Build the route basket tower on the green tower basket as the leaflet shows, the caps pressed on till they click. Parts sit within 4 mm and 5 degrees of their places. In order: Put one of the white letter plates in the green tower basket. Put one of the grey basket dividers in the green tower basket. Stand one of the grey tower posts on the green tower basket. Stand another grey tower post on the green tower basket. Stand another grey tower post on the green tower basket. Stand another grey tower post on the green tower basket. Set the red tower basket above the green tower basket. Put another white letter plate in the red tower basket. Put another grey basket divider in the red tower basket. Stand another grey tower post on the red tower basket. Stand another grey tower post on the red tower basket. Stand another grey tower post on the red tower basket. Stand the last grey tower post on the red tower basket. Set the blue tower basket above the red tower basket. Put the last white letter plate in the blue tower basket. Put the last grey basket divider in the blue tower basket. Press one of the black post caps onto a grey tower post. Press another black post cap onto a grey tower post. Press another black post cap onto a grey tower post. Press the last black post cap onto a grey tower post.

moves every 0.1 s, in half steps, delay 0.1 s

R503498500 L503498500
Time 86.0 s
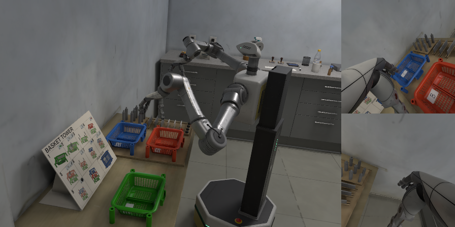C523 R515636746500600500414500551104t509490633i525612635m507613635r489613631e586594806 L483648605500600500586500449104t509510633i525388635m507387635r489387631e555654547

hold
Lr499511501
Lr499545493
L503496502i501500500r500564468
Lr501555443
Lr502526449
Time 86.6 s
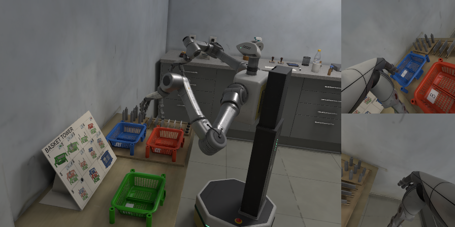C523 R515636746500600500414500551104t509490633i525612635m507613635r489613631e586594806 L483648605500600500586500449104t509510633i525388635m507387635r487443613e555654547

hold
Lr500500492
R503498502 Lr500500497
R503496502 L503496500
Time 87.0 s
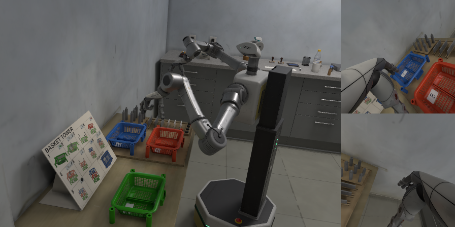C523 R515636746500600500414500551104t509490633i525612635m507613635r489613631e586594806 L483648605500600500586500449104t509510633i526388635m507387635r489457573e555654547

R504490501e498494499 L503490500e500492500
R503482500e498484499 L504482501e500482500
R503474500e498476499 L504472501e499474502
R504468501e498470499 L502466501e499468502
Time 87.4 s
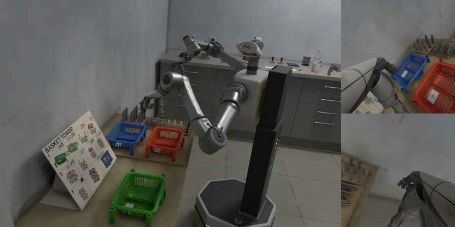C523 R515633746500600500414500551104t509490633i525612635m507613635r489613631e586591806 L483646605500600500586500449104t509510633i526388635m507387635r489457571e555650547

R504460501e498464499 L502458501e497460500
R502452501e498460499 L504452501e496456499
R502448501e500458497 L504448501e494454501
R504454501e498460499 L503454500e497456500
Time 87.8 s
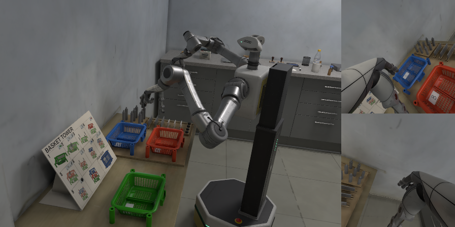C523 R515624746500600500414500551104t509490633i525612635m507613635r489613631e586582805 L483636605500600500586500449104t509510633i526388635m507387635r489457571e554641547

R504456501e498460499 L503456500e497458500
R502460501e498462499 L502460501e499460502
R502462501e498462499 L503460502e500460500
R504460501e498462499 L504458501e500458500
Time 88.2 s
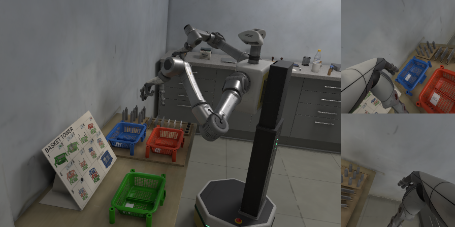C523 R515615746500600500414500551104t509490633i525612635m507613635r489613631e586573805 L483627605500600500586500449104t509510633i526388635m507387635r489457571e554632547

R504458501e498464499 L504458501e499460502
R504460501e497464500 L503460500e499462502
R503458500e497460498 L503458500e499458502
R503454500e498458499 L502454501e497454500
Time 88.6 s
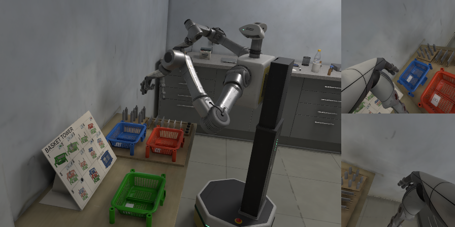C523 R515606746500600500414500551104t509490633i525612635m507613635r489613631e586564806 L483619605500600500586500449104t509510633i526388635m507387635r489457571e554624547

R504456501e498460499 L503454502e497456500
R503456502e498460499 L504454501e497456500
R503458502e498460499 L504456501e500458500
R504460501e498462499 L504458501e500460500
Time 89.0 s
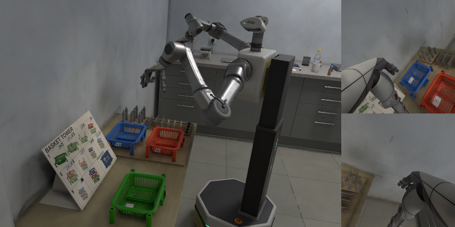C523 R515597746500600500414500551104t509490633i525612635m507613635r489613631e586555806 L483609605500600500586500449104t509510633i526388635m507387635r489457571e554614547

R503460500e497464498 L503460500e499460502
R503460500e497464498 L503460500e499460502
R504458501e498460499 L503456502e497458500
R504458501e498460499 L503458502e499458502
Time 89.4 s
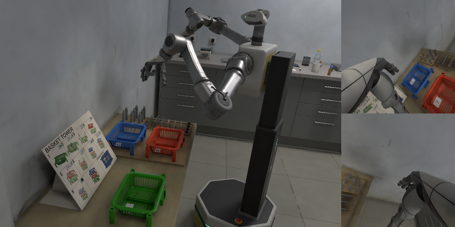C523 R515589746500600500414500551104t509490633i525612635m507613635r489613631e586547806 L483601605500600500586500449104t509510633i526388635m507387635r489457571e554606547

R503454502e498458499 L504454501e497456500
R504458501e498462499 L504456501e500458500
R504460501e497462498 L504458501e500460500
R503456500e497460498 L503456500e499458502
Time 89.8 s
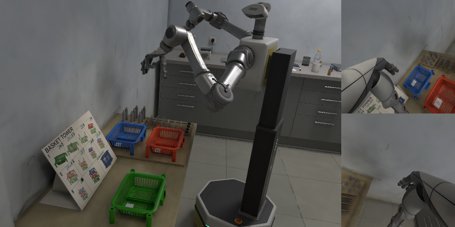C523 R515580746500600500414500551104t509490633i525612635m507613635r489613631e586538806 L483592605500600500586500449104t509510633i526388635m507387635r489457571e554597547

R502454501e497458498 L503454500e497456500
R504456501e498460499 L504456501e497456500
R504460501e498462499 L504460501e500460500
R504460501e498462499 L503460502e499460502
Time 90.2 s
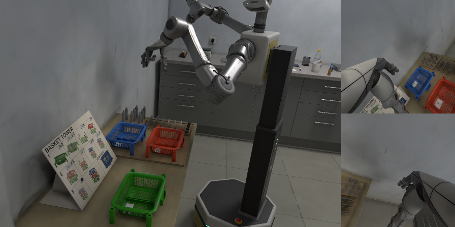C523 R515570746500600500414500551104t509490633i525612635m507613635r489613631e586529806 L483583605500600500586500449104t509510633i526388635m507387635r489457571e554588547

R504458501e498462499 L503458502e497458500
R504460501e498464499 L504458501e497460500
R503466502e497468500 L503464500e500466500
R503474502e494472501 L503474500e504470501
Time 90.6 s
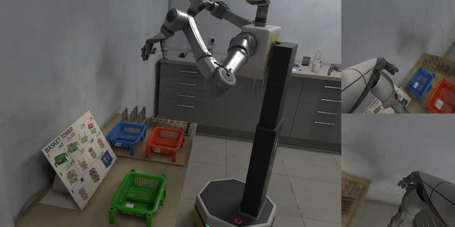C523 R515562746500600500414500551104t509490633i525612635m507613635r489613631e586521806 L483574605500600500586500449104t509510633i526388635m507387635r489457571e554580547

R503484500e496482499 L504482501
R503492500
R504496501
hold
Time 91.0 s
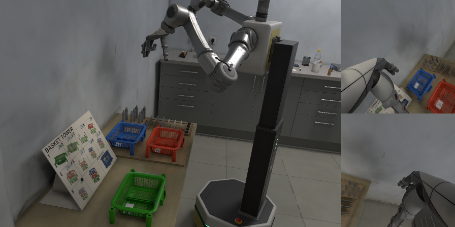C523 R515560746500600500414500551104t509490633i525612635m507613635r489613631e586518806 L483572605500600500586500449104t509510633i526388635m507387635r489457571e555577547

hold
hold
B500502501
B502511506
B505523513
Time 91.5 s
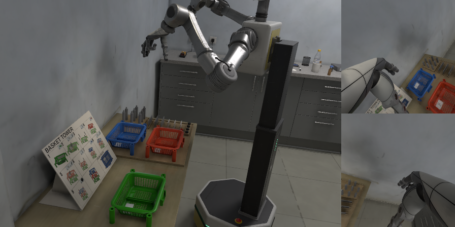C523 R515559746500600500414500551104t509490633i525612635m507613635r489613631e584518804 L483571605500600500586500449104t509510633i526388635m507387635r489457571e555577545

B508535520
B509544525
B509549527
B509547527
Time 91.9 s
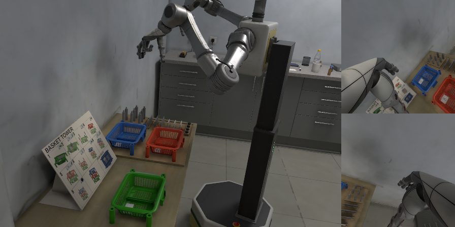C523 R499560726500600500411500545104t509490633i525612635m507613635r489613631e563518786 L476572583500600500589500455104t509510633i526388635m507387635r489457571e552577526

B508541524
B506531518
B504518510
hold
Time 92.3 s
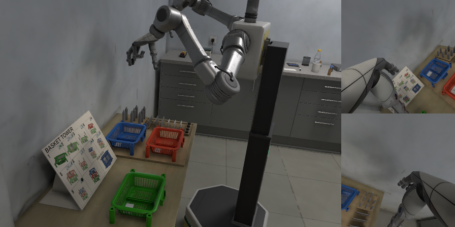C523 R486559703501600501408500539104t509490633i525612635m507613635r489613631e548518773 L472572559500600501592500461104t509510633i526388635m507387635r489457571e551577511

hold
hold
hold
hold
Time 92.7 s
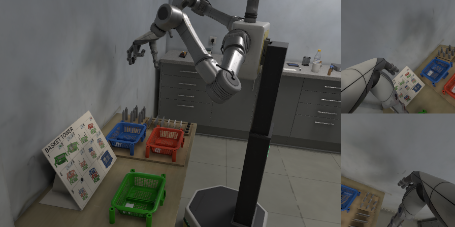C523 R486559705500600500408500539104t509490633i525612635m507613635r489613631e548518772 L472571561500600500592500461104t509510633i526388635m507387635r489457571e551577512

hold
hold
hold
hold
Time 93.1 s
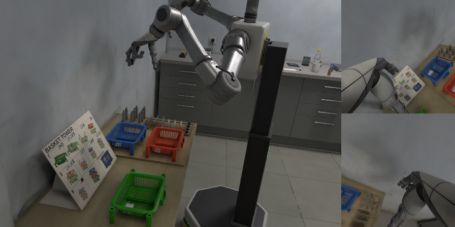C523 R485559703500600500408500539104t509490633i525612635m507613635r489613631e548518772 L472572559500600500592500461104t509510633i526388635m507387635r489457571e551577511

hold
R508498526 L491502508t501495501i500504501m500503500
R511498553 L479508519500498500500t501492501i500507501m500507500
R516498583 L462522539t502489500i500510500m500510500
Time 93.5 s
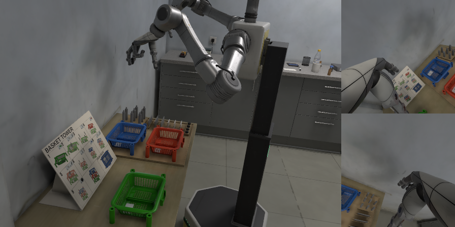C523 R486559707500600500408500539104t509490633i525612635m507613635r489613631e551519776 L470572561500600500592500461102t509507634i526390636m507389635r489457571e549576512

R520498601 L447536558500496503500t502489500i500510500m500511500
R521498607 L442548569t502490500i500510500m500511500
R522498605 L442554572500498503500t502491500i500510500m500511500
R520498601 L445558571500496503500t502490500i500510500m500511500
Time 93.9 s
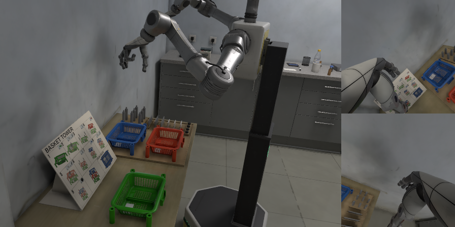C523 R489559728500600500408500539104t509490633i525612635m507613635r489613631e567521790 L458581573500600500593500463075t511494634i526403636m506403635r489457571e540572514

R520498599 L450560572502496504500t502489500i500510500m500511500
R520498601 L457562575t502490500i500510500m500511500e442524535
R520498604 L462562579501498506500t502490500i500511500m500511500
R522498605 L469562586501496506500t501491500i500511499m500511500
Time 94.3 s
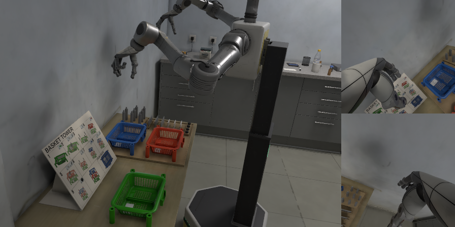C523 R493559750500600500408500539104t509490633i525612635m507613635r489613631e583524799 L447595589500600500594500465050t513482634i526416636m506416635r489457571e528575521

R522500603 L477562589502496504500t501491500i500511499m500511500
R521500597 L484564590502496504500t501491500i500511500m500511500
R519498589 L489566589502496504500t501491500i500510500m500505500
R516498576 L495566588502496504500t501492500i500504500m500505500
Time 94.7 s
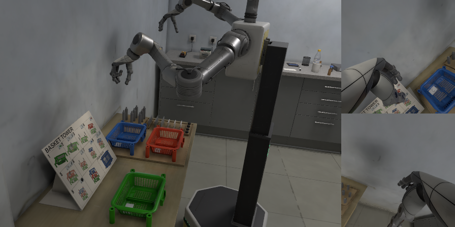C523 R497559772500600500408500539104t509490633i525612635m507613635r489613631e597526803 L441609607498600500595502469025t515471634i526429635m506430635r489457571e517587533

R513498559 L499566589t500497500i500504500m500504500
R509498541 L507566589500498503500t500497500
R507498528 L512566588502496504500t500496499i499503499m500502499
R505498514 L519566586t501485495i499508497m500507496r500500497
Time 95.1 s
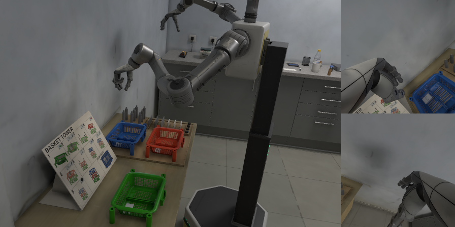C523 R499559784500600500408500539104t509490633i525612635m507613635r489613631e603527804 L441623627497600500596503471015t516466634i526435636m506434635r489457571e512601548

L525566585500496503500t500499500i500499500m501500500r501500500
L530564581500496503500t500495499i500502500m500503500r500500499
L537562582502496501500t500491497i499505499m500505499r500499498
L545562577502496501500t499505502i500498501m500498501r500500501
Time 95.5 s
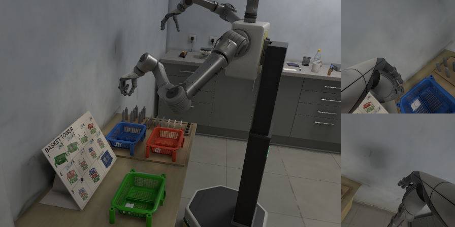C523 R499559785500600500408500539104t509490633i525612635m507613635r489613631e603527804 L446638645495600501596505474006t517459633i525437635m507437634r489457570e512614563

L552560575500496503500
L560558571t498510503
L566556568502498501500e527542554
L573552563502496501500e531540552
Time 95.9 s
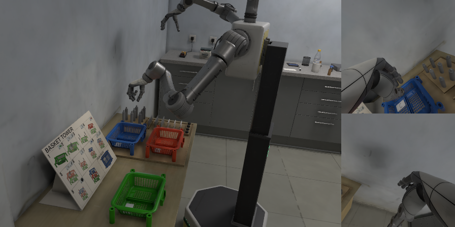C523 R499559785500600500408500539104t509490633i525612635m507613635r489613631e603527804 L458651661494600501597506476013t516464634i525435636m507435635r490457571e518625576

L578548560500496503500e535540553
L582546557e539540551
L586544555502498501500e542536548
L588540552502496501500e543534546
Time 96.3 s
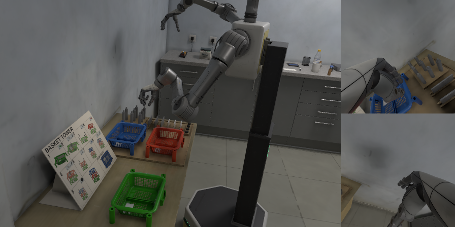C523 R499559785500600500408500539104t509490633i525612635m507613635r489613631e603527804 L474662675493600501597507479013t516464634i525435636m507435635r490457571e527633586

L590538546e546530546
L592536547500498500500e549528545
L593536546500496500500e550526544
L591536542e549522541
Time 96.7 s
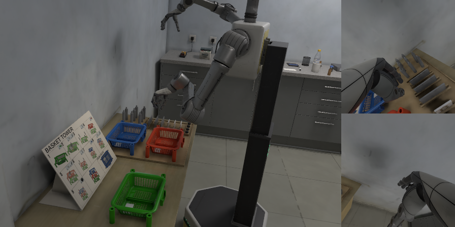C523 R499559785500600500408500539104t509490633i525612635m507613635r489613631e603527804 L494670686492600501598508481013t516464634i525435636m507435635r490457571e538640596

L584536537500498500500e547520537
L572536530e542516531
L558534525502498501500e535512526
L543534516e525506516
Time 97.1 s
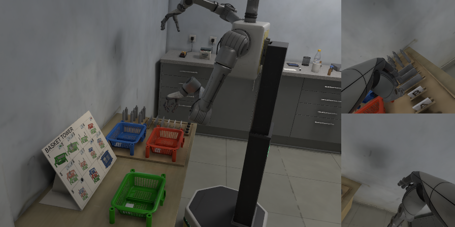C523 R499559785500600500408500539104t509490633i525612635m507613635r489613631e603527804 L511678694491600501598509483013t516464634i525435636m507435635r490457571e547643602

L526534509501500498500
L512532501
L504526498
L501514496
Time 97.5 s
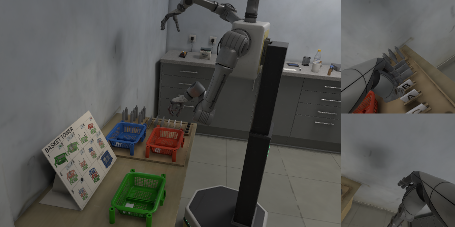C523 R499559785500600500408500539104t509490633i525612635m507613635r489613631e603527804 L516686696491600501598509484013t516464634i525435636m507435635r490457571e550644603

hold
hold
L501498498
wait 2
R502496494
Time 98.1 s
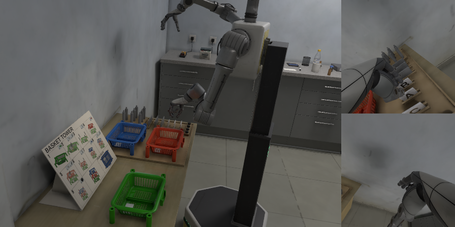C523 R499559785500600500408500539104t509490633i525612635m507613635r489613631e603527804 L516687696492600501598508484013t516464634i525435636m507435635r490457571e550644603

R503496492 L501498496
hold
R501496496
R501496496
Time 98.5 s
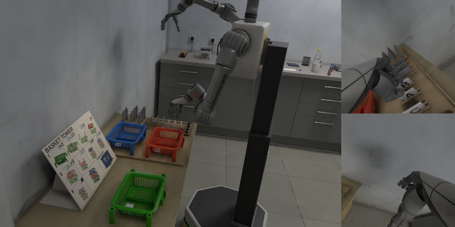C523 R499559785500600500408500539104t509490633i525612635m507613635r489613631e603527804 L516687696492600501598508484013t516464634i525435636m507435635r490457571e550644603

hold
L501502498
L505520494
L506536492502502501500
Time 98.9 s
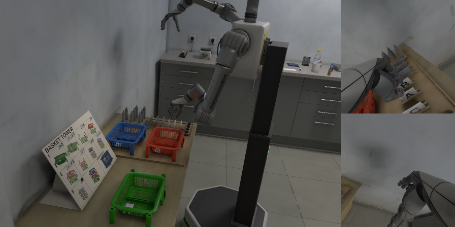C523 R499559785500600500408500539104t509490633i525612635m507613635r489613631e602527804 L516689696492600501598508484013t516464634i525435636m507435635r490457571e551644602

L505542494
L502538494e496500499
L501528496500500500500
L500520497
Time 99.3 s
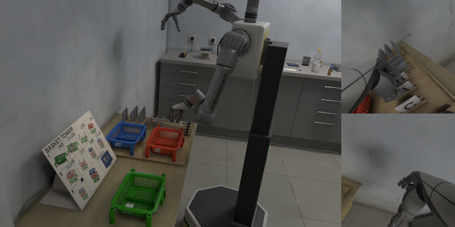C523 R499559785500600500408500539104t509490633i525612635m507613635r489613631e602527804 L516697695491600501598509483013t516464634i525435636m507435635r490457571e551644601

hold
hold
hold
hold
Lt500498500i500503500m500503500
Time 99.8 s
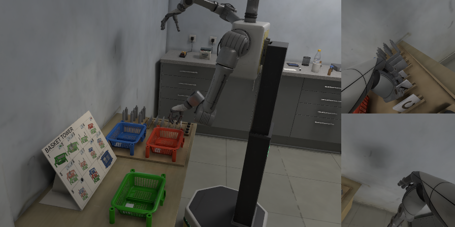C523 R499559785500600500408500539104t509490633i525612635m507613635r489613631e602527804 L516698695491600502598509483013t516464634i525435636m507435635r490457571e551644601

Lt501495500i500505500m500505500
Li500506500m500505500
Lt501496500i500506500m500505500
Lt501496500i500506500m500505500
Lm500505499
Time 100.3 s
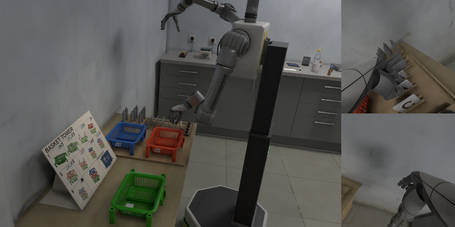C523 R499559785500600500408500539104t509490633i525612635m507613635r489613631e602527804 L516698695491600502598509483003t517459634i526441636m507441636r490457571e551644601

Lt500495498i499503498m500502498
L501500498t501487495i498505497m499504497r500500497
Lt502481492i498508496m499507496
Lt502482493r500500497
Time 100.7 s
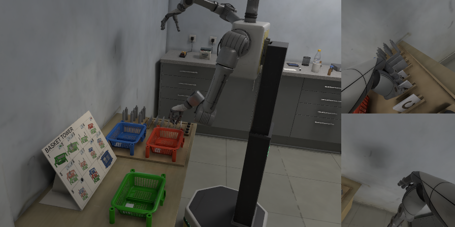C523 R499559785500600500408500539104t509490633i525612635m507613635r489613631e602527804 L516698695491600502598509483000t517458634i525442635m507442635r490457570e551644601

L501494498t501483493i498510496r500500497
L501480498t501484494r500500497
L501464496t501484494r500500497
L499454492t501484494r500500497
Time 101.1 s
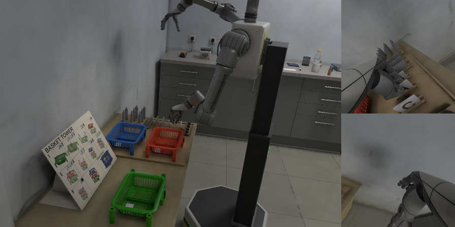C523 R499559785500600500408500539104t509490633i525612635m507613635r489613631e602527804 L516696695491600502598509483000t517457634i526442635m507442635r490457566e551644601

L491446486t501484494r500499497e484496491
L475440467t501484494r500499497e475492474
L459440445t501484494e470490456
L446448425t501484494r500499498e468486439
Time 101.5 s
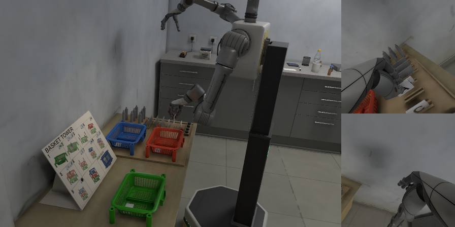C523 R499559785500600500408500539104t509490633i525612635m507613635r489613631e602527804 L513684690491600502598509483000t517457634i526442635m507442635r490456562e547643595

L438458415t501484494e466480428
L436468411t501484494r499499499e468474422
L437476410t501484494r499498499e472470420
L438482405t501484494e477466416
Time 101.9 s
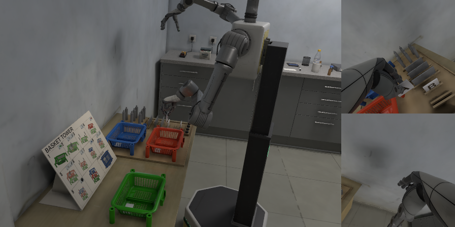C523 R499559784500600500408500539104t509490633i525612635m507613635r489613631e603527804 L499676672491600502598509483000t517457634i526442635m507442635r489455561e541638577

L439490403t501484494e481462414
L440496402t501484494e484458414
L446500398t501484494e489454413
L452502396t501484494e498450414
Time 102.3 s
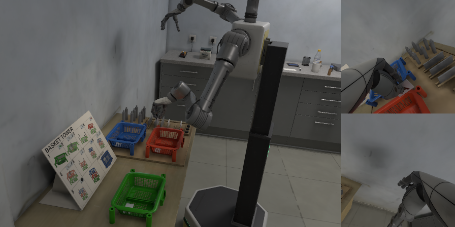C523 R499559785500600500408500539104t509490633i525612635m507613635r489613631e603527804 L486674652491600502598509483000t517457634i526442635m507442635r489453560e538629558

L458504395t501484494e504446416
L466506391t501484494e511442417
L476504388t500484494e517438419
L484502387t500484494e524436421
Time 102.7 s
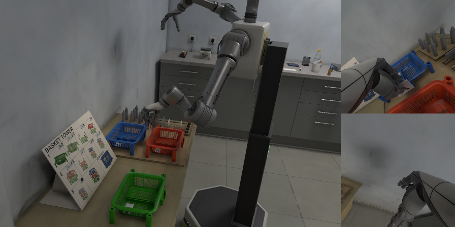C523 R499559784500600500408500539104t509490633i525612635m507613635r489613631e603527804 L477675628491600502598509483000t517457634i526442635m507442635r489453560e540616539

L492500385t500484494e530432425
L502500385499498502500t500484494e535430429
L510498385t500484494
L514498386t500484494
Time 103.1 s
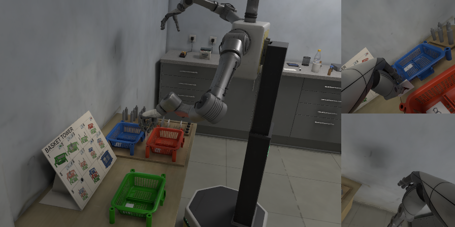C523 R499559784500600500408500539104t509490633i525612635m507613635r489613631e603527804 L476675604491600501598509483000t517457634i526442635m507442635r489453560e548600523

L518496387t500484494
L523498388t500484494
L526498390t500484494
L530500391t500484494e549438467
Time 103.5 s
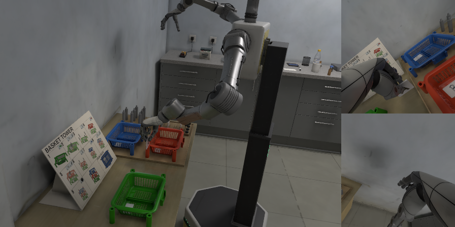C523 R499559784500600500408500539104t509490633i525612635m507613635r489613631e603527804 L479675579491600501598509483000t517457634i526442635m507442635r489453560e560585512

L533502390t500484494e554446473
L535502392t500484494e564460480
L535502392t500484494e572474486
L538502391t500484494
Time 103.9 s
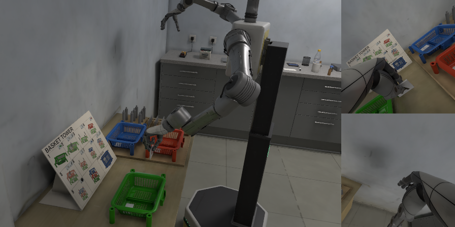C523 R499559784500600500408500539104t509490633i525612635m507613635r489613631e602527804 L486675556491600501598509483000t517457634i526442635m507442635r489453560e574575507

L538502391t500484494
L536502393t500484494
L536502393t500484494
L535500394t500484494
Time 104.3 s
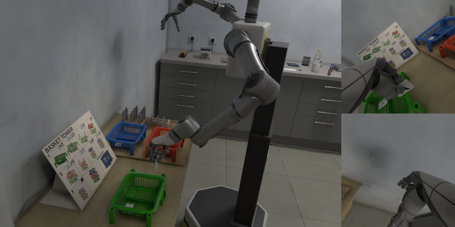C523 R499559784500600500408500539104t509490633i525612635m507613635r489613631e602527804 L494676532491600501598509483000t517457634i526442635m507442635r489453560e590574507

L532500399t500484494
L529500410t500484494
L524500423t500484494
L521502438t499484494
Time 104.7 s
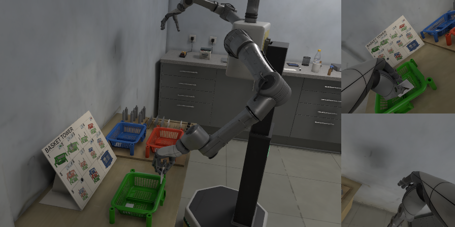C523 R499559784500600500408500539104t509490633i525612635m507613635r489613631e602527804 L500676511491600501598509483000t517457634i526442635m507442635r489453560e598576509

L517504453t499484494
L510506470t499484494
L506512485t499484494
L505518494t499484494
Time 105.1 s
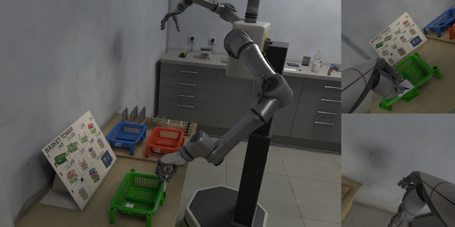C523 R499559784500600500408500539104t509490633i525612635m507613635r489613631e602527804 L503677502491600501598509483000t517457634i526442635m507442635r489453560e599579510

L503520500t499484494
L502512501t499484494
Lt499484494
Lt499484494
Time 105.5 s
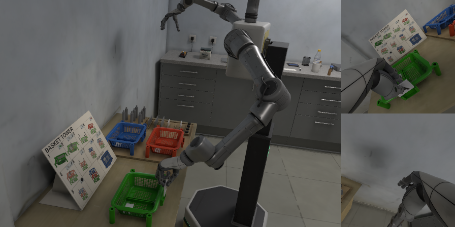C523 R499559784500600500408500539104t509490633i525612635m507613635r489613631e602527804 L503681502491600501598509483000t517457634i526442635m507442635r489453560e598582511

Lt499484494
Lt499484494
Lt499484494
L504496501t499484494
Lt499484494
Lt499484494
Lt499484494
Lt499484494
Lt499484494
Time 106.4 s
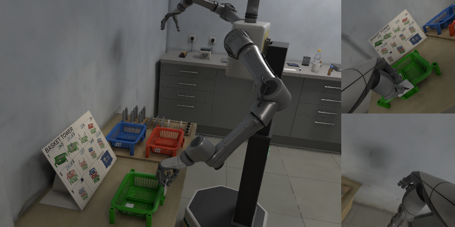C523 R499559784500600500408500539104t509490633i525612635m507613635r489613631e602527804 L503681502491600501598509483000t517457634i526442635m507442635r489453560e599581511

L499504502t499484494
L492512504497502500500t499484494
L492516504t499484494
L499514502t499484494
L502508501t498484494
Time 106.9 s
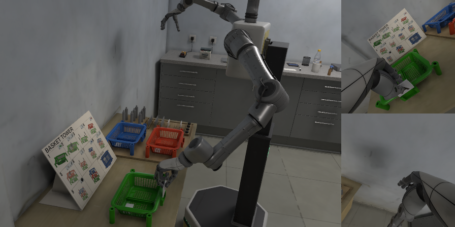C523 R499559784500600500408500539104t509490633i525612635m507613635r489613631e602527804 L502683502491600500598509482000t517457634i526442635m507442635r489453560e597584512

L503504500t498484494
L503502500t498484494
L499502502t498484494
L499504502t498484494
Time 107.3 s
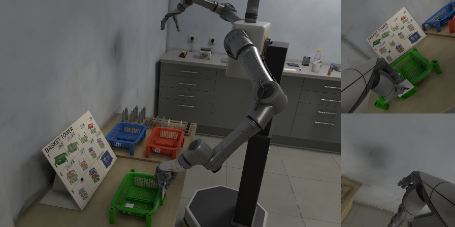C523 R499559784500600500408500539104t509490633i525612635m507613635r489613631e602527804 L502685502491600500598509482000t517457634i526442635m507442635r489453560e596585512

L500506500t498484494
L502506501t498484494
Lt498484494
Lt498484494
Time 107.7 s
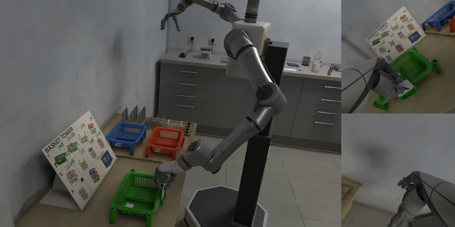C523 R499559784500600500408500539104t509490633i525612635m507613635r489613631e602527804 L501686502491600500598509482000t517457634i526442635m507442635r489453560e596587512

Lt498484494
Lt498484494
L503506500t498484494
L502516501t498484494
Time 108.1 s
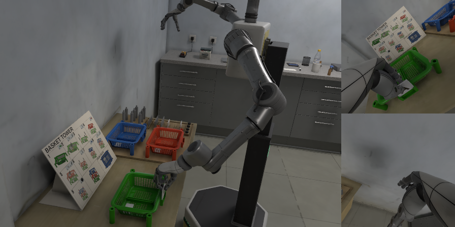C523 R499559784500600500408500539104t509490633i525612635m507613635r489613631e602527804 L501687502491600500598509482000t517457634i526442635m507442635r489453560e596587513

L502522501t498484494
L502522501t498484494
L503514500t498484494
Lt498484494
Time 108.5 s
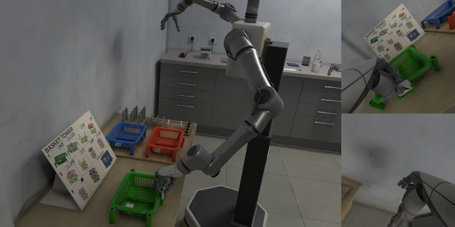C523 R499559784500600500408500539104t509490633i525612635m507613635r489613631e602527804 L501691502491600500598509482000t517457634i526442635m507442635r489453560e595591514

Lt498484494
L502500501t498484494
Lt498484494
Lt498484494
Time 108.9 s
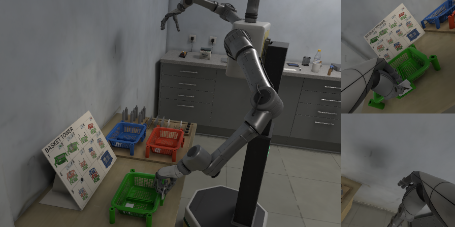C523 R499559784500600500408500539104t509490633i525612635m507613635r489613631e602527804 L501691502491600500598509482000t517457634i526442635m507442635r489453560e595591514

Lt498490496i498507497m500504498
Lt500498499i500502499m500501499
Lt500501500i500499500m500499500
hold
Li500499500m500499500
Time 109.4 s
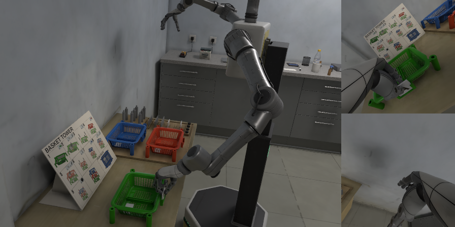C523 R499559784500600500408500539104t509490633i525612635m507613635r489613631e602527804 L501692502491600500598509482002t517459634i526441635m507441635r489453560e595591514

Lt500501500i500499500m500499500
Lt499503500i500496500m500496500
Lt499506500i500493500m500494500r500502504
Li500495500r501503507
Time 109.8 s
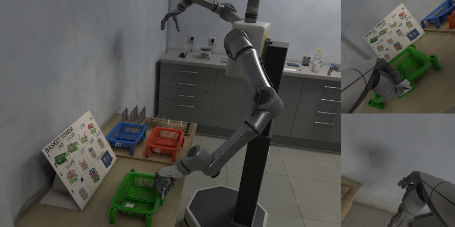C523 R499559784500600500408500539104t509490633i525612635m507613635r489613631e602527804 L501692502491600500598509482006t517461634i526439635m507439635r489453560e595592514

Lt500502500r501503507
L503492500r500501506
L503474500r500500505
L502460504
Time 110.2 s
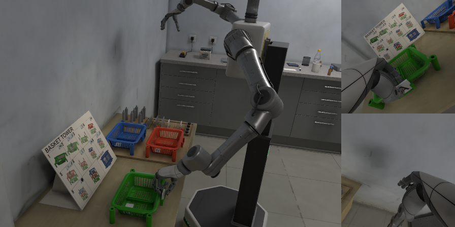C523 R499559784500600500408500539104t509490633i525612635m507613635r489613631e602527804 L501691502491600500598509482014t516464634i526435635m507434635r489456568e595589514

L501460513r500500502
L498464530
L492468561
L488474588
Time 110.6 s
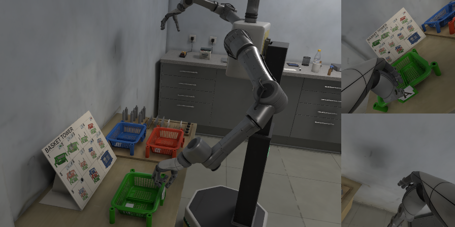C523 R499559784500600500408500539104t509490633i525612635m507613635r489613631e602527804 L501683507491600500598509482013t516464634i526435635m507434635r489456571e596582511

L484480603
L481484607
L478488608
L478492608e440490491
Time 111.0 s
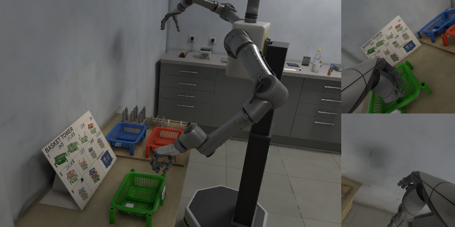C523 R499559784500600500408500539104t509490633i525612635m507613635r489613631e602527804 L496679529491600499598509482013t516464634i526435635m507434635r489456571e590578508

L475496608
L472498606
L470498605
L472500606
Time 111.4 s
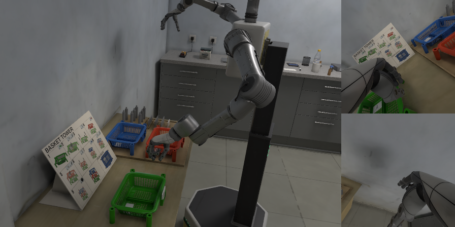C523 R499559784500600500408500539104t509490633i525612635m507613635r489613631e602527804 L490679553490600500598509483013t516464634i526435635m507434635r489456571e575579508

L474502607
L474502607503500500500e432546525
L476502607
L481502607
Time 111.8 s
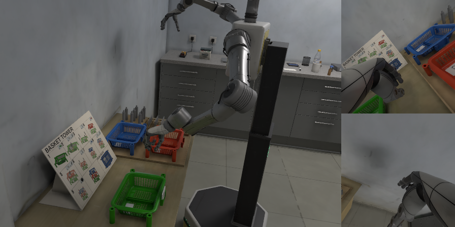C523 R499559784500600500408500539104t509490633i525612635m507613635r489613631e602527804 L484680576490600500598509483013t516464634i526435635m507434635r489456571e562590514

L484500610
L487498609e449568552
L491500610e450568558
L496498611
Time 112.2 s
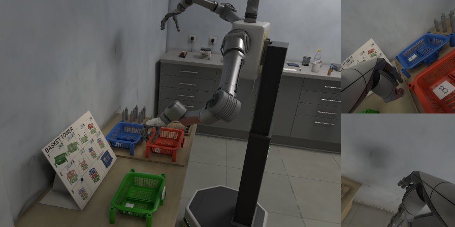C523 R499559784500600500408500539104t509490633i525612635m507613635r489613631e602527804 L480680599491600501598509483013t516464634i526435635m507434635r489456571e552605525

L498496610
L504496610
L508496610e467564582
L514494609e467556585
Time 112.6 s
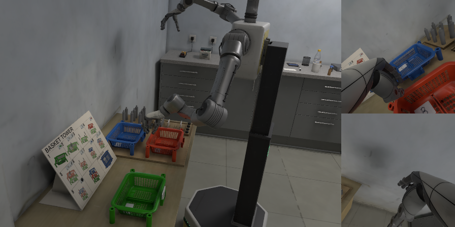C523 R499559784500600500408500539104t509490633i525612635m507613635r489613631e602527804 L480680624491600501598509483013t516464634i526435635m507434635r489456571e545620541

L520492609e473554587
L524492607501500498500e480552592
L526492606e482548596
L526492606e485542598
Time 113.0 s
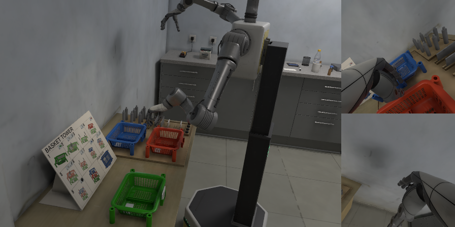C523 R499559784500600500408500539104t509490633i525612635m507613635r489613631e603527804 L484679647491600501598509483013t516464634i526435635m507434635r489456571e541631561

L526492606e488536601
L526494606e489530603
L525496605e490526605
L524498602e494520602
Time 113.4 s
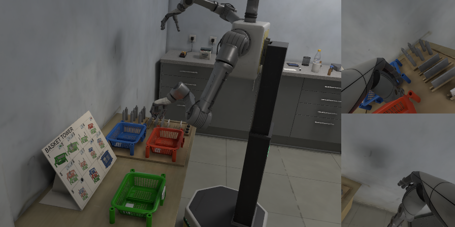C523 R499559785500600500408500539104t509490633i525612635m507613635r489613631e603527804 L490678671491600501598509483013t516464634i526435635m507434635r489456571e539638583

L523500597e495512595
L521504587e496506586
L517510572e500502572
L511514555
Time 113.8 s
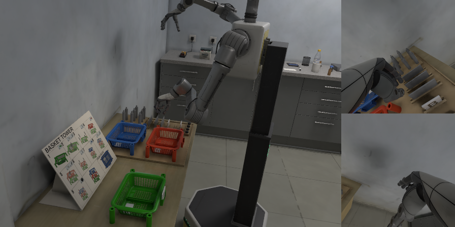C523 R499559785500600500408500539104t509490633i525612635m507613635r489613631e603527804 L494679692491600501598509483013t516464634i526435635m507434635r489456571e539640601

L507520535
L506524519
L504524505
L503522500
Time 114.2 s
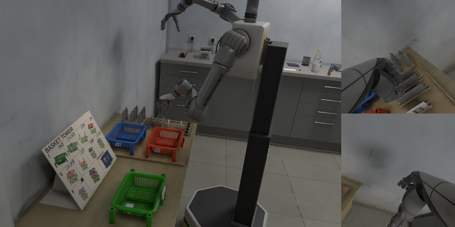C523 R499559785500600500408500539104t509490633i525612635m507613635r489613631e603527804 L496684699491600501598509483013t516464634i526435635m507434635r489456571e540641607

hold
hold
L501498496
hold
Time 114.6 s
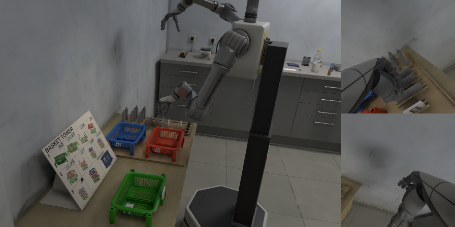C523 R499559785500600500408500539104t509490633i525612635m507613635r489613631e603527804 L496686699491600501598509483013t516464634i526435635m507434635r489456571e540641606

hold
hold
L500498497
L498500496
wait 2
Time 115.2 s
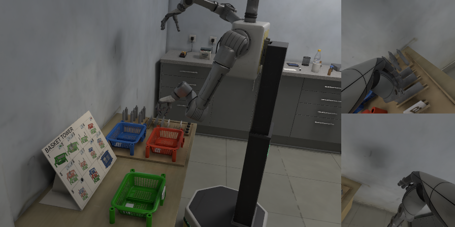C523 R499559785500600500408500539104t509490633i525612635m507613635r489613631e603527804 L495686699491600501598509483013t516464634i526435635m507434635r489456571e540641606

L504516498
L505534496
L502540497e500500500
L502534497e497500500
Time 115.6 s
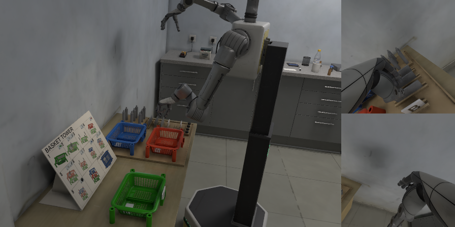C523 R499559785500600500408500539104t509490633i525612635m507613635r489613631e603527804 L496691699492600501598508483013t516464634i526435635m507434635r489456571e541641606

L501528498
L501520498
L500510497
hold
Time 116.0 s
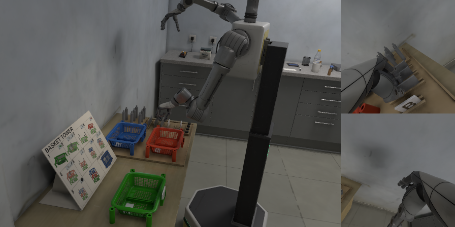C523 R499559785500600500408500539104t509490633i525612635m507613635r489613631e603527804 L496697699491600501598509483013t516464634i526435635m507434635r489456571e542641607

hold
hold
Lt500498500i500504500m500503500
Lt500497500i500505500m500504500
Li500505500m500504500
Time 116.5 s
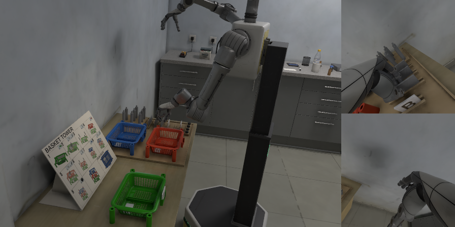C523 R499559785500600500408500539104t509490633i525612635m507613635r489613631e603527804 L496697699491600501598509483011t516463634i526436636m507436635r489456571e542641606

Lt500497501i500506500m500505500
Lt500497500i500506500m500505500
Lt501496500m500505500
Lt500499499i499502499m499500500
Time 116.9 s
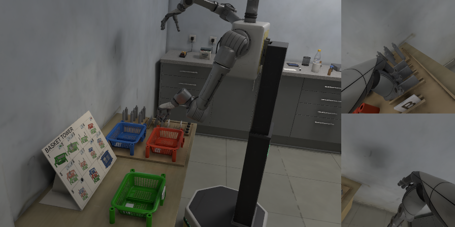C523 R499559785500600500408500539104t509490633i525612635m507613635r489613631e603527804 L496697699491600501598509483002t517460635i526442636m507442635r489456571e542641606

Lt501491497i498504498m500502498r500500499
Lt502484494i498507496m499505496r500500497
Lt502479493i498510496m500508496
L501490498t502481493r500500497
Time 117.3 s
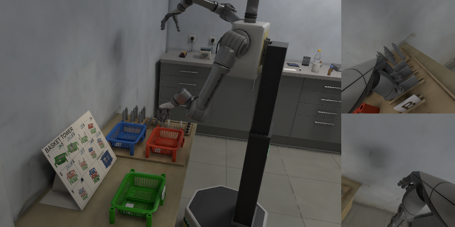C523 R499559785500600500408500539104t509490633i525612635m507613635r489613631e603527804 L496697699491600501598509483000t517458634i526443635m507442634r489456569e542641606

L501476498t501482493i497510496r500500497
L501462496t501483493i497511496m499508496r500500497
L502450491t501483493r500500497
L501440478502494501500t501483493r500499497e494498488
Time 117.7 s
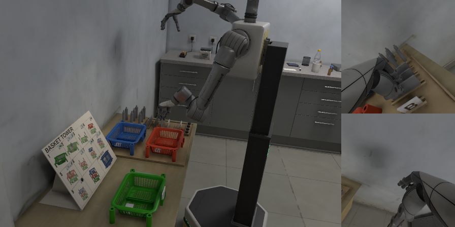C523 R499559785500600500408500539104t509490633i525612635m507613635r489613631e603527804 L496691698491600501598509483000t517458634i526443636m507442634r489456566e541641605

L502434457500486500500t501482493i497510496r500499497e498500479
L502434432500480500500t501482493r500499497e508502469
L502442412500478500500t501482493e516504455
L499452400498476499500t501482493r500499498e519504447
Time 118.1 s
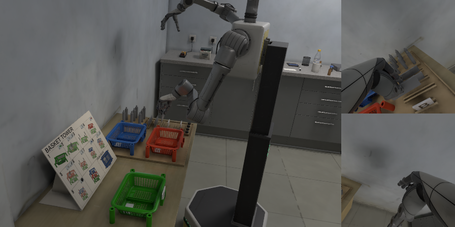C523 R499559785500600500408500539104t509490633i525612635m507613635r489613631e603527804 L496678688491600502599509494000t517458634i526443636m507443634r489455562e543642597

L498462394498476499500t501482493e520502443
L498470392497476500500t501482493r500499499e522500439
L496476390497474500500t501482493e523496438
L496482388498474499500t501482493e526494437
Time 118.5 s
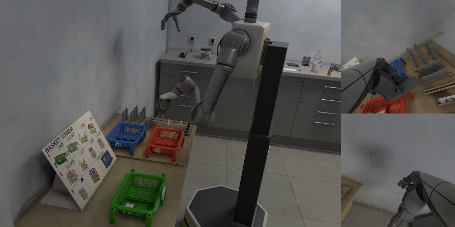C523 R499559785500600500408500539104t509490633i525612635m507613635r489613631e603527804 L495670665491600500599509511000t517458634i526443636m507443634r489454560e548642583

L494490386498474499500t501482493e527492436
L494494386497474500500t501482493e529490437
L491496387497474500500t501482493e529486437
L491498387499472502500t501482493e531484438
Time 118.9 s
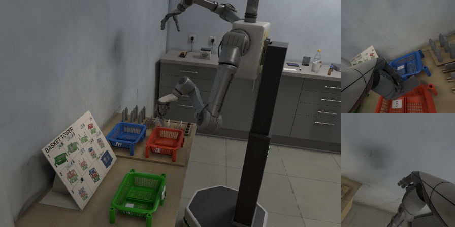C523 R499559785500600500408500539104t509490633i525612635m507613635r489613631e603527804 L494667641492600498595508530000t517458634i526443636m507443634r489454560e555639568

L491500387499472502500t501482493e531482441
L491500387498472499500t501482493e531480444
L488500387498472499500t501482493e531478448
L490500389497472500500t501482493e529478450
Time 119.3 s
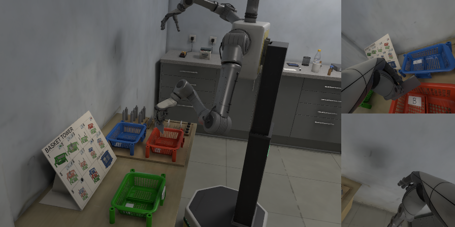C523 R499559785500600500408500539104t509490633i525612635m507613635r489613631e603527804 L491667617493600497587508548000t517458634i526443636m507443634r489454560e563635555

L490500389499472502500t501482493e527478453
L488500387499472502500t501482493e526478457
L488500387497472500500t501482493e526476462
L487502389497470500500t501482493e522476467
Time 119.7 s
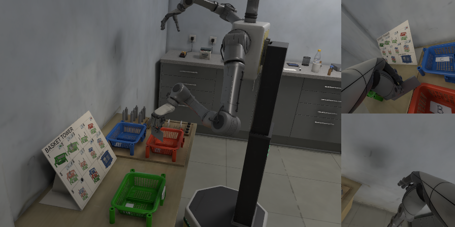C523 R499559784500600500408500539104t509490633i525612635m507613635r489613631e603527804 L489667593494600495575508565000t517458634i526443636m507443634r489454560e569629545

L487504389498470499500t501482493e520478470
L487504389500472500500t501482493e518480471
L487506389499472502500t501482493e516480475
L487506389497472500500t501483493e512480477
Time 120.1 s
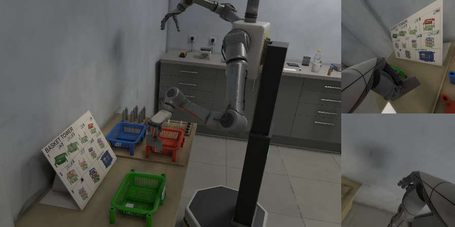C523 R499559784500600500408500539104t509490633i525612635m507613635r489613631e602527804 L486668569495600494560507580000t517458634i526443636m507443634r489454560e574624538

L487506389497474500500t500483493e505482479
L487508389497474500500t500483493e504484481
L486508391499476502500t500483494e499484482
L484508389499478502500t500482494e495484484
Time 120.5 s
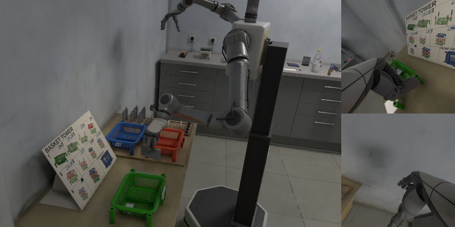C523 R499559784500600500408500539104t509490633i525612635m507613635r489613631e602527804 L482670546497600493543508590000t517458634i526444636m507443634r489454560e576620533

L486508391497478500500t500483494e491484486
L486508393497478500500t500482493e485486487
L486510401499480502500t500482493e480490490
L488514412500482500500t500482493e479494495
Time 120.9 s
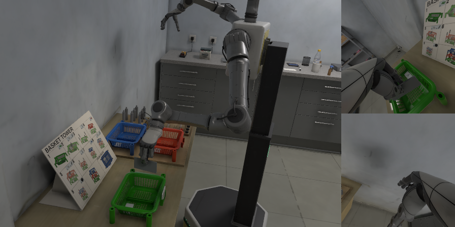C523 R499559784500600500408500539104t509490633i525612635m507613635r489613631e602527804 L479672522498600492528508596000t517458634i526443636m507443634r489454560e573617530

L490516426498482499500t500482493e478496499
L493520445497488500500t500482493
L496526465t500483493
L500528483499498502500t500483493
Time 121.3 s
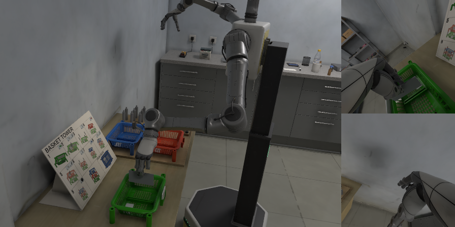C523 R499559784500600500408500539104t509490633i525612635m507613635r489613631e602527804 L476676508499600492518508598000t517458634i526443636m507443634r489454560e570616530

L502528494t500483493
L503520500t500482493
Lt500482494
Lt500483494
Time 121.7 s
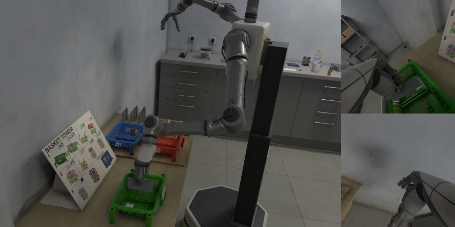C523 R499559784500600500408500539104t509490633i525612635m507613635r489613631e602527804 L476682507499600492518508598000t517458634i526444636m507443634r489454560e570618532

Lt500483494
Lt500482493
Lt500482493
Lt500482493
L503498502t500483493
Lt500483493
Lt500483493
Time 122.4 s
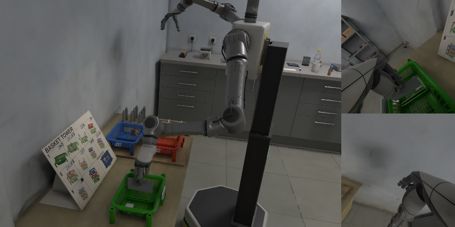C523 R499559784500600500408500539104t509490633i525612635m507613635r489613631e602527804 L476682507499600492518508598000t517458634i526443636m507443634r489454560e570618532

Lt500483494
Lt500483494
L502500501t500483494i498509496
L503512502492498501500t500482493
L505524504485496504500t500482493
L505528504484494505500t500482493
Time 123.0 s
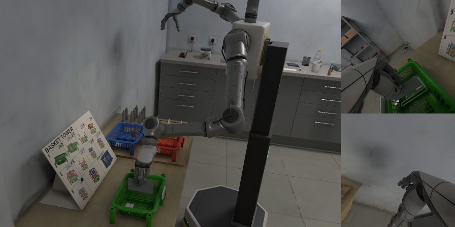C523 R499559784500600500408500539104t509490633i525612635m507613635r489613631e602527804 L477684507498599486516514598000t517458634i526444635m507443634r489454560e569620534

L503526502488496503500t500483493
L503526502493498502500t499483493
L503524500t499483493e492504507
L503522500t499483494
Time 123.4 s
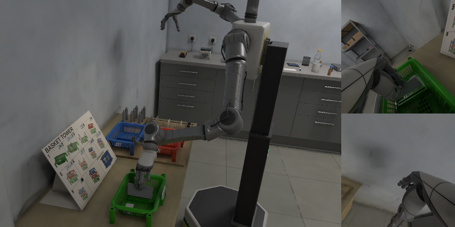C523 R499559784500600500408500539104t509490633i525612635m507613635r489613631e602527804 L477690507497598480514520597000t517458634i526444635m507443634r489454560e568623537

L503518500t499483494
L503510500t499483494
Lt499482494
Lt499482494m499507497
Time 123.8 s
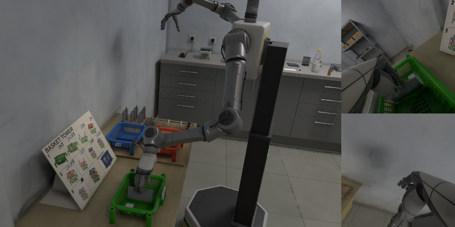C523 R499559784500600500408500539104t509490633i525612635m507613635r489613631e602527804 L477693507497598480514520597000t517458634i526444635m507443634r489454560e568623538

Lt499482493
Lt499483493
L503500502499502502500t499483493
L503504502496504505500t499483493
L504506501t499483493
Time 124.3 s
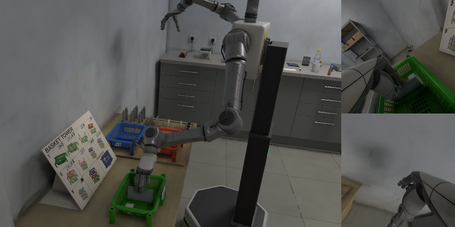C523 R499559784500600500408500539104t509490633i525612635m507613635r489613631e602527804 L477693507495598479515522596000t517458634i526443635m507443635r489454560e568623538

L506508502499502504500t499483493
L504510501t499483493
L504512498t499483494
L502516497500500500500t499483494
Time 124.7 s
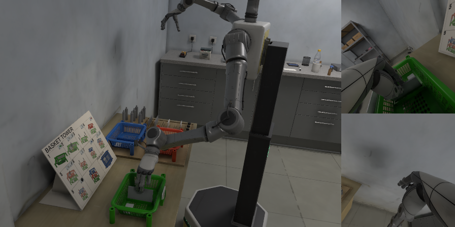C523 R499559785500600500408500539104t509490633i525612635m507613635r489613631e602527804 L477694508493597478515523596000t517458633i526443635m506443634r489454560e569624538

L504520498t499483494
L504520498t499483494
Lt499483493
Lt499483493
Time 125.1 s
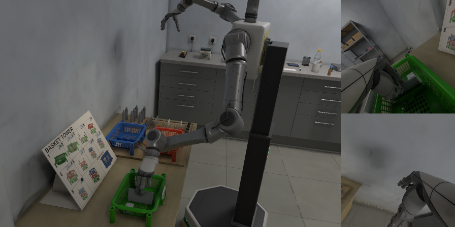C523 R499559784500600500408500539104t509490633i525612635m507613635r489613631e602527804 L477697507493597478515523596000t517458634i526444635m506443635r489454560e569625539

Lt499483493
Lt499483493
Lt499483493
L500502500t499483493
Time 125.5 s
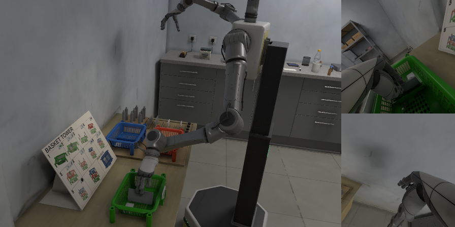C523 R499559784500600500408500539104t509490633i525612635m507613635r489613631e602527804 L478696507493597478515523596000t517458634i526443635m506443635r489454560e569624539

L500512500t499483494
L502512501t499483494
L502506501t499483494
L503506500t499482494
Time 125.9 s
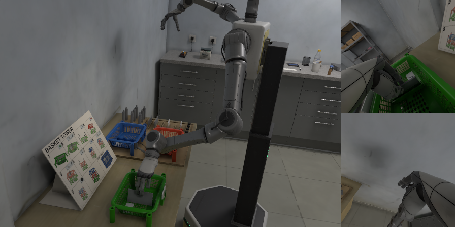C523 R499559784500600500408500539104t509490633i525612635m507613635r489613631e602527804 L477698508493597478515523596000t517459634i526444635m506443634r489454560e569625540

Lt499482494
Lt499482494
L501500498t499483493
L501492498t499483493
L501484498t499482493
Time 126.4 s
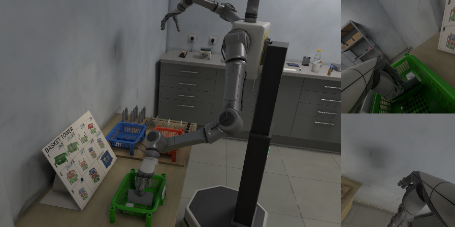C523 R499559784500600500408500539104t509490633i525612635m507613635r489613631e602527804 L477697508493597478515523596000t517458634i526444635m506443635r489454560e569625539

L503478500t499483493
L504476498503500500500t499483493
L502476497508500499500t499483493e501486481
L501478496517502497500t499483494
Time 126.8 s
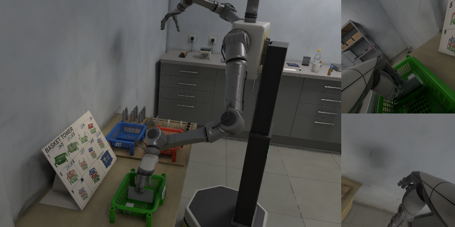C523 R499559784500600500408500539104t509490633i525612635m507613635r489613631e602527804 L478693507493598481515520597000t517458634i526444635m506443635r489454560e570623537

L500478493525502496500t499483494
L500482493522502497500t498483494
Lt498483494
Lt498483494
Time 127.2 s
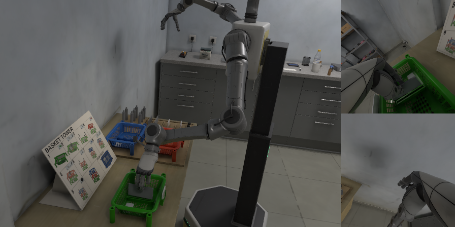C523 R499559784500600500408500539104t509490633i525612635m507613635r489613631e602527804 L477690507495600495517506598000t517458634i526444635m506443635r489454560e571620533

Lt498483494
Lt498483494
L501502498503498500500t498483494m500507496
L500512497507496500500t498483494
L498514499507496500500t498483494
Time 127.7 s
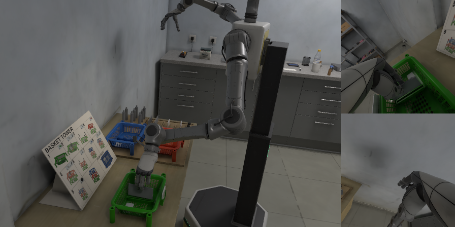C523 R499559784500600500408500539104t509490633i525612635m507613635r489613631e602527804 L477691507495600497516504599000t517458634i526444635m507443635r489454560e570620534

Lt498483494m499508496
Lt498483494
Lt498483494
Lt498483494
L503500500500498500500t498483494
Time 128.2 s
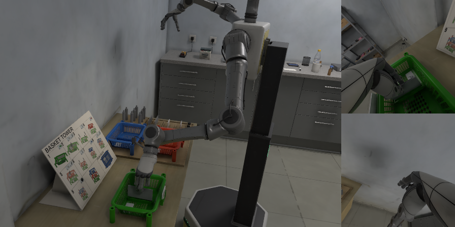C523 R499559784500600500408500539104t509490633i525612635m507613635r489613631e602527804 L477692507495600498515502599000t517458634i526444635m507443635r489454560e570620534

L503502500503498500500t498483494
L501504498t498483494
L501504498t498483494
L503506500500498500500t498483493
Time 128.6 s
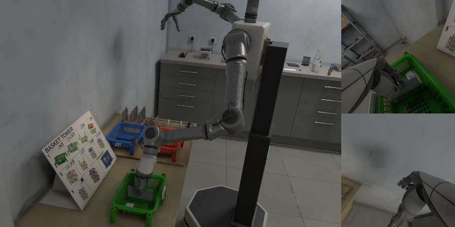C523 R499559784500600500408500539104t509490633i525612635m507613635r489613631e602527804 L477693506496600500514501599000t517458634i526444635m507442635r489454560e569621534

L503506500t498483493
L502508501t498483494
L502512501t498483494
L503518500t498483494
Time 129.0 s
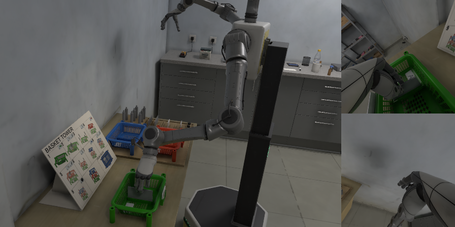C523 R500559785500600500408500539104t509490633i525612635m507613635r489613631e602527804 L477694506496600499513501599000t517458634i526444635m507443634r489454560e569621535

L503524500t498483493
L503524500501500498500t498483493
L501514498t498483493i497508497
Lt498483493m499507496
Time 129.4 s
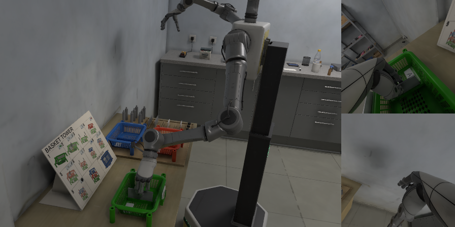C523 R499559784500600500408500539104t509490633i525612635m507613635r489613631e602527804 L477698506496600500513501599000t517458634i526444635m507443634r489454560e568622536

L503496502t498483494
Lt498483493
L503498502t498483493
L502502504t498483493
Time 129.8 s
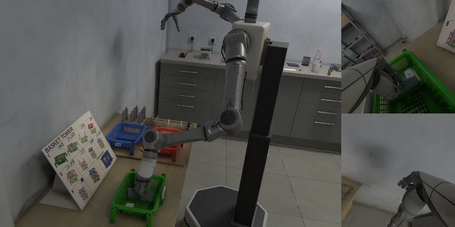C523 R499559784500600500408500539104t509490633i525612635m507613635r489613631e602527804 L477698507496600500513501599000t517458634i525444635m507443634r489454560e568622536

Lt498483494
L502500501t498483494
Lt498483494
Lt498483494
Lt498483494
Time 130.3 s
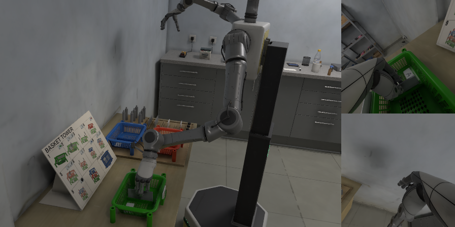C523 R499559784500600500408500539104t509490633i525612635m507613635r489613631e602527804 L477698507496600500513501599000t517458634i525444635m507443634r489454560e568623537

Lt499491497i499504498m500504498
Lt500500499i500501500m500501500
Lt500501500i500499500m500499500
hold
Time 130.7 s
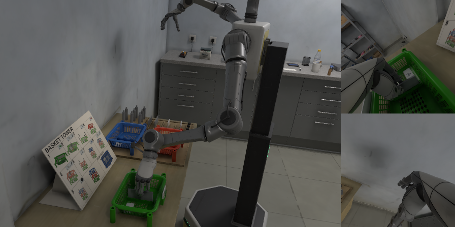C523 R499559784500600500408500539104t509490633i525612635m507613635r489613631e602527804 L477698507496600500513501599001t517460634i526443636m507442634r489454560e568623537

Lt500500499i500499500m500499500
Lt500500499i500498500m500498500
Lt499504500i500495500m500495500r500500501
Lt499508501i500489500m500491501r500502505
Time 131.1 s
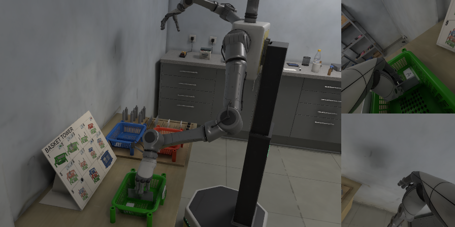C523 R499559784500600500408500539104t509490633i525612635m507613635r489613631e602527804 L477698507496600500513501599004t517461633i525441636m507441634r489454560e568623537

Lt498511501i500487500m500488501r500501506
Li500489500m500490501r500501506
Lr500501506
Lm500497500
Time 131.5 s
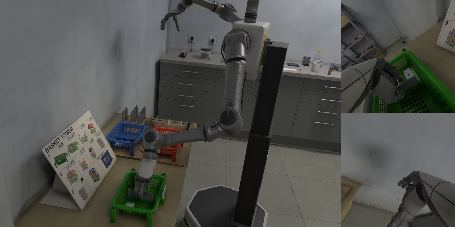C523 R499559784500600500408500539104t509490633i525612635m507613635r489613631e602527804 L477698507496600500513501599027t515471634i525428635m507428635r489455567e568623537

Lr500501503
hold
L503488500r500500501
L503468500
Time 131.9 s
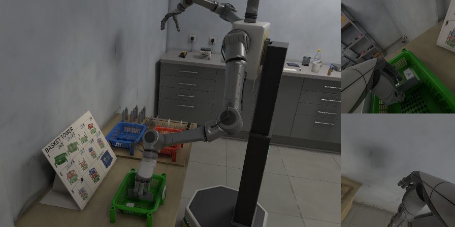C523 R499559784500600500408500539104t509490633i525612635m507613635r489613631e602527804 L477698507496600500513501599030t515473634i525426635m507426635r489457571e568622536

L502456501e505484484
L502458501e503482482
L499466512500506500500
L494472532500514500500
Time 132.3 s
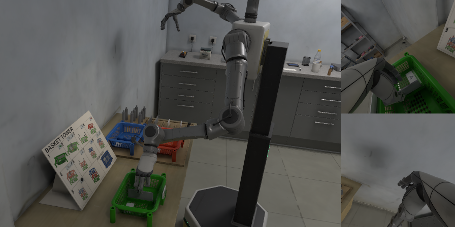C523 R499559784500600500408500539104t509490633i525612635m507613635r489613631e602527804 L477690507496600499514501599030t515473634i525426635m507426635r489456571e570619533

L488476561500522500500
L483480587500530500500
L480484602500534500500e494504505
L478488608500534500500e485506507
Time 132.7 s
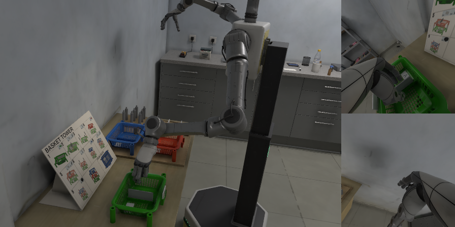C523 R499559784500600500408500539104t509490633i525612635m507613635r489613631e602527804 L474685522496600500532502595030t515473634i525426635m507426635r489456571e571620533

L477488609500532500500e479510512
L478490608501534498500e477510515
L478490608501536498500e474510515
L477490609501536498500e469510515
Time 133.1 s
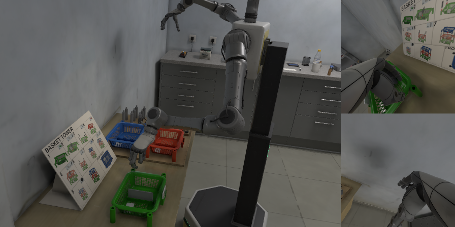C523 R499559784500600500408500539104t509490633i525612635m507613635r489613631e602527804 L469683546497600500555502584030t515473634i525426635m507426635r489456571e566622536

L479490606500536500500e468508514
L479492603502538501500e467506515
L480492602503538500500e464506516
L481490600501538498500e460506518
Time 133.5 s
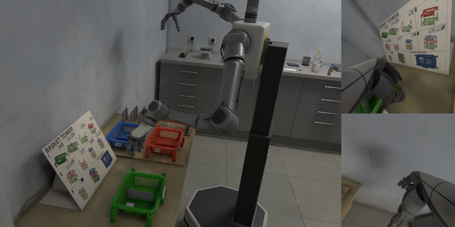C523 R499559784500600500408500539104t509490633i525612635m507613635r489613631e602527804 L464682569497600500576502566030t515473634i525426635m507426635r489456571e559623539

L480490599500538500500e457504521
L478492601502538501500e455504521
L478492601503538500500
L478490601501540498500
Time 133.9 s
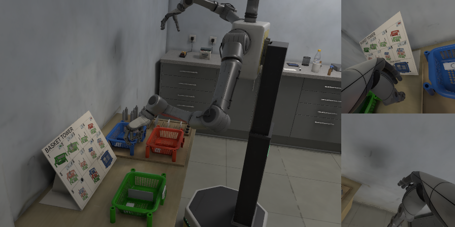C523 R499559784500600500408500539104t509490633i525612635m507613635r489613631e603527804 L459680591497600500591502542030t515473634i525426635m507426635r489456571e550625544

L477490602500540500500
L479492603502538501500
L479492603503538500500e443500537
L479490603501538498500e439494539
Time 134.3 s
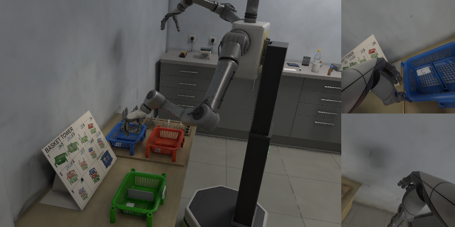C523 R499559784500600500408500539104t509490633i525612635m507613635r489613631e603527804 L454678614498600500599502514030t515473634i525426635m507426635r489456571e539625552

L478490601501538498500e439494542
L478490601502538501500e441494546
L480490599502538501500
L480490599501538498500
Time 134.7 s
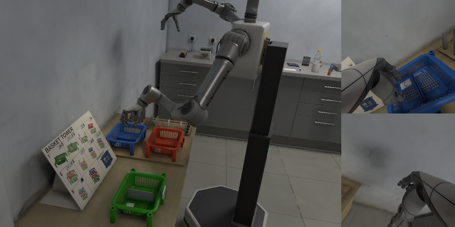C523 R499559784500600500408500539104t509490633i525612635m507613635r489613631e603527804 L449677636498600500599502485030t515473634i525426635m507426635r489456571e526624561

L478492601501538498500
L477492602503538500500
L478490605503538500500
L476488607500536500500
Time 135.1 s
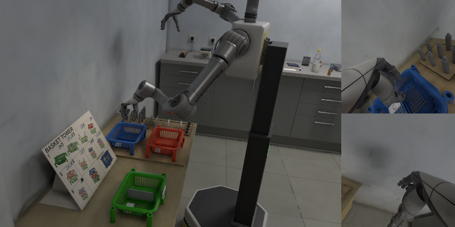C523 R499559784500600500408500539104t509490633i525612635m507613635r489613631e603527804 L445675658499600500591501458030t515473634i525426635m507426635r489456571e514621574

L477488609500534500500e439472579
L477488609502532501500
L476488607503532500500
L478488605503530500500
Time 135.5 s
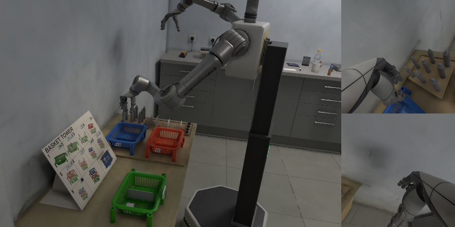C523 R499559785500600500408500539104t509490633i525612635m507613635r489613631e603527804 L440674682500600499577500436030t515473634i525426635m507426635r489456571e503615592

L480488595502528501500
L483490581502526501500
L484492565500520500500
L488494551500514500500
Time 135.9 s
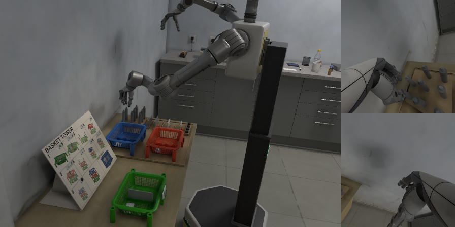C523 R499559785500600500408500539104t509490633i525612635m507613635r489613631e603527804 L435672702500600499562500422030t515473634i525426635m507426635r489456571e496608609

L492498534503508500500
L497506520503504500500
L498512509
L502518501
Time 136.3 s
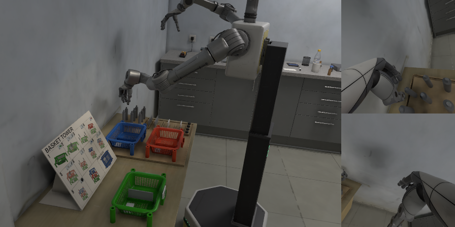C523 R499559785500600500408500539104t509490633i525612635m507613635r489613631e603527804 L434673709500600500557499418030t515473634i525426635m507426635r489456571e496606616

L502516497
L501508496
hold
hold
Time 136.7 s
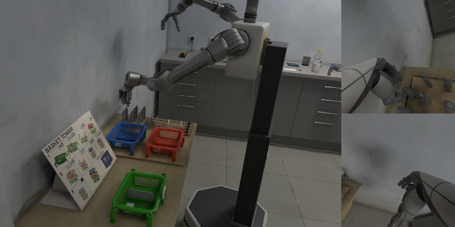C523 R499559785500600500408500539104t509490633i525612635m507613635r489613631e603527804 L433676710500600500557500418030t515473634i525426635m507426635r489456571e496607617

hold
hold
L502498497
L501498496
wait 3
L504518498
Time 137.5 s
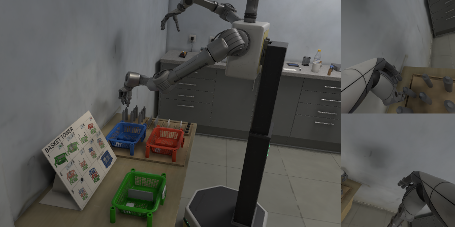C523 R499559785500600500408500539104t509490633i525612635m507613635r489613631e603527804 L433676709500600500558500418030t515473634i525426635m507426635r489456571e496607617

L505538496
L505546496500500503500
L502544497500500503500
L503538500
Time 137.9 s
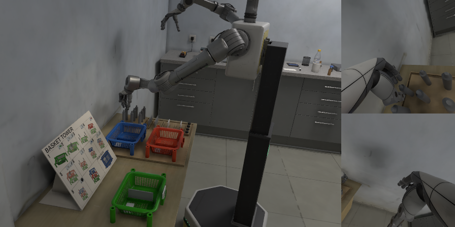C523 R499559785500600500408500539104t509490633i525612635m507613635r489613631e603527804 L434684709500600500558500418030t515473634i525426635m507426635r489456571e500610621

L501526498
L502512497
hold
hold
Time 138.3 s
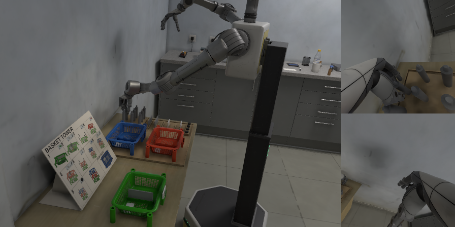C523 R499559785500600500408500539104t509490633i525612635m507613635r489613631e603527804 L433690710500600500558500418030t515473634i525426635m507426635r489456571e501610624

hold
L502498497t500497500i500502500m500502500
Lt501494500i500505500m500505500
Li500505500m500505500
Lt501495500i500505500m500505500
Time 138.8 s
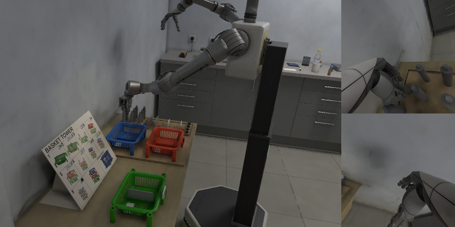C523 R499559785500600500408500539104t509490633i525612635m507613635r489613631e603527804 L433690709499600500558500418023t515469634i525429636m507429635r489456571e501611624

Lt501495500i500505500m500505500
Li500505500m500505500
Lt501495500i500506500m500505500
Lt500500499i500500499m500503500
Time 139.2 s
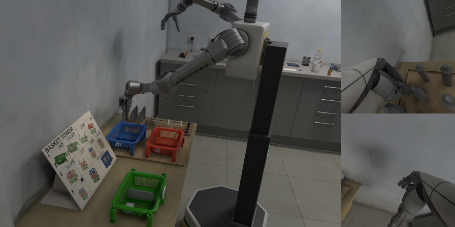C523 R499559785500600500408500539104t509490633i525612635m507613635r489613631e603527804 L433690709499600500558500418015t516465635i526434636m507435636r489456571e501611624

Lt501492497i499504498m500503498r500500499
Lt502484495i499506498m500505497r500500497
L502494497t502482495i499508498m500506497
L504482498t501486496i499507498m500505497r500500497
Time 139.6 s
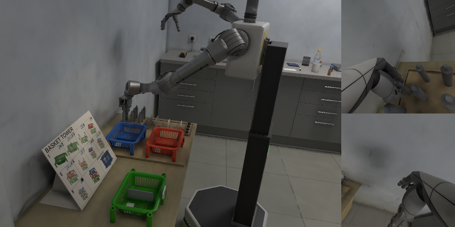C523 R499559785500600500408500539104t509490633i525612635m507613635r489613631e603527804 L433690709499600500558500418012t516463634i526435636m507435635r489456569e501611624

L502468497t501488496m499506497r500500497
L504452495t501488496r500500497e483484483
L506438495500498500500t501487496r500500497e479480475
L509418487500492500500t501486496i498508498m500506498r500499497e480486460
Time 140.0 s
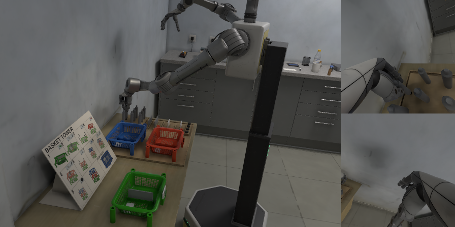C523 R499559785500600500408500539104t509490633i525612635m507613635r489613631e603526804 L434682709499600500558500418012t516463634i526435636m506436635r489456566e498608618

L517402477501486498500t501484495i498509497m500507497r500499497
L522400459501482498500t501482494i498510497m500508497r500499497
L524408441498480499500t501482494i498510496
L522424422498480499500t501482494r500499498
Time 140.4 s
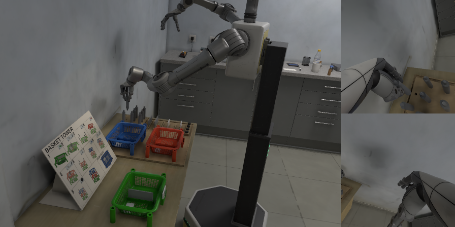C523 R499559785500600500408500539104t509490633i525612635m507613635r489613631e603527804 L437662703499600500567501425011t516463634i526435636m506436635r489455562e496608603

L520442408500480497500t501482494
L517460396500482497500t501482494r500498499
L513474388498482499500t501482494e515494409
L510486385498484499500t501482494
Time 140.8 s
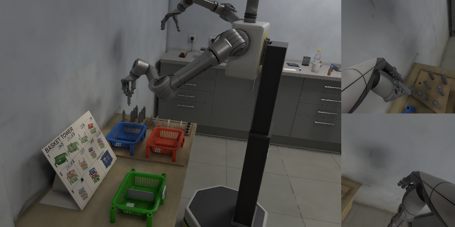C523 R499559785500600500408500539104t509490633i525612635m507613635r489613631e603527804 L441650683499600500577501436011t516463634i526435635m506436635r489454560e498608583

L508492384500486497500t501482494
L507498386500486497500t501482494
L507500386498486499500t501482494
L505502385498486499500t501482494
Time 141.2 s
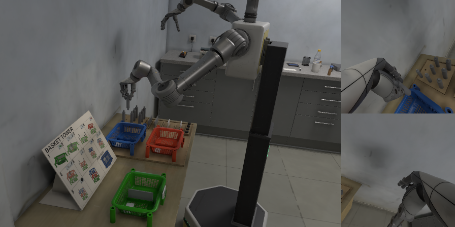C523 R499559784500600500408500539104t509490633i525612635m507613635r489613631e603527804 L442649659499600500583501445011t516463634i526435635m506436635r489453560e505606563

L505504385498486499500t501482494
L505506385500484500500t501482494e539474420
L507504386500484500500t501482494e541470424
L506502388498486499500t501482494
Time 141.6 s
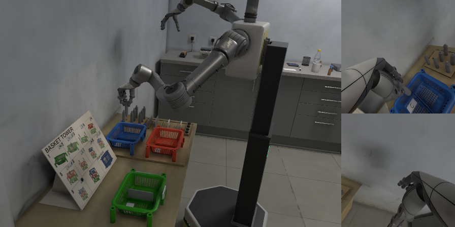C523 R499559784500600500408500539104t509490633i525612635m507613635r489613631e603527804 L443650634499600500589501455011t516463634i526435635m506436635r489453560e515601545

L506504388498486499500t501482494
L506504388500484500500t501482494
L507500389500482500500t501482494
L508500387500482500500t500482494
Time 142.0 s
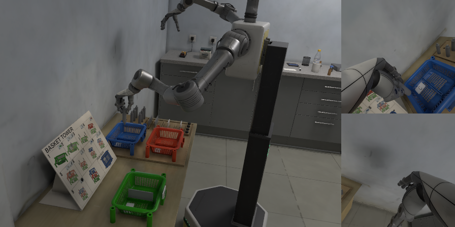C523 R499559784500600500408500539104t509490633i525612635m507613635r489613631e603527804 L444651610499600500594501465011t516463634i526435635m506436635r489453560e526594530

L508500387500482500500t500482494
L508500387498482499500t500482494
L510500388497482500500t500482494
L510500388497482500500t500482494
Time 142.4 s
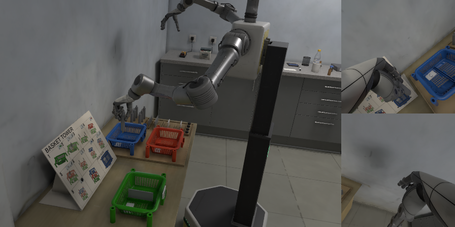C523 R499559784500600500408500539104t509490633i525612635m507613635r489613631e603527804 L445651586500600500597500478011t516463634i526435635m506436635r489453560e537585519

L510500388500482500500t500482494e539456467
L510502388500480500500t500482494e536458472
L510504388499482502500t500482494
L509504390497482500500t500482494
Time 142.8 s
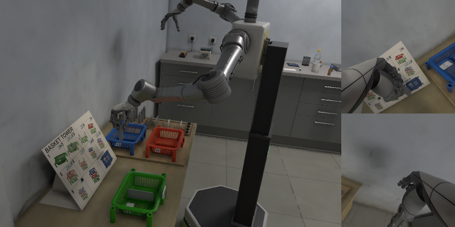C523 R499559784500600500408500539104t509490633i525612635m507613635r489613631e603527804 L447652561499600500600501492011t516463634i526435635m506436635r489453560e547576512

L509504390498482499500t500482494
L509504390500482500500t500482494
L512506389499482502500t500482494
L512508389497484500500t500482494
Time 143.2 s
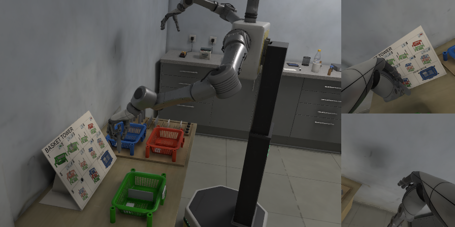C523 R499559784500600500408500539104t509490633i525612635m507613635r489613631e603527804 L448653537499600501600500505011t516463634i526435635m506436635r489453560e553570509

L510508388497484500500t500482494
L509508390499484502500t500482494
L510510391500484500500t500483494
L510512391498484499500t500483494
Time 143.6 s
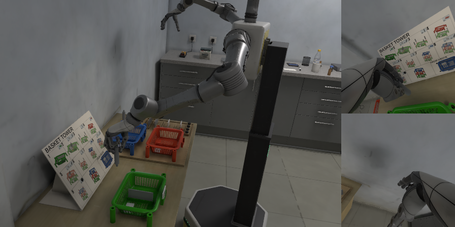C523 R499559784500600500408500539104t509490633i525612635m507613635r489613631e603527804 L450655513499600500599501516011t516463634i526435635m506436635r489453560e555567508

L509514393497484500500t500482494e486494502
L508516397499484502500t499482494
L508516404499486502500t499483494
L507518419497486500500t499483494
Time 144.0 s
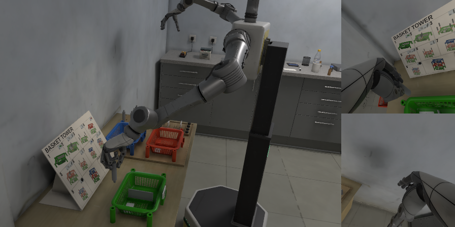C523 R499559784500600500408500539104t509490633i525612635m507613635r489613631e602527804 L452659490499600501596500528011t516463634i526435635m506436635r489453560e552565509

L507520436497488500500t499483494
L506526458t499482494
L503530475t499482494
L503528490t499483494
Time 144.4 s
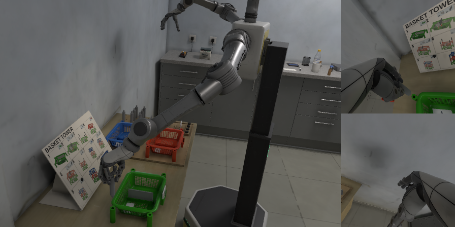C523 R499559784500600500408500539104t509490633i525612635m507613635r489613631e603527804 L452665477499600500594501534011t516463634i526435635m506436635r489453560e548570511

L501522498t499483494
L502512501t499483494
Lt499483494
Lt499483494
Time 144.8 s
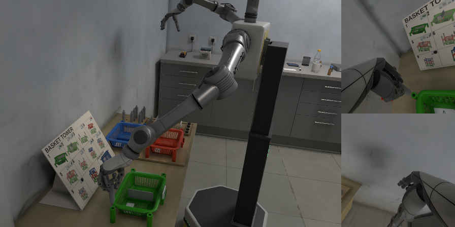C523 R499559784500600500408500539104t509490633i525612635m507613635r489613631e603527804 L452669476499600500594501534011t516463634i526435635m506436635r489453560e547573512

Lt499483494
Lt499483494
Lt499483494
L503496502t499483494
L504496505t499483494
Lt499483494
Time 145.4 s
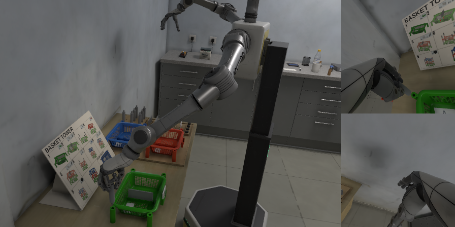C523 R499559784500600500408500539104t509490633i525612635m507613635r489613631e603527804 L452669476499600500594501534011t516463634i526435635m506436635r489453560e548573511

Lt499483494
Lt498483494
Lt498483494
L503502502t498483494
L505512504500500503500t498483494
L506522505502500504500t498483494
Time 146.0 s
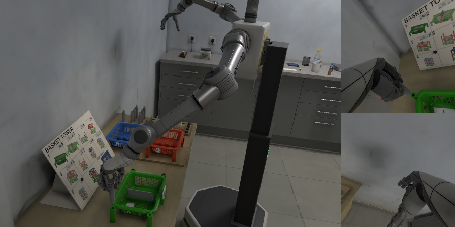C523 R499559784500600500408500539104t509490633i525612635m507613635r489613631e603527804 L453670477499600499594501534011t516463634i526435635m506436635r489453560e548575512

L505522504t498483494
L503518502500500503500t498483494
L502516504t498483494
L502514501t498483494
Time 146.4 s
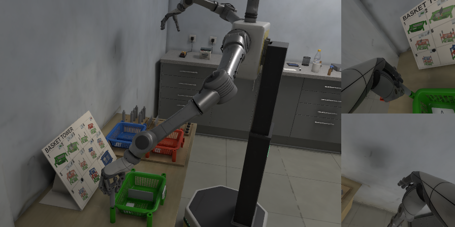C523 R499559784500600500408500539104t509490633i525612635m507613635r489613631e603527804 L453675477497600501594503534011t516463634i526435635m506436635r489453560e548579513

L503516500t498483494
L503516502t498483494
Lt498483494
Lt498483494
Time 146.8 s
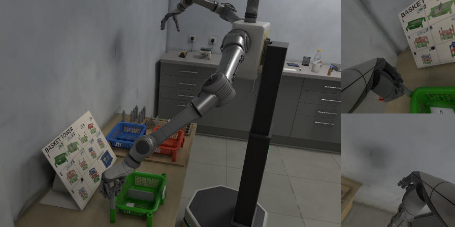C523 R499559784500600500408500539104t509490633i525612635m507613635r489613631e603527804 L453679477497600501594503534011t516463634i526436635m506436635r489453560e547582514

Lt498483494
Lt498483494
Lt498489496i499506498m500505498
Lt500498500i500501500m500501500
Lt500501500i500499500m500499500
hold
Li500499500m500499500
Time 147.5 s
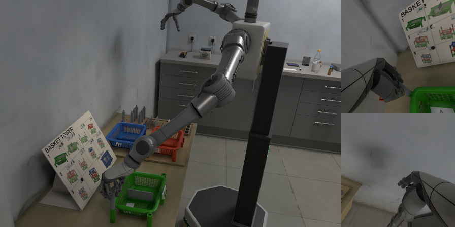C523 R499559784500600500408500539104t509490633i525612635m507613635r489613631e602527804 L453679477497600501594503534015t516465634i526434635m506435635r489453560e547582514

Lt500501500i500499500m500499500
Lt499504500i500496500m500496500
Lt499508500i499491500m500491500r500502504
Li500493500r500501505
Lt499504500i500496500m500495500r500501506
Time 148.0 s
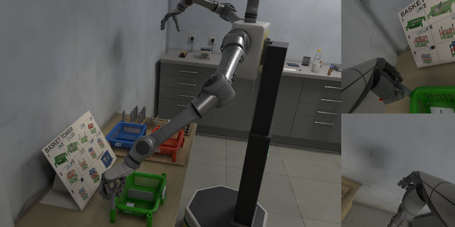C523 R499559784500600500408500539104t509490633i525612635m507613635r489613631e603527804 L453679477497600501594503534029t515472634i525427635m506427635r489455563e547582514

Lr500501506
hold
L503490500r500502504
L503472500
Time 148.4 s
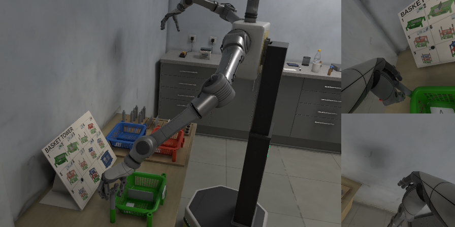C523 R499559784500600500408500539104t509490633i525612635m507613635r489613631e603527804 L453679477497600501594503534031t515473634i526426635m506426635r489456570e547582514

L502456501r500501502
L503448502
L505452504
L504462508
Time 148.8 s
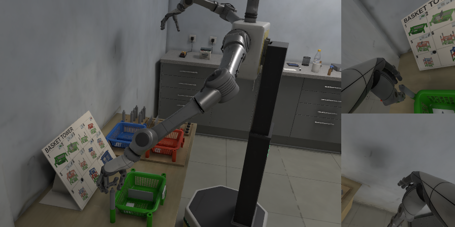C523 R499559784500600500408500539104t509490633i525612635m507613635r489613631e603527804 L453669477497600500594503534031t515473634i526426635m506426635r489457571e550574511

L499470522500502500500
L496478549500510500500
L495486578500516500500
L494492600500516500500
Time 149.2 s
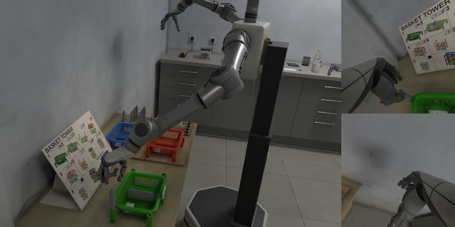C523 R499559784500600500408500539104t509490633i525612635m507613635r489613631e602527804 L452665487497600500596503528031t515473634i526426635m506426635r489457571e553572509

L494498610500516500500
L493502611501518498500
L490502612503518500500
L490502612502518501500
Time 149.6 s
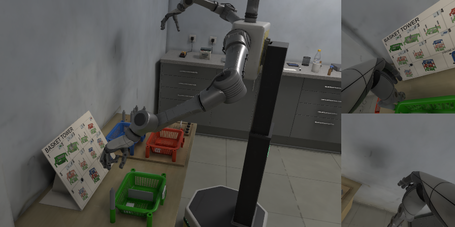C523 R499559784500600500408500539104t509490633i525612635m507613635r489613631e602527804 L449665511497600500599503516031t515473634i526426635m506426635r489457571e556577510

L493502611500518500500
L493500611501518498500
L493500611501518498500
L491500610500520500500e469520515
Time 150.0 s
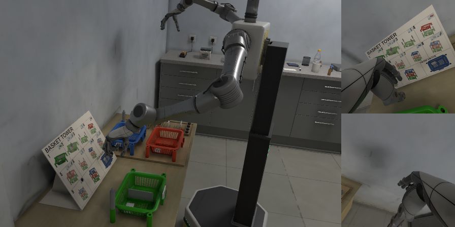C523 R499559784500600500408500539104t509490633i525612635m507613635r489613631e602527804 L447666535498600500600502502031t515473634i526426635m506426635r489457571e553583513

L491500610500522500500
L491498610503522500500
L491498610503522500500
L491498610500522500500
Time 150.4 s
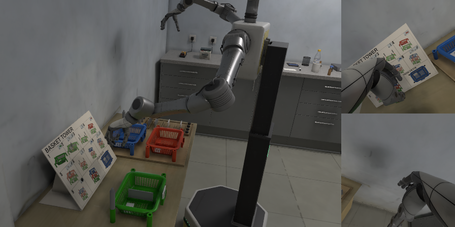C523 R499559784500600500408500539104t509490633i525612635m507613635r489613631e602527804 L445666559498600500599502486031t515473634i526426635m506426635r489457571e546588517

L491498610500520500500
L493500611501520498500
L491500610501522498500
L491500610500522500500
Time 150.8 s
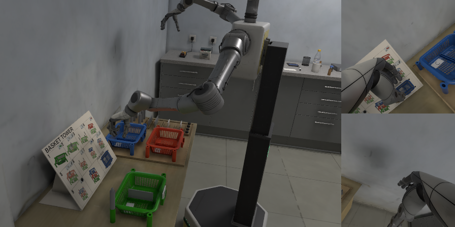C523 R499559784500600500408500539104t509490633i525612635m507613635r489613631e602527804 L442667583499600500596501471031t515473634i526426635m506426635r489457571e537595524

L491500610502520501500
L492500608502520501500
L492500608500520500500
L491500610501520498500
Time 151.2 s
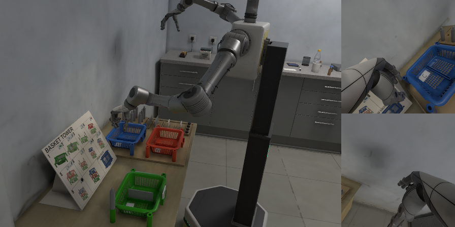C523 R499559784500600500408500539104t509490633i525612635m507613635r489613631e603527804 L440667607499600500590501457031t515473634i526426635m506426635r489457571e527602535

L491500610501520498500e444518563
L491500610500522500500
L491500607500522500500
L492502608502520501500
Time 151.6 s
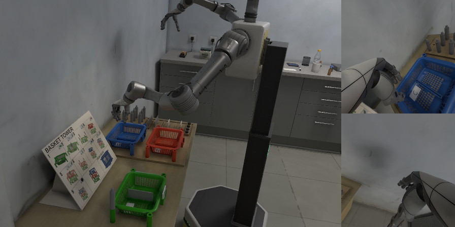C523 R499559784500600500408500539104t509490633i525612635m507613635r489613631e603526804 L438668631500600500582500443031t515473634i526426635m506426635r489457571e516606549

L491500610502520501500
L491498607500518500500
L491498607500518500500
L492498608502518501500
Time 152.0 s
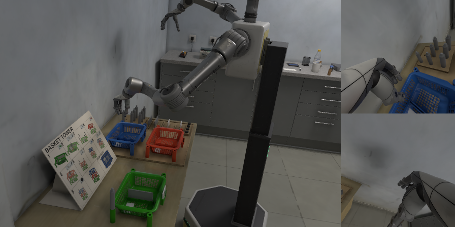C523 R499559784500600500408500539104t509490633i525612635m507613635r489613631e603526804 L435669654500600499573500432031t515473634i526426635m506426635r489457571e506609566

L491496610502516501500
L491498607500516500500
L492498603500516500500
L492500596502514501500
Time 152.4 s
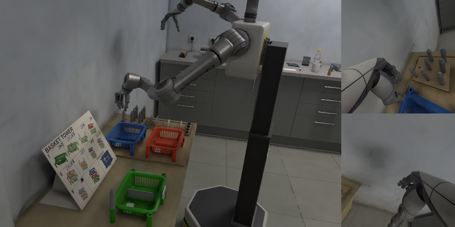C523 R499559785500600500408500539104t509490633i525612635m507613635r489613631e603526804 L433669678501600499564499423031t515473634i526426635m506426635r489457571e498609586

L494502582502512501500
L496504566502510501500
L498508550502508501500
L498516533
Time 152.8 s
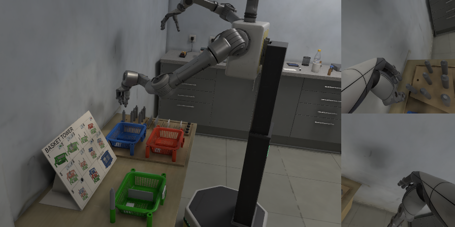C523 R499559785500600500408500539104t509490633i525612635m507613635r489613631e603526804 L432670694501600500557499418031t515473634i526426635m506426635r489457571e496607601

L500522517
L502524504
L502520497
L501510496
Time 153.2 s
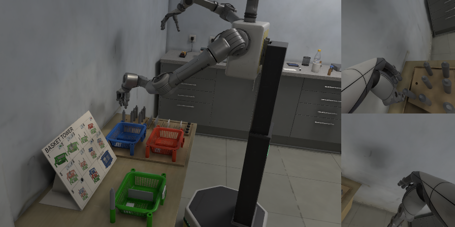C523 R499559785500600500408500539104t509490633i525612635m507613635r489613631e603526804 L432676697500600500557500418031t515473634i526426635m506426635r489457571e497609605

hold
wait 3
L501498496
L500498493
hold
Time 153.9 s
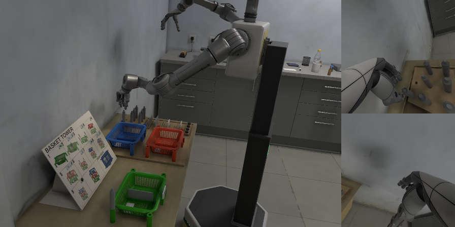C523 R499559785500600500408500539104t509490633i525612635m507613635r489613631e603526804 L431676696500600500557500418031t515473634i526426635m506426635r489457571e497609605

hold
L502518497e498500513
L501538496e505506521
L500546497e510510527
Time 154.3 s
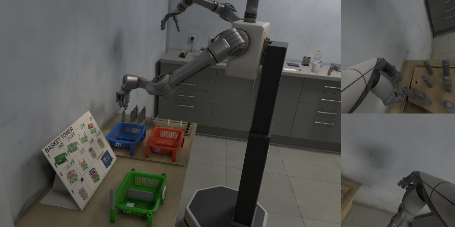C523 R499559785500600500408500539104t509490633i525612635m507613635r489613631e603527804 L431679696500600500557500418031t515473634i526426635m506426635r489457571e497610606

L501546498e510510530
L502538497e510508527
L504526498e508506523
L502514497e505502516
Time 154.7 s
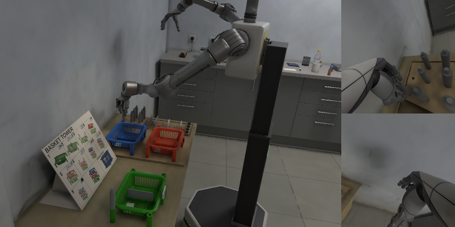C523 R499559785500600500408500539104t509490633i525612635m507613635r489613631e603527804 L431688696501600500557500418031t515473634i526426635m506426635r489457571e499612611

Le502498511
L502498497499498502500
hold
hold
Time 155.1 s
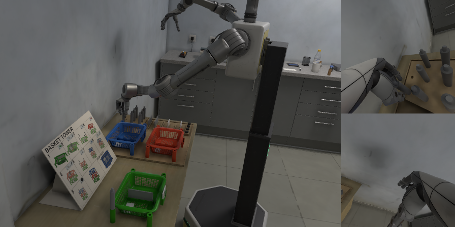C523 R499559785500600500408500539104t509490633i525612635m507613635r489613631e603526804 L431690696500600500558500418031t515473634i526426635m506426635r489457571e500612611

Lt500498500i500502500m500501500
Lt501494500i500505500m500505500
hold
Lt501495500i500505500m500505500
Lt501495500i500505500m500505500
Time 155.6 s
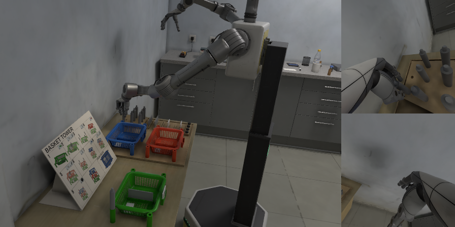C523 R499559785500600500408500539104t509490633i525612635m507613635r489613631e603526804 L431690696500600499558500418021t516468634i526430635m506430635r489457571e500612611

Li500505500m500505500
Lt501496500i500505500m500505500
Lt500501500i500501500m500505500
Lt500496498i499502499m500501499
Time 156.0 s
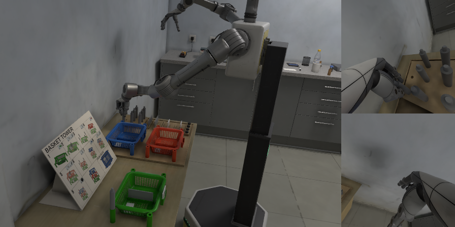C523 R499559785500600500408500539104t509490633i525612635m507613635r489613631e603526804 L431690696500600499558500418014t516465635i526435636m506435636r489457571e500612611

Lt501488496i499505498m500503498r500499498
Lt502481494i498508498m500505497r500500497
Lt501486496i499506498m500505498r500500497
L502494497t501487497i499507498m500506498r500500497
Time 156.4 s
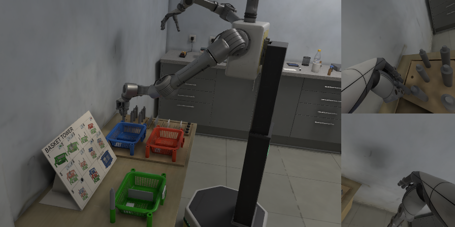C523 R499559785500600500408500539104t509490633i525612635m507613635r489613631e603526804 L431690696500600499558500418012t516463634i526435636m507435635r489456569e500612611

L502482497t501488496r500500497
L502468497t501487496m500506497r500500497
L502454494t501487496r500500497
L503446485t501486496i498508497r500499497
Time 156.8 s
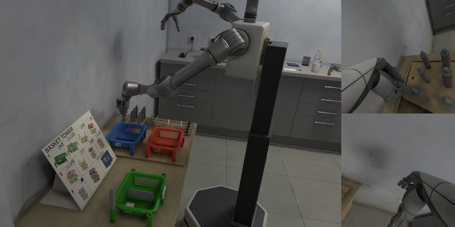C523 R499559785500600500408500539104t509490633i525612635m507613635r489613631e603526804 L431685696499600499558500418012t516463634i526435636m507435635r489456566e499611608

L510436465501496498500t501485495m499507497r500499497
L515432442501492498500t501484495i498509497m499508497r500499497
L520438418500490500500t501482494
L524448403500488500500t501483494r500499498e506488400
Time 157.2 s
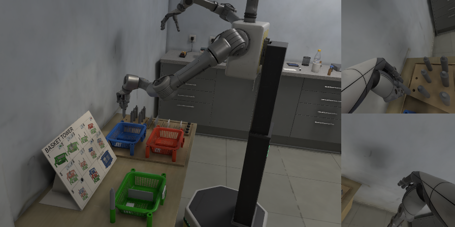C523 R499559785500600500408500539104t509490633i525612635m507613635r489613631e603526804 L433672687499600500561501421011t516463634i526435635m506436635r489455562e499610591

L524458396500488497500t501483494i498510497e512486399
L524466393500488497500t501483494r500498499e521486404
L525474392500488497500t501483494
L529482390500488497500t501483494
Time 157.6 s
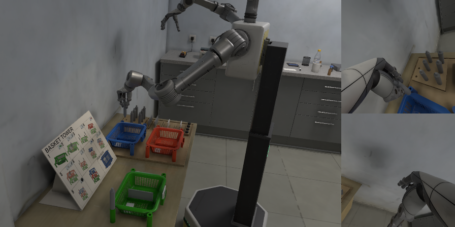C523 R499559784500600500408500539104t509490633i525612635m507613635r489613631e603526804 L438663665499600500568501427011t516463634i526435636m506436635r489454560e504607568

L532488389500488497500t501483494
L530492388500488500500t501483494m500508496
L530498388500486500500t501483494
L530502388500486497500t501483494
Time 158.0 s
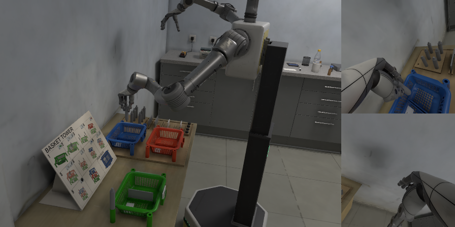C523 R499559784500600500408500539104t509490633i525612635m507613635r489613631e603527804 L444660641499600500575501434011t516463634i526435636m506436635r489453560e514604548

L532504389500486497500t501483494
L530506391498486499500t500483494
L532506392498486499500t500483494
L532504392500486500500t500483494
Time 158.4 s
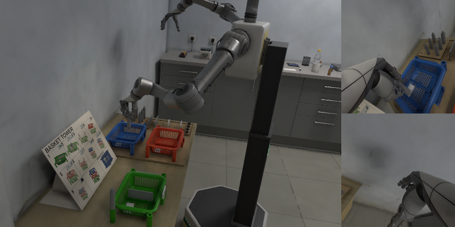C523 R499559784500600500408500539104t509490633i525612635m507613635r489613631e603527804 L450661618500600500581500442011t516463634i526435636m506436635r489453560e527598532

L533502390500486500500t500483494
L532500389500486500500t500483494
L530500391498486499500t500483494
L529500392498486499500t500483494e550446455
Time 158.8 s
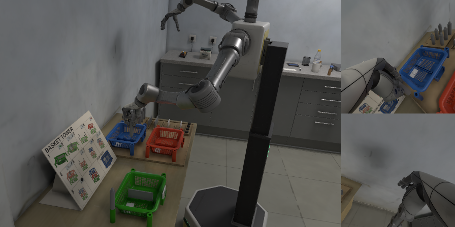C523 R499559784500600500408500539104t509490633i525612635m507613635r489613631e603527804 L457662594499600501587501451011t516463634i526435636m506436635r489453560e541588519

L530498391500486500500t500483494e550444459
L530498391500484500500t500483494e550448465
L530498391498484499500t500483494
L530498391497486500500t500483494
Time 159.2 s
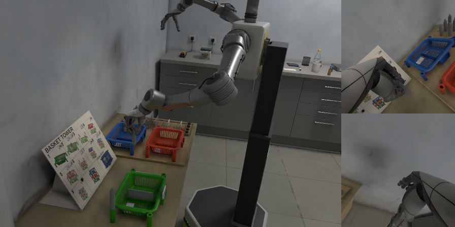C523 R499559784500600500408500539104t509490633i525612635m507613635r489613631e603527804 L463662570500600501592500461011t516463634i526435636m506436635r489453560e553575510

L530498391499486502500t500483494
L529500392500484500500t500483494m500507497
L531502394498484499500t500483494
L532502392498486499500t500484494
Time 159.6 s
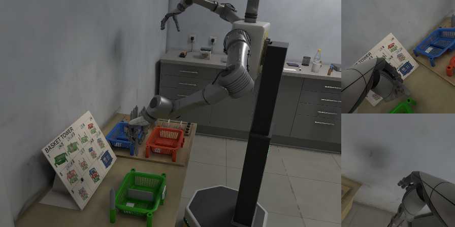C523 R499559784500600500408500539104t509490633i525612635m507613635r489613631e602527804 L469662547500600501596500471011t516463634i526435636m506436635r489453560e564566506

L530502391499486502500t499484494i498510496
L530500391499486502500t499483494
L532500392498486499500t499483495
L531500394498488499500t499483495
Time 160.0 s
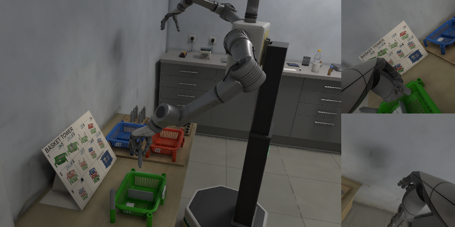C523 R499559784500600500408500539104t509490633i525612635m507613635r489613631e602527804 L475662523500600501598501481011t516463634i526435635m506436635r489453560e570559504

L529498392497488500500t499483495
L530496391499488502500t499483494
L532496392500488500500t499483494
L531498394498488499500t499483494
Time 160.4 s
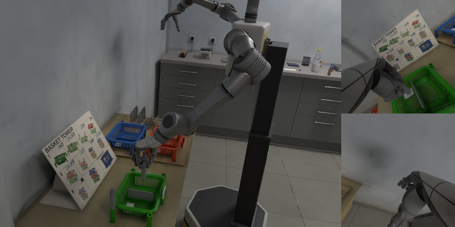C523 R499559784500600500408500539104t509490633i525612635m507613635r489613631e602527804 L481662499499600501599501490011t516463634i526435635m506436635r489453560e570552504

L528500401498490499500t499483494
L526502410497490500500t499483494
L521504424497490500500t499483494
L519508440t499483494
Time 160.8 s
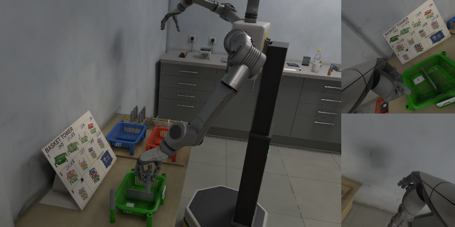C523 R499559784500600500408500539104t509490633i525612635m507613635r489613631e602527804 L487663478500600500600500498011t516463634i526435635m506436635r489453560e565550505

L512514459500496500500t499483494
L511520475t499483494
L505524489t499483494
L504522498t499483494
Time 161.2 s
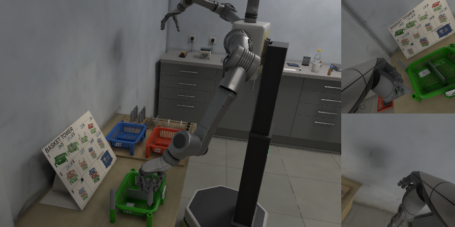C523 R499559784500600500408500539104t509490633i525612635m507613635r489613631e602527804 L489667470500600501600500500011t516463634i526435635m506436635r489453560e562555505

L502512501t499483494
Lt499483494
L503498502t498483494
Lt498483494
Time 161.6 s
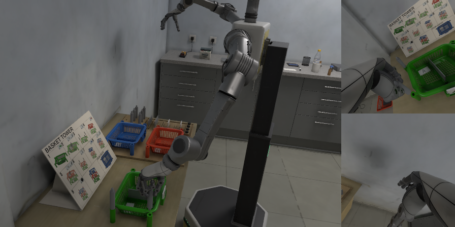C523 R499559784500600500408500539104t509490633i525612635m507613635r489613631e602527804 L489669470500600500600500500011t516463634i526435635m506436635r489453560e562557505

Lt498483494
Lt498483494
L503498502t498483494
L504498505t498483494
Lt498483494
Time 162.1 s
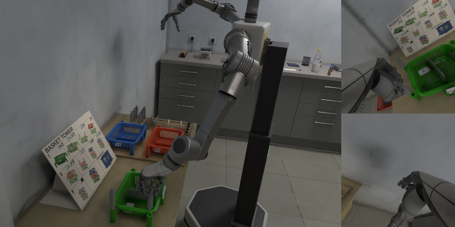C523 R499559784500600500408500539104t509490633i525612635m507613635r489613631e602527804 L489670471500600500600500500011t516463634i526435635m506436635r489453560e562557505

Lt498483494
Lt498483494
Lt498483494
L503502500t498483494
L503514502t498483494
L503522502t498483494
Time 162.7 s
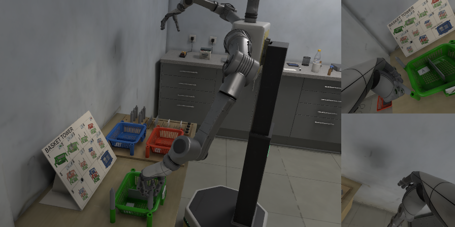C523 R499559784500600500408500539104t509490633i525612635m507613635r489613631e602527804 L489671471500600500600500500011t516463634i526435635m506436635r489453560e562559505

L503522502t498483494
L502518501t498483494i499509497
L502514501t498483494
L503514500t498483494
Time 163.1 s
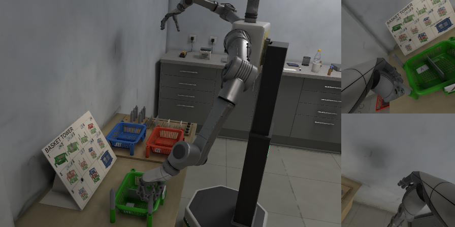C523 R499559784500600500408500539104t509490633i525612635m507613635r489613631e602527804 L489676471500600500600500500011t516463634i526436635m507436635r489453560e562563506

L504516501t497483494
L503514502t497483494
L502506501t497483494
Lt497483494
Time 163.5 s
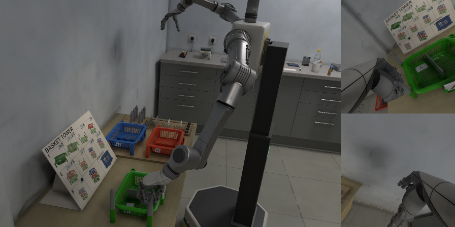C523 R499559784500600500408500539104t509490633i525612635m507613635r489613631e602527804 L489679471500600500600500500011t516463634i526436635m507436635r489453560e562567507

Lt497483494
Lt497483494
Lt498491497i499505498m500504498
Lt500499500i500501500m500501500
Lt500501500i500499500m500499500
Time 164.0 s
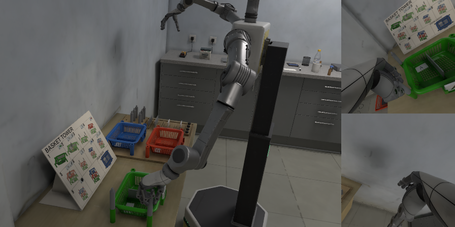C523 R499559784500600500408500539104t509490633i525612635m507613635r489613631e602527804 L489679471500600500600500500012t516464634i527435635m507435635r489453560e562567507

hold
Lt500500499i500499500m500499500
Lt500501500i500499500m500499500
Lt499504500i500495500m500495500
Lt499508500i499492500m500491500r500502505
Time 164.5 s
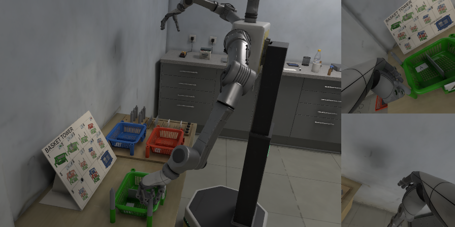C523 R499559784500600500408500539104t509490633i525612635m507613635r489613631e602527804 L489679471500600500600500500017t516466634i527433635m507433635r489453560e562567507

Lt499506500m500493500r500503507
Lr500503507
Li500499500r500501506
hold
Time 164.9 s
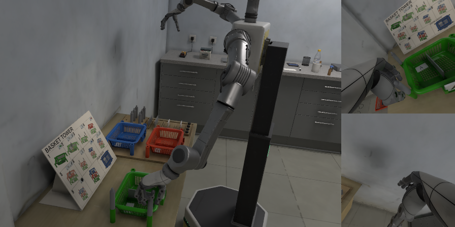C523 R499559784500600500408500539104t509490633i525612635m507613635r489613631e602527804 L489679471500600500600500500030t515472634i526426635m507426635r489456568e562567507

L503488500r500500503
L503470500
L503456502
L503452502
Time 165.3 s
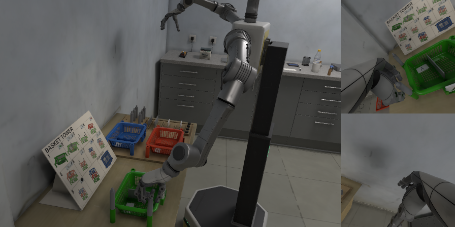C523 R499559784500600500408500539104t509490633i525612635m507613635r489613631e602527804 L489674471500600500600500500030t515472634i526426635m507426635r489456571e562562506

L503456502
L502466504
L499478519500502500500
L495486548500506500500
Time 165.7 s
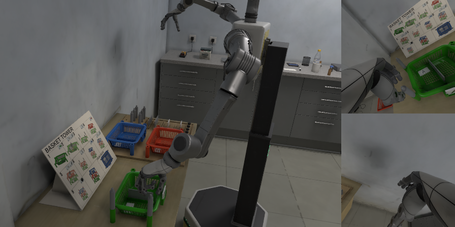C523 R499559784500600500408500539104t509490633i525612635m507613635r489613631e602527804 L489667472500600500600500500030t515472634i526426635m507426635r489456571e564554505

L493492574500510500500
L489496596500512500500
L487498609502512501500
L487498612502510501500
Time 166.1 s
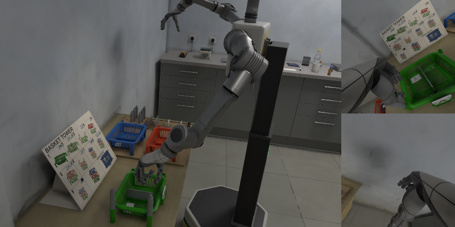C523 R499559784500600500408500539104t509490633i525612635m507613635r489613631e602527804 L486666491500600500600500492030t515472634i526426635m507426635r489456571e571555504

L486498611500510500500
L483500611500510500500
L483500611502512501500
L486500611502512501500
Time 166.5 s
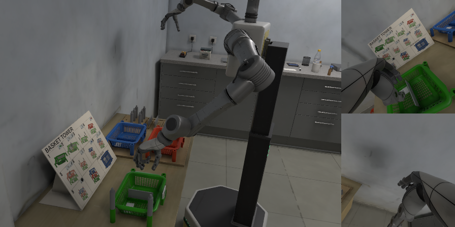C523 R499559784500600500408500539104t509490633i525612635m507613635r489613631e602527804 L482667515500600499599500484030t515472634i526426635m507426635r489456571e576563505

L486500611502512501500
L486500611503512500500
L484500610501514498500
L484500610500514500500
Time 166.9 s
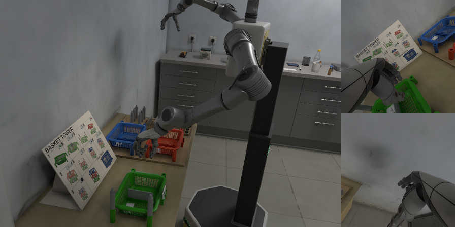C523 R499559784500600500408500539104t509490633i525612635m507613635r489613631e602527804 L479667539500600499597500475030t515472634i526426635m507426635r489456571e574572506

L484500610502514501500
L486500611502514501500
L486498611502514501500
L484498610503514500500e446542523
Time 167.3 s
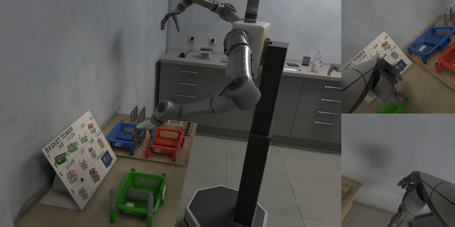C523 R499559784500600500408500539104t509490633i525612635m507613635r489613631e602527804 L475668563499600499594500466030t515472634i526426635m507426635r489456571e567583510

L484500610501514498500e441542526
L484500610500514500500e442548532
L484500610502514501500
L484498610502514501500
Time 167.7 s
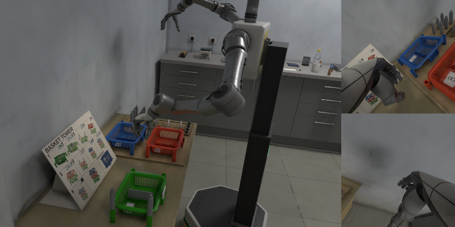C523 R499559784500600500408500539104t509490633i525612635m507613635r489613631e602527804 L471668587500600499590500456030t515472634i526426635m507426635r489456571e555594517

L487498609501514498500
L485500608501514498500
L484500610502512501500
L484500610502512501500
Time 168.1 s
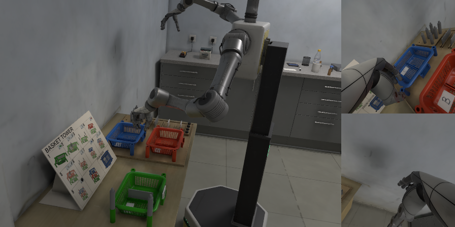C523 R499559784500600500408500539104t509490633i525612635m507613635r489613631e602527804 L467669611500600500585500448030t515472634i526426635m507426635r489456571e542605529

L484500610500514500500
L484498610500514500500
L485498608502514501500
L485500608502514501500
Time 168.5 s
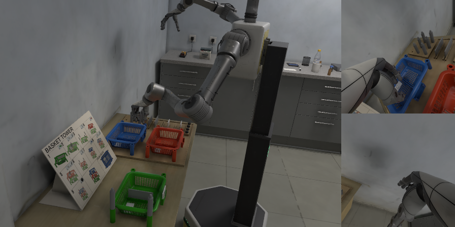C523 R499559784500600500408500539104t509490633i525612635m507613635r489613631e603527804 L463669635500600499579500439030t515472634i526426635m507426635r489456571e530615545

L484500610502514501500
L484500610502514501500
L485500608500512500500
L485500608500512500500e448508591
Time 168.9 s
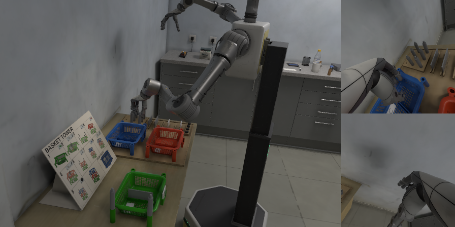C523 R499559784500600500408500539104t509490633i525612635m507613635r489613631e603527804 L459670659500600499573499431030t515472634i526426635m507426635r489456571e519620564

L484498607502512501500
L484498607502512501500
L484498607502510501500
L485498608502510501500
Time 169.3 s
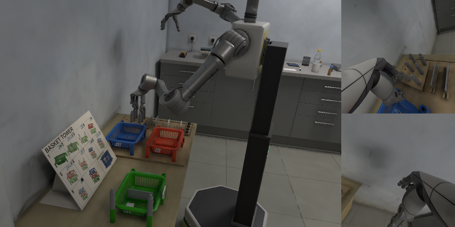C523 R499559785500600500408500539104t509490633i525612635m507613635r489613631e603527804 L456670683500600499566499425030t515472634i526426635m507426635r489456571e510620584

L485500605502510501500
L484500603502510501500
L485498595502508501500
L489500583502508501500
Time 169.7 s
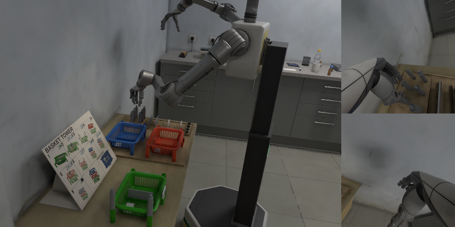C523 R499559785500600500408500539104t509490633i525612635m507613635r489613631e603527804 L452671706501600499561499420030t515472634i526426635m507426635r489456571e504618606

L489500569502506501500
L491500553503504502500
L494502538
L496506522
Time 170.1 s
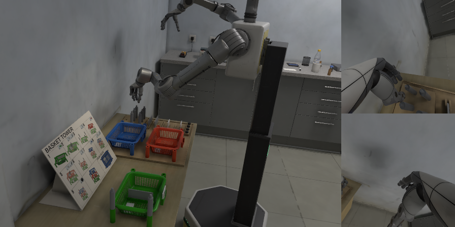C523 R499559785500600500408500539104t509490633i525612635m507613635r489613631e603526804 L450671720500600499558500418030t515472634i526426635m507426635r489456571e503615619

L500512510
L500518500500500500500
L501518498
hold
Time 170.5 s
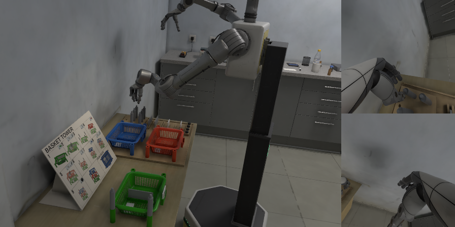C523 R499559785500600500408500539104t509490633i525612635m507613635r489613631e603526804 L450675721500600499558499418030t515472634i526426635m507426635r489456571e504615622

hold
L502498497
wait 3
L499498494
hold
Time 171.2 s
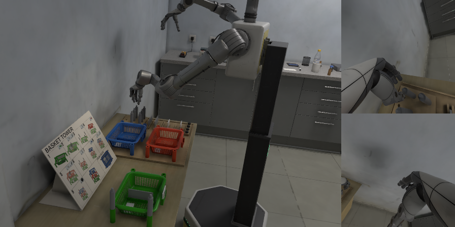C523 R499559785500600500408500539104t509490633i525612635m507613635r489613631e603526804 L450676721500600499558500418030t515472634i526426635m507426635r489456571e505615622

hold
hold
L501518496503500500500
L501538496
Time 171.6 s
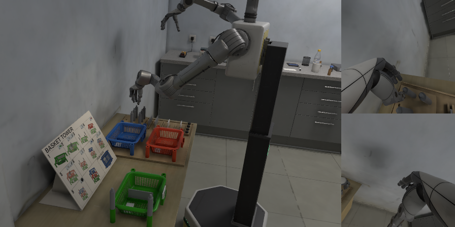C523 R499559785500600500408500539104t509490633i525612635m507613635r489613631e603526804 L449677721500600500558500418030t515472634i526426635m507426635r489456571e505615622

L501548496
L502546497
L502540497
L502528497
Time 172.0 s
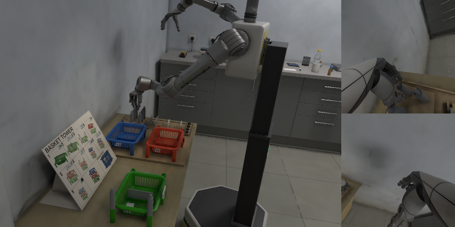C523 R499559785500600500408500539104t509490633i525612635m507613635r489613631e603526804 L449687721501600500558500418030t515472634i526426635m507426635r489456571e508617626

L502514497
hold
hold
hold
Lt501496500i500504500m500503500
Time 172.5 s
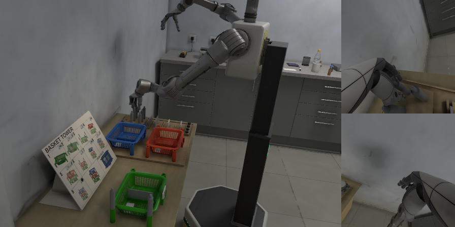C523 R499559785500600500408500539104t509490633i525612635m507613635r489613631e603526804 L449690721500600501558500418030t515472634i526426635m507426635r489456571e509618627

Lt501495500i500505500m500505500
Lt501495500i500505500
Lt501496500i500505500m500505500
Lt501496500i500505500m500505500
Lt501496500i500505500m500505500
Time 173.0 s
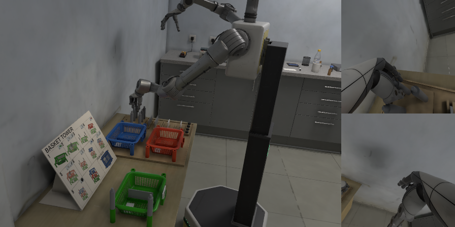C523 R499559785500600500408500539104t509490633i525612635m507613635r489613631e603526804 L449690721500600501558500418018t516466634i526432636m507432635r489456571e509618627

Lt501496500i500506500m500505500
Lt500499500i499502500m500501500
Lt501493498i499503499m500503499r500500499
Lt501485495i498506497m500505497r500500497
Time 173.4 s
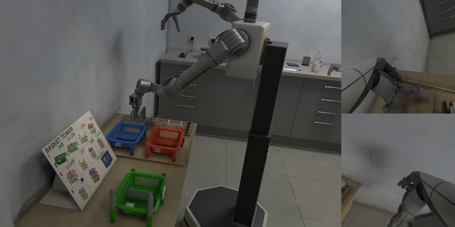C523 R499559785500600500408500539104t509490633i525612635m507613635r489613631e603526804 L449689721500600501558500418014t516466635i526436636m507435636r489456571e509618627

Lt502480493i498509496m500508496
Lt502482494r500500497
L502490497t501482494i498510497m499509496r500500497e492490501
L502476497t501482494r500500497
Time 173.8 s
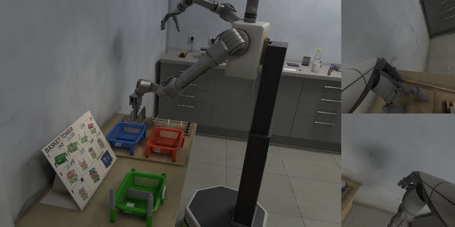C523 R499559785500600500408500539104t509490633i525612635m507613635r489613631e603526804 L449689721500600501558500418012t516463634i526436635m507435635r489456568e508617626

L502460497t501482494r500500497
L502448497t501482494r500499497
L506430492500498500500t501482494r500499497
L513410485500494500500t501482494r500499497
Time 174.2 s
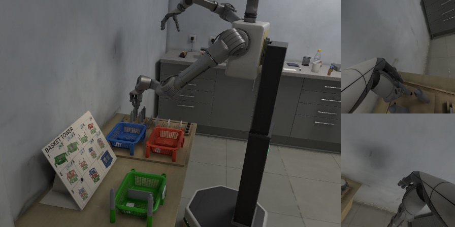C523 R499559785500600500408500539104t509490633i525612635m507613635r489613631e603526804 L450680721500600501558501418011t516463634i525436636m506436635r489456564e505616621

L520402470500490500500t501482494r500499498
L525406456498486499500t501482494r500499498
L525422439498486499500t501482494r500499499
L522444422498486499500t501482494r500499499
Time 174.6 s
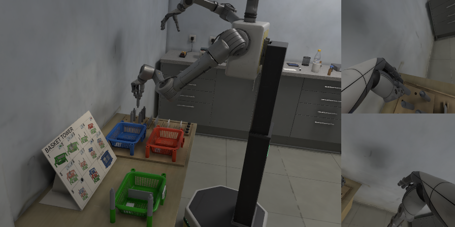C523 R499559785500600500408500539104t509490633i525612635m507613635r489613631e603526804 L454660714499600501564501424011t516463634i525436636m506436635r489454561e504617609

L516464407500486497500t501482494e502506422
L512482395500486497500t500482494e508506414
L508496387498486499500t500482494m500508497e516508410
L507506386498488499500t500482494
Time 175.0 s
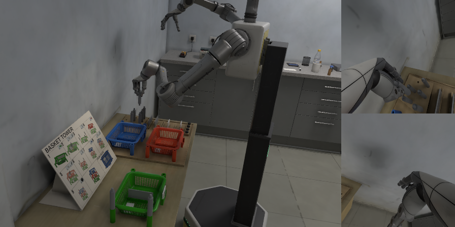C523 R499559785500600500408500539104t509490633i525612635m507613635r489613631e603527804 L457654693499600501572501431011t516463634i525436636m506436635r489454560e507619590

L504510386498488499500t500483494
L502512385498488499500t500483494
L502512385498486499500t500483494
L504512386498486499500t500483494
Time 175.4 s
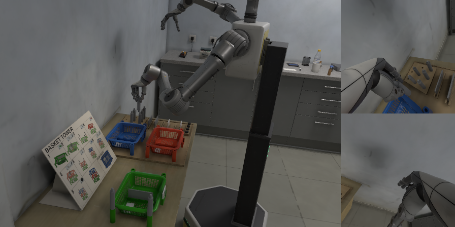C523 R499559785500600500408500539104t509490633i525612635m507613635r489613631e603527804 L458656669499600501578501438011t516463634i526436636m506436635r489454560e514620570

L506510388500486500500t500483494
L507506389500488500500t500483494
L507504389498488499500t499483494e540472418
L507504389498486499500t499483494e541468421
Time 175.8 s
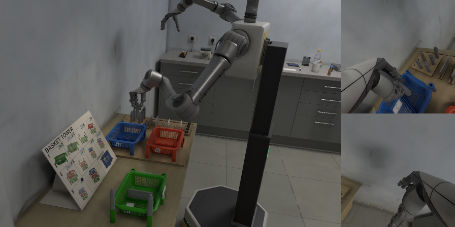C523 R499559784500600500408500539104t509490633i525612635m507613635r489613631e603527804 L458658645499600501584501446011t516463634i526436636m506436635r489454560e524616551

L508504387498484499500t499483494
L509504390500486500500t499483494
L507506389500486500500t499483494
L507506389500486500500t499483494
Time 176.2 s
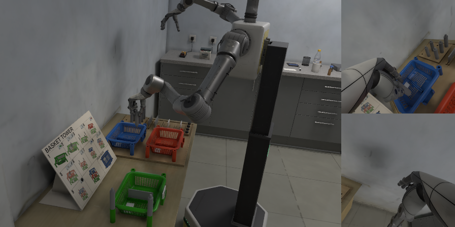C523 R499559784500600500408500539104t509490633i525612635m507613635r489613631e603527804 L460659621500600501589501455011t516463634i526436636m506436635r489454560e536609535

L509506390498486499500t499483494
L509508390498486499500t499483494
L507508389499486502500t499483494
L507508389499488502500t498483494
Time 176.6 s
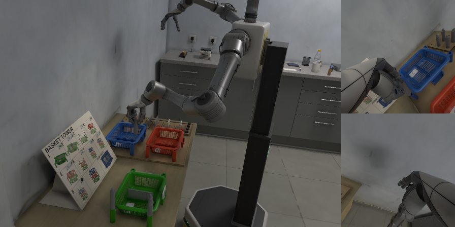C523 R499559784500600500408500539104t509490633i525612635m507613635r489613631e603527804 L461661597500600501594500465011t516463634i526436636m506436635r489454560e548600523

L509508390500488500500t498483494
L509508390500488500500t498483494
L509506393497488500500t498483494
L509506393497490500500t498483494e530452472
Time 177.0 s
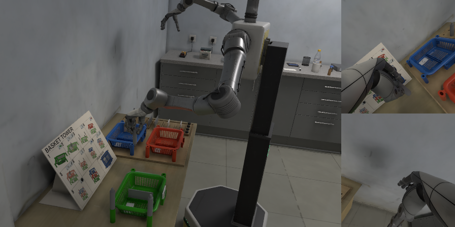C523 R499559784500600500408500539104t509490633i525612635m507613635r489613631e603527804 L462662573500600501596501473011t516463634i526436636m506436635r489454560e558590515

L508506402500490500500t498483494
L508504414500490500500t498483494
L508504429499492502500t498483494
L505504442497494500500t498483494
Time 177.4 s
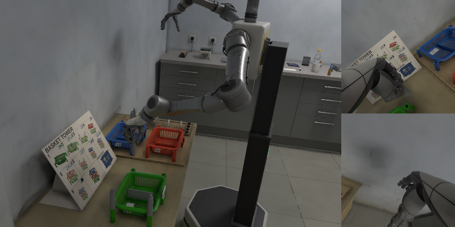C523 R499559784500600500408500539104t509490633i525612635m507613635r489613631e602527804 L464664553500600501598501480011t516463634i526436636m506436635r489454560e564582510

L505508459498496499500t498483494
L503510475t497483494
L502516487t497483494
L504520495t497483494
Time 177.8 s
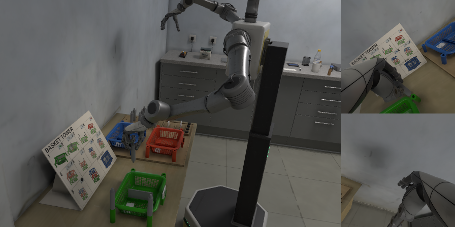C523 R499559784500600500408500539104t509490633i525612635m507613635r489613631e602527804 L464666545500600501598500482011t516463634i526436636m506436635r489454560e565581510

L504516501t497483494
L503506502t497483494
Lt497483494
L502498501t497483494
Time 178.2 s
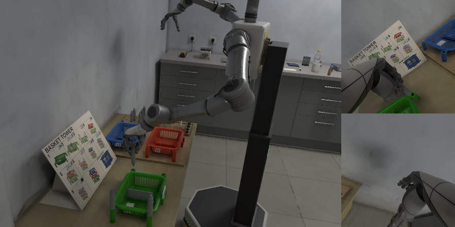C523 R499559784500600500408500539104t509490633i525612635m507613635r489613631e602527804 L464669544500600500598500482011t516463634i526436636m506436635r489454560e565583511

Lt497483494
Lt497483494
Lt496483494
Lt496483494
L503496502t496483494
Lt496483494
Lt496483494
L503498500t496483494
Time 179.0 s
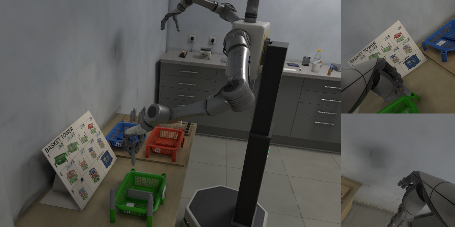C523 R499559784500600500408500539104t509490633i525612635m507613635r489613631e602527804 L464669545500600500598500482011t516463634i526436636m506436635r489454560e565584511

L503500500t496483494
L503512500500500503500t496484494
L503522500504500505500t496484494
L503524500t496483494
L503520500t495483494
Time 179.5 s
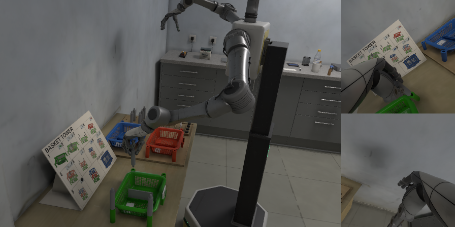C523 R499559784500600500408500539104t509490633i525612635m507613635r489613631e602527804 L464673545498600502598502482011t516463634i526436636m506436635r489454560e566588512

L502516501t495483495
L502516501t495483494
L502516501t495483494
L503516500t495483494
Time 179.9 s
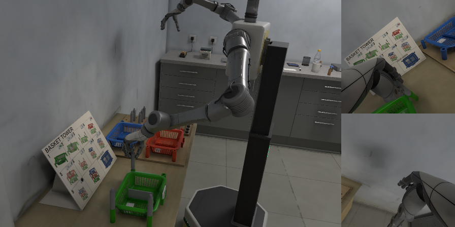C523 R499559784500600500408500539104t509490633i525612635m507613635r489613631e602527804 L464677545498600502598502482011t516463634i526436636m506436635r489454560e566591514

L503510500t495483494
Lt495483494
L503502500t495483494
Lt495483494
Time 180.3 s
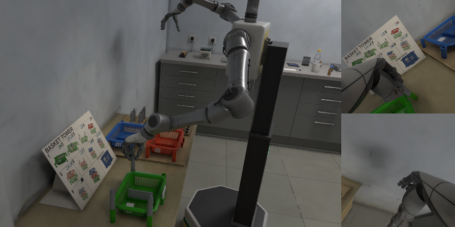C523 R499559784500600500408500539104t509490633i525612635m507613635r489613631e602527804 L464679545498600502598503482011t516463634i526436636m506436635r489454560e566592514

Lt496487496i499507498m500505498
Lt498496499i500503499m500502499
Lt500501500i500499500m500499500
hold
Li499499500m500499500
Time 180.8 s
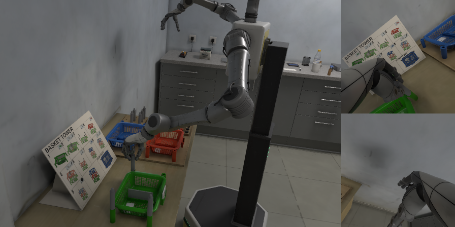C523 R499559784500600500408500539104t509490633i525612635m507613635r489613631e602527804 L464679545498600502598503482014t516465634i526435636m506435635r489454560e566592514

Lt500500499i500499500m500499500
Lt500502500i500497500m500497500
Lt499507500i500492500m500492500r500501503
Lt499508500i500491500m500492500r500501506
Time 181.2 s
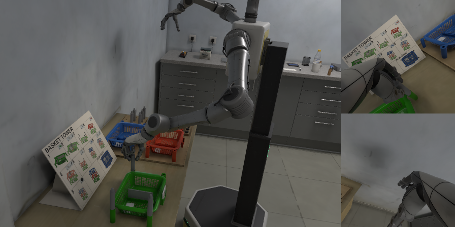C523 R499559784500600500408500539104t509490633i525612635m507613635r489613631e602527804 L464679545498600502598502482017t516466634i526433636m506433635r489454560e566592514

Lt499505500i500494500m501494500r500501506
Li500498500m501498500r500501506
Lr500501505
L502496501i500501500r500501504
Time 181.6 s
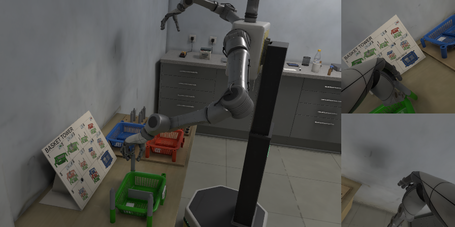C523 R499559784500600500408500539104t509490633i525612635m507613635r489613631e602527804 L464679545498600502598502482031t515473634i526425636m507426635r489455568e566592514

L502478501r500501503
L503460500
L503452500
L502452501
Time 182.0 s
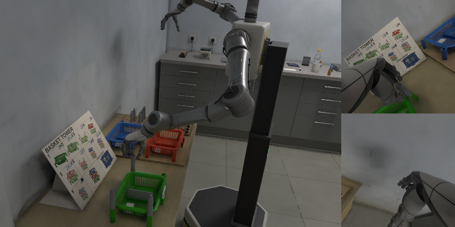C523 R499559784500600500408500539104t509490633i525612635m507613635r489613631e602527804 L464674544498600502598502482030t515473634i526426636m507426635r489457571e567587512

L502460504
L501470508
L500480534500504500500
L497486562500510500500
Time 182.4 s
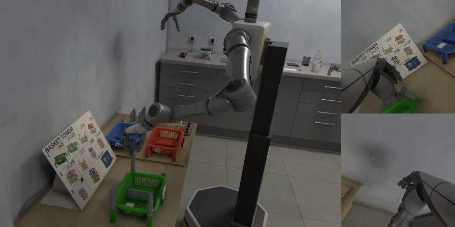C523 R499559784500600500408500539104t509490633i525612635m507613635r489613631e602527804 L464666546498600502598503482030t515473634i526426636m507426635r489457571e566584511

L493490587500514500500
L493492601500514500500
L492496608500514500500
L494498610500514500500
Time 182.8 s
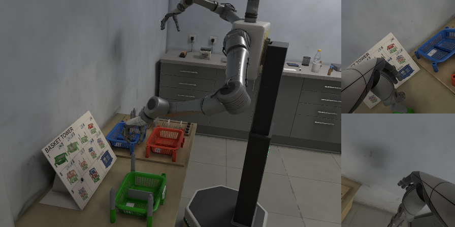C523 R499559784500600500408500539104t509490633i525612635m507613635r489613631e602527804 L462665565498600502596502473030t515473634i526426636m507426635r489457571e559591515

L491500610500514500500
L490502609500514500500
L490502609500516500500
L490502609500516500500e440538545
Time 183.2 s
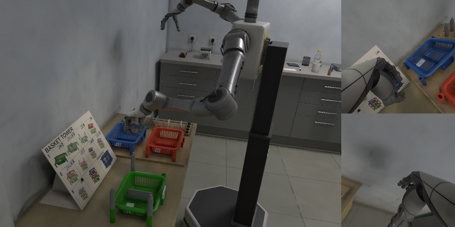C523 R499559784500600500408500539104t509490633i525612635m507613635r489613631e602527804 L460666589498600501593502463030t515473634i526426636m507426635r489457571e549601523

L491504607500516500500
L491504607500518500500
L489502606503518500500
L488502608503516500500
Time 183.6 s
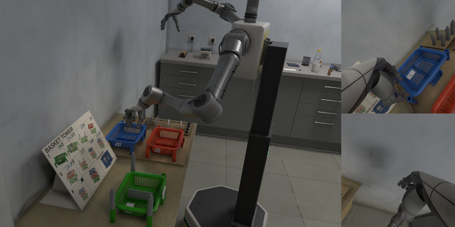C523 R499559784500600500408500539104t509490633i525612635m507613635r489613631e603527804 L457667613499600501587501451030t515473634i526426636m507426635r489457571e536609535

L490502609500516500500
L491502607500516500500
L491502607500516500500
L491502607500516500500
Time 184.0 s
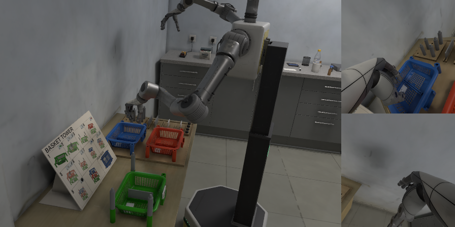C523 R499559784500600500408500539104t509490633i525612635m507613635r489613631e603527804 L455668637499600501581501441030t515473634i526426636m507426635r489457571e525616551

L491502607500516500500
L489502606500516500500
L489502606502516501500
L489502606502516501500
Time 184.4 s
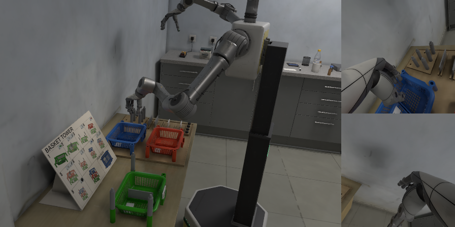C523 R499559784500600500408500539104t509490633i525612635m507613635r489613631e603527804 L452669660500600500573500432030t515473634i526426636m507426635r489457571e515619569

L491504607500514500500
L492502606500514500500
L490502602502512501500
L489502596502512501500
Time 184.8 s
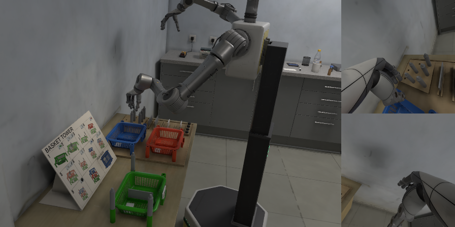C523 R499559785500600500408500539104t509490633i525612635m507613635r489613631e603527804 L450670684500600499565499424030t515473634i526426636m507426635r489457571e507619589

L492502586502510501500e475484581
L494500572502508501500
L496502556502508501500
L498502540502506501500
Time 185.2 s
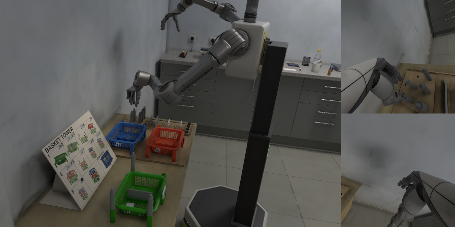C523 R499559785500600500408500539104t509490633i525612635m507613635r489613631e603526804 L448671702501600500559499419030t515473634i526426636m507426635r489457571e503616605

L498506523
L499512512
L500516503
L503518500
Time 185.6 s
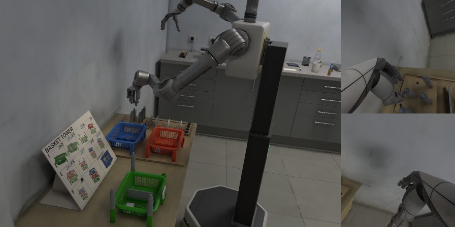C523 R499559785500600500408500539104t509490633i525612635m507613635r489613631e603526804 L447674708500600500558500418030t515473634i526426636m507426635r489457571e503616609

L501512498
hold
L501498496
hold
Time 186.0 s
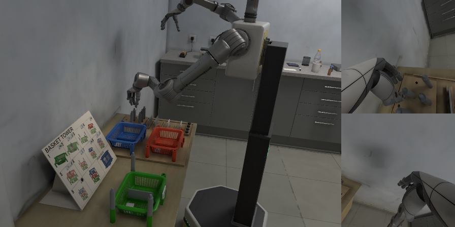C523 R499559785500600500408500539104t509490633i525612635m507613635r489613631e603526804 L447676708500600500558500418030t515473634i526426636m507426635r489457571e504617610

hold
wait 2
L501498496
hold
hold
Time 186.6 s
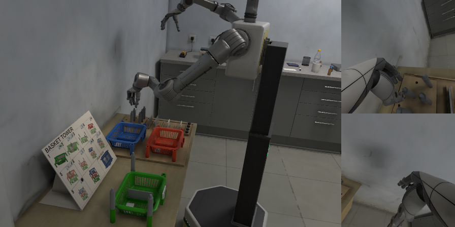C523 R499559785500600500408500539104t509490633i525612635m507613635r489613631e603526804 L447676707500600500558500418030t515473634i526426636m507426635r489457571e504617609

hold
L501518496
L501538496
L502548497
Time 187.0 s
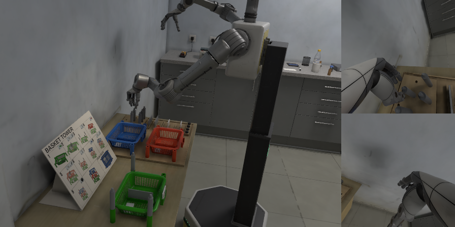C523 R499559785500600500408500539104t509490633i525612635m507613635r489613631e603526804 L447680707500600500558500418030t515473634i526426636m507426635r489457571e505618610

L504546498
L502538497
L502528497
L501514498
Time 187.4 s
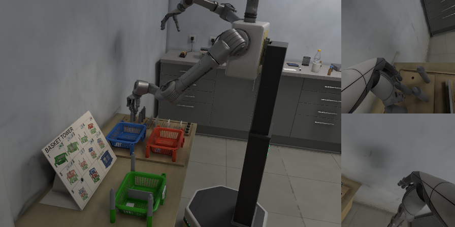C523 R499559785500600500408500539104t509490633i525612635m507613635r489613631e603526804 L447689707500600500558500418030t515473634i526426636m507426635r489457571e508620613

hold
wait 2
Lt500497500i500505500m500503500
Lt501496500i500506500m500505500
Lt501496500i500506499
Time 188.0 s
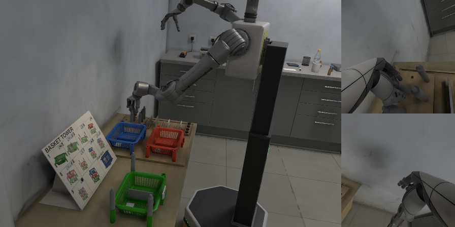C523 R499559785500600500408500539104t509490633i525612635m507613635r489613631e603526804 L447690707500600500558500418027t515471634i526429636m507427635r489457571e508620614

Lt501496500i500507499m500505500
Lt501497500i500506500m500505500
Lt501497500m500505500
Lt501496500i500499500m500505500
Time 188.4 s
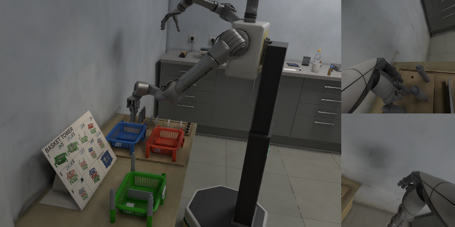C523 R499559785500600500408500539104t509490633i525612635m507613635r489613631e603526804 L447690707500600500558500418016t516467634i526436636m507434635r489457571e508620614

Lt500501500m500505500
Lt500499500i500502500m500501500
Lt501493498i499506499m500503498r500500499
Lt501488497i499508499m499503498r500500497
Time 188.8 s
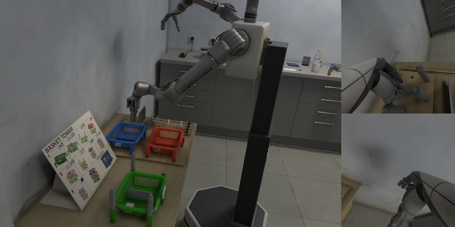C523 R499559785500600500408500539104t509490633i525612635m507613635r489613631e603526804 L447690707500600500558500418015t516468634i526436636m507437636r489457571e508620614

Lt501490497i499505498
L502490497t501489497i499506498m500504498r500500497
L502476497t501488496i498507497m500505497r500500497
L502462497t501488497m500505498r500500497
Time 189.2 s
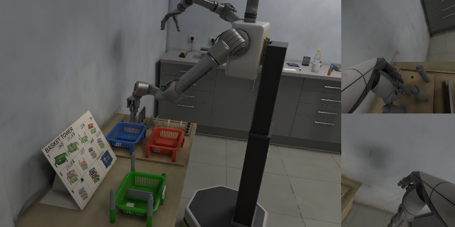C523 R499559785500600500408500539104t509490633i525612635m507613635r489613631e603526804 L447688707500600500558500418012t516465634i526437636m507437635r489457568e507620613

L502450497t501488496r500500497
L505432494t501487496i499508497r500499497
L511412485500498500500t501486496m500505498r500499497
L520404473500494500500t501484495i498509497m500506497r500499497e480482456
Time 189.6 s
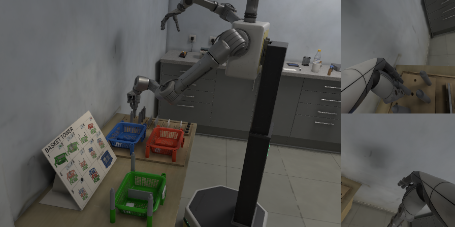C523 R499559785500600500408500539104t509490633i525612635m507613635r489613631e603526804 L447676706500600500558500418012t516465634i526437635m507437635r489456564e505618607

L528406456500492497500t501483495i498510497m500507497
L536418437500490497500t501482495r500499498
L542436422498490499500t501483495
L542454409498490499500t501483494r500499499
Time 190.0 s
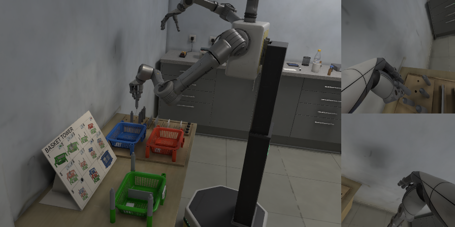C523 R499559785500600500408500539104t509490633i525612635m507613635r489613631e603526804 L454658696499600501563501422011t516465634i527437636m507437635r489455561e504617592

L540472401498490499500t501483494r500499499
L537488396500490497500t501483494
L534500393500490497500t501483494i497511496m499508496
L529506392498488499500t501483495
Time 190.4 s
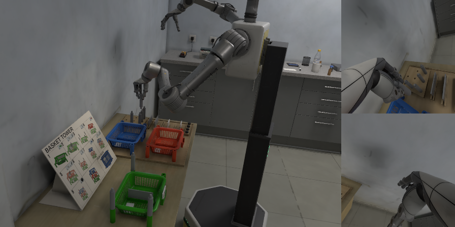C523 R499559785500600500408500539104t509490633i525612635m507613635r489613631e603526804 L462652675499600501569501428011t516465634i527437636m507437635r489454560e512618572

L529510392498488499500t501483495
L529512392498490499500t501483495m500507497
L529512392498490499500t501483494
L532512392498490499500t501483494
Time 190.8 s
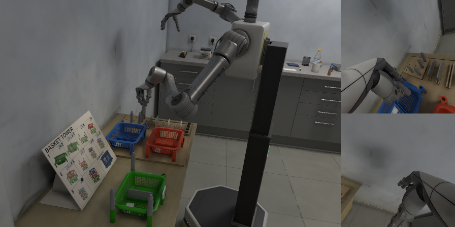C523 R499559784500600500408500539104t509490633i525612635m507613635r489613631e603527804 L468654652499600500575501433011t516465634i526437636m507437635r489454560e524616552

L532510392498490499500t501483494
L531508394498488499500t501483494e560462415
L531506394500488500500t501483494
L532506395500490500500t500483494
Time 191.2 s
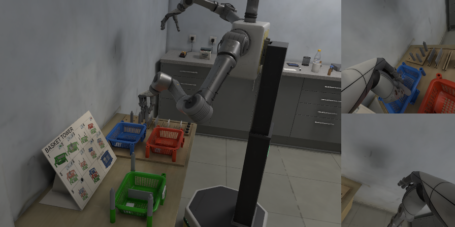C523 R499559784500600500408500539104t509490633i525612635m507613635r489613631e603527804 L474656629500600500580500440011t516465634i526437636m507437635r489454560e538608533

L534506396498490499500t500483495
L532506395498488499500t500483495
L531506396500488500500t500483495
L531508396500488500500t500483494
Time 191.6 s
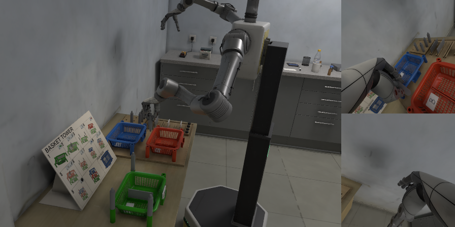C523 R499559784500600500408500539104t509490633i525612635m507613635r489613631e603527804 L481658606500600500584500446011t516465634i526437636m507437635r489454560e555597519

L532508395497488500500t500483494
L532510395497490500500t500483494
L531510396500490500500t500483494
L531508396500490500500t500483494
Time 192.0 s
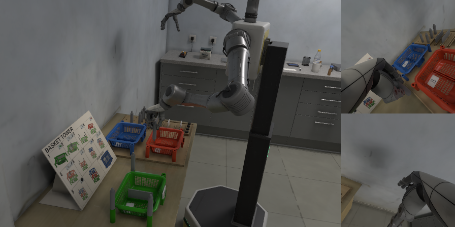C523 R499559784500600500408500539104t509490633i525612635m507613635r489613631e602527804 L488660584500600500588500453011t516465634i526437636m507437635r489454560e571584510

L532508395500490500500t500483494
L531508396499490502500t500483495
L530508398497490500500t500483495
L531508404498492499500t500483495
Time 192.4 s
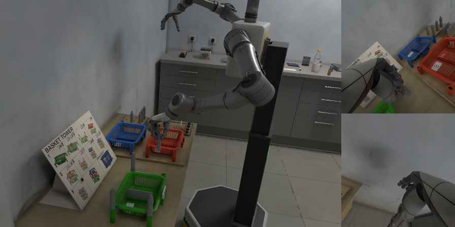C523 R499559784500600500408500539104t509490633i525612635m507613635r489613631e602527804 L494661561500600501592501460011t516465634i526437636m507437635r489454560e585572506

L528508414498492499500t500483494
L524508426499492502500t500483494
L519510440499494502500t500483494
L515512456t500483494
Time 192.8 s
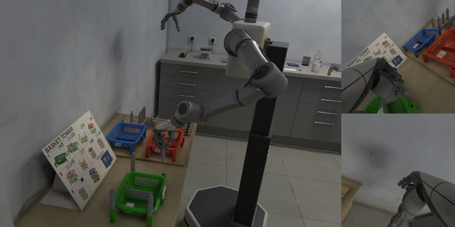C523 R499559784500600500408500539104t509490633i525612635m507613635r489613631e602527804 L499663543500600501594501465011t516465634i526437636m507437635r489454560e591565506

L510518473498498499500t500483495
L506522485t500483495
L504522495t500483495
L503516500t500483494
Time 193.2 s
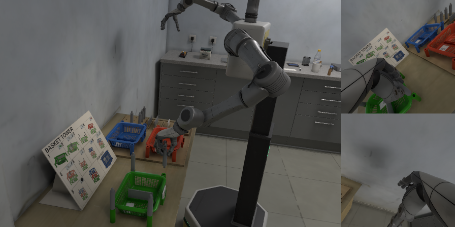C523 R499559784500600500408500539104t509490633i525612635m507613635r489613631e602527804 L501668538500600500594500466011t516465634i526437636m507437635r489454560e592567506

L502508501t500483494
Lt500483494
Lt500483495
Lt500483495
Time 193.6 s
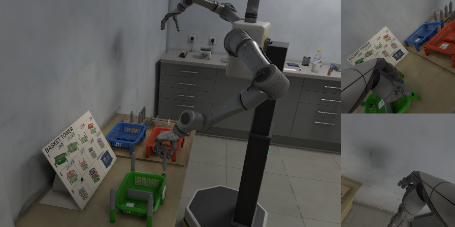C523 R499559784500600500408500539104t509490633i525612635m507613635r489613631e602527804 L501670538500600500594500466011t516465634i526437636m507437635r489454560e592568506

Lt500483495
Lt500483495
L503498502t500483494
Lt499483494
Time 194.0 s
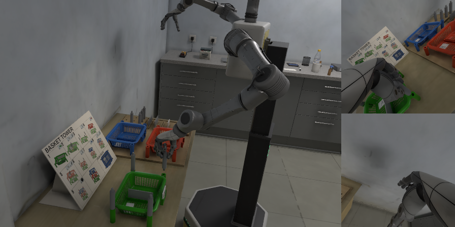C523 R499559784500600500408500539104t509490633i525612635m507613635r489613631e602527804 L501670538500600500594500466011t516465634i526437636m507437635r489454560e592568506

Lt499483494
Lt499483495
Lt499483495m499506498
L503500500t499483495
L502510501502500501500t499483494
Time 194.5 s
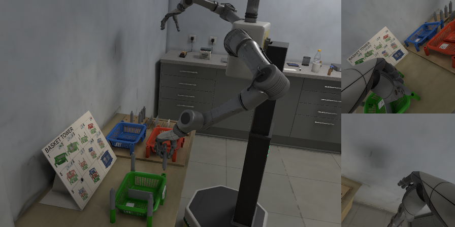C523 R499559784500600500408500539104t509490633i525612635m507613635r489613631e602527804 L501670538500600500594500466011t516465634i526437636m507437635r489454560e592569506

L502520501t499483494
L500524500502500501500t499483494
L501522498t499483494
L502516501t499483495
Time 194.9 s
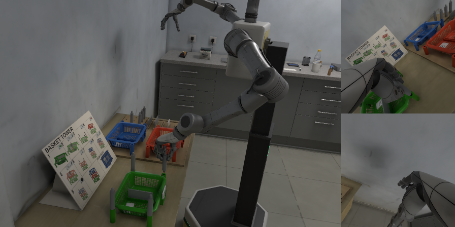C523 R499559784500600500408500539104t509490633i525612635m507613635r489613631e602527804 L500674538499600501594501466011t516465634i526437636m506437635r489454560e592573507

L503516500t499483495
L503518500t499483495
L502518501t499483494
L502510501t499483494
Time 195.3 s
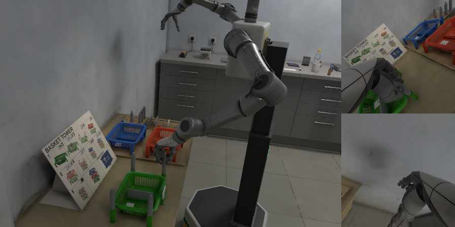C523 R499559784500600500408500539104t509490633i525612635m507613635r489613631e602527804 L500678538499600501594501466011t516465634i526437636m506437635r489454560e591577508

Lt499483494
Lt498483494
Lt498483494
Lt499487496i498509497m500505498
Lt499496499i499503499m500502499
Lt500501500i500499500m500499500
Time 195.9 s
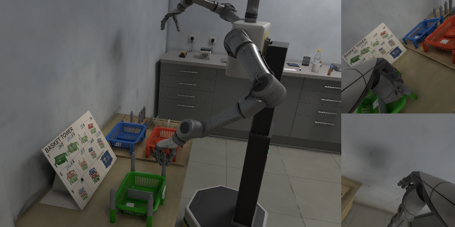C523 R499559784500600500408500539104t509490633i525612635m507613635r489613631e602527804 L500679538499600501594501466012t516465634i526437636m506437635r489454560e591577508

hold
Li500499500m500499500
Lt500501500i500499500m500499500
Lt500502500i500497500m500497500
Lt499507500i500491500m500491500r500501503
Lt499509500i500489500m500489500r500501506
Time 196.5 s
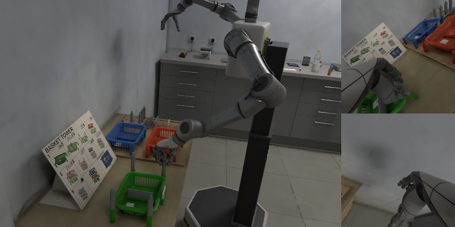C523 R499559784500600500408500539104t509490633i525612635m507613635r489613631e602527804 L500679538499600501594501466020t515469634i526432636m506433635r489454560e591577508

Lt499508500i500490499m500490500r500501507
Lt499504500r500501506
Lt500501500r500501505
L503496500r500501504
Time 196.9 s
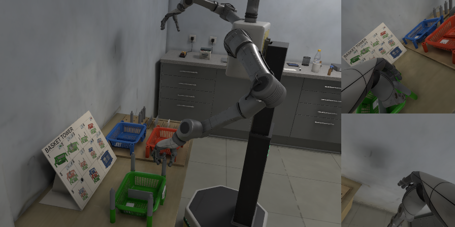C523 R499559784500600500408500539104t509490633i525612635m507613635r489613631e602527804 L500679538499600501594501466038t514476634i526423635m506423635r489456569e591577508

L503480500t500499500
L503460500
L503452500
L502454501
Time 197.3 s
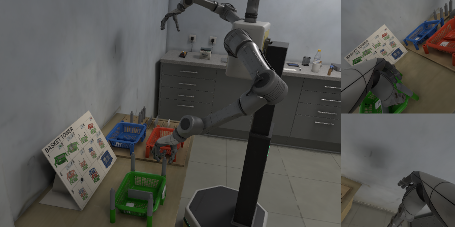C523 R499559784500600500408500539104t509490633i525612635m507613635r489613631e602527804 L501672538499600501594501466037t514476634i526423635m506423635r489456571e592571507

L502462504
L503472510
L508484533502498504500
L512494561502496507500
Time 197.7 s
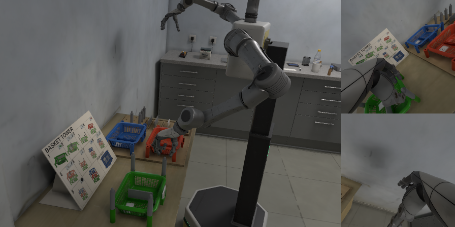C523 R499559784500600500408500539104t509490633i525612635m507613635r489613631e602527804 L501666542498600502594502467037t514476634i526423635m506423635r489456571e594569507

L515506585501494508500
L516518601501494508500
L515526608501496508500
L512530608503496510500e533612566
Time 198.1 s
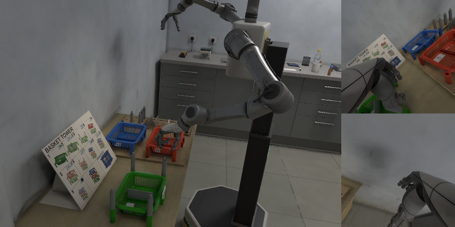C523 R499559784500600500408500539104t509490633i525612635m507613635r489613631e602527804 L504670562492600502595508471037t514476634i526423635m506423635r489456571e605591517

L511532607503494510500
L514530607504494508500
L519526606502496507500
L521524607501496508500
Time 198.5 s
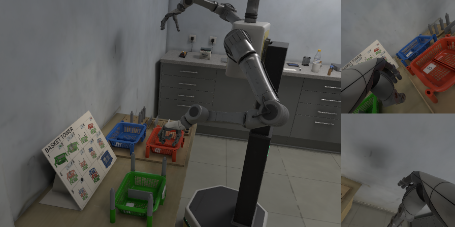C523 R499559784500600500408500539104t509490633i525612635m507613635r489613631e602527804 L506677585486599503596514475037t514476634i526423635m506423635r489456571e612613535

L522524605503494510500
L526524603504494508500
L533520601502496507500
L539516593502496507500e540522591
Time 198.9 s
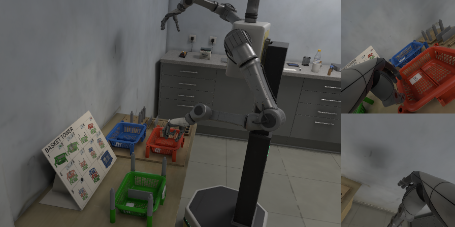C523 R499559785500600500408500539104t509490633i525612635m507613635r489613631e602527804 L511682608480598504596520479037t514476634i526423635m506423635r489456571e622627561

L543506576502496507500e534504555
L546498559504498505500e529494528
L542496541502498504500e523490512
L536496529502498504500e518488503
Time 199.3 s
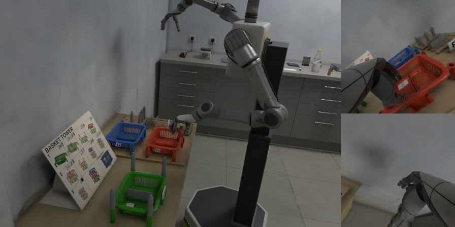C523 R499559785500600500408500539104t509490633i525612635m507613635r489613631e602527804 L520682622476597504595525482037t514476634i526423635m506423635r489456571e630626570

L524502518e507492498
L514510508e500498493
L506518502e493502490
L504522498e488504489
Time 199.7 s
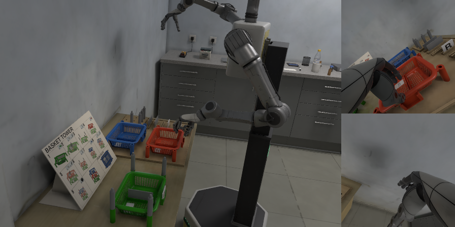C523 R499559785500600500408500539104t509490633i525612635m507613635r489613631e602527804 L524684625475597504595526483037t514476634i526423635m506423635r489456571e630625569

L502514497e492502491
hold
hold
hold
hold
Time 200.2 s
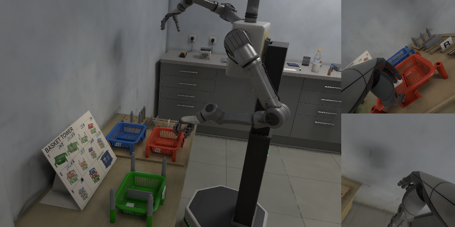C523 R499559785500600500408500539104t509490633i525612635m507613635r489613631e602527804 L524686625475597504595526483037t514476634i526423635m506423635r489456571e630625568

L500500497
L498500496
L498500496
hold
hold
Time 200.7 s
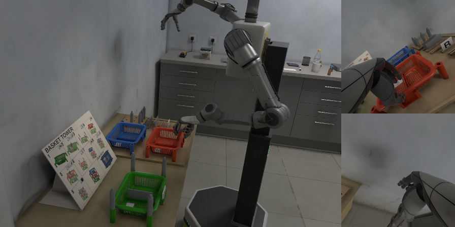C523 R499559785500600500408500539104t509490633i525612635m507613635r489613631e602527804 L524686625475597504595526483037t514476634i526423635m506423635r489456571e629625568

L502516497502498501500e494504495
L504532498e486506492
L504538498e485508497
L502536497e484506495
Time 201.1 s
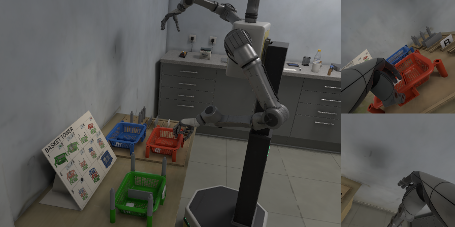C523 R499559785500600500408500539104t509490633i525612635m507613635r489613631e602527804 L524691625474597505595526484037t514476634i526423635m506423635r489456571e627626567

L501528498e481506489
L501520498e481506489
Le488504493
hold
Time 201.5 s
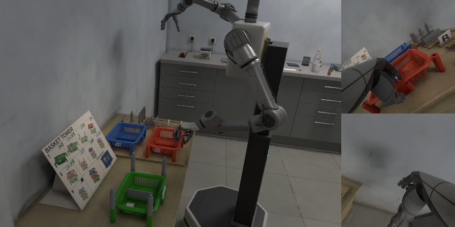C523 R499559785500600500408500539104t509490633i525612635m507613635r489613631e602527804 L524696625474596505595526484037t514476634i526423635m506423635r489456571e624627565

L502500497
hold
Lt500498500i500501500m501502500
Lt501495500i500504500m501505500
hold
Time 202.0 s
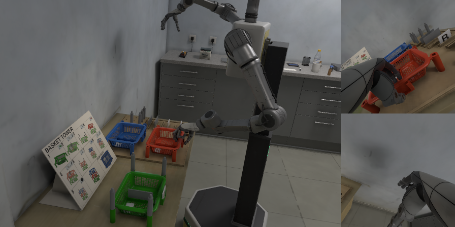C523 R499559785500600500408500539104t509490633i525612635m507613635r489613631e602527804 L524696625474597505595526483034t515474634i526424635m507425635r489456571e624627565

Lt501496500i500504500m500505500
Lt501496500i500504500m500505500
Li500504500m500505500
Lt501496500i500504500m500505500
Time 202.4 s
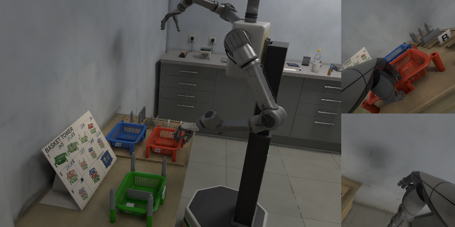C523 R499559785500600500408500539104t509490633i525612635m507613635r489613631e602527804 L524696625474597505595526483023t515469634i526429635m507430636r489456571e624627565

Lt501496500i500504500m499500500
Lt500501500i500504500
Lt500499500i499499500m500502499
Lt501491498i499503499m500507498r500500499
Lt502481495i498507498m500510497r500500497
L500498497t502477492i498511497m499512495
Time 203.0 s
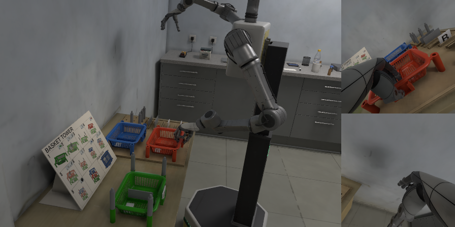C523 R499559785500600500408500539104t509490633i525612635m507613635r489613631e602527804 L524696625474597505595526483019t516467634i525432635m507432636r489456570e624627565

L500484497t502478492r500500497
L500468497t502477492i499510497m499513495r500500497
L500454497t502478493i499511497r500500497
L496440492t502479492r500500497
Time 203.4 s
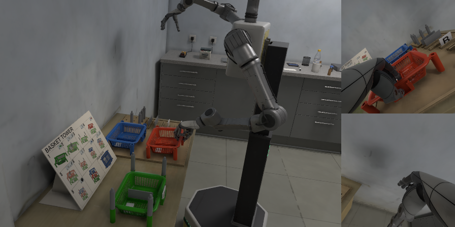C523 R499559785500600500408500539104t509490633i525612635m507613635r489613631e602527804 L524690625475597505595526484017t516465634i525431636m506432636r489456566e624626563

L490432480t501479493r500499497e489488465
L482432464t501479493m500514494r500499497e481486454
L470444446t501479493r500499497e474482444
L462456430500498503500t501479493e467478436
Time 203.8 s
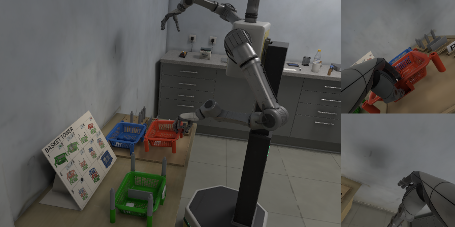C523 R499559785500600500408500539104t509490633i525612635m507613635r489613631e602527804 L520677618475597505595526483017t516465634i526432636m507432636r489455562e621623553

L457464424t501479493r500499498e464472434
L456468421500500503500t501479493e466468435
L456468421499500504500t501479493r500499499e467462436
L458466422t501479493
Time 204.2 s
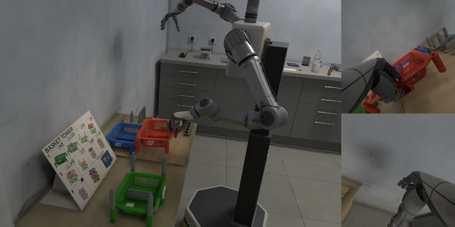C523 R499559784500600500408500539104t509490633i525612635m507613635r489613631e602527804 L510669601473596505595527484017t516465634i526432636m507432636r489454560e613615538

L462460420t501479493
L466458421t501479493
L469456420499500504500t501479493
L475456419t501479493
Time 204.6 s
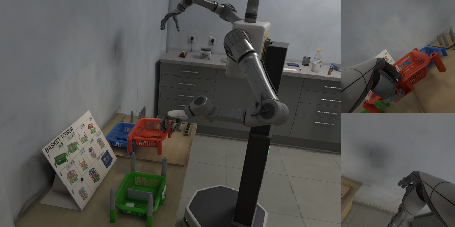C523 R499559784500600500408500539104t509490633i525612635m507613635r489613631e602527804 L502661584473596505595528484017t516465634i526432636m507432636r489454560e608603525

L480456419t501479493e496430455
L485458415t501479493m499514493e503430462
L489462413499498504500t501479493e514432471
L493466411t501479493
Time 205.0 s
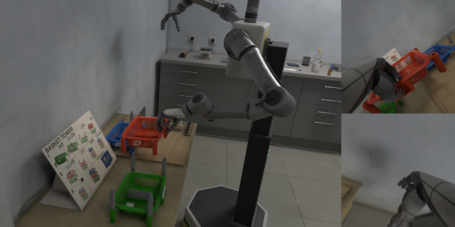C523 R499559784500600500408500539104t509490633i525612635m507613635r489613631e602527804 L498652566472596505594529484017t516465634i526432636m507432636r489454560e608587516

L497470409499500504500t501479493
L501478407t501479493
L503486405t501479493
L503492405499498504500t501479493
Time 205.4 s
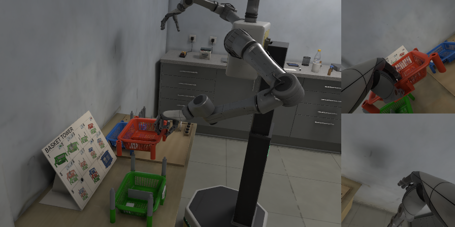C523 R499559784500600500408500539104t509490633i525612635m507613635r489613631e602527804 L497648546471595506594530483017t516465634i526432636m507432636r489454560e612575513

L504496406t501479493
L507498406t501479493
L505500405500500503500t501479493
L505500405t501479493
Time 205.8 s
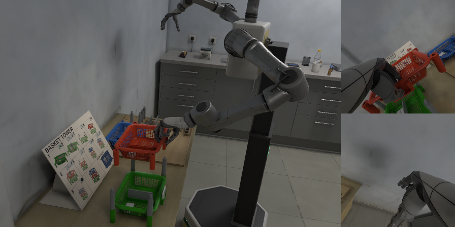C523 R499559784500600500408500539104t509490633i525612635m507613635r489613631e602527804 L498647526469595506594531484017t516465634i526432636m507432636r489454560e614570512

L507500413t500479493
L505500422t500479493
L504500436499498504500t500479493
L504502451t500479493
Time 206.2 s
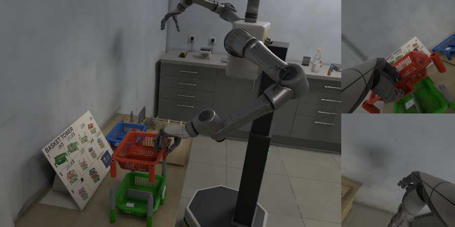C523 R499559784500600500408500539104t509490633i525612635m507613635r489613631e602527804 L498648508468595506593533484017t516465634i526432636m507432636r489454560e613568511

L505508466499500502500t500480493
L503514482t500480493
L502518494t500480493i499511496
L503518500t500479493
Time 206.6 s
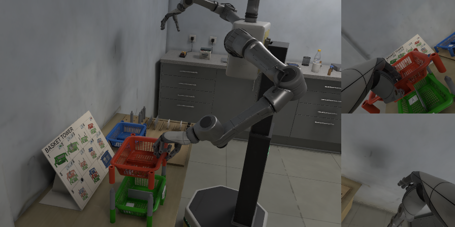C523 R499559784500600500408500539104t509490633i525612635m507613635r489613631e602527804 L498651504468594506593533484017t516466634i526432636m507432636r489454560e611570511

L504512501t500479493
Lt500479493
Lt500479493
L502496501t500479493
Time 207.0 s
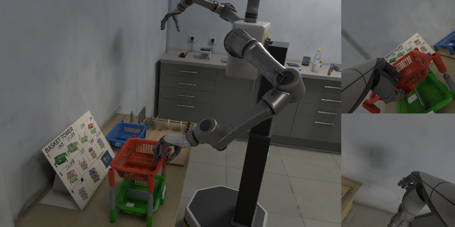C523 R499559784500600500408500539104t509490633i525612635m507613635r489613631e602527804 L498653504468594506593533484017t516466634i526432635m507432636r489454560e611572512

Lt500479493
Lt500479493
L504496501t500479493
Lt500479493
L503496502t500479493
L503496502t500479493m499514493
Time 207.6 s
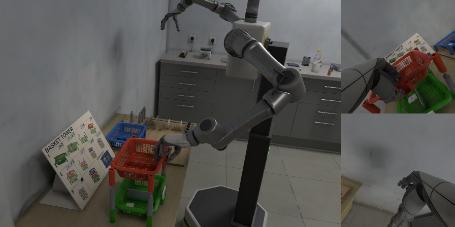C523 R499559784500600500408500539104t509490633i525612635m507613635r489613631e602527804 L499653504468595506593533484017t516466634i526432635m507432636r489454560e611572512

Lt500479493
Lt500479493
L502500501t500479493
L503504500500498503500t500479493
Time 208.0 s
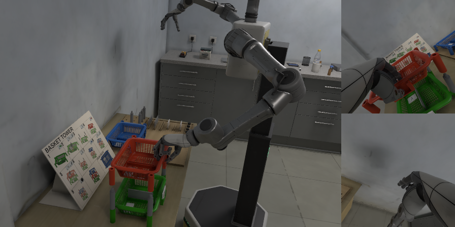C523 R499559784500600500408500539104t509490633i525612635m507613635r489613631e602527804 L499653504468595506593533484017t516466634i526432635m507432636r489454560e611572512

L504508501t501479493
L504508501t501479493
L504508501t501479493
L504510501t501479493
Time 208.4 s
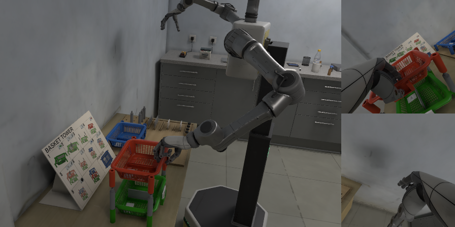C523 R499559784500600500408500539104t509490633i525612635m507613635r489613631e602527804 L499655504467594506593533485017t516466634i526432635m507432636r489454560e612575513

L503510502t501479493
L502506501t501479493
L503506500t501479493
L503506500t501479493
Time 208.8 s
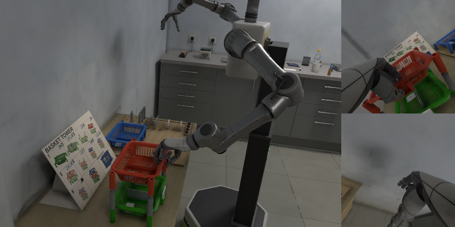C523 R499559784500600500408500539104t509490633i525612635m507613635r489613631e602527804 L499658504467594506593533485017t516466634i526432635m507432636r489454560e611577513

Lt501479493
L502498501t501479493
Lt501480493
Lt501480493
Lt501479493
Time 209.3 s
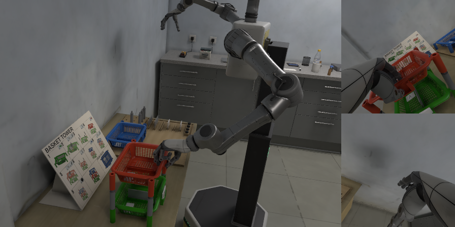C523 R499559784500600500408500539104t509490633i525612635m507613635r489613631e602527804 L499659504467594506593533485017t516466634i526433635m507432636r489454560e611577513

L503500500t501479493i498509497
L504506501t501479493
L503508502t501479493
L502508501t501479493m498514493
L503506500t501479493
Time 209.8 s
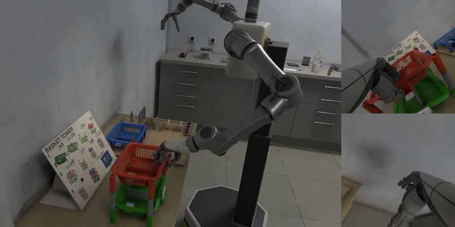C523 R499559784500600500408500539104t509490633i525612635m507613635r489613631e602527804 L499660504467594506593533485017t516466634i526432635m507432636r489454560e611579514

Lt501479493
Lt501479494i499510497
Lt501479494m500514494
L502498501500498503500t501479494
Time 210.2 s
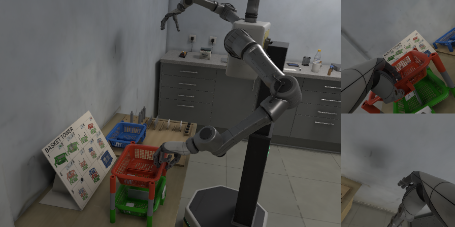C523 R499559784500600500408500539104t509490633i525612635m507613635r489613631e602527804 L499661504467594506593533485017t516466634i526432635m506433636r489454560e611579514

Lt501479493
Lt501479493
Lt501479493
Lt500479493
L503500500500500500500t500489497i499505498m500507497
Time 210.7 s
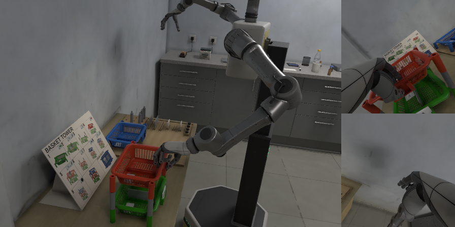C523 R499559784500600500408500539104t509490633i525612635m507613635r489613631e602527804 L499661504466594505593534485017t516466634i526432635m506432636r489454560e611580514

Lt500501500i500501500m500501500
Li500499500m500499500
Lt500501500
Lt500501500i500499500m500499500
Li500499500
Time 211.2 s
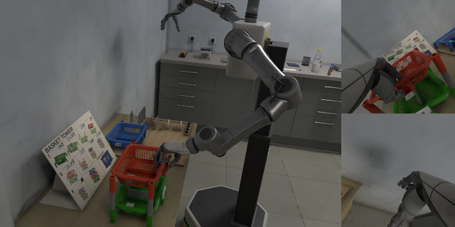C523 R499559784500600500408500539104t509490633i525612635m507613635r489613631e602527804 L499661504467594505593534485021t516467634i526430636m507430637r489454560e611580514

Lt499506500i500495500m500495499r500500501
Lt498510500i500492500m500492499r500502505
Lt498512500i499493500r500501506
Lt499506500i499497500m500496500r500501506
Lt500501500m500500499r500501506
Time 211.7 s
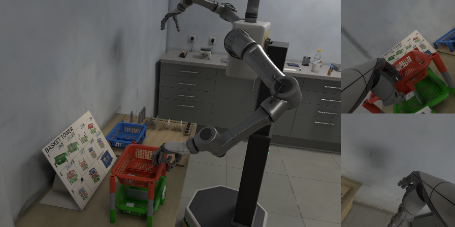C523 R499559784500600500408500539104t509490633i525612635m507613635r489613631e602527804 L499661504466594505593534485039t514477634i526422636m507422636r489455565e611580514

Lt500498500m500501500
L502486501r500501503
L502468501r500500502
L502456501t500499500r500500501
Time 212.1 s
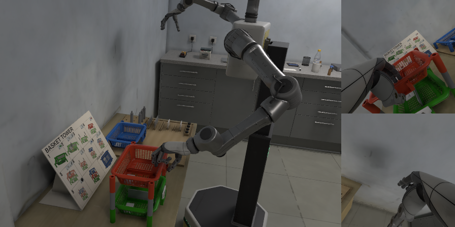C523 R499559784500600500408500539104t509490633i525612635m507613635r489613631e602527804 L499659504466594505593534485037t514476634i525423636m507423636r489456570e612578514

L502456504
L499462519
L490466545500500497500
L482472571
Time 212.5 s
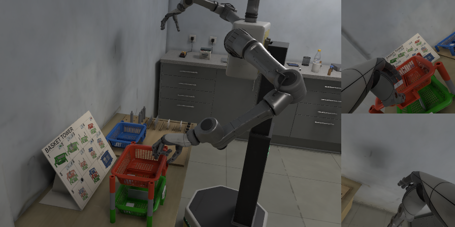C523 R499559784500600500408500539104t509490633i525612635m507613635r489613631e602527804 L498651507467594505593534485037t514476634i525423636m507423636r489456571e613571512

L477480592500502497500
L473488604500502497500
L472492609500500497500
L471498608500500497500e459520492
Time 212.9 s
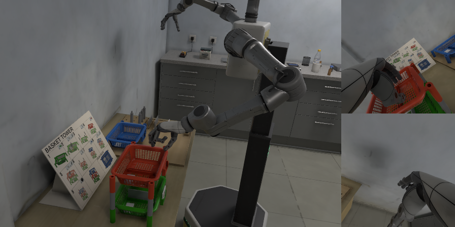C523 R499559784500600500408500539104t509490633i525612635m507613635r489613631e602527804 L493648527469595505594531485037t514476634i525423636m507423636r489456571e609572511

L469502606500502497500
L468506605501502496500
L466512604501500496500
L467514602501500496500
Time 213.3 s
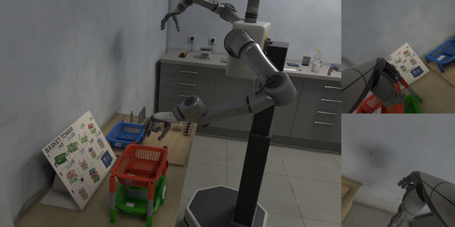C523 R499559784500600500408500539104t509490633i525612635m507613635r489613631e602527804 L486649550472596504595528485037t514476634i525423636m507423636r489456571e596579510

L469514604498502496500e415544505
L470516605498502496500e410548511
L472514606501502496500
L476512607501500496500
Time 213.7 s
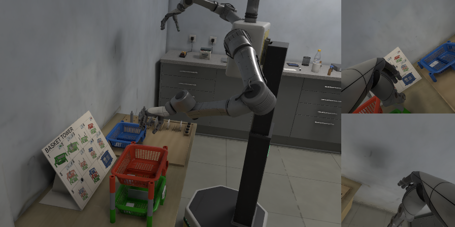C523 R499559784500600500408500539104t509490633i525612635m507613635r489613631e602527804 L478653573475597503595525484037t514476634i525423636m507423636r489456571e578591513

L481510607501500496500
L484508610499502494500
L488506611499502494500e420568555
L493502611501502496500e426568564
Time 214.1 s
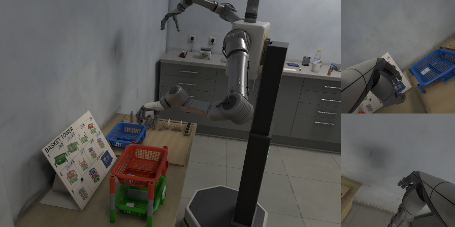C523 R499559784500600500408500539104t509490633i525612635m507613635r489613631e602527804 L474656597478598503596522484037t514476634i525423636m507423636r489456571e562606523

L498500610501502496500e434568573
L504496610501500496500e438566581
L511490610501500496500
L520486609499502494500
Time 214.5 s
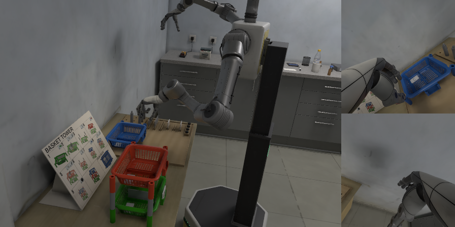C523 R499559784500600500408500539104t509490633i525612635m507613635r489613631e602527804 L474656621481598503597519484037t514476634i525423636m507423636r489456571e549621540

L525486608499502494500
L532488605e462548599
L539490603501500496500e468542601
L544496599499500494500e477540602
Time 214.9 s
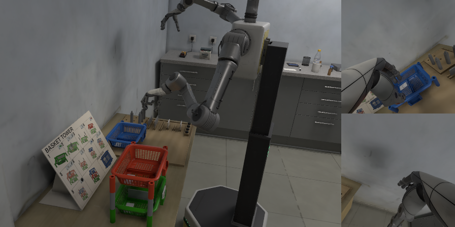C523 R499559785500600500408500539104t509490633i525612635m507613635r489613631e603527804 L480654644484599502597516483037t514476634i525423636m507423636r489456571e542632561

L548504597e488536601
L551514597501502496500e499532596
L549526595501500496500e507528592
L548536590501500496500e512522585
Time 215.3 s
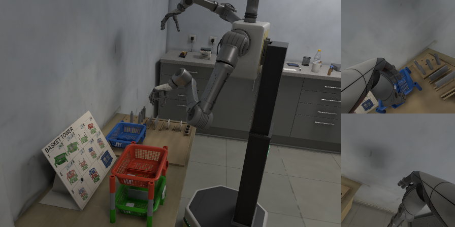C523 R499559785500600500408500539104t509490633i525612635m507613635r489613631e603527804 L490656666488599502598512483037t514476634i525423636m507423636r489456571e542639582

L546544586e515518578
L544554582500500497500e520514571
L542560578500500497500e522510565
L539562568502502497500e520508554
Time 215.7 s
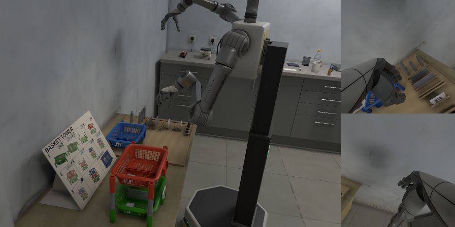C523 R499559785500600500408500539104t509490633i525612635m507613635r489613631e603526804 L500666685490599501598510483037t514476634i525423636m507423636r489456571e546643598

L531564555502502497500e518506543
L523562537e516504529
L515558521e511502515
L507548508e506502505
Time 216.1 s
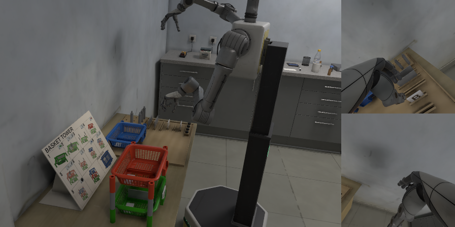C523 R499559785500600500408500539104t509490633i525612635m507613635r489613631e602527804 L506680696491600501598509483037t514476634i525423636m507423636r489456571e550644605

L503536500e503500500
L501522496
L501508496
hold
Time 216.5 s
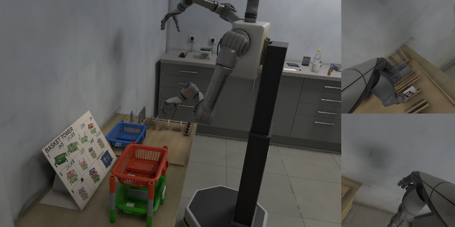C523 R499559785500600500408500539104t509490633i525612635m507613635r489613631e602526804 L506687697491600501598509483037t514476634i525423636m507423636r489456571e550644605

hold
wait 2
L499498494
hold
L500500497
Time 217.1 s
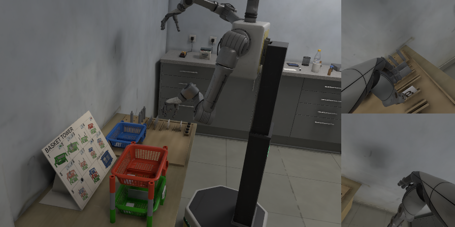C523 R499559785500600500408500539104t509490633i525612635m507613635r489613631e603527804 L506687697491600502598509483037t514476634i525423636m507423636r489456571e550644604

hold
L501498498
L501500498t500498500i500503500m500502500
L501516498t501495500i500506500m500506500
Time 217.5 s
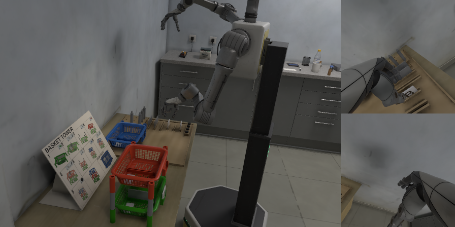C523 R499559785500600500408500539104t509490633i525612635m507613635r489613631e603527804 L506688697491600502598509483036t514475634i525423636m507423636r489456571e550644604

L502532497t501491500i500509500m500509500
L502538497500498500500t501493500i500506500m500506500
L501536498i500506500m500506500
L501530498t501496500
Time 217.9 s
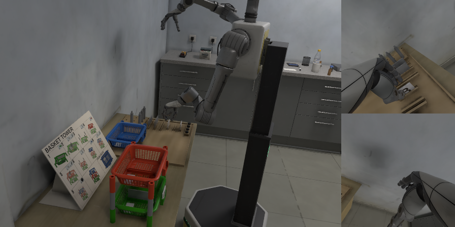C523 R499559785500600500408500539104t509490633i525612635m507613635r489613631e603526804 L506695697492600501598509483020t516467634i525432636m507432636r489456571e552644605

L502522497t500496499i500504499m500503499
L501510496t500499500i500501500
Lt500499499i500502499m500502499
Lt500500501i500499500m500500501
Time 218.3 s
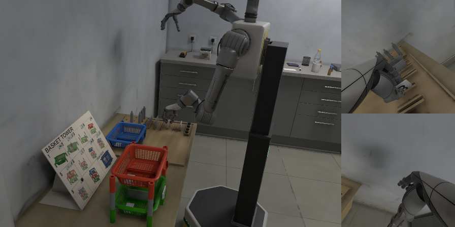C523 R499559785500600500408500539104t509490633i525612635m507613635r489613631e603526804 L506698697492600501598509483013t516465634i525435635m507435635r489456571e552644605

hold
Li500501500m500501500
Lt501497500i500504501m500505500
Lt501494499i500504500m500506499
Lt501494500i500505500m500505500
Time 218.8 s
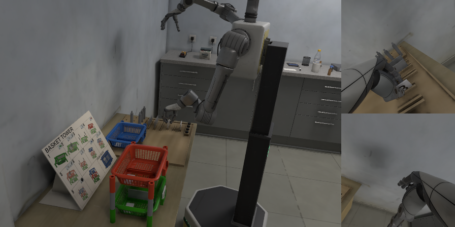C523 R499559785500600500408500539104t509490633i525612635m507613635r489613631e603527804 L506698697492600501598509483010t516463635i526437636m507438636r489456571e552644605

Lt501495500i500506500m500505500
Lt501496500i500505500m500505500
Lt500499500i500503500m500501500
L501500498t501491497i499503498m500503498r500500499
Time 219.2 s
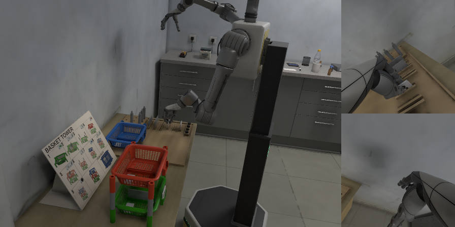C523 R499559785500600500408500539104t509490633i525612635m507613635r489613631e603526804 L506698697492600501598509483001t517459635i526442636m507442636r489456571e552644605

Lt502484494i498505497m500505496r500500497
Lt502480492i498508496m499508495
L501496498t502482493r500500497
L501484498t502483493i498510496m499510495r500500497e490498500
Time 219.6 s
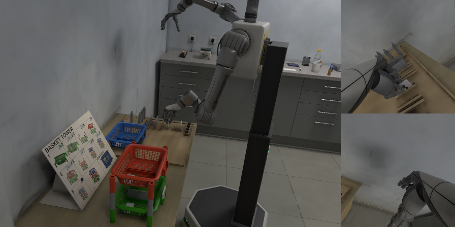C523 R499559785500600500408500539104t509490633i525612635m507613635r489613631e602527804 L506698697492600501598509483000t517457634i525441635m507442635r489456568e552644605

L501468498t501483493r500500497
L499456494t501483493r500500497
L493448485t501483494m499509496r500499497
L483438465t501483493r500499497
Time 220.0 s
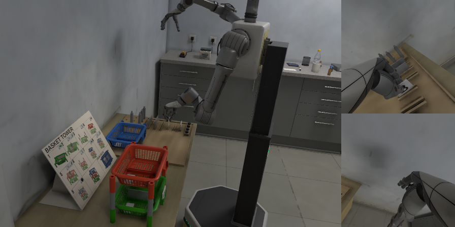C523 R499559785500600500408500539104t509490633i525612635m507613635r489613631e602527804 L506691696492600502598509483000t517457634i525442635m507442635r489456565e551644603

L471430444t501483493r500499497e476494455
L464432427t501482494e470490443
L457436419t501482494r500499498e472488437
L455440415t501482494e474484437
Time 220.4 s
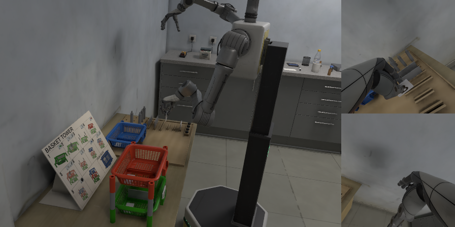C523 R499559785500600500408500539104t509490633i525612635m507613635r489613631e602527804 L499677684492600502598509483000t517457634i525442635m506442635r489455561e546642591

L455444415t501482493r499499499e474480434
L455448413t501482493e475476432
L453448411t501482493e476474431
L452452410t501483493e476470431
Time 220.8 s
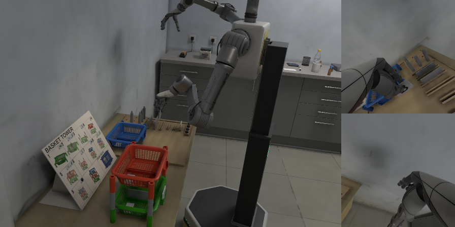C523 R499559785500600500408500539104t509490633i525612635m507613635r489613631e603527804 L489665666492600502598509483000t517457634i525441635m506442635r489454560e541637575

L452456410t501483493e478466429
L451458407t501483493e482462427
L453460406t501483493e487456423
L457464404t501483493e494452421
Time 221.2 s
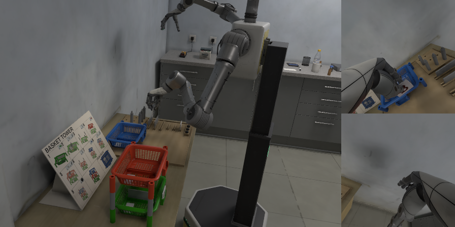C523 R499559785500600500408500539104t509490633i525612635m507613635r489613631e603527804 L478656646492600502598508483000t517457634i525441635m506442635r488454560e538629559

L460468402t501483493e500448418
L466472398t500482494e509444417
L474474394t500482494e520440415
L482476393t500482494e530436415
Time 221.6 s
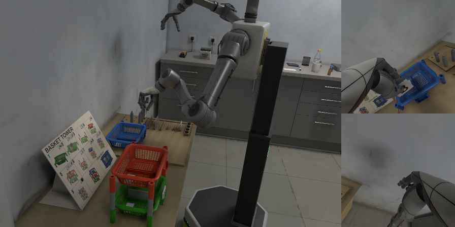C523 R499559784500600500408500539104t509490633i525612635m507613635r489613631e603527804 L470649625492600502598508483000t517457634i525442635m506442635r488454560e541617540

L490478391t500482493e537430418
L496480390t500482493
L503482391t500482493
L510482391t500483493
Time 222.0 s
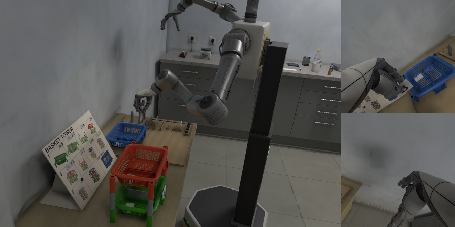C523 R499559784500600500408500539104t509490633i525612635m507613635r489613631e603527804 L468645601492600502598509483000t517457634i525441635m506442635r488454560e551601522

L515482392t500483493
L522484392t500483493
L528484394t500482493i498509497
L537484396t500482493
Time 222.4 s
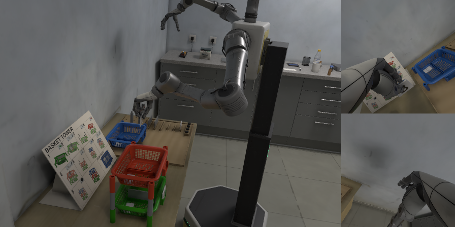C523 R499559784500600500408500539104t509490633i525612635m507613635r489613631e603527804 L471642578492600502598509483000t517457634i525441635m506442635r488454560e567583510

L544486399t500483493
L550486401497498500500t500483493
L554488403t500483493
L557490405t500483493
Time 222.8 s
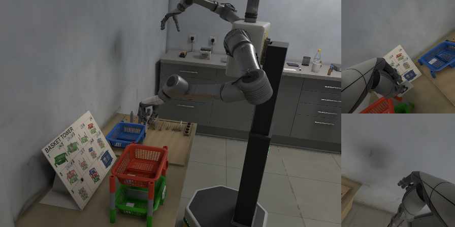C523 R499559784500600500408500539104t509490633i525612635m507613635r489613631e602527804 L481638556491600501598509483000t517457634i525441636m506443635r488454560e586569506

L557492405t499482493
L554494403t499482493e572458506
L548496401t499482493e571482512
L543498400t499483493e564508517
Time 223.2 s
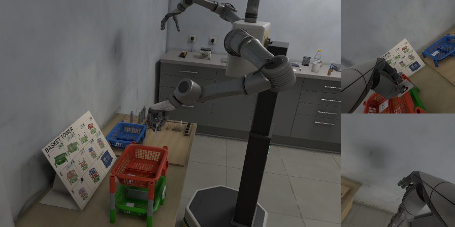C523 R499559784500600500408500539104t509490633i525612635m507613635r489613631e602527804 L492637535491600501598509483000t517457634i525442636m506443635r488454560e603559507

L539500400t499483493e557524520
L534504406t499483493e544526518
L526506417t499482494e525518511
L521508431t499482494e511512505
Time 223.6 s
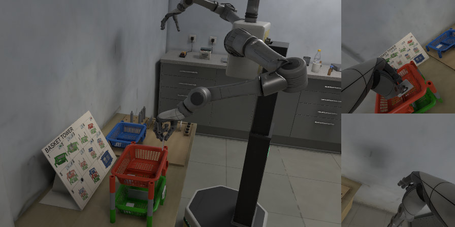C523 R499559784500600500408500539104t509490633i525612635m507613635r489613631e602527804 L499637514491600501598509484000t517457634i525442636m506443635r488454560e612562510

L516508445t499482493e506514505
L511512461t499482493e505524506
L509518477t499482493e502530507
L505522489t499483493e500534507
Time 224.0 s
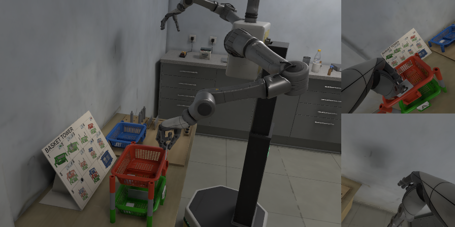C523 R499559784500600500408500539104t509490633i525612635m507613635r489613631e602527804 L502640504491600501598509484000t517457634i525441636m506443635r488454560e614567511

L504522498t499483493e501534508
L502514501t499483493e501522506
L502504501t498483493e497506500
Lt498483493e500500500
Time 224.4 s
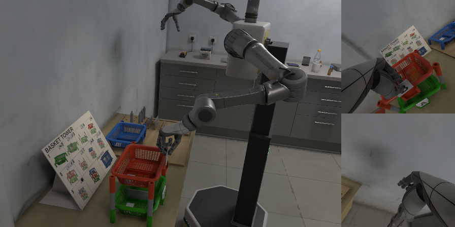C523 R499559784500600500408500539104t509490633i525612635m507613635r489613631e602527804 L502644503491600501598509484000t517457634i525442636m506443635r488454560e614571512

Lt498483493
Lt498483493m500508496
Lt498483493
L504498501t498483493
L505498504t498483493
L503498502t498483493
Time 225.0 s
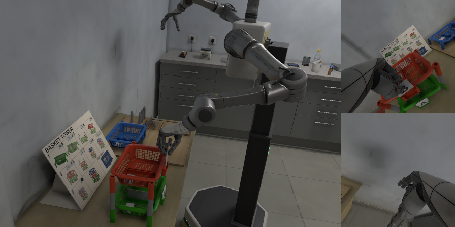C523 R499559784500600500408500539104t509490633i525612635m507613635r489613631e602527804 L503644503492600501598508484000t517457634i525442636m507443635r488454560e614571513

Lt498483493
Lt498483494
Lt498483494
L503502500501504498500t498483494e496504499
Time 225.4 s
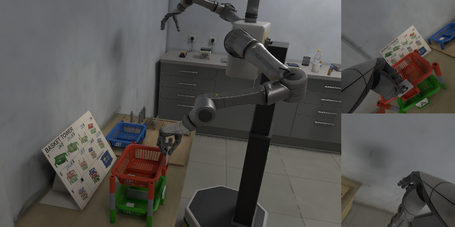C523 R499559784500600500408500539104t509490633i525612635m507613635r489613631e602527804 L503644503492600501598508484000t517457634i525442636m507443635r488454560e614571513

L500510500501510498500t498482493e487510498
L499514502500512500500t498482493e492516501
L500512500t498483493e496522505
L503510500t498483493e501528508
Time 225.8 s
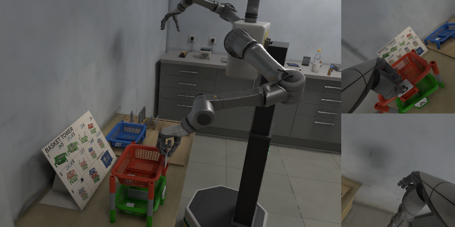C523 R499559784500600500408500539104t509490633i525612635m507613635r489613631e602527804 L502647503492600502597508478000t517457634i525442636m507443635r488454560e612575513

L502506501t498483493e501526508
Lt498483494e500528510
L499500502t498483494
L499502502t498483494e498526509
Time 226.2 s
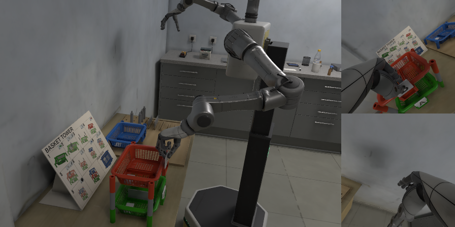C523 R499559784500600500408500539104t509490633i525612635m507613635r489613631e602527804 L502648503492600502597508478000t517457634i525442636m507443635r488454560e613580515

L499506502t498483493e499530512
L502508501t498483493e498524509
L503504500t498483493
Lt498483494
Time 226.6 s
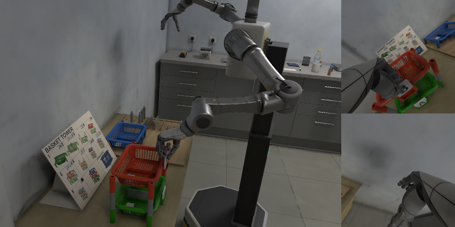C523 R499559784500600500408500539104t509490633i525612635m507613635r489613631e602527804 L502650504492600502597508478000t517457634i525442636m507443635r488454560e612585517

Lt498483494
Lt498483494
L503504500t498483493
L503514500t497483493
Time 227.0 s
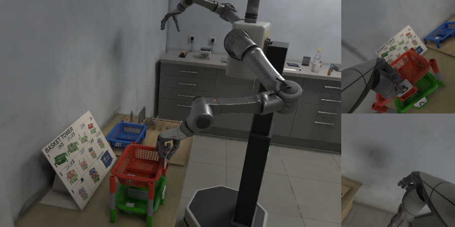C523 R499559784500600500408500539104t509490633i525612635m507613635r489613631e602527804 L502650503492600502597508478000t517457634i525442636m507443635r488454560e612585517

L502522501t497483493
L502522501t497483494
L503516500t497483494
Lt497483494
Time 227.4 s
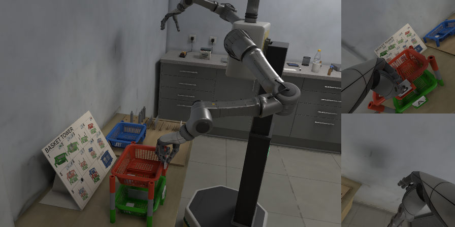C523 R499559784500600500408500539104t509490633i525612635m507613635r489613631e602527804 L502655503492600502597508478000t517457634i525442636m507443635r488454560e612587517

Lt497483494
Lt497483494
Lt497483493
Lt498491497i499504498m499504498
Lt500500499i500501500m500501500
Lt500501500i500499500m500499500
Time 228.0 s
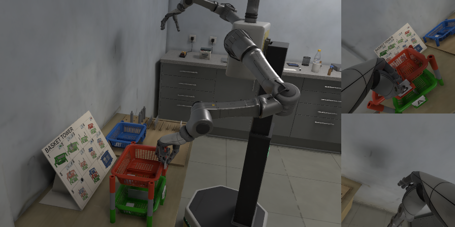C523 R499559784500600500408500539104t509490633i525612635m507613635r489613631e602527804 L502655503492600502597508478000t517458634i525441636m507442635r488454560e612588517

hold
Lt500501500i500499500m500499500
Li500498500m500498500
Lt499504500i500494500m500494500r500500501
Lt499505500m500494500r500502505
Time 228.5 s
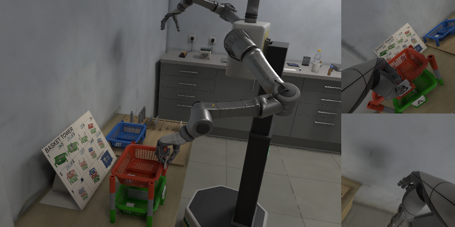C523 R499559784500600500408500539104t509490633i525612635m507613635r489613631e602527804 L502655503492600502597508478004t517460634i525440636m507440635r488454560e612588517

Lt499504500m500495500r501501506
Lr501501506
L502488501r501501506
L502470501
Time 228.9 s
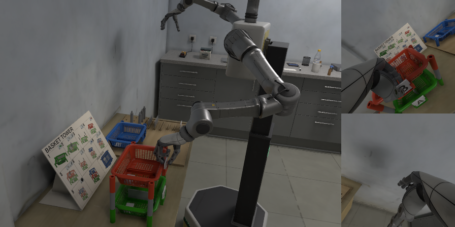C523 R499559784500600500408500539104t509490633i525612635m507613635r489613631e602527804 L502655503492600502597508478014t516465634i525434636m507435635r489455567e612587517

L502458507r500501503e507492500
L499460519e507514510
L495466544r500500501e507526515
L487470575e502526514
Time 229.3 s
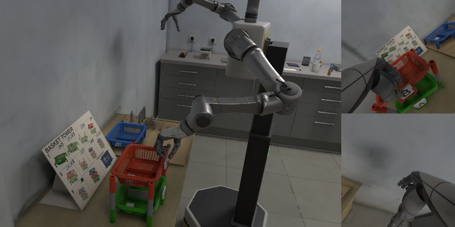C523 R499559784500600500408500539104t509490633i525612635m507613635r489613631e602527804 L501647506492600501597508478014t516465634i525434636m507434635r489457571e614589519

L481476597
L475484605
L471490608502498501500
L468494608
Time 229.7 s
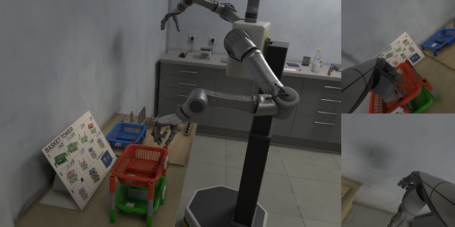C523 R499559784500600500408500539104t509490633i525612635m507613635r489613631e602527804 L496643527492600501597508478014t516465634i525434636m507434635r490456571e611597522

L462496606
L456498604e436550513
L453502602e427552516
L451504601
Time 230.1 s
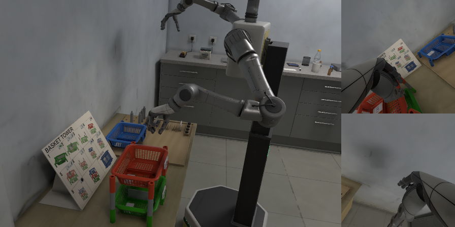C523 R499559784500600500408500539104t509490633i525612635m507613635r489613631e602527804 L487642550492600501597508479014t516465634i525434636m507434635r490456571e598609526

L451506601
L453506602500498500500
L457506602
L463506604
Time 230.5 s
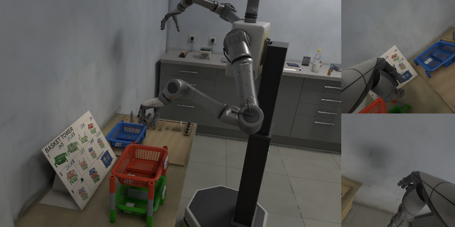C523 R499559784500600500408500539104t509490633i525612635m507613635r489613631e602527804 L476644572492600501598508480014t516465634i525434636m507434635r490456571e581621535

L471508608
L478508611502500501500
L486508611
L490508612
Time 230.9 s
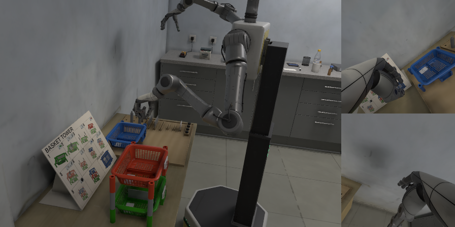C523 R499559784500600500408500539104t509490633i525612635m507613635r489613631e602527804 L470646596492600502598508480014t516465634i525434636m507434635r490456571e567632549

L497508612500500500500
L506510611
L511512610
L520514609502498501500
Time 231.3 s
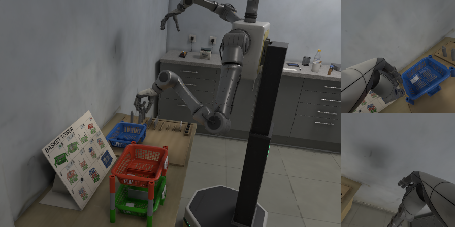C523 R499559784500600500408500539104t509490633i525612635m507613635r489613631e603527804 L469649621492600501598508481014t516465634i525434636m507434635r490456571e559639566

L528518607
L534520606
L536524603
L534528602e502512568
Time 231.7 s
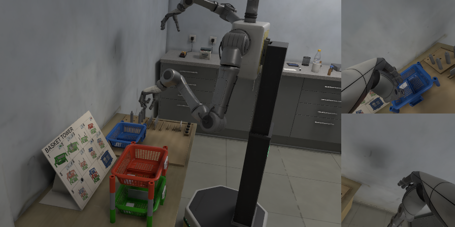C523 R499559785500600500408500539104t509490633i525612635m507613635r489613631e603527804 L475653644491600501598509482014t516465634i525434636m507434635r490456571e559644584

L533532601500500500500e488504553
L528536600e468498541
L523538601e454494536
L518540600e438488534
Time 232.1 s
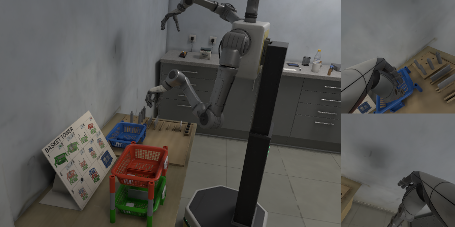C523 R499559785500600500408500539104t509490633i525612635m507613635r489613631e603527804 L482660667491600501598509482014t516465634i525434636m507434635r490456571e554645594

L517544599e437486538
L513548597e435482544
L511550587e435478544
L507552575503498500500e457482548
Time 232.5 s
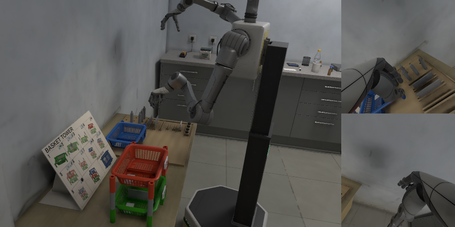C523 R499559785500600500408500539104t509490633i525612635m507613635r489613631e603527804 L485670689491600500598509482014t516465634i525434636m507434635r490456571e541641603

L506552556e484492545
L504550535
L501546516
L500534503
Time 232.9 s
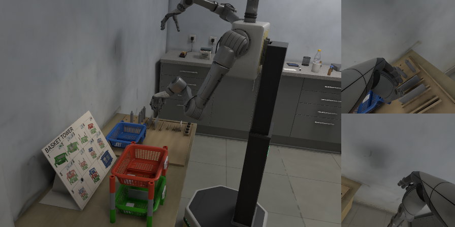C523 R499559785500600500408500539104t509490633i525612635m507613635r489613631e603527804 L486682701491600501598509483014t516465634i525434636m507434635r490456571e540640610

L501522496501500498500
hold
hold
hold
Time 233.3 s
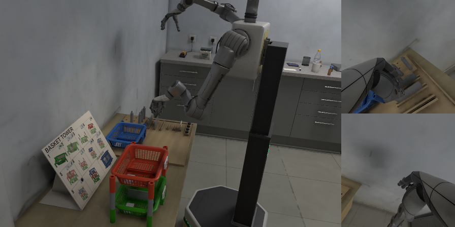C523 R499559785500600500408500539104t509490633i525612635m507613635r489613631e603527804 L486686701492600501598508483014t516465634i525434636m507434635r490456571e540640610

hold
hold
L498498496
hold
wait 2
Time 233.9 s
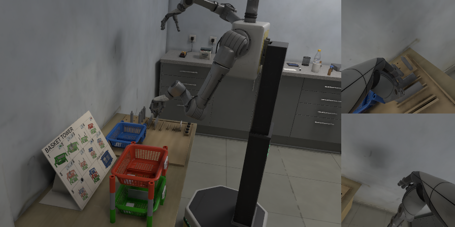C523 R499559785500600500408500539104t509490633i525612635m507613635r489613631e603527804 L486686701492600501598508483014t516465634i525434636m507434635r490456571e540640610

L501518496
L501536496502502501500
L502540497
L502536497
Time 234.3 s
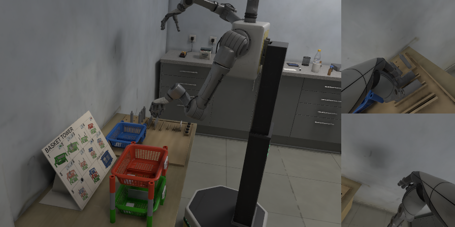C523 R499559785500600500408500539104t509490633i525612635m507613635r489613631e603527804 L485692700491600502598509482014t516465634i525434636m507434635r490456571e541641610

L501530498
L501522498
hold
hold
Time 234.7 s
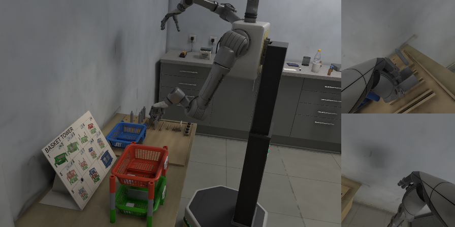C523 R499559785500600500408500539104t509490633i525612635m507613635r489613631e603527804 L485697700491600502598509482014t516465634i525434636m507434635r490456571e542641611

L501498498
hold
Lt500498500i500503500m500502500
Lt501495500i500506500m500505500
Li500506500
Lt501495500i500507499m500505500
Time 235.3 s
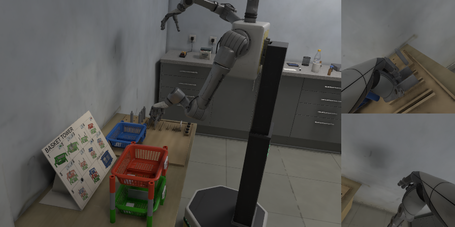C523 R499559785500600500408500539104t509490633i525612635m507613635r489613631e603527804 L485697700491600502598509482008t516462634i525438636m507437635r490456571e542641611

Lt501496500i500506499m500505500
Lt501496500m500505500
Lt500496499i499502499m500501499
Lt501489496i498505498m499503497r500500498
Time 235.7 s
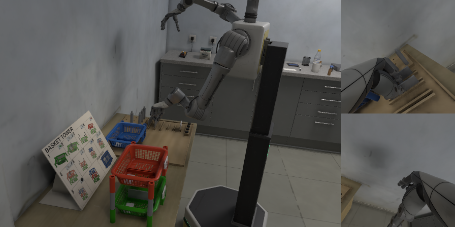C523 R499559785500600500408500539104t509490633i525612635m507613635r489613631e603527804 L485697700491600502598509482001t517460635i526443636m507442636r490456571e542641611

Lt502481492i498508496m499507495r500500497
Lt502481492i498510496m499508496r500500497
L502496497t502482493i498511496m499509496r500500497e492496501
L502484497t501482493r500500497
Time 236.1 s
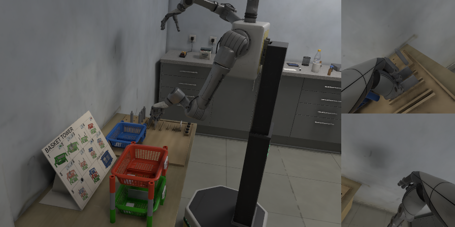C523 R499559785500600500408500539104t509490633i525612635m507613635r489613631e603527804 L486697700491600502598509482000t517457634i526442635m507442635r490456568e542641610

L500468497t501482493r500500497
L500460493t501482493r500500497
L501454486500498500500t501482493m500508496r500499497
L497448463500490500500t501482493r500499497
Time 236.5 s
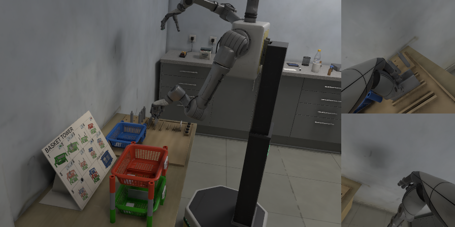C523 R499559785500600500408500539104t509490633i525612635m507613635r489613631e603527804 L486691700491600502598509483000t517458634i526443636m506442635r490456564e541641609

L496444438500484500500t501482493r500499497e501502468
L496446418500480500500t501482493e504504454
L494452404498478499500t501482493r499499498e511504448
L491458397498478499500t501482493r499498499e513502445
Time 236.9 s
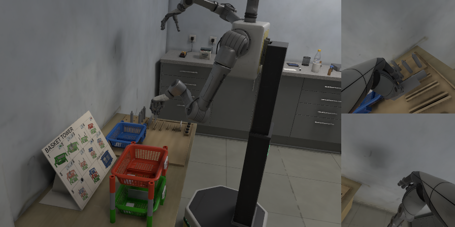C523 R499559785500600500408500539104t509490633i525612635m507613635r489613631e603527804 L485679686491600502599509494000t517458634i526443636m507442635r490455561e543642598

L491462397497480500500t501482493e514500443
L490464396497480500500t501482493e513498445
L487462396497478500500t501482493e513496448
L487462396500476500500t501482493e511496451
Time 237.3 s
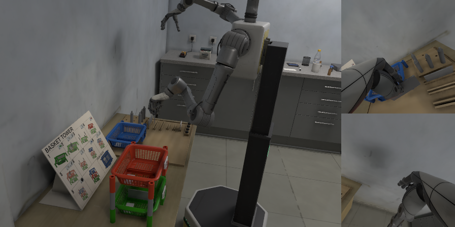C523 R499559785500600500408500539104t509490633i525612635m507613635r489613631e603527804 L482671664491600500599509509000t517458634i526443636m507442635r489453560e547642585

L486462398500474500500t501482493e510494455
L484462397497474500500t501482493e510494460
L482462395497474500500t501482493m499507497e508492462
L485464395497472500500t501482493e507492460
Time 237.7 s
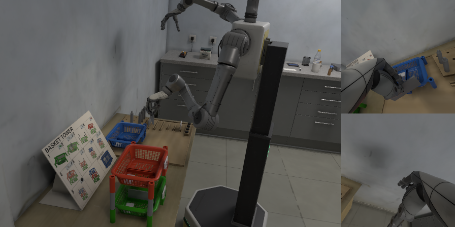C523 R499559785500600500408500539104t509490633i525612635m507613635r489613631e603527804 L479663642491600498596509527000t517457634i526443636m507442635r489453560e550640575

L485464395498472499500t501482493e507490463
L485466395498472499500t501482493i497511495e506488465
L488468395497472500500t501482493e507488463
L489470393499472502500t501482493e507488463
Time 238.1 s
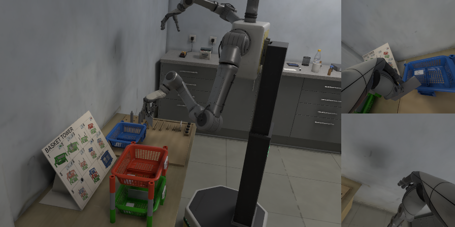C523 R499559785500600500408500539104t509490633i525612635m507613635r489613631e603527804 L476655620493600497588508546000t517457634i526443635m507442635r489453560e553638566

L489472393499472502500t501482493e509488464
L492472392497472500500t501482493e509486464
L495474392498472499500t501482493e510484465
L498474392498470499500t501482493e512484467
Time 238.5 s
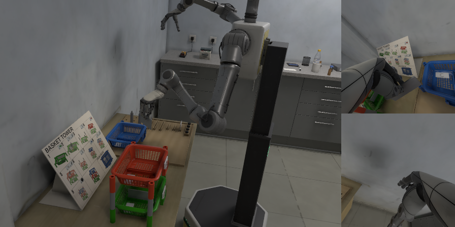C523 R499559784500600500408500539104t509490633i525612635m507613635r489613631e603527804 L474649597493600495577508563000t517457634i526443635m507442635r489453560e556635558

L500474391497472500500t501482493e512484467
L503474391497472500500t501482493e512486467
L505476392497472500500t501482493e512486469
L508478392499472502500t501482493e514484471
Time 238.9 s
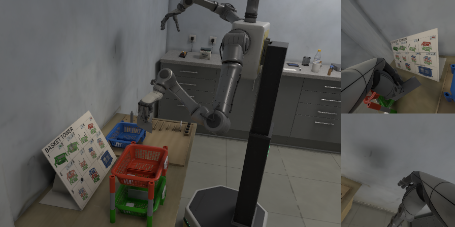C523 R499559784500600500408500539104t509490633i525612635m507613635r489613631e603527804 L474644574495600494563508578000t517457634i526443635m507442635r489453560e560632550

L509480390499472502500t500482493e514482471
L509484390498472499500t500482493e513482472
L509486390498474499500t500482493e510482473
L509490390497476500500t500482493e513482472
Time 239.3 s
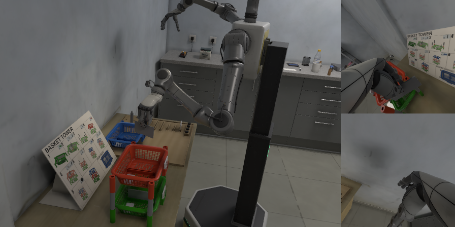C523 R499559784500600500408500539104t509490633i525612635m507613635r489613631e603527804 L475640551496600493546508588000t517457634i526443635m507442635r489453560e564628544

L506492390497476500500t500482493e513482472
L506496390497478500500t500482493e509480474
L505500395497480500500t500482493e507482478
L504502406499480502500t500482493e501484481
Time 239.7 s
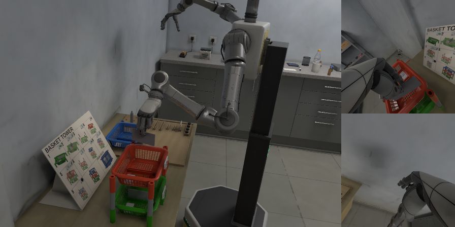C523 R499559784500600500408500539104t509490633i525612635m507613635r489613631e603527804 L476639528498600492531508595000t517457634i526443635m507442635r489453560e566624538

L504504421499482502500t500482493
L503504435497486500500t500482493
L502506450497490500500t500482493
L503510465t500482493
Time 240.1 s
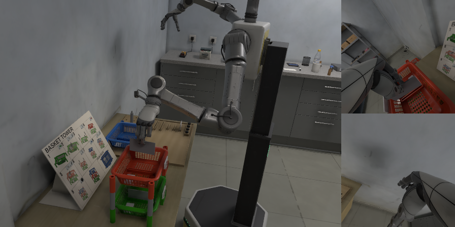C523 R499559784500600500408500539104t509490633i525612635m507613635r489613631e602527804 L477640512499600492520509598000t517457634i526443635m507442635r489453560e566622536

L503516480t500482493
L502520491t500482493
L501520498t500482493
L504512501t500482493
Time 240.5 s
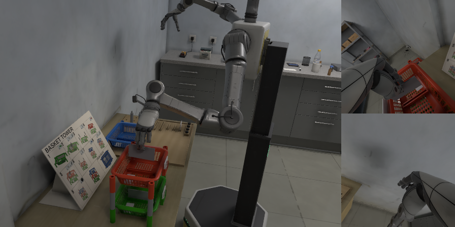C523 R499559784500600500408500539104t509490633i525612635m507613635r489613631e602527804 L477644508499600491518509598000t517457634i526443635m507442635r489453560e567622536

Lt500482493
L502498501t500482493
Lt500482493
Lt500482493
Lt500482493
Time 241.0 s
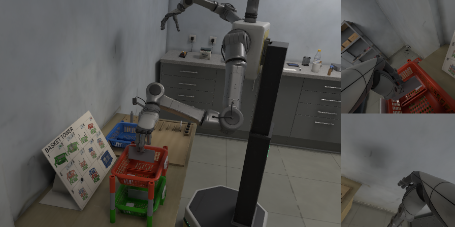C523 R499559784500600500408500539104t509490633i525612635m507613635r489613631e602527804 L477645508498600491518509598000t517457634i526443635m507442635r489453560e568622537

Lt500482493
L503498502t500482493
Lt500482493
Lt500482493
Lt500482493
L503498500t499482493i497511495
L504506498502498501500t499482493
L505520496503496502500t499482493
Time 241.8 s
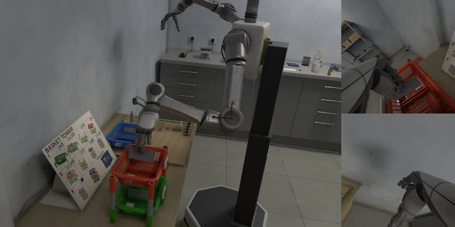C523 R499559784500600500408500539104t509490633i525612635m507613635r489613631e602527804 L477646508498600491518509598000t517457634i526443635m507442635r489453560e568623537

L505530496503494502500t499482493e502506507
L504532498t499482493
L503530500t499482493
L503526500499498502500t499482493
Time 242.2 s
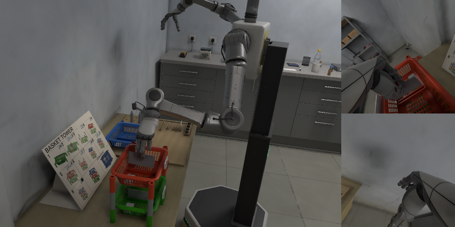C523 R499559784500600500408500539104t509490633i525612635m507613635r489613631e602527804 L477653508498600493515507599000t517457634i526443635m507442635r489453560e569624539

L503518500t499482493
L503508500t499482493
Lt499482493
Lt499482493
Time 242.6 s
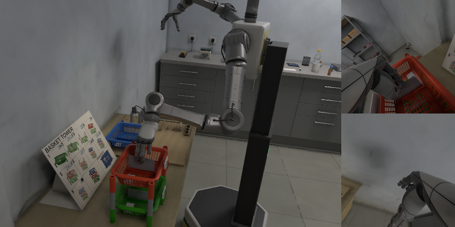C523 R499559784500600500408500539104t509490633i525612635m507613635r489613631e602527804 L477655507497600492514508599000t517457634i526443635m507442635r489453560e570625540

Lt499482493i496512495
L502500501502500501500t499482493
L503502502t499482493
L504504501t499482493
L503506500t499482493i498512495
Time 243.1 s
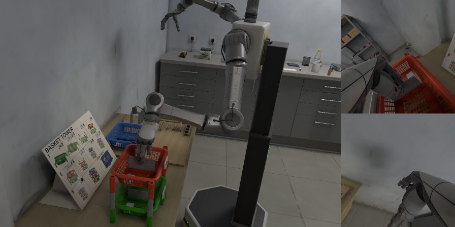C523 R499559784500600500408500539104t509490633i525612635m507613635r489613631e602527804 L477656508497600493514507599000t517457634i525443635m507442635r489453560e570625540

L503508500t499482493
L503508500t499482493
L503512500t499482493
L502514501t499482493
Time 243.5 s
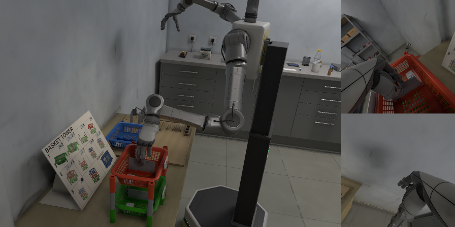C523 R499559784500600500408500539104t509490633i525612635m507613635r489613631e602527804 L477659507497600493514507599000t517458634i526443635m507442635r489453560e570626541

L502510501t499482493i496512495
L503504500t499482493
Lt498482493
L503500500t498482493
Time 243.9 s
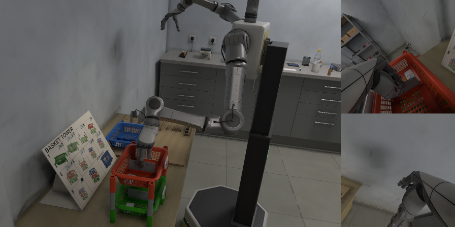C523 R499559784500600500408500539104t509490633i525612635m507613635r489613631e602527804 L477660508497600493514508599000t517457634i525443635m507442635r489453560e571626541

Lt498482493
Lt498482493
Lt498487495i498509496m500506497
Lt499495499i499503499m500502499
Lt500501500i500499500m500499500
hold
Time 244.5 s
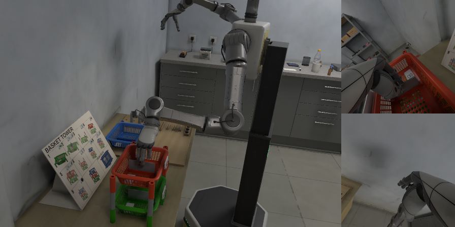C523 R499559784500600500408500539104t509490633i525612635m507613635r489613631e602527804 L477660508497600493514508599000t517459634i525443635m507442635r489453560e571626541

Li500499500m500499500
Lt500501500i500499500m500499500
Lt500503500i500497500m500497500
Lt499507500i500492500m500492500r500501503
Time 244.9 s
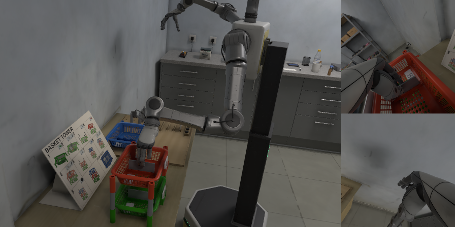C523 R499559784500600500408500539104t509490633i525612635m507613635r489613631e602527804 L477661508497600493514507599004t517460634i525440636m507440635r489453560e571627541

Lt498510500i500489500m500490500r500503506
Lt498511500i500488500m500489500r501503507
Lt499507500r501502507
Lm500496500r500500505
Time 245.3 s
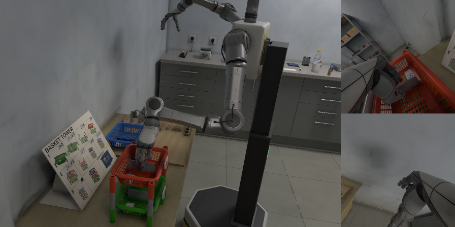C523 R499559784500600500408500539104t509490633i525612635m507613635r489613631e602527804 L477661508497600493514507599028t515472634i525427635m507428635r489457568e571627541

hold
Lr500500502
L503494500
L503478500
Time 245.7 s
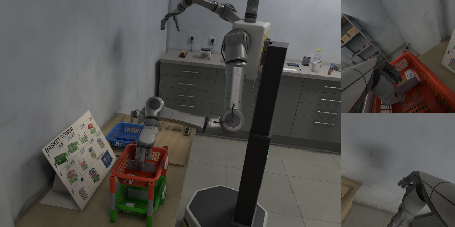C523 R499559784500600500408500539104t509490633i525612635m507613635r489613631e602527804 L477660508497600493514507599030t515473634i525426636m507426635r489456571e571626541

L502460501e492490487
L502454501
L501458506500502500500
L498468523501510498500
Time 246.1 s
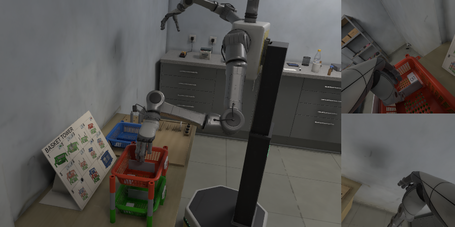C523 R499559784500600500408500539104t509490633i525612635m507613635r489613631e602527804 L477652508496600493515508599030t515473634i525426636m507426635r489457571e570625539

L495474544501520498500
L491484570501528498500
L487492592500534500500e502504504
L486498604500536500500e500504507
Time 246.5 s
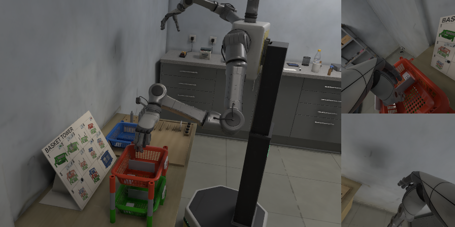C523 R499559784500600500408500539104t509490633i525612635m507613635r489613631e602527804 L475648522496600493534507594030t515473634i525426636m507426635r489457571e570625539

L487502609501536498500e493508512
L486504611501536498500e488510513
L485506608501538498500e483510513
L484504603502538497500e482506511
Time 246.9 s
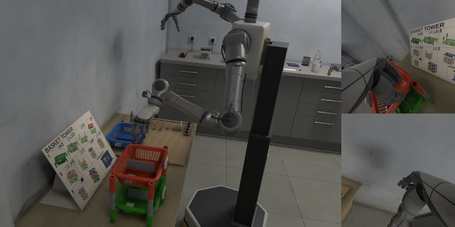C523 R499559784500600500408500539104t509490633i525612635m507613635r489613631e602527804 L472649546496600494558508581030t515473634i525426636m507426635r489457571e569627541

L486502601504538498500e479504512
L485504598503538500500e477504511
L486504597503538500500e475506511
L486504594503538500500e470504510
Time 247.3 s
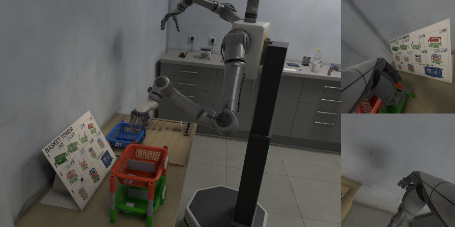C523 R499559784500600500408500539104t509490633i525612635m507613635r489613631e602527804 L468650567496600495578506562030t515473634i525426636m507426635r489457571e564628544

L486504594501538498500e467502511
L484506593501538498500
L484506593501538498500
L483508594503538500500
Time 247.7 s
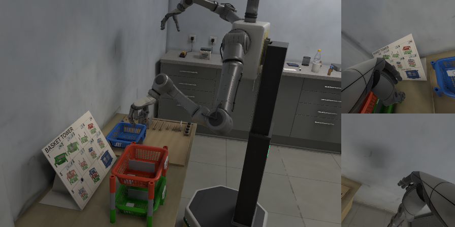C523 R499559784500600500408500539104t509490633i525612635m507613635r489613631e603527804 L465652588496600496592505538030t515473634i525426636m507426635r489457571e557628547

L485508595503538500500
L485508595504538498500
L483508594502540497500e450498521
L483510594501538498500e447496521
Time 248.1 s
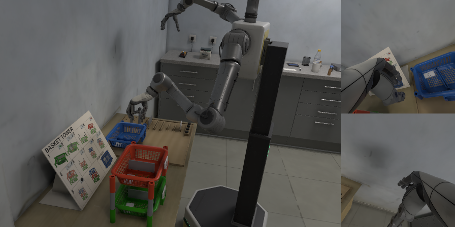C523 R499559784500600500408500539104t509490633i525612635m507613635r489613631e603527804 L461654608497600498599503510030t515473634i525426636m507426635r489457571e548629552

L483510594503538500500
L483512594503538500500
L484512593503538500500
L483512594501538498500
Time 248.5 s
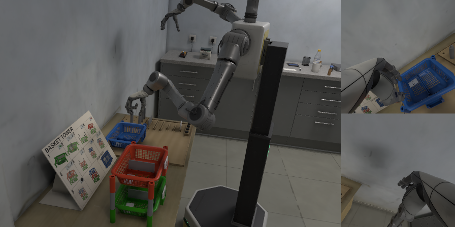C523 R499559784500600500408500539104t509490633i525612635m507613635r489613631e603527804 L457656629497600498598503482030t515473634i525426636m507426635r489457571e538629558

L483514594501538498500
L482514596503538500500
L482514599504538498500
L480514602501538498500
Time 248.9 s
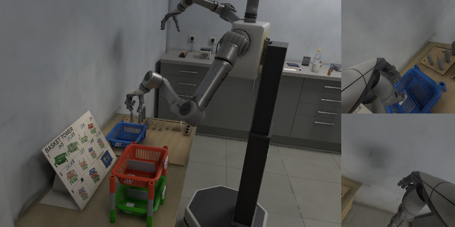C523 R499559784500600500408500539104t509490633i525612635m507613635r489613631e603527804 L453660650498600499589501455030t515473634i525426636m507426635r489457571e527627568

L479516606501538498500
L480516609503536500500
L479516606503534500500
L481518600503532500500
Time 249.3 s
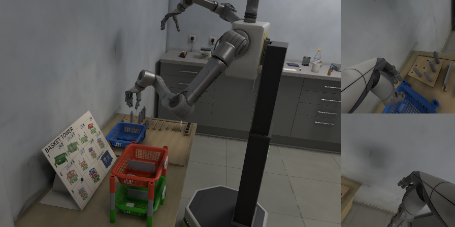C523 R499559785500600500408500539104t509490633i525612635m507613635r489613631e603527804 L449664673500600499574499433030t515473634i525426636m507426635r489457571e515624583

L483520591503530500500
L484520575503526500500
L488520561503522500500
L493524540
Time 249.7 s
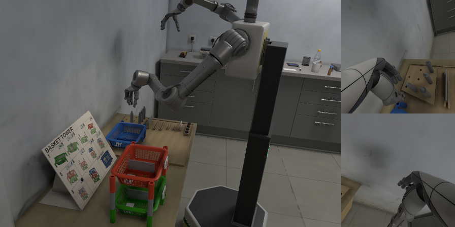C523 R499559785500600500408500539104t509490633i525612635m507613635r489613631e603527804 L446669691501600499559499419030t515473634i525426636m507426635r489457571e507620596

L496530522502504501500
L498530509
L500524500
L501514498
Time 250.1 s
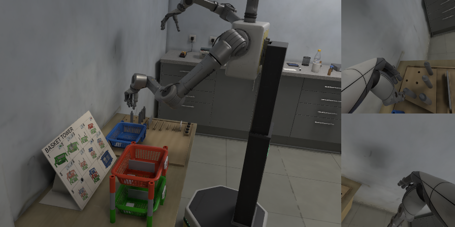C523 R499559785500600500408500539104t509490633i525612635m507613635r489613631e603526804 L445675694500600499558499418030t515473634i525426636m507426635r489457571e508621600

hold
hold
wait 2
L501498496
hold
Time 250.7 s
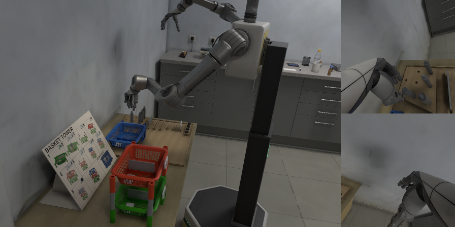C523 R499559785500600500408500539104t509490633i525612635m507613635r489613631e603527804 L445676694500600500558500418030t515473634i525426636m507426635r489457571e508621600

L501498496
hold
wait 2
L500518497502500501500
L501538496
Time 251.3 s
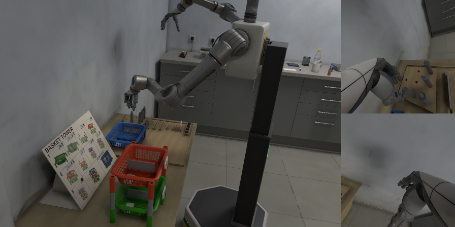C523 R499559785500600500408500539104t509490633i525612635m507613635r489613631e603527804 L445676694500600500558500418030t515473634i525426636m507426635r489457571e509622600

L502548497
L501544498
L501538498
L502528497
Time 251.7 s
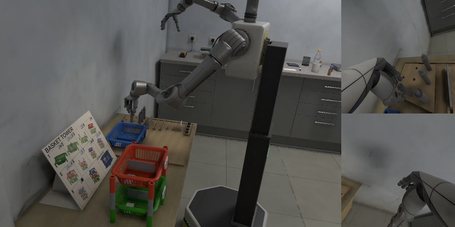C523 R499559785500600500408500539104t509490633i525612635m507613635r489613631e603527804 L445687694500600500558500418030t515473634i525426636m507426635r489457571e511624603

L502514497
hold
hold
hold
Lt501496500i501504500m500503500
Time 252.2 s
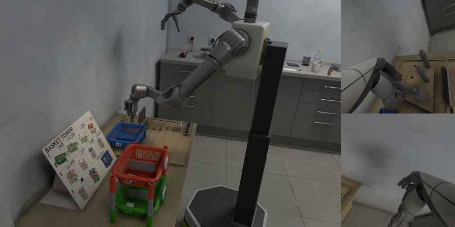C523 R499559785500600500408500539104t509490633i525612635m507613635r489613631e603527804 L445690694500600500558500418030t515473634i525426636m507426635r489457571e512624604

Lt501495500i501505500m500505500
Li500505500
Lt501496500i500506500m500505500
Lt501497500i500506500m500505500
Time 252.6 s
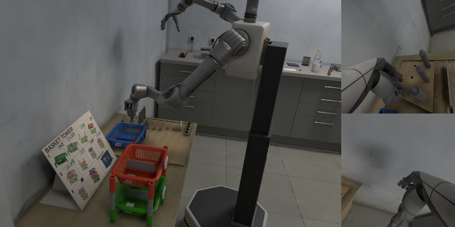C523 R499559785500600500408500539104t509490633i525612635m507613635r489613631e603527804 L445690694500600500558500418020t516467634i526432636m507432635r489457571e512624604

Lt501496500i500506500m500505500
Lt501496500i500506500m500505500
Lt500499500i500502500m500501500
Lt501493498i499504498m500503498r500500499
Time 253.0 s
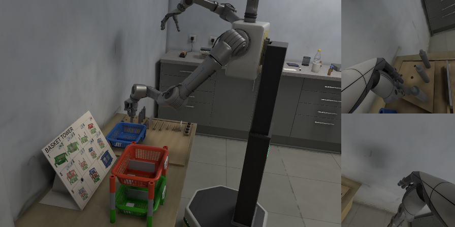C523 R499559785500600500408500539104t509490633i525612635m507613635r489613631e603527804 L445689694500600500558500418014t516466635i526437636m507436636r489457571e512624604

Lt501485495i498506497m500506497r500500497
Lt502481493i498509496m499508496
Lt502482494r500500497
L502490497t501483494i498510496m499509496r500500497e488492499
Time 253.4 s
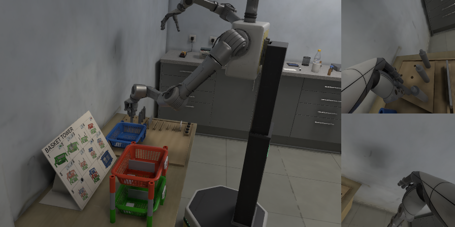C523 R499559785500600500408500539104t509490633i525612635m507613635r489613631e603527804 L445690694500600500558500418011t516464634i526437635m506436635r489457568e512624604

L501476498t501483495i498510497r500500497e486488495
L499460494t501483495r500500497
L500446493t501483495r500499497
L503432480500498500500t501483494r500499497
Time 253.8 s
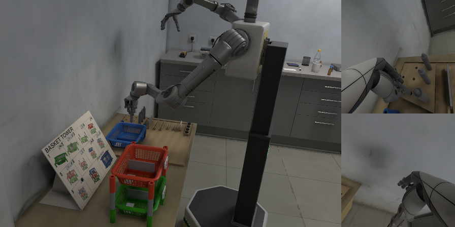C523 R499559785500600500408500539104t509490633i525612635m507613635r489613631e603527804 L445682693500600500558501418011t516464634i526437636m506436635r489456565e509622600

L503414462500494500500t501483494r500499497
L504408444501492498500t501483494m500508497
L504410431500490497500t501483494r500499498
L502416422498490499500t501483494
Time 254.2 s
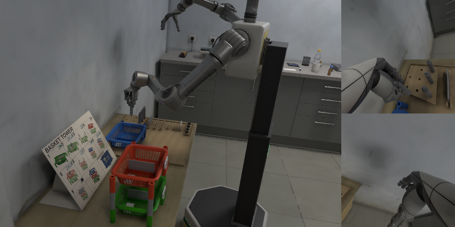C523 R499559785500600500408500539104t509490633i525612635m507613635r489613631e603527804 L445663683499600501562501422011t516464634i526437636m506436635r489455561e508619588

L503420418498490499500t501483494r499499499
L505424415500490497500t501483494r499499499
L505426412500490497500t501483494
L506432408500490497500t501483494
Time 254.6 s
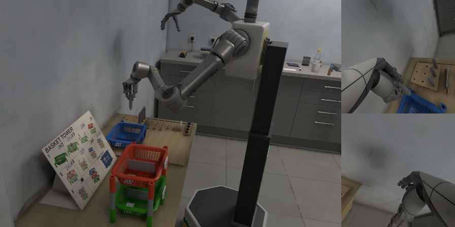C523 R499559785500600500408500539104t509490633i525612635m507613635r489613631e603527804 L446647665499600501568501427011t516464634i526437636m506436635r488454560e508614572

L505434405498490499500t500483494
L505438402498488499500t500483494
L506442400498486499500t500483494
L506448398500486497500t500483494
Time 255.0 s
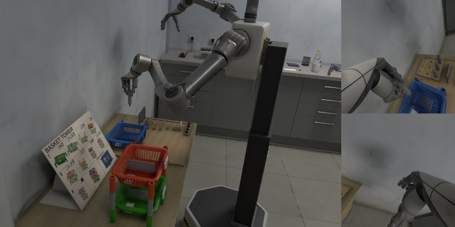C523 R499559784500600500408500539104t509490633i525612635m507613635r489613631e603527804 L447634644499600500575501433011t516464634i526437636m506436635r488454560e512607555

L505454395501486498500t500483494
L508462392500486500500t500483494
L507470389498484499500t500483494
L506476388498484499500t500483494
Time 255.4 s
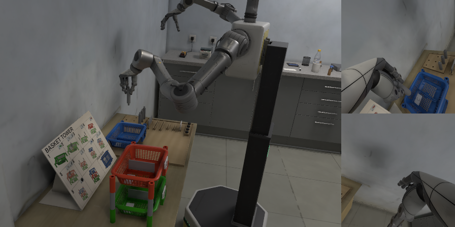C523 R499559784500600500408500539104t509490633i525612635m507613635r489613631e603527804 L448625622499600501581501442011t516464634i526437636m506436635r488454560e520599538

L506484388498484499500t500483494
L507490386498484499500t500483494
L506496388498484499500t500483494
L506500388498486499500t500483494i498510496
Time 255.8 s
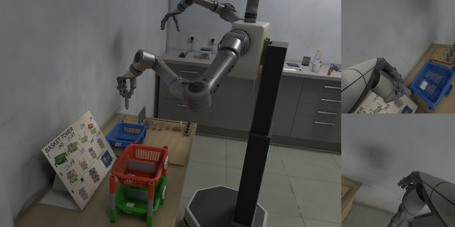C523 R499559784500600500408500539104t509490633i525612635m507613635r489613631e603527804 L449623597500600501588501452011t516464634i526437636m506436635r488454560e534591524

L506502388500486500500t500483494
L506504388499484502500t500483494
L507506389497484500500t500483494
L507506389498484499500t500483494
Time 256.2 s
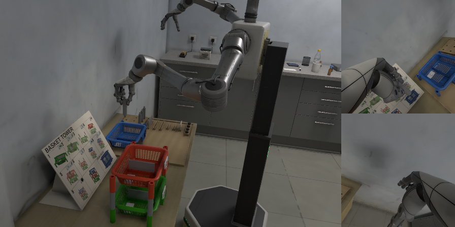C523 R499559784500600500408500539104t509490633i525612635m507613635r489613631e603527804 L449624573499600501592501462011t516464634i526438635m506436635r488454560e548586516

L507506389498484499500t500483494
L506504388497484500500t500483494
L506504388497484500500t499483494
L506502390500484500500t499483494
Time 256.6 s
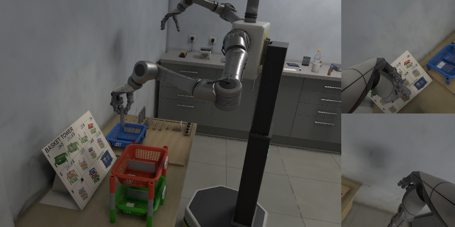C523 R499559784500600500408500539104t509490633i525612635m507613635r489613631e603527804 L450625548500600501596501473011t516464634i526438635m506436635r488454560e558583512

L507500389500484500500t499483495
L507498389497486500500t499483495
L507498389497486500500t499483494
L507498389497486500500t499482494
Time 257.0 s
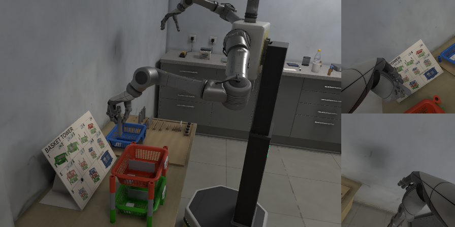C523 R499559784500600500408500539104t509490633i525612635m507613635r489613631e603527804 L451626524499600501599501483011t516464634i526438635m506436635r488454560e564581510

L506498390498486499500t499482494
L506496390500488500500t499483494
L506498390499488502500t499483494
L507498396497488500500t499483494
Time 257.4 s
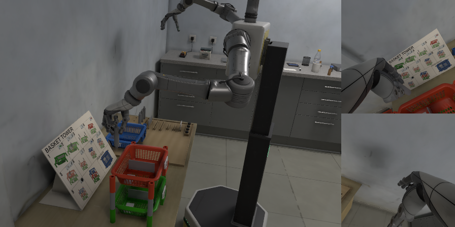C523 R499559784500600500408500539104t509490633i525612635m507613635r489613631e602527804 L452626500499600501600501493011t516464634i526438635m506436635r488454560e564579509

L507500406497490500500t499483494
L506502418497490500500t499483494
L505506432497492500500t499483494
L504510451497494500500t499483494
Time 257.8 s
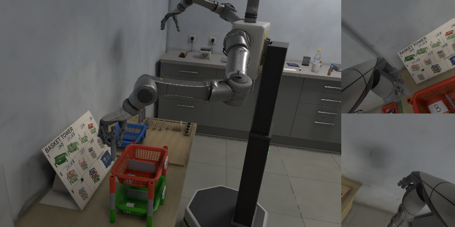C523 R499559784500600500408500539104t509490633i525612635m507613635r489613631e602527804 L453627481499600501600501500011t516464634i526438635m506436635r488454560e561577509

L504514471t499483494
L503518485t499483495
L504522495t499483495
L503518500t499483495
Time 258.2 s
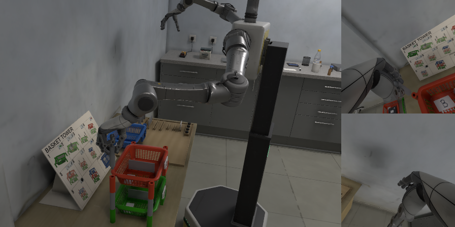C523 R499559784500600500408500539104t509490633i525612635m507613635r489613631e603527804 L453632476499600500600501501011t516464634i526438635m506436635r488454560e559579510

Lt499482494
Lt499482494
Lt499482494
Lt499482494
Lt499482494
Lt498482494
L505496504t498482494
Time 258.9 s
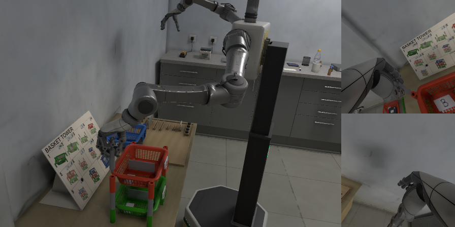C523 R499559784500600500408500539104t509490633i525612635m507613635r489613631e603527804 L453633476499600500600501501011t516464634i526438635m506436635r488454560e559580510

Lt498482494
L505496504t498482494
Lt498482494
Lt498482494
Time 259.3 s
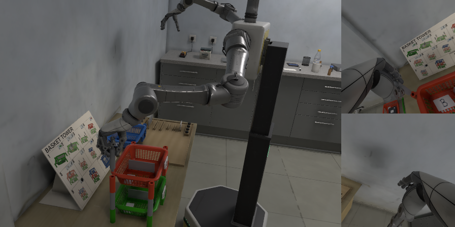C523 R499559784500600500408500539104t509490633i525612635m507613635r489613631e602527804 L453633477499600500600501501011t516464634i526438635m506436635r488454560e559580510

L502500501t498482494
L502510501t498482494
L500520503t498482494
L500522503t498482494
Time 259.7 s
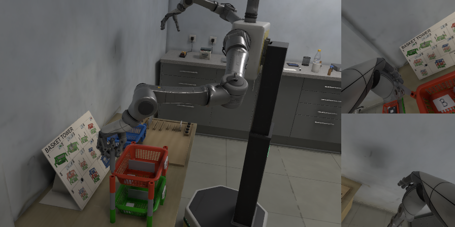C523 R499559784500600500408500539104t509490633i525612635m507613635r489613631e602527804 L453636477499600500600501501011t516464634i526438635m506436635r488454560e558581511

L502518501t498482494
L503514502t498482494
L504514501t498482494
L504516501t498482494
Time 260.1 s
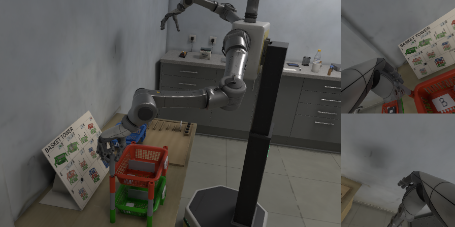C523 R499559784500600500408500539104t509490633i525612635m507613635r489613631e603527804 L453640477499600500600501501011t516464634i526438635m506436635r488454560e558583512

L503516502t498482494
L502510501t498482494
Lt498482494
Lt498482494
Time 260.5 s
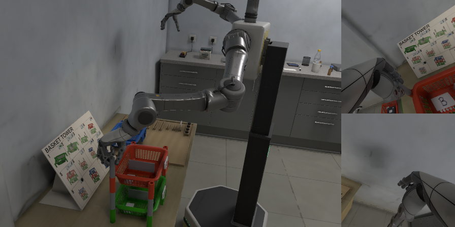C523 R499559784500600500408500539104t509490633i525612635m507613635r489613631e602527804 L453643477499600500600501501011t516464634i526438635m506436635r488454560e557585512

Lt498482494
Lt498487496i498507498m500506498
Lt499495499i499502499m500502499
Lt500501500i500499500m500499500
hold
Lt500501500i500499500m500499500
Lm500499500
Lt500502500i500497500m500497500
Lt499507500i500491500m500492500r500501503
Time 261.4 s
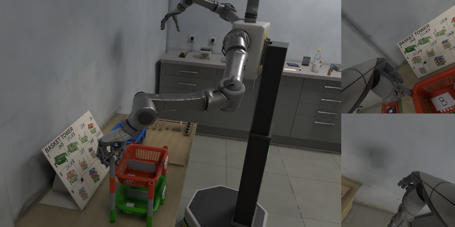C523 R499559784500600500408500539104t509490633i525612635m507613635r489613631e602527804 L453643477499600500600501501016t516467634i526435636m507434635r488454560e557585512

L503496502t499508500i500490500m500492500r500501506
Lt499505500i500493500
Lt500501500r501501506
Lt500499500r501501505
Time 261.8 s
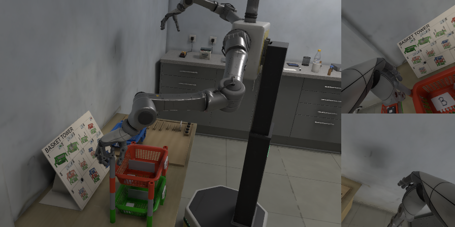C523 R499559784500600500408500539104t509490633i525612635m507613635r489613631e602527804 L453643477499600500600501501032t515474634i526426635m507426635r488455566e558585512

L502494501r501501505
L502478501r500501503
L504458501
L504450501
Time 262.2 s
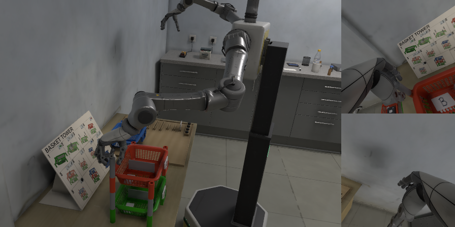C523 R499559784500600500408500539104t509490633i525612635m507613635r489613631e602527804 L453640477499600500600501501031t515473634i526426635m507426635r489456571e558583511

L504452501
L501458506
L502468514
L503482540500504500500
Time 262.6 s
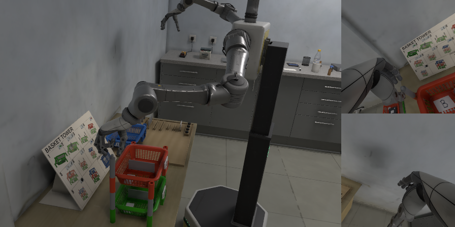C523 R499559784500600500408500539104t509490633i525612635m507613635r489613631e602527804 L453631478499600500600501501031t515473634i526426635m507426635r489457571e560579510

L501490570500510500500
L501498593501512498500
L501504607501512498500
L502508613500512500500
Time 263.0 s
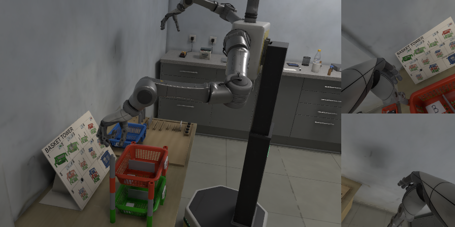C523 R499559784500600500408500539104t509490633i525612635m507613635r489613631e602527804 L452629493500600499600500494031t515473634i526426635m507426635r489457571e564581510

L502512613502512501500
L503514611502510501500
L506516611503510500500
L506516611503512500500
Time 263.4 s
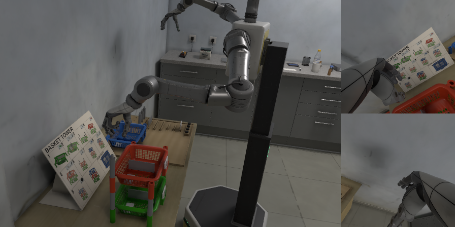C523 R499559784500600500408500539104t509490633i525612635m507613635r489613631e602527804 L452633518499600499599500487031t515473634i526426635m507426635r489457571e566586511

L506516611502514501500
L507518612500514500500
L508518610501514498500
L510518609503514500500
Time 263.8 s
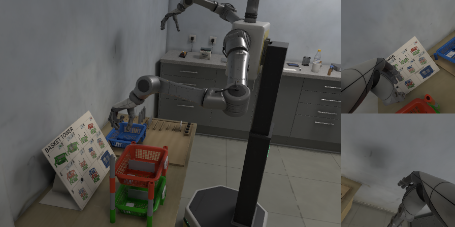C523 R499559784500600500408500539104t509490633i525612635m507613635r489613631e602527804 L453637542500600499597500477031t515473634i526426635m507426635r489457571e563592514

L510520609502514501500
L511520610502514501500
L511518610503516500500
L510518609501516498500
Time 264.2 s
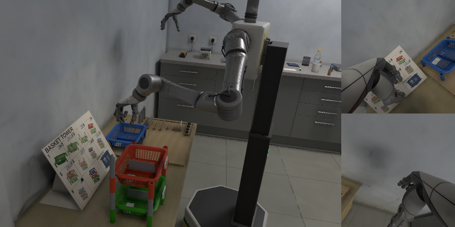C523 R499559784500600500408500539104t509490633i525612635m507613635r489613631e602527804 L455641565499600499594500467031t515473634i526426635m507426635r489457571e558599519

L508518608500514500500
L510518609502514501500
L508518610503514500500
L507518609501514498500
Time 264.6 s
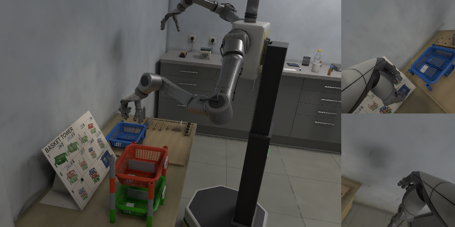C523 R499559784500600500408500539104t509490633i525612635m507613635r489613631e602527804 L457646589500600500590500457031t515473634i526426635m507426635r489457571e549608528

L507516609502514501500
L508516608502514501500
L508518608502514501500
L507518609500514500500
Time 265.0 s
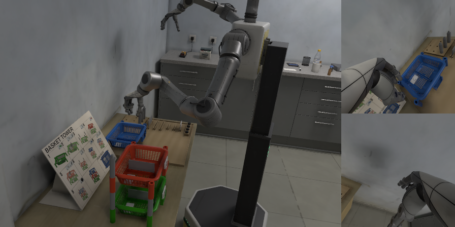C523 R499559784500600500408500539104t509490633i525612635m507613635r489613631e603527804 L458650613500600500585500448031t515473634i526426635m507426635r489457571e540616540

L507518609500514500500
L508518608503514500500
L508520608503514500500
L508520608502514501500
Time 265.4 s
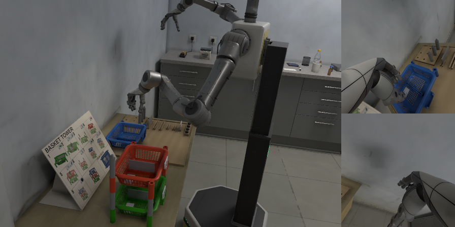C523 R499559784500600500408500539104t509490633i525612635m507613635r489613631e603527804 L459655637500600500579500439031t515473634i526426635m507426635r489457571e531623556

L508518608502514501500
L509518606502514501500
L508518608500514500500
L508518608500512500500
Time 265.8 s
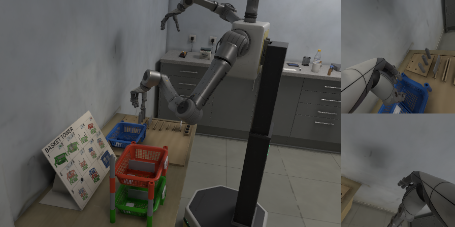C523 R499559784500600500408500539104t509490633i525612635m507613635r489613631e603527804 L460659661500600500573500431031t515473634i526426635m507426635r489457571e524628573

L508516608502512501500
L508516608502512501500
L508516605502510501500
L508516605502510501500
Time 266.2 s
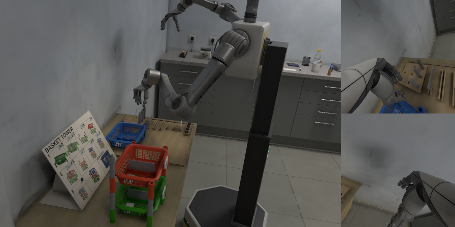C523 R499559785500600500408500539104t509490633i525612635m507613635r489613631e603527804 L461663685500600499566499425031t515473634i526426635m507426635r489457571e519629592

L508516605502510501500
L506516596503510500500
L506516584503508500500
L503516567502506501500
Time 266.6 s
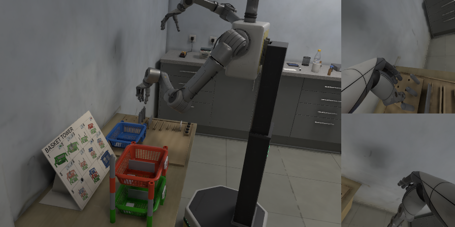C523 R499559785500600500408500539104t509490633i525612635m507613635r489613631e603526804 L463668707501600499560499420031t515473634i526426635m507426635r489457571e516627611

L504514552503506502500
L504518535e489486529
L501520518e481484513
L499524504e488490506
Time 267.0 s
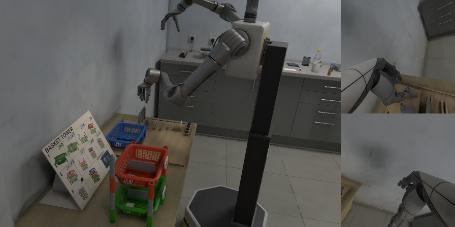C523 R499559785500600500408500539104t509490633i525612635m507613635r489613631e603526804 L463672718500600500557500418031t515473634i526426635m507426635r489457571e514625617

L500522497
L501514496
hold
L502498497500500500500
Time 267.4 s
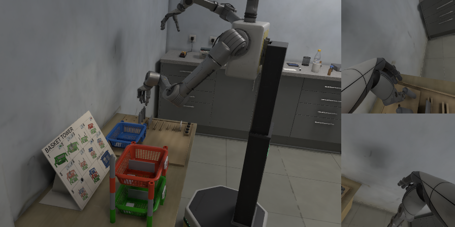C523 R499559785500600500408500539104t509490633i525612635m507613635r489613631e603526804 L463676719500600500557500418031t515473634i526426635m507426635r489457571e514625617

hold
L501500498
L500518497
L501536496
L501546496
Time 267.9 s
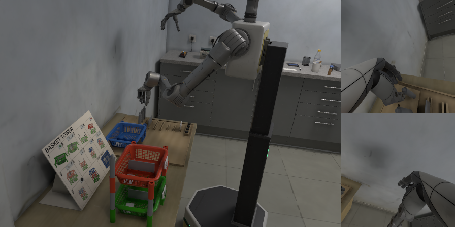C523 R499559785500600500408500539104t509490633i525612635m507613635r489613631e603526804 L463679719500600500557500418031t515473634i526426635m507426635r489457571e515625618

L501546496
L501538496
L502528497
L501514498
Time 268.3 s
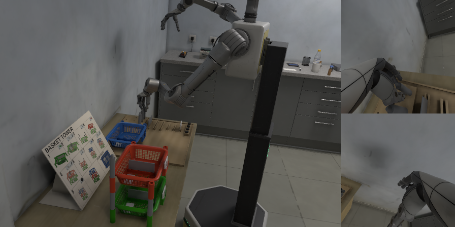C523 R499559785500600500408500539104t509490633i525612635m507613635r489613631e603526804 L463688718500600500557500418031t515473634i526426635m507426635r489457571e518627620

L501504498
hold
hold
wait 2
L499498494
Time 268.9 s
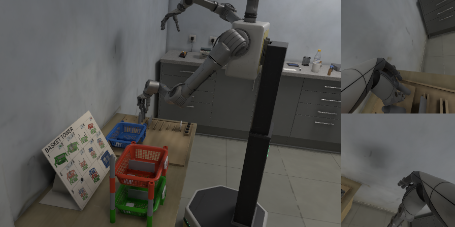C523 R499559785500600500408500539104t509490633i525612635m507613635r489613631e603526804 L463689719500600500557500418031t515473634i526426635m507426635r489457571e518627620

L499498492
hold
hold
L501498498
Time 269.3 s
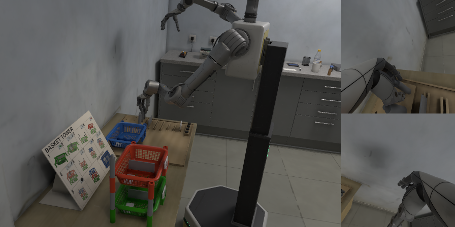C523 R499559785500600500408500539104t509490633i525612635m507613635r489613631e603526804 L463690718500600500557500418031t515473634i526426635m507426635r489457571e518627620

hold
Lt501497500i500503500m500503500
Lt501494500i499505500m500505500
Li499505500m500505500
Lt501495500i500506500m500505500
Lt501496500i500505500m500505500
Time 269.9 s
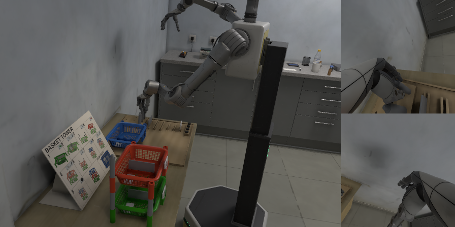C523 R499559785500600500408500539104t509490633i525612635m507613635r489613631e603526804 L463690718500600500557500418020t516467634i525431636m507431635r489457571e518627620

Lt501496500i500505500m500505500
Lt501496500m500505500
Lt500501500i500501500m500505500
Lt500498499i500503499m500501499
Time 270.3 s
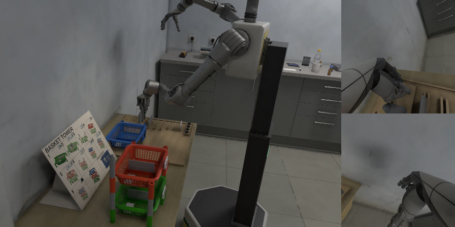C523 R499559785500600500408500539104t509490633i525612635m507613635r489613631e603526804 L463689718500600500557500418014t516466635i526434636m507436636r489457571e518627620

Lt501490497i499506498m500503498r500500499
Lt502483495i499508497m500504497r500500497
Lt502484496i499507498m500505498
L501494498t501486496i499508498r500500497
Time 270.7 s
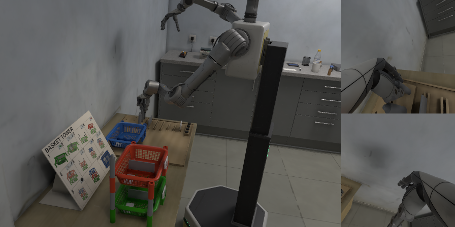C523 R499559785500600500408500539104t509490633i525612635m507613635r489613631e603526804 L463690718500600500557500418012t516464634i526435636m507437635r489456569e518627620

L501480498t501486496m500505498r500500497
L502464497t501487496i498509497r500500497
L506452495t501487496r500500497
L514442488500498500500t501487496r500499497
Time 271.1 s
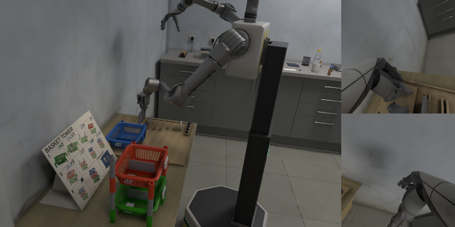C523 R499559785500600500408500539104t509490633i525612635m507613635r489613631e603526804 L463683718500600500558500418011t516463634i527435636m507437635r489456565e517626618

L530428472500494500500t501485495i498510497m499506497r500499497
L545420456500490500500t502483495m499507497r500499497
L553422442500488500500t502482494i497511496m500508497
L552428432498488499500t502482494i497512496m500507497r500499498e511512444
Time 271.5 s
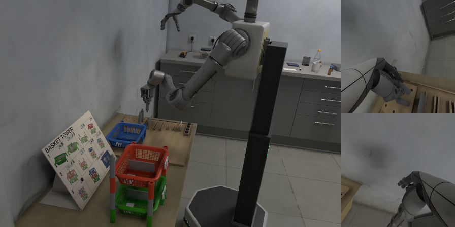C523 R499559785500600500408500539104t509490633i525612635m507613635r489613631e603526804 L471667709499600501563501422010t516463634i527434636m506438635r489455562e520630608

L547434423498488499500t502483494
L540442415498490499500t502482494r500498499
L530450405498490499500t502482494
L520458398497488498500t502482494
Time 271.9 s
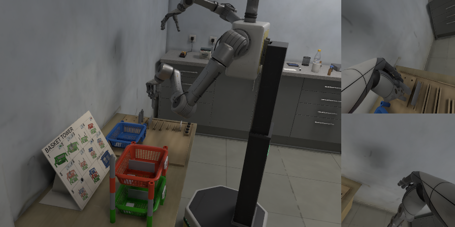C523 R499559785500600500408500539104t509490633i525612635m507613635r489613631e603527804 L480655692499600501569501428010t516463634i526434636m506438635r489453560e524632593

L509466393497488498500t502482494
L500474391498488499500t502482494
L492480390498490499500t502482494
L487484389498490499500t501482494
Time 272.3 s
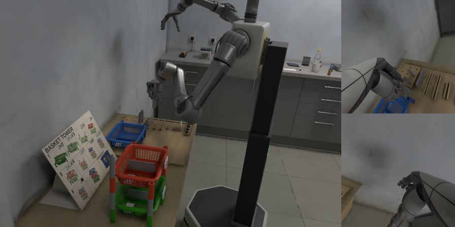C523 R499559785500600500408500539104t509490633i525612635m507613635r489613631e603527804 L480649669499600500575501434010t516463634i526434636m506438635r489453560e529631575

L483486388498488499500t501482494
L482488390498488499500t501482494m500506497e521470411
L482490390498490499500t501482494e524466413
L482490390500490500500t501482494e531466416
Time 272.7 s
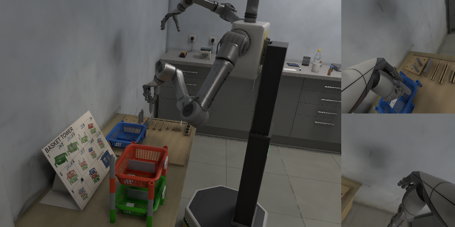C523 R499559784500600500408500539104t509490633i525612635m507613635r489613631e603527804 L476646645500600500580500440011t516463634i526434636m506438635r489453560e534625556

L484490389500488500500t501483494
L487488389500488500500t501483494
L492486390498488499500t501482494
L495484392498488499500t501482494
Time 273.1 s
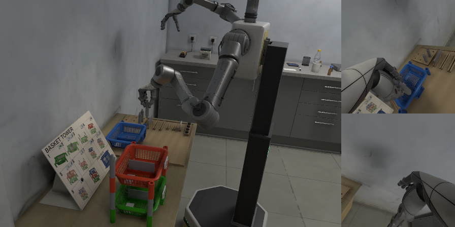C523 R499559784500600500408500539104t509490633i525612635m507613635r489613631e603527804 L473644621500600501585500448011t516463634i526434636m506438635r489453560e544617538

L499482393499488502500t501483494
L503482391499488502500t501483494
L507482389500486500500t501483494
L510480391498486499500t501483494
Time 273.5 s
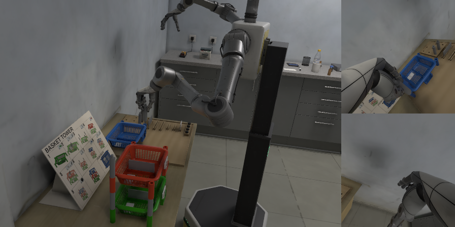C523 R499559784500600500408500539104t509490633i525612635m507613635r489613631e603527804 L473640598500600501590501456011t516463634i526434636m506438635r489453560e557606524

L512480392497486500500t501483494
L514480393499486502500t501483494
L516482393500486500500t501483494
L518484391498486499500t501483494m500506498
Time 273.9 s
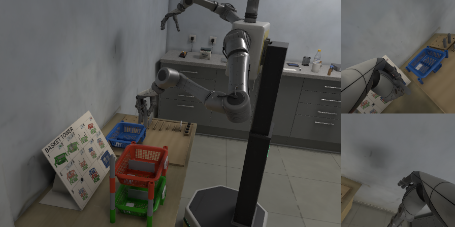C523 R499559784500600500408500539104t509490633i525612635m507613635r489613631e602527804 L475636574500600501594501465011t516463634i526434636m506438635r489453560e572595515

L518486391497488500500t501483494i497513495
L518486391497488500500t501483494e559470487
L518488391498486499500t501483494e554472490
L519490393500486500500t501482494
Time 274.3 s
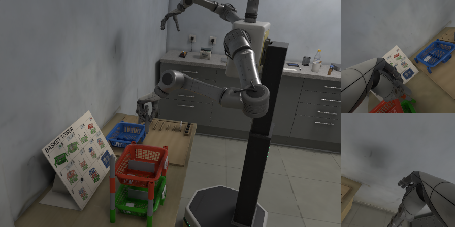C523 R499559784500600500408500539104t509490633i525612635m507613635r489613631e602527804 L479633551500600501597500474011t516463634i526435636m507438635r489453560e585587511

L519492393500488500500t501482494
L518492391498488499500t501482494
L518492391497488500500t501482494
L518492391497488500500t501482494
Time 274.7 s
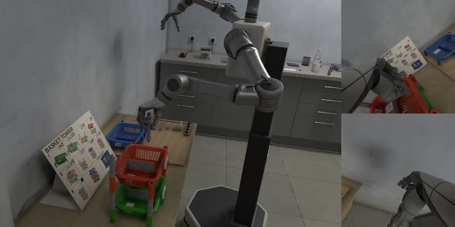C523 R499559784500600500408500539104t509490633i525612635m507613635r489613631e602527804 L482632527500600501599500483011t516463634i526435636m507438635r489453560e594580510

L518492391500488500500t501482494
L516490393500490500500t501482494e511490498
L515490392497490500500t501482494e504514505
L516490393497490500500t501482494e498512503
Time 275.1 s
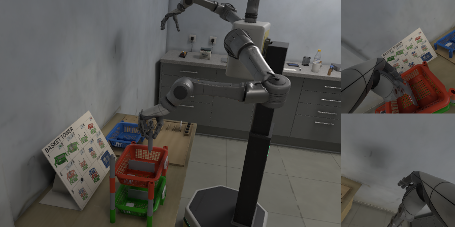C523 R499559784500600500408500539104t509490633i525612635m507613635r489613631e602527804 L485630503500600501600500491011t516463634i526435636m507438635r489453560e598579510

L515492395498490499500t501482494e492496497
L514492399498490499500t501482494
L513492411498492499500t501482494
L513494425497492500500t501482494
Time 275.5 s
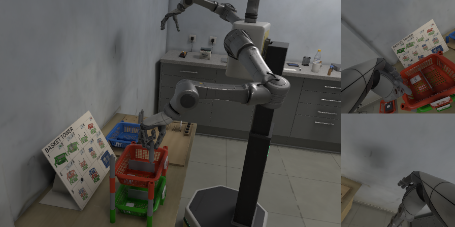C523 R499559784500600500408500539104t509490633i525612635m507613635r489613631e602527804 L488629481500600501600500497011t516463634i526435636m507438635r489453560e595577509

L509496440497494500500t501482494
L509500454499496502500t501482494
L506506472t501482494
L506512485t501482494
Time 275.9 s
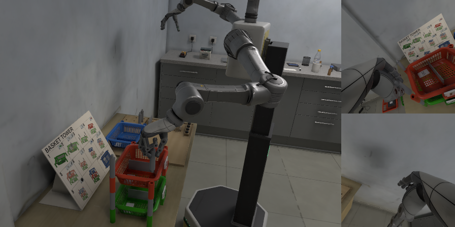C523 R499559784500600500408500539104t509490633i525612635m507613635r489613631e602527804 L489630471499600501600501500011t516463634i526435636m507438635r489453560e593577508

L505516494498500499500t500486495i498511496m500503498
L503518500t500488496i498510497m500502499
L502510501t500488496
Lt500487496
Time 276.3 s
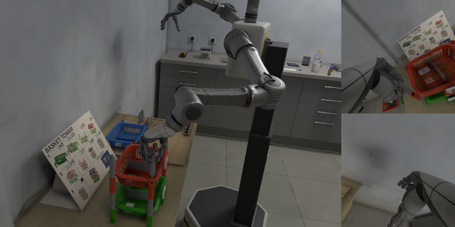C523 R499559784500600500408500539104t509490633i525612635m507613635r489613631e602527804 L489633470500600500600500500011t516463634i526435636m507438635r489453560e592579509

Lt500488496m500503499
Lt500488496
Lt500488496
Lt500487496
L505498504t500487497
L506496505t500487497
L505496504t500487496
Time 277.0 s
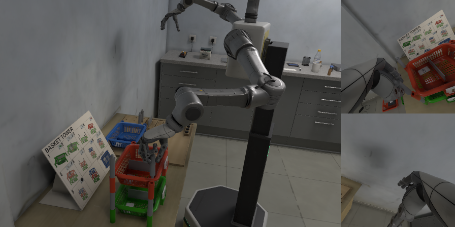C523 R499559784500600500408500539104t509490633i525612635m507613635r489613631e602527804 L490633470500600500600500500011t516463634i526435636m507438635r489453560e592579509

Lt500487496
Lt500487496
Lt500488496
L502504501t500488496
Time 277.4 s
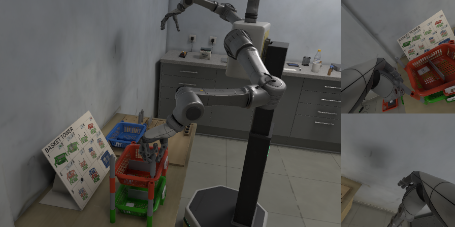C523 R499559784500600500408500539104t509490633i525612635m507613635r489613631e602527804 L490633470500600500600500500011t516463634i526435636m507437635r489453560e592579509

L500516500t500488496
L500522500t500488496
L502520501t500488496
L502516501t500488496
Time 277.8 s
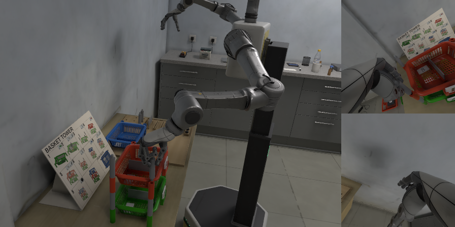C523 R499559784500600500408500539104t509490633i525612635m507613635r489613631e602527804 L489638470500600500600500500011t516463634i526435636m507438635r489453560e591581509

L503514502t500488496
L503516502t500487496
L504518501t500487496
L503514500t500487496
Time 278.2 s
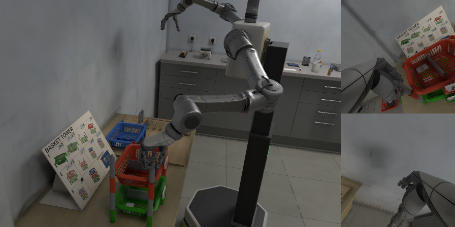C523 R499559784500600500408500539104t509490633i525612635m507613635r489613631e602527804 L489642470500600500600500500011t516463634i526435636m507438635r489453560e591583510

Lt500488496
Lt500488496
Lt500486496i498511496
Lt500486496
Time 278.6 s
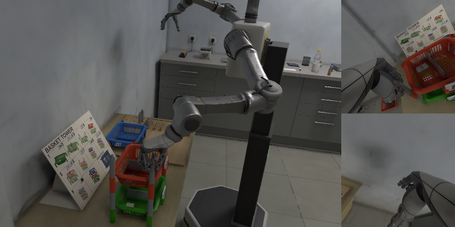C523 R499559784500600500408500539104t509490633i525612635m507613635r489613631e602527804 L489642470500600500600500500011t516464634i526435636m507438635r489453560e591584510

Lt500493498i499505498m500501499
Lt500500499i500499500m500499500
Lt500501500
Li500499500m500499500
Lt500501500i499499500m500499500
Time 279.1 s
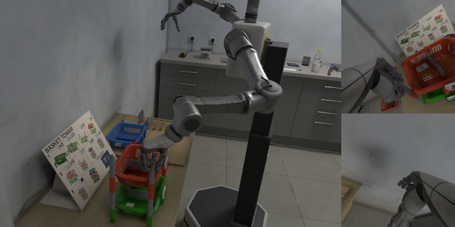C523 R499559784500600500408500539104t509490633i525612635m507613635r489613631e602527804 L489643470500600500600500500014t516465634i527434636m507437635r489453560e591584510

Lt500501500i499498500m500498500
Lt499505500i499494500m500493500r500501501
Lt499508500i500493500m500490501r500502505
Lt499506500r500503507
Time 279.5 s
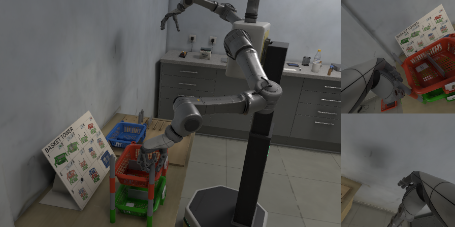C523 R499559784500600500408500539104t509490633i525612635m507613635r489613631e602527804 L489643470500600500600500500024t515470634i526428636m507430635r489454562e591584510

Li500498500m500496500r500503507
Lr500501506
hold
L503486502
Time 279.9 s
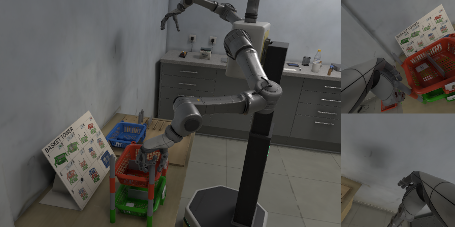C523 R499559784500600500408500539104t509490633i525612635m507613635r489613631e602527804 L489643470500600500600500500031t515473634i526426636m507427635r489457570e591584510

L504466501t500499500r500500501
L504454501r500500501
L503450500
L500456503
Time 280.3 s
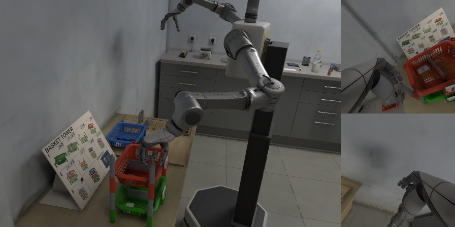C523 R499559784500600500408500539104t509490633i525612635m507613635r489613631e602527804 L489635470500600500600500500030t515472634i526426636m507427635r489456571e592580509

L501466506
L499478524502502501500
L494486552502506501500
L492496578500510500500e516496502
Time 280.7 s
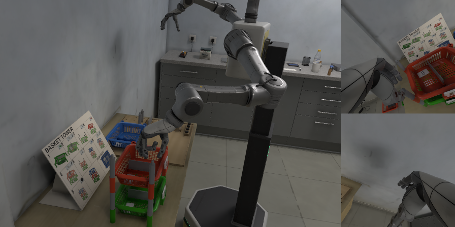C523 R499559784500600500408500539104t509490633i525612635m507613635r489613631e602527804 L488630476499600501600501499030t515472634i526426636m507426635r489456571e594578509

L488502598500512500500e515502503
L486508607500512500500
L487512609500512500500
L487514609502512501500
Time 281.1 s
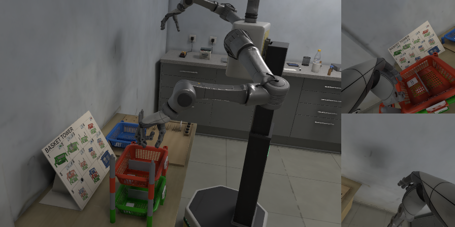C523 R499559784500600500408500539104t509490633i525612635m507613635r489613631e602527804 L485631498500600499599500490030t515472634i526426636m507426635r489456571e596580510

L486516607502512501500
L486516607502512501500
L490516609503512500500
L490516609503512500500
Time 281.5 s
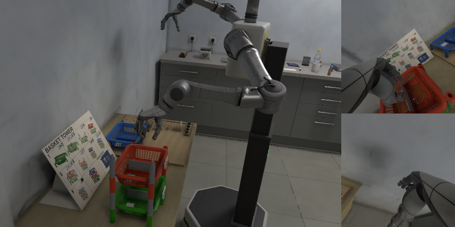C523 R499559784500600500408500539104t509490633i525612635m507613635r489613631e602527804 L482635521500600500598500481030t515472634i526426636m507426635r489456571e594585512

L491518607500514500500
L491518607500514500500
L491518607502514501500
L491520607502514501500
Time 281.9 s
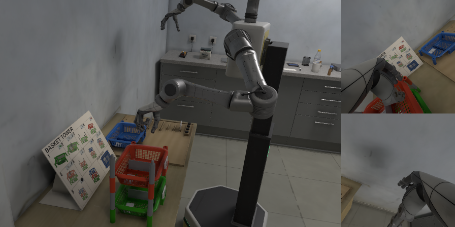C523 R499559784500600500408500539104t509490633i525612635m507613635r489613631e602527804 L479640545500600499596500471030t515472634i526426636m507426635r489456571e588592514

L491520607502514501500
L489518606502516501500
L490518605503516500500
L492518606501514498500
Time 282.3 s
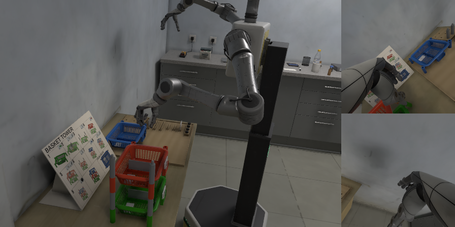C523 R499559784500600500408500539104t509490633i525612635m507613635r489613631e602527804 L477644568500600500592500461030t515472634i526426636m507426635r489456571e578601518

L491516607500514500500e443552537
L491516607502514501500
L489518606502514501500
L489518606502514501500
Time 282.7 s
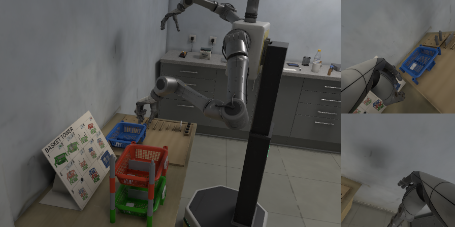C523 R499559784500600500408500539104t509490633i525612635m507613635r489613631e602527804 L474649591500600500588500452030t515472634i526426636m507426635r489456571e566612527

L489516606500514500500
L489516606501514498500
L489518606503514500500
L489518606502514501500
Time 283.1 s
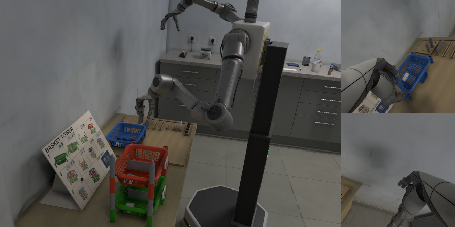C523 R499559784500600500408500539104t509490633i525612635m507613635r489613631e602527804 L471653615500600500582499443030t515472634i526426636m507426635r489456571e552621539

L489518606502514501500
L489518606502514501500
L490518605502514501500
L490518605502514501500
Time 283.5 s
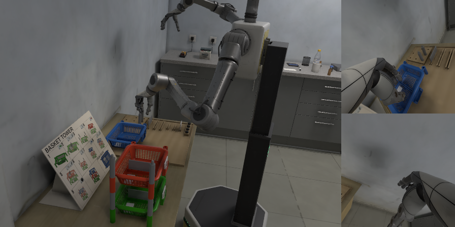C523 R499559784500600500408500539104t509490633i525612635m507613635r489613631e603527804 L468657638500600500576500435030t515472634i526426636m507426635r489456571e541628555

L490518605502514501500
L490516605502514501500
L490516605502512501500
L489516606502510501500
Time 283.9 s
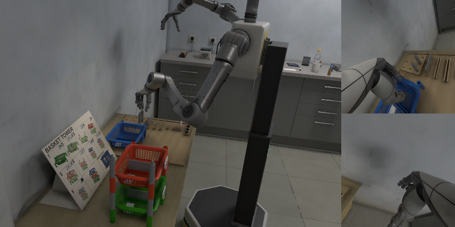C523 R499559784500600500408500539104t509490633i525612635m507613635r489613631e603527804 L466662661500600500569500427030t515472634i526426636m507426635r489456571e531632572

L489516606502510501500
L489516603503510500500
L490516602503510500500
L489516596502510501500
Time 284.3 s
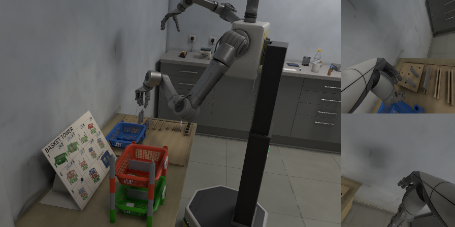C523 R499559785500600500408500539104t509490633i525612635m507613635r489613631e603527804 L463666685501600500563499422030t515472634i526426636m507426635r489456571e523632591

L491516587502510501500
L494516572502508501500
L494514555502506501500
L496516539
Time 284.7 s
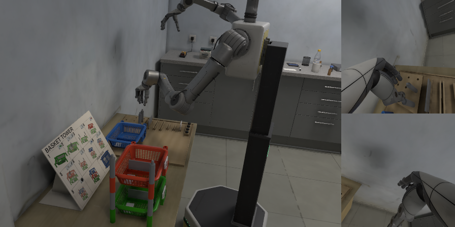C523 R499559785500600500408500539104t509490633i525612635m507613635r489613631e603526804 L461669702500600499558499418030t515472634i526426636m507426635r489456571e519630605

L498520523
L500524510
L500524500
L500518497
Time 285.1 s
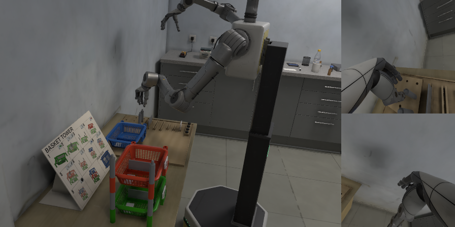C523 R499559785500600500408500539104t509490633i525612635m507613635r489613631e603526804 L461675705500600500557500418030t515472634i526426636m507426635r489456571e520630609

L502506497
hold
hold
hold
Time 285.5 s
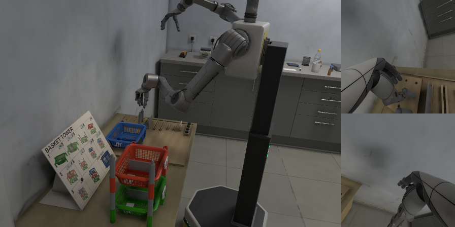C523 R499559785500600500408500539104t509490633i525612635m507613635r489613631e603527804 L461676705500600500558500418030t515472634i526426636m507426635r489456571e520630609

hold
L500498497
L498498493
hold
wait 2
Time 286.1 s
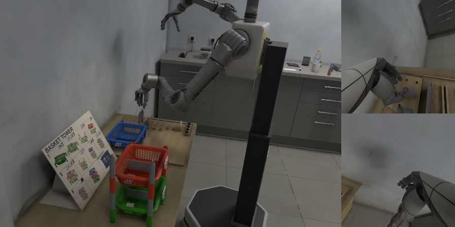C523 R499559785500600500408500539104t509490633i525612635m507613635r489613631e603527804 L460676705500600500558500418030t515472634i526426636m507426635r489456571e520630609

L501520498
L502540497
L502550497
L501546498
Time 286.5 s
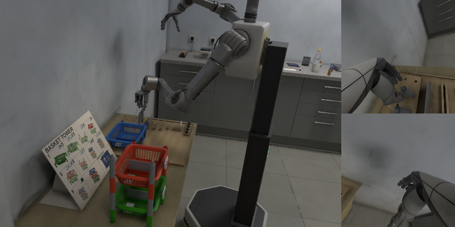C523 R499559785500600500408500539104t509490633i525612635m507613635r489613631e603527804 L461681705500600500558500418030t515472634i526426636m507426635r489456571e522631610

L500538497
L502528497
L502516497
hold
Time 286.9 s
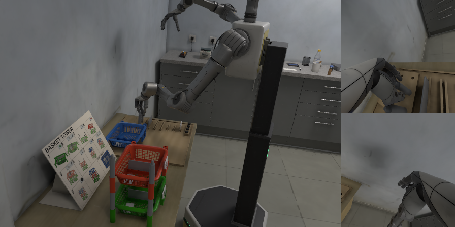C523 R499559785500600500408500539104t509490633i525612635m507613635r489613631e603526804 L461689705500600500557500418030t515472634i526426636m507426635r489456571e523632611

hold
hold
Lt501497500i500505499m500503500
Lt501495500i500507499m500504500
Li500506500m500504500
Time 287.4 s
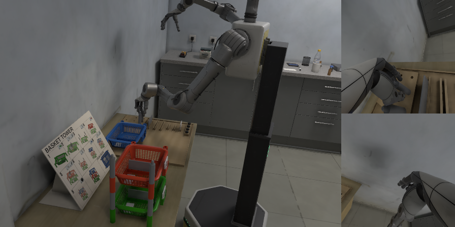C523 R499559785500600500408500539104t509490633i525612635m507613635r489613631e603527804 L461690705500600500558500418024t515470634i526430635m507429635r489456571e523632611

Lt501496500i500504500m500504500
Lt501496500i500504500m500504500
Li500505500m500504500
Lt501496500i500505500m500505500
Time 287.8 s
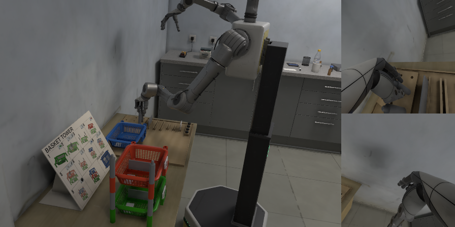C523 R499559785500600500408500539104t509490633i525612635m507613635r489613631e603527804 L461690705500600500558500418015t516466634i526435635m507433635r489456571e523632611

Lt500501500i500499500m500505500
Lt500499500i500502500m501500500
Lt501491497i499505498m500502498r500500499
Lt502484495i499508497m500504497r500500497
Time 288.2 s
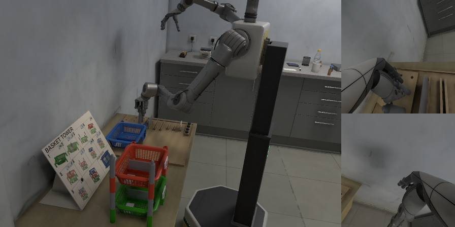C523 R499559785500600500408500539104t509490633i525612635m507613635r489613631e603527804 L461690705500600500558500418014t516466635i526436636m507435635r489456571e523632611

Lt501487496i499506498
L501490498t501487496i498507498m500505498r500500497
L501476498t501487496r500500497
L502460497t501487496m499506498r500500497
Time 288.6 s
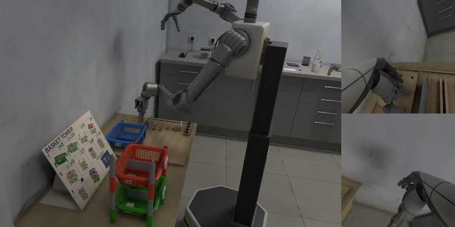C523 R499559785500600500408500539104t509490633i525612635m507613635r489613631e603527804 L461688705500600500558500418012t516464634i526436636m507435635r489456567e523632611

L502448497t501487496i499508497r500500497
L506432492t501486496r500499497
L512412484500494500500t501485495i498509497m500506497r500499497
L518402471500490500500t501482494i498509497m500507497r500499497
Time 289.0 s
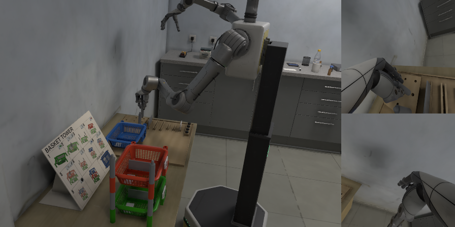C523 R499559785500600500408500539104t509490633i525612635m507613635r489613631e603527804 L462673703500600500559501419012t516464634i526437635m506436635r489455563e521631607

L526404455498488499500t501482494r500499497
L527416436498486499500t501483494i498510496
L522428419498484499500t501483494r500499499
L514446406498484499500t501483495r500499499
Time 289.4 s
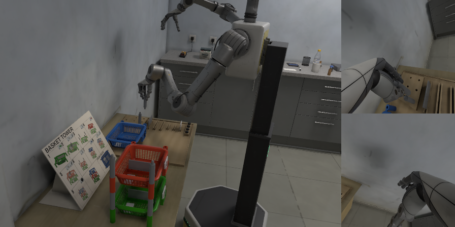C523 R499559785500600500408500539104t509490633i525612635m507613635r489613631e603527804 L467655691499600500567501426011t516464634i526437635m506436635r489454561e523633598

L506460398500484497500t501483495i498510497
L499470393500486497500t501483495
L494476389498486499500t501483494
L494482389498486499500t501483494
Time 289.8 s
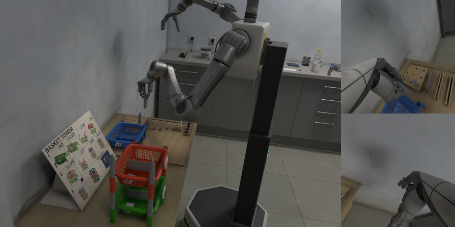C523 R499559785500600500408500539104t509490633i525612635m507613635r489613631e603527804 L467648669500600501575501434011t516464634i526436636m506436635r489454560e528633583

L496484388498486499500t501483494
L494484386498484499500t501483494
L496482388498484499500t501483494
L496482388498486499500t501483494
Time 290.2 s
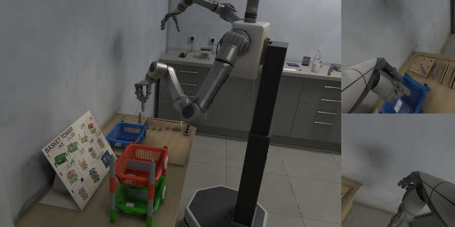C523 R499559784500600500408500539104t509490633i525612635m507613635r489613631e603527804 L466644645500600501582500443011t516463634i526436636m506436635r489454560e534631566

L499480390499486502500t501483494
L499480390499484502500t500483494
L499480390498484499500t500483494
L500480391498484499500t500483494
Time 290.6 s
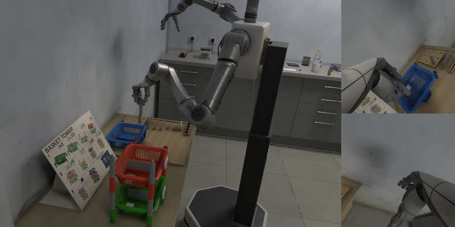C523 R499559784500600500408500539104t509490633i525612635m507613635r489613631e603527804 L465640621500600501588501452011t516463634i526436636m506436635r489454560e543627551

L500480391500484500500t500483494
L500482391498486499500t500483494
L500482391498486499500t500483494
L500482391499484502500t500483494
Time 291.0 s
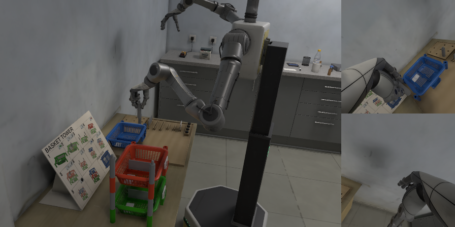C523 R499559784500600500408500539104t509490633i525612635m507613635r489613631e603527804 L465636598500600501593500462011t516463634i526436636m506436635r489454560e552621538

L500482391499486502500t500483494
L502484392498486499500t500483494
L502484392498486499500t500483494
L501482394499488502500t500483494
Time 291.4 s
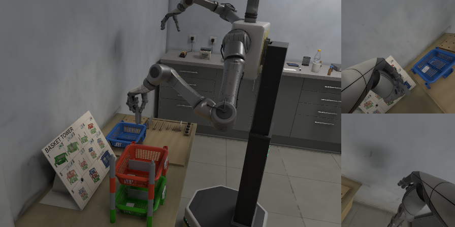C523 R499559784500600500408500539104t509490633i525612635m507613635r489613631e603527804 L464633574500600501596500472011t516463634i526436636m506436635r489454560e562614529

L501482397499488502500t500483494
L501484404498488499500t500483494
L501486417498490499500t500483494
L502490432500492500500t500484494
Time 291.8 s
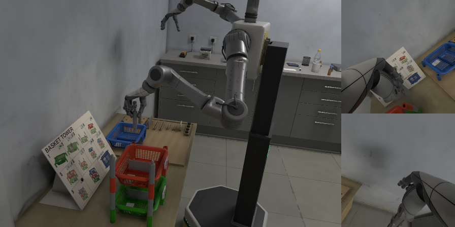C523 R499559784500600500408500539104t509490633i525612635m507613635r489613631e603527804 L464630554500600501598500480011t516463634i526436636m506436635r489454560e568608523

L502494447499494502500t500484494
L503498462497496500500t500483494
L502504477t499483495
L501512488t499483495
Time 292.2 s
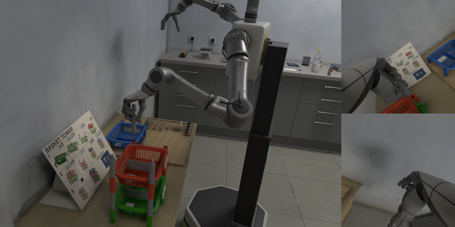C523 R499559784500600500408500539104t509490633i525612635m507613635r489613631e602527804 L464630545500600500598500483011t516464634i526436636m506436635r489454560e571606522

L502520497t499483495
L503518500t499483494
Lt499483494
Lt499483494
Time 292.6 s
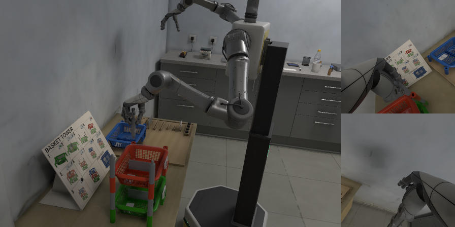C523 R499559784500600500408500539104t509490633i525612635m507613635r489613631e602527804 L464633544500600500599500483011t516464634i526436636m506436635r489454560e571608523

Lt499483494
Lt499484494
Lt499484494
L503498502t499484494
L505498504t499483494
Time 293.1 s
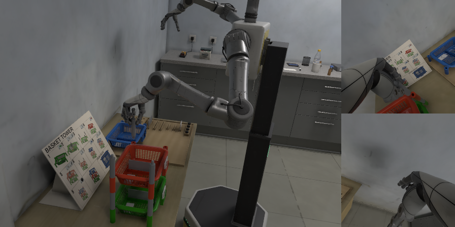C523 R499559784500600500408500539104t509490633i525612635m507613635r489613631e602527804 L464633544500600500599500483011t516464634i526437636m506436635r489454560e572608523

Lt499483495
Lt499484495
Lt499484495
Lt499483494
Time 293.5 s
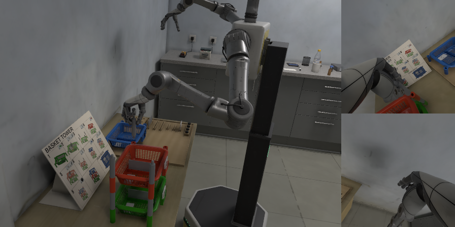C523 R499559784500600500408500539104t509490633i525612635m507613635r489613631e602527804 L464633545500600500599500483011t516464634i526437636m506436635r489454560e572608523

L502500501502500501500t499483494
L503510500503500502500t499483494
L503520500503500502500t499484494e507520515
L503524500503500502500t498484494
L503522500t498484495
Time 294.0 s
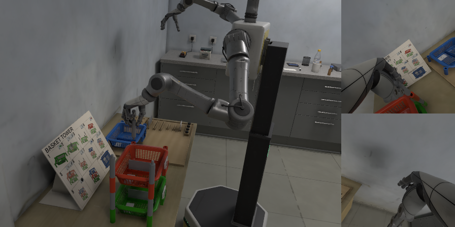C523 R499559784500600500408500539104t509490633i525612635m507613635r489613631e602527804 L464636545499600502599502483011t516464634i526437636m506436635r489454560e573611525

L503518500t498484495
L503514500t498484495
L502516501t498483494i498510496m500506497
L502518501t498483494
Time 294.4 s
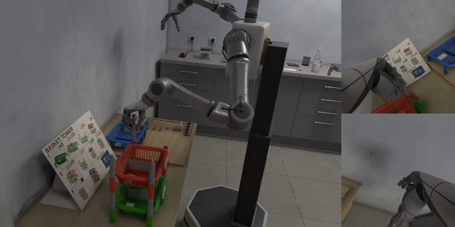C523 R499559784500600500408500539104t509490633i525612635m507613635r489613631e602527804 L464641545498600502599502483011t516464634i526437636m506436635r489454560e574613527

L503512500t498483494
L503502500t498483495
Lt498483495
Lt498483495
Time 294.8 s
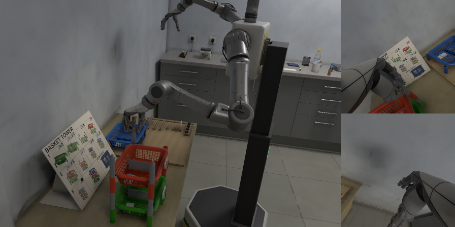C523 R499559784500600500408500539104t509490633i525612635m507613635r489613631e602527804 L464643545498600502599502483011t516464634i526437635m507436634r489454560e574613527

Lt498487496i499508497m500505498
Lt499496498i500503499m500502499
Lt500501500i500499500m500499500
hold
Li499499500m500499500
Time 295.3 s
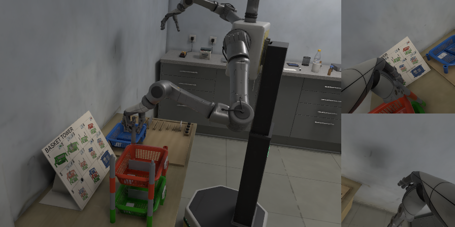C523 R499559784500600500408500539104t509490633i525612635m507613635r489613631e602527804 L464643545498600502599502483015t516466634i526435635m507435635r489454560e574613527

Lt500501500i500499500m500499500
Lt500502500i500497500m500497500
Lt499507500i500491500m500492500r500501503
Lm500492501r500501506
Lt499504500m500495501r500501507
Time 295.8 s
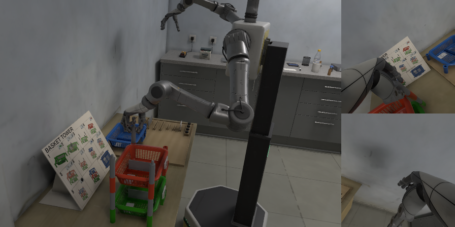C523 R499559784500600500408500539104t509490633i525612635m507613635r489613631e602527804 L464643545498600502599502483027t515471634i526428635m507428635r489455563e575613527

Lr500501506
Lr500501505
L503494500r500501504
L503478500r500501503
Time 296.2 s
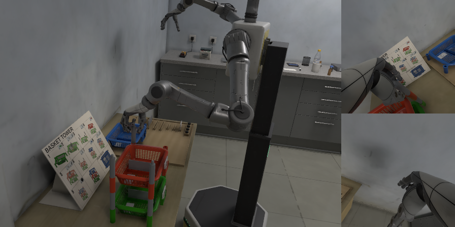C523 R499559784500600500408500539104t509490633i525612635m507613635r489613631e602527804 L464643545498600502599502483030t515472634i526426636m507426635r489456570e575613527

L503460500
L503452500
L502452501
L502460504
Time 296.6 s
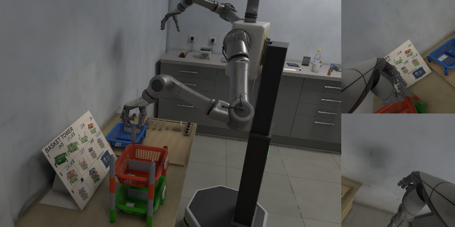C523 R499559784500600500408500539104t509490633i525612635m507613635r489613631e602527804 L464634545498600502599502483030t515472634i526426636m507426635r489457571e573609524

L502472514
L503484540500506500500
L503496567500512500500
L501506593500516500500
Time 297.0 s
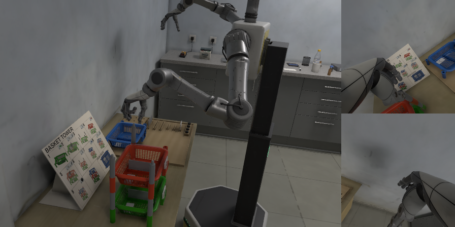C523 R499559784500600500408500539104t509490633i525612635m507613635r489613631e602527804 L465630553498600502598502479030t515472634i526426636m507426635r489457571e570609524

L501514607500516500500
L501520610500516500500
L501524610500518500500e461534536
L500528609500518500500
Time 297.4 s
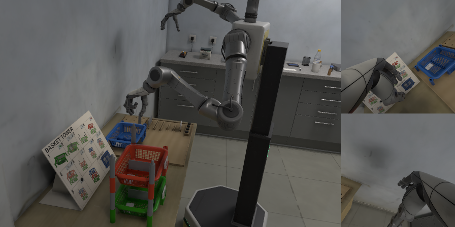C523 R499559784500600500408500539104t509490633i525612635m507613635r489613631e602527804 L464635576499600501594502467030t515472634i526426636m507426635r489457571e563615530

L497530609500518500500
L495530608502518501500
L496532606503518500500
L496532606501518498500
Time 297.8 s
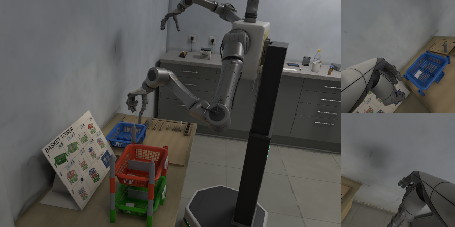C523 R499559784500600500408500539104t509490633i525612635m507613635r489613631e602527804 L463642600499600501589501455030t515472634i526426636m507426635r489457571e553621539

L496530606500518500500
L495528608502518501500
L498528608502518501500
L498530608502518501500
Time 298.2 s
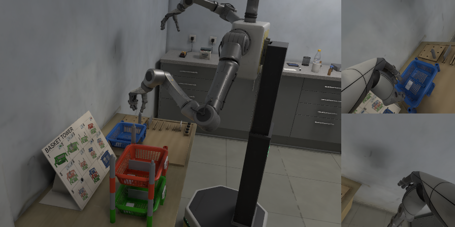C523 R499559784500600500408500539104t509490633i525612635m507613635r489613631e603527804 L462649624500600501582501443030t515472634i526426636m507426635r489457571e543627552

L498530608500518500500
L496530606500518500500
L496530606502518501500e465520578
L498532605502516501500
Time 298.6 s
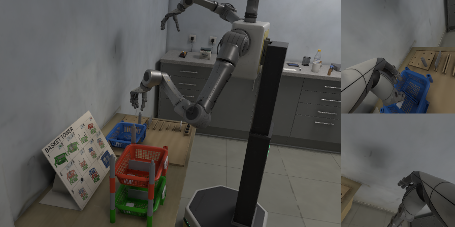C523 R499559784500600500408500539104t509490633i525612635m507613635r489613631e603527804 L461656647500600500574500432030t515472634i526426636m507426635r489457571e535631567

L498532605502516501500
L496530606500516500500
L496530604500516500500
L495528598502514501500
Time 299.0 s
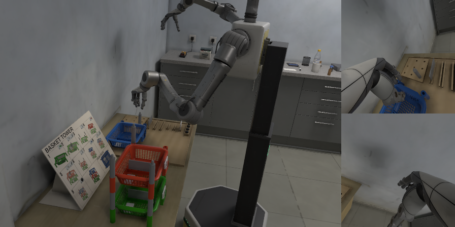C523 R499559785500600500408500539104t509490633i525612635m507613635r489613631e603527804 L460663671501600499565499424030t515472634i526426636m507426635r489457571e527633584

L495526591502512501500
L499526576502512501500
L498526560502510501500
L499526539
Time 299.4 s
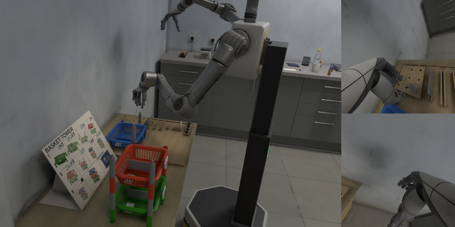C523 R499559785500600500408500539104t509490633i525612635m507613635r489613631e603526804 L459669688500600499558499418030t515472634i526426636m507426635r489457571e523632597

L500528520
L500528507
L500524500
L501514496
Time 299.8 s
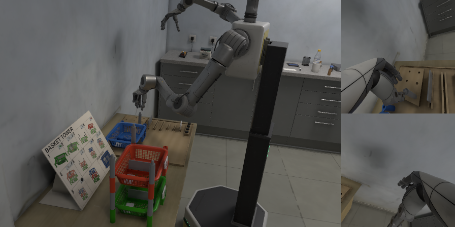C523 R499559785500600500408500539104t509490633i525612635m507613635r489613631e603526804 L458675692500600500558500418030t515472634i526426636m507426635r489457571e524633601

hold
hold
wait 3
L501498496
L499498494
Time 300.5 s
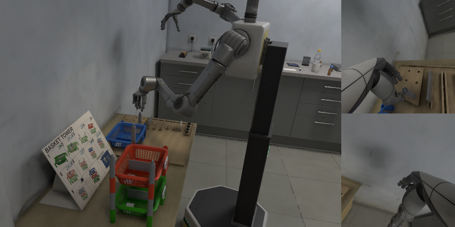C523 R499559785500600500408500539104t509490633i525612635m507613635r489613631e603527804 L458676692500600500558500418030t515472634i526426636m507426635r489457571e524633600

hold
hold
hold
L502520497
L502540497
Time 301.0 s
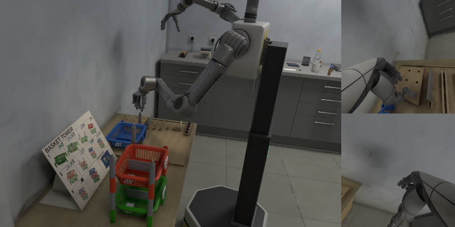C523 R499559785500600500408500539104t509490633i525612635m507613635r489613631e603526804 L458676691500600500558500418030t515472634i526426636m507426635r489457571e525633600

L502548497501502498500
L501546498
L503538500502500501500
L504528498
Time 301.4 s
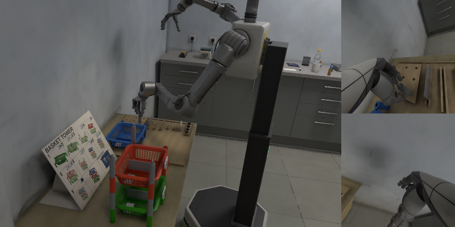C523 R499559785500600500408500539104t509490633i525612635m507613635r489613631e603527804 L458687691501600500557500418030t515472634i526426636m507426635r489457571e526634602

L502514497
hold
L500498497
hold
Lt500498500i500502500m500502500
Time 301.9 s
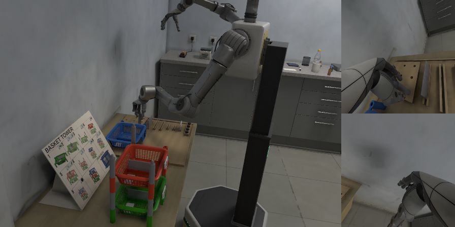C523 R499559785500600500408500539104t509490633i525612635m507613635r489613631e603527804 L458690691500600500557500418030t515472634i526426636m507426635r489457571e527635602

Lt501495500i500505500m500505500
Li500505500m500505500
Lt501495500i500506500m500505500
Lt501496500i500506500m500505500
Lt501496500i500506500m500505500
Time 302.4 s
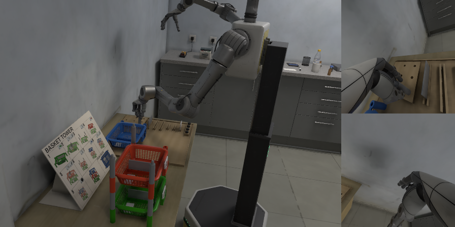C523 R499559785500600500408500539104t509490633i525612635m507613635r489613631e603527804 L458690691500600500557500418018t516467634i526432636m507432636r489457571e527635602

Lt501496500i500506500m500506500
Lt500501500m500501500
Lt501493498i499503499m500503498r500500499
Lt501485495i498505497m500506496r500500497
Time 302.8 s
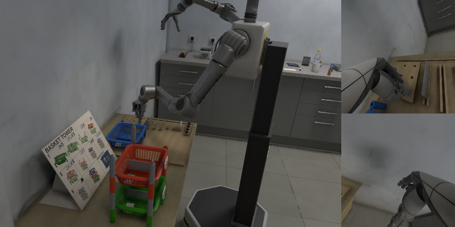C523 R499559785500600500408500539104t509490633i525612635m507613635r489613631e603527804 L458690691500600500557500418014t516467635i526437636m507436636r489457571e527635602

L501496498t502479493i498507497m500508496
L501484498t502481494i498508497r500500497
L502468497t502482494i499509497m499508497r500500497
L502456494t501483494m499509496r500500497
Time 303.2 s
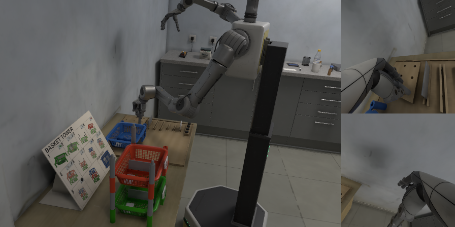C523 R499559785500600500408500539104t509490633i525612635m507613635r489613631e603527804 L458688691500600500557500418012t516464634i525436636m507436635r489457568e527634601

L504448488t501483494r500500497
L512440469500498500500t501483494r500499497
L519434447500494500500t501483494r500499497
L526438425500494500500t501483494r500499497
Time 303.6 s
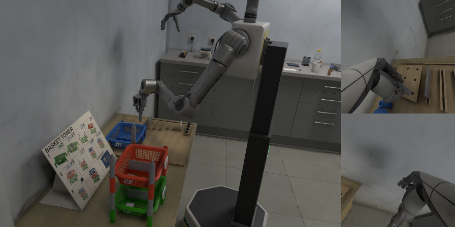C523 R499559785500600500408500539104t509490633i525612635m507613635r489613631e603527804 L460676687500600500558501419011t516463634i526437635m506436635r489456564e527634594

L529444410498494499500t501483494r500499497
L529452402500492497500t501483494
L529456400500492497500t501483494i497510496r500499499
L526460397500494497500t501483494r500499499
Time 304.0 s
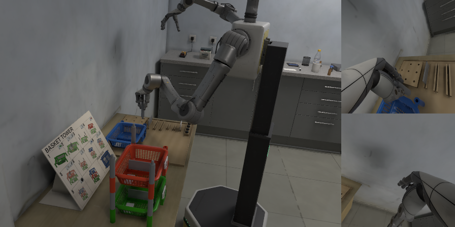C523 R499559784500600500408500539104t509490633i525612635m507613635r489613631e603527804 L466664668499600501563501422011t516463634i526437635m506436635r489455561e533634577

L521462397498494499500t501483495
L520462395498492499500t501483495
L518464394498492499500t501483495
L516464393500492497500t501483494
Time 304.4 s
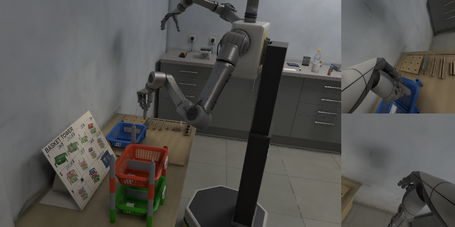C523 R499559785500600500408500539104t509490633i525612635m507613635r489613631e603527804 L470656646499600501567501426011t516464634i525437635m506436635r489454560e540630559

L514464393500490497500t501483494i499509497m500508497
L514466393500490500500t501482494
L514468393500490500500t501483494
L514468393498492499500t501483494e542460432
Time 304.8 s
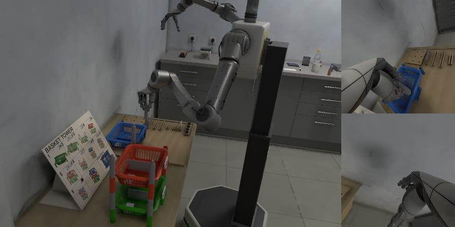C523 R499559784500600500408500539104t509490633i525612635m507613635r489613631e603527804 L473648624499600501572501430011t516464634i526437635m507436635r489454560e550623542

L514468393498492499500t500483494m500509496
L515468395498490499500t500483494
L520468395498490499500t500483494
L524470396500490500500t500483494
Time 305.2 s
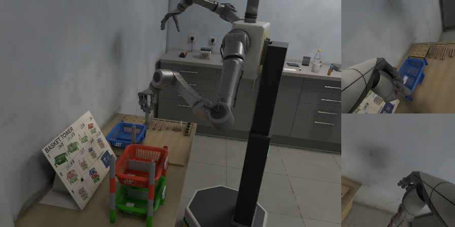C523 R499559784500600500408500539104t509490633i525612635m507613635r489613631e603527804 L476641601500600501576501435011t516464634i527437635m507436635r489454560e562612528

L528470397500490500500t500483494e569454454
L534470399498490499500t500483494e572456463
L539472400498490499500t500483494
L542474402498492499500t500483494
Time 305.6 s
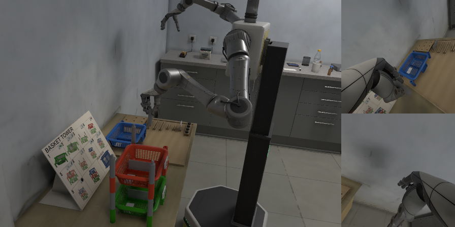C523 R499559784500600500408500539104t509490633i525612635m507613635r489613631e603527804 L482635579499600501581501441011t516464634i527437635m507436635r489454560e579602519

L544478403498492499500t500483494
L547478403500492500500t500483494
L547480405500492500500t501483494
L541482414498492499500t501483494e562470496
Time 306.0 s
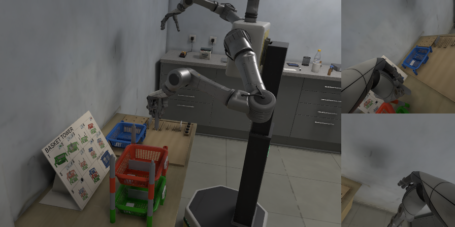C523 R499559784500600500408500539104t509490633i525612635m507613635r489613631e602527804 L492630558499600501584501446011t516464634i527437635m507436635r489454560e597592515

L537486423498494499500t501483494
L532494436498494499500t501483494
L525500449t501483494
L519508467t501483494
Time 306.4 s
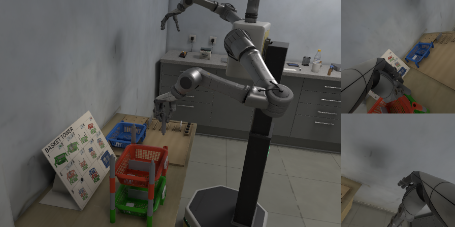C523 R499559784500600500408500539104t509490633i525612635m507613635r489613631e602527804 L499628542499600501587501450011t516464634i527437635m507436635r489454560e607588516

L511516481500498500500t501483494
L506522492t501483494
L504522498t501483494
L503514500t501483494
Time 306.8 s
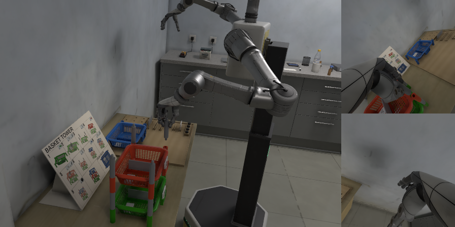C523 R499559784500600500408500539104t509490633i525612635m507613635r489613631e602527804 L501632538499600501587501451011t516464634i527437635m507436635r489454560e609589517

Lt501483494
Lt501483494
Lt501483494
Lt501483494
Lt501483494
Lt501483494
L503498502t501483494
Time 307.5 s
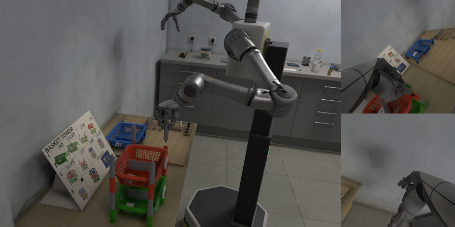C523 R499559784500600500408500539104t509490633i525612635m507613635r489613631e602527804 L501633538499600500587501451011t516464634i527437635m507436635r489454560e609589517

Lt501483494
Lt501483494
Lt501483494
Lt501483494
L504506498t501483494
L502518497t501483494
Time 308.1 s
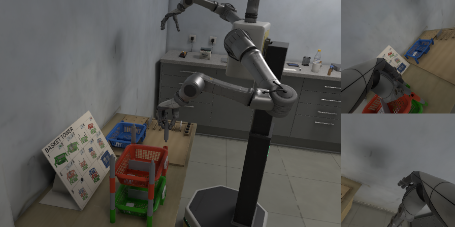C523 R499559784500600500408500539104t509490633i525612635m507613635r489613631e602527804 L501633538499600500587501451011t516464634i527437635m507436635r489454560e609590517

L502522497t501483494
L503522500499500502500t501483494
L502518501t501483494
L503516500t501483494
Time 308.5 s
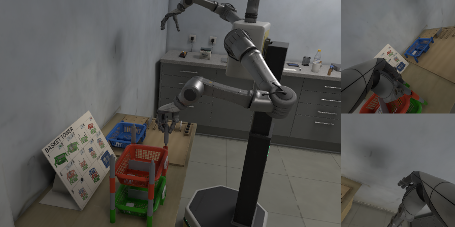C523 R499559784500600500408500539104t509490633i525612635m507613635r489613631e602527804 L501638538499600500587501451011t516464634i527437635m507436635r489454560e609592519

L503516500t501483494
L503518500t501483494
L502514501t501483494
L502508501t501483494
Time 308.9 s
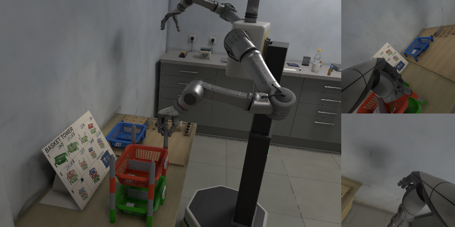C523 R499559784500600500408500539104t509490633i525612635m507613635r489613631e602527804 L501642538499600500587501451011t516464634i527437635m507436635r489454560e609594520

Lt501483494
Lt501483494
Lt501483494
Lt500491497i499505498m500505498
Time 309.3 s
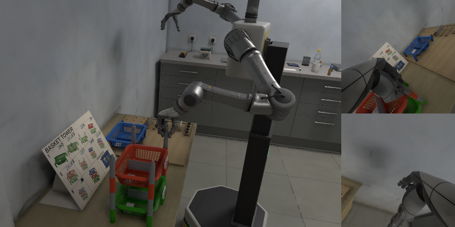C523 R499559784500600500408500539104t509490633i525612635m507613635r489613631e602527804 L501643538499600500587501451011t516464634i527437635m507436635r489454560e609594520

Lt500499500i500500501m500501500
Lt500501500i500499500m500499500
Li500499500
Li500499500m500499500
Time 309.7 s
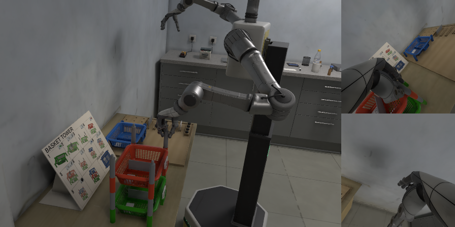C523 R499559784500600500408500539104t509490633i525612635m507613635r489613631e602527804 L501643538499600500587501451015t516466634i527436635m507435635r489454560e609594520

Lt500501500i500498500m500498500
Lt499504500i500494500m500494500r500500501
Lt499509500i499491500m500489500r500502505
Lt498510500i499490500m500490500r500501506
Lt499506500i499493500r500501506
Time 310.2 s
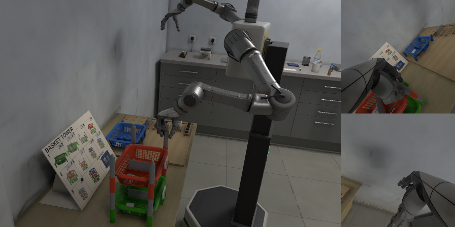C523 R499559784500600500408500539104t509490633i525612635m507613635r489613631e602527804 L501643538499600500587501451028t515472634i526428636m507427635r489455563e609594520

Lr500501506
Lr500501505
L503486500
L503468500
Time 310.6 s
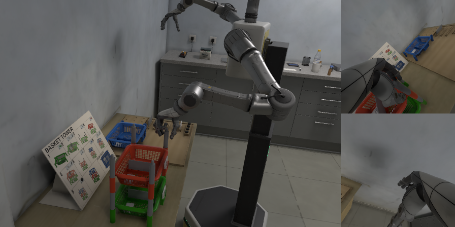C523 R499559784500600500408500539104t509490633i525612635m507613635r489613631e602527804 L501643538499600500587501451037t514476634i526423636m507423635r489456570e609594520

L503456500r500500501
L501450498
L500454503
L498462506502500501500
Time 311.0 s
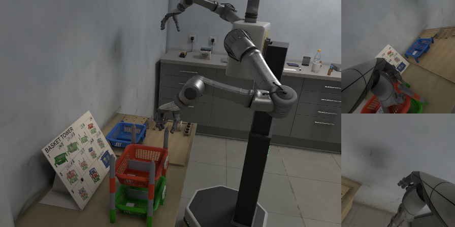C523 R499559784500600500408500539104t509490633i525612635m507613635r489613631e602527804 L501633538499600500587501451037t514476634i526423636m507423635r489456571e609589517

L488472523502498501500
L472480549502494504500e469526502
L458496571502492507500e453550510
L449514584502490507500e441566519
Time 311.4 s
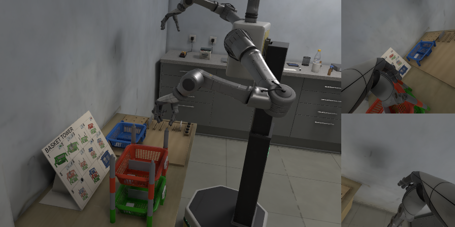C523 R499559784500600500408500539104t509490633i525612635m507613635r489613631e602527804 L496628546497600501588503453037t514476634i526423636m507423635r489456571e603593517

L445532586502490507500e436576530
L447544583504490508500e441584543
L454552583504490508500e450590558
L460554585501490508500e455590569
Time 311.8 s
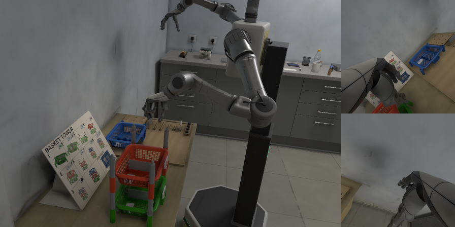C523 R499559784500600500408500539104t509490633i525612635m507613635r489613631e602527804 L484636564492600503591508461037t514476634i526423636m507423635r489456571e590611526

L465552588501492508500e460588578
L470550595503492510500
L475546598504490508500
L480544602502490507500
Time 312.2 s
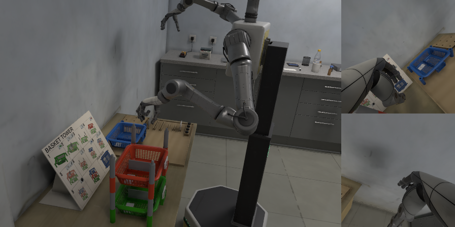C523 R499559784500600500408500539104t509490633i525612635m507613635r489613631e602527804 L476648584486599504593514467037t514476634i526423636m507423635r489456571e583629544

L483544601502492507500
L484544600501492508500
L485546598502490507500
L485546598502490507500
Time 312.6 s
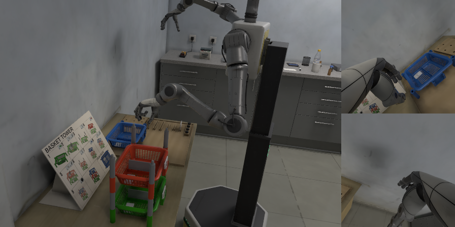C523 R499559784500600500408500539104t509490633i525612635m507613635r489613631e602527804 L471657606481598504595519474037t514476634i526423636m507423635r489456571e581641567

L485548598502492507500e495528588
L486552597502494507500e483514550
L489556583502494507500e476506522
L490562565502494507500e477502508
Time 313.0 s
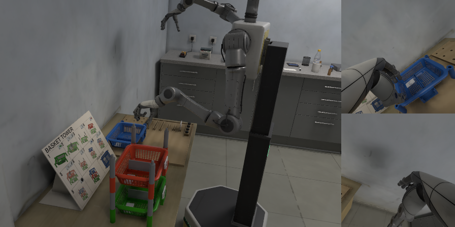C523 R499559785500600500408500539104t509490633i525612635m507613635r489613631e603527804 L468668627477597504595523480037t514476634i526423636m507423635r489456571e578645580

L495564541502496504500e480500497
L499560519e488500493
L502550504e497500500
L502538497e502500504
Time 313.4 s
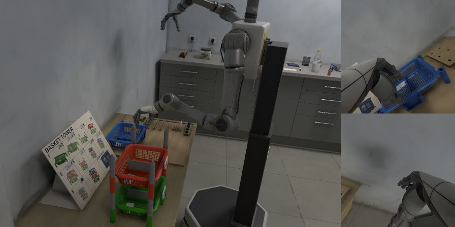C523 R499559785500600500408500539104t509490633i525612635m507613635r489613631e603527804 L466681636475597504595526483037t514476634i526423636m507423635r489456571e576645580

L501524496
hold
hold
hold
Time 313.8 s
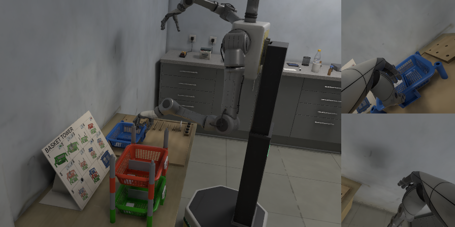C523 R499559785500600500408500539104t509490633i525612635m507613635r489613631e603527804 L466686636475597504595526483037t514476634i526423636m507423635r489456571e576645580

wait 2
L501498496
hold
L500500497
hold
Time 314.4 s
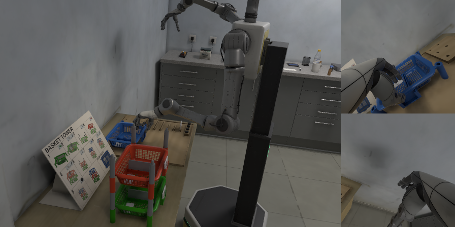C523 R499559785500600500408500539104t509490633i525612635m507613635r489613631e603527804 L466686635475597504595526483037t514476634i526423636m507423635r489456571e576645580

hold
L501514498502498501500
L502530497
L502538497e494500498
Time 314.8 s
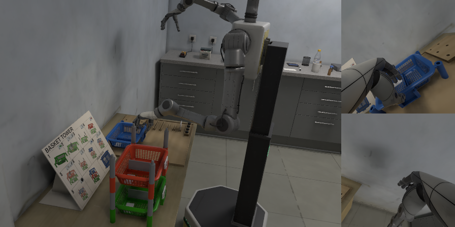C523 R499559785500600500408500539104t509490633i525612635m507613635r489613631e603527804 L466689635474597505595526484037t514476634i526423636m507423635r489456571e577645582

L501534498e483496483
L500528497e485498489
L502520497
L502510497
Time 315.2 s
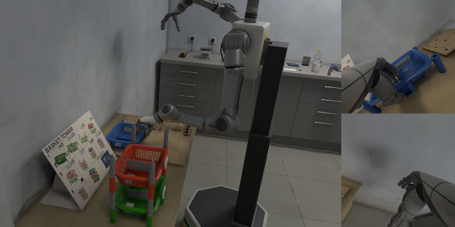C523 R499559784500600500408500539104t509490633i525612635m507613635r489613631e603527804 L466695635474597505595526484037t514476634i526423636m507423635r489456571e575645580

hold
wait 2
Lt500498500i500502500m500502500
Lt501495500i500506500m500505500
Lm500505500
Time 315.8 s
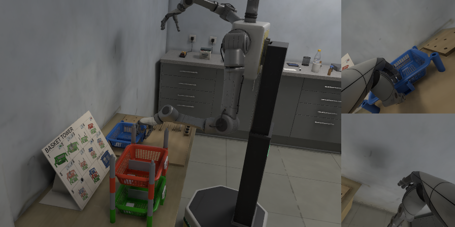C523 R499559785500600500408500539104t509490633i525612635m507613635r489613631e603527804 L466696635474596505595526484035t514475634i526424636m507424635r489456571e575645580

Lt501496500i500506500m500505500
Lt501496500i500506500m500505500
Li500506500m500505500
Lt501496500i500504500m500505500
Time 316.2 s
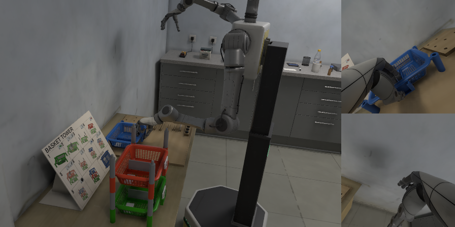C523 R499559785500600500408500539104t509490633i525612635m507613635r489613631e603527804 L466696635474596505595526484022t515469634i526431636m507430636r489456571e575645580

Lt500501500i500500499m500506500
Lt500497499i499504499m500502499
Lt501488497i499508498m499505497r500500498
Lt502479494i498512497m499508496r500500497
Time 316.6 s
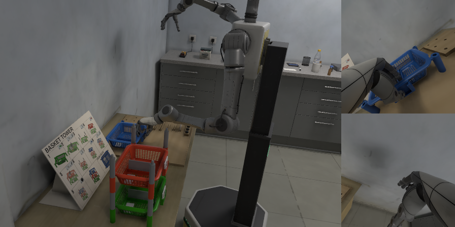C523 R499559785500600500408500539104t509490633i525612635m507613635r489613631e603527804 L466696635474596505595526484019t515469634i526434636m507433635r489456571e575645580

Lt502477493i498512496m499510496r500500497
L501496498t502477493i498513496r500500497
L501484498t502477493m500510496r500500497
L501468498t502477493r500500497
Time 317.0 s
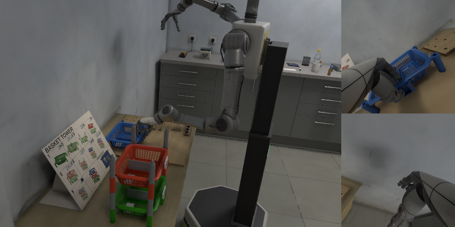C523 R499559785500600500408500539104t509490633i525612635m507613635r489613631e603527804 L466695635474597505595526484017t516467634i526434636m507434635r489456567e575645579

L502450497t502478492r500500497
L504434495t502478493m499511495r500499497
L510420490t502479493i497514495r500499497
L516410485t502479493r500499497e492490470
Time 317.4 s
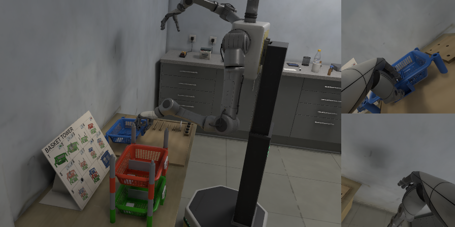C523 R499559785500600500408500539104t509490633i525612635m507613635r489613631e603527804 L467681634474597505595526484017t516467634i526434636m507433636r489455563e575644575

L522408474t502479493e497488460
L522414459t502479493r500499498e502486457
L516424445500500503500t502479493e501482448
L505430432t501479493r500499499
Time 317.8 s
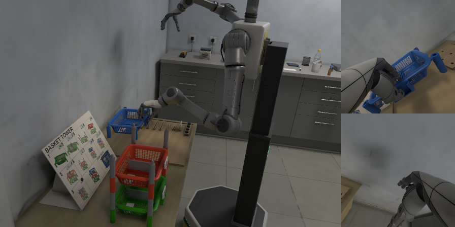C523 R499559785500600500408500539104t509490633i525612635m507613635r489613631e603527804 L471663626474596505595527484017t516467634i526434636m507433636r489454560e575641566

L492438422t501479493
L483446418t501479493
L476452418500500503500t501479493
L474454417t501479493
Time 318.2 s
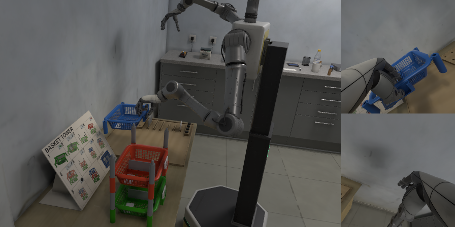C523 R499559784500600500408500539104t509490633i525612635m507613635r489613631e603527804 L468652610473596505595528484017t516467634i526434636m507433636r489454560e573634551

L474454417t501479493
L477452416500498503500t501479493e487450433
L481450417t501479493
L486448418499500504500t501479493
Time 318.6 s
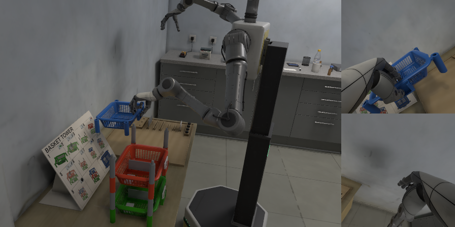C523 R499559784500600500408500539104t509490633i525612635m507613635r489613631e603527804 L462642592472596505595528484017t516467634i526434636m507433636r489454560e571623536

L495446419t501479493
L502444420t501479493
L509442420500498503500t501479493
L514442421t501479493
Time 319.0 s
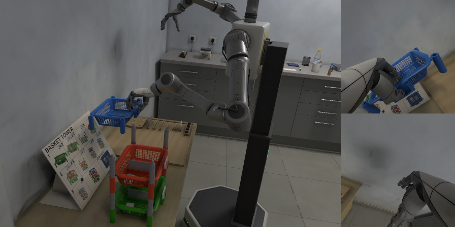C523 R499559784500600500408500539104t509490633i525612635m507613635r489613631e603527804 L462630574471596505594530484017t516467634i526434636m507433636r489454560e575609523

L521446421t501479493
L526448420t501479493
L532454419499500504500t501479493
L536460420t501479493
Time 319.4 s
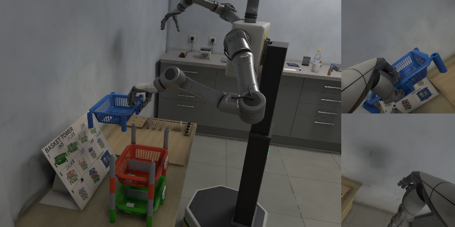C523 R499559784500600500408500539104t509490633i525612635m507613635r489613631e602527804 L467619557470595506594531484017t516467634i526434636m507433636r489454560e586594514

L542466419t501479493
L547472418t501479493
L550478418t500479493
L552484419500498503500t500479493e568466505
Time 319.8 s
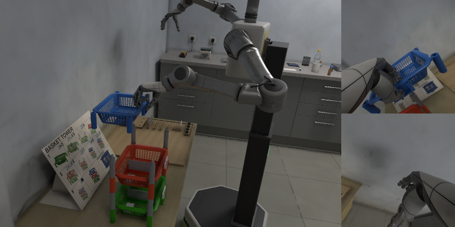C523 R499559784500600500408500539104t509490633i525612635m507613635r489613631e602527804 L476614539469595505594531484017t516467634i526434636m507433636r489454560e601578510

L552488419t500479493e565504520
L553490417t500479493e557524527
L554492420499500502500t500479493e549534531
L554496420t500479493e538544533
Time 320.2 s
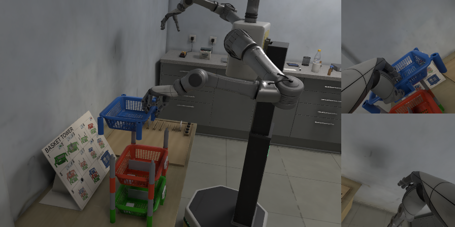C523 R499559784500600500408500539104t509490633i525612635m507613635r489613631e602527804 L487612521468594505593533485017t516467634i526434636m507433636r489454560e614581516

L549498427t500479493e522548531
L543500435t500480493e512548528
L535500449499500502500t500480493e502544524
L527502460t500480493e496540519
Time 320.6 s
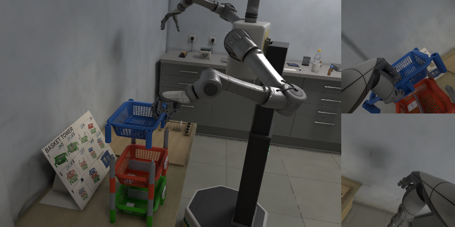C523 R499559784500600500408500539104t509490633i525612635m507613635r489613631e602527804 L496612507467594505593534484017t516467634i526434636m507433636r489454560e618591522

L519506474500500500500t500479493e492532514
L512510487t500479494e491528513
L506516495t500480494e493520510
L503520500t500480493e495514506
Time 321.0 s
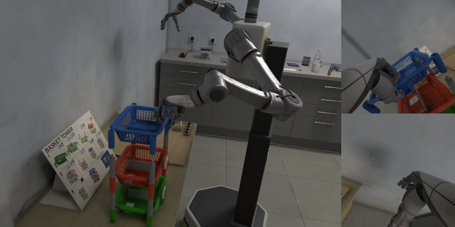C523 R499559784500600500408500539104t509490633i525612635m507613635r489613631e602527804 L499614503467594505593533484017t516467634i525434636m507433636r489454560e617597525

L503514502t500479493e498508503
Lt500479493e499502502
L503496500t500480493
Lt500480493
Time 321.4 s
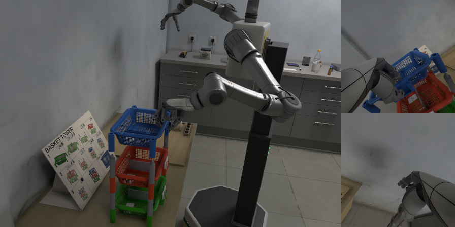C523 R499559784500600500408500539104t509490633i525612635m507613635r489613631e602527804 L499617503467594505593533484017t516467634i525434636m507433636r489454560e617598526

Lt500480494
Lt499480494
L503496502t499480494
L505496504t499479494
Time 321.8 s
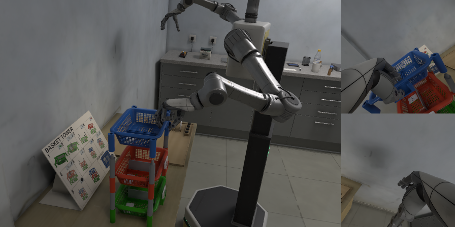C523 R499559784500600500408500539104t509490633i525612635m507613635r489613631e602527804 L499616503467594505593533484017t516467634i525434636m507433636r489454560e617598526

Lt499479493
L504496501502500501500t499479493
Lt499479493
Lt499479493
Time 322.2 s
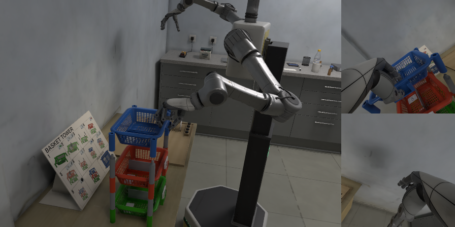C523 R499559784500600500408500539104t509490633i525612635m507613635r489613631e602527804 L499616504467594506593533485017t516467634i525434636m507433636r489454560e617598526

L502500501t499479493
L502506501t499480493
L503510500t499480493
L503510500t499480494
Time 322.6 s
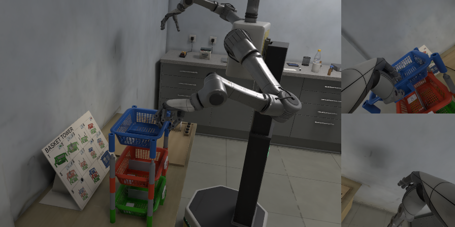C523 R499559784500600500408500539104t509490633i525612635m507613635r489613631e602527804 L499618504467594506593533485017t516467634i525434636m507433636r489454560e617599526

L504508501t499480494
L503508502t499480494
L502508501t499479494
L503508500t499479493
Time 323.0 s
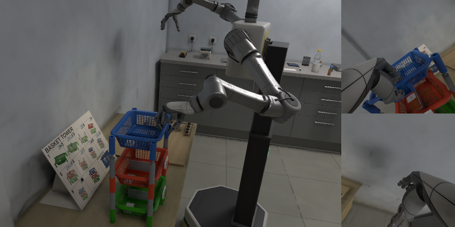C523 R499559784500600500408500539104t509490633i525612635m507613635r489613631e602527804 L499620504467594506593533485017t516467634i525434636m507434636r489454560e617600527

L503506500t499479493
L503506500t499479493
L503504500t499480494
Lt499480494
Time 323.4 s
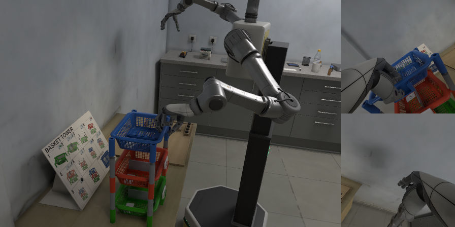C523 R499559784500600500408500539104t509490633i525612635m507613635r489613631e602527804 L499622504467594506593533485017t516467634i525434636m507433636r489454560e617600527

Lt499480494
Lt499480493
Lt499480493
Lt498480493
L503500502t498480494
L503504502t498480494
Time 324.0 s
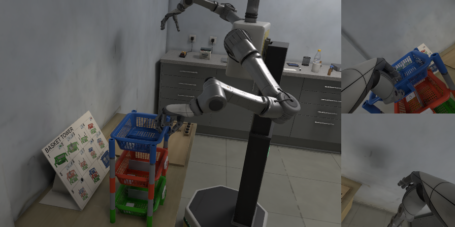C523 R499559784500600500408500539104t509490633i525612635m507613635r489613631e602527804 L499622504467594506593533485017t516467634i525434636m507434636r489454560e617601528

L503508500t498480494
L503508500t498480494
L503506500t498479493
Lt498479493
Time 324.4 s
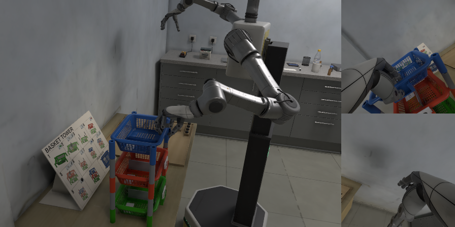C523 R499559784500600500408500539104t509490633i525612635m507613635r489613631e602527804 L499624504467594506593533485017t516467634i525434636m507434636r489454560e617602528

Lt498479493
Lt498480493
Lt498480494
L502498501t499490498i499507498m499505498
Lt500500501i500501500m500501500
Lt500501500i500499500m500499500
hold
Lt500500499i500499499m500499499
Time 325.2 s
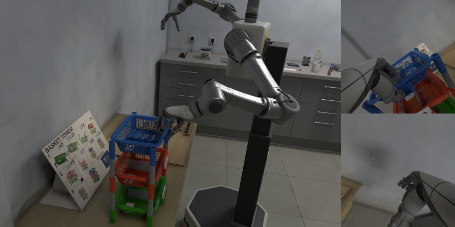C523 R499559784500600500408500539104t509490633i525612635m507613635r489613631e602527804 L499624504467594506593533485021t515470634i526432636m507432636r489454560e617602528

Lt500501500i500499500m500499500
Lt499504500i500495500m500495500r500500501
Lt499509500i500490500m500491500r500502505
Lr500501506
Lt499504500r500501506
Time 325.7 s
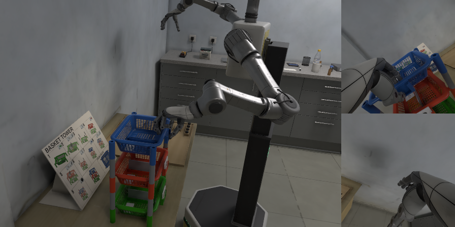C523 R499559784500600500408500539104t509490633i525612635m507613635r489613631e602527804 L499624504467594506593534485037t514477634i526424636m507424636r489455564e617602528

Lt500499500i500499500r500501506
Lr500501505
L503488500
L503468500
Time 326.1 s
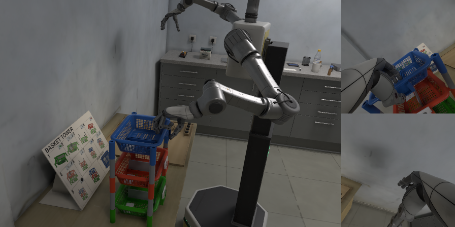C523 R499559784500600500408500539104t509490633i525612635m507613635r489613631e602527804 L499624504467594506593534485037t514476634i526423636m507423636r489456570e617601528

L503456502
L502458504
L494462518
L481464543498500499500
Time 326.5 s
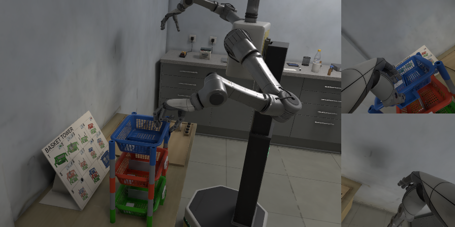C523 R499559784500600500408500539104t509490633i525612635m507613635r489613631e602527804 L498615506467594506593533485037t514476634i526423636m507423636r489456571e617598525

L468470568500500497500
L458478588500500497500e460518493
L451484598500500497500e446528495
L448490598500500497500e436530496
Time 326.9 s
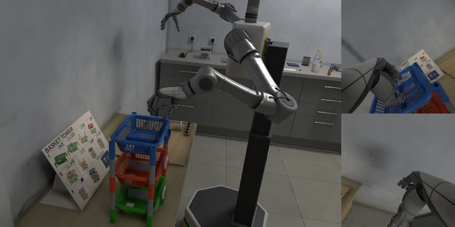C523 R499559784500600500408500539104t509490633i525612635m507613635r489613631e602527804 L489610523469595505594531485037t514476634i526423636m507423636r489456571e609601524

L446498597500500497500e427532498
L443504595500502497500e418534500
L441510593500502497500e410534504
L440516592500500497500e407536511
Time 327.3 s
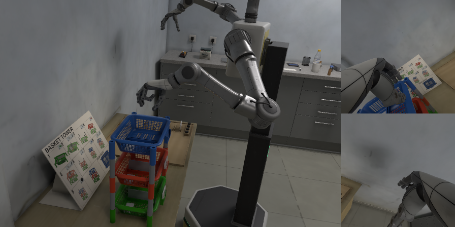C523 R499559784500600500408500539104t509490633i525612635m507613635r489613631e602527804 L476611544472596504595528484037t514476634i526423636m507423636r489456571e592608524

L441520591500500497500e407536519
L444526593500502497500e408538527
L453532595500502497500
L462534596500500497500
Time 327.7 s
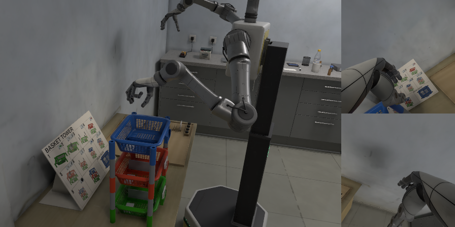C523 R499559784500600500408500539104t509490633i525612635m507613635r489613631e602527804 L464618564475597504595525484037t514476634i526423636m507423636r489456571e573616529

L470536599500500497500
L476540601500500497500
L486542601501502496500
L494542602501502496500
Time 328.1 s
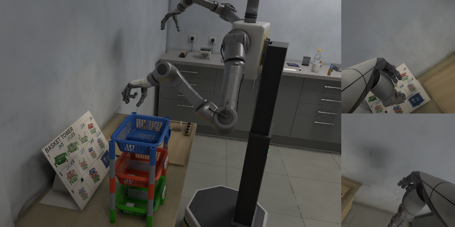C523 R499559784500600500408500539104t509490633i525612635m507613635r489613631e602527804 L458626586478598503596522484037t514476634i526423636m507423636r489456571e560625541

L503540604
L509540603500500497500
L516538603
L520536604500502497500
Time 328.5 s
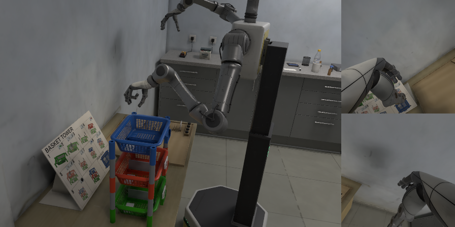C523 R499559784500600500408500539104t509490633i525612635m507613635r489613631e603527804 L460636609480598503597520484037t514476634i526423636m507423636r489456571e555634556

L529534603501502496500
L536532600501500496500
L542528598500500497500
L549526595500500497500
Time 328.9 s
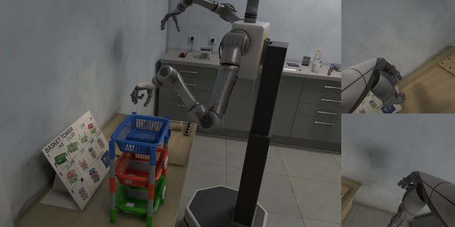C523 R499559784500600500408500539104t509490633i525612635m507613635r489613631e603527804 L467643631483598502597517484037t514476634i526423636m507423636r489456571e555641572

L556526593501502496500
L563524590501502496500
L566524586501500496500e525514561
L570526581501500496500e513508539
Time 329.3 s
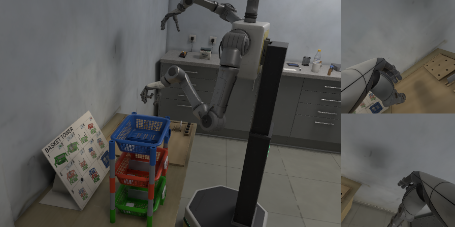C523 R499559785500600500408500539104t509490633i525612635m507613635r489613631e603527804 L480648651485599502598515483037t514476634i526423636m507423636r489456571e561645587

L572528578e501502523
L574532574501502496500e489500515
L577534571501502496500e497502520
L578538567501500496500e496502522
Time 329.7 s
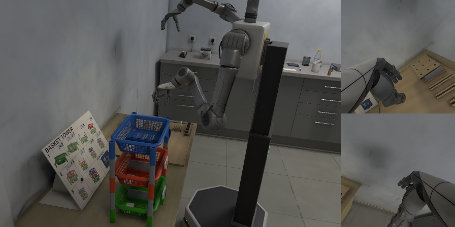C523 R499559785500600500408500539104t509490633i525612635m507613635r489613631e602527804 L496655668487599502598513483037t514476634i526423636m507423636r489456571e561646591

L579544565501500496500e509502529
L578548562e528504536
L577552561501502496500e539506538
L576556556e540504537
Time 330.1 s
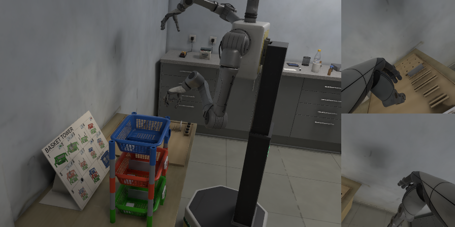C523 R499559785500600500408500539104t509490633i525612635m507613635r489613631e602527804 L513666683489599501598511483037t514476634i526423636m507423636r489456571e567647597

L568558550501500496500e536502532
L559560541e529500524
L543560529
L527556515
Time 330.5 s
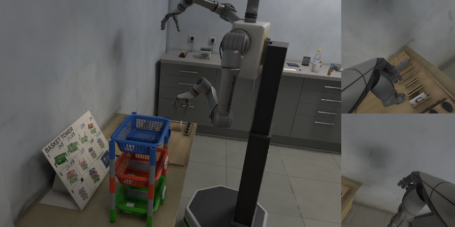C523 R499559785500600500408500539104t509490633i525612635m507613635r489613631e602527804 L525679692491600501598509483037t514476634i526423636m507423636r489456571e574647602

L514546505
L506536499
L501522498
hold
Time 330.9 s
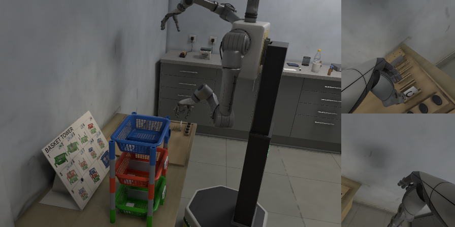C523 R499559785500600500408500539104t509490633i525612635m507613635r489613631e602527804 L527687693491600501598509483037t514476634i526423636m507423636r489456571e575647602

hold
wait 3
L501500496
hold
hold
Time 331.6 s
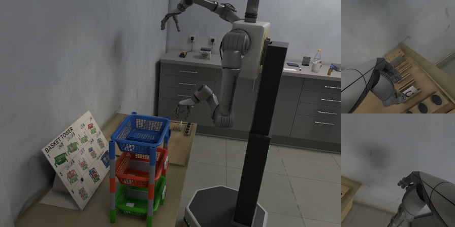C523 R499559785500600500408500539104t509490633i525612635m507613635r489613631e602527804 L527687693491600502598509483037t514476634i526423636m507423636r489456571e575647602

L500498497
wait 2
L501518498498500499500t500498500i500504500m500503500
L501536498t501495500i500507500m500506500
L501540498t501492500i500507499m500509499e491500498
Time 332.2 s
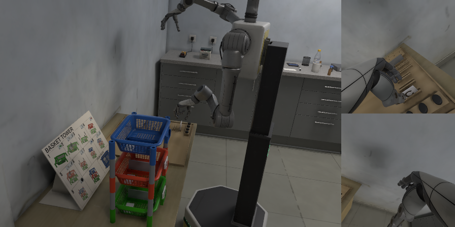C523 R499559785500600500408500539104t509490633i525612635m507613635r489613631e602527804 L527690693492600501598508483035t514475634i526425636m507424636r489456571e575647602

L502536497t502490500i500507499m500506499
L501528498t501496500i500506500m500506500
L501520498t501497500i500504500
L500510497t500498500i500501500m500501500
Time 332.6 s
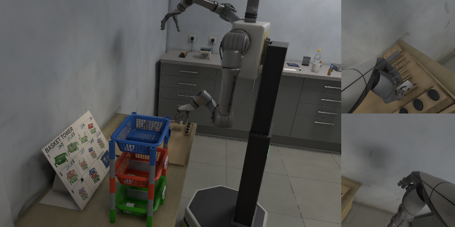C523 R499559785500600500408500539104t509490633i525612635m507613635r489613631e602527804 L527698693492600501598508483017t516466634i526433636m507433635r489456571e574647602

Lt501490497i499504498m499504498r500500499
Lt500499500i500501500m500501500r500500501
Lt500496499i500502500m500503500r500501500
Lt499504502i501498501m500499501r500500501
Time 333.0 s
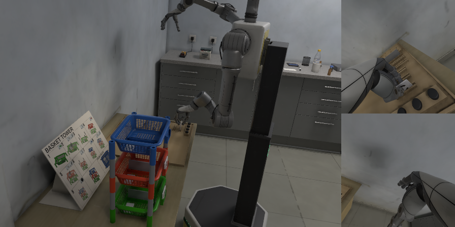C523 R499559785500600500408500539104t509490633i525612635m507613635r489613631e602527804 L527699693492600501598508483010t517461633i525436635m507435635r489456571e574647602

Lt500499501i500502500m500503500
Lt500498501i500504500m500504500
Lt501495500
Lt501495500i500504500m500505500
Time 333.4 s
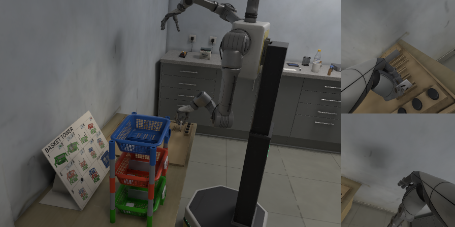C523 R499559785500600500408500539104t509490633i525612635m507613635r489613631e602527804 L527699693492600501598508483005t517460635i526439635m507439635r489456571e574647602

Lt501495500i500504500m500505500
Lt500499500i500504500m500505500
Lt500499499i500502500m500501499
Lt501491497i499502499m500503498r500500499
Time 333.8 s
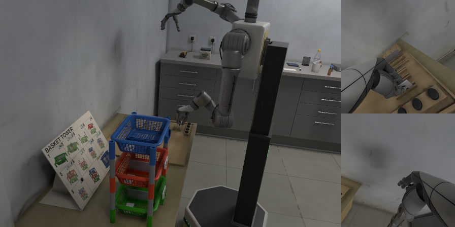C523 R499559785500600500408500539104t509490633i525612635m507613635r489613631e602527804 L527698693492600501598508483002t517460635i526442636m507442636r489456571e574647602

Lt502483494i498504498m499505497r500500497
L501498498t502479492i498507497m499508496
L501484498t502481493i498508497m499509496r500500497
L501468498t502482493r500500497
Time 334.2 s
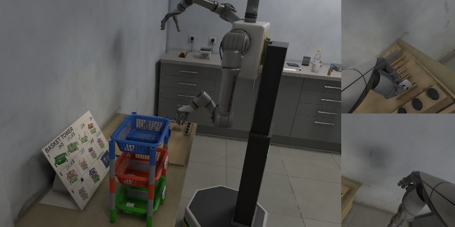C523 R499559785500600500408500539104t509490633i525612635m507613635r489613631e602527804 L527697693492600501598508483000t517457634i525441635m507442635r489456568e574647602

L500454497t501482493i498509496r500500497
L492442497t501482493r500500497e492500504
L475426497t501482493r500499497e479500509
L458412494t501482494r500499497e469500515
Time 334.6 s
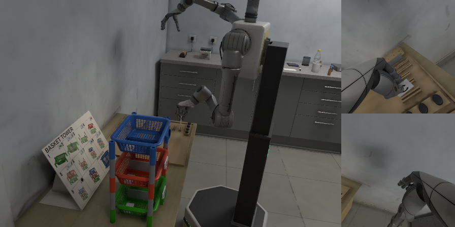C523 R500559785500600500408500539104t509490633i525612635m507613635r489613631e602527804 L524685693492600501598509483000t517457634i525441635m507442635r489456565e573647602

L443408490t501482494r500499497e461498519
L432414488t501482493r500499497e455496521
L425418484t501482493e447494521
L423422480t501483493r500499498e441492519
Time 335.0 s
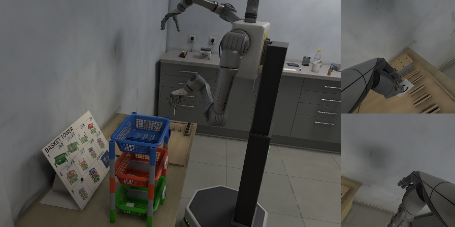C523 R499559785500600500408500539104t509490633i525612635m507613635r489613631e602527804 L510666691492600501598508483000t517456634i525441635m507442635r489454561e564646606

L421426476t501483493e438488517
L418430473t501483493e436486513
L418432467t501483493e434484509
L417434461t501483493e435484504
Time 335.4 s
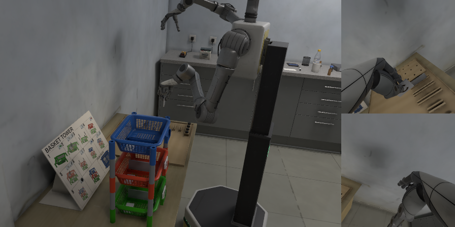C523 R499559785500600500408500539104t509490633i525612635m507613635r489613631e602527804 L492651685492600501598508483000t517457634i525441635m507442635r489454560e550644608

L418438457t501483493e430480494
L421442449t500483494e412470471
L424444442t500483494e418468460
L424448434t500483494e436472463
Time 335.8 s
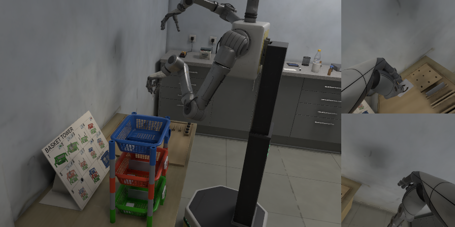C523 R499559785500600500408500539104t509490633i525612635m507613635r489613631e603527804 L474639675492600501598508483000t517457634i525441635m507443635r489454560e534638603

L429452428t500482493i499508497e450476463
L434454422t500482493e458476459
L437456417t500482493e464476454
L442460413t500483493e471476449
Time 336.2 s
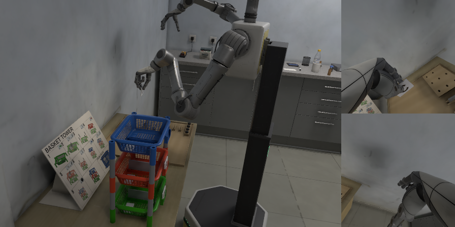C523 R499559785500600500408500539104t509490633i525612635m507613635r489613631e603527804 L459629659492600501598508483000t517457634i526441635m507442635r489454560e525633594

L449462408t500483493e476476445
L455464403t500483493e481478441
L462466400t500483494e488478439
L467466396t500483494
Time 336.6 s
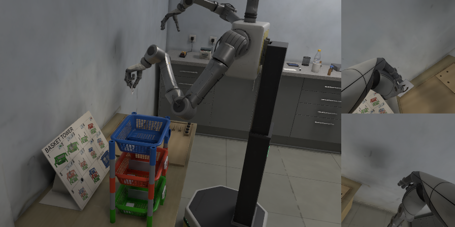C523 R499559785500600500408500539104t509490633i525612635m507613635r489613631e603527804 L449621639492600501598508483000t517457634i526441635m507442635r489454560e521628581

L472466396t500483494
L480466396t500483493
L488466395499498502500t500483493
L494466394t500483493
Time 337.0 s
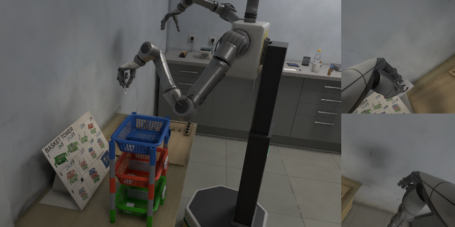C523 R499559784500600500408500539104t509490633i525612635m507613635r489613631e603527804 L444614616492600501598508483000t517457634i526441635m507442635r489454560e522624567

L499466393t500483494
L505468392t500483494
L512470392t499483494
L518470391t499483493
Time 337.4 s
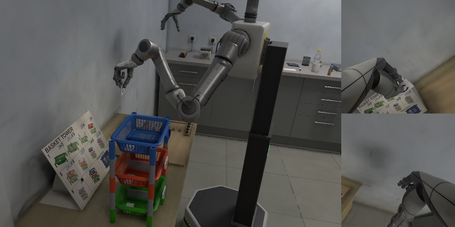C523 R499559784500600500408500539104t509490633i525612635m507613635r489613631e603527804 L444608593491600501598509483000t517457634i526441635m507442635r489454560e527620553

L524472393t499483493
L530476395t499483493
L537478398t499483494
L543482400t499483494
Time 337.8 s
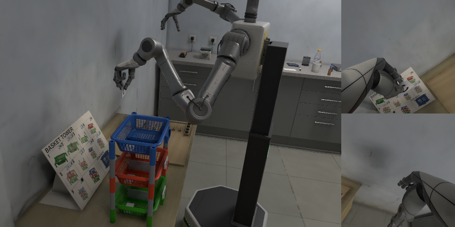C523 R499559784500600500408500539104t509490633i525612635m507613635r489613631e603527804 L450603570491600501598509483000t517457634i526441635m507442635r489454560e537616542

L550486401t499483494e561482448
L557488403t499483493e574474440
L563490407t499483493
L568494411t499483493
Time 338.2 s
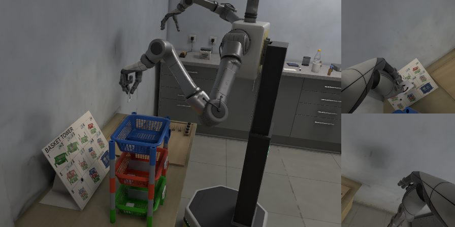C523 R499559784500600500408500539104t509490633i525612635m507613635r489613631e603527804 L462600549491600501598509483000t517457634i526441635m507442635r489454560e552613531

L570498415t499483494m499509495
L571500416t499483494
L574500416t499483494
L576500417t499483494m500508496e560500492
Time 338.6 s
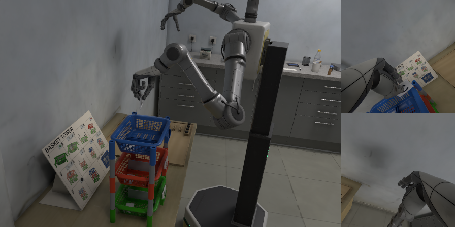C523 R499559784500600500408500539104t509490633i525612635m507613635r489613631e602527804 L477600531491600501598509483000t517457634i526441635m506443635r489454560e568613527

L576502420t499483494e572486483
L575504421t499483494e585472475
L572502426t499483494
L563502434t499483494
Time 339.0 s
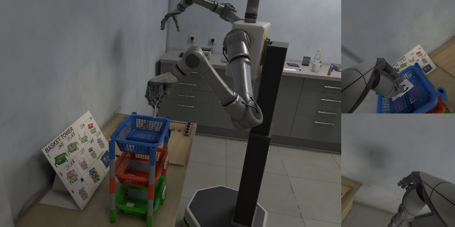C523 R499559784500600500408500539104t509490633i525612635m507613635r489613631e602527804 L493601513491600501598509483000t517457634i526441635m507443635r489454560e585610524

L552506446t499483493
L541510458t499483493
L528516471t499483493
L520520483t499483494
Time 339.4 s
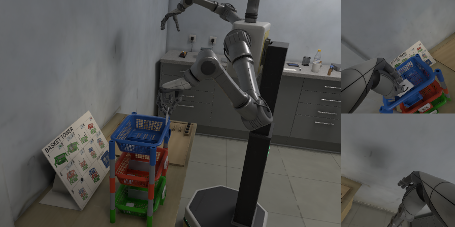C523 R499559784500600500408500539104t509490633i525612635m507613635r489613631e602527804 L501603504491600501598509483000t517457634i526441635m507443635r489454560e592609525

L510522493t499483494
L504522498498500499500t499483494
L502514501t499483494
Lt499483493
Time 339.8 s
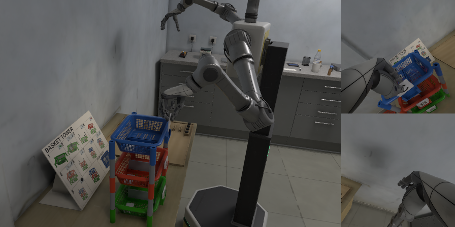C523 R499559784500600500408500539104t509490633i525612635m507613635r489613631e602527804 L502608503492600500598508483000t517457634i526441635m507443635r489454560e593611526

Lt499483493
Lt499483493
Lt499483494
Lt499483494
L504498501t499483494
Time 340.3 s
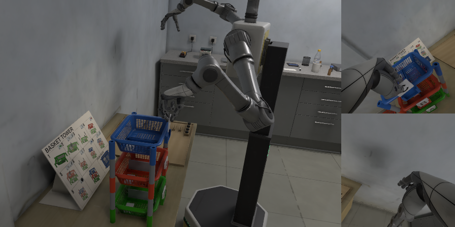C523 R499559784500600500408500539104t509490633i525612635m507613635r489613631e602527804 L502608503492600500598508483000t517457634i526441635m507443635r489454560e593611527

L505498504t499483494
Lt499483493
Lt499483493
L503498500t499483493
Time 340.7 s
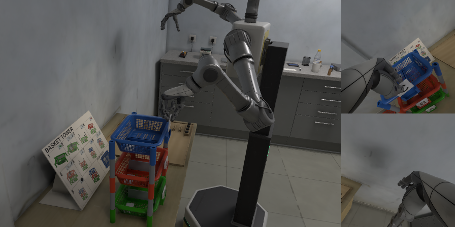C523 R499559784500600500408500539104t509490633i525612635m507613635r489613631e602527804 L503608503492600500598508483000t517457634i526441635m507443635r489454560e594611527

Lt499483494
L503502500500504500500t499483494
L500508500498510499500t499483494
L500514500497510498500t499483493
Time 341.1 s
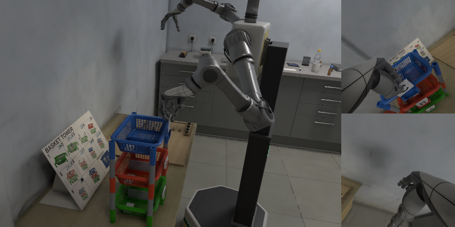C523 R499559784500600500408500539104t509490633i525612635m507613635r489613631e602527804 L503609503492600500598508480000t517457634i526441635m507443635r489454560e594611526

L502514501498506499500t499483493
L502510501t499483493
L502506501t499483494
Lt499483494
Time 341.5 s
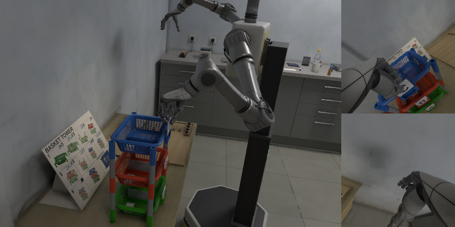C523 R499559784500600500408500539104t509490633i525612635m507613635r489613631e602527804 L502611503493600499597507477000t517457634i526441635m507443635r489454560e594611527

L500500500t499483494
L500502500t499483494
L502508501t499483493
L502508501t499483493
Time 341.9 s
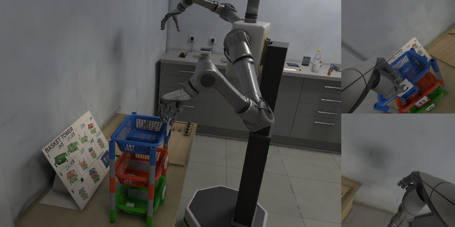C523 R499559784500600500408500539104t509490633i525612635m507613635r489613631e602527804 L502613503493600499597507477000t517457634i526441635m507443635r489454560e594612527

Lt499483493
Lt499483494
Lt499483494
Lt499483494
L503504500t499483494
L503514500t499483493e497512510
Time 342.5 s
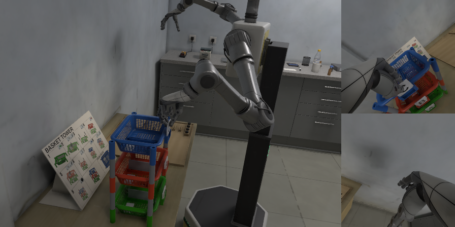C523 R499559784500600500408500539104t509490633i525612635m507613635r489613631e602527804 L502613503493600499597507477000t517457634i526441635m507443635r489454560e594612528

L503522500t499483493
L504524501t499483493
L504516501t499483494
L503506500t499483494
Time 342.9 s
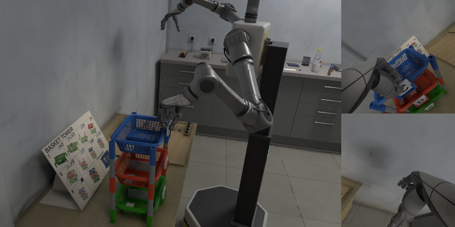C523 R499559784500600500408500539104t509490633i525612635m507613635r489613631e602527804 L502618503493600499597507477000t517457634i526441635m507443635r489454560e594615530

Lt499483494m498509495
Lt499483494
Lt499483494
Lt499491497i499504499m500504498
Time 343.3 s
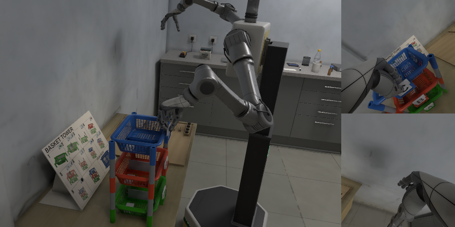C523 R499559784500600500408500539104t509490633i525612635m507613635r489613631e602527804 L502618503493600499597507477000t517457634i526441635m506443635r489454560e594615530

Lt500500499i500500501m501500500
Lt500501500i500499500m501499500
hold
Lt500501500i500499499m500499500
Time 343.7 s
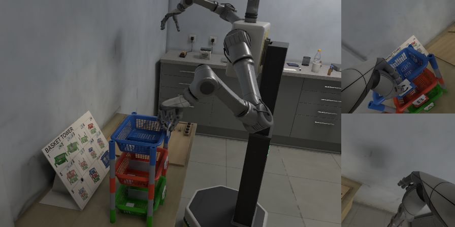C523 R499559784500600500408500539104t509490633i525612635m507613635r489613631e602527804 L502618503493600499597507477002t517459634i526440636m507441635r489454560e594615530

Li500498500m500499500
Lt499504500i500495500m500494500r500500501
Lt499505500i500495500m500494500r500502505
Li500497500r500501507
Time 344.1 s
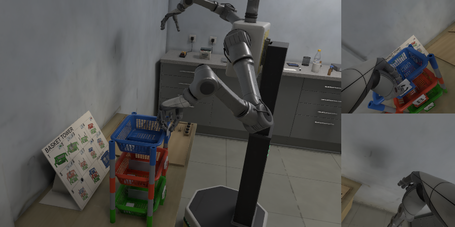C523 R499559784500600500408500539104t509490633i525612635m507613635r489613631e602527804 L502619503493600499597507477008t517461634i526437635m507438635r489454560e594615530

Lr500501507
L502488501r500501506
L502470501r500501504
L502458504r500501503
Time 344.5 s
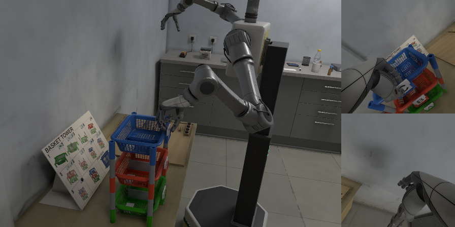C523 R499559784500600500408500539104t509490633i525612635m507613635r489613631e602527804 L502617503493600499597507477014t516464634i526435635m507435635r489456569e594614529

L501456513
L491464533
L481476560
L471488583e473520513
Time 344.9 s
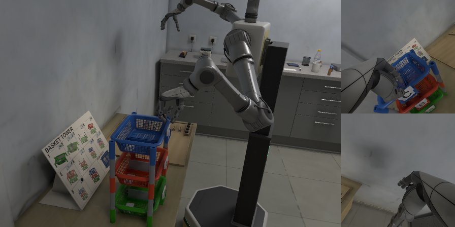C523 R499559784500600500408500539104t509490633i525612635m507613635r489613631e602527804 L500609508493600499597507477014t516465634i526435635m507435635r489457571e592612527

L465500596
L460508599
L458514598502500501500
L455514596
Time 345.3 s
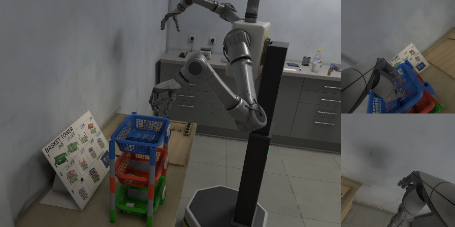C523 R499559784500600500408500539104t509490633i525612635m507613635r489613631e602527804 L492610529493600499597506478014t516465634i526435635m507435635r489457571e584617531

L451514593502498501500e443528523
L447514590e434526526
L442514589e431522526
L442516589e432520529
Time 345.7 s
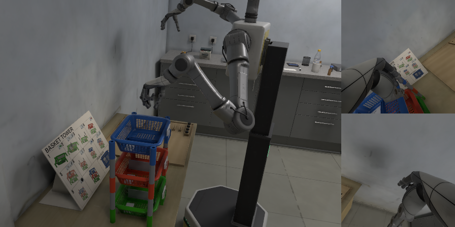C523 R499559784500600500408500539104t509490633i525612635m507613635r489613631e602527804 L480613549493600499598507479014t516465634i526435635m507435635r489457571e571622536

L443518587
L447522590
L454526593500498503500
L467532595
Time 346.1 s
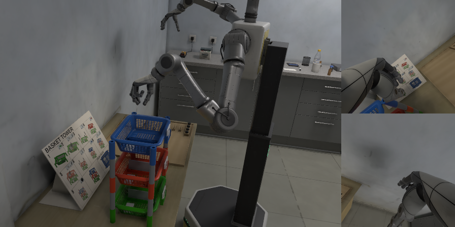C523 R499559784500600500408500539104t509490633i525612635m507613635r489613631e602527804 L468618568493600499598507479014t516465634i526435635m507435635r489457571e558626543

L478536598
L485540598502500501500
L492542598
L498542598502500501500
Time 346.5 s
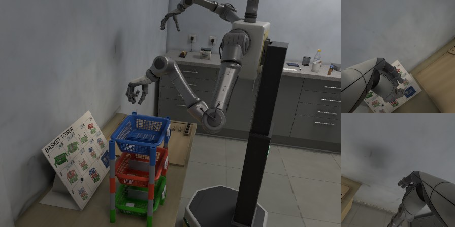C523 R499559784500600500408500539104t509490633i525612635m507613635r489613631e603527804 L462626590492600499598507480014t516465634i526435635m507435635r489457571e552632555

L503544597
L508544598502500501500
L511544597
L513544597
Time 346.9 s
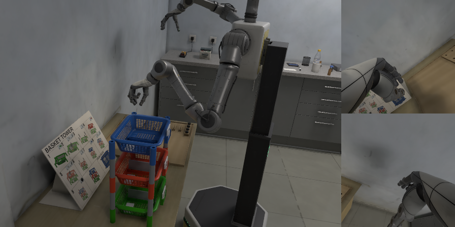C523 R499559784500600500408500539104t509490633i525612635m507613635r489613631e603527804 L463636611492600500598508480014t516465634i526435635m507435635r489457571e552639569

L516542596502500501500
L518542597
L521542597
L522542595502498501500
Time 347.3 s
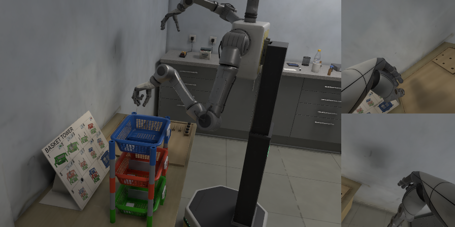C523 R499559785500600500408500539104t509490633i525612635m507613635r489613631e603527804 L466646633492600500598508481014t516465634i526435635m507435635r489457571e554643583

L522540595e502510551
L521540597e488502536
L519540596e477498528
L519540596e469494529
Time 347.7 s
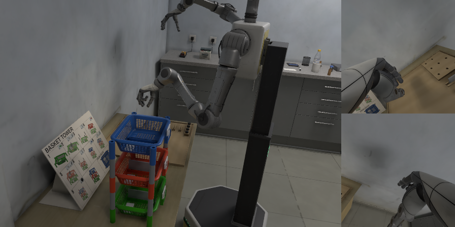C523 R499559785500600500408500539104t509490633i525612635m507613635r489613631e603527804 L470655655491600500598509482014t516465634i526435635m507435635r489457571e553644592

L516542596503500500500e460492528
L513540597e450488531
L512542595e439482529
L510544594e440480538
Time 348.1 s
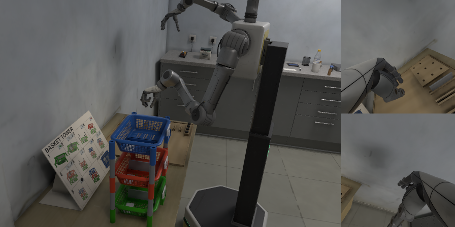C523 R499559785500600500408500539104t509490633i525612635m507613635r489613631e603527804 L474664677491600500598509482014t516465634i526435635m507435635r489457571e543642599

L508546590e439476542
L507548582e439474542
L505548568503498500500e460480545
L503548550
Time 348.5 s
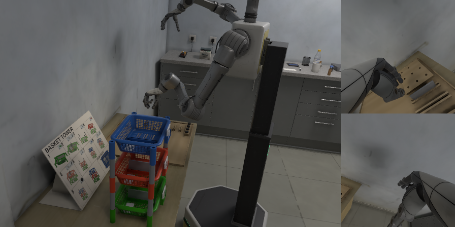C523 R499559785500600500408500539104t509490633i525612635m507613635r489613631e603527804 L475675696491600500598509482014t516465634i526435635m507435635r489457571e532637609

L502548531
L502542514
L502532501
L501520496
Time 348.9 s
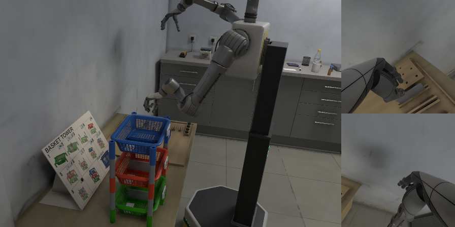C523 R499559785500600500408500539104t509490633i525612635m507613635r489613631e603527804 L475685703491600501598509483014t516465634i526435635m507435635r489457571e534637613

L501508496
hold
hold
hold
hold
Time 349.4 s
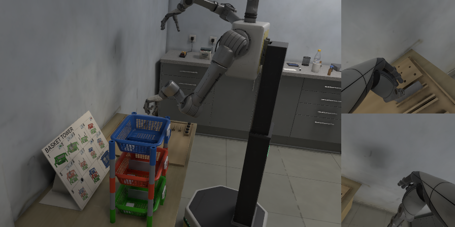C523 R499559785500600500408500539104t509490633i525612635m507613635r489613631e603527804 L475687702491600501598509483014t516465634i526435635m507435635r489457571e534638613

L500498497
L498498496
hold
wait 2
L501516498
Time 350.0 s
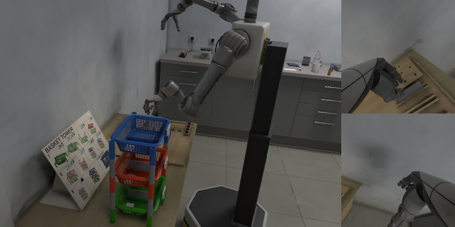C523 R499559785500600500408500539104t509490633i525612635m507613635r489613631e603527804 L475687702491600501598509483014t516465634i526435635m507435635r489457571e534638613

L501532498
L502536497
L502534497e498498503
L502528497
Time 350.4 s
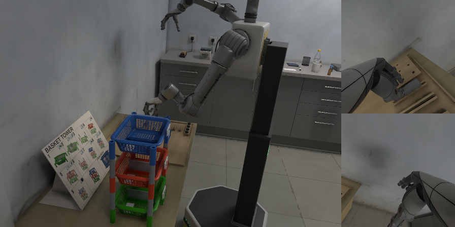C523 R499559785500600500408500539104t509490633i525612635m507613635r489613631e603527804 L475693702491600501598509483014t516465634i526435635m507435635r489457571e535638614

L500518497
L501508498
hold
hold
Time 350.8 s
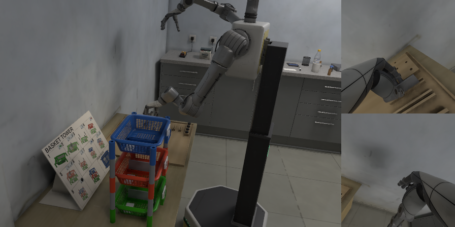C523 R499559785500600500408500539104t509490633i525612635m507613635r489613631e603527804 L475697702491600501598509483014t516465634i526435635m507435635r489457571e535638614

hold
Lt501496500i500503500m500504500
Lt501495500i500505500m500505500
Lt501495500i500505500m500505500
Lt501495500i500505500m500505500
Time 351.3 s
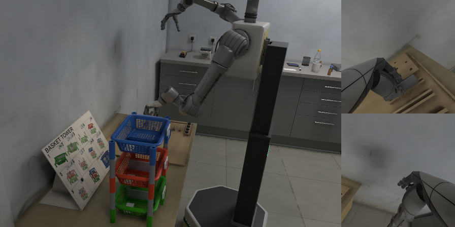C523 R499559785500600500408500539104t509490633i525612635m507613635r489613631e603527804 L475697702491600501598509483005t517460634i526439635m507439635r489457571e535638614

Lt501496500i500505500m500505500
Li500505500m500505500
Lt501493497i499503498m500503498
Lt502485494i498505497m499505496r500500497
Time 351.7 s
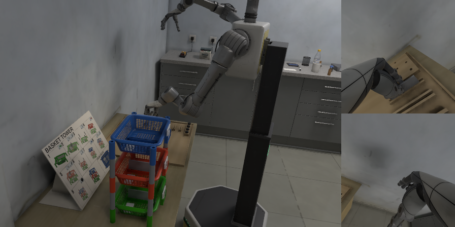C523 R499559785500600500408500539104t509490633i525612635m507613635r489613631e603527804 L475697702491600501598509483001t517459635i526443636m507442636r489457571e535638614

Lt502479491i497507496m499507495
Lt502481492m499508495r500500497
L501490498t502482493i498509496m499509495r500500497
L502476497t501482493r500500497
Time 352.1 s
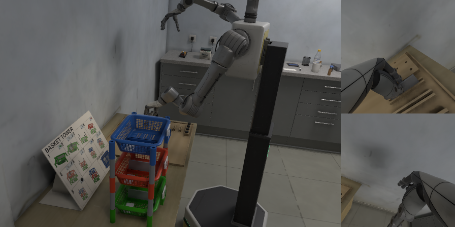C523 R499559785500600500408500539104t509490633i525612635m507613635r489613631e603527804 L475697702491600501598509483000t517457634i525442635m506442635r489457567e535638614

L501460496t501482494r500500497
L499450492t501482493m500509496r500499497
L498440476500496500500t501482493r500499497
L494430454500488500500t501482493r500499497e490498473
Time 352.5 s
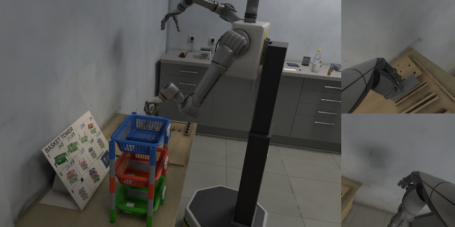C523 R499559785500600500408500539104t509490633i525612635m507613635r489613631e603527804 L475686700491600502598509484000t517457634i526441635m506442635r489456563e534638611

L490426433500482500500t501482493
L487432416498480499500t501482493r500499498
L486436408498480499500t501482493
L485440405498480499500t501482493r500498499e498498452
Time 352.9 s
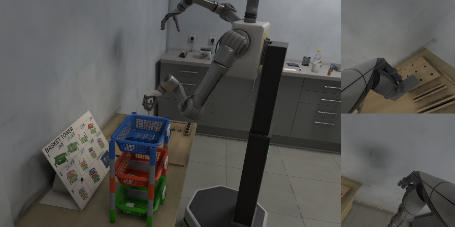C523 R499559785500600500408500539104t509490633i525612635m507613635r489613631e603527804 L472671684491600501600509498000t517457634i526441635m507442635r489455561e535639601

L485442402498480499500t501482493e495496452
L485444402498480499500t500482493e499496454
L487444403497478500500t500482493e500496460
L488442405497478500500t500482493e496494465
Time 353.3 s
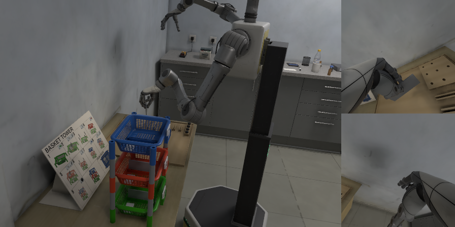C523 R499559785500600500408500539104t509490633i525612635m507613635r489613631e603527804 L469659663491600500599509513000t517457634i526441635m507442635r489453560e535638590

L488440405498476499500t500482493e495492466
L488440405498476499500t500483493e492492470
L488440405497474500500t500483493e490490473
L487440403497474500500t500482493
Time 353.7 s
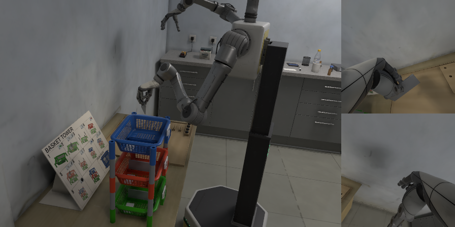C523 R499559785500600500408500539104t509490633i525612635m507613635r489613631e603527804 L466646643492600498595509530000t517457634i526441635m507442635r489453560e534636582

L488440405498474499500t500482493
L487440406500474500500t500482493i498509497e511510518
L487440403499474502500t500482493e537532574
L492446400497474500500t500483493e539532603
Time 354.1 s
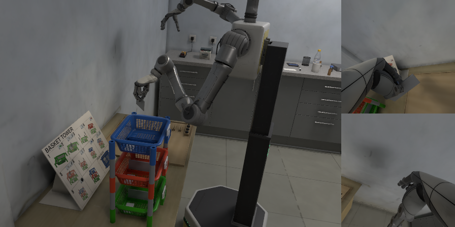C523 R499559784500600500408500539104t509490633i525612635m507613635r489613631e603527804 L463633623492600498588508547000t517457634i526441635m507442635r489453560e538639586

L496450400496474499500t500483493e518516597
L494450399496474499500t500483493e494502582
L496450398496474499500t499482493e479492566
L498452397497472500500t499482493e467484552
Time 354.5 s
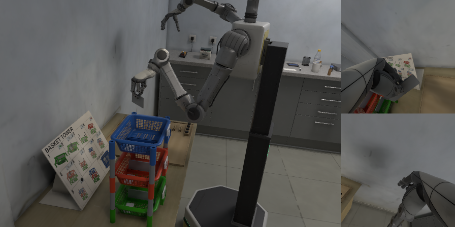C523 R499559785500600500408500539104t509490633i525612635m507613635r489613631e603527804 L462622601494600496578508562000t517457634i526441635m507442635r489453560e538640604

L502454395497472500500t499482493e459480542
L507454396496474499500t499482493e452476529
L508454397496472499500t499482493e448472517
L514456396497472500500t499482493e446470505
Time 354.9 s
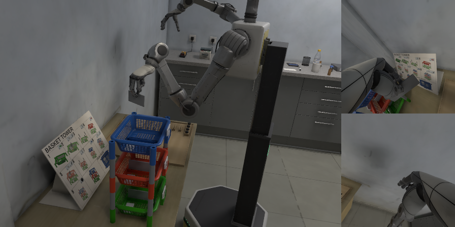C523 R499559785500600500408500539104t509490633i525612635m507613635r489613631e603527804 L463612580495600494564508576000t517457634i526441635m507442635r489453560e529635610

L518460394497472500500t499483493e449472492
L521464394497474500500t499483493e452474477
L522470392497474498500t499483493e460476463
L524474389497474498500t499482493e463474466
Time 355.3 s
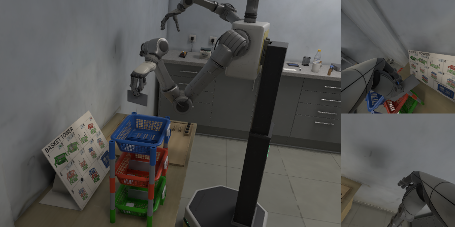C523 R499559785500600500408500539104t509490633i525612635m507613635r489613631e603527804 L467605557496600493548508587000t517457634i526442635m507442635r489453560e518629606

L526480387497476500500t499482493e459470485
L524486389497478500500t499482493e454466501
L525494392497478500500t499483493e454460506
L522498392497478500500t498483493e453456503
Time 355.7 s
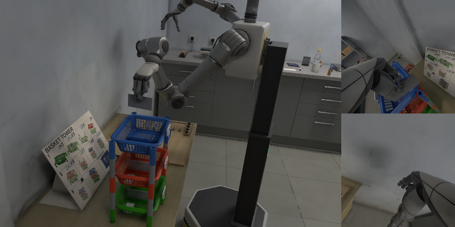C523 R499559784500600500408500539104t509490633i525612635m507613635r489613631e603527804 L472602534497600493533508594000t517457634i526442635m507442635r489453560e508621603

L519502400497480498500t498483493e463464490
L518504411497482498500t498482493e481480469
L516506425497486500500t498482493
L512508439497490500500t498482493
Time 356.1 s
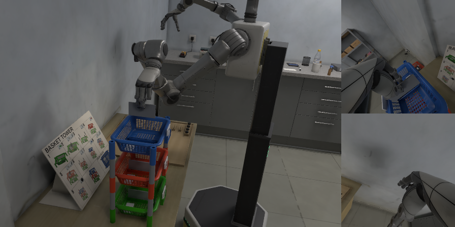C523 R499559784500600500408500539104t509490633i525612635m507613635r489613631e603526804 L476603515498600492521508598000t517457634i526442635m507442635r489453560e503616597

L509510457497492500500t498483493
L507512473t498483493m500508496
L505516486t498483493
L504520495t498483493
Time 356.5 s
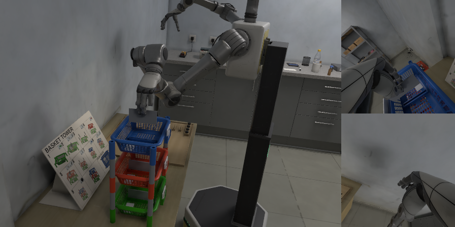C523 R499559784500600500408500539104t509490633i525612635m507613635r489613631e603527804 L477606508499600492517508598000t517457634i526442635m507442635r489453560e504617594

L501518498t498482493
Lt498482493
Lt498482493
Lt498483493
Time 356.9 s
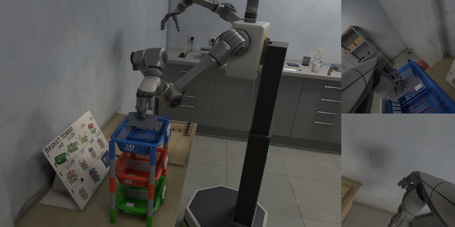C523 R499559784500600500408500539104t509490633i525612635m507613635r489613631e603526804 L477609508499600491517509598000t517457634i526442635m508442635r489453560e505618594

Lt498483493
Lt498483493
Lt498483493
L504498501t498483493
Lt498483493
L504500501t498483493
Lt498483493
Lt498483493
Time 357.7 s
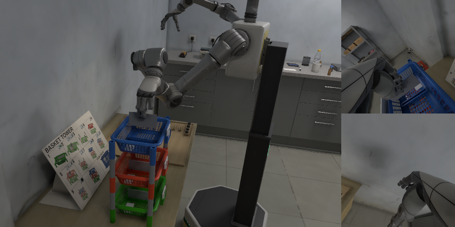C523 R499559784500600500408500539104t509490633i525612635m507613635r489613631e603526804 L477609508499600491517509598000t517457634i526442635m508442635r489453560e506618595

L503500500t498483493
L503510500502504501500t498483493
L504522498503506502500t498483493
L505528496503506502500t498483493
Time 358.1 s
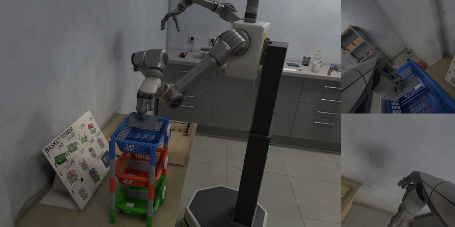C523 R499559784500600500408500539104t509490633i525612635m507613635r489613631e603527804 L477611508498600492520508598000t517457634i526442635m508442635r489453560e507619595

L504528495502504501500t498483493
L502526497t498483493
L503526500t498483493
L503524500t498483493
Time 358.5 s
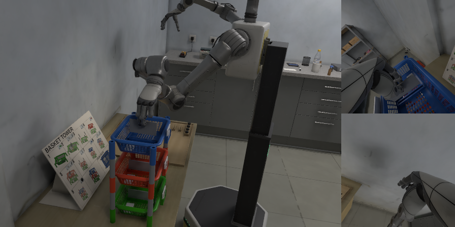C523 R499559784500600500408500539104t509490633i525612635m507613635r489613631e603527804 L477618508497600493521507597000t517457634i526442635m508442635r489453560e510622597

L503520500t498483493
Lt498483493
L503502500t497483494
Lt497483494
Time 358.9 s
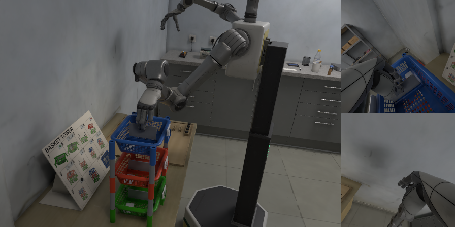C523 R499559784500600500408500539104t509490633i525612635m507613635r489613631e603527804 L477620508497600493521507597000t517457634i526442635m508442635r489453560e511624598

Lt497483494
Lt497483493
L503502500t497483493
L503504500t497483493
L501506498t497483493
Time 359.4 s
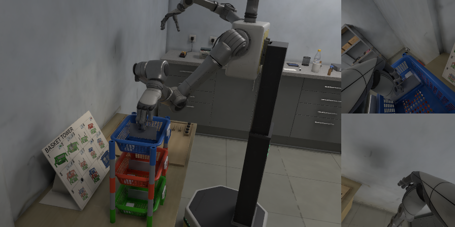C523 R499559784500600500408500539104t509490633i525612635m507613635r489613631e603527804 L477621508497600493521507597000t517457634i526442635m508442635r489453560e511624598

L501508498t497483493
L503510500t497483493
L503510500t497483494
L503512500t497483494
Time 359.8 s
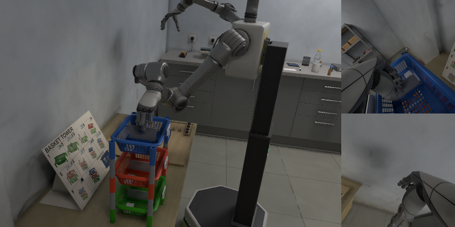C523 R499559784500600500408500539104t509490633i525612635m507613635r489613631e603527804 L477623508497600493521507597000t517457634i526442635m508442635r489453560e512625598

L503514500t497483494
L503510500t497483493
L503504500502502501500t497483493m498508496
Lt497483493
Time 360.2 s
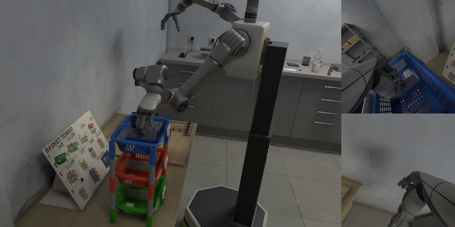C523 R499559784500600500408500539104t509490633i525612635m507613635r489613631e603526804 L477625508497600493521507597000t517457634i526442635m508442635r489453560e514626599

Lt497483493
Lt498487495i499506497m500506497
Lt499496499i500502499m500502499
Lt500501500i500499500m501500500
Lm500499500
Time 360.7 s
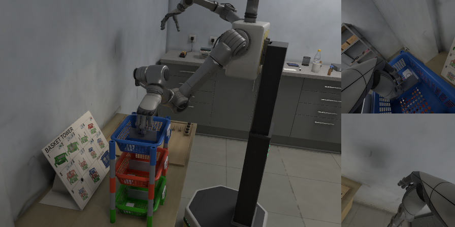C523 R499559784500600500408500539104t509490633i525612635m507613635r489613631e603527804 L477625508497600494522507597001t517458634i526441635m507442635r489453560e513626599

Lt500501500i499499500m500499500
Li500499500m500499500
Lt500502500i500497500m500497500
Lt499505500i500495500m500494500r500501503
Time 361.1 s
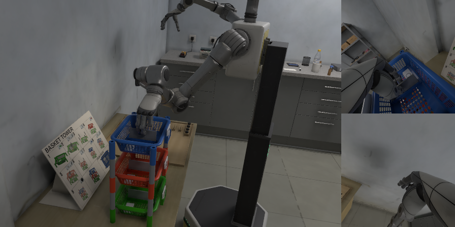C523 R499559784500600500408500539104t509490633i525612635m507613635r489613631e603527804 L477626508497600494522507597004t517460634i526439635m507440635r489453560e514626599

Lt499505500r500501506
hold
L501494498t500501500r500501506
L501476498r500502505
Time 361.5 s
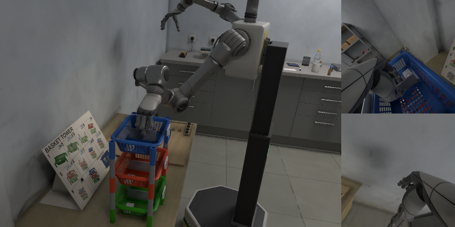C523 R499559784500600500408500539104t509490633i525612635m507613635r489613631e603527804 L477625508497600494522507597013t516464634i526435635m507435635r489455567e513625599

L503456500r500502504
L503442500
L503438500r500500501
L503448500r500500501
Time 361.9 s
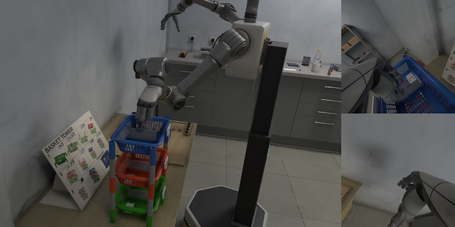C523 R499559784500600500408500539104t509490633i525612635m507613635r489613631e603527804 L477614508496600494522507597013t516464634i526435635m507435635r489456571e508621596

L501460498500500500500
L501476498
hold
hold
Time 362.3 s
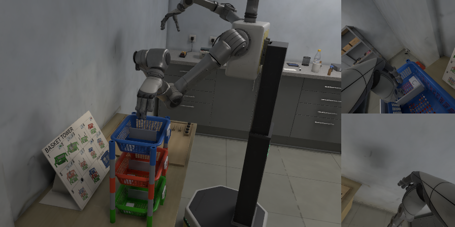C523 R499559784500600500408500539104t509490633i525612635m507613635r489613631e603527804 L477609508497600494522507597013t516464634i526435635m507435635r489456571e505618594

hold
Lt500501501i500497501
Lt498511502i499486503m499508494
Lt495527503i498469503m499519474
Lt494539499i496461499m499517458
Lt494535497i492467496m501508457
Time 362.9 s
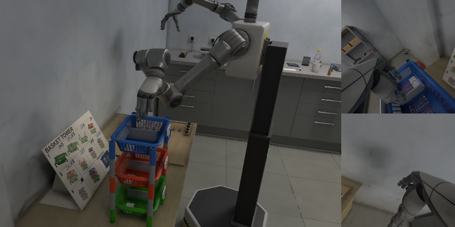C523 R499559784500600500408500539104t509490633i525612635m507613635r489613631e603526804 L477609508497600494522507597043t512488637i524406639m506453610r489456571e505618594

Lt497522496m501501474
Li495493498m501501488
Lm500500494
hold
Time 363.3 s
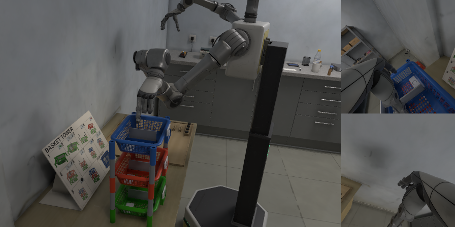C523 R499559784500600500408500539104t509490633i525612635m507613635r489613631e603527804 L477609508497600494522507597073t509510633i517388634m507454582r489456571e505618594

L501496508500502500500t500497501i499507501m500499498
L497490525500506500500t501494501i500510501
L491486550500514500500t502490501i500511500
L485488578500522500500t502489500
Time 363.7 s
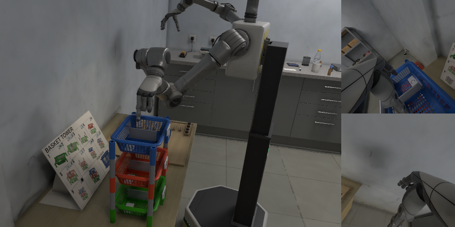C523 R499559784500600500408500539104t509490633i525612635m507613635r489613631e603526804 L476608513496600494527507596061t510504634i516400636m507453580r489456571e505618597

L482492599501524498500t502491500i500505499
L480496605501524498500t502491498i500507496
L479498606501524498500t502491495i500510493
L478500605501524498500t503490492i500510491
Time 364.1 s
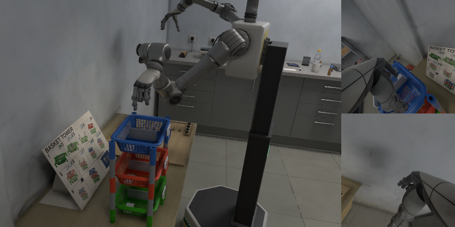C523 R499559785500600500408500539104t509490633i525612635m507613635r489613631e603526804 L471607535496600494544507590044t512491632i516410632m507453580r489456571e508620613

L476500604501522498500t503490490i500509492e522506571
L476500604501522498500t502490493i500510495
L475502605503524500500t502490496i501510498
L473502604503526500500i500504499e530506554
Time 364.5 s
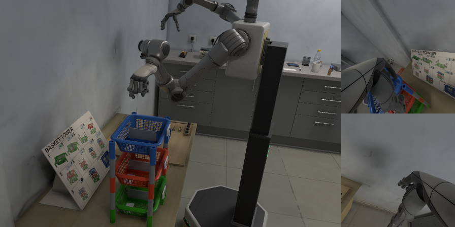C523 R499559784500600500408500539104t509490633i525612635m507613635r489613631e603527804 L466607558496600494559507581025t515479623i517422624m507453580r489456571e513621628

L476504604501528498500t501495499i501502499e539524518
L479506603501528498500i500502500e544534495
L482508603504528498500t498507503i500503500e542534484
L486510604504528498500t499500499i501508498m500500498r500500498e538530478
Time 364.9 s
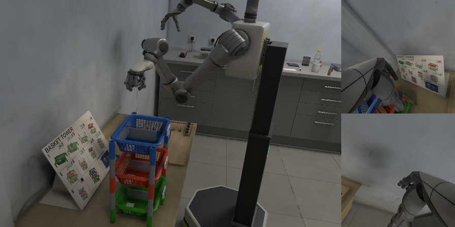C523 R499559785500600500408500539104t509490633i525612635m507613635r489613631e603526804 L461608582496600494574507567020t515475623i517425624m507453580r489456571e522627630

L492514603504528498500t500498500i500501500m500500501r499500500e536530474
L498518605504528498500t501492497i501503499m500500499r500500499e533528472
L505520605504528498500t501489498i501506498m500500498r500500498e533524482
L512522603503528500500t500499500i499498500m500500501r500500501e534520495
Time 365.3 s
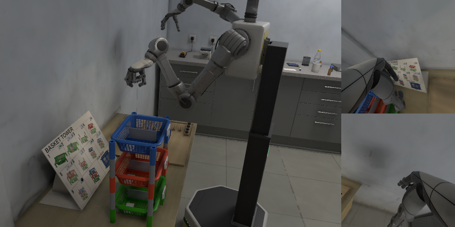C523 R499559785500600500408500539104t509490633i525612635m507613635r489613631e603526804 L460612605497600495586505551013t516471621i518430622m507453579r489456570e530633625

L517524602503528500500i499496501e536518502
L523526601504528498500m500500502r500500502e536516502
L527526599504528498500e534514498
L532528598504526498500e531516491
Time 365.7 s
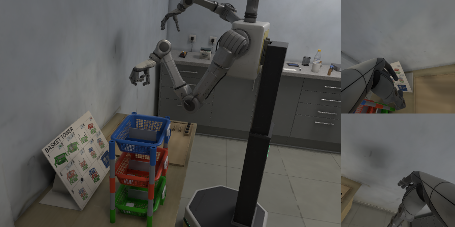C523 R499559785500600500408500539104t509490633i525612635m507613635r489613631e603526804 L464617628497600496595505532017t516472622i517426623m507453580r489456571e538637625

L537530594504526498500e529516484
L543532591504528498500e525514479
L548532590504528498500e522514477
L553532586504528498500e527512487
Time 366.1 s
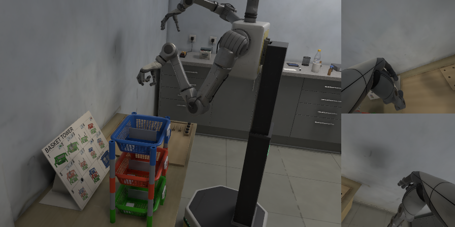C523 R499559785500600500408500539104t509490633i525612635m507613635r489613631e603527804 L473623649497600498599504513017t516473622i517426623m507453580r489456571e544640620

L559534583502528497500e523510482
L563534580502528497500e528510486
L567538574501526498500e540510497
L571540572502526497500e544512498
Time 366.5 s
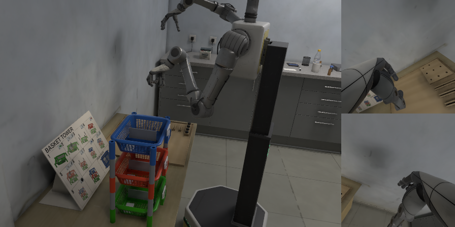C523 R499559785500600500408500539104t509490633i525612635m507613635r489613631e603527804 L486631667497600498600503493017t516473622i517426623m507453580r489456571e551643618

L575542567502526497500e525510479
L577544564502526497500e523508475
L577548557502524497500e535510483
L577552554502522497500e544510488
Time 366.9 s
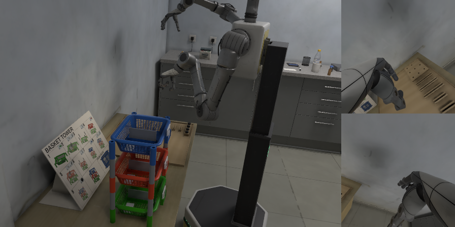C523 R499559785500600500408500539104t509490633i525612635m507613635r489613631e602527804 L503640681498600499597502475017t516473622i517426623m507453580r489456571e558645614

L577556554501522498500e544508488
L577560551501520498500e542506486
L577564547502520497500e539506484
L574568544502520497500e535504483
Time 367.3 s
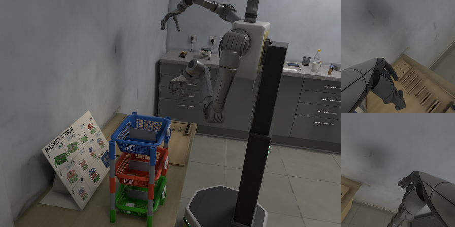C523 R499559785500600500408500539104t509490633i525612635m507613635r489613631e602527804 L519653693499600499592501460017t516473622i517426623m507453580r489456571e567646612

L569572541501518498500e530504482
L569576538501518498500e526502482
L564582534502518497500e519502481
L558586530502518497500e513502482
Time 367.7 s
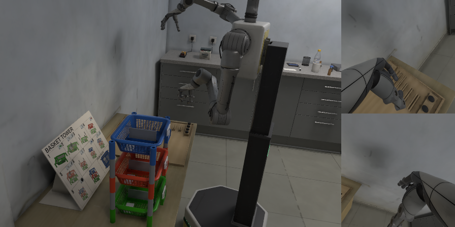C523 R499559785500600500408500539104t509490633i525612635m507613635r489613631e602527804 L533669702499600499585500448017t516473622i517426623m507453580r489456571e573647608

L548588523501514498500e511502485
L535586516e510500490
L521576508e506500492
L512566501
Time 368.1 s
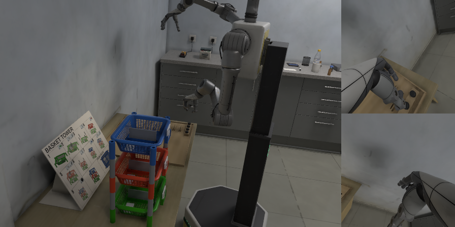C523 R499559785500600500408500539104t509490633i525612635m507613635r489613631e602527804 L541686707500600499582500443017t516473622i517426623m507453580r489456571e575647606

L505552496
L502536497
L501522496
hold
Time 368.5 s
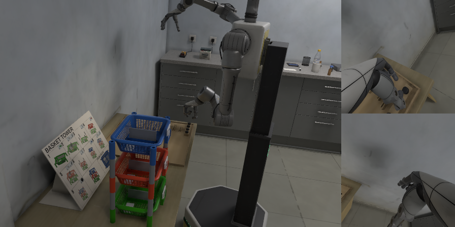C523 R499559785500600500408500539104t509490633i525612635m507613635r489613631e602527804 L542695707500600499582500443017t516473622i517426623m507453580r489456571e576647606

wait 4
L500498497
hold
hold
hold
L501516498
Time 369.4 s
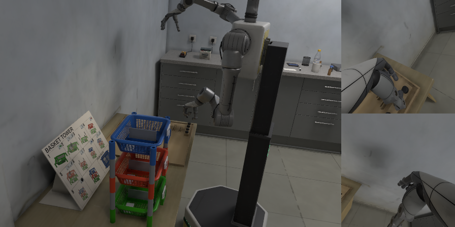C523 R499559785500600500408500539104t509490633i525612635m507613635r489613631e602527804 L542695707500600499582500443017t516473622i517426623m507453580r489456571e576647605

L501532498503500500500
L501536498
L502534497
L502526497
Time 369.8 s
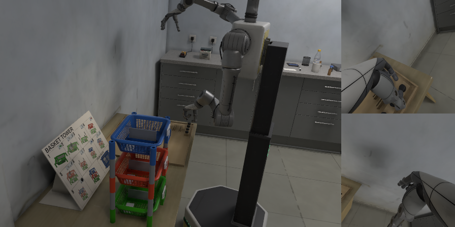C523 R499559785500600500408500539104t509490633i525612635m507613635r489613631e602527804 L542702707500600500582500443017t516473622i517426623m507453580r489456571e576647605

L501518498
hold
hold
hold
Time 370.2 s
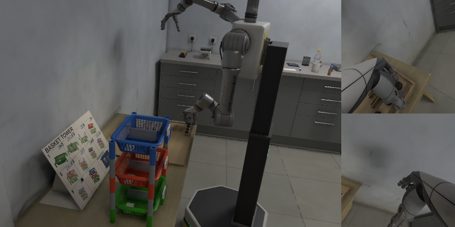C523 R499559785500600500408500539104t509490633i525612635m507613635r489613631e602527804 L542705707500600500582500443017t516473622i517426623m507453580r489456571e576647605

hold
Lt500496500i500503500
Lt501495500i501505500
Lt501495500
Lt501495500i501505500
Lt501495500i500505500
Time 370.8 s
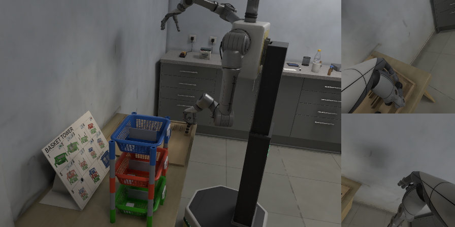C523 R499559785500600500408500539104t509490633i525612635m507613635r489613631e602527804 L542705707500600501582500443010t517468622i518430623m507453580r489456571e576647605

Lt501495500
Lt500499500i500501500
Lt500495498i501505497m500500499r500500499
Lt501490496i502510495m500500496r500500497
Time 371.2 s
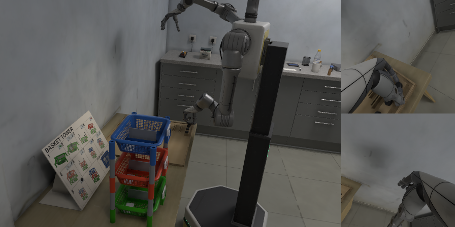C523 R499559785500600500408500539104t509490633i525612635m507613635r489613631e602527804 L542705707500600501582500443007t517465623i518432624m507453580r489456571e576647605

Lt501487495i502513494
L501490498t501487496m500500496r500500497e490500500
L500476497t501487496m500500497r500500497
L494452495t501487496i502512495m500500497r500500497
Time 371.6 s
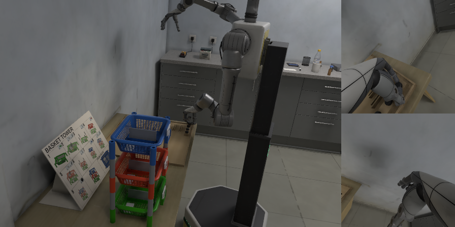C523 R499559785500600500408500539104t509490633i525612635m507613635r489613631e602527804 L542704707500600501582500443005t517464622i518433623m507453575r489456568e575647605

L486430492t501487496m500500497r500500497
L473414485t501487496m500500497r500499497
L461406479499496502500t501487495m500500497r500499497e477500501
L450406473t501487495m500500497r500499497
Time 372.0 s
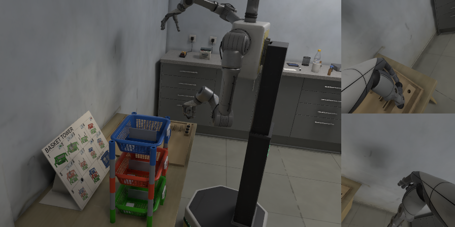C523 R499559785500600500408500539104t509490633i525612635m507613635r489613631e602527804 L538688705500600501582500443005t517464622i518433623m507453572r489456564e573647604

L442408470498496499500t500487495m500499497r500499497e461498506
L439410468498496499500t500487495e432494502
L438412467499496502500t500487495r500499499e417490499
L433416463499496502500t500487495m500499499r500499499e405484495
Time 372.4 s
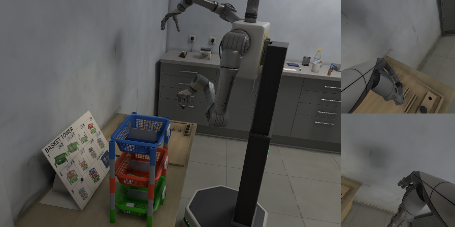C523 R499559785500600500408500539104t509490633i525612635m507613635r489613631e602527804 L525669699500600501584500446005t517464622i518433623m507452568r489455561e561646603

L432420460498494499500t500487495e414482496
L432420458498494499500t500487495e419480495
L431422455t500487495e426478496
L431428449497496500500t500487495e436480493
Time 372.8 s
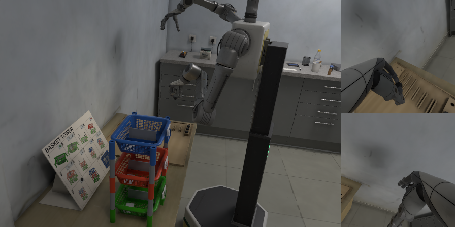C523 R499559785500600500408500539104t509490633i525612635m507613635r489613631e603527804 L510652691500600501586500449006t517464622i518433623m507451568r489454560e544642601

L429432445499494502500t500487495e444480491
L428436442500494500500t500487495e449478485
L428442435500494500500t500487495e442472470
L430448429499494502500t500487495e444470459
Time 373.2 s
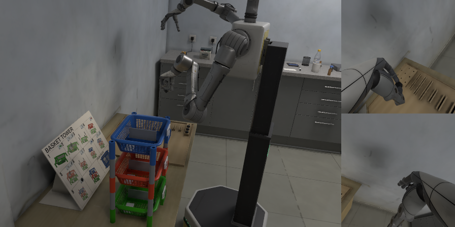C523 R499559785500600500408500539104t509490633i525612635m507613635r489613631e603527804 L495638679501600501588500452006t517464622i518433623m507451568r489454560e532637596

L431456422499494502500t500487495e456472455
L433462419500492500500t500487495e468476452
L437468414500492500500t500487495
L443474409499492502500t500487495
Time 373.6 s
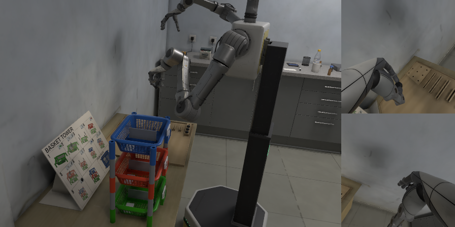C523 R499559785500600500408500539104t509490633i525612635m507613635r489613631e603527804 L480629663500600501590500457006t517464622i518433623m507451568r489454560e525632585

L448478402499492502500t500487495
L453482399500492500500t500487495
L460484396500492500500t500487495
L468482395499492502500t500487495
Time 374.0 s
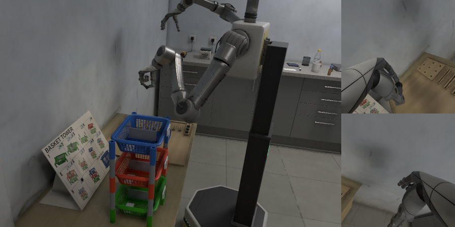C523 R499559785500600500408500539104t509490633i525612635m507613635r489613631e603527804 L468624642501600501592500462006t517464622i518433623m507451568r489454560e526628570

L476480393499492502500t500487495
L483478391500492500500t500487495
L488474392500492500500t500487495
L493474391497492500500t500487495
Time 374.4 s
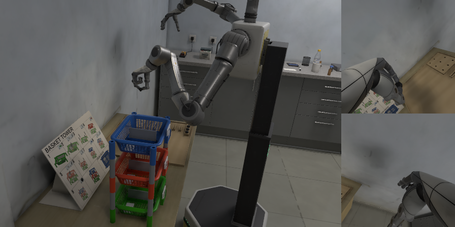C523 R499559784500600500408500539104t509490633i525612635m507613635r489613631e603527804 L463620619500600501594500467006t517464622i518433623m507451568r489454560e532624556

L498474392497492500500t500487495
L502474392498490499500t500487495
L505474392500490500500t500487495
L508476392500492500500t500487495
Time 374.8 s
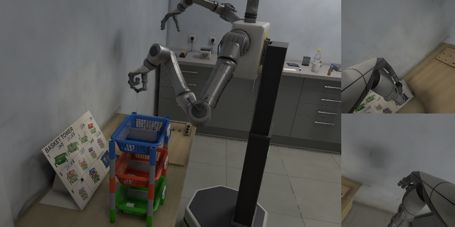C523 R499559784500600500408500539104t509490633i525612635m507613635r489613631e603527804 L462615596501600501596500473006t517464622i518433623m507451568r489454560e540620543

L509478390497492500500t500487495
L509482390497490500500t500487495
L509486390498490499500t500487495
L508492392498490499500t500487495e535488476
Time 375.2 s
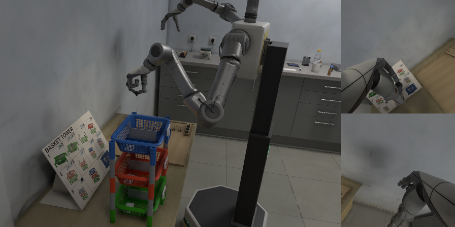C523 R499559784500600500408500539104t509490633i525612635m507613635r489613631e603527804 L464610572500600501598500479006t517464622i518433623m507451568r489454560e550615534

L505494392499490502500t499487495
L502498390499490502500t499487495
L500500388498492499500t499487495
L496502390498492499500t499487495
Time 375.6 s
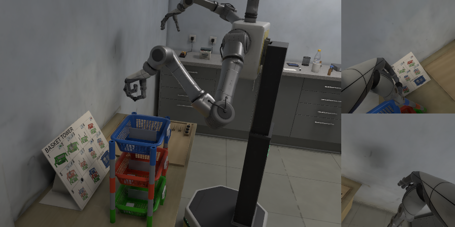C523 R499559784500600500408500539104t509490633i525612635m507613635r489613631e603527804 L464610548500600501599500486006t517464622i518433623m507451568r489454560e557613529

L493502391497492500500t499487495
L489500390497492500500t499487495
L488498392497492500500t499487495
L485498392497492500500t499487495e486476485
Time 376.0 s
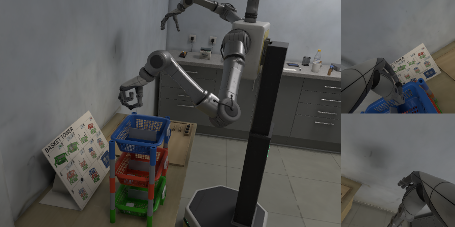C523 R499559784500600500408500539104t509490633i525612635m507613635r489613631e603527804 L462610524501600501600499491006t517464622i518433623m507451568r489454560e558607525

L483498391499494502500t499487495
L482498393499494502500t499487495
L482496395497494500500t499487495
L484496404497494500500t499487495
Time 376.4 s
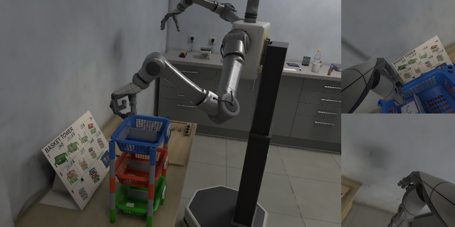C523 R499559784500600500408500539104t509490633i525612635m507613635r489613631e603527804 L458610500501600501600499496006t517464622i518433623m507451568r489454560e554600521

L484496414496494502500t499487495
L486500428496494502500t499487495
L490502443497496500500t499487495
L492504460t499487495
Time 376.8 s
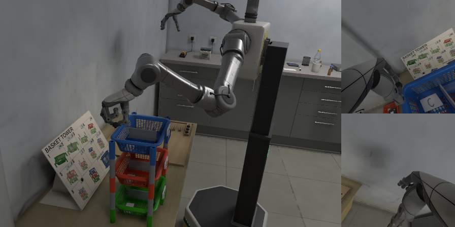C523 R499559784500600500408500539104t509490633i525612635m507613635r489613631e603527804 L454610482501600501600499499006t517464622i518433623m507451568r489454560e548592518

L496508475t499487495
L499516487t499487495
L501520496t499487495
L502518501t499487495
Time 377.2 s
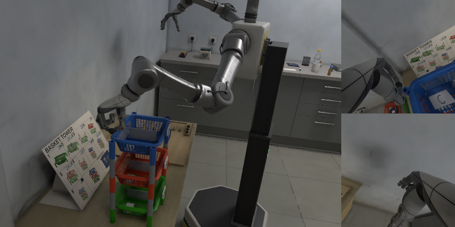C523 R499559784500600500408500539104t509490633i525612635m507613635r489613631e603527804 L453613477501600501600499500006t517464622i518433623m507451568r489454560e547591518

Lt499487495
Lt499487495
Lt499487495
Lt499487495
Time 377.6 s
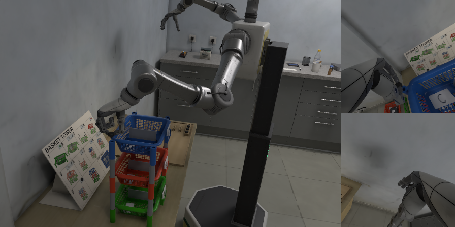C523 R499559784500600500408500539104t509490633i525612635m507613635r489613631e603527804 L453615477501600500600499500006t517464622i518433623m507451568r489454560e547592519

Lt499487495
Lt499487495
L505496504t499487495
Lt499487495
Lt499487495
Lt499487495
Lt499487495
L503498502t499487495
L503506502t499487495
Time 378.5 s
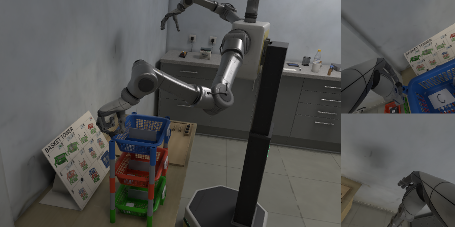C523 R499559784500600500408500539104t509490633i525612635m507613635r489613631e603527804 L453615477501600500600499500006t517464622i518433623m507451568r489454560e547592519

L504514501t498487495
L503516500t498487495
L503512500t498487495
L502510501t498487495
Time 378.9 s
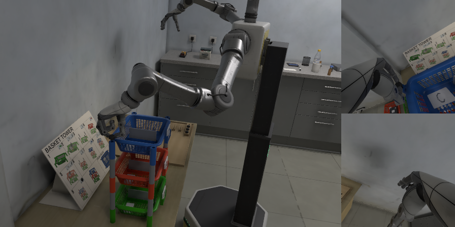C523 R499559784500600500408500539104t509490633i525612635m507613635r489613631e603527804 L453619477501600500600499500006t517464622i518433623m507451568r489454560e548594519

L503508502t498487495
L503508502t498487495
L504508501t498487495
Lt498487495
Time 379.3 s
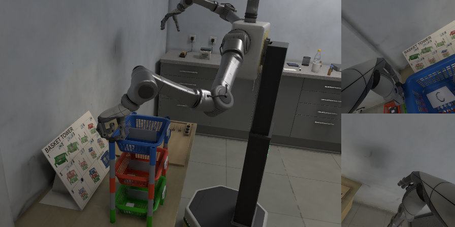C523 R499559784500600500408500539104t509490633i525612635m507613635r489613631e603527804 L453621477501600500600499500006t517464622i518433623m507451568r489454560e548595520

Lt498487495
Lt498487495
Lt498487495
Lt498487495
L502504501t498487495
L502510501t498487495
L504514501t498487495
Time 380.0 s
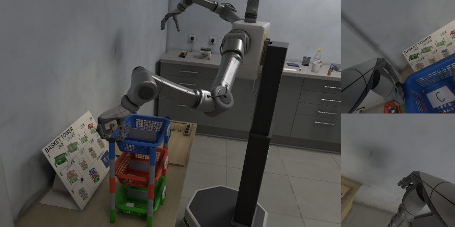C523 R499559784500600500408500539104t509490633i525612635m507613635r489613631e602527804 L453622477500600500600500500006t517464622i518433623m507451568r489454560e548595520

L504516501t498487495
L503516500t498487495
L503514500t498487496
L503506500t498487496
L503498500t498486496
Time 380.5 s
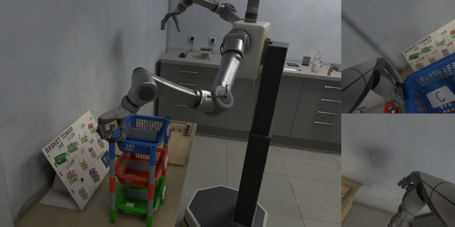C523 R499559784500600500408500539104t509490633i525612635m507613635r489613631e602527804 L453622477500600500600500500006t517465621i518434623m507451568r489454560e548595520

L503492500t498486496
L504486501t498486496
L504486501t498486495
Lt498487495
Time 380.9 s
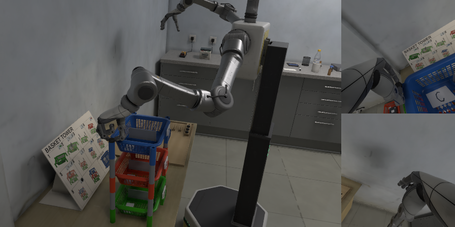C523 R499559784500600500408500539104t509490633i525612635m507613635r489613631e602527804 L453621477501600500600499500006t517465622i518434623m507451568r489454560e548595519

Lt498487495
Lt498487495
Lt498487495
L502498501t498487495
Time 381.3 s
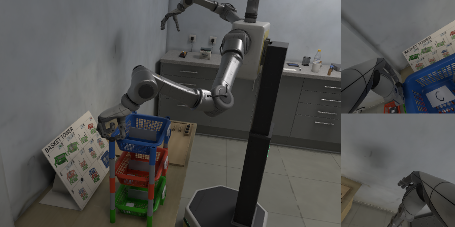C523 R499559784500600500408500539104t509490633i525612635m507613635r489613631e603527804 L453620477501600500600499500006t517465622i518434623m507451568r489454560e548594519

L503502502t498487495
L503506502t498487495
L504504501t498487495
Lt498487495
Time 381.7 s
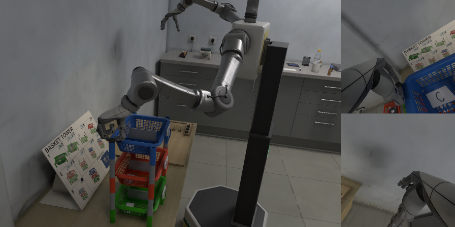C523 R499559784500600500408500539104t509490633i525612635m507613635r489613631e603527804 L453622477501600500600499500006t517464622i518433623m507451568r489454560e548595520

Lt498487495
Lt498487495
Lt498487495
Lt498487495
Lt499493498i501506498
Lt500500501i500501500
Lt500501500i500499500
hold
Lt500501499i500499499
Lt500501500i500499500
Lt499506500i499495500m500500501r500500501
Lt499507500i499493500m500501506r500502505
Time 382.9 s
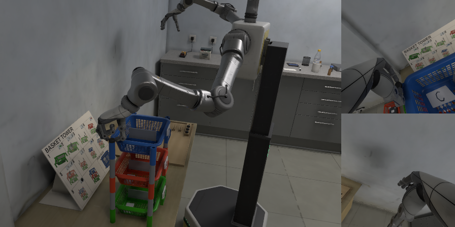C523 R499559784500600500408500539104t509490633i525612635m507613635r489613631e602527804 L453622477501600500600499500010t517467622i518430623m507451568r489454560e548595520

Lt499505500i499495500m500502508r500501506
Li500498500m500502508r500501506
L503486502m500500506r500501506
L502470501i500501500m500500504r500501505
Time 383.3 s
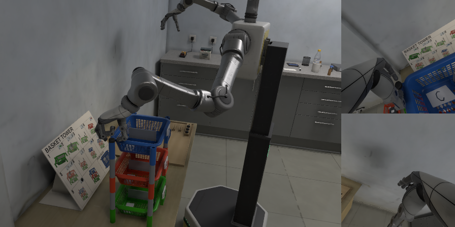C523 R499559784500600500408500539104t509490633i525612635m507613635r489613631e603527804 L453621477501600500600499500017t516472622i517425623m507454577r489456567e548595520

L504462508m500499503r500501504
L505464521m500500502
L509470546500502500500
L513478577500506500500
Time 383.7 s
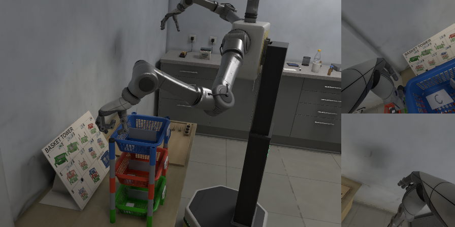C523 R499559784500600500408500539104t509490633i525612635m507613635r489613631e603527804 L453614482501600500600499499017t516472622i517426623m507453580r489457571e549594519

L518486597500508500500
L516490606500508500500
L516494611503506500500
L516496611503506500500e508538523
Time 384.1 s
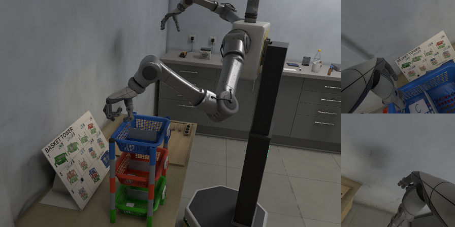C523 R499559784500600500408500539104t509490633i525612635m507613635r489613631e602527804 L456612504500600499600500495017t516472622i517426623m507453580r489457571e555603522

L516498611503508500500
L514500612503508500500
L514500612501508498500
L512500613501508498500
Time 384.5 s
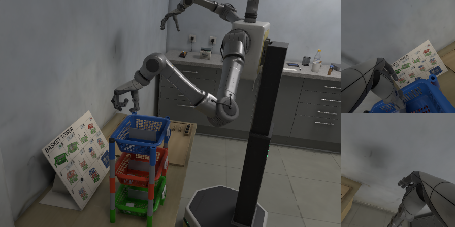C523 R499559784500600500408500539104t509490633i525612635m507613635r489613631e602527804 L459612528500600499599500489017t516472622i517426623m507453580r489457571e557610527

L512502613503508500500
L510504611503510500500
L510510611503510500500e479524529
L511516610503510500500e478528533
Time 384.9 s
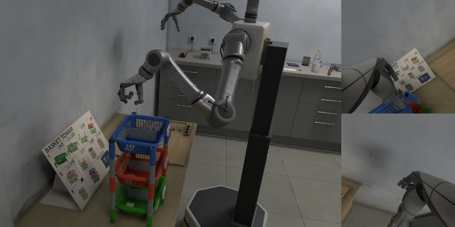C523 R499559784500600500408500539104t509490633i525612635m507613635r489613631e602527804 L461613552500600499599500483017t516472622i517426623m507453580r489457571e554614532

L511522607501510498500
L512530605501510498500
L513536604503510500500
L514542599503510500500
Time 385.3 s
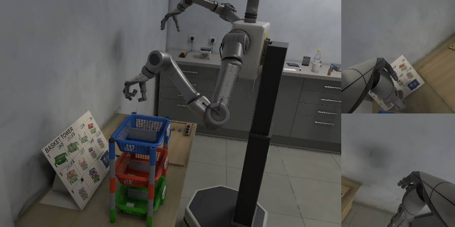C523 R499559784500600500408500539104t509490633i525612635m507613635r489613631e602527804 L463620575501600499597499476017t516472622i517426623m507453580r489457571e552621539

L515548598502510501500
L517552595502510501500
L520552594502508501500e504538552
L521554593500508500500e504538555
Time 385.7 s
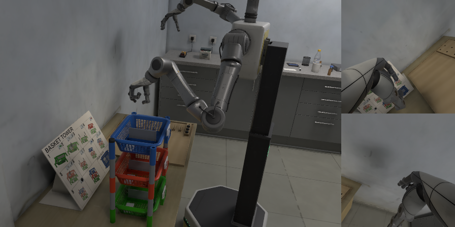C523 R499559784500600500408500539104t509490633i525612635m507613635r489613631e603527804 L466631596500600500595500470017t516472622i517426623m507453580r489457571e552628548

L523554591500508500500
L525552591502508501500
L529550593503508500500
L531548592501510498500
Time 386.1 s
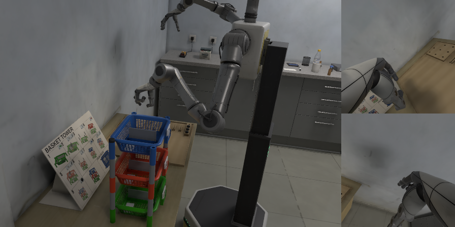C523 R499559784500600500408500539104t509490633i525612635m507613635r489613631e603527804 L471643616500600500593500465017t516472622i517426623m507453580r489457571e554635559

L537542592500510500500
L541538592502510501500
L549532593502508501500
L553528591502508501500
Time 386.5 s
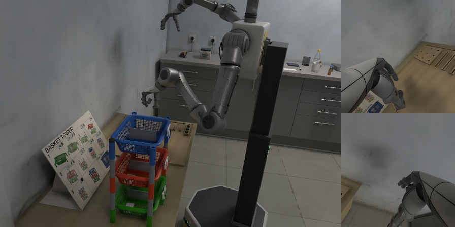C523 R499559784500600500408500539104t509490633i525612635m507613635r489613631e603527804 L480651636500600499591500458017t516472622i517426623m507453580r489457571e558641571

L559528588500510500500
L565528584501510498500
L568528580503508500500
L570530576503506500500
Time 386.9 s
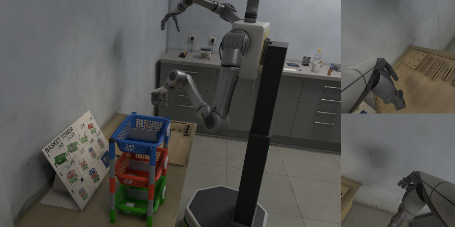C523 R499559785500600500408500539104t509490633i525612635m507613635r489613631e603527804 L493658655500600500588500452017t516472622i517426623m507453580r489457571e565645581

L573532573500506500500e536510536
L575536570500506500500e514504515
L578538567501506498500e508502509
L577542564501506498500e500500507
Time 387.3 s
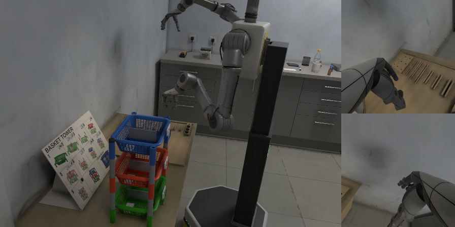C523 R499559785500600500408500539104t509490633i525612635m507613635r489613631e602527804 L509665671500600499586500449017t516472622i517426623m507453580r489457571e570646587

L577544564501506498500e486500505
L575546560501506498500e489502509
L575548557503506500500e489502515
L575552557503506500500e491502518
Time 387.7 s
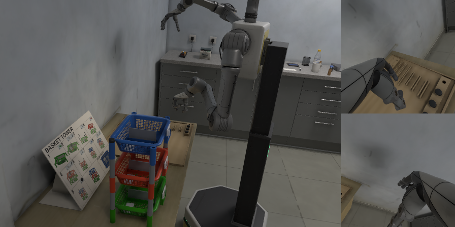C523 R499559785500600500408500539104t509490633i525612635m507613635r489613631e602527804 L526676686499600499584500445017t516472622i517426623m507453580r489457571e569646589

L568554550501506498500e505502524
L558552540e518504526
L543550529501502498500e519502521
L527550517e512502511
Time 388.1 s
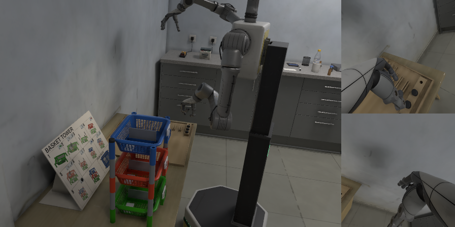C523 R499559785500600500408500539104t509490633i525612635m507613635r489613631e602527804 L538687695500600499582500443017t516472622i517426623m507453580r489457571e572647594

L514542508
L506532499
L502520497
hold
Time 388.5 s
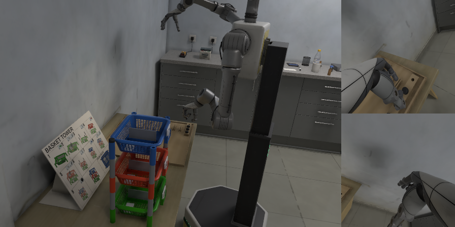C523 R499559785500600500408500539104t509490633i525612635m507613635r489613631e602527804 L540695696500600499582500443017t516472622i517426623m507453580r489457571e573647595

L500502497
hold
hold
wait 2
L498498496
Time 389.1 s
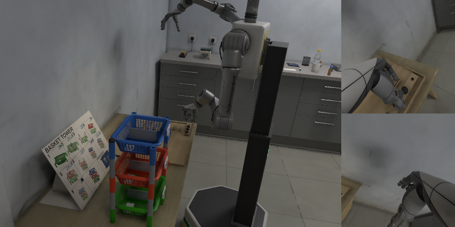C523 R499559785500600500408500539104t509490633i525612635m507613635r489613631e602527804 L540695696500600500582500443017t516472622i517426623m507453580r489457571e573647594

hold
hold
hold
L502516497
L502532497
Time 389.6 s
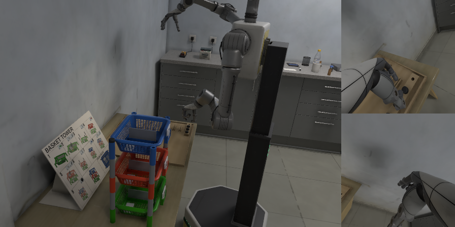C523 R499559785500600500408500539104t509490633i525612635m507613635r489613631e602527804 L540696696500600500582500443017t516472622i517426623m507453580r489457571e573647594

L502536497
L502532497
L501526496
L500518497502500501500
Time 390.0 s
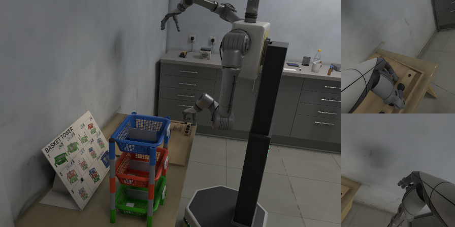C523 R499559785500600500408500539104t509490633i525612635m507613635r489613631e602527804 L540703696500600499582500443017t516472622i517426623m507453580r489457571e573647594

L501508498
L501502498
hold
hold
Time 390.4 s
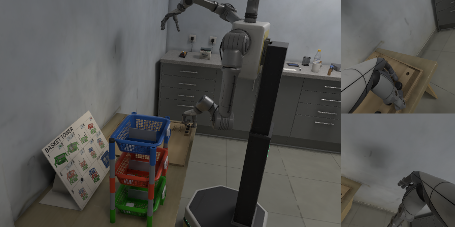C523 R499559785500600500408500539104t509490633i525612635m507613635r489613631e602527804 L540705696500600500582500443017t516472622i517426623m507453580r489457571e574647594

Lt500499500i500501500
Lt501496500i501504500
hold
Lt501496500i501504500
Lt501496500i500504500
Lt501496500i500504500
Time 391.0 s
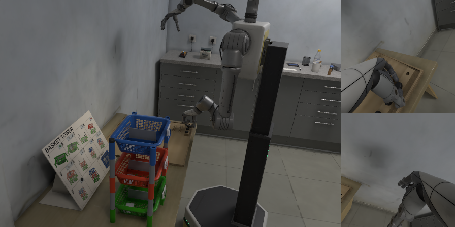C523 R499559785500600500408500539104t509490633i525612635m507613635r489613631e602527804 L540705696500600500582500443010t517468622i518430623m507453580r489457571e574647594

Lt501496500i500504500
Lt500501500i499500500
Lt500496499i501504498m500500499r500500499
Lt501491497i502509496m500500496r500500497
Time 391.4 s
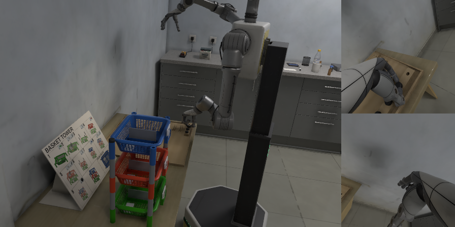C523 R499559785500600500408500539104t509490633i525612635m507613635r489613631e602527804 L540705696500600500582500443008t517466622i518432624m507453580r489457571e574647594

L501496498t501487495i502513494
L501482498t501488496m500500496r500500497e490500500
L500466497t501487496i502512495m500500497r500500497
L489442495t501487496m500500497r500500497
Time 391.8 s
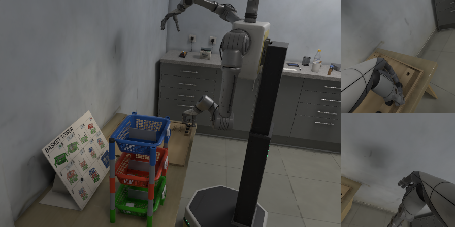C523 R499559785500600500408500539104t509490633i525612635m507613635r489613631e602527804 L540703696500600500582500443005t517465622i518434623m507453576r489456568e572647594

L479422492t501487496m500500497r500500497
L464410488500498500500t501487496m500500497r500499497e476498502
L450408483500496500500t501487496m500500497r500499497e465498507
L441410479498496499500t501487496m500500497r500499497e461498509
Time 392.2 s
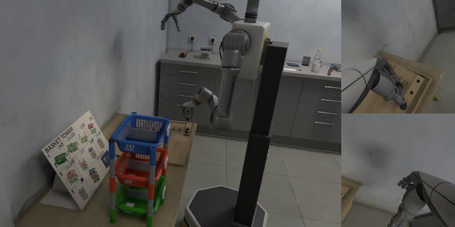C523 R499559785500600500408500539104t509490633i525612635m507613635r489613631e602527804 L534686694500600501583501444005t517464622i519434623m507453572r489456564e568647593

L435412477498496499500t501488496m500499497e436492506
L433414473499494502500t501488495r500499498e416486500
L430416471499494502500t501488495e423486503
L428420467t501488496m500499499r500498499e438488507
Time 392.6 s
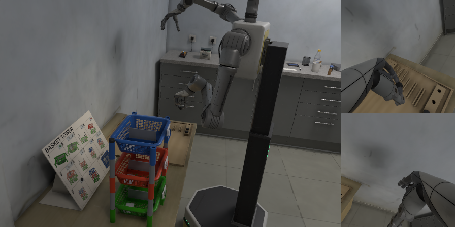C523 R499559785500600500408500539104t509490633i525612635m507613635r489613631e602527804 L520668689500600501585501447005t517464622i519434623m507452568r489455561e554645593

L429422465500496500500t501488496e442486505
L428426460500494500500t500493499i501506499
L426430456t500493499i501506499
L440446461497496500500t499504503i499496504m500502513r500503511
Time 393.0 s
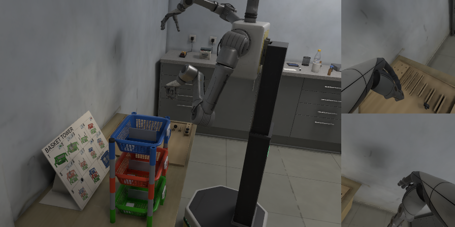C523 R499559785500600500408500539104t509490633i525612635m507613635r489613631e603527804 L504651682500600501586500449000t519455620i520443620m507451568r489453560e543641592

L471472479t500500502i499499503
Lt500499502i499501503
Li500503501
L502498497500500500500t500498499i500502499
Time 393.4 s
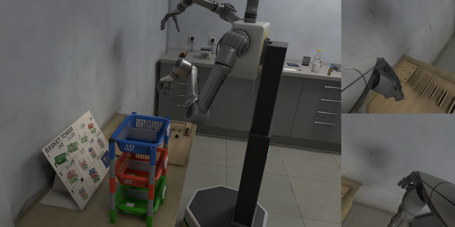C523 R499559785500600500408500539104t509490633i525612635m507613635r489613631e603527804 L498646678500600500587500451000t519456623i519442624m507454580r489456571e540640592

Lt501494498i501506497m500500497r500500497
Lt500496499i500503499
Lt499503504i499495505
Lt496519512i497474513m499500500
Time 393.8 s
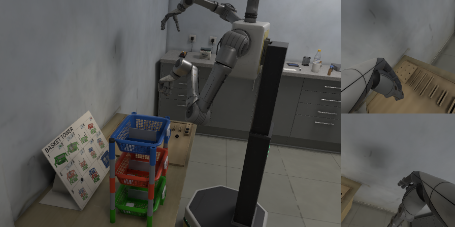C523 R499559785500600500408500539104t509490633i525612635m507613635r489613631e603527804 L498646678500600500587500451000t519455623i519443624m507453578r489456569e540640592

Lt492540512i495456511m499500502r500500502
Lt492544508i497458506r500500503
Lt494535500i500473499m500499502
Lt497519497i502487497
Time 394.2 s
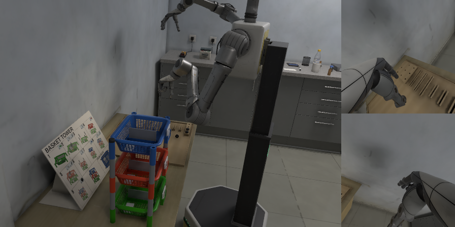C523 R499559785500600500408500539104t509490633i525612635m507613635r489613631e603527804 L498646678500600500587500451054t511496636i515398637m506453579r489456571e540640592

Lt498510497i501493498
hold
hold
hold
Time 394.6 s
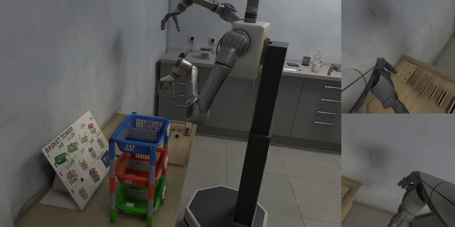C523 R499559785500600500408500539104t509490633i525612635m507613635r489613631e603527804 L498646678500600500587500451073t509509633i516388634m506453580r489456571e540640592

hold
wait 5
L507502498493498502500t501495501i500506501
L514508498486494505500t501492501i500510501
L522522497479492509500t502489501i500512501
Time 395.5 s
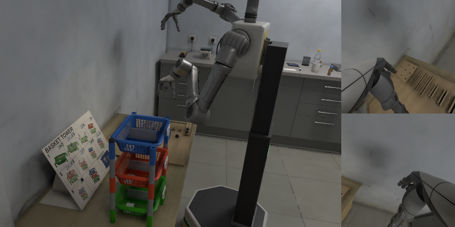C523 R499559785500600500408500539104t509490633i525612635m507613635r489613631e603527804 L499647678499600496588499452070t509508633i516391635m506453580r489456571e540640594

L531538495475492511500t502489500i500511500
L538550493472490512500t502489500i500511500
L541558491471490513500t502489500i500511500
L541562491469490512500t502489500i500511500
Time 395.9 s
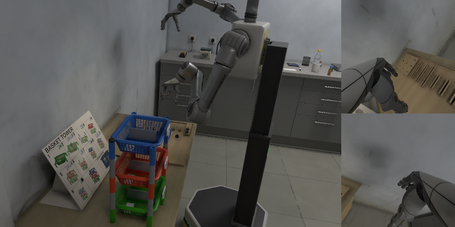C523 R499559785500600500408500539104t509490633i525612635m507613635r489613631e603527804 L505656676492597477591498458048t511494634i516406635m506453580r489456571e544642598

L540566492469488512500t502489500i500511500e517506527
L542570494469488512500t502490500i500511500e518506530
L540572492469490512500t501491500i500505500
L540574492470490510500t501493500i500505500
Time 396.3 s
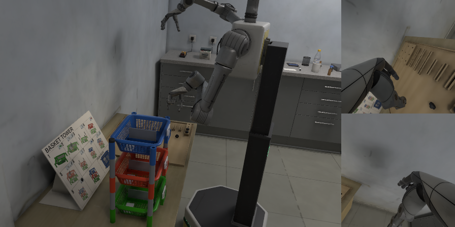C523 R499559785500600500408500539104t509490633i525612635m507613635r489613631e602527804 L514670674486588454594498467029t513481634i516419635m507453580r489456571e549644604

L539576491472490512500t499502500e542508538
L533574492475490511500t500496499i501511498m500500498r500500498e558508540
L526570495479492509500t500501500i500502500m500501500r500501500e566508538
L518562496486496505500m500500501e555506530
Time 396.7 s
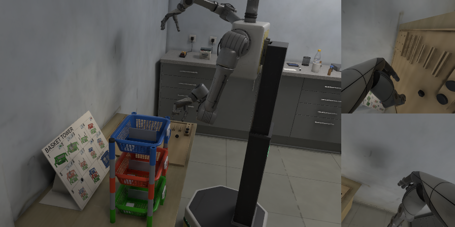C523 R499559785500600500408500539104t509490633i525612635m507613635r489613631e602527804 L521686672483575436597500475022t514477634i517426634m507453579r489456570e560645612

L510552497494498501500t500493499i500505499m500500499r500500499e531502518
L502538497t500500501i500499500m500500501r500500501
L501526496t500498500i500501500
L501514496i499495501r500500501
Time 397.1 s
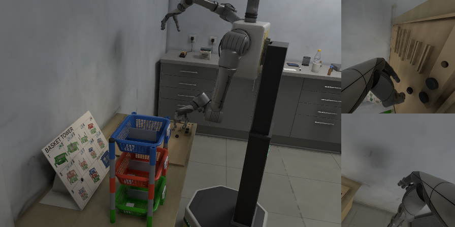C523 R499559785500600500408500539104t509490633i525612635m507613635r489613631e602527804 L523697672483571431597500476018t514474634i517427635m507453579r489457571e565646614

hold
L501498498
Lt500501500
L501500496
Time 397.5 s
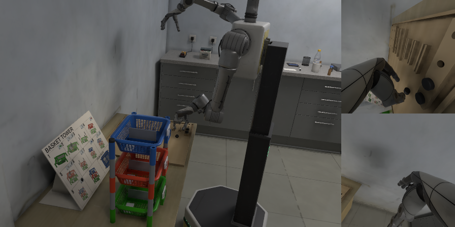C523 R499559785500600500408500539104t509490633i525612635m507613635r489613631e602527804 L523698672483571432597500476020t514474634i516423635m507453581r489457571e565646614

L496514482499502502500
L492528470
L490532466
L492530470
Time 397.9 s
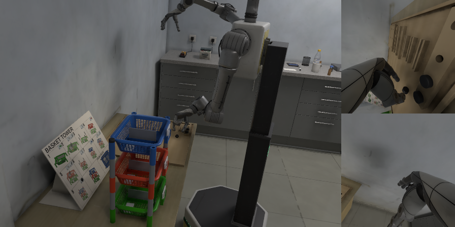C523 R499559785500600500408500539104t509490633i525612635m507613635r489613631e602527804 L522702668482571431597500475021t514475634i516423635m507453581r489457571e565646610

L496522475
L497516480
hold
L499502494
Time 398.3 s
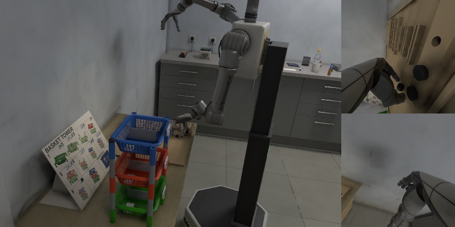C523 R499559785500600500408500539104t509490633i525612635m507613635r489613631e602527804 L520707663482571432597500475021t514475634i516423635m507453581r489457571e565646608

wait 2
Lt500499500i500501500
Lt501496500i500505500
hold
Lt501496500i500505500
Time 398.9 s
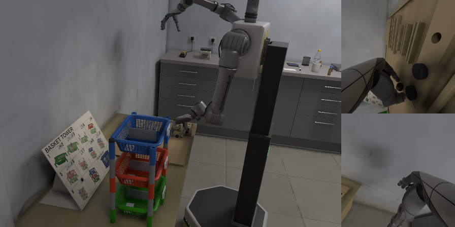C523 R499559785500600500408500539104t509490633i525612635m507613635r489613631e602527804 L520707663482571432597500475016t515472634i516427635m507453581r489457571e565646608

Lt500497500i500505500
Li500505500
Lt500497501i500505500
Li500505500
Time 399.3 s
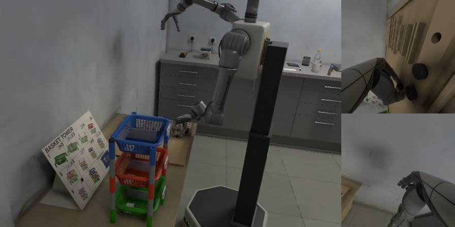C523 R499559785500600500408500539104t509490633i525612635m507613635r489613631e602527804 L520707663482571432597500475011t515469634i517432636m507453581r489457571e565646608

Lt501496500i501505500
Lt500499500i500502500
Lt501494498i501505498m500500499
Lt501490497i501509497m500500497r500500497
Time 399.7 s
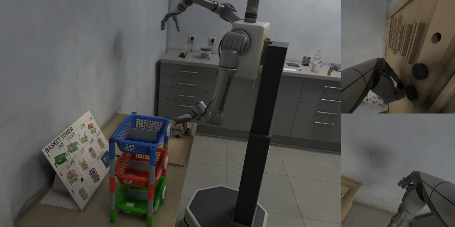C523 R499559785500600500408500539104t509490633i525612635m507613635r489613631e602527804 L520707663482571432597500475009t515468635i517434636m507453580r489457571e565646608

L502496497t501487496i502511496m500500496
L502484497t501488497r500500497
L501472498t501488497i502511496m500500497r500500497
L500466500503500500500t501489497m500500497r500500497
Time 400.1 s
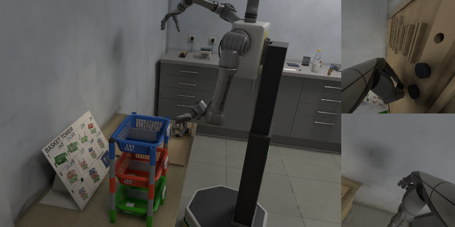C523 R499559785500600500408500539104t509490633i525612635m507613635r489613631e602527804 L520704663482571432597500475007t516467634i517435635m507453577r489457568e565646607

L502468501506500499500t501488497m500500497r500500497
L505472506516500495500t501488497i501511497m500500497r500499497
L509476511528500493500e500502473
L510480517533500492500t501488497m500500497r500499497
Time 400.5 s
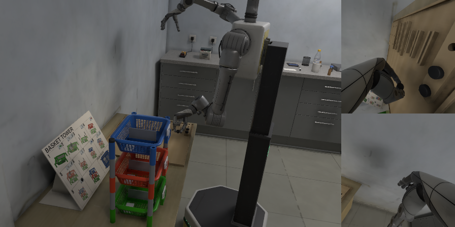C523 R499559785500600500408500539104t509490633i525612635m507613635r489613631e602527804 L521698665485579441597500475007t516467634i517435635m507453573r489456564e565647602

L512482521536500492500
L512484524536500492500t501489497m500500497r500499498
L513484527536500492500
L515488526536500492500t501489497m500499497r500499499
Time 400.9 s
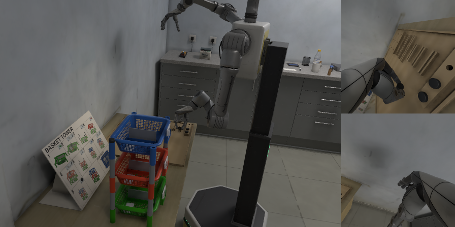C523 R499559785500600500408500539104t509490633i525612635m507613635r489613631e602527804 L524695672491593464597500475007t516467634i517435635m507453570r489455561e568647597

L515490526536500492500
L517490527536500492500e509498477
L517492527536500492500e508498476
L517496527536500492500e511498475
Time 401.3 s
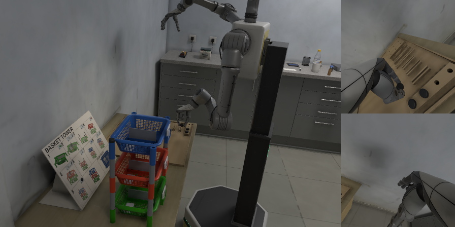C523 R499559785500600500408500539104t509490633i525612635m507613635r489613631e602527804 L528693680497599490597500475008t516467634i517435635m507452568r489454561e571647592

L517496527537500490500e512498477
L519498529537500490500e512498477
L519498529536500492500e512496477
L519500529536500492500e512496477
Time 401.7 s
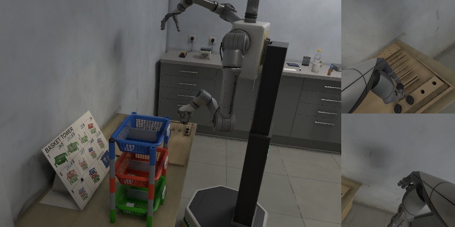C523 R499559785500600500408500539104t509490633i525612635m507613635r489613631e602527804 L532693687504599516597500475008t516467634i517435635m507452568r489454561e574646587

L517502527539500491500e514496478
L517504527539498491500e515498479
L519504529536498492500
L520504527536500492500
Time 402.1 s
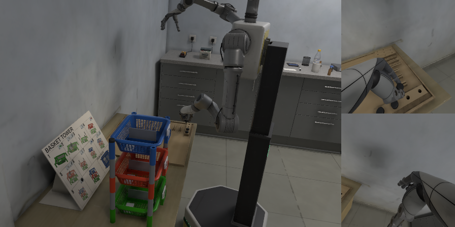C523 R499559785500600500408500539104t509490633i525612635m507613635r489613631e602527804 L536693695510590542597500476008t516467634i517435635m507452568r489454561e578646583

L518506526536500492500
L515506523536500492500t501489497r500499499
L515506521533500492500t501489497
L513506517528500493500t501489497
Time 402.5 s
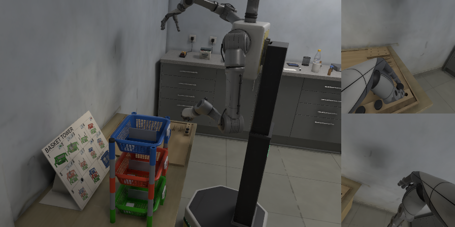C523 R499559785500600500408500539104t509490633i525612635m507613635r489613631e602527804 L539694702516576563597500476008t516467634i517435635m507452568r489453560e584645582

L511508515524500495500t501489497
L506508512522500497500t501489497e531498515
L507510508518500496500t501489497e530498517
L505514504510500497500t501489497e526500519
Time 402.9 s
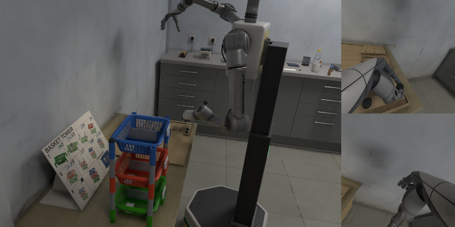C523 R499559785500600500408500539104t509490633i525612635m507613635r489613631e602527804 L541695706519565574597500475008t516467634i517435635m507452568r489453560e590645585

L504516501t501489497e518500516
L501510498t501489497e507500510
Lt501489497e502500504
Lt501489497
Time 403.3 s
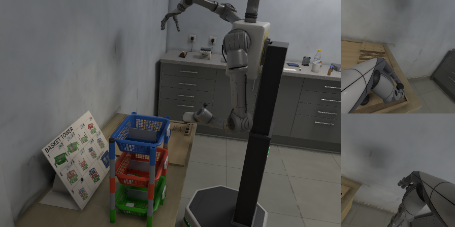C523 R499559785500600500408500539104t509490633i525612635m507613635r489613631e602527804 L541698706519564574597500475008t516467634i517435635m507452568r489453560e593645587

Lt501489497
L501500498t501489497
L501510498t501489497
L500518497t501489497
L501518498t501489497
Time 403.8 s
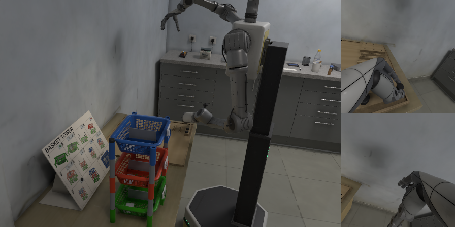C523 R499559785500600500408500539104t509490633i525612635m507613635r489613631e602527804 L541699706519564574597500476008t516467634i517435635m507452568r489453560e595645588

L501514498t501489497
L501510498t501489497
L500506497t501489497
L500504497t501489497
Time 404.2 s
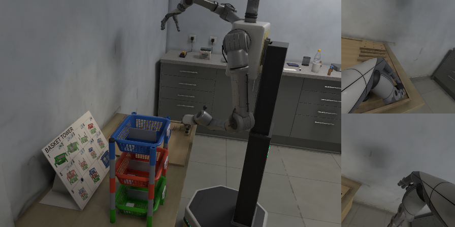C523 R499559785500600500408500539104t509490633i525612635m507613635r489613631e602527804 L541703706519564574597500475008t516467634i517435635m507452568r489453560e596645590

Lt501489497
Lt501489497
Lt501489497
Lt500492498i501509497
Lt500497499i500503499
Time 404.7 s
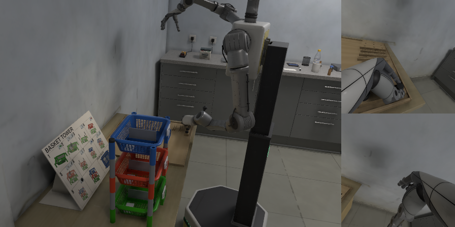C523 R499559785500600500408500539104t509490633i525612635m507613635r489613631e602527804 L541703706519564574597500476008t516467634i517435635m507452568r489453560e597645591

Lt500501500i500499500
hold
Lt500501500i500499500
Lt500501500i500499500
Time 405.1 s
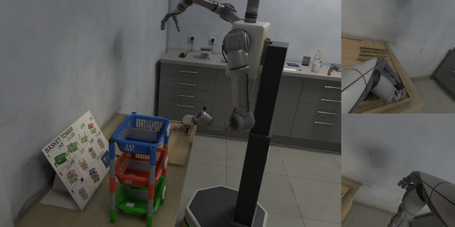C523 R499559785500600500408500539104t509490633i525612635m507613635r489613631e602527804 L541703706519564574597500476010t515469634i517433636m507452568r489453560e597645591

Lt500503500i500497500
Lt499506500i499492500m500500502r500501503
Lt499505500m500500505r500503506
Lt500502500i500495500m500503506r500503507
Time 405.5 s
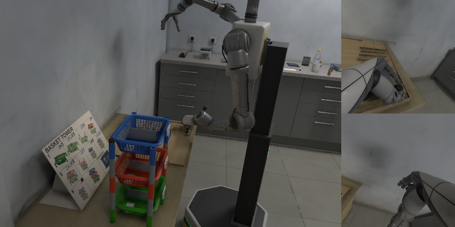C523 R499559785500600500408500539104t509490633i525612635m507613635r489613631e602527804 L541703706519564574597500476018t515474634i516426636m507452570r489455563e597645591

Lm500501507r500502507
Lm500499505r500500505
L501494496m500499505r500500504
L499478494m500500502e481502481
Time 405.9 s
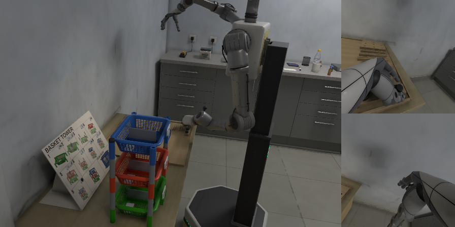C523 R499559785500600500408500539104t509490633i525612635m507613635r489613631e602527804 L541703706519564574597500476019t515474634i517425636m507453577r489456570e597645590

L500464493m500500502e471502469
L500460493m500500502e468500469
L500466493e473500475
L501480496e482500487
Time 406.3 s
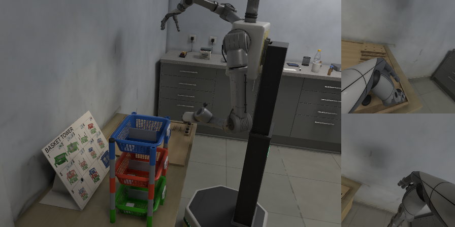C523 R499559784500600500408500539104t509490633i525612635m507613635r489613631e602527804 L541695705519564574597500476019t515474634i517425636m507453580r489457571e591645584

Le492502497
hold
hold
hold
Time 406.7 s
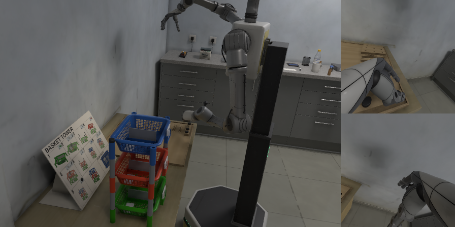C523 R499559785500600500408500539104t509490633i525612635m507613635r489613631e602527804 L541695705519564574597500476018t515474634i517425636m507453580r489457571e590645583

Lt499504501i499495501
Lt498515502i499483502
Lt495527501i499471500
Lt495531498i500472498
Lt497523497i501480497
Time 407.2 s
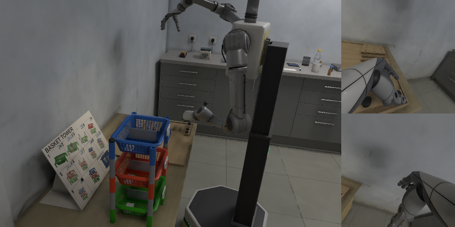C523 R499559785500600500408500539104t509490633i525612635m507613635r489613631e602527804 L541695705519564574597500476049t511493636i515402637m507453580r489457571e591645583

Li501490498
hold
hold
L502496501488504506500t501497500i500504501
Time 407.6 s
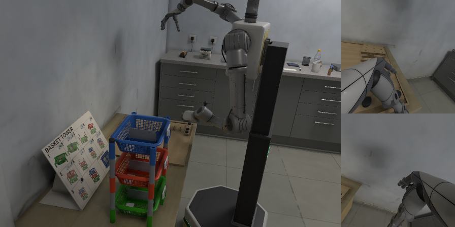C523 R499559785500600500408500539104t509490633i525612635m507613635r489613631e602527804 L541695705519564574597500476073t509510633i516388634m507453580r489457571e591645583

L502496504476510512500t501493500i500508501e424504492
L501496506471514513500t502491501i500511501
L499496504468514514500t502490500i500511500
L502496504468514514500t502490500i500510499
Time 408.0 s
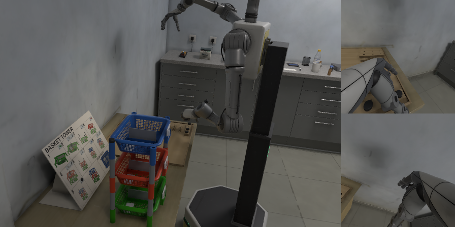C523 R499559785500600500408500539104t509490633i525612635m507613635r489613631e602527804 L541695706518577561595503468060t510502634i516398636m507453580r489457571e576645583

L505498504468514514500t502489497i500510496
L505496506469514515500t503489493i500510492
L505496506469514515500t503490491i500510490
L504496505469514512500t502490491i500510492e459502539
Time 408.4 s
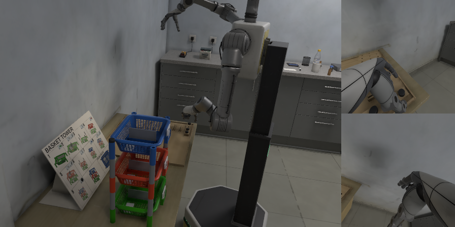C523 R499559785500600500408500539104t509490633i525612635m507613635r489613631e602527804 L541695706513591540591505458039t513487629i517412630m507453580r489457571e567646589

L502496507469514512500t502490495i500510496
L502498507469514515500t502491498i501509499
L504498505469512515500t501494499i500503500
L505498506469512515500i501503500
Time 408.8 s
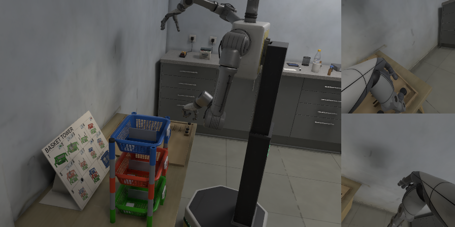C523 R499559785500600500408500539104t509490633i525612635m507613635r489613631e602527804 L541695707506598517586503448021t515476623i517424624m507453580r489457571e562646598

L504498505472512512500t500497500e479496549
L502498501482508507500t499505502i501505499m500500499
Lt500501500i500501500m499500500
Lt500498499i499501499
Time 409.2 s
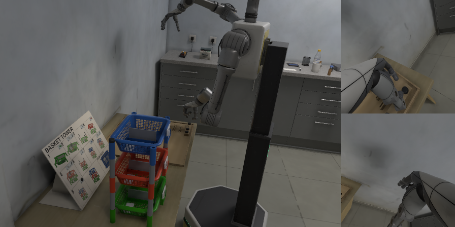C523 R499559785500600500408500539104t509490633i525612635m507613635r489613631e602527804 L542695707500600500582500442020t515476623i518427623m507453580r489457571e559646604

L501498498i500498500m500500501
Li500499500
Lt500499500
hold
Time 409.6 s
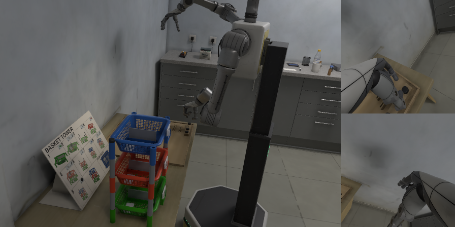C523 R499559785500600500408500539104t509490633i525612635m507613635r489613631e602527804 L542695707500600500582500442017t516473622i518426623m507453580r489457571e559646604

L501500498
L501500498
hold
hold
L501516498
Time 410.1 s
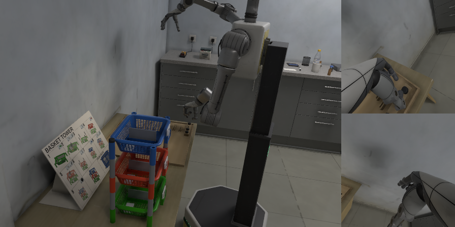C523 R499559785500600500408500539104t509490633i525612635m507613635r489613631e602527804 L542695707500600500582500442017t516473622i518426623m507453580r489457571e559646604

L501532498
L502536497500500500500
L502532497
L502526497
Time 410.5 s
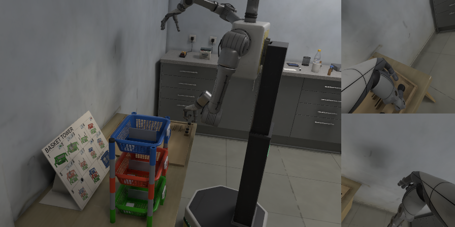C523 R499559785500600500408500539104t509490633i525612635m507613635r489613631e602527804 L542703707500600500582500443017t516473622i518426623m507453580r489457571e560646604

L501518498500500500500
hold
hold
hold
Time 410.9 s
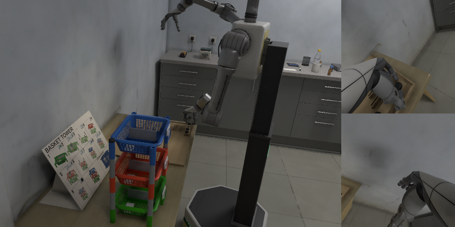C523 R499559785500600500408500539104t509490633i525612635m507613635r489613631e602527804 L542705707500600500582500443017t516473622i518426623m507453580r489457571e561646605

hold
Lt500499500i500501500
Lt501495500i500505500
hold
Lt501495500i501505500
Lt501495500i501505500
Lt501495500i501505500
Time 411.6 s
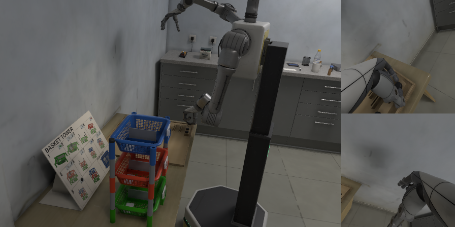C523 R499559785500600500408500539104t509490633i525612635m507613635r489613631e602527804 L542705707500600500582500443009t517468622i518431624m507453580r489457571e561646605

Lt501495500i500505500
Lt500498499i500503498m500500499
Lt500493497i501508496m500500497r500500498
Lt501488495i502512493m500500496r500500497
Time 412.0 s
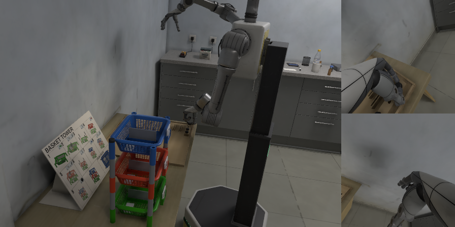C523 R499559785500600500408500539104t509490633i525612635m507613635r489613631e602527804 L542705707500600500582500443006t517465622i518433624m507453580r489457571e561646605

Lt501487495i502512494r500500497
L500482497t501486496i502513495m500500497r500500497e490500500
L498460496t501489497i502511496m500500497r500500497e488498499
L489434495t500493498i501507498m500500497r500500497e487498498
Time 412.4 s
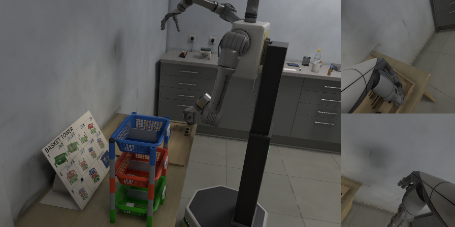C523 R499559785500600500408500539104t509490633i525612635m507613635r489613631e602527804 L542703707500600500582500443005t517465622i518434623m507453576r489457567e559646604

L476412492500498500500t500494498i501506497m500500497r500499497e482496501
L461402489500496500500t500492497i501507496m500500497r500499497e473496503
L448398487500496500500t501491497i502509496m500500497r500499497e465492507
L439400482500496500500t501489497i502510496m500500497r500499497e461490509
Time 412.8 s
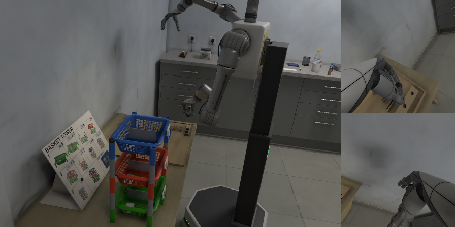C523 R499559785500600500408500539104t509490633i525612635m507613635r489613631e602527804 L536684706500600500583500444005t517465622i518434623m507453572r489456563e554645603

L434402479499496502500t501488496i502511495m500500497e457488511
L432406475497494500500t501487495i502513494m500499498r500499498e455488511
L430408474t501487495m500499498r500498499e449486512
L428410470500496500500t501486495i502514494e446484510
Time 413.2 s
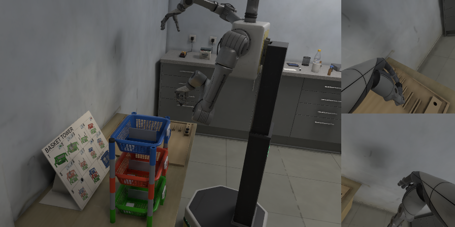C523 R499559785500600500408500539104t509490633i525612635m507613635r489613631e602527804 L521664701500600500585500447005t517465622i518434623m507452569r489454561e545642605

L424414464499494502500t501486495m500499499e445480507
L424418459499494502500t501486495
L423420456500496500500t501486495
L424426452500496500500t501486495
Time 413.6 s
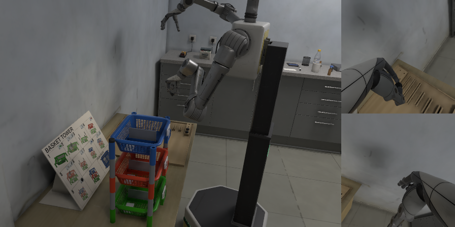C523 R499559785500600500408500539104t509490633i525612635m507613635r489613631e603527804 L505646694500600500586500450006t517465622i518434624m507451567r489453560e534638604

L424430444499494502500t501486495
L423436436499494502500t501486495
L424444432499494502500t501486495e448470469
L427450424499494502500t501486495
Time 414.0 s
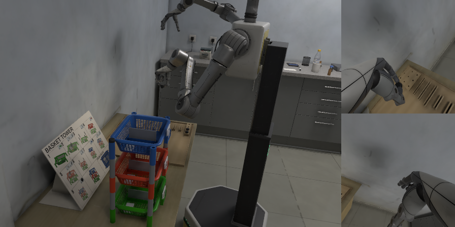C523 R499559785500600500408500539104t509490633i525612635m507613635r489613631e603527804 L488631682500600500588500453006t517465622i518434624m507451567r489453560e524633600

L428456415498494499500t501486495
L433462409500494500500t501486495
L438468405499492502500t501486495
L444472400499492502500t501486495
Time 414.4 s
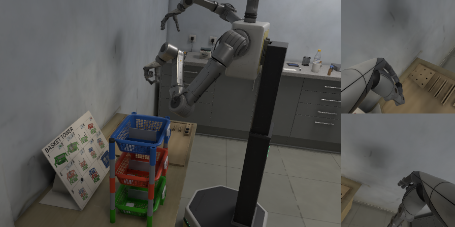C523 R499559785500600500408500539104t509490633i525612635m507613635r489613631e603527804 L472623664501600500590500457006t517465622i518434624m507451567r489453560e518628588

L450476396500494500500t501486495
L455480393500494500500t501486495
L462482390499492502500t501486495
L471482387499492502500t501486495
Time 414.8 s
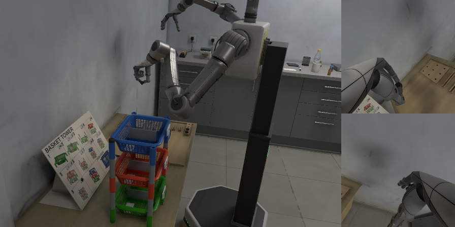C523 R499559785500600500408500539104t509490633i525612635m507613635r489613631e603527804 L461618641501600500592499461006t517465622i518434624m507451567r489453560e519625573

L478480385499492502500t501486495
L485480385500492500500t501486495
L492480385500492500500t501486495e530474422
L499478383499492502500t500486495e535456402
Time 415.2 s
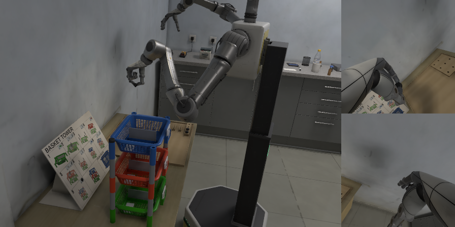C523 R499559784500600500408500539104t509490633i525612635m507613635r489613631e603527804 L457614617500600501594500466006t517465622i518434624m507451567r489453560e526621556

L506478383497492500500t500486495e540458408
L512478385498494499500t500486495
L517478386500494500500t500486495
L523478388500492500500t500486495
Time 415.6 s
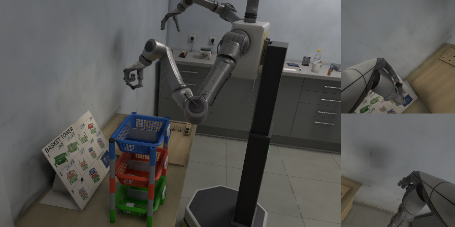C523 R499559784500600500408500539104t509490633i525612635m507613635r489613631e603527804 L458609592500600500596500471006t517465622i518434624m507451567r489453560e536614539

L527480388498492499500t500486495
L533482388498490499500t500486495e561480453
L537486388498490499500t500486495e573468444
L540490391498490499500t500486495e574474453
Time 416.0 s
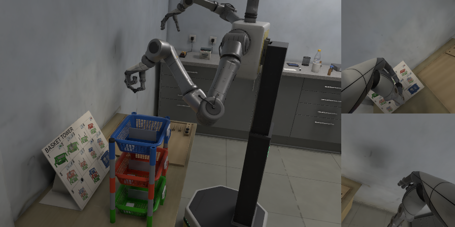C523 R499559784500600500408500539104t509490633i525612635m507613635r489613631e603527804 L464606567500600500597500477006t517465622i518434624m507451567r489453560e551609528

L545494391500490500500t500486495
L548500394500490500500t500486495
L548504394497490500500t500486495
L547508395498490499500t500486495
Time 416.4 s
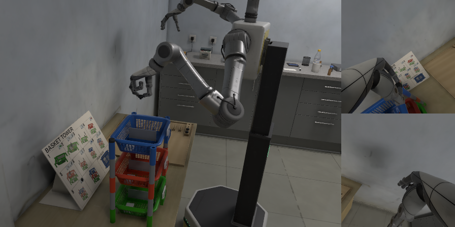C523 R499559784500600500408500539104t509490633i525612635m507613635r489613631e603527804 L473605544500600501599500484006t517465622i518434624m507451567r489453560e567608524

L545510394498490499500t500486495
L540510391498492499500t500486495
L536510387498492499500t500486495e532492494
L530508388498492499500t500486495e521490491
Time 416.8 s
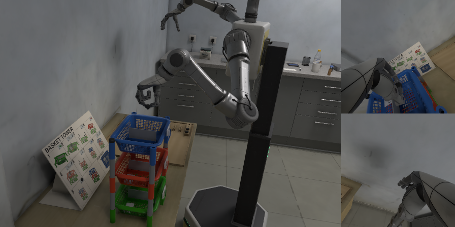C523 R499559784500600500408500539104t509490633i525612635m507613635r489613631e602527804 L482607520500600501600500491006t517465622i518434624m507451567r489453560e578607522

L526506387498492499500t500486495e514482488
L521504387497492500500t500486495e506476485
L518504387497492500500t500486495e500474483
L515504395498494499500t500486495e493474482
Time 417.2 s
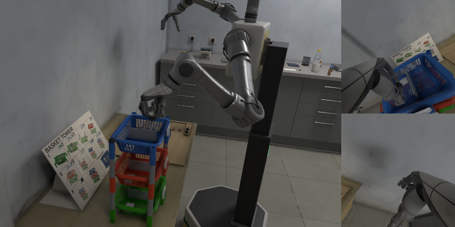C523 R499559784500600500408500539104t509490633i525612635m507613635r489613631e602527804 L487609495500600501600500496006t517465622i518434624m507451567r489453560e580603519

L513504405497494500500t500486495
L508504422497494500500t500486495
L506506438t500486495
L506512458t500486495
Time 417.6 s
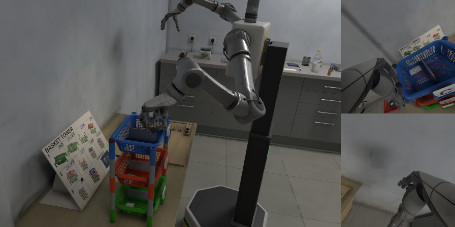C523 R499559784500600500408500539104t509490633i525612635m507613635r489613631e602527804 L489610476501600501600499500006t517465622i518434624m507451567r489453560e578597516

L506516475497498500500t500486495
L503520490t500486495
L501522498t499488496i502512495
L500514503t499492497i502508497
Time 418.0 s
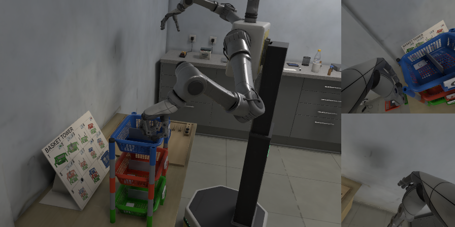C523 R499559784500600500408500539104t509490633i525612635m507613635r489613631e602527804 L489614470501600500600499501006t517465622i518434624m507451567r489453560e578598516

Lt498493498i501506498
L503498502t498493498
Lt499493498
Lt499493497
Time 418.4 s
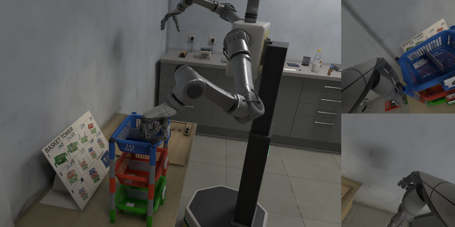C523 R499559784500600500408500539104t509490633i525612635m507613635r489613631e602527804 L489616471501600500600499501006t517465623i518434624m507451567r489453560e578599517

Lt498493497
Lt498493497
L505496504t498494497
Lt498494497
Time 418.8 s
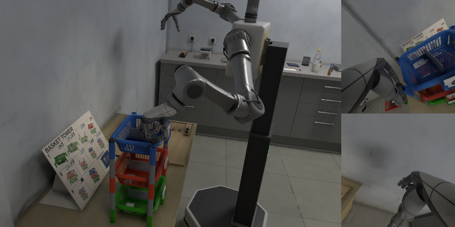C523 R499559784500600500408500539104t509490633i525612635m507613635r489613631e602527804 L489616471501600500600499501006t517465622i518434624m507451567r489453560e578599517

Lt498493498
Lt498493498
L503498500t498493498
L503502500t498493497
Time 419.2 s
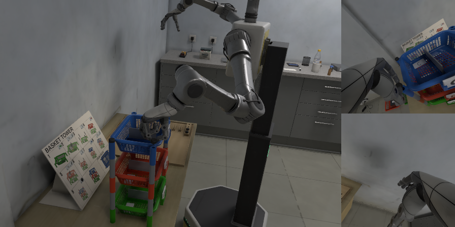C523 R499559784500600500408500539104t509490633i525612635m507613635r489613631e602527804 L490615471501600500600499501006t517465622i518434624m507451567r489453560e578599517

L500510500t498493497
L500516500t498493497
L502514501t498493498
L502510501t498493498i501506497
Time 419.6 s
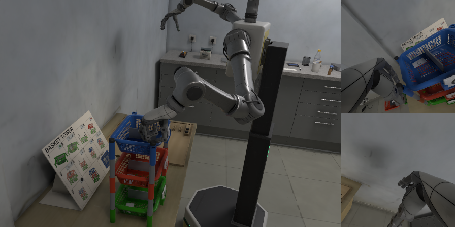C523 R499559784500600500408500539104t509490633i525612635m507613635r489613631e602527804 L489618471501600500600499501006t517465622i518434624m507451567r489453560e578600517

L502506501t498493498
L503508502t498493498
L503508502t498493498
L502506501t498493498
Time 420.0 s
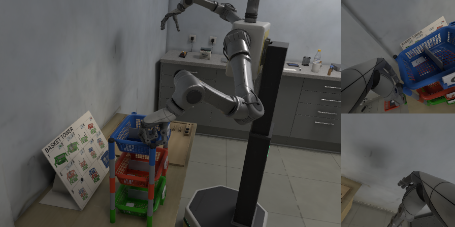C523 R499559784500600500408500539104t509490633i525612635m507613635r489613631e602527804 L489620471501600500600499501006t517465622i518434623m507451567r489453560e578601518

Lt498492497i501507497
Lt499490497i502509497
Lt499489496i502510496
Lt499488496i502511495
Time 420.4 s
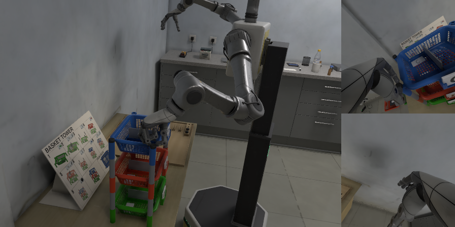C523 R499559784500600500408500539104t509490633i525612635m507613635r489613631e602527804 L489621471501600499600500501006t517465622i519434624m507451567r489453560e578601518

L503506500t499486495i502513494
L503512500t499486495
L503516500t499486495
L503520500501500498500t499486496
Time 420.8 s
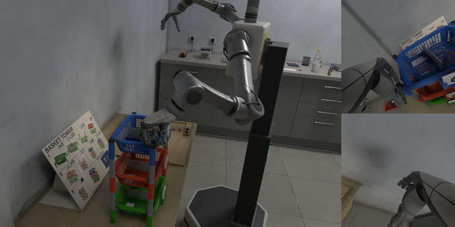C523 R499559784500600500408500539104t509490633i525612635m507613635r489613631e602527804 L489621471500600499600500501006t517465621i519434624m507451567r489453560e578601518

L501522498t499486496
Lt499486496
L502514497t499485496
L504504498t499485496
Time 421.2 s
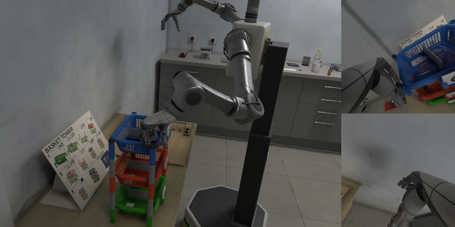C523 R499559785500600500408500539104t509490633i525612635m507613635r489613631e602527804 L489622471501600499600499501007t517466621i519435623m507451567r489453560e578601518

L504498498t499485496
L503492500t499485495
L503488500t499485495
Lt499487495i502511495
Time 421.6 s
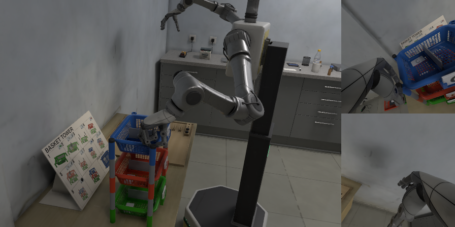C523 R499559784500600500408500539104t509490633i525612635m507613635r489613631e602527804 L489621471501600500600499501006t517465622i519435624m507451567r489453560e578600518

Lt498492497i501507497
Lt498493498i500506498
Lt498493498
Lt498493498i501506498
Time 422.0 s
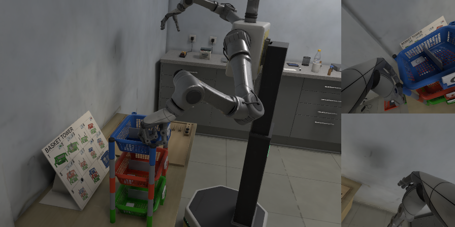C523 R499559784500600500408500539104t509490633i525612635m507613635r489613631e602527804 L489620471501600500600499501006t517465623i518434624m507451567r489453560e578600518

L503500500t498493497
L503506500t498493497
L503506502t498493497
L503504502t498492498
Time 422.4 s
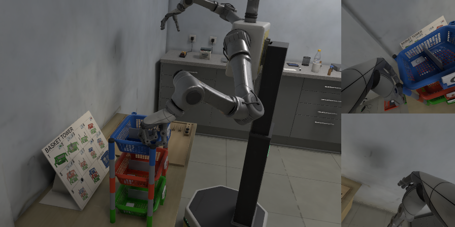C523 R499559784500600500408500539104t509490633i525612635m507613635r489613631e602527804 L489621471501600500600499501006t517465622i519434624m507451567r489453560e578601518

Lt498491497i501508496
Lt498490497i501509496
Lt499488496i502511495
Lt499494498i501505498
Lt500500501i500500501
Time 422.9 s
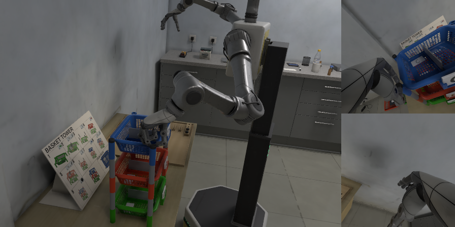C523 R499559784500600500408500539104t509490633i525612635m507613635r489613631e602527804 L489621471501600500600499501006t517465622i519435624m507451567r489453560e578601518

Lt500501500i500499500
Lt500501500
Lt500501500i500498500
Lt500502500
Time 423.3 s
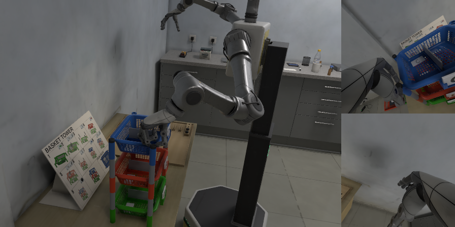C523 R499559784500600500408500539104t509490633i525612635m507613635r489613631e602527804 L489621471501600500600499501008t517467622i519433624m507451567r489453560e578601518

Lt499505500i499494500m500500501
Lt499508500i499493500m500501506r500502505
Lt499506500
Lt500502500m500500506r500501506
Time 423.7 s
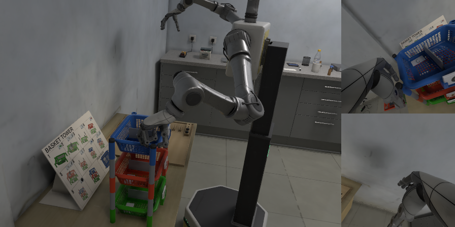C523 R499559784500600500408500539104t509490633i525612635m507613635r489613631e602527804 L489622471501600500600499501018t516473622i518426624m507452572r489455564e578601518

L504488501i499500499m500500506r500501506
L504470501m500500506r500501505
L503458510500502500500m500501505r500502504
L501458523r500501502
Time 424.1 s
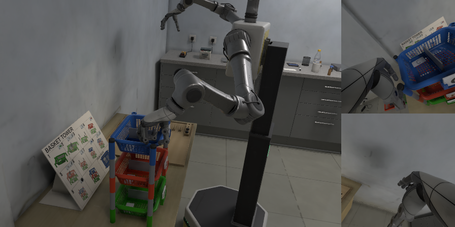C523 R499559784500600500408500539104t509490633i525612635m507613635r489613631e602527804 L489617471501600500600499501017t516473622i517426623m507452579r489456570e578599517

L497466548500504500500
L495472578500508500500
L491478600500510500500
L490484609502510501500
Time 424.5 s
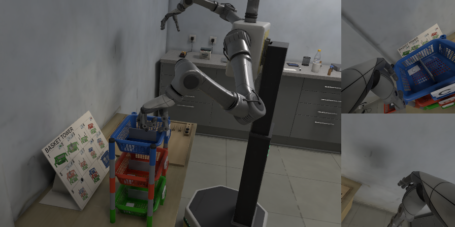C523 R499559784500600500408500539104t509490633i525612635m507613635r489613631e602527804 L487611486501600499600499496017t516473622i517426623m507453580r489457571e580601518

L487490612503510500500e497528518
L487492612503510500500e490526517
L483494611503510500500e485524517
L481498610503510500500
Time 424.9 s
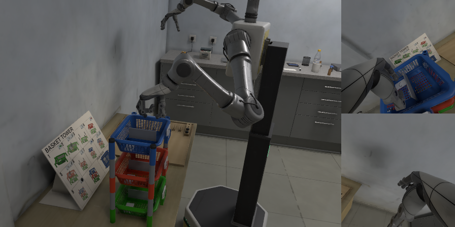C523 R499559784500600500408500539104t509490633i525612635m507613635r489613631e602527804 L484609510501600499599499489017t516473622i517426623m507453580r489457571e579606522

L478500611502510501500
L476504611502510501500
L474506610503510500500
L471510608503510500500
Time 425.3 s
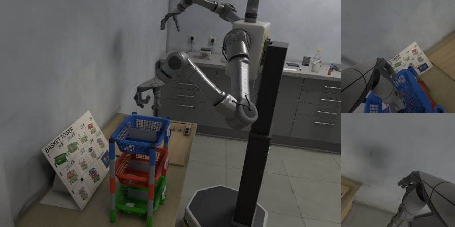C523 R499559784500600500408500539104t509490633i525612635m507613635r489613631e602527804 L478610534501600499598499482017t516473622i517426623m507453580r489457571e573610524

L468512605502510501500
L468514605502510501500e446520523
L468518605502510501500e443522527
L466520604502510501500
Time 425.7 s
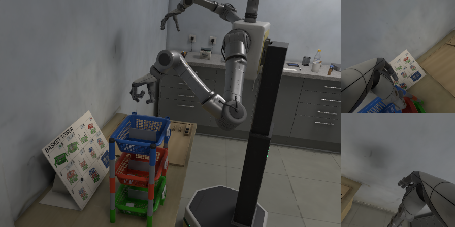C523 R499559784500600500408500539104t509490633i525612635m507613635r489613631e602527804 L471614557501600499597499475017t516473622i517426623m507453580r489457571e563614529

L467522602502508501500
L469522604502508501500
L473524604502508501500
L478526605502508501500
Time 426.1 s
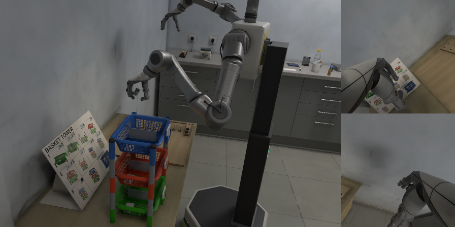C523 R499559784500600500408500539104t509490633i525612635m507613635r489613631e602527804 L463619580501600499595499469017t516473622i517426623m507453580r489457571e550617535

L484526607502508501500e449528552
L489526606502508501500e453528557
L494526607502508501500e457528558
L501524607502508501500e462526562
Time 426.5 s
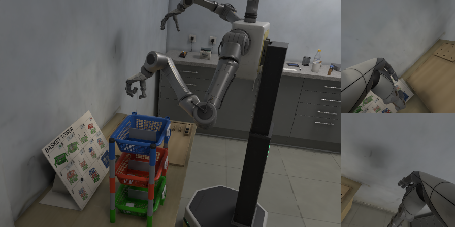C523 R499559784500600500408500539104t509490633i525612635m507613635r489613631e603527804 L460625603501600499593499464017t516473622i517426623m507453580r489457571e540623547

L508524608502508501500
L515524605502508501500
L523526604502506501500
L529526603502506501500
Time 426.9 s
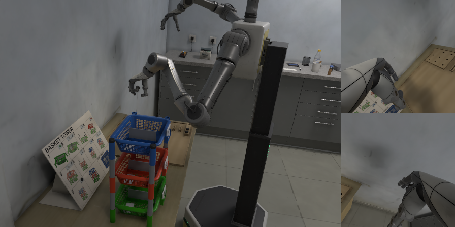C523 R499559784500600500408500539104t509490633i525612635m507613635r489613631e603527804 L463631626500600500591499459017t516473622i517426623m507453580r489457571e534628560

L534528602502508501500
L540530598500508500500
L547532594500506500500
L554534589503506500500
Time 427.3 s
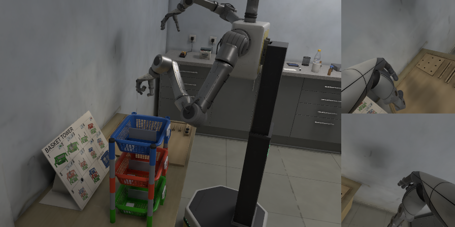C523 R499559785500600500408500539104t509490633i525612635m507613635r489613631e603527804 L471638648500600499589499455017t516473622i517426623m507453580r489457571e534634574

L560536584503506500500
L566540578500506500500
L572542570500506500500
L577546564502506501500
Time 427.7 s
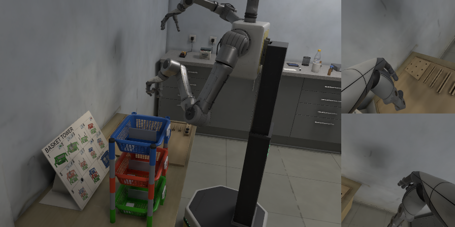C523 R499559785500600500408500539104t509490633i525612635m507613635r489613631e603527804 L485647666500600499587500451017t516473622i517426623m507453580r489457571e541639585

L581550555503506500500
L586552545501506498500
L589556538e556516509
L590558533502504501500
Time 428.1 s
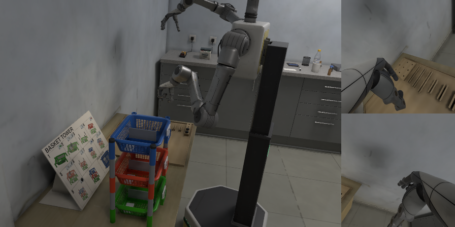C523 R499559785500600500408500539104t509490633i525612635m507613635r489613631e603527804 L503658677500600500585500448017t516473622i517426623m507453580r489457571e553644589

L589560528502506501500
L589562523501506498500
L587564519501504498500
L585568515501504498500
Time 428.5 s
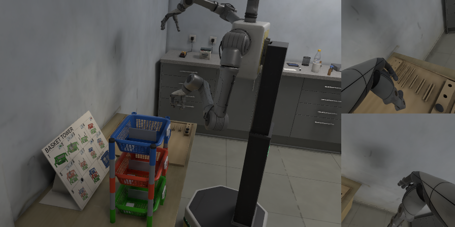C523 R499559785500600500408500539104t509490633i525612635m507613635r489613631e603527804 L522672683500600500583500445017t516473622i517426623m507453580r489457571e568646588

L578568512501506498500e545502486
L567566507e535500486
L548562503e528500488
L530558500e518498493
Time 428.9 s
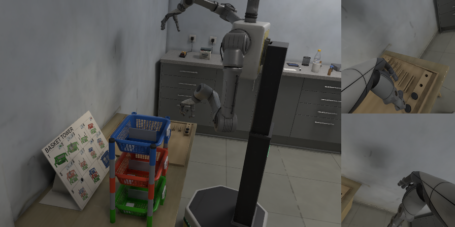C523 R499559785500600500408500539104t509490633i525612635m507613635r489613631e602527804 L536686685500600500582500443017t516473622i517426623m507453580r489457571e577646586

L516548499
L507534498
L502520497
hold
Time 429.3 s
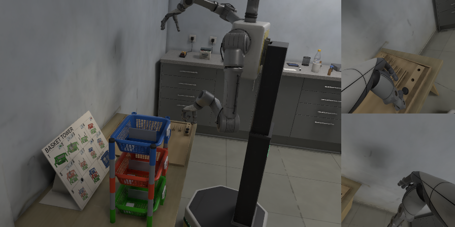C523 R499559785500600500408500539104t509490633i525612635m507613635r489613631e602527804 L538695685500600500582500443017t516473622i517426623m507453580r489457571e578646585

hold
hold
L501500498
L500502497
L500516497
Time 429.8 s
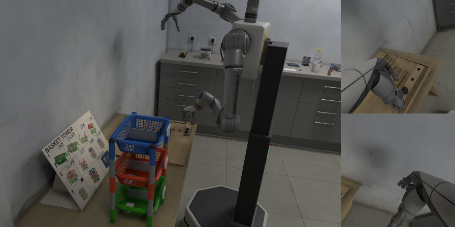C523 R499559785500600500408500539104t509490633i525612635m507613635r489613631e602527804 L538695685500600500582500443017t516473622i517426623m507453580r489457571e578646585

L499532494502500501500
L501536496
L500534497
L501528498
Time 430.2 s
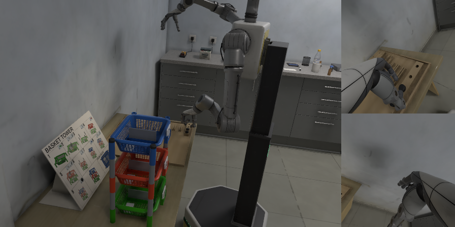C523 R499559785500600500408500539104t509490633i525612635m507613635r489613631e602527804 L538702685500600500582500442017t516473622i517426623m507453580r489457571e579646585

L501520498
hold
L500502497
hold
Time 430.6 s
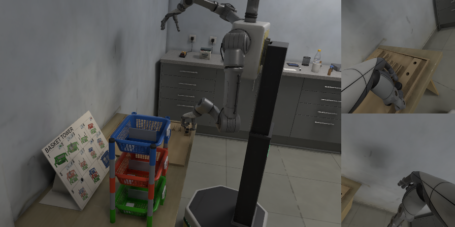C523 R499559785500600500408500539104t509490633i525612635m507613635r489613631e602527804 L538705685500600500582500443017t516473622i517426623m507453580r489457571e579646585

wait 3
L501498496
L499498494
hold
hold
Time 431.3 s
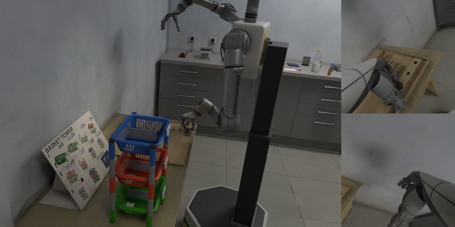C523 R499559785500600500408500539104t509490633i525612635m507613635r489613631e602527804 L538705685500600500582500443017t516473622i517426623m507453580r489457571e579646584

hold
Lt500497500i500503500
Lt501495500i501504500
Li501504500
Lt501495500i501504500
Lt501496500i500504500
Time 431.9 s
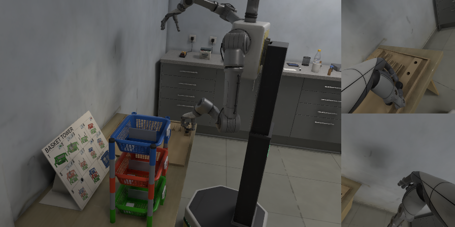C523 R499559785500600500408500539104t509490633i525612635m507613635r489613631e602527804 L538705685500600500582500443011t517468622i518430623m507453580r489457571e579646584

Lt501496500i500504500
Lt500499500i500502500
Lt500496499i500504499m500500499r500500499
L501500498t501491497i502509496m500500497r500500497
Lt501486495i502513494m500500496
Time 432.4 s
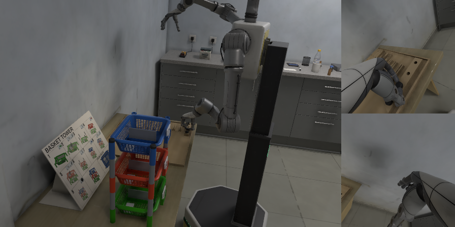C523 R499559785500600500408500539104t509490633i525612635m507613635r489613631e602527804 L538705685500600500582500443007t517466622i518433624m507453579r489457571e579646584

L501490498t501487495i502512494r500500497e490502500
L501474498t501487496i502512495m500500497r500500497
L493454492t501487496m500500497r500500497
L483432485500498500500t501487496m500500497r500500497
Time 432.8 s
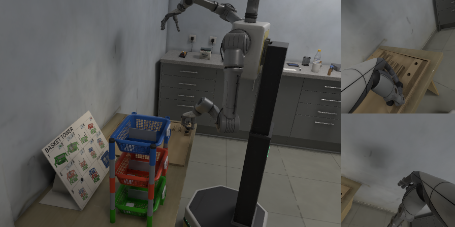C523 R499559785500600500408500539104t509490633i525612635m507613635r489613631e602527804 L538702685500600501582500442005t517465622i518434623m507453575r489456566e578646583

L467420474t501487496m500500497r500499497
L451420462499496502500t501487496m500500497r500499497e468494479
L437424451499494502500t501487496m500500497r500499497e456492475
L427432444498494499500t501487495m500500497r500499498
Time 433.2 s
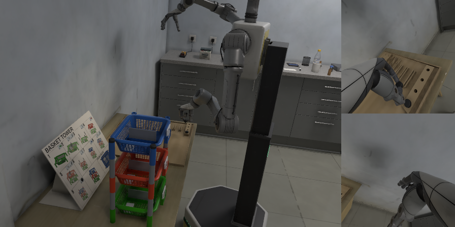C523 R499559785500600500408500539104t509490633i525612635m507613635r489613631e602527804 L529685679499600501583501445005t517464622i519434623m507453571r489456563e572644578

L422438440498494499500t501487495i502513494m500499498r500499498
L421444439500494500500t501487495m500499498r500499499
L422448438499494502500t500487495m500499499r500499499
L421452435499492502500t500487495e446480463
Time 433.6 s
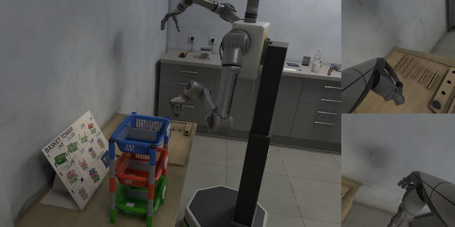C523 R499559785500600500408500539104t509490633i525612635m507613635r489613631e602527804 L512672666500600501586500448005t517464622i518434623m507452568r489454561e563642571

L421452432500492500500t500487495
L420454429500492500500t500487496
L424456427500492500500t500487496
L428456425499492502500t500487496
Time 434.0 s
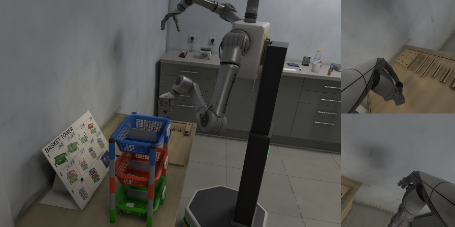C523 R499559785500600500408500539104t509490633i525612635m507613635r489613631e603527804 L495663652500600501588500453005t517464622i518434623m507452568r489454560e553636561

L434456422499492502500t500487495
L437454417499492502500t500487495e464456444
L442452413499492502500t500487495
L449450411500492500500t500487495
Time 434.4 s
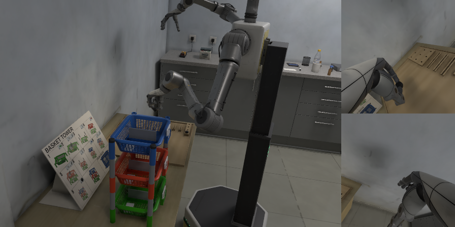C523 R499559785500600500408500539104t509490633i525612635m507613635r489613631e603527804 L480653635500600500591500458005t517464622i518434623m507452568r489454560e546627549

L457448409500490500500t500487495
L464448407499490502500t500487495
L471448404497492500500t500487496
L477446403498492499500t500487496
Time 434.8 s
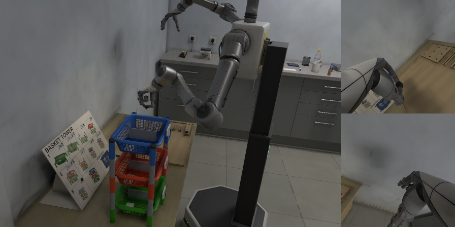C523 R499559784500600500408500539104t509490633i525612635m507613635r489613631e603527804 L471642615500600500593501464005t517464622i518434623m507452568r489454560e546616536

L482448403500490500500t500487496
L487448399500490500500t500487495
L493450398500490500500t500487495
L497450399499490502500t500487495
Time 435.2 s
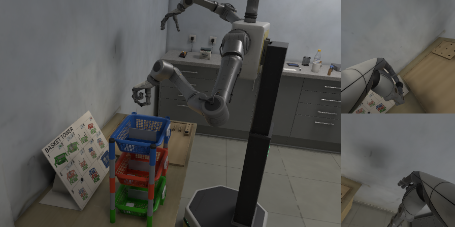C523 R499559784500600500408500539104t509490633i525612635m507613635r489613631e603527804 L467631593500600501596500471005t517464622i518434623m507452568r489454560e553603523

L500452398497492500500t500487495
L500454396498492499500t500487495
L498456397498492499500t500487495
L497458399497492500500t500487495
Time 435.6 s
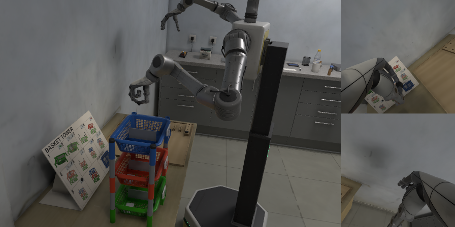C523 R499559784500600500408500539104t509490633i525612635m507613635r489613631e603527804 L466621571500600501597500477005t517464622i518434623m507452568r489454560e562593515

L496462408499494502500t500487495
L496468418500494500500t500487495
L496474430498494499500t500487496
L496482445t500487496
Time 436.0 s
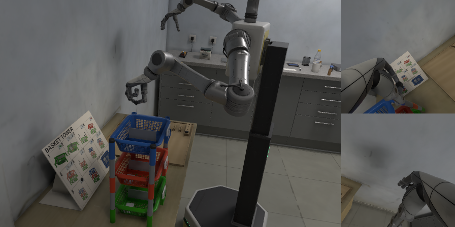C523 R499559784500600500408500539104t509490633i525612635m507613635r489613631e602527804 L465613552500600501598500481005t517464622i518434623m507452568r489454560e568587512

L498492459497496500500t500487495
L501500476t500487495
L502510487t500487495
L504518495500500500500t500487495
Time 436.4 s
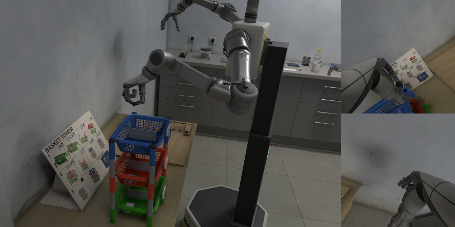C523 R499559784500600500408500539104t509490633i525612635m507613635r489613631e602527804 L464613544500600500599500483005t517464622i518434623m507452568r489454560e570587511

L503518500t500487495
Lt500487495
Lt500487495
Lt500487495
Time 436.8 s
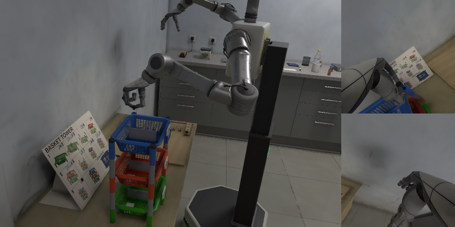C523 R499559784500600500408500539104t509490633i525612635m507613635r489613631e602527804 L464616544500600500599500483005t517464622i518434623m507452568r489454560e570588512

Lt499487495
Lt499487495
Lt499487495
L505498504t499487495
Lt499487495
Lt499487495
Lt499487495
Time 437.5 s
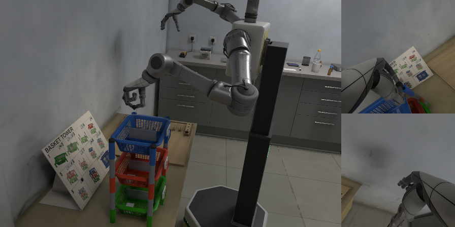C523 R499559784500600500408500539104t509490633i525612635m507613635r489613631e602527804 L464616544500600500599500483005t517464622i518434623m507452568r489454560e570588512

L503498500t499487495
Lt499487495
L503506500t499487495
L502514501t499487495
L502516501t499487495
L500512500t499487495
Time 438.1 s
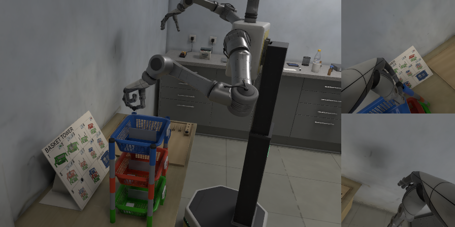C523 R499559784500600500408500539104t509490633i525612635m507613635r489613631e602527804 L464618544500600500599500483005t517464622i518434623m507452568r489454560e571589512

L503510500t499487495
L503508500t499487495
L504508501t499487495
L502508501t499487495
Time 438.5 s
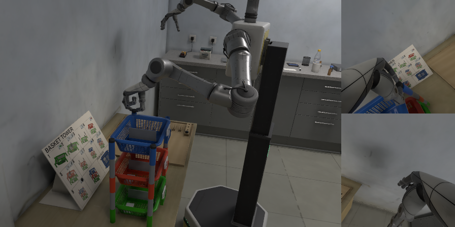C523 R499559784500600500408500539104t509490633i525612635m507613635r489613631e602527804 L464621544500600500599500483005t517464622i518434623m507452568r489454560e571590513

Lt499487495
L503500500t499487496
Lt499487496
Lt499487496
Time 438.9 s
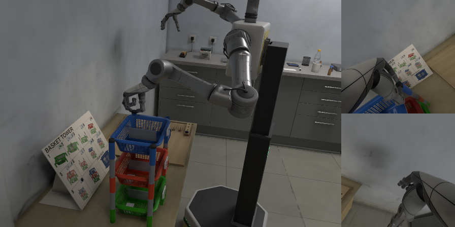C523 R499559784500600500408500539104t509490633i525612635m507613635r489613631e602527804 L464621544500600500599500483005t517464622i518434623m507452568r489454560e571591513

Lt499487496
L503506500t499487495
L503510500t499487495
L503514500501500498500t499487496
L503518500t499487496i502512495
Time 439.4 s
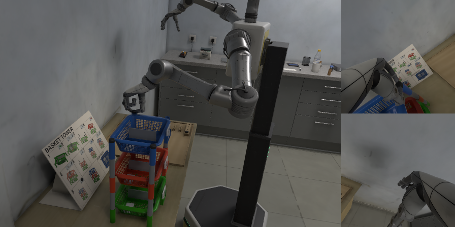C523 R499559784500600500408500539104t509490633i525612635m507613635r489613631e602527804 L464622544500600500599500483006t517465621i518434623m507452568r489454560e571591513

L503516500t499487496
Lt499487496
L503506500t499487496
L503498500t499487496
L501492498t499486496
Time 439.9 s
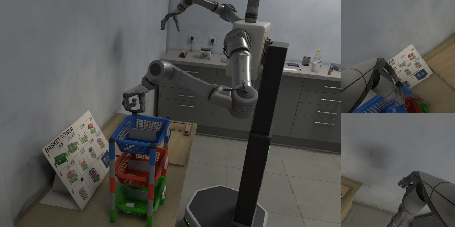C523 R499559784500600500408500539104t509490633i525612635m507613635r489613631e602527804 L464622544501600500599500483006t517465621i519434622m507452568r489454560e571591513

L503488500t499486496
L504488501t499486495
Lt499487495
Lt499487495
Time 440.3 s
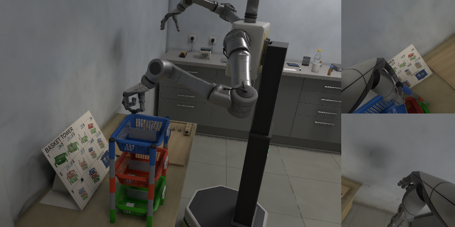C523 R499559784500600500408500539104t509490633i525612635m507613635r489613631e602527804 L464621544501600500599499483006t517465622i518434623m507452568r489454560e571590513

Lt499487495
Lt499487495
L503494500t498487495
L503490500t498487495
Lt498487495
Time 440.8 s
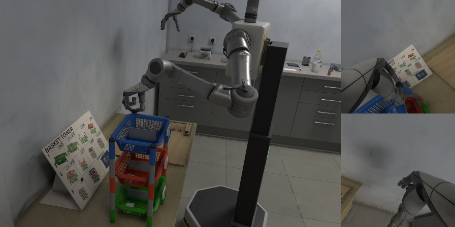C523 R499559784500600500408500539104t509490633i525612635m507613635r489613631e602527804 L464620544501600500599499483006t517465622i518434623m507452568r489454560e571590512

Lt498487495
Lt498487495
Lt498487495
Lt498487495
L502502501t498487495
L502506501t498487495
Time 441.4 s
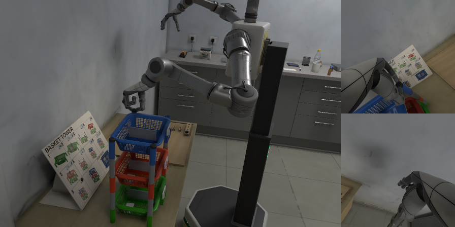C523 R499559784500600500408500539104t509490633i525612635m507613635r489613631e602527804 L464620544501600500599499483006t517465622i518434623m507452568r489454560e571590512

L504508501t498487495
L504506501t498487495
Lt498487495
L503500500t498487496
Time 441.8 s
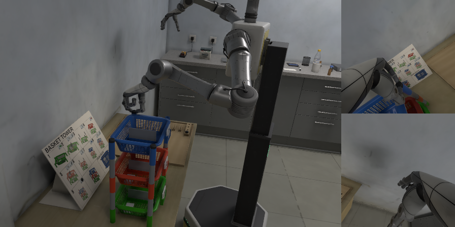C523 R499559784500600500408500539104t509490633i525612635m507613635r489613631e602527804 L464622544501600500599499483006t517464622i518434623m507452568r489454560e571591513

Lt498487496
Lt498487496
Lt499490497i502509497
Lt500497499i501503499
Lt500501500i500499500
hold
Lt500501500
Lt500501500i500499500
Lt499503500i499497500
Lt499506500i499494500m500501504r500501503
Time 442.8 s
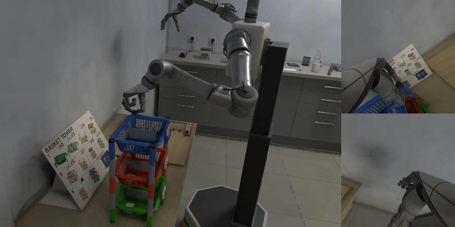C523 R499559784500600500408500539104t509490633i525612635m507613635r489613631e602527804 L464622544501600500599499483010t517467622i518431623m507452568r489454560e571591513

Li499494500m500501507r500502506
Li499497500m500502508r500502508
L502494501m499500507r500502507
L502480501m499500505r500501505
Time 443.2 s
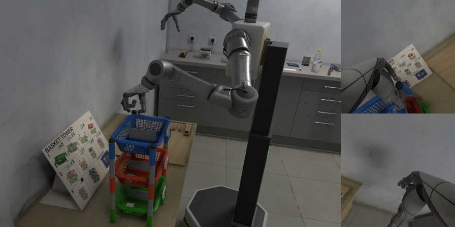C523 R499559784500600500408500539104t509490633i525612635m507613635r489613631e602527804 L464622544501600500599499483016t516472622i517426623m507454576r489456568e571591513

L503466502
L505464511500502500500m500500502
L505472524r500500501
L507486555500504500500
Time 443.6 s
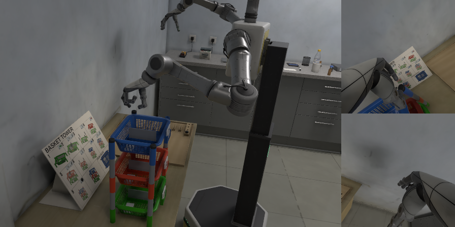C523 R499559784500600500408500539104t509490633i525612635m507613635r489613631e602527804 L465615546501600500598499482017t516472622i517426623m506453580r489457571e569588512

L509500583500508500500
L510512599500508500500
L508522605502508501500
L508530605502510501500
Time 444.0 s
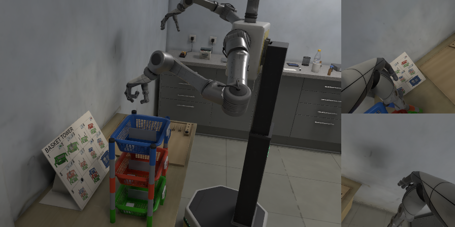C523 R499559784500600500408500539104t509490633i525612635m507613635r489613631e602527804 L466618566501600500597499477017t516472622i517426623m507453580r489457571e562591514

L507536602502510501500e453540530
L507544599502508501500e453548537
L508548598500508500500e455552541
L511550597500510500500
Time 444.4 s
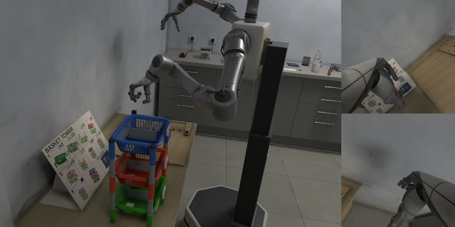C523 R499559784500600500408500539104t509490633i525612635m507613635r489613631e602527804 L467628588500600499596499471017t516472622i517426623m507453580r489457571e552600521

L515552595502510501500
L519554593502510501500
L523554591503510500500
L528554590503510500500
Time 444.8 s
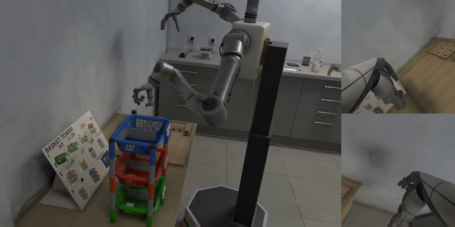C523 R499559784500600500408500539104t509490633i525612635m507613635r489613631e603527804 L470640609501600500593499464017t516472622i517426623m507453580r489457571e547612532

L534552589502508501500
L539550588502508501500
L545548587502510501500
L551544587500510500500
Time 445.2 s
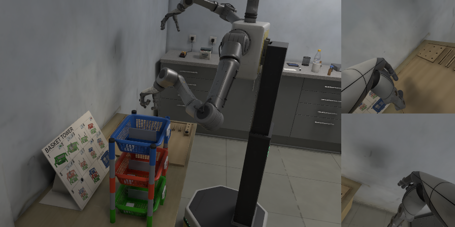C523 R499559784500600500408500539104t509490633i525612635m507613635r489613631e603527804 L478651628500600500591500458017t516472622i517426623m507453580r489457571e547624545

L556544583500508500500
L561540579503508500500
L568538577503508500500
L574538572500508500500
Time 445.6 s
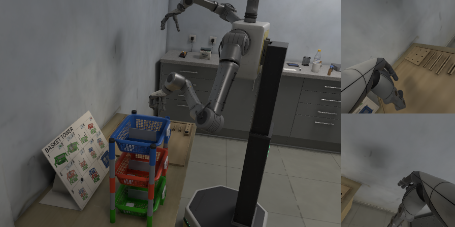C523 R499559785500600500408500539104t509490633i525612635m507613635r489613631e603527804 L491660646500600500588500452017t516472622i517426623m507453580r489457571e551634558

L578538567500508500500
L579540561501508498500e538526540
L583540556501506498500e543522536
L587542551502506501500e551520532
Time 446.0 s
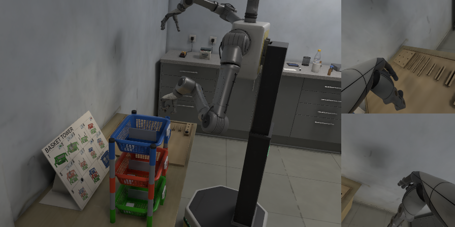C523 R499559785500600500408500539104t509490633i525612635m507613635r489613631e603527804 L508669660500600500585500448017t516472622i517426623m507453580r489457571e561640567

L589544548502506501500e553516529
L588548542501506498500
L584550537501506498500
L574554532501506498500
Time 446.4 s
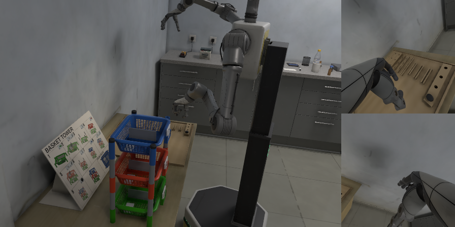C523 R499559785500600500408500539104t509490633i525612635m507613635r489613631e602527804 L527679670500600500583500444017t516472622i517426623m507453580r489457571e573643573

L561556522
L541554512500502500500
L522550507
L509538502e498500499
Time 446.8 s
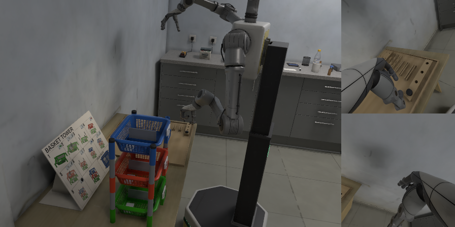C523 R499559785500600500408500539104t509490633i525612635m507613635r489613631e602527804 L536691674500600499582500443017t516472622i517426623m507453580r489457571e580644575

L502528497
L501514496
hold
hold
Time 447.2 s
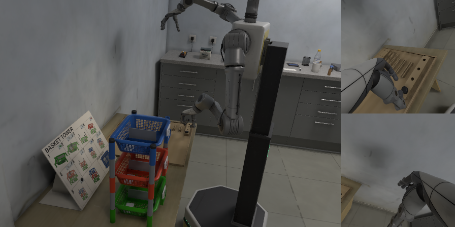C523 R499559785500600500408500539104t509490633i525612635m507613635r489613631e602527804 L536695674500600499582500443017t516472622i517426623m507453580r489457571e580644574

hold
hold
L500500497
L498500496
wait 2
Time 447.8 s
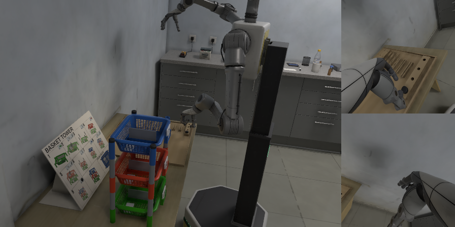C523 R499559785500600500408500539104t509490633i525612635m507613635r489613631e602527804 L536695674500600500582500443017t516472622i517426623m507453580r489457571e580644574

hold
L501514498502500501500
L501532498
L501538498
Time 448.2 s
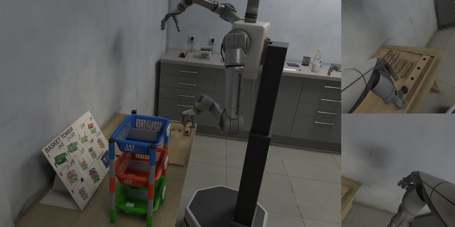C523 R499559785500600500408500539104t509490633i525612635m507613635r489613631e602527804 L536698674500600500582500443017t516472622i517426623m507453580r489457571e580644574

L501534498
L500526497
L500518497
L502510497
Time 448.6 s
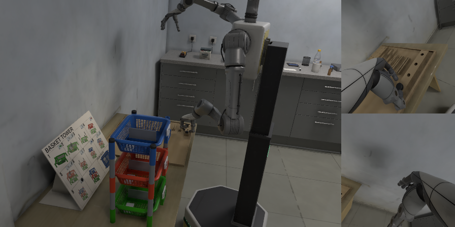C523 R499559785500600500408500539104t509490633i525612635m507613635r489613631e602527804 L536705674500600500582500443017t516472622i517426623m507453580r489457571e580644575

hold
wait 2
Lt500497500i500503500
Lt501495500i501504500
Li501504500
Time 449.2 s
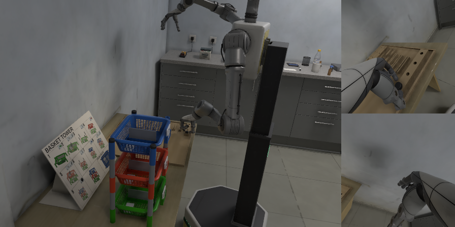C523 R499559785500600500408500539104t509490633i525612635m507613635r489613631e602527804 L536705674500600500582500443015t516471622i518427623m507453580r489457571e581644575

Lt501495500i501504500
Lt501496500i500504500
Lt501496500i500504500
Lt501496500i500505500
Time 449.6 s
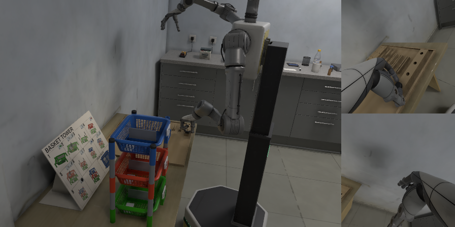C523 R499559785500600500408500539104t509490633i525612635m507613635r489613631e602527804 L536705674500600500582500443007t517466622i518431624m507453580r489457571e581644575

Lt500498499i500502499
Lt500493498i501507497m500500498r500499498
Lt501488496i502512494m500500496r500500497
L500490497t501487495r500500497
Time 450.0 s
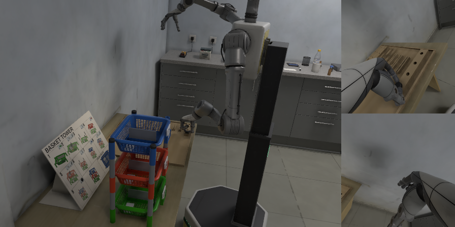C523 R499559785500600500408500539104t509490633i525612635m507613635r489613631e602527804 L536705674500600500582500443005t517464622i518433623m507453579r489456570e581644575

L500474497t501486495i502513494m500500497r500500497
L494454495t501486495m500500497r500500497e485498494
L483436493t501487496m500500497r500500497
L464424488t501487495m500500497r500500497
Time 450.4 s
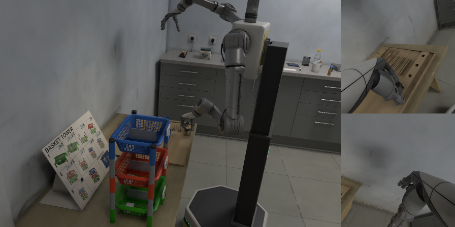C523 R499559785500600500408500539104t509490633i525612635m507613635r489613631e602527804 L535698673499600500582501443005t517464622i518433623m507453574r489456566e578643573

L444418481500502500500t501487495m500500497r500499497
L432420475t501487495m500500497r500499497e437494484
L426426468t501487495m500500497r500499497e430490484
L423432463t501487495m500499497r500499498
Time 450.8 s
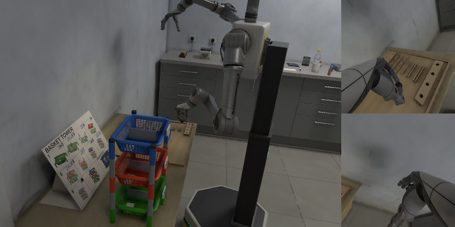C523 R499559785500600500408500539104t509490633i525612635m507613635r489613631e602527804 L522681669500600501581501442005t517464622i518433623m507453571r489456563e567642570

L421436459t501487495r500499498
L420440456500502500500t501487495m500499499r500498499
L422442450t501487495m500499499
L424446444t501487495
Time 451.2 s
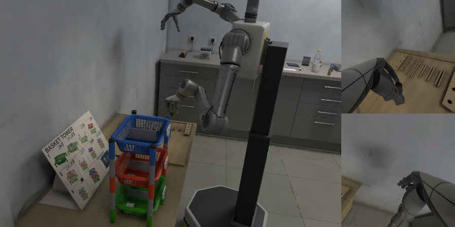C523 R499559785500600500408500539104t509490633i525612635m507613635r489613631e603527804 L505668661500600501581501441005t517464622i518433623m507452568r489454560e553637564

L427450437t501487495e439458451
L432452428t501487495e448450439
L438454422t501487495e461446434
L444456417500502500500t500487495e474442431
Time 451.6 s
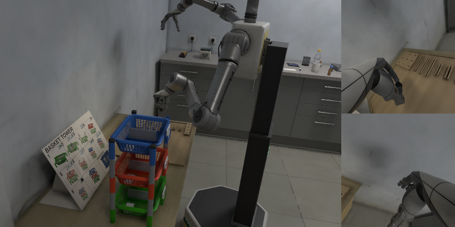C523 R499559785500600500408500539104t509490633i525612635m507613635r489613631e603527804 L489657647500600501581501441006t517464622i518433623m507451567r489453560e543627551

L451458412t500486495
L459458408t500487495
L467454406t500487495
L473452406499502502500t500487495
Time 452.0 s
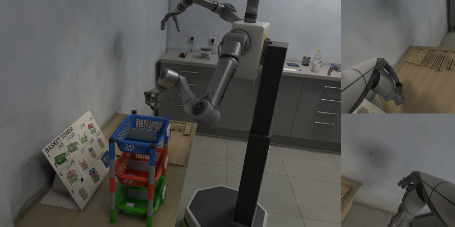C523 R499559784500600500408500539104t509490633i525612635m507613635r489613631e603527804 L479648628500600501580500440006t517464622i518433623m507451567r489453560e542612534

L478452405t500486495
L487450403t500486495
L495448402498500499500t500486495
L502448402t500487495i502513495
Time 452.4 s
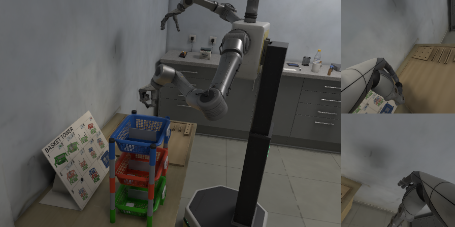C523 R499559784500600500408500539104t509490633i525612635m507613635r489613631e603527804 L475637607499600501579501439006t517464622i518433623m507451567r489453560e548591518

L510450405500502500500t500487495
L520452405t500487495e563408454
L528456404t500486495e573420464
L535460404498502499500t500486495e582438473
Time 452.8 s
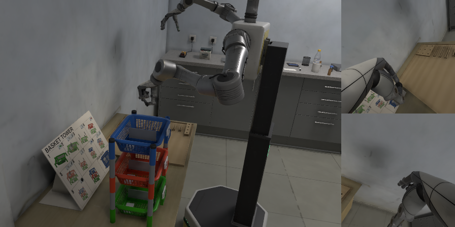C523 R499559784500600500408500539104t509490633i525612635m507613635r489613631e603527804 L477627586500600501579501438006t517464622i518433624m507451567r489453560e563571507

L543464408t500486495
L547466408t500486495
L550468408t500486495e596508501
L550470408t500486495e591554515
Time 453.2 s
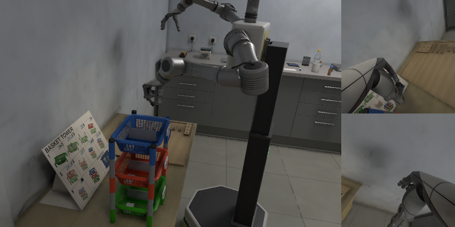C523 R499559784500600500408500539104t509490633i525612635m507613635r489613631e602527804 L486619566499600501578501437005t517464622i518433624m507451567r489453560e584566505

L551474411498502499500t500486495e577570524
L545478419t500486495e558556523
L538480428t500486495e539546521
L533484442t500486495e527524515
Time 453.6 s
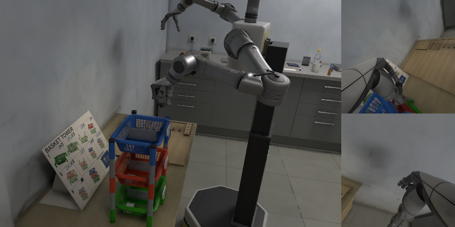C523 R499559784500600500408500539104t509490633i525612635m507613635r489613631e602527804 L495613548499600501577501437005t517464622i518433624m507451567r489453560e599578510

L527490453500502497500t500487495e518510509
L520500465t500487495e510520510
L514508478t500486495e503532512
L508514489t500486495e498524509
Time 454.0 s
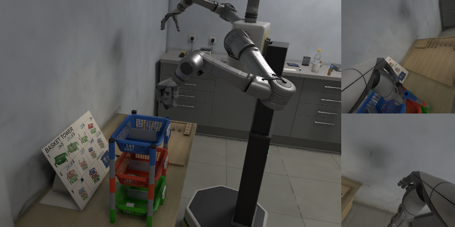C523 R499559784500600500408500539104t509490633i525612635m507613635r489613631e602527804 L500612539499600501577501436005t517464622i518433624m507451567r489453560e602583513

L505520496t500486495e497520508
L502518501498500499500t500486495e498512503
L502508501t500487495
Lt500487495
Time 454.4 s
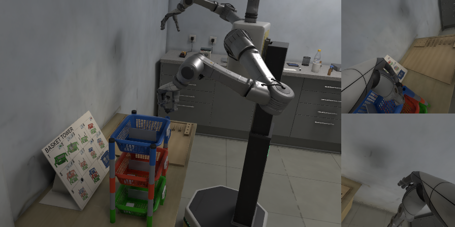C523 R499559784500600500408500539104t509490633i525612635m507613635r489613631e602527804 L501615538500600500577500436005t517464622i518433624m507451567r489453560e602586513

Lt500486495
Lt500486495
Lt500486495
Lt500486494
L504500501t500487494
Lt500487495
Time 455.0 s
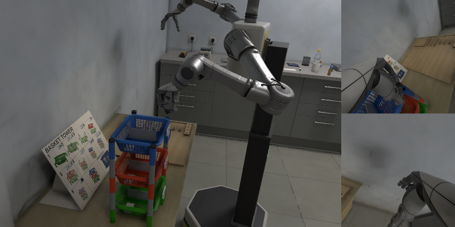C523 R499559784500600500408500539104t509490633i525612635m507613635r489613631e602527804 L501615538500600500577500436005t517464622i518433624m507451567r489453560e603586514

Lt500487495
Lt500486495
Lt500486495
Lt500486495
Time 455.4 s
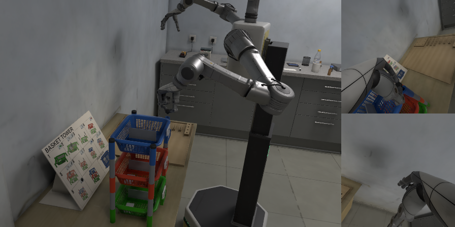C523 R499559784500600500408500539104t509490633i525612635m507613635r489613631e602527804 L501615538500600500577500436005t517464622i518433624m507451567r489453560e603586514

L503506500t500487495
L503514500t500486495
L502516501t500486495
L502512501t500486495
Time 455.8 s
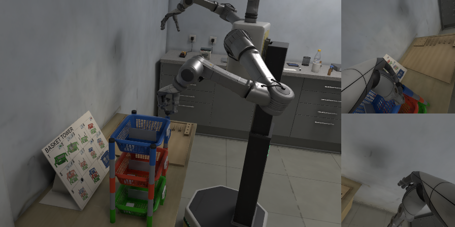C523 R499559784500600500408500539104t509490633i525612635m507613635r489613631e602527804 L501618538500600500577500436005t517464622i518433624m507451567r489453560e603587514

L503510500t500486494
L503510500t500486494
L503508500t500486494
L503508500t500487495
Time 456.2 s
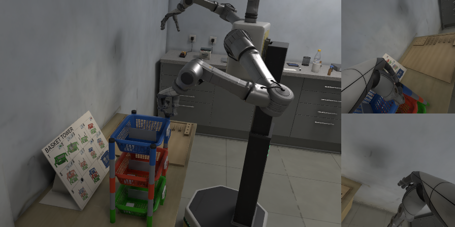C523 R499559784500600500408500539104t509490633i525612635m507613635r489613631e602527804 L501621538500600500577500436005t517464622i518433624m507451567r489453560e603588515

Lt499487495
Lt499487495
Lt499487495
Lt499486495
Lt499486495
L502506501t499486495
L502512501t499487495
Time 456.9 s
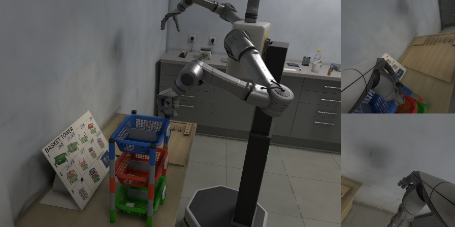C523 R499559784500600500408500539104t509490633i525612635m507613635r489613631e602527804 L501621538500600500577500436005t517464622i518433624m507451567r489453560e603588515

L503516500t499486495
L501518498t499486495
Lt499486496
Lt501486496
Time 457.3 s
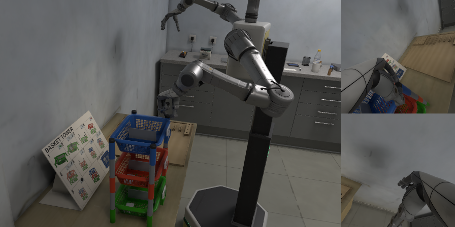C523 R500559785500600500408500539104t509490633i525612635m507613635r489613631e602527804 L501622538500600500577500436006t517465621i518434623m507451567r489453560e603589515

L502506497t501486496
L502498497t501486496
L501492498t501486496
L501488498t501486495
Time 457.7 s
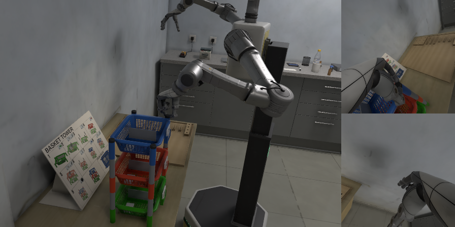C523 R499559784500600500408500539104t509490633i525612635m507613635r489613631e602527804 L501621538500600500577500436006t517465622i518434623m507451567r489453560e603588515

L503488500t501486495
Lt501486495i502513494
Lt501486495
Lt501486495
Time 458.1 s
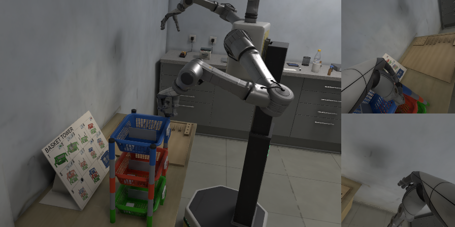C523 R499559784500600500408500539104t509490633i525612635m507613635r489613631e602527804 L501620538500600500577500436006t517465622i518434623m507451567r489453560e603588515

L503500500t501486495
L503504500t501486495
L503508500t501486495
Lt501486495
Lt501486495
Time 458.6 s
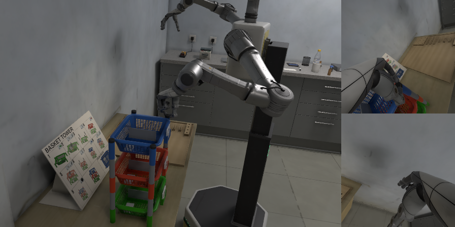C523 R499559784500600500408500539104t509490633i525612635m507613635r489613631e602527804 L501621538500600500577500436006t517465622i518434623m507451567r489453560e603588515

Lt501486495
Lt501486495
Lt501489497i502510496
Lt500496499i500503499
Lt500501500i500499500
hold
Lt500501500i500499500
Lt500501500i500499500
Lt500503500i500497500
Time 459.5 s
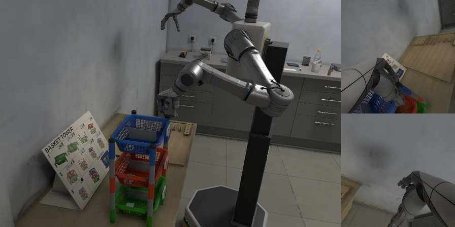C523 R499559784500600500408500539104t509490633i525612635m507613635r489613631e602527804 L501621538500600500577500436008t517466622i518432624m507451567r489453560e604588515

Lt499508500i499493500m500501504r500501503
Lt499506500m500501506r500501506
Li499497500m500500506
L502496501m500500507r500501506
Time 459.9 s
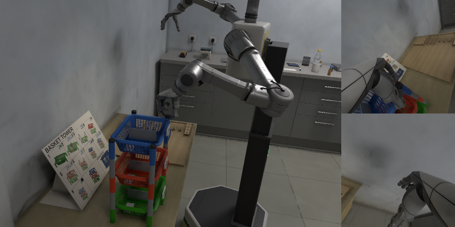C523 R499559784500600500408500539104t509490633i525612635m507613635r489613631e602527804 L501622538500600500577500436017t516472622i517425624m507453572r489454564e604588515

L502474501i500501500m500500506r500502505
L504448501m500501505r500502504
L508430506m500500503
L512420511m500500502r500500501
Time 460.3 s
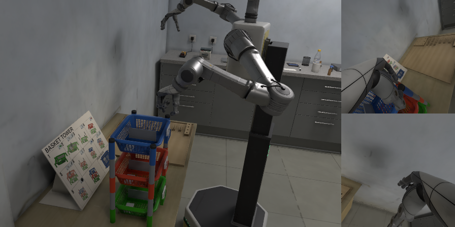C523 R499559784500600500408500539104t509490633i525612635m507613635r489613631e602527804 L501614538500600500577500436017t516473622i517426624m507453579r489456570e603584513

L519416521r500500501
L524420528e490486493
L523436527e483510500
L517454520e483510500
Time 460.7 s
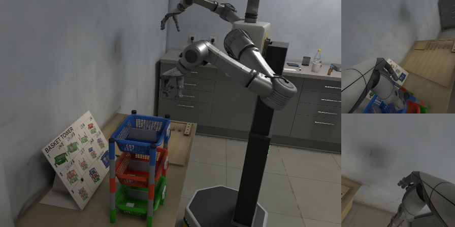C523 R499559784500600500408500539104t509490633i525612635m507613635r489613631e602527804 L505597543500600499577500436017t516473622i517426624m507453580r489456571e601581511

L510476510
hold
hold
hold
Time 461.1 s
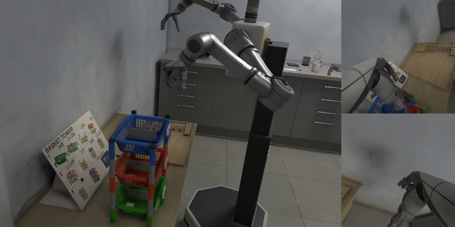C523 R499559784500600500408500539104t509490633i525612635m507613635r489613631e602527804 L506593545500600500577500436017t516473622i517426624m507453580r489456571e600581511

Lt499502503i500495504m500500504r500500501
Lt497512510i500484511m499495524r500502514
Lt495526512i503472512m497471547r499492540
Lt494531507i507469506m499446548r498452557
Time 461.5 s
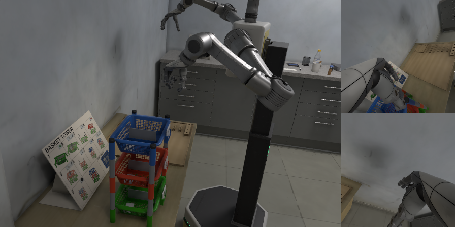C523 R499559784500600500408500539104t509490633i525612635m507613635r489613631e602527804 L506593545500600500577500436030t514479629i517415632m507452595r489459579e600581511

Lt496526501i506482501m499442530r498433545
Li505490498m503468509r501441519
Lm502482501
Lr501489498
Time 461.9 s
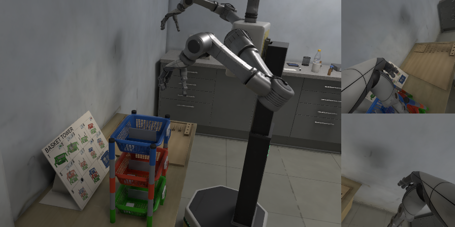C523 R499559784500600500408500539104t509490633i525612635m507613635r489613631e602527804 L506593545500600500577500436101t509509633i524389635m506395635r488394632e600581511

Lm500493500
hold
hold
hold
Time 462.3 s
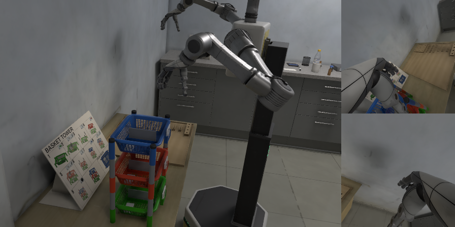C523 R499559784500600500408500539104t509490633i525612635m507613635r489613631e602527804 L506593545500600500577500436104t509510633i525388634m506387636r489387631e600581511

hold
hold
hold
hold
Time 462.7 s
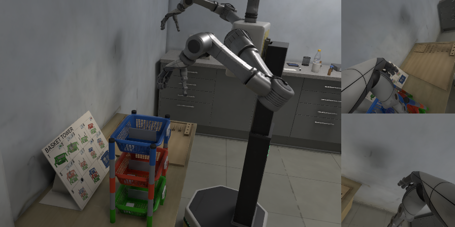C523 R499559784500600500408500539104t509490633i525612635m507613635r489613631e602527804 L506593545500600500577500436104t509510633i525388634m506387636r489387631e600581511

hold
hold
hold
hold
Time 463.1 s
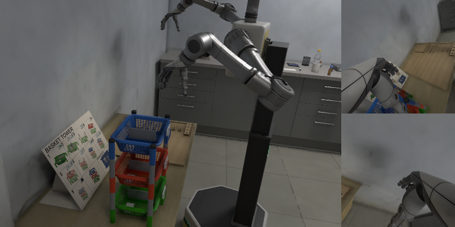C523 R499559784500600500408500539104t509490633i525612635m507613635r489613631e602527804 L506593545500600500577500436104t509510633i525388634m506387636r489387631e600581511

done
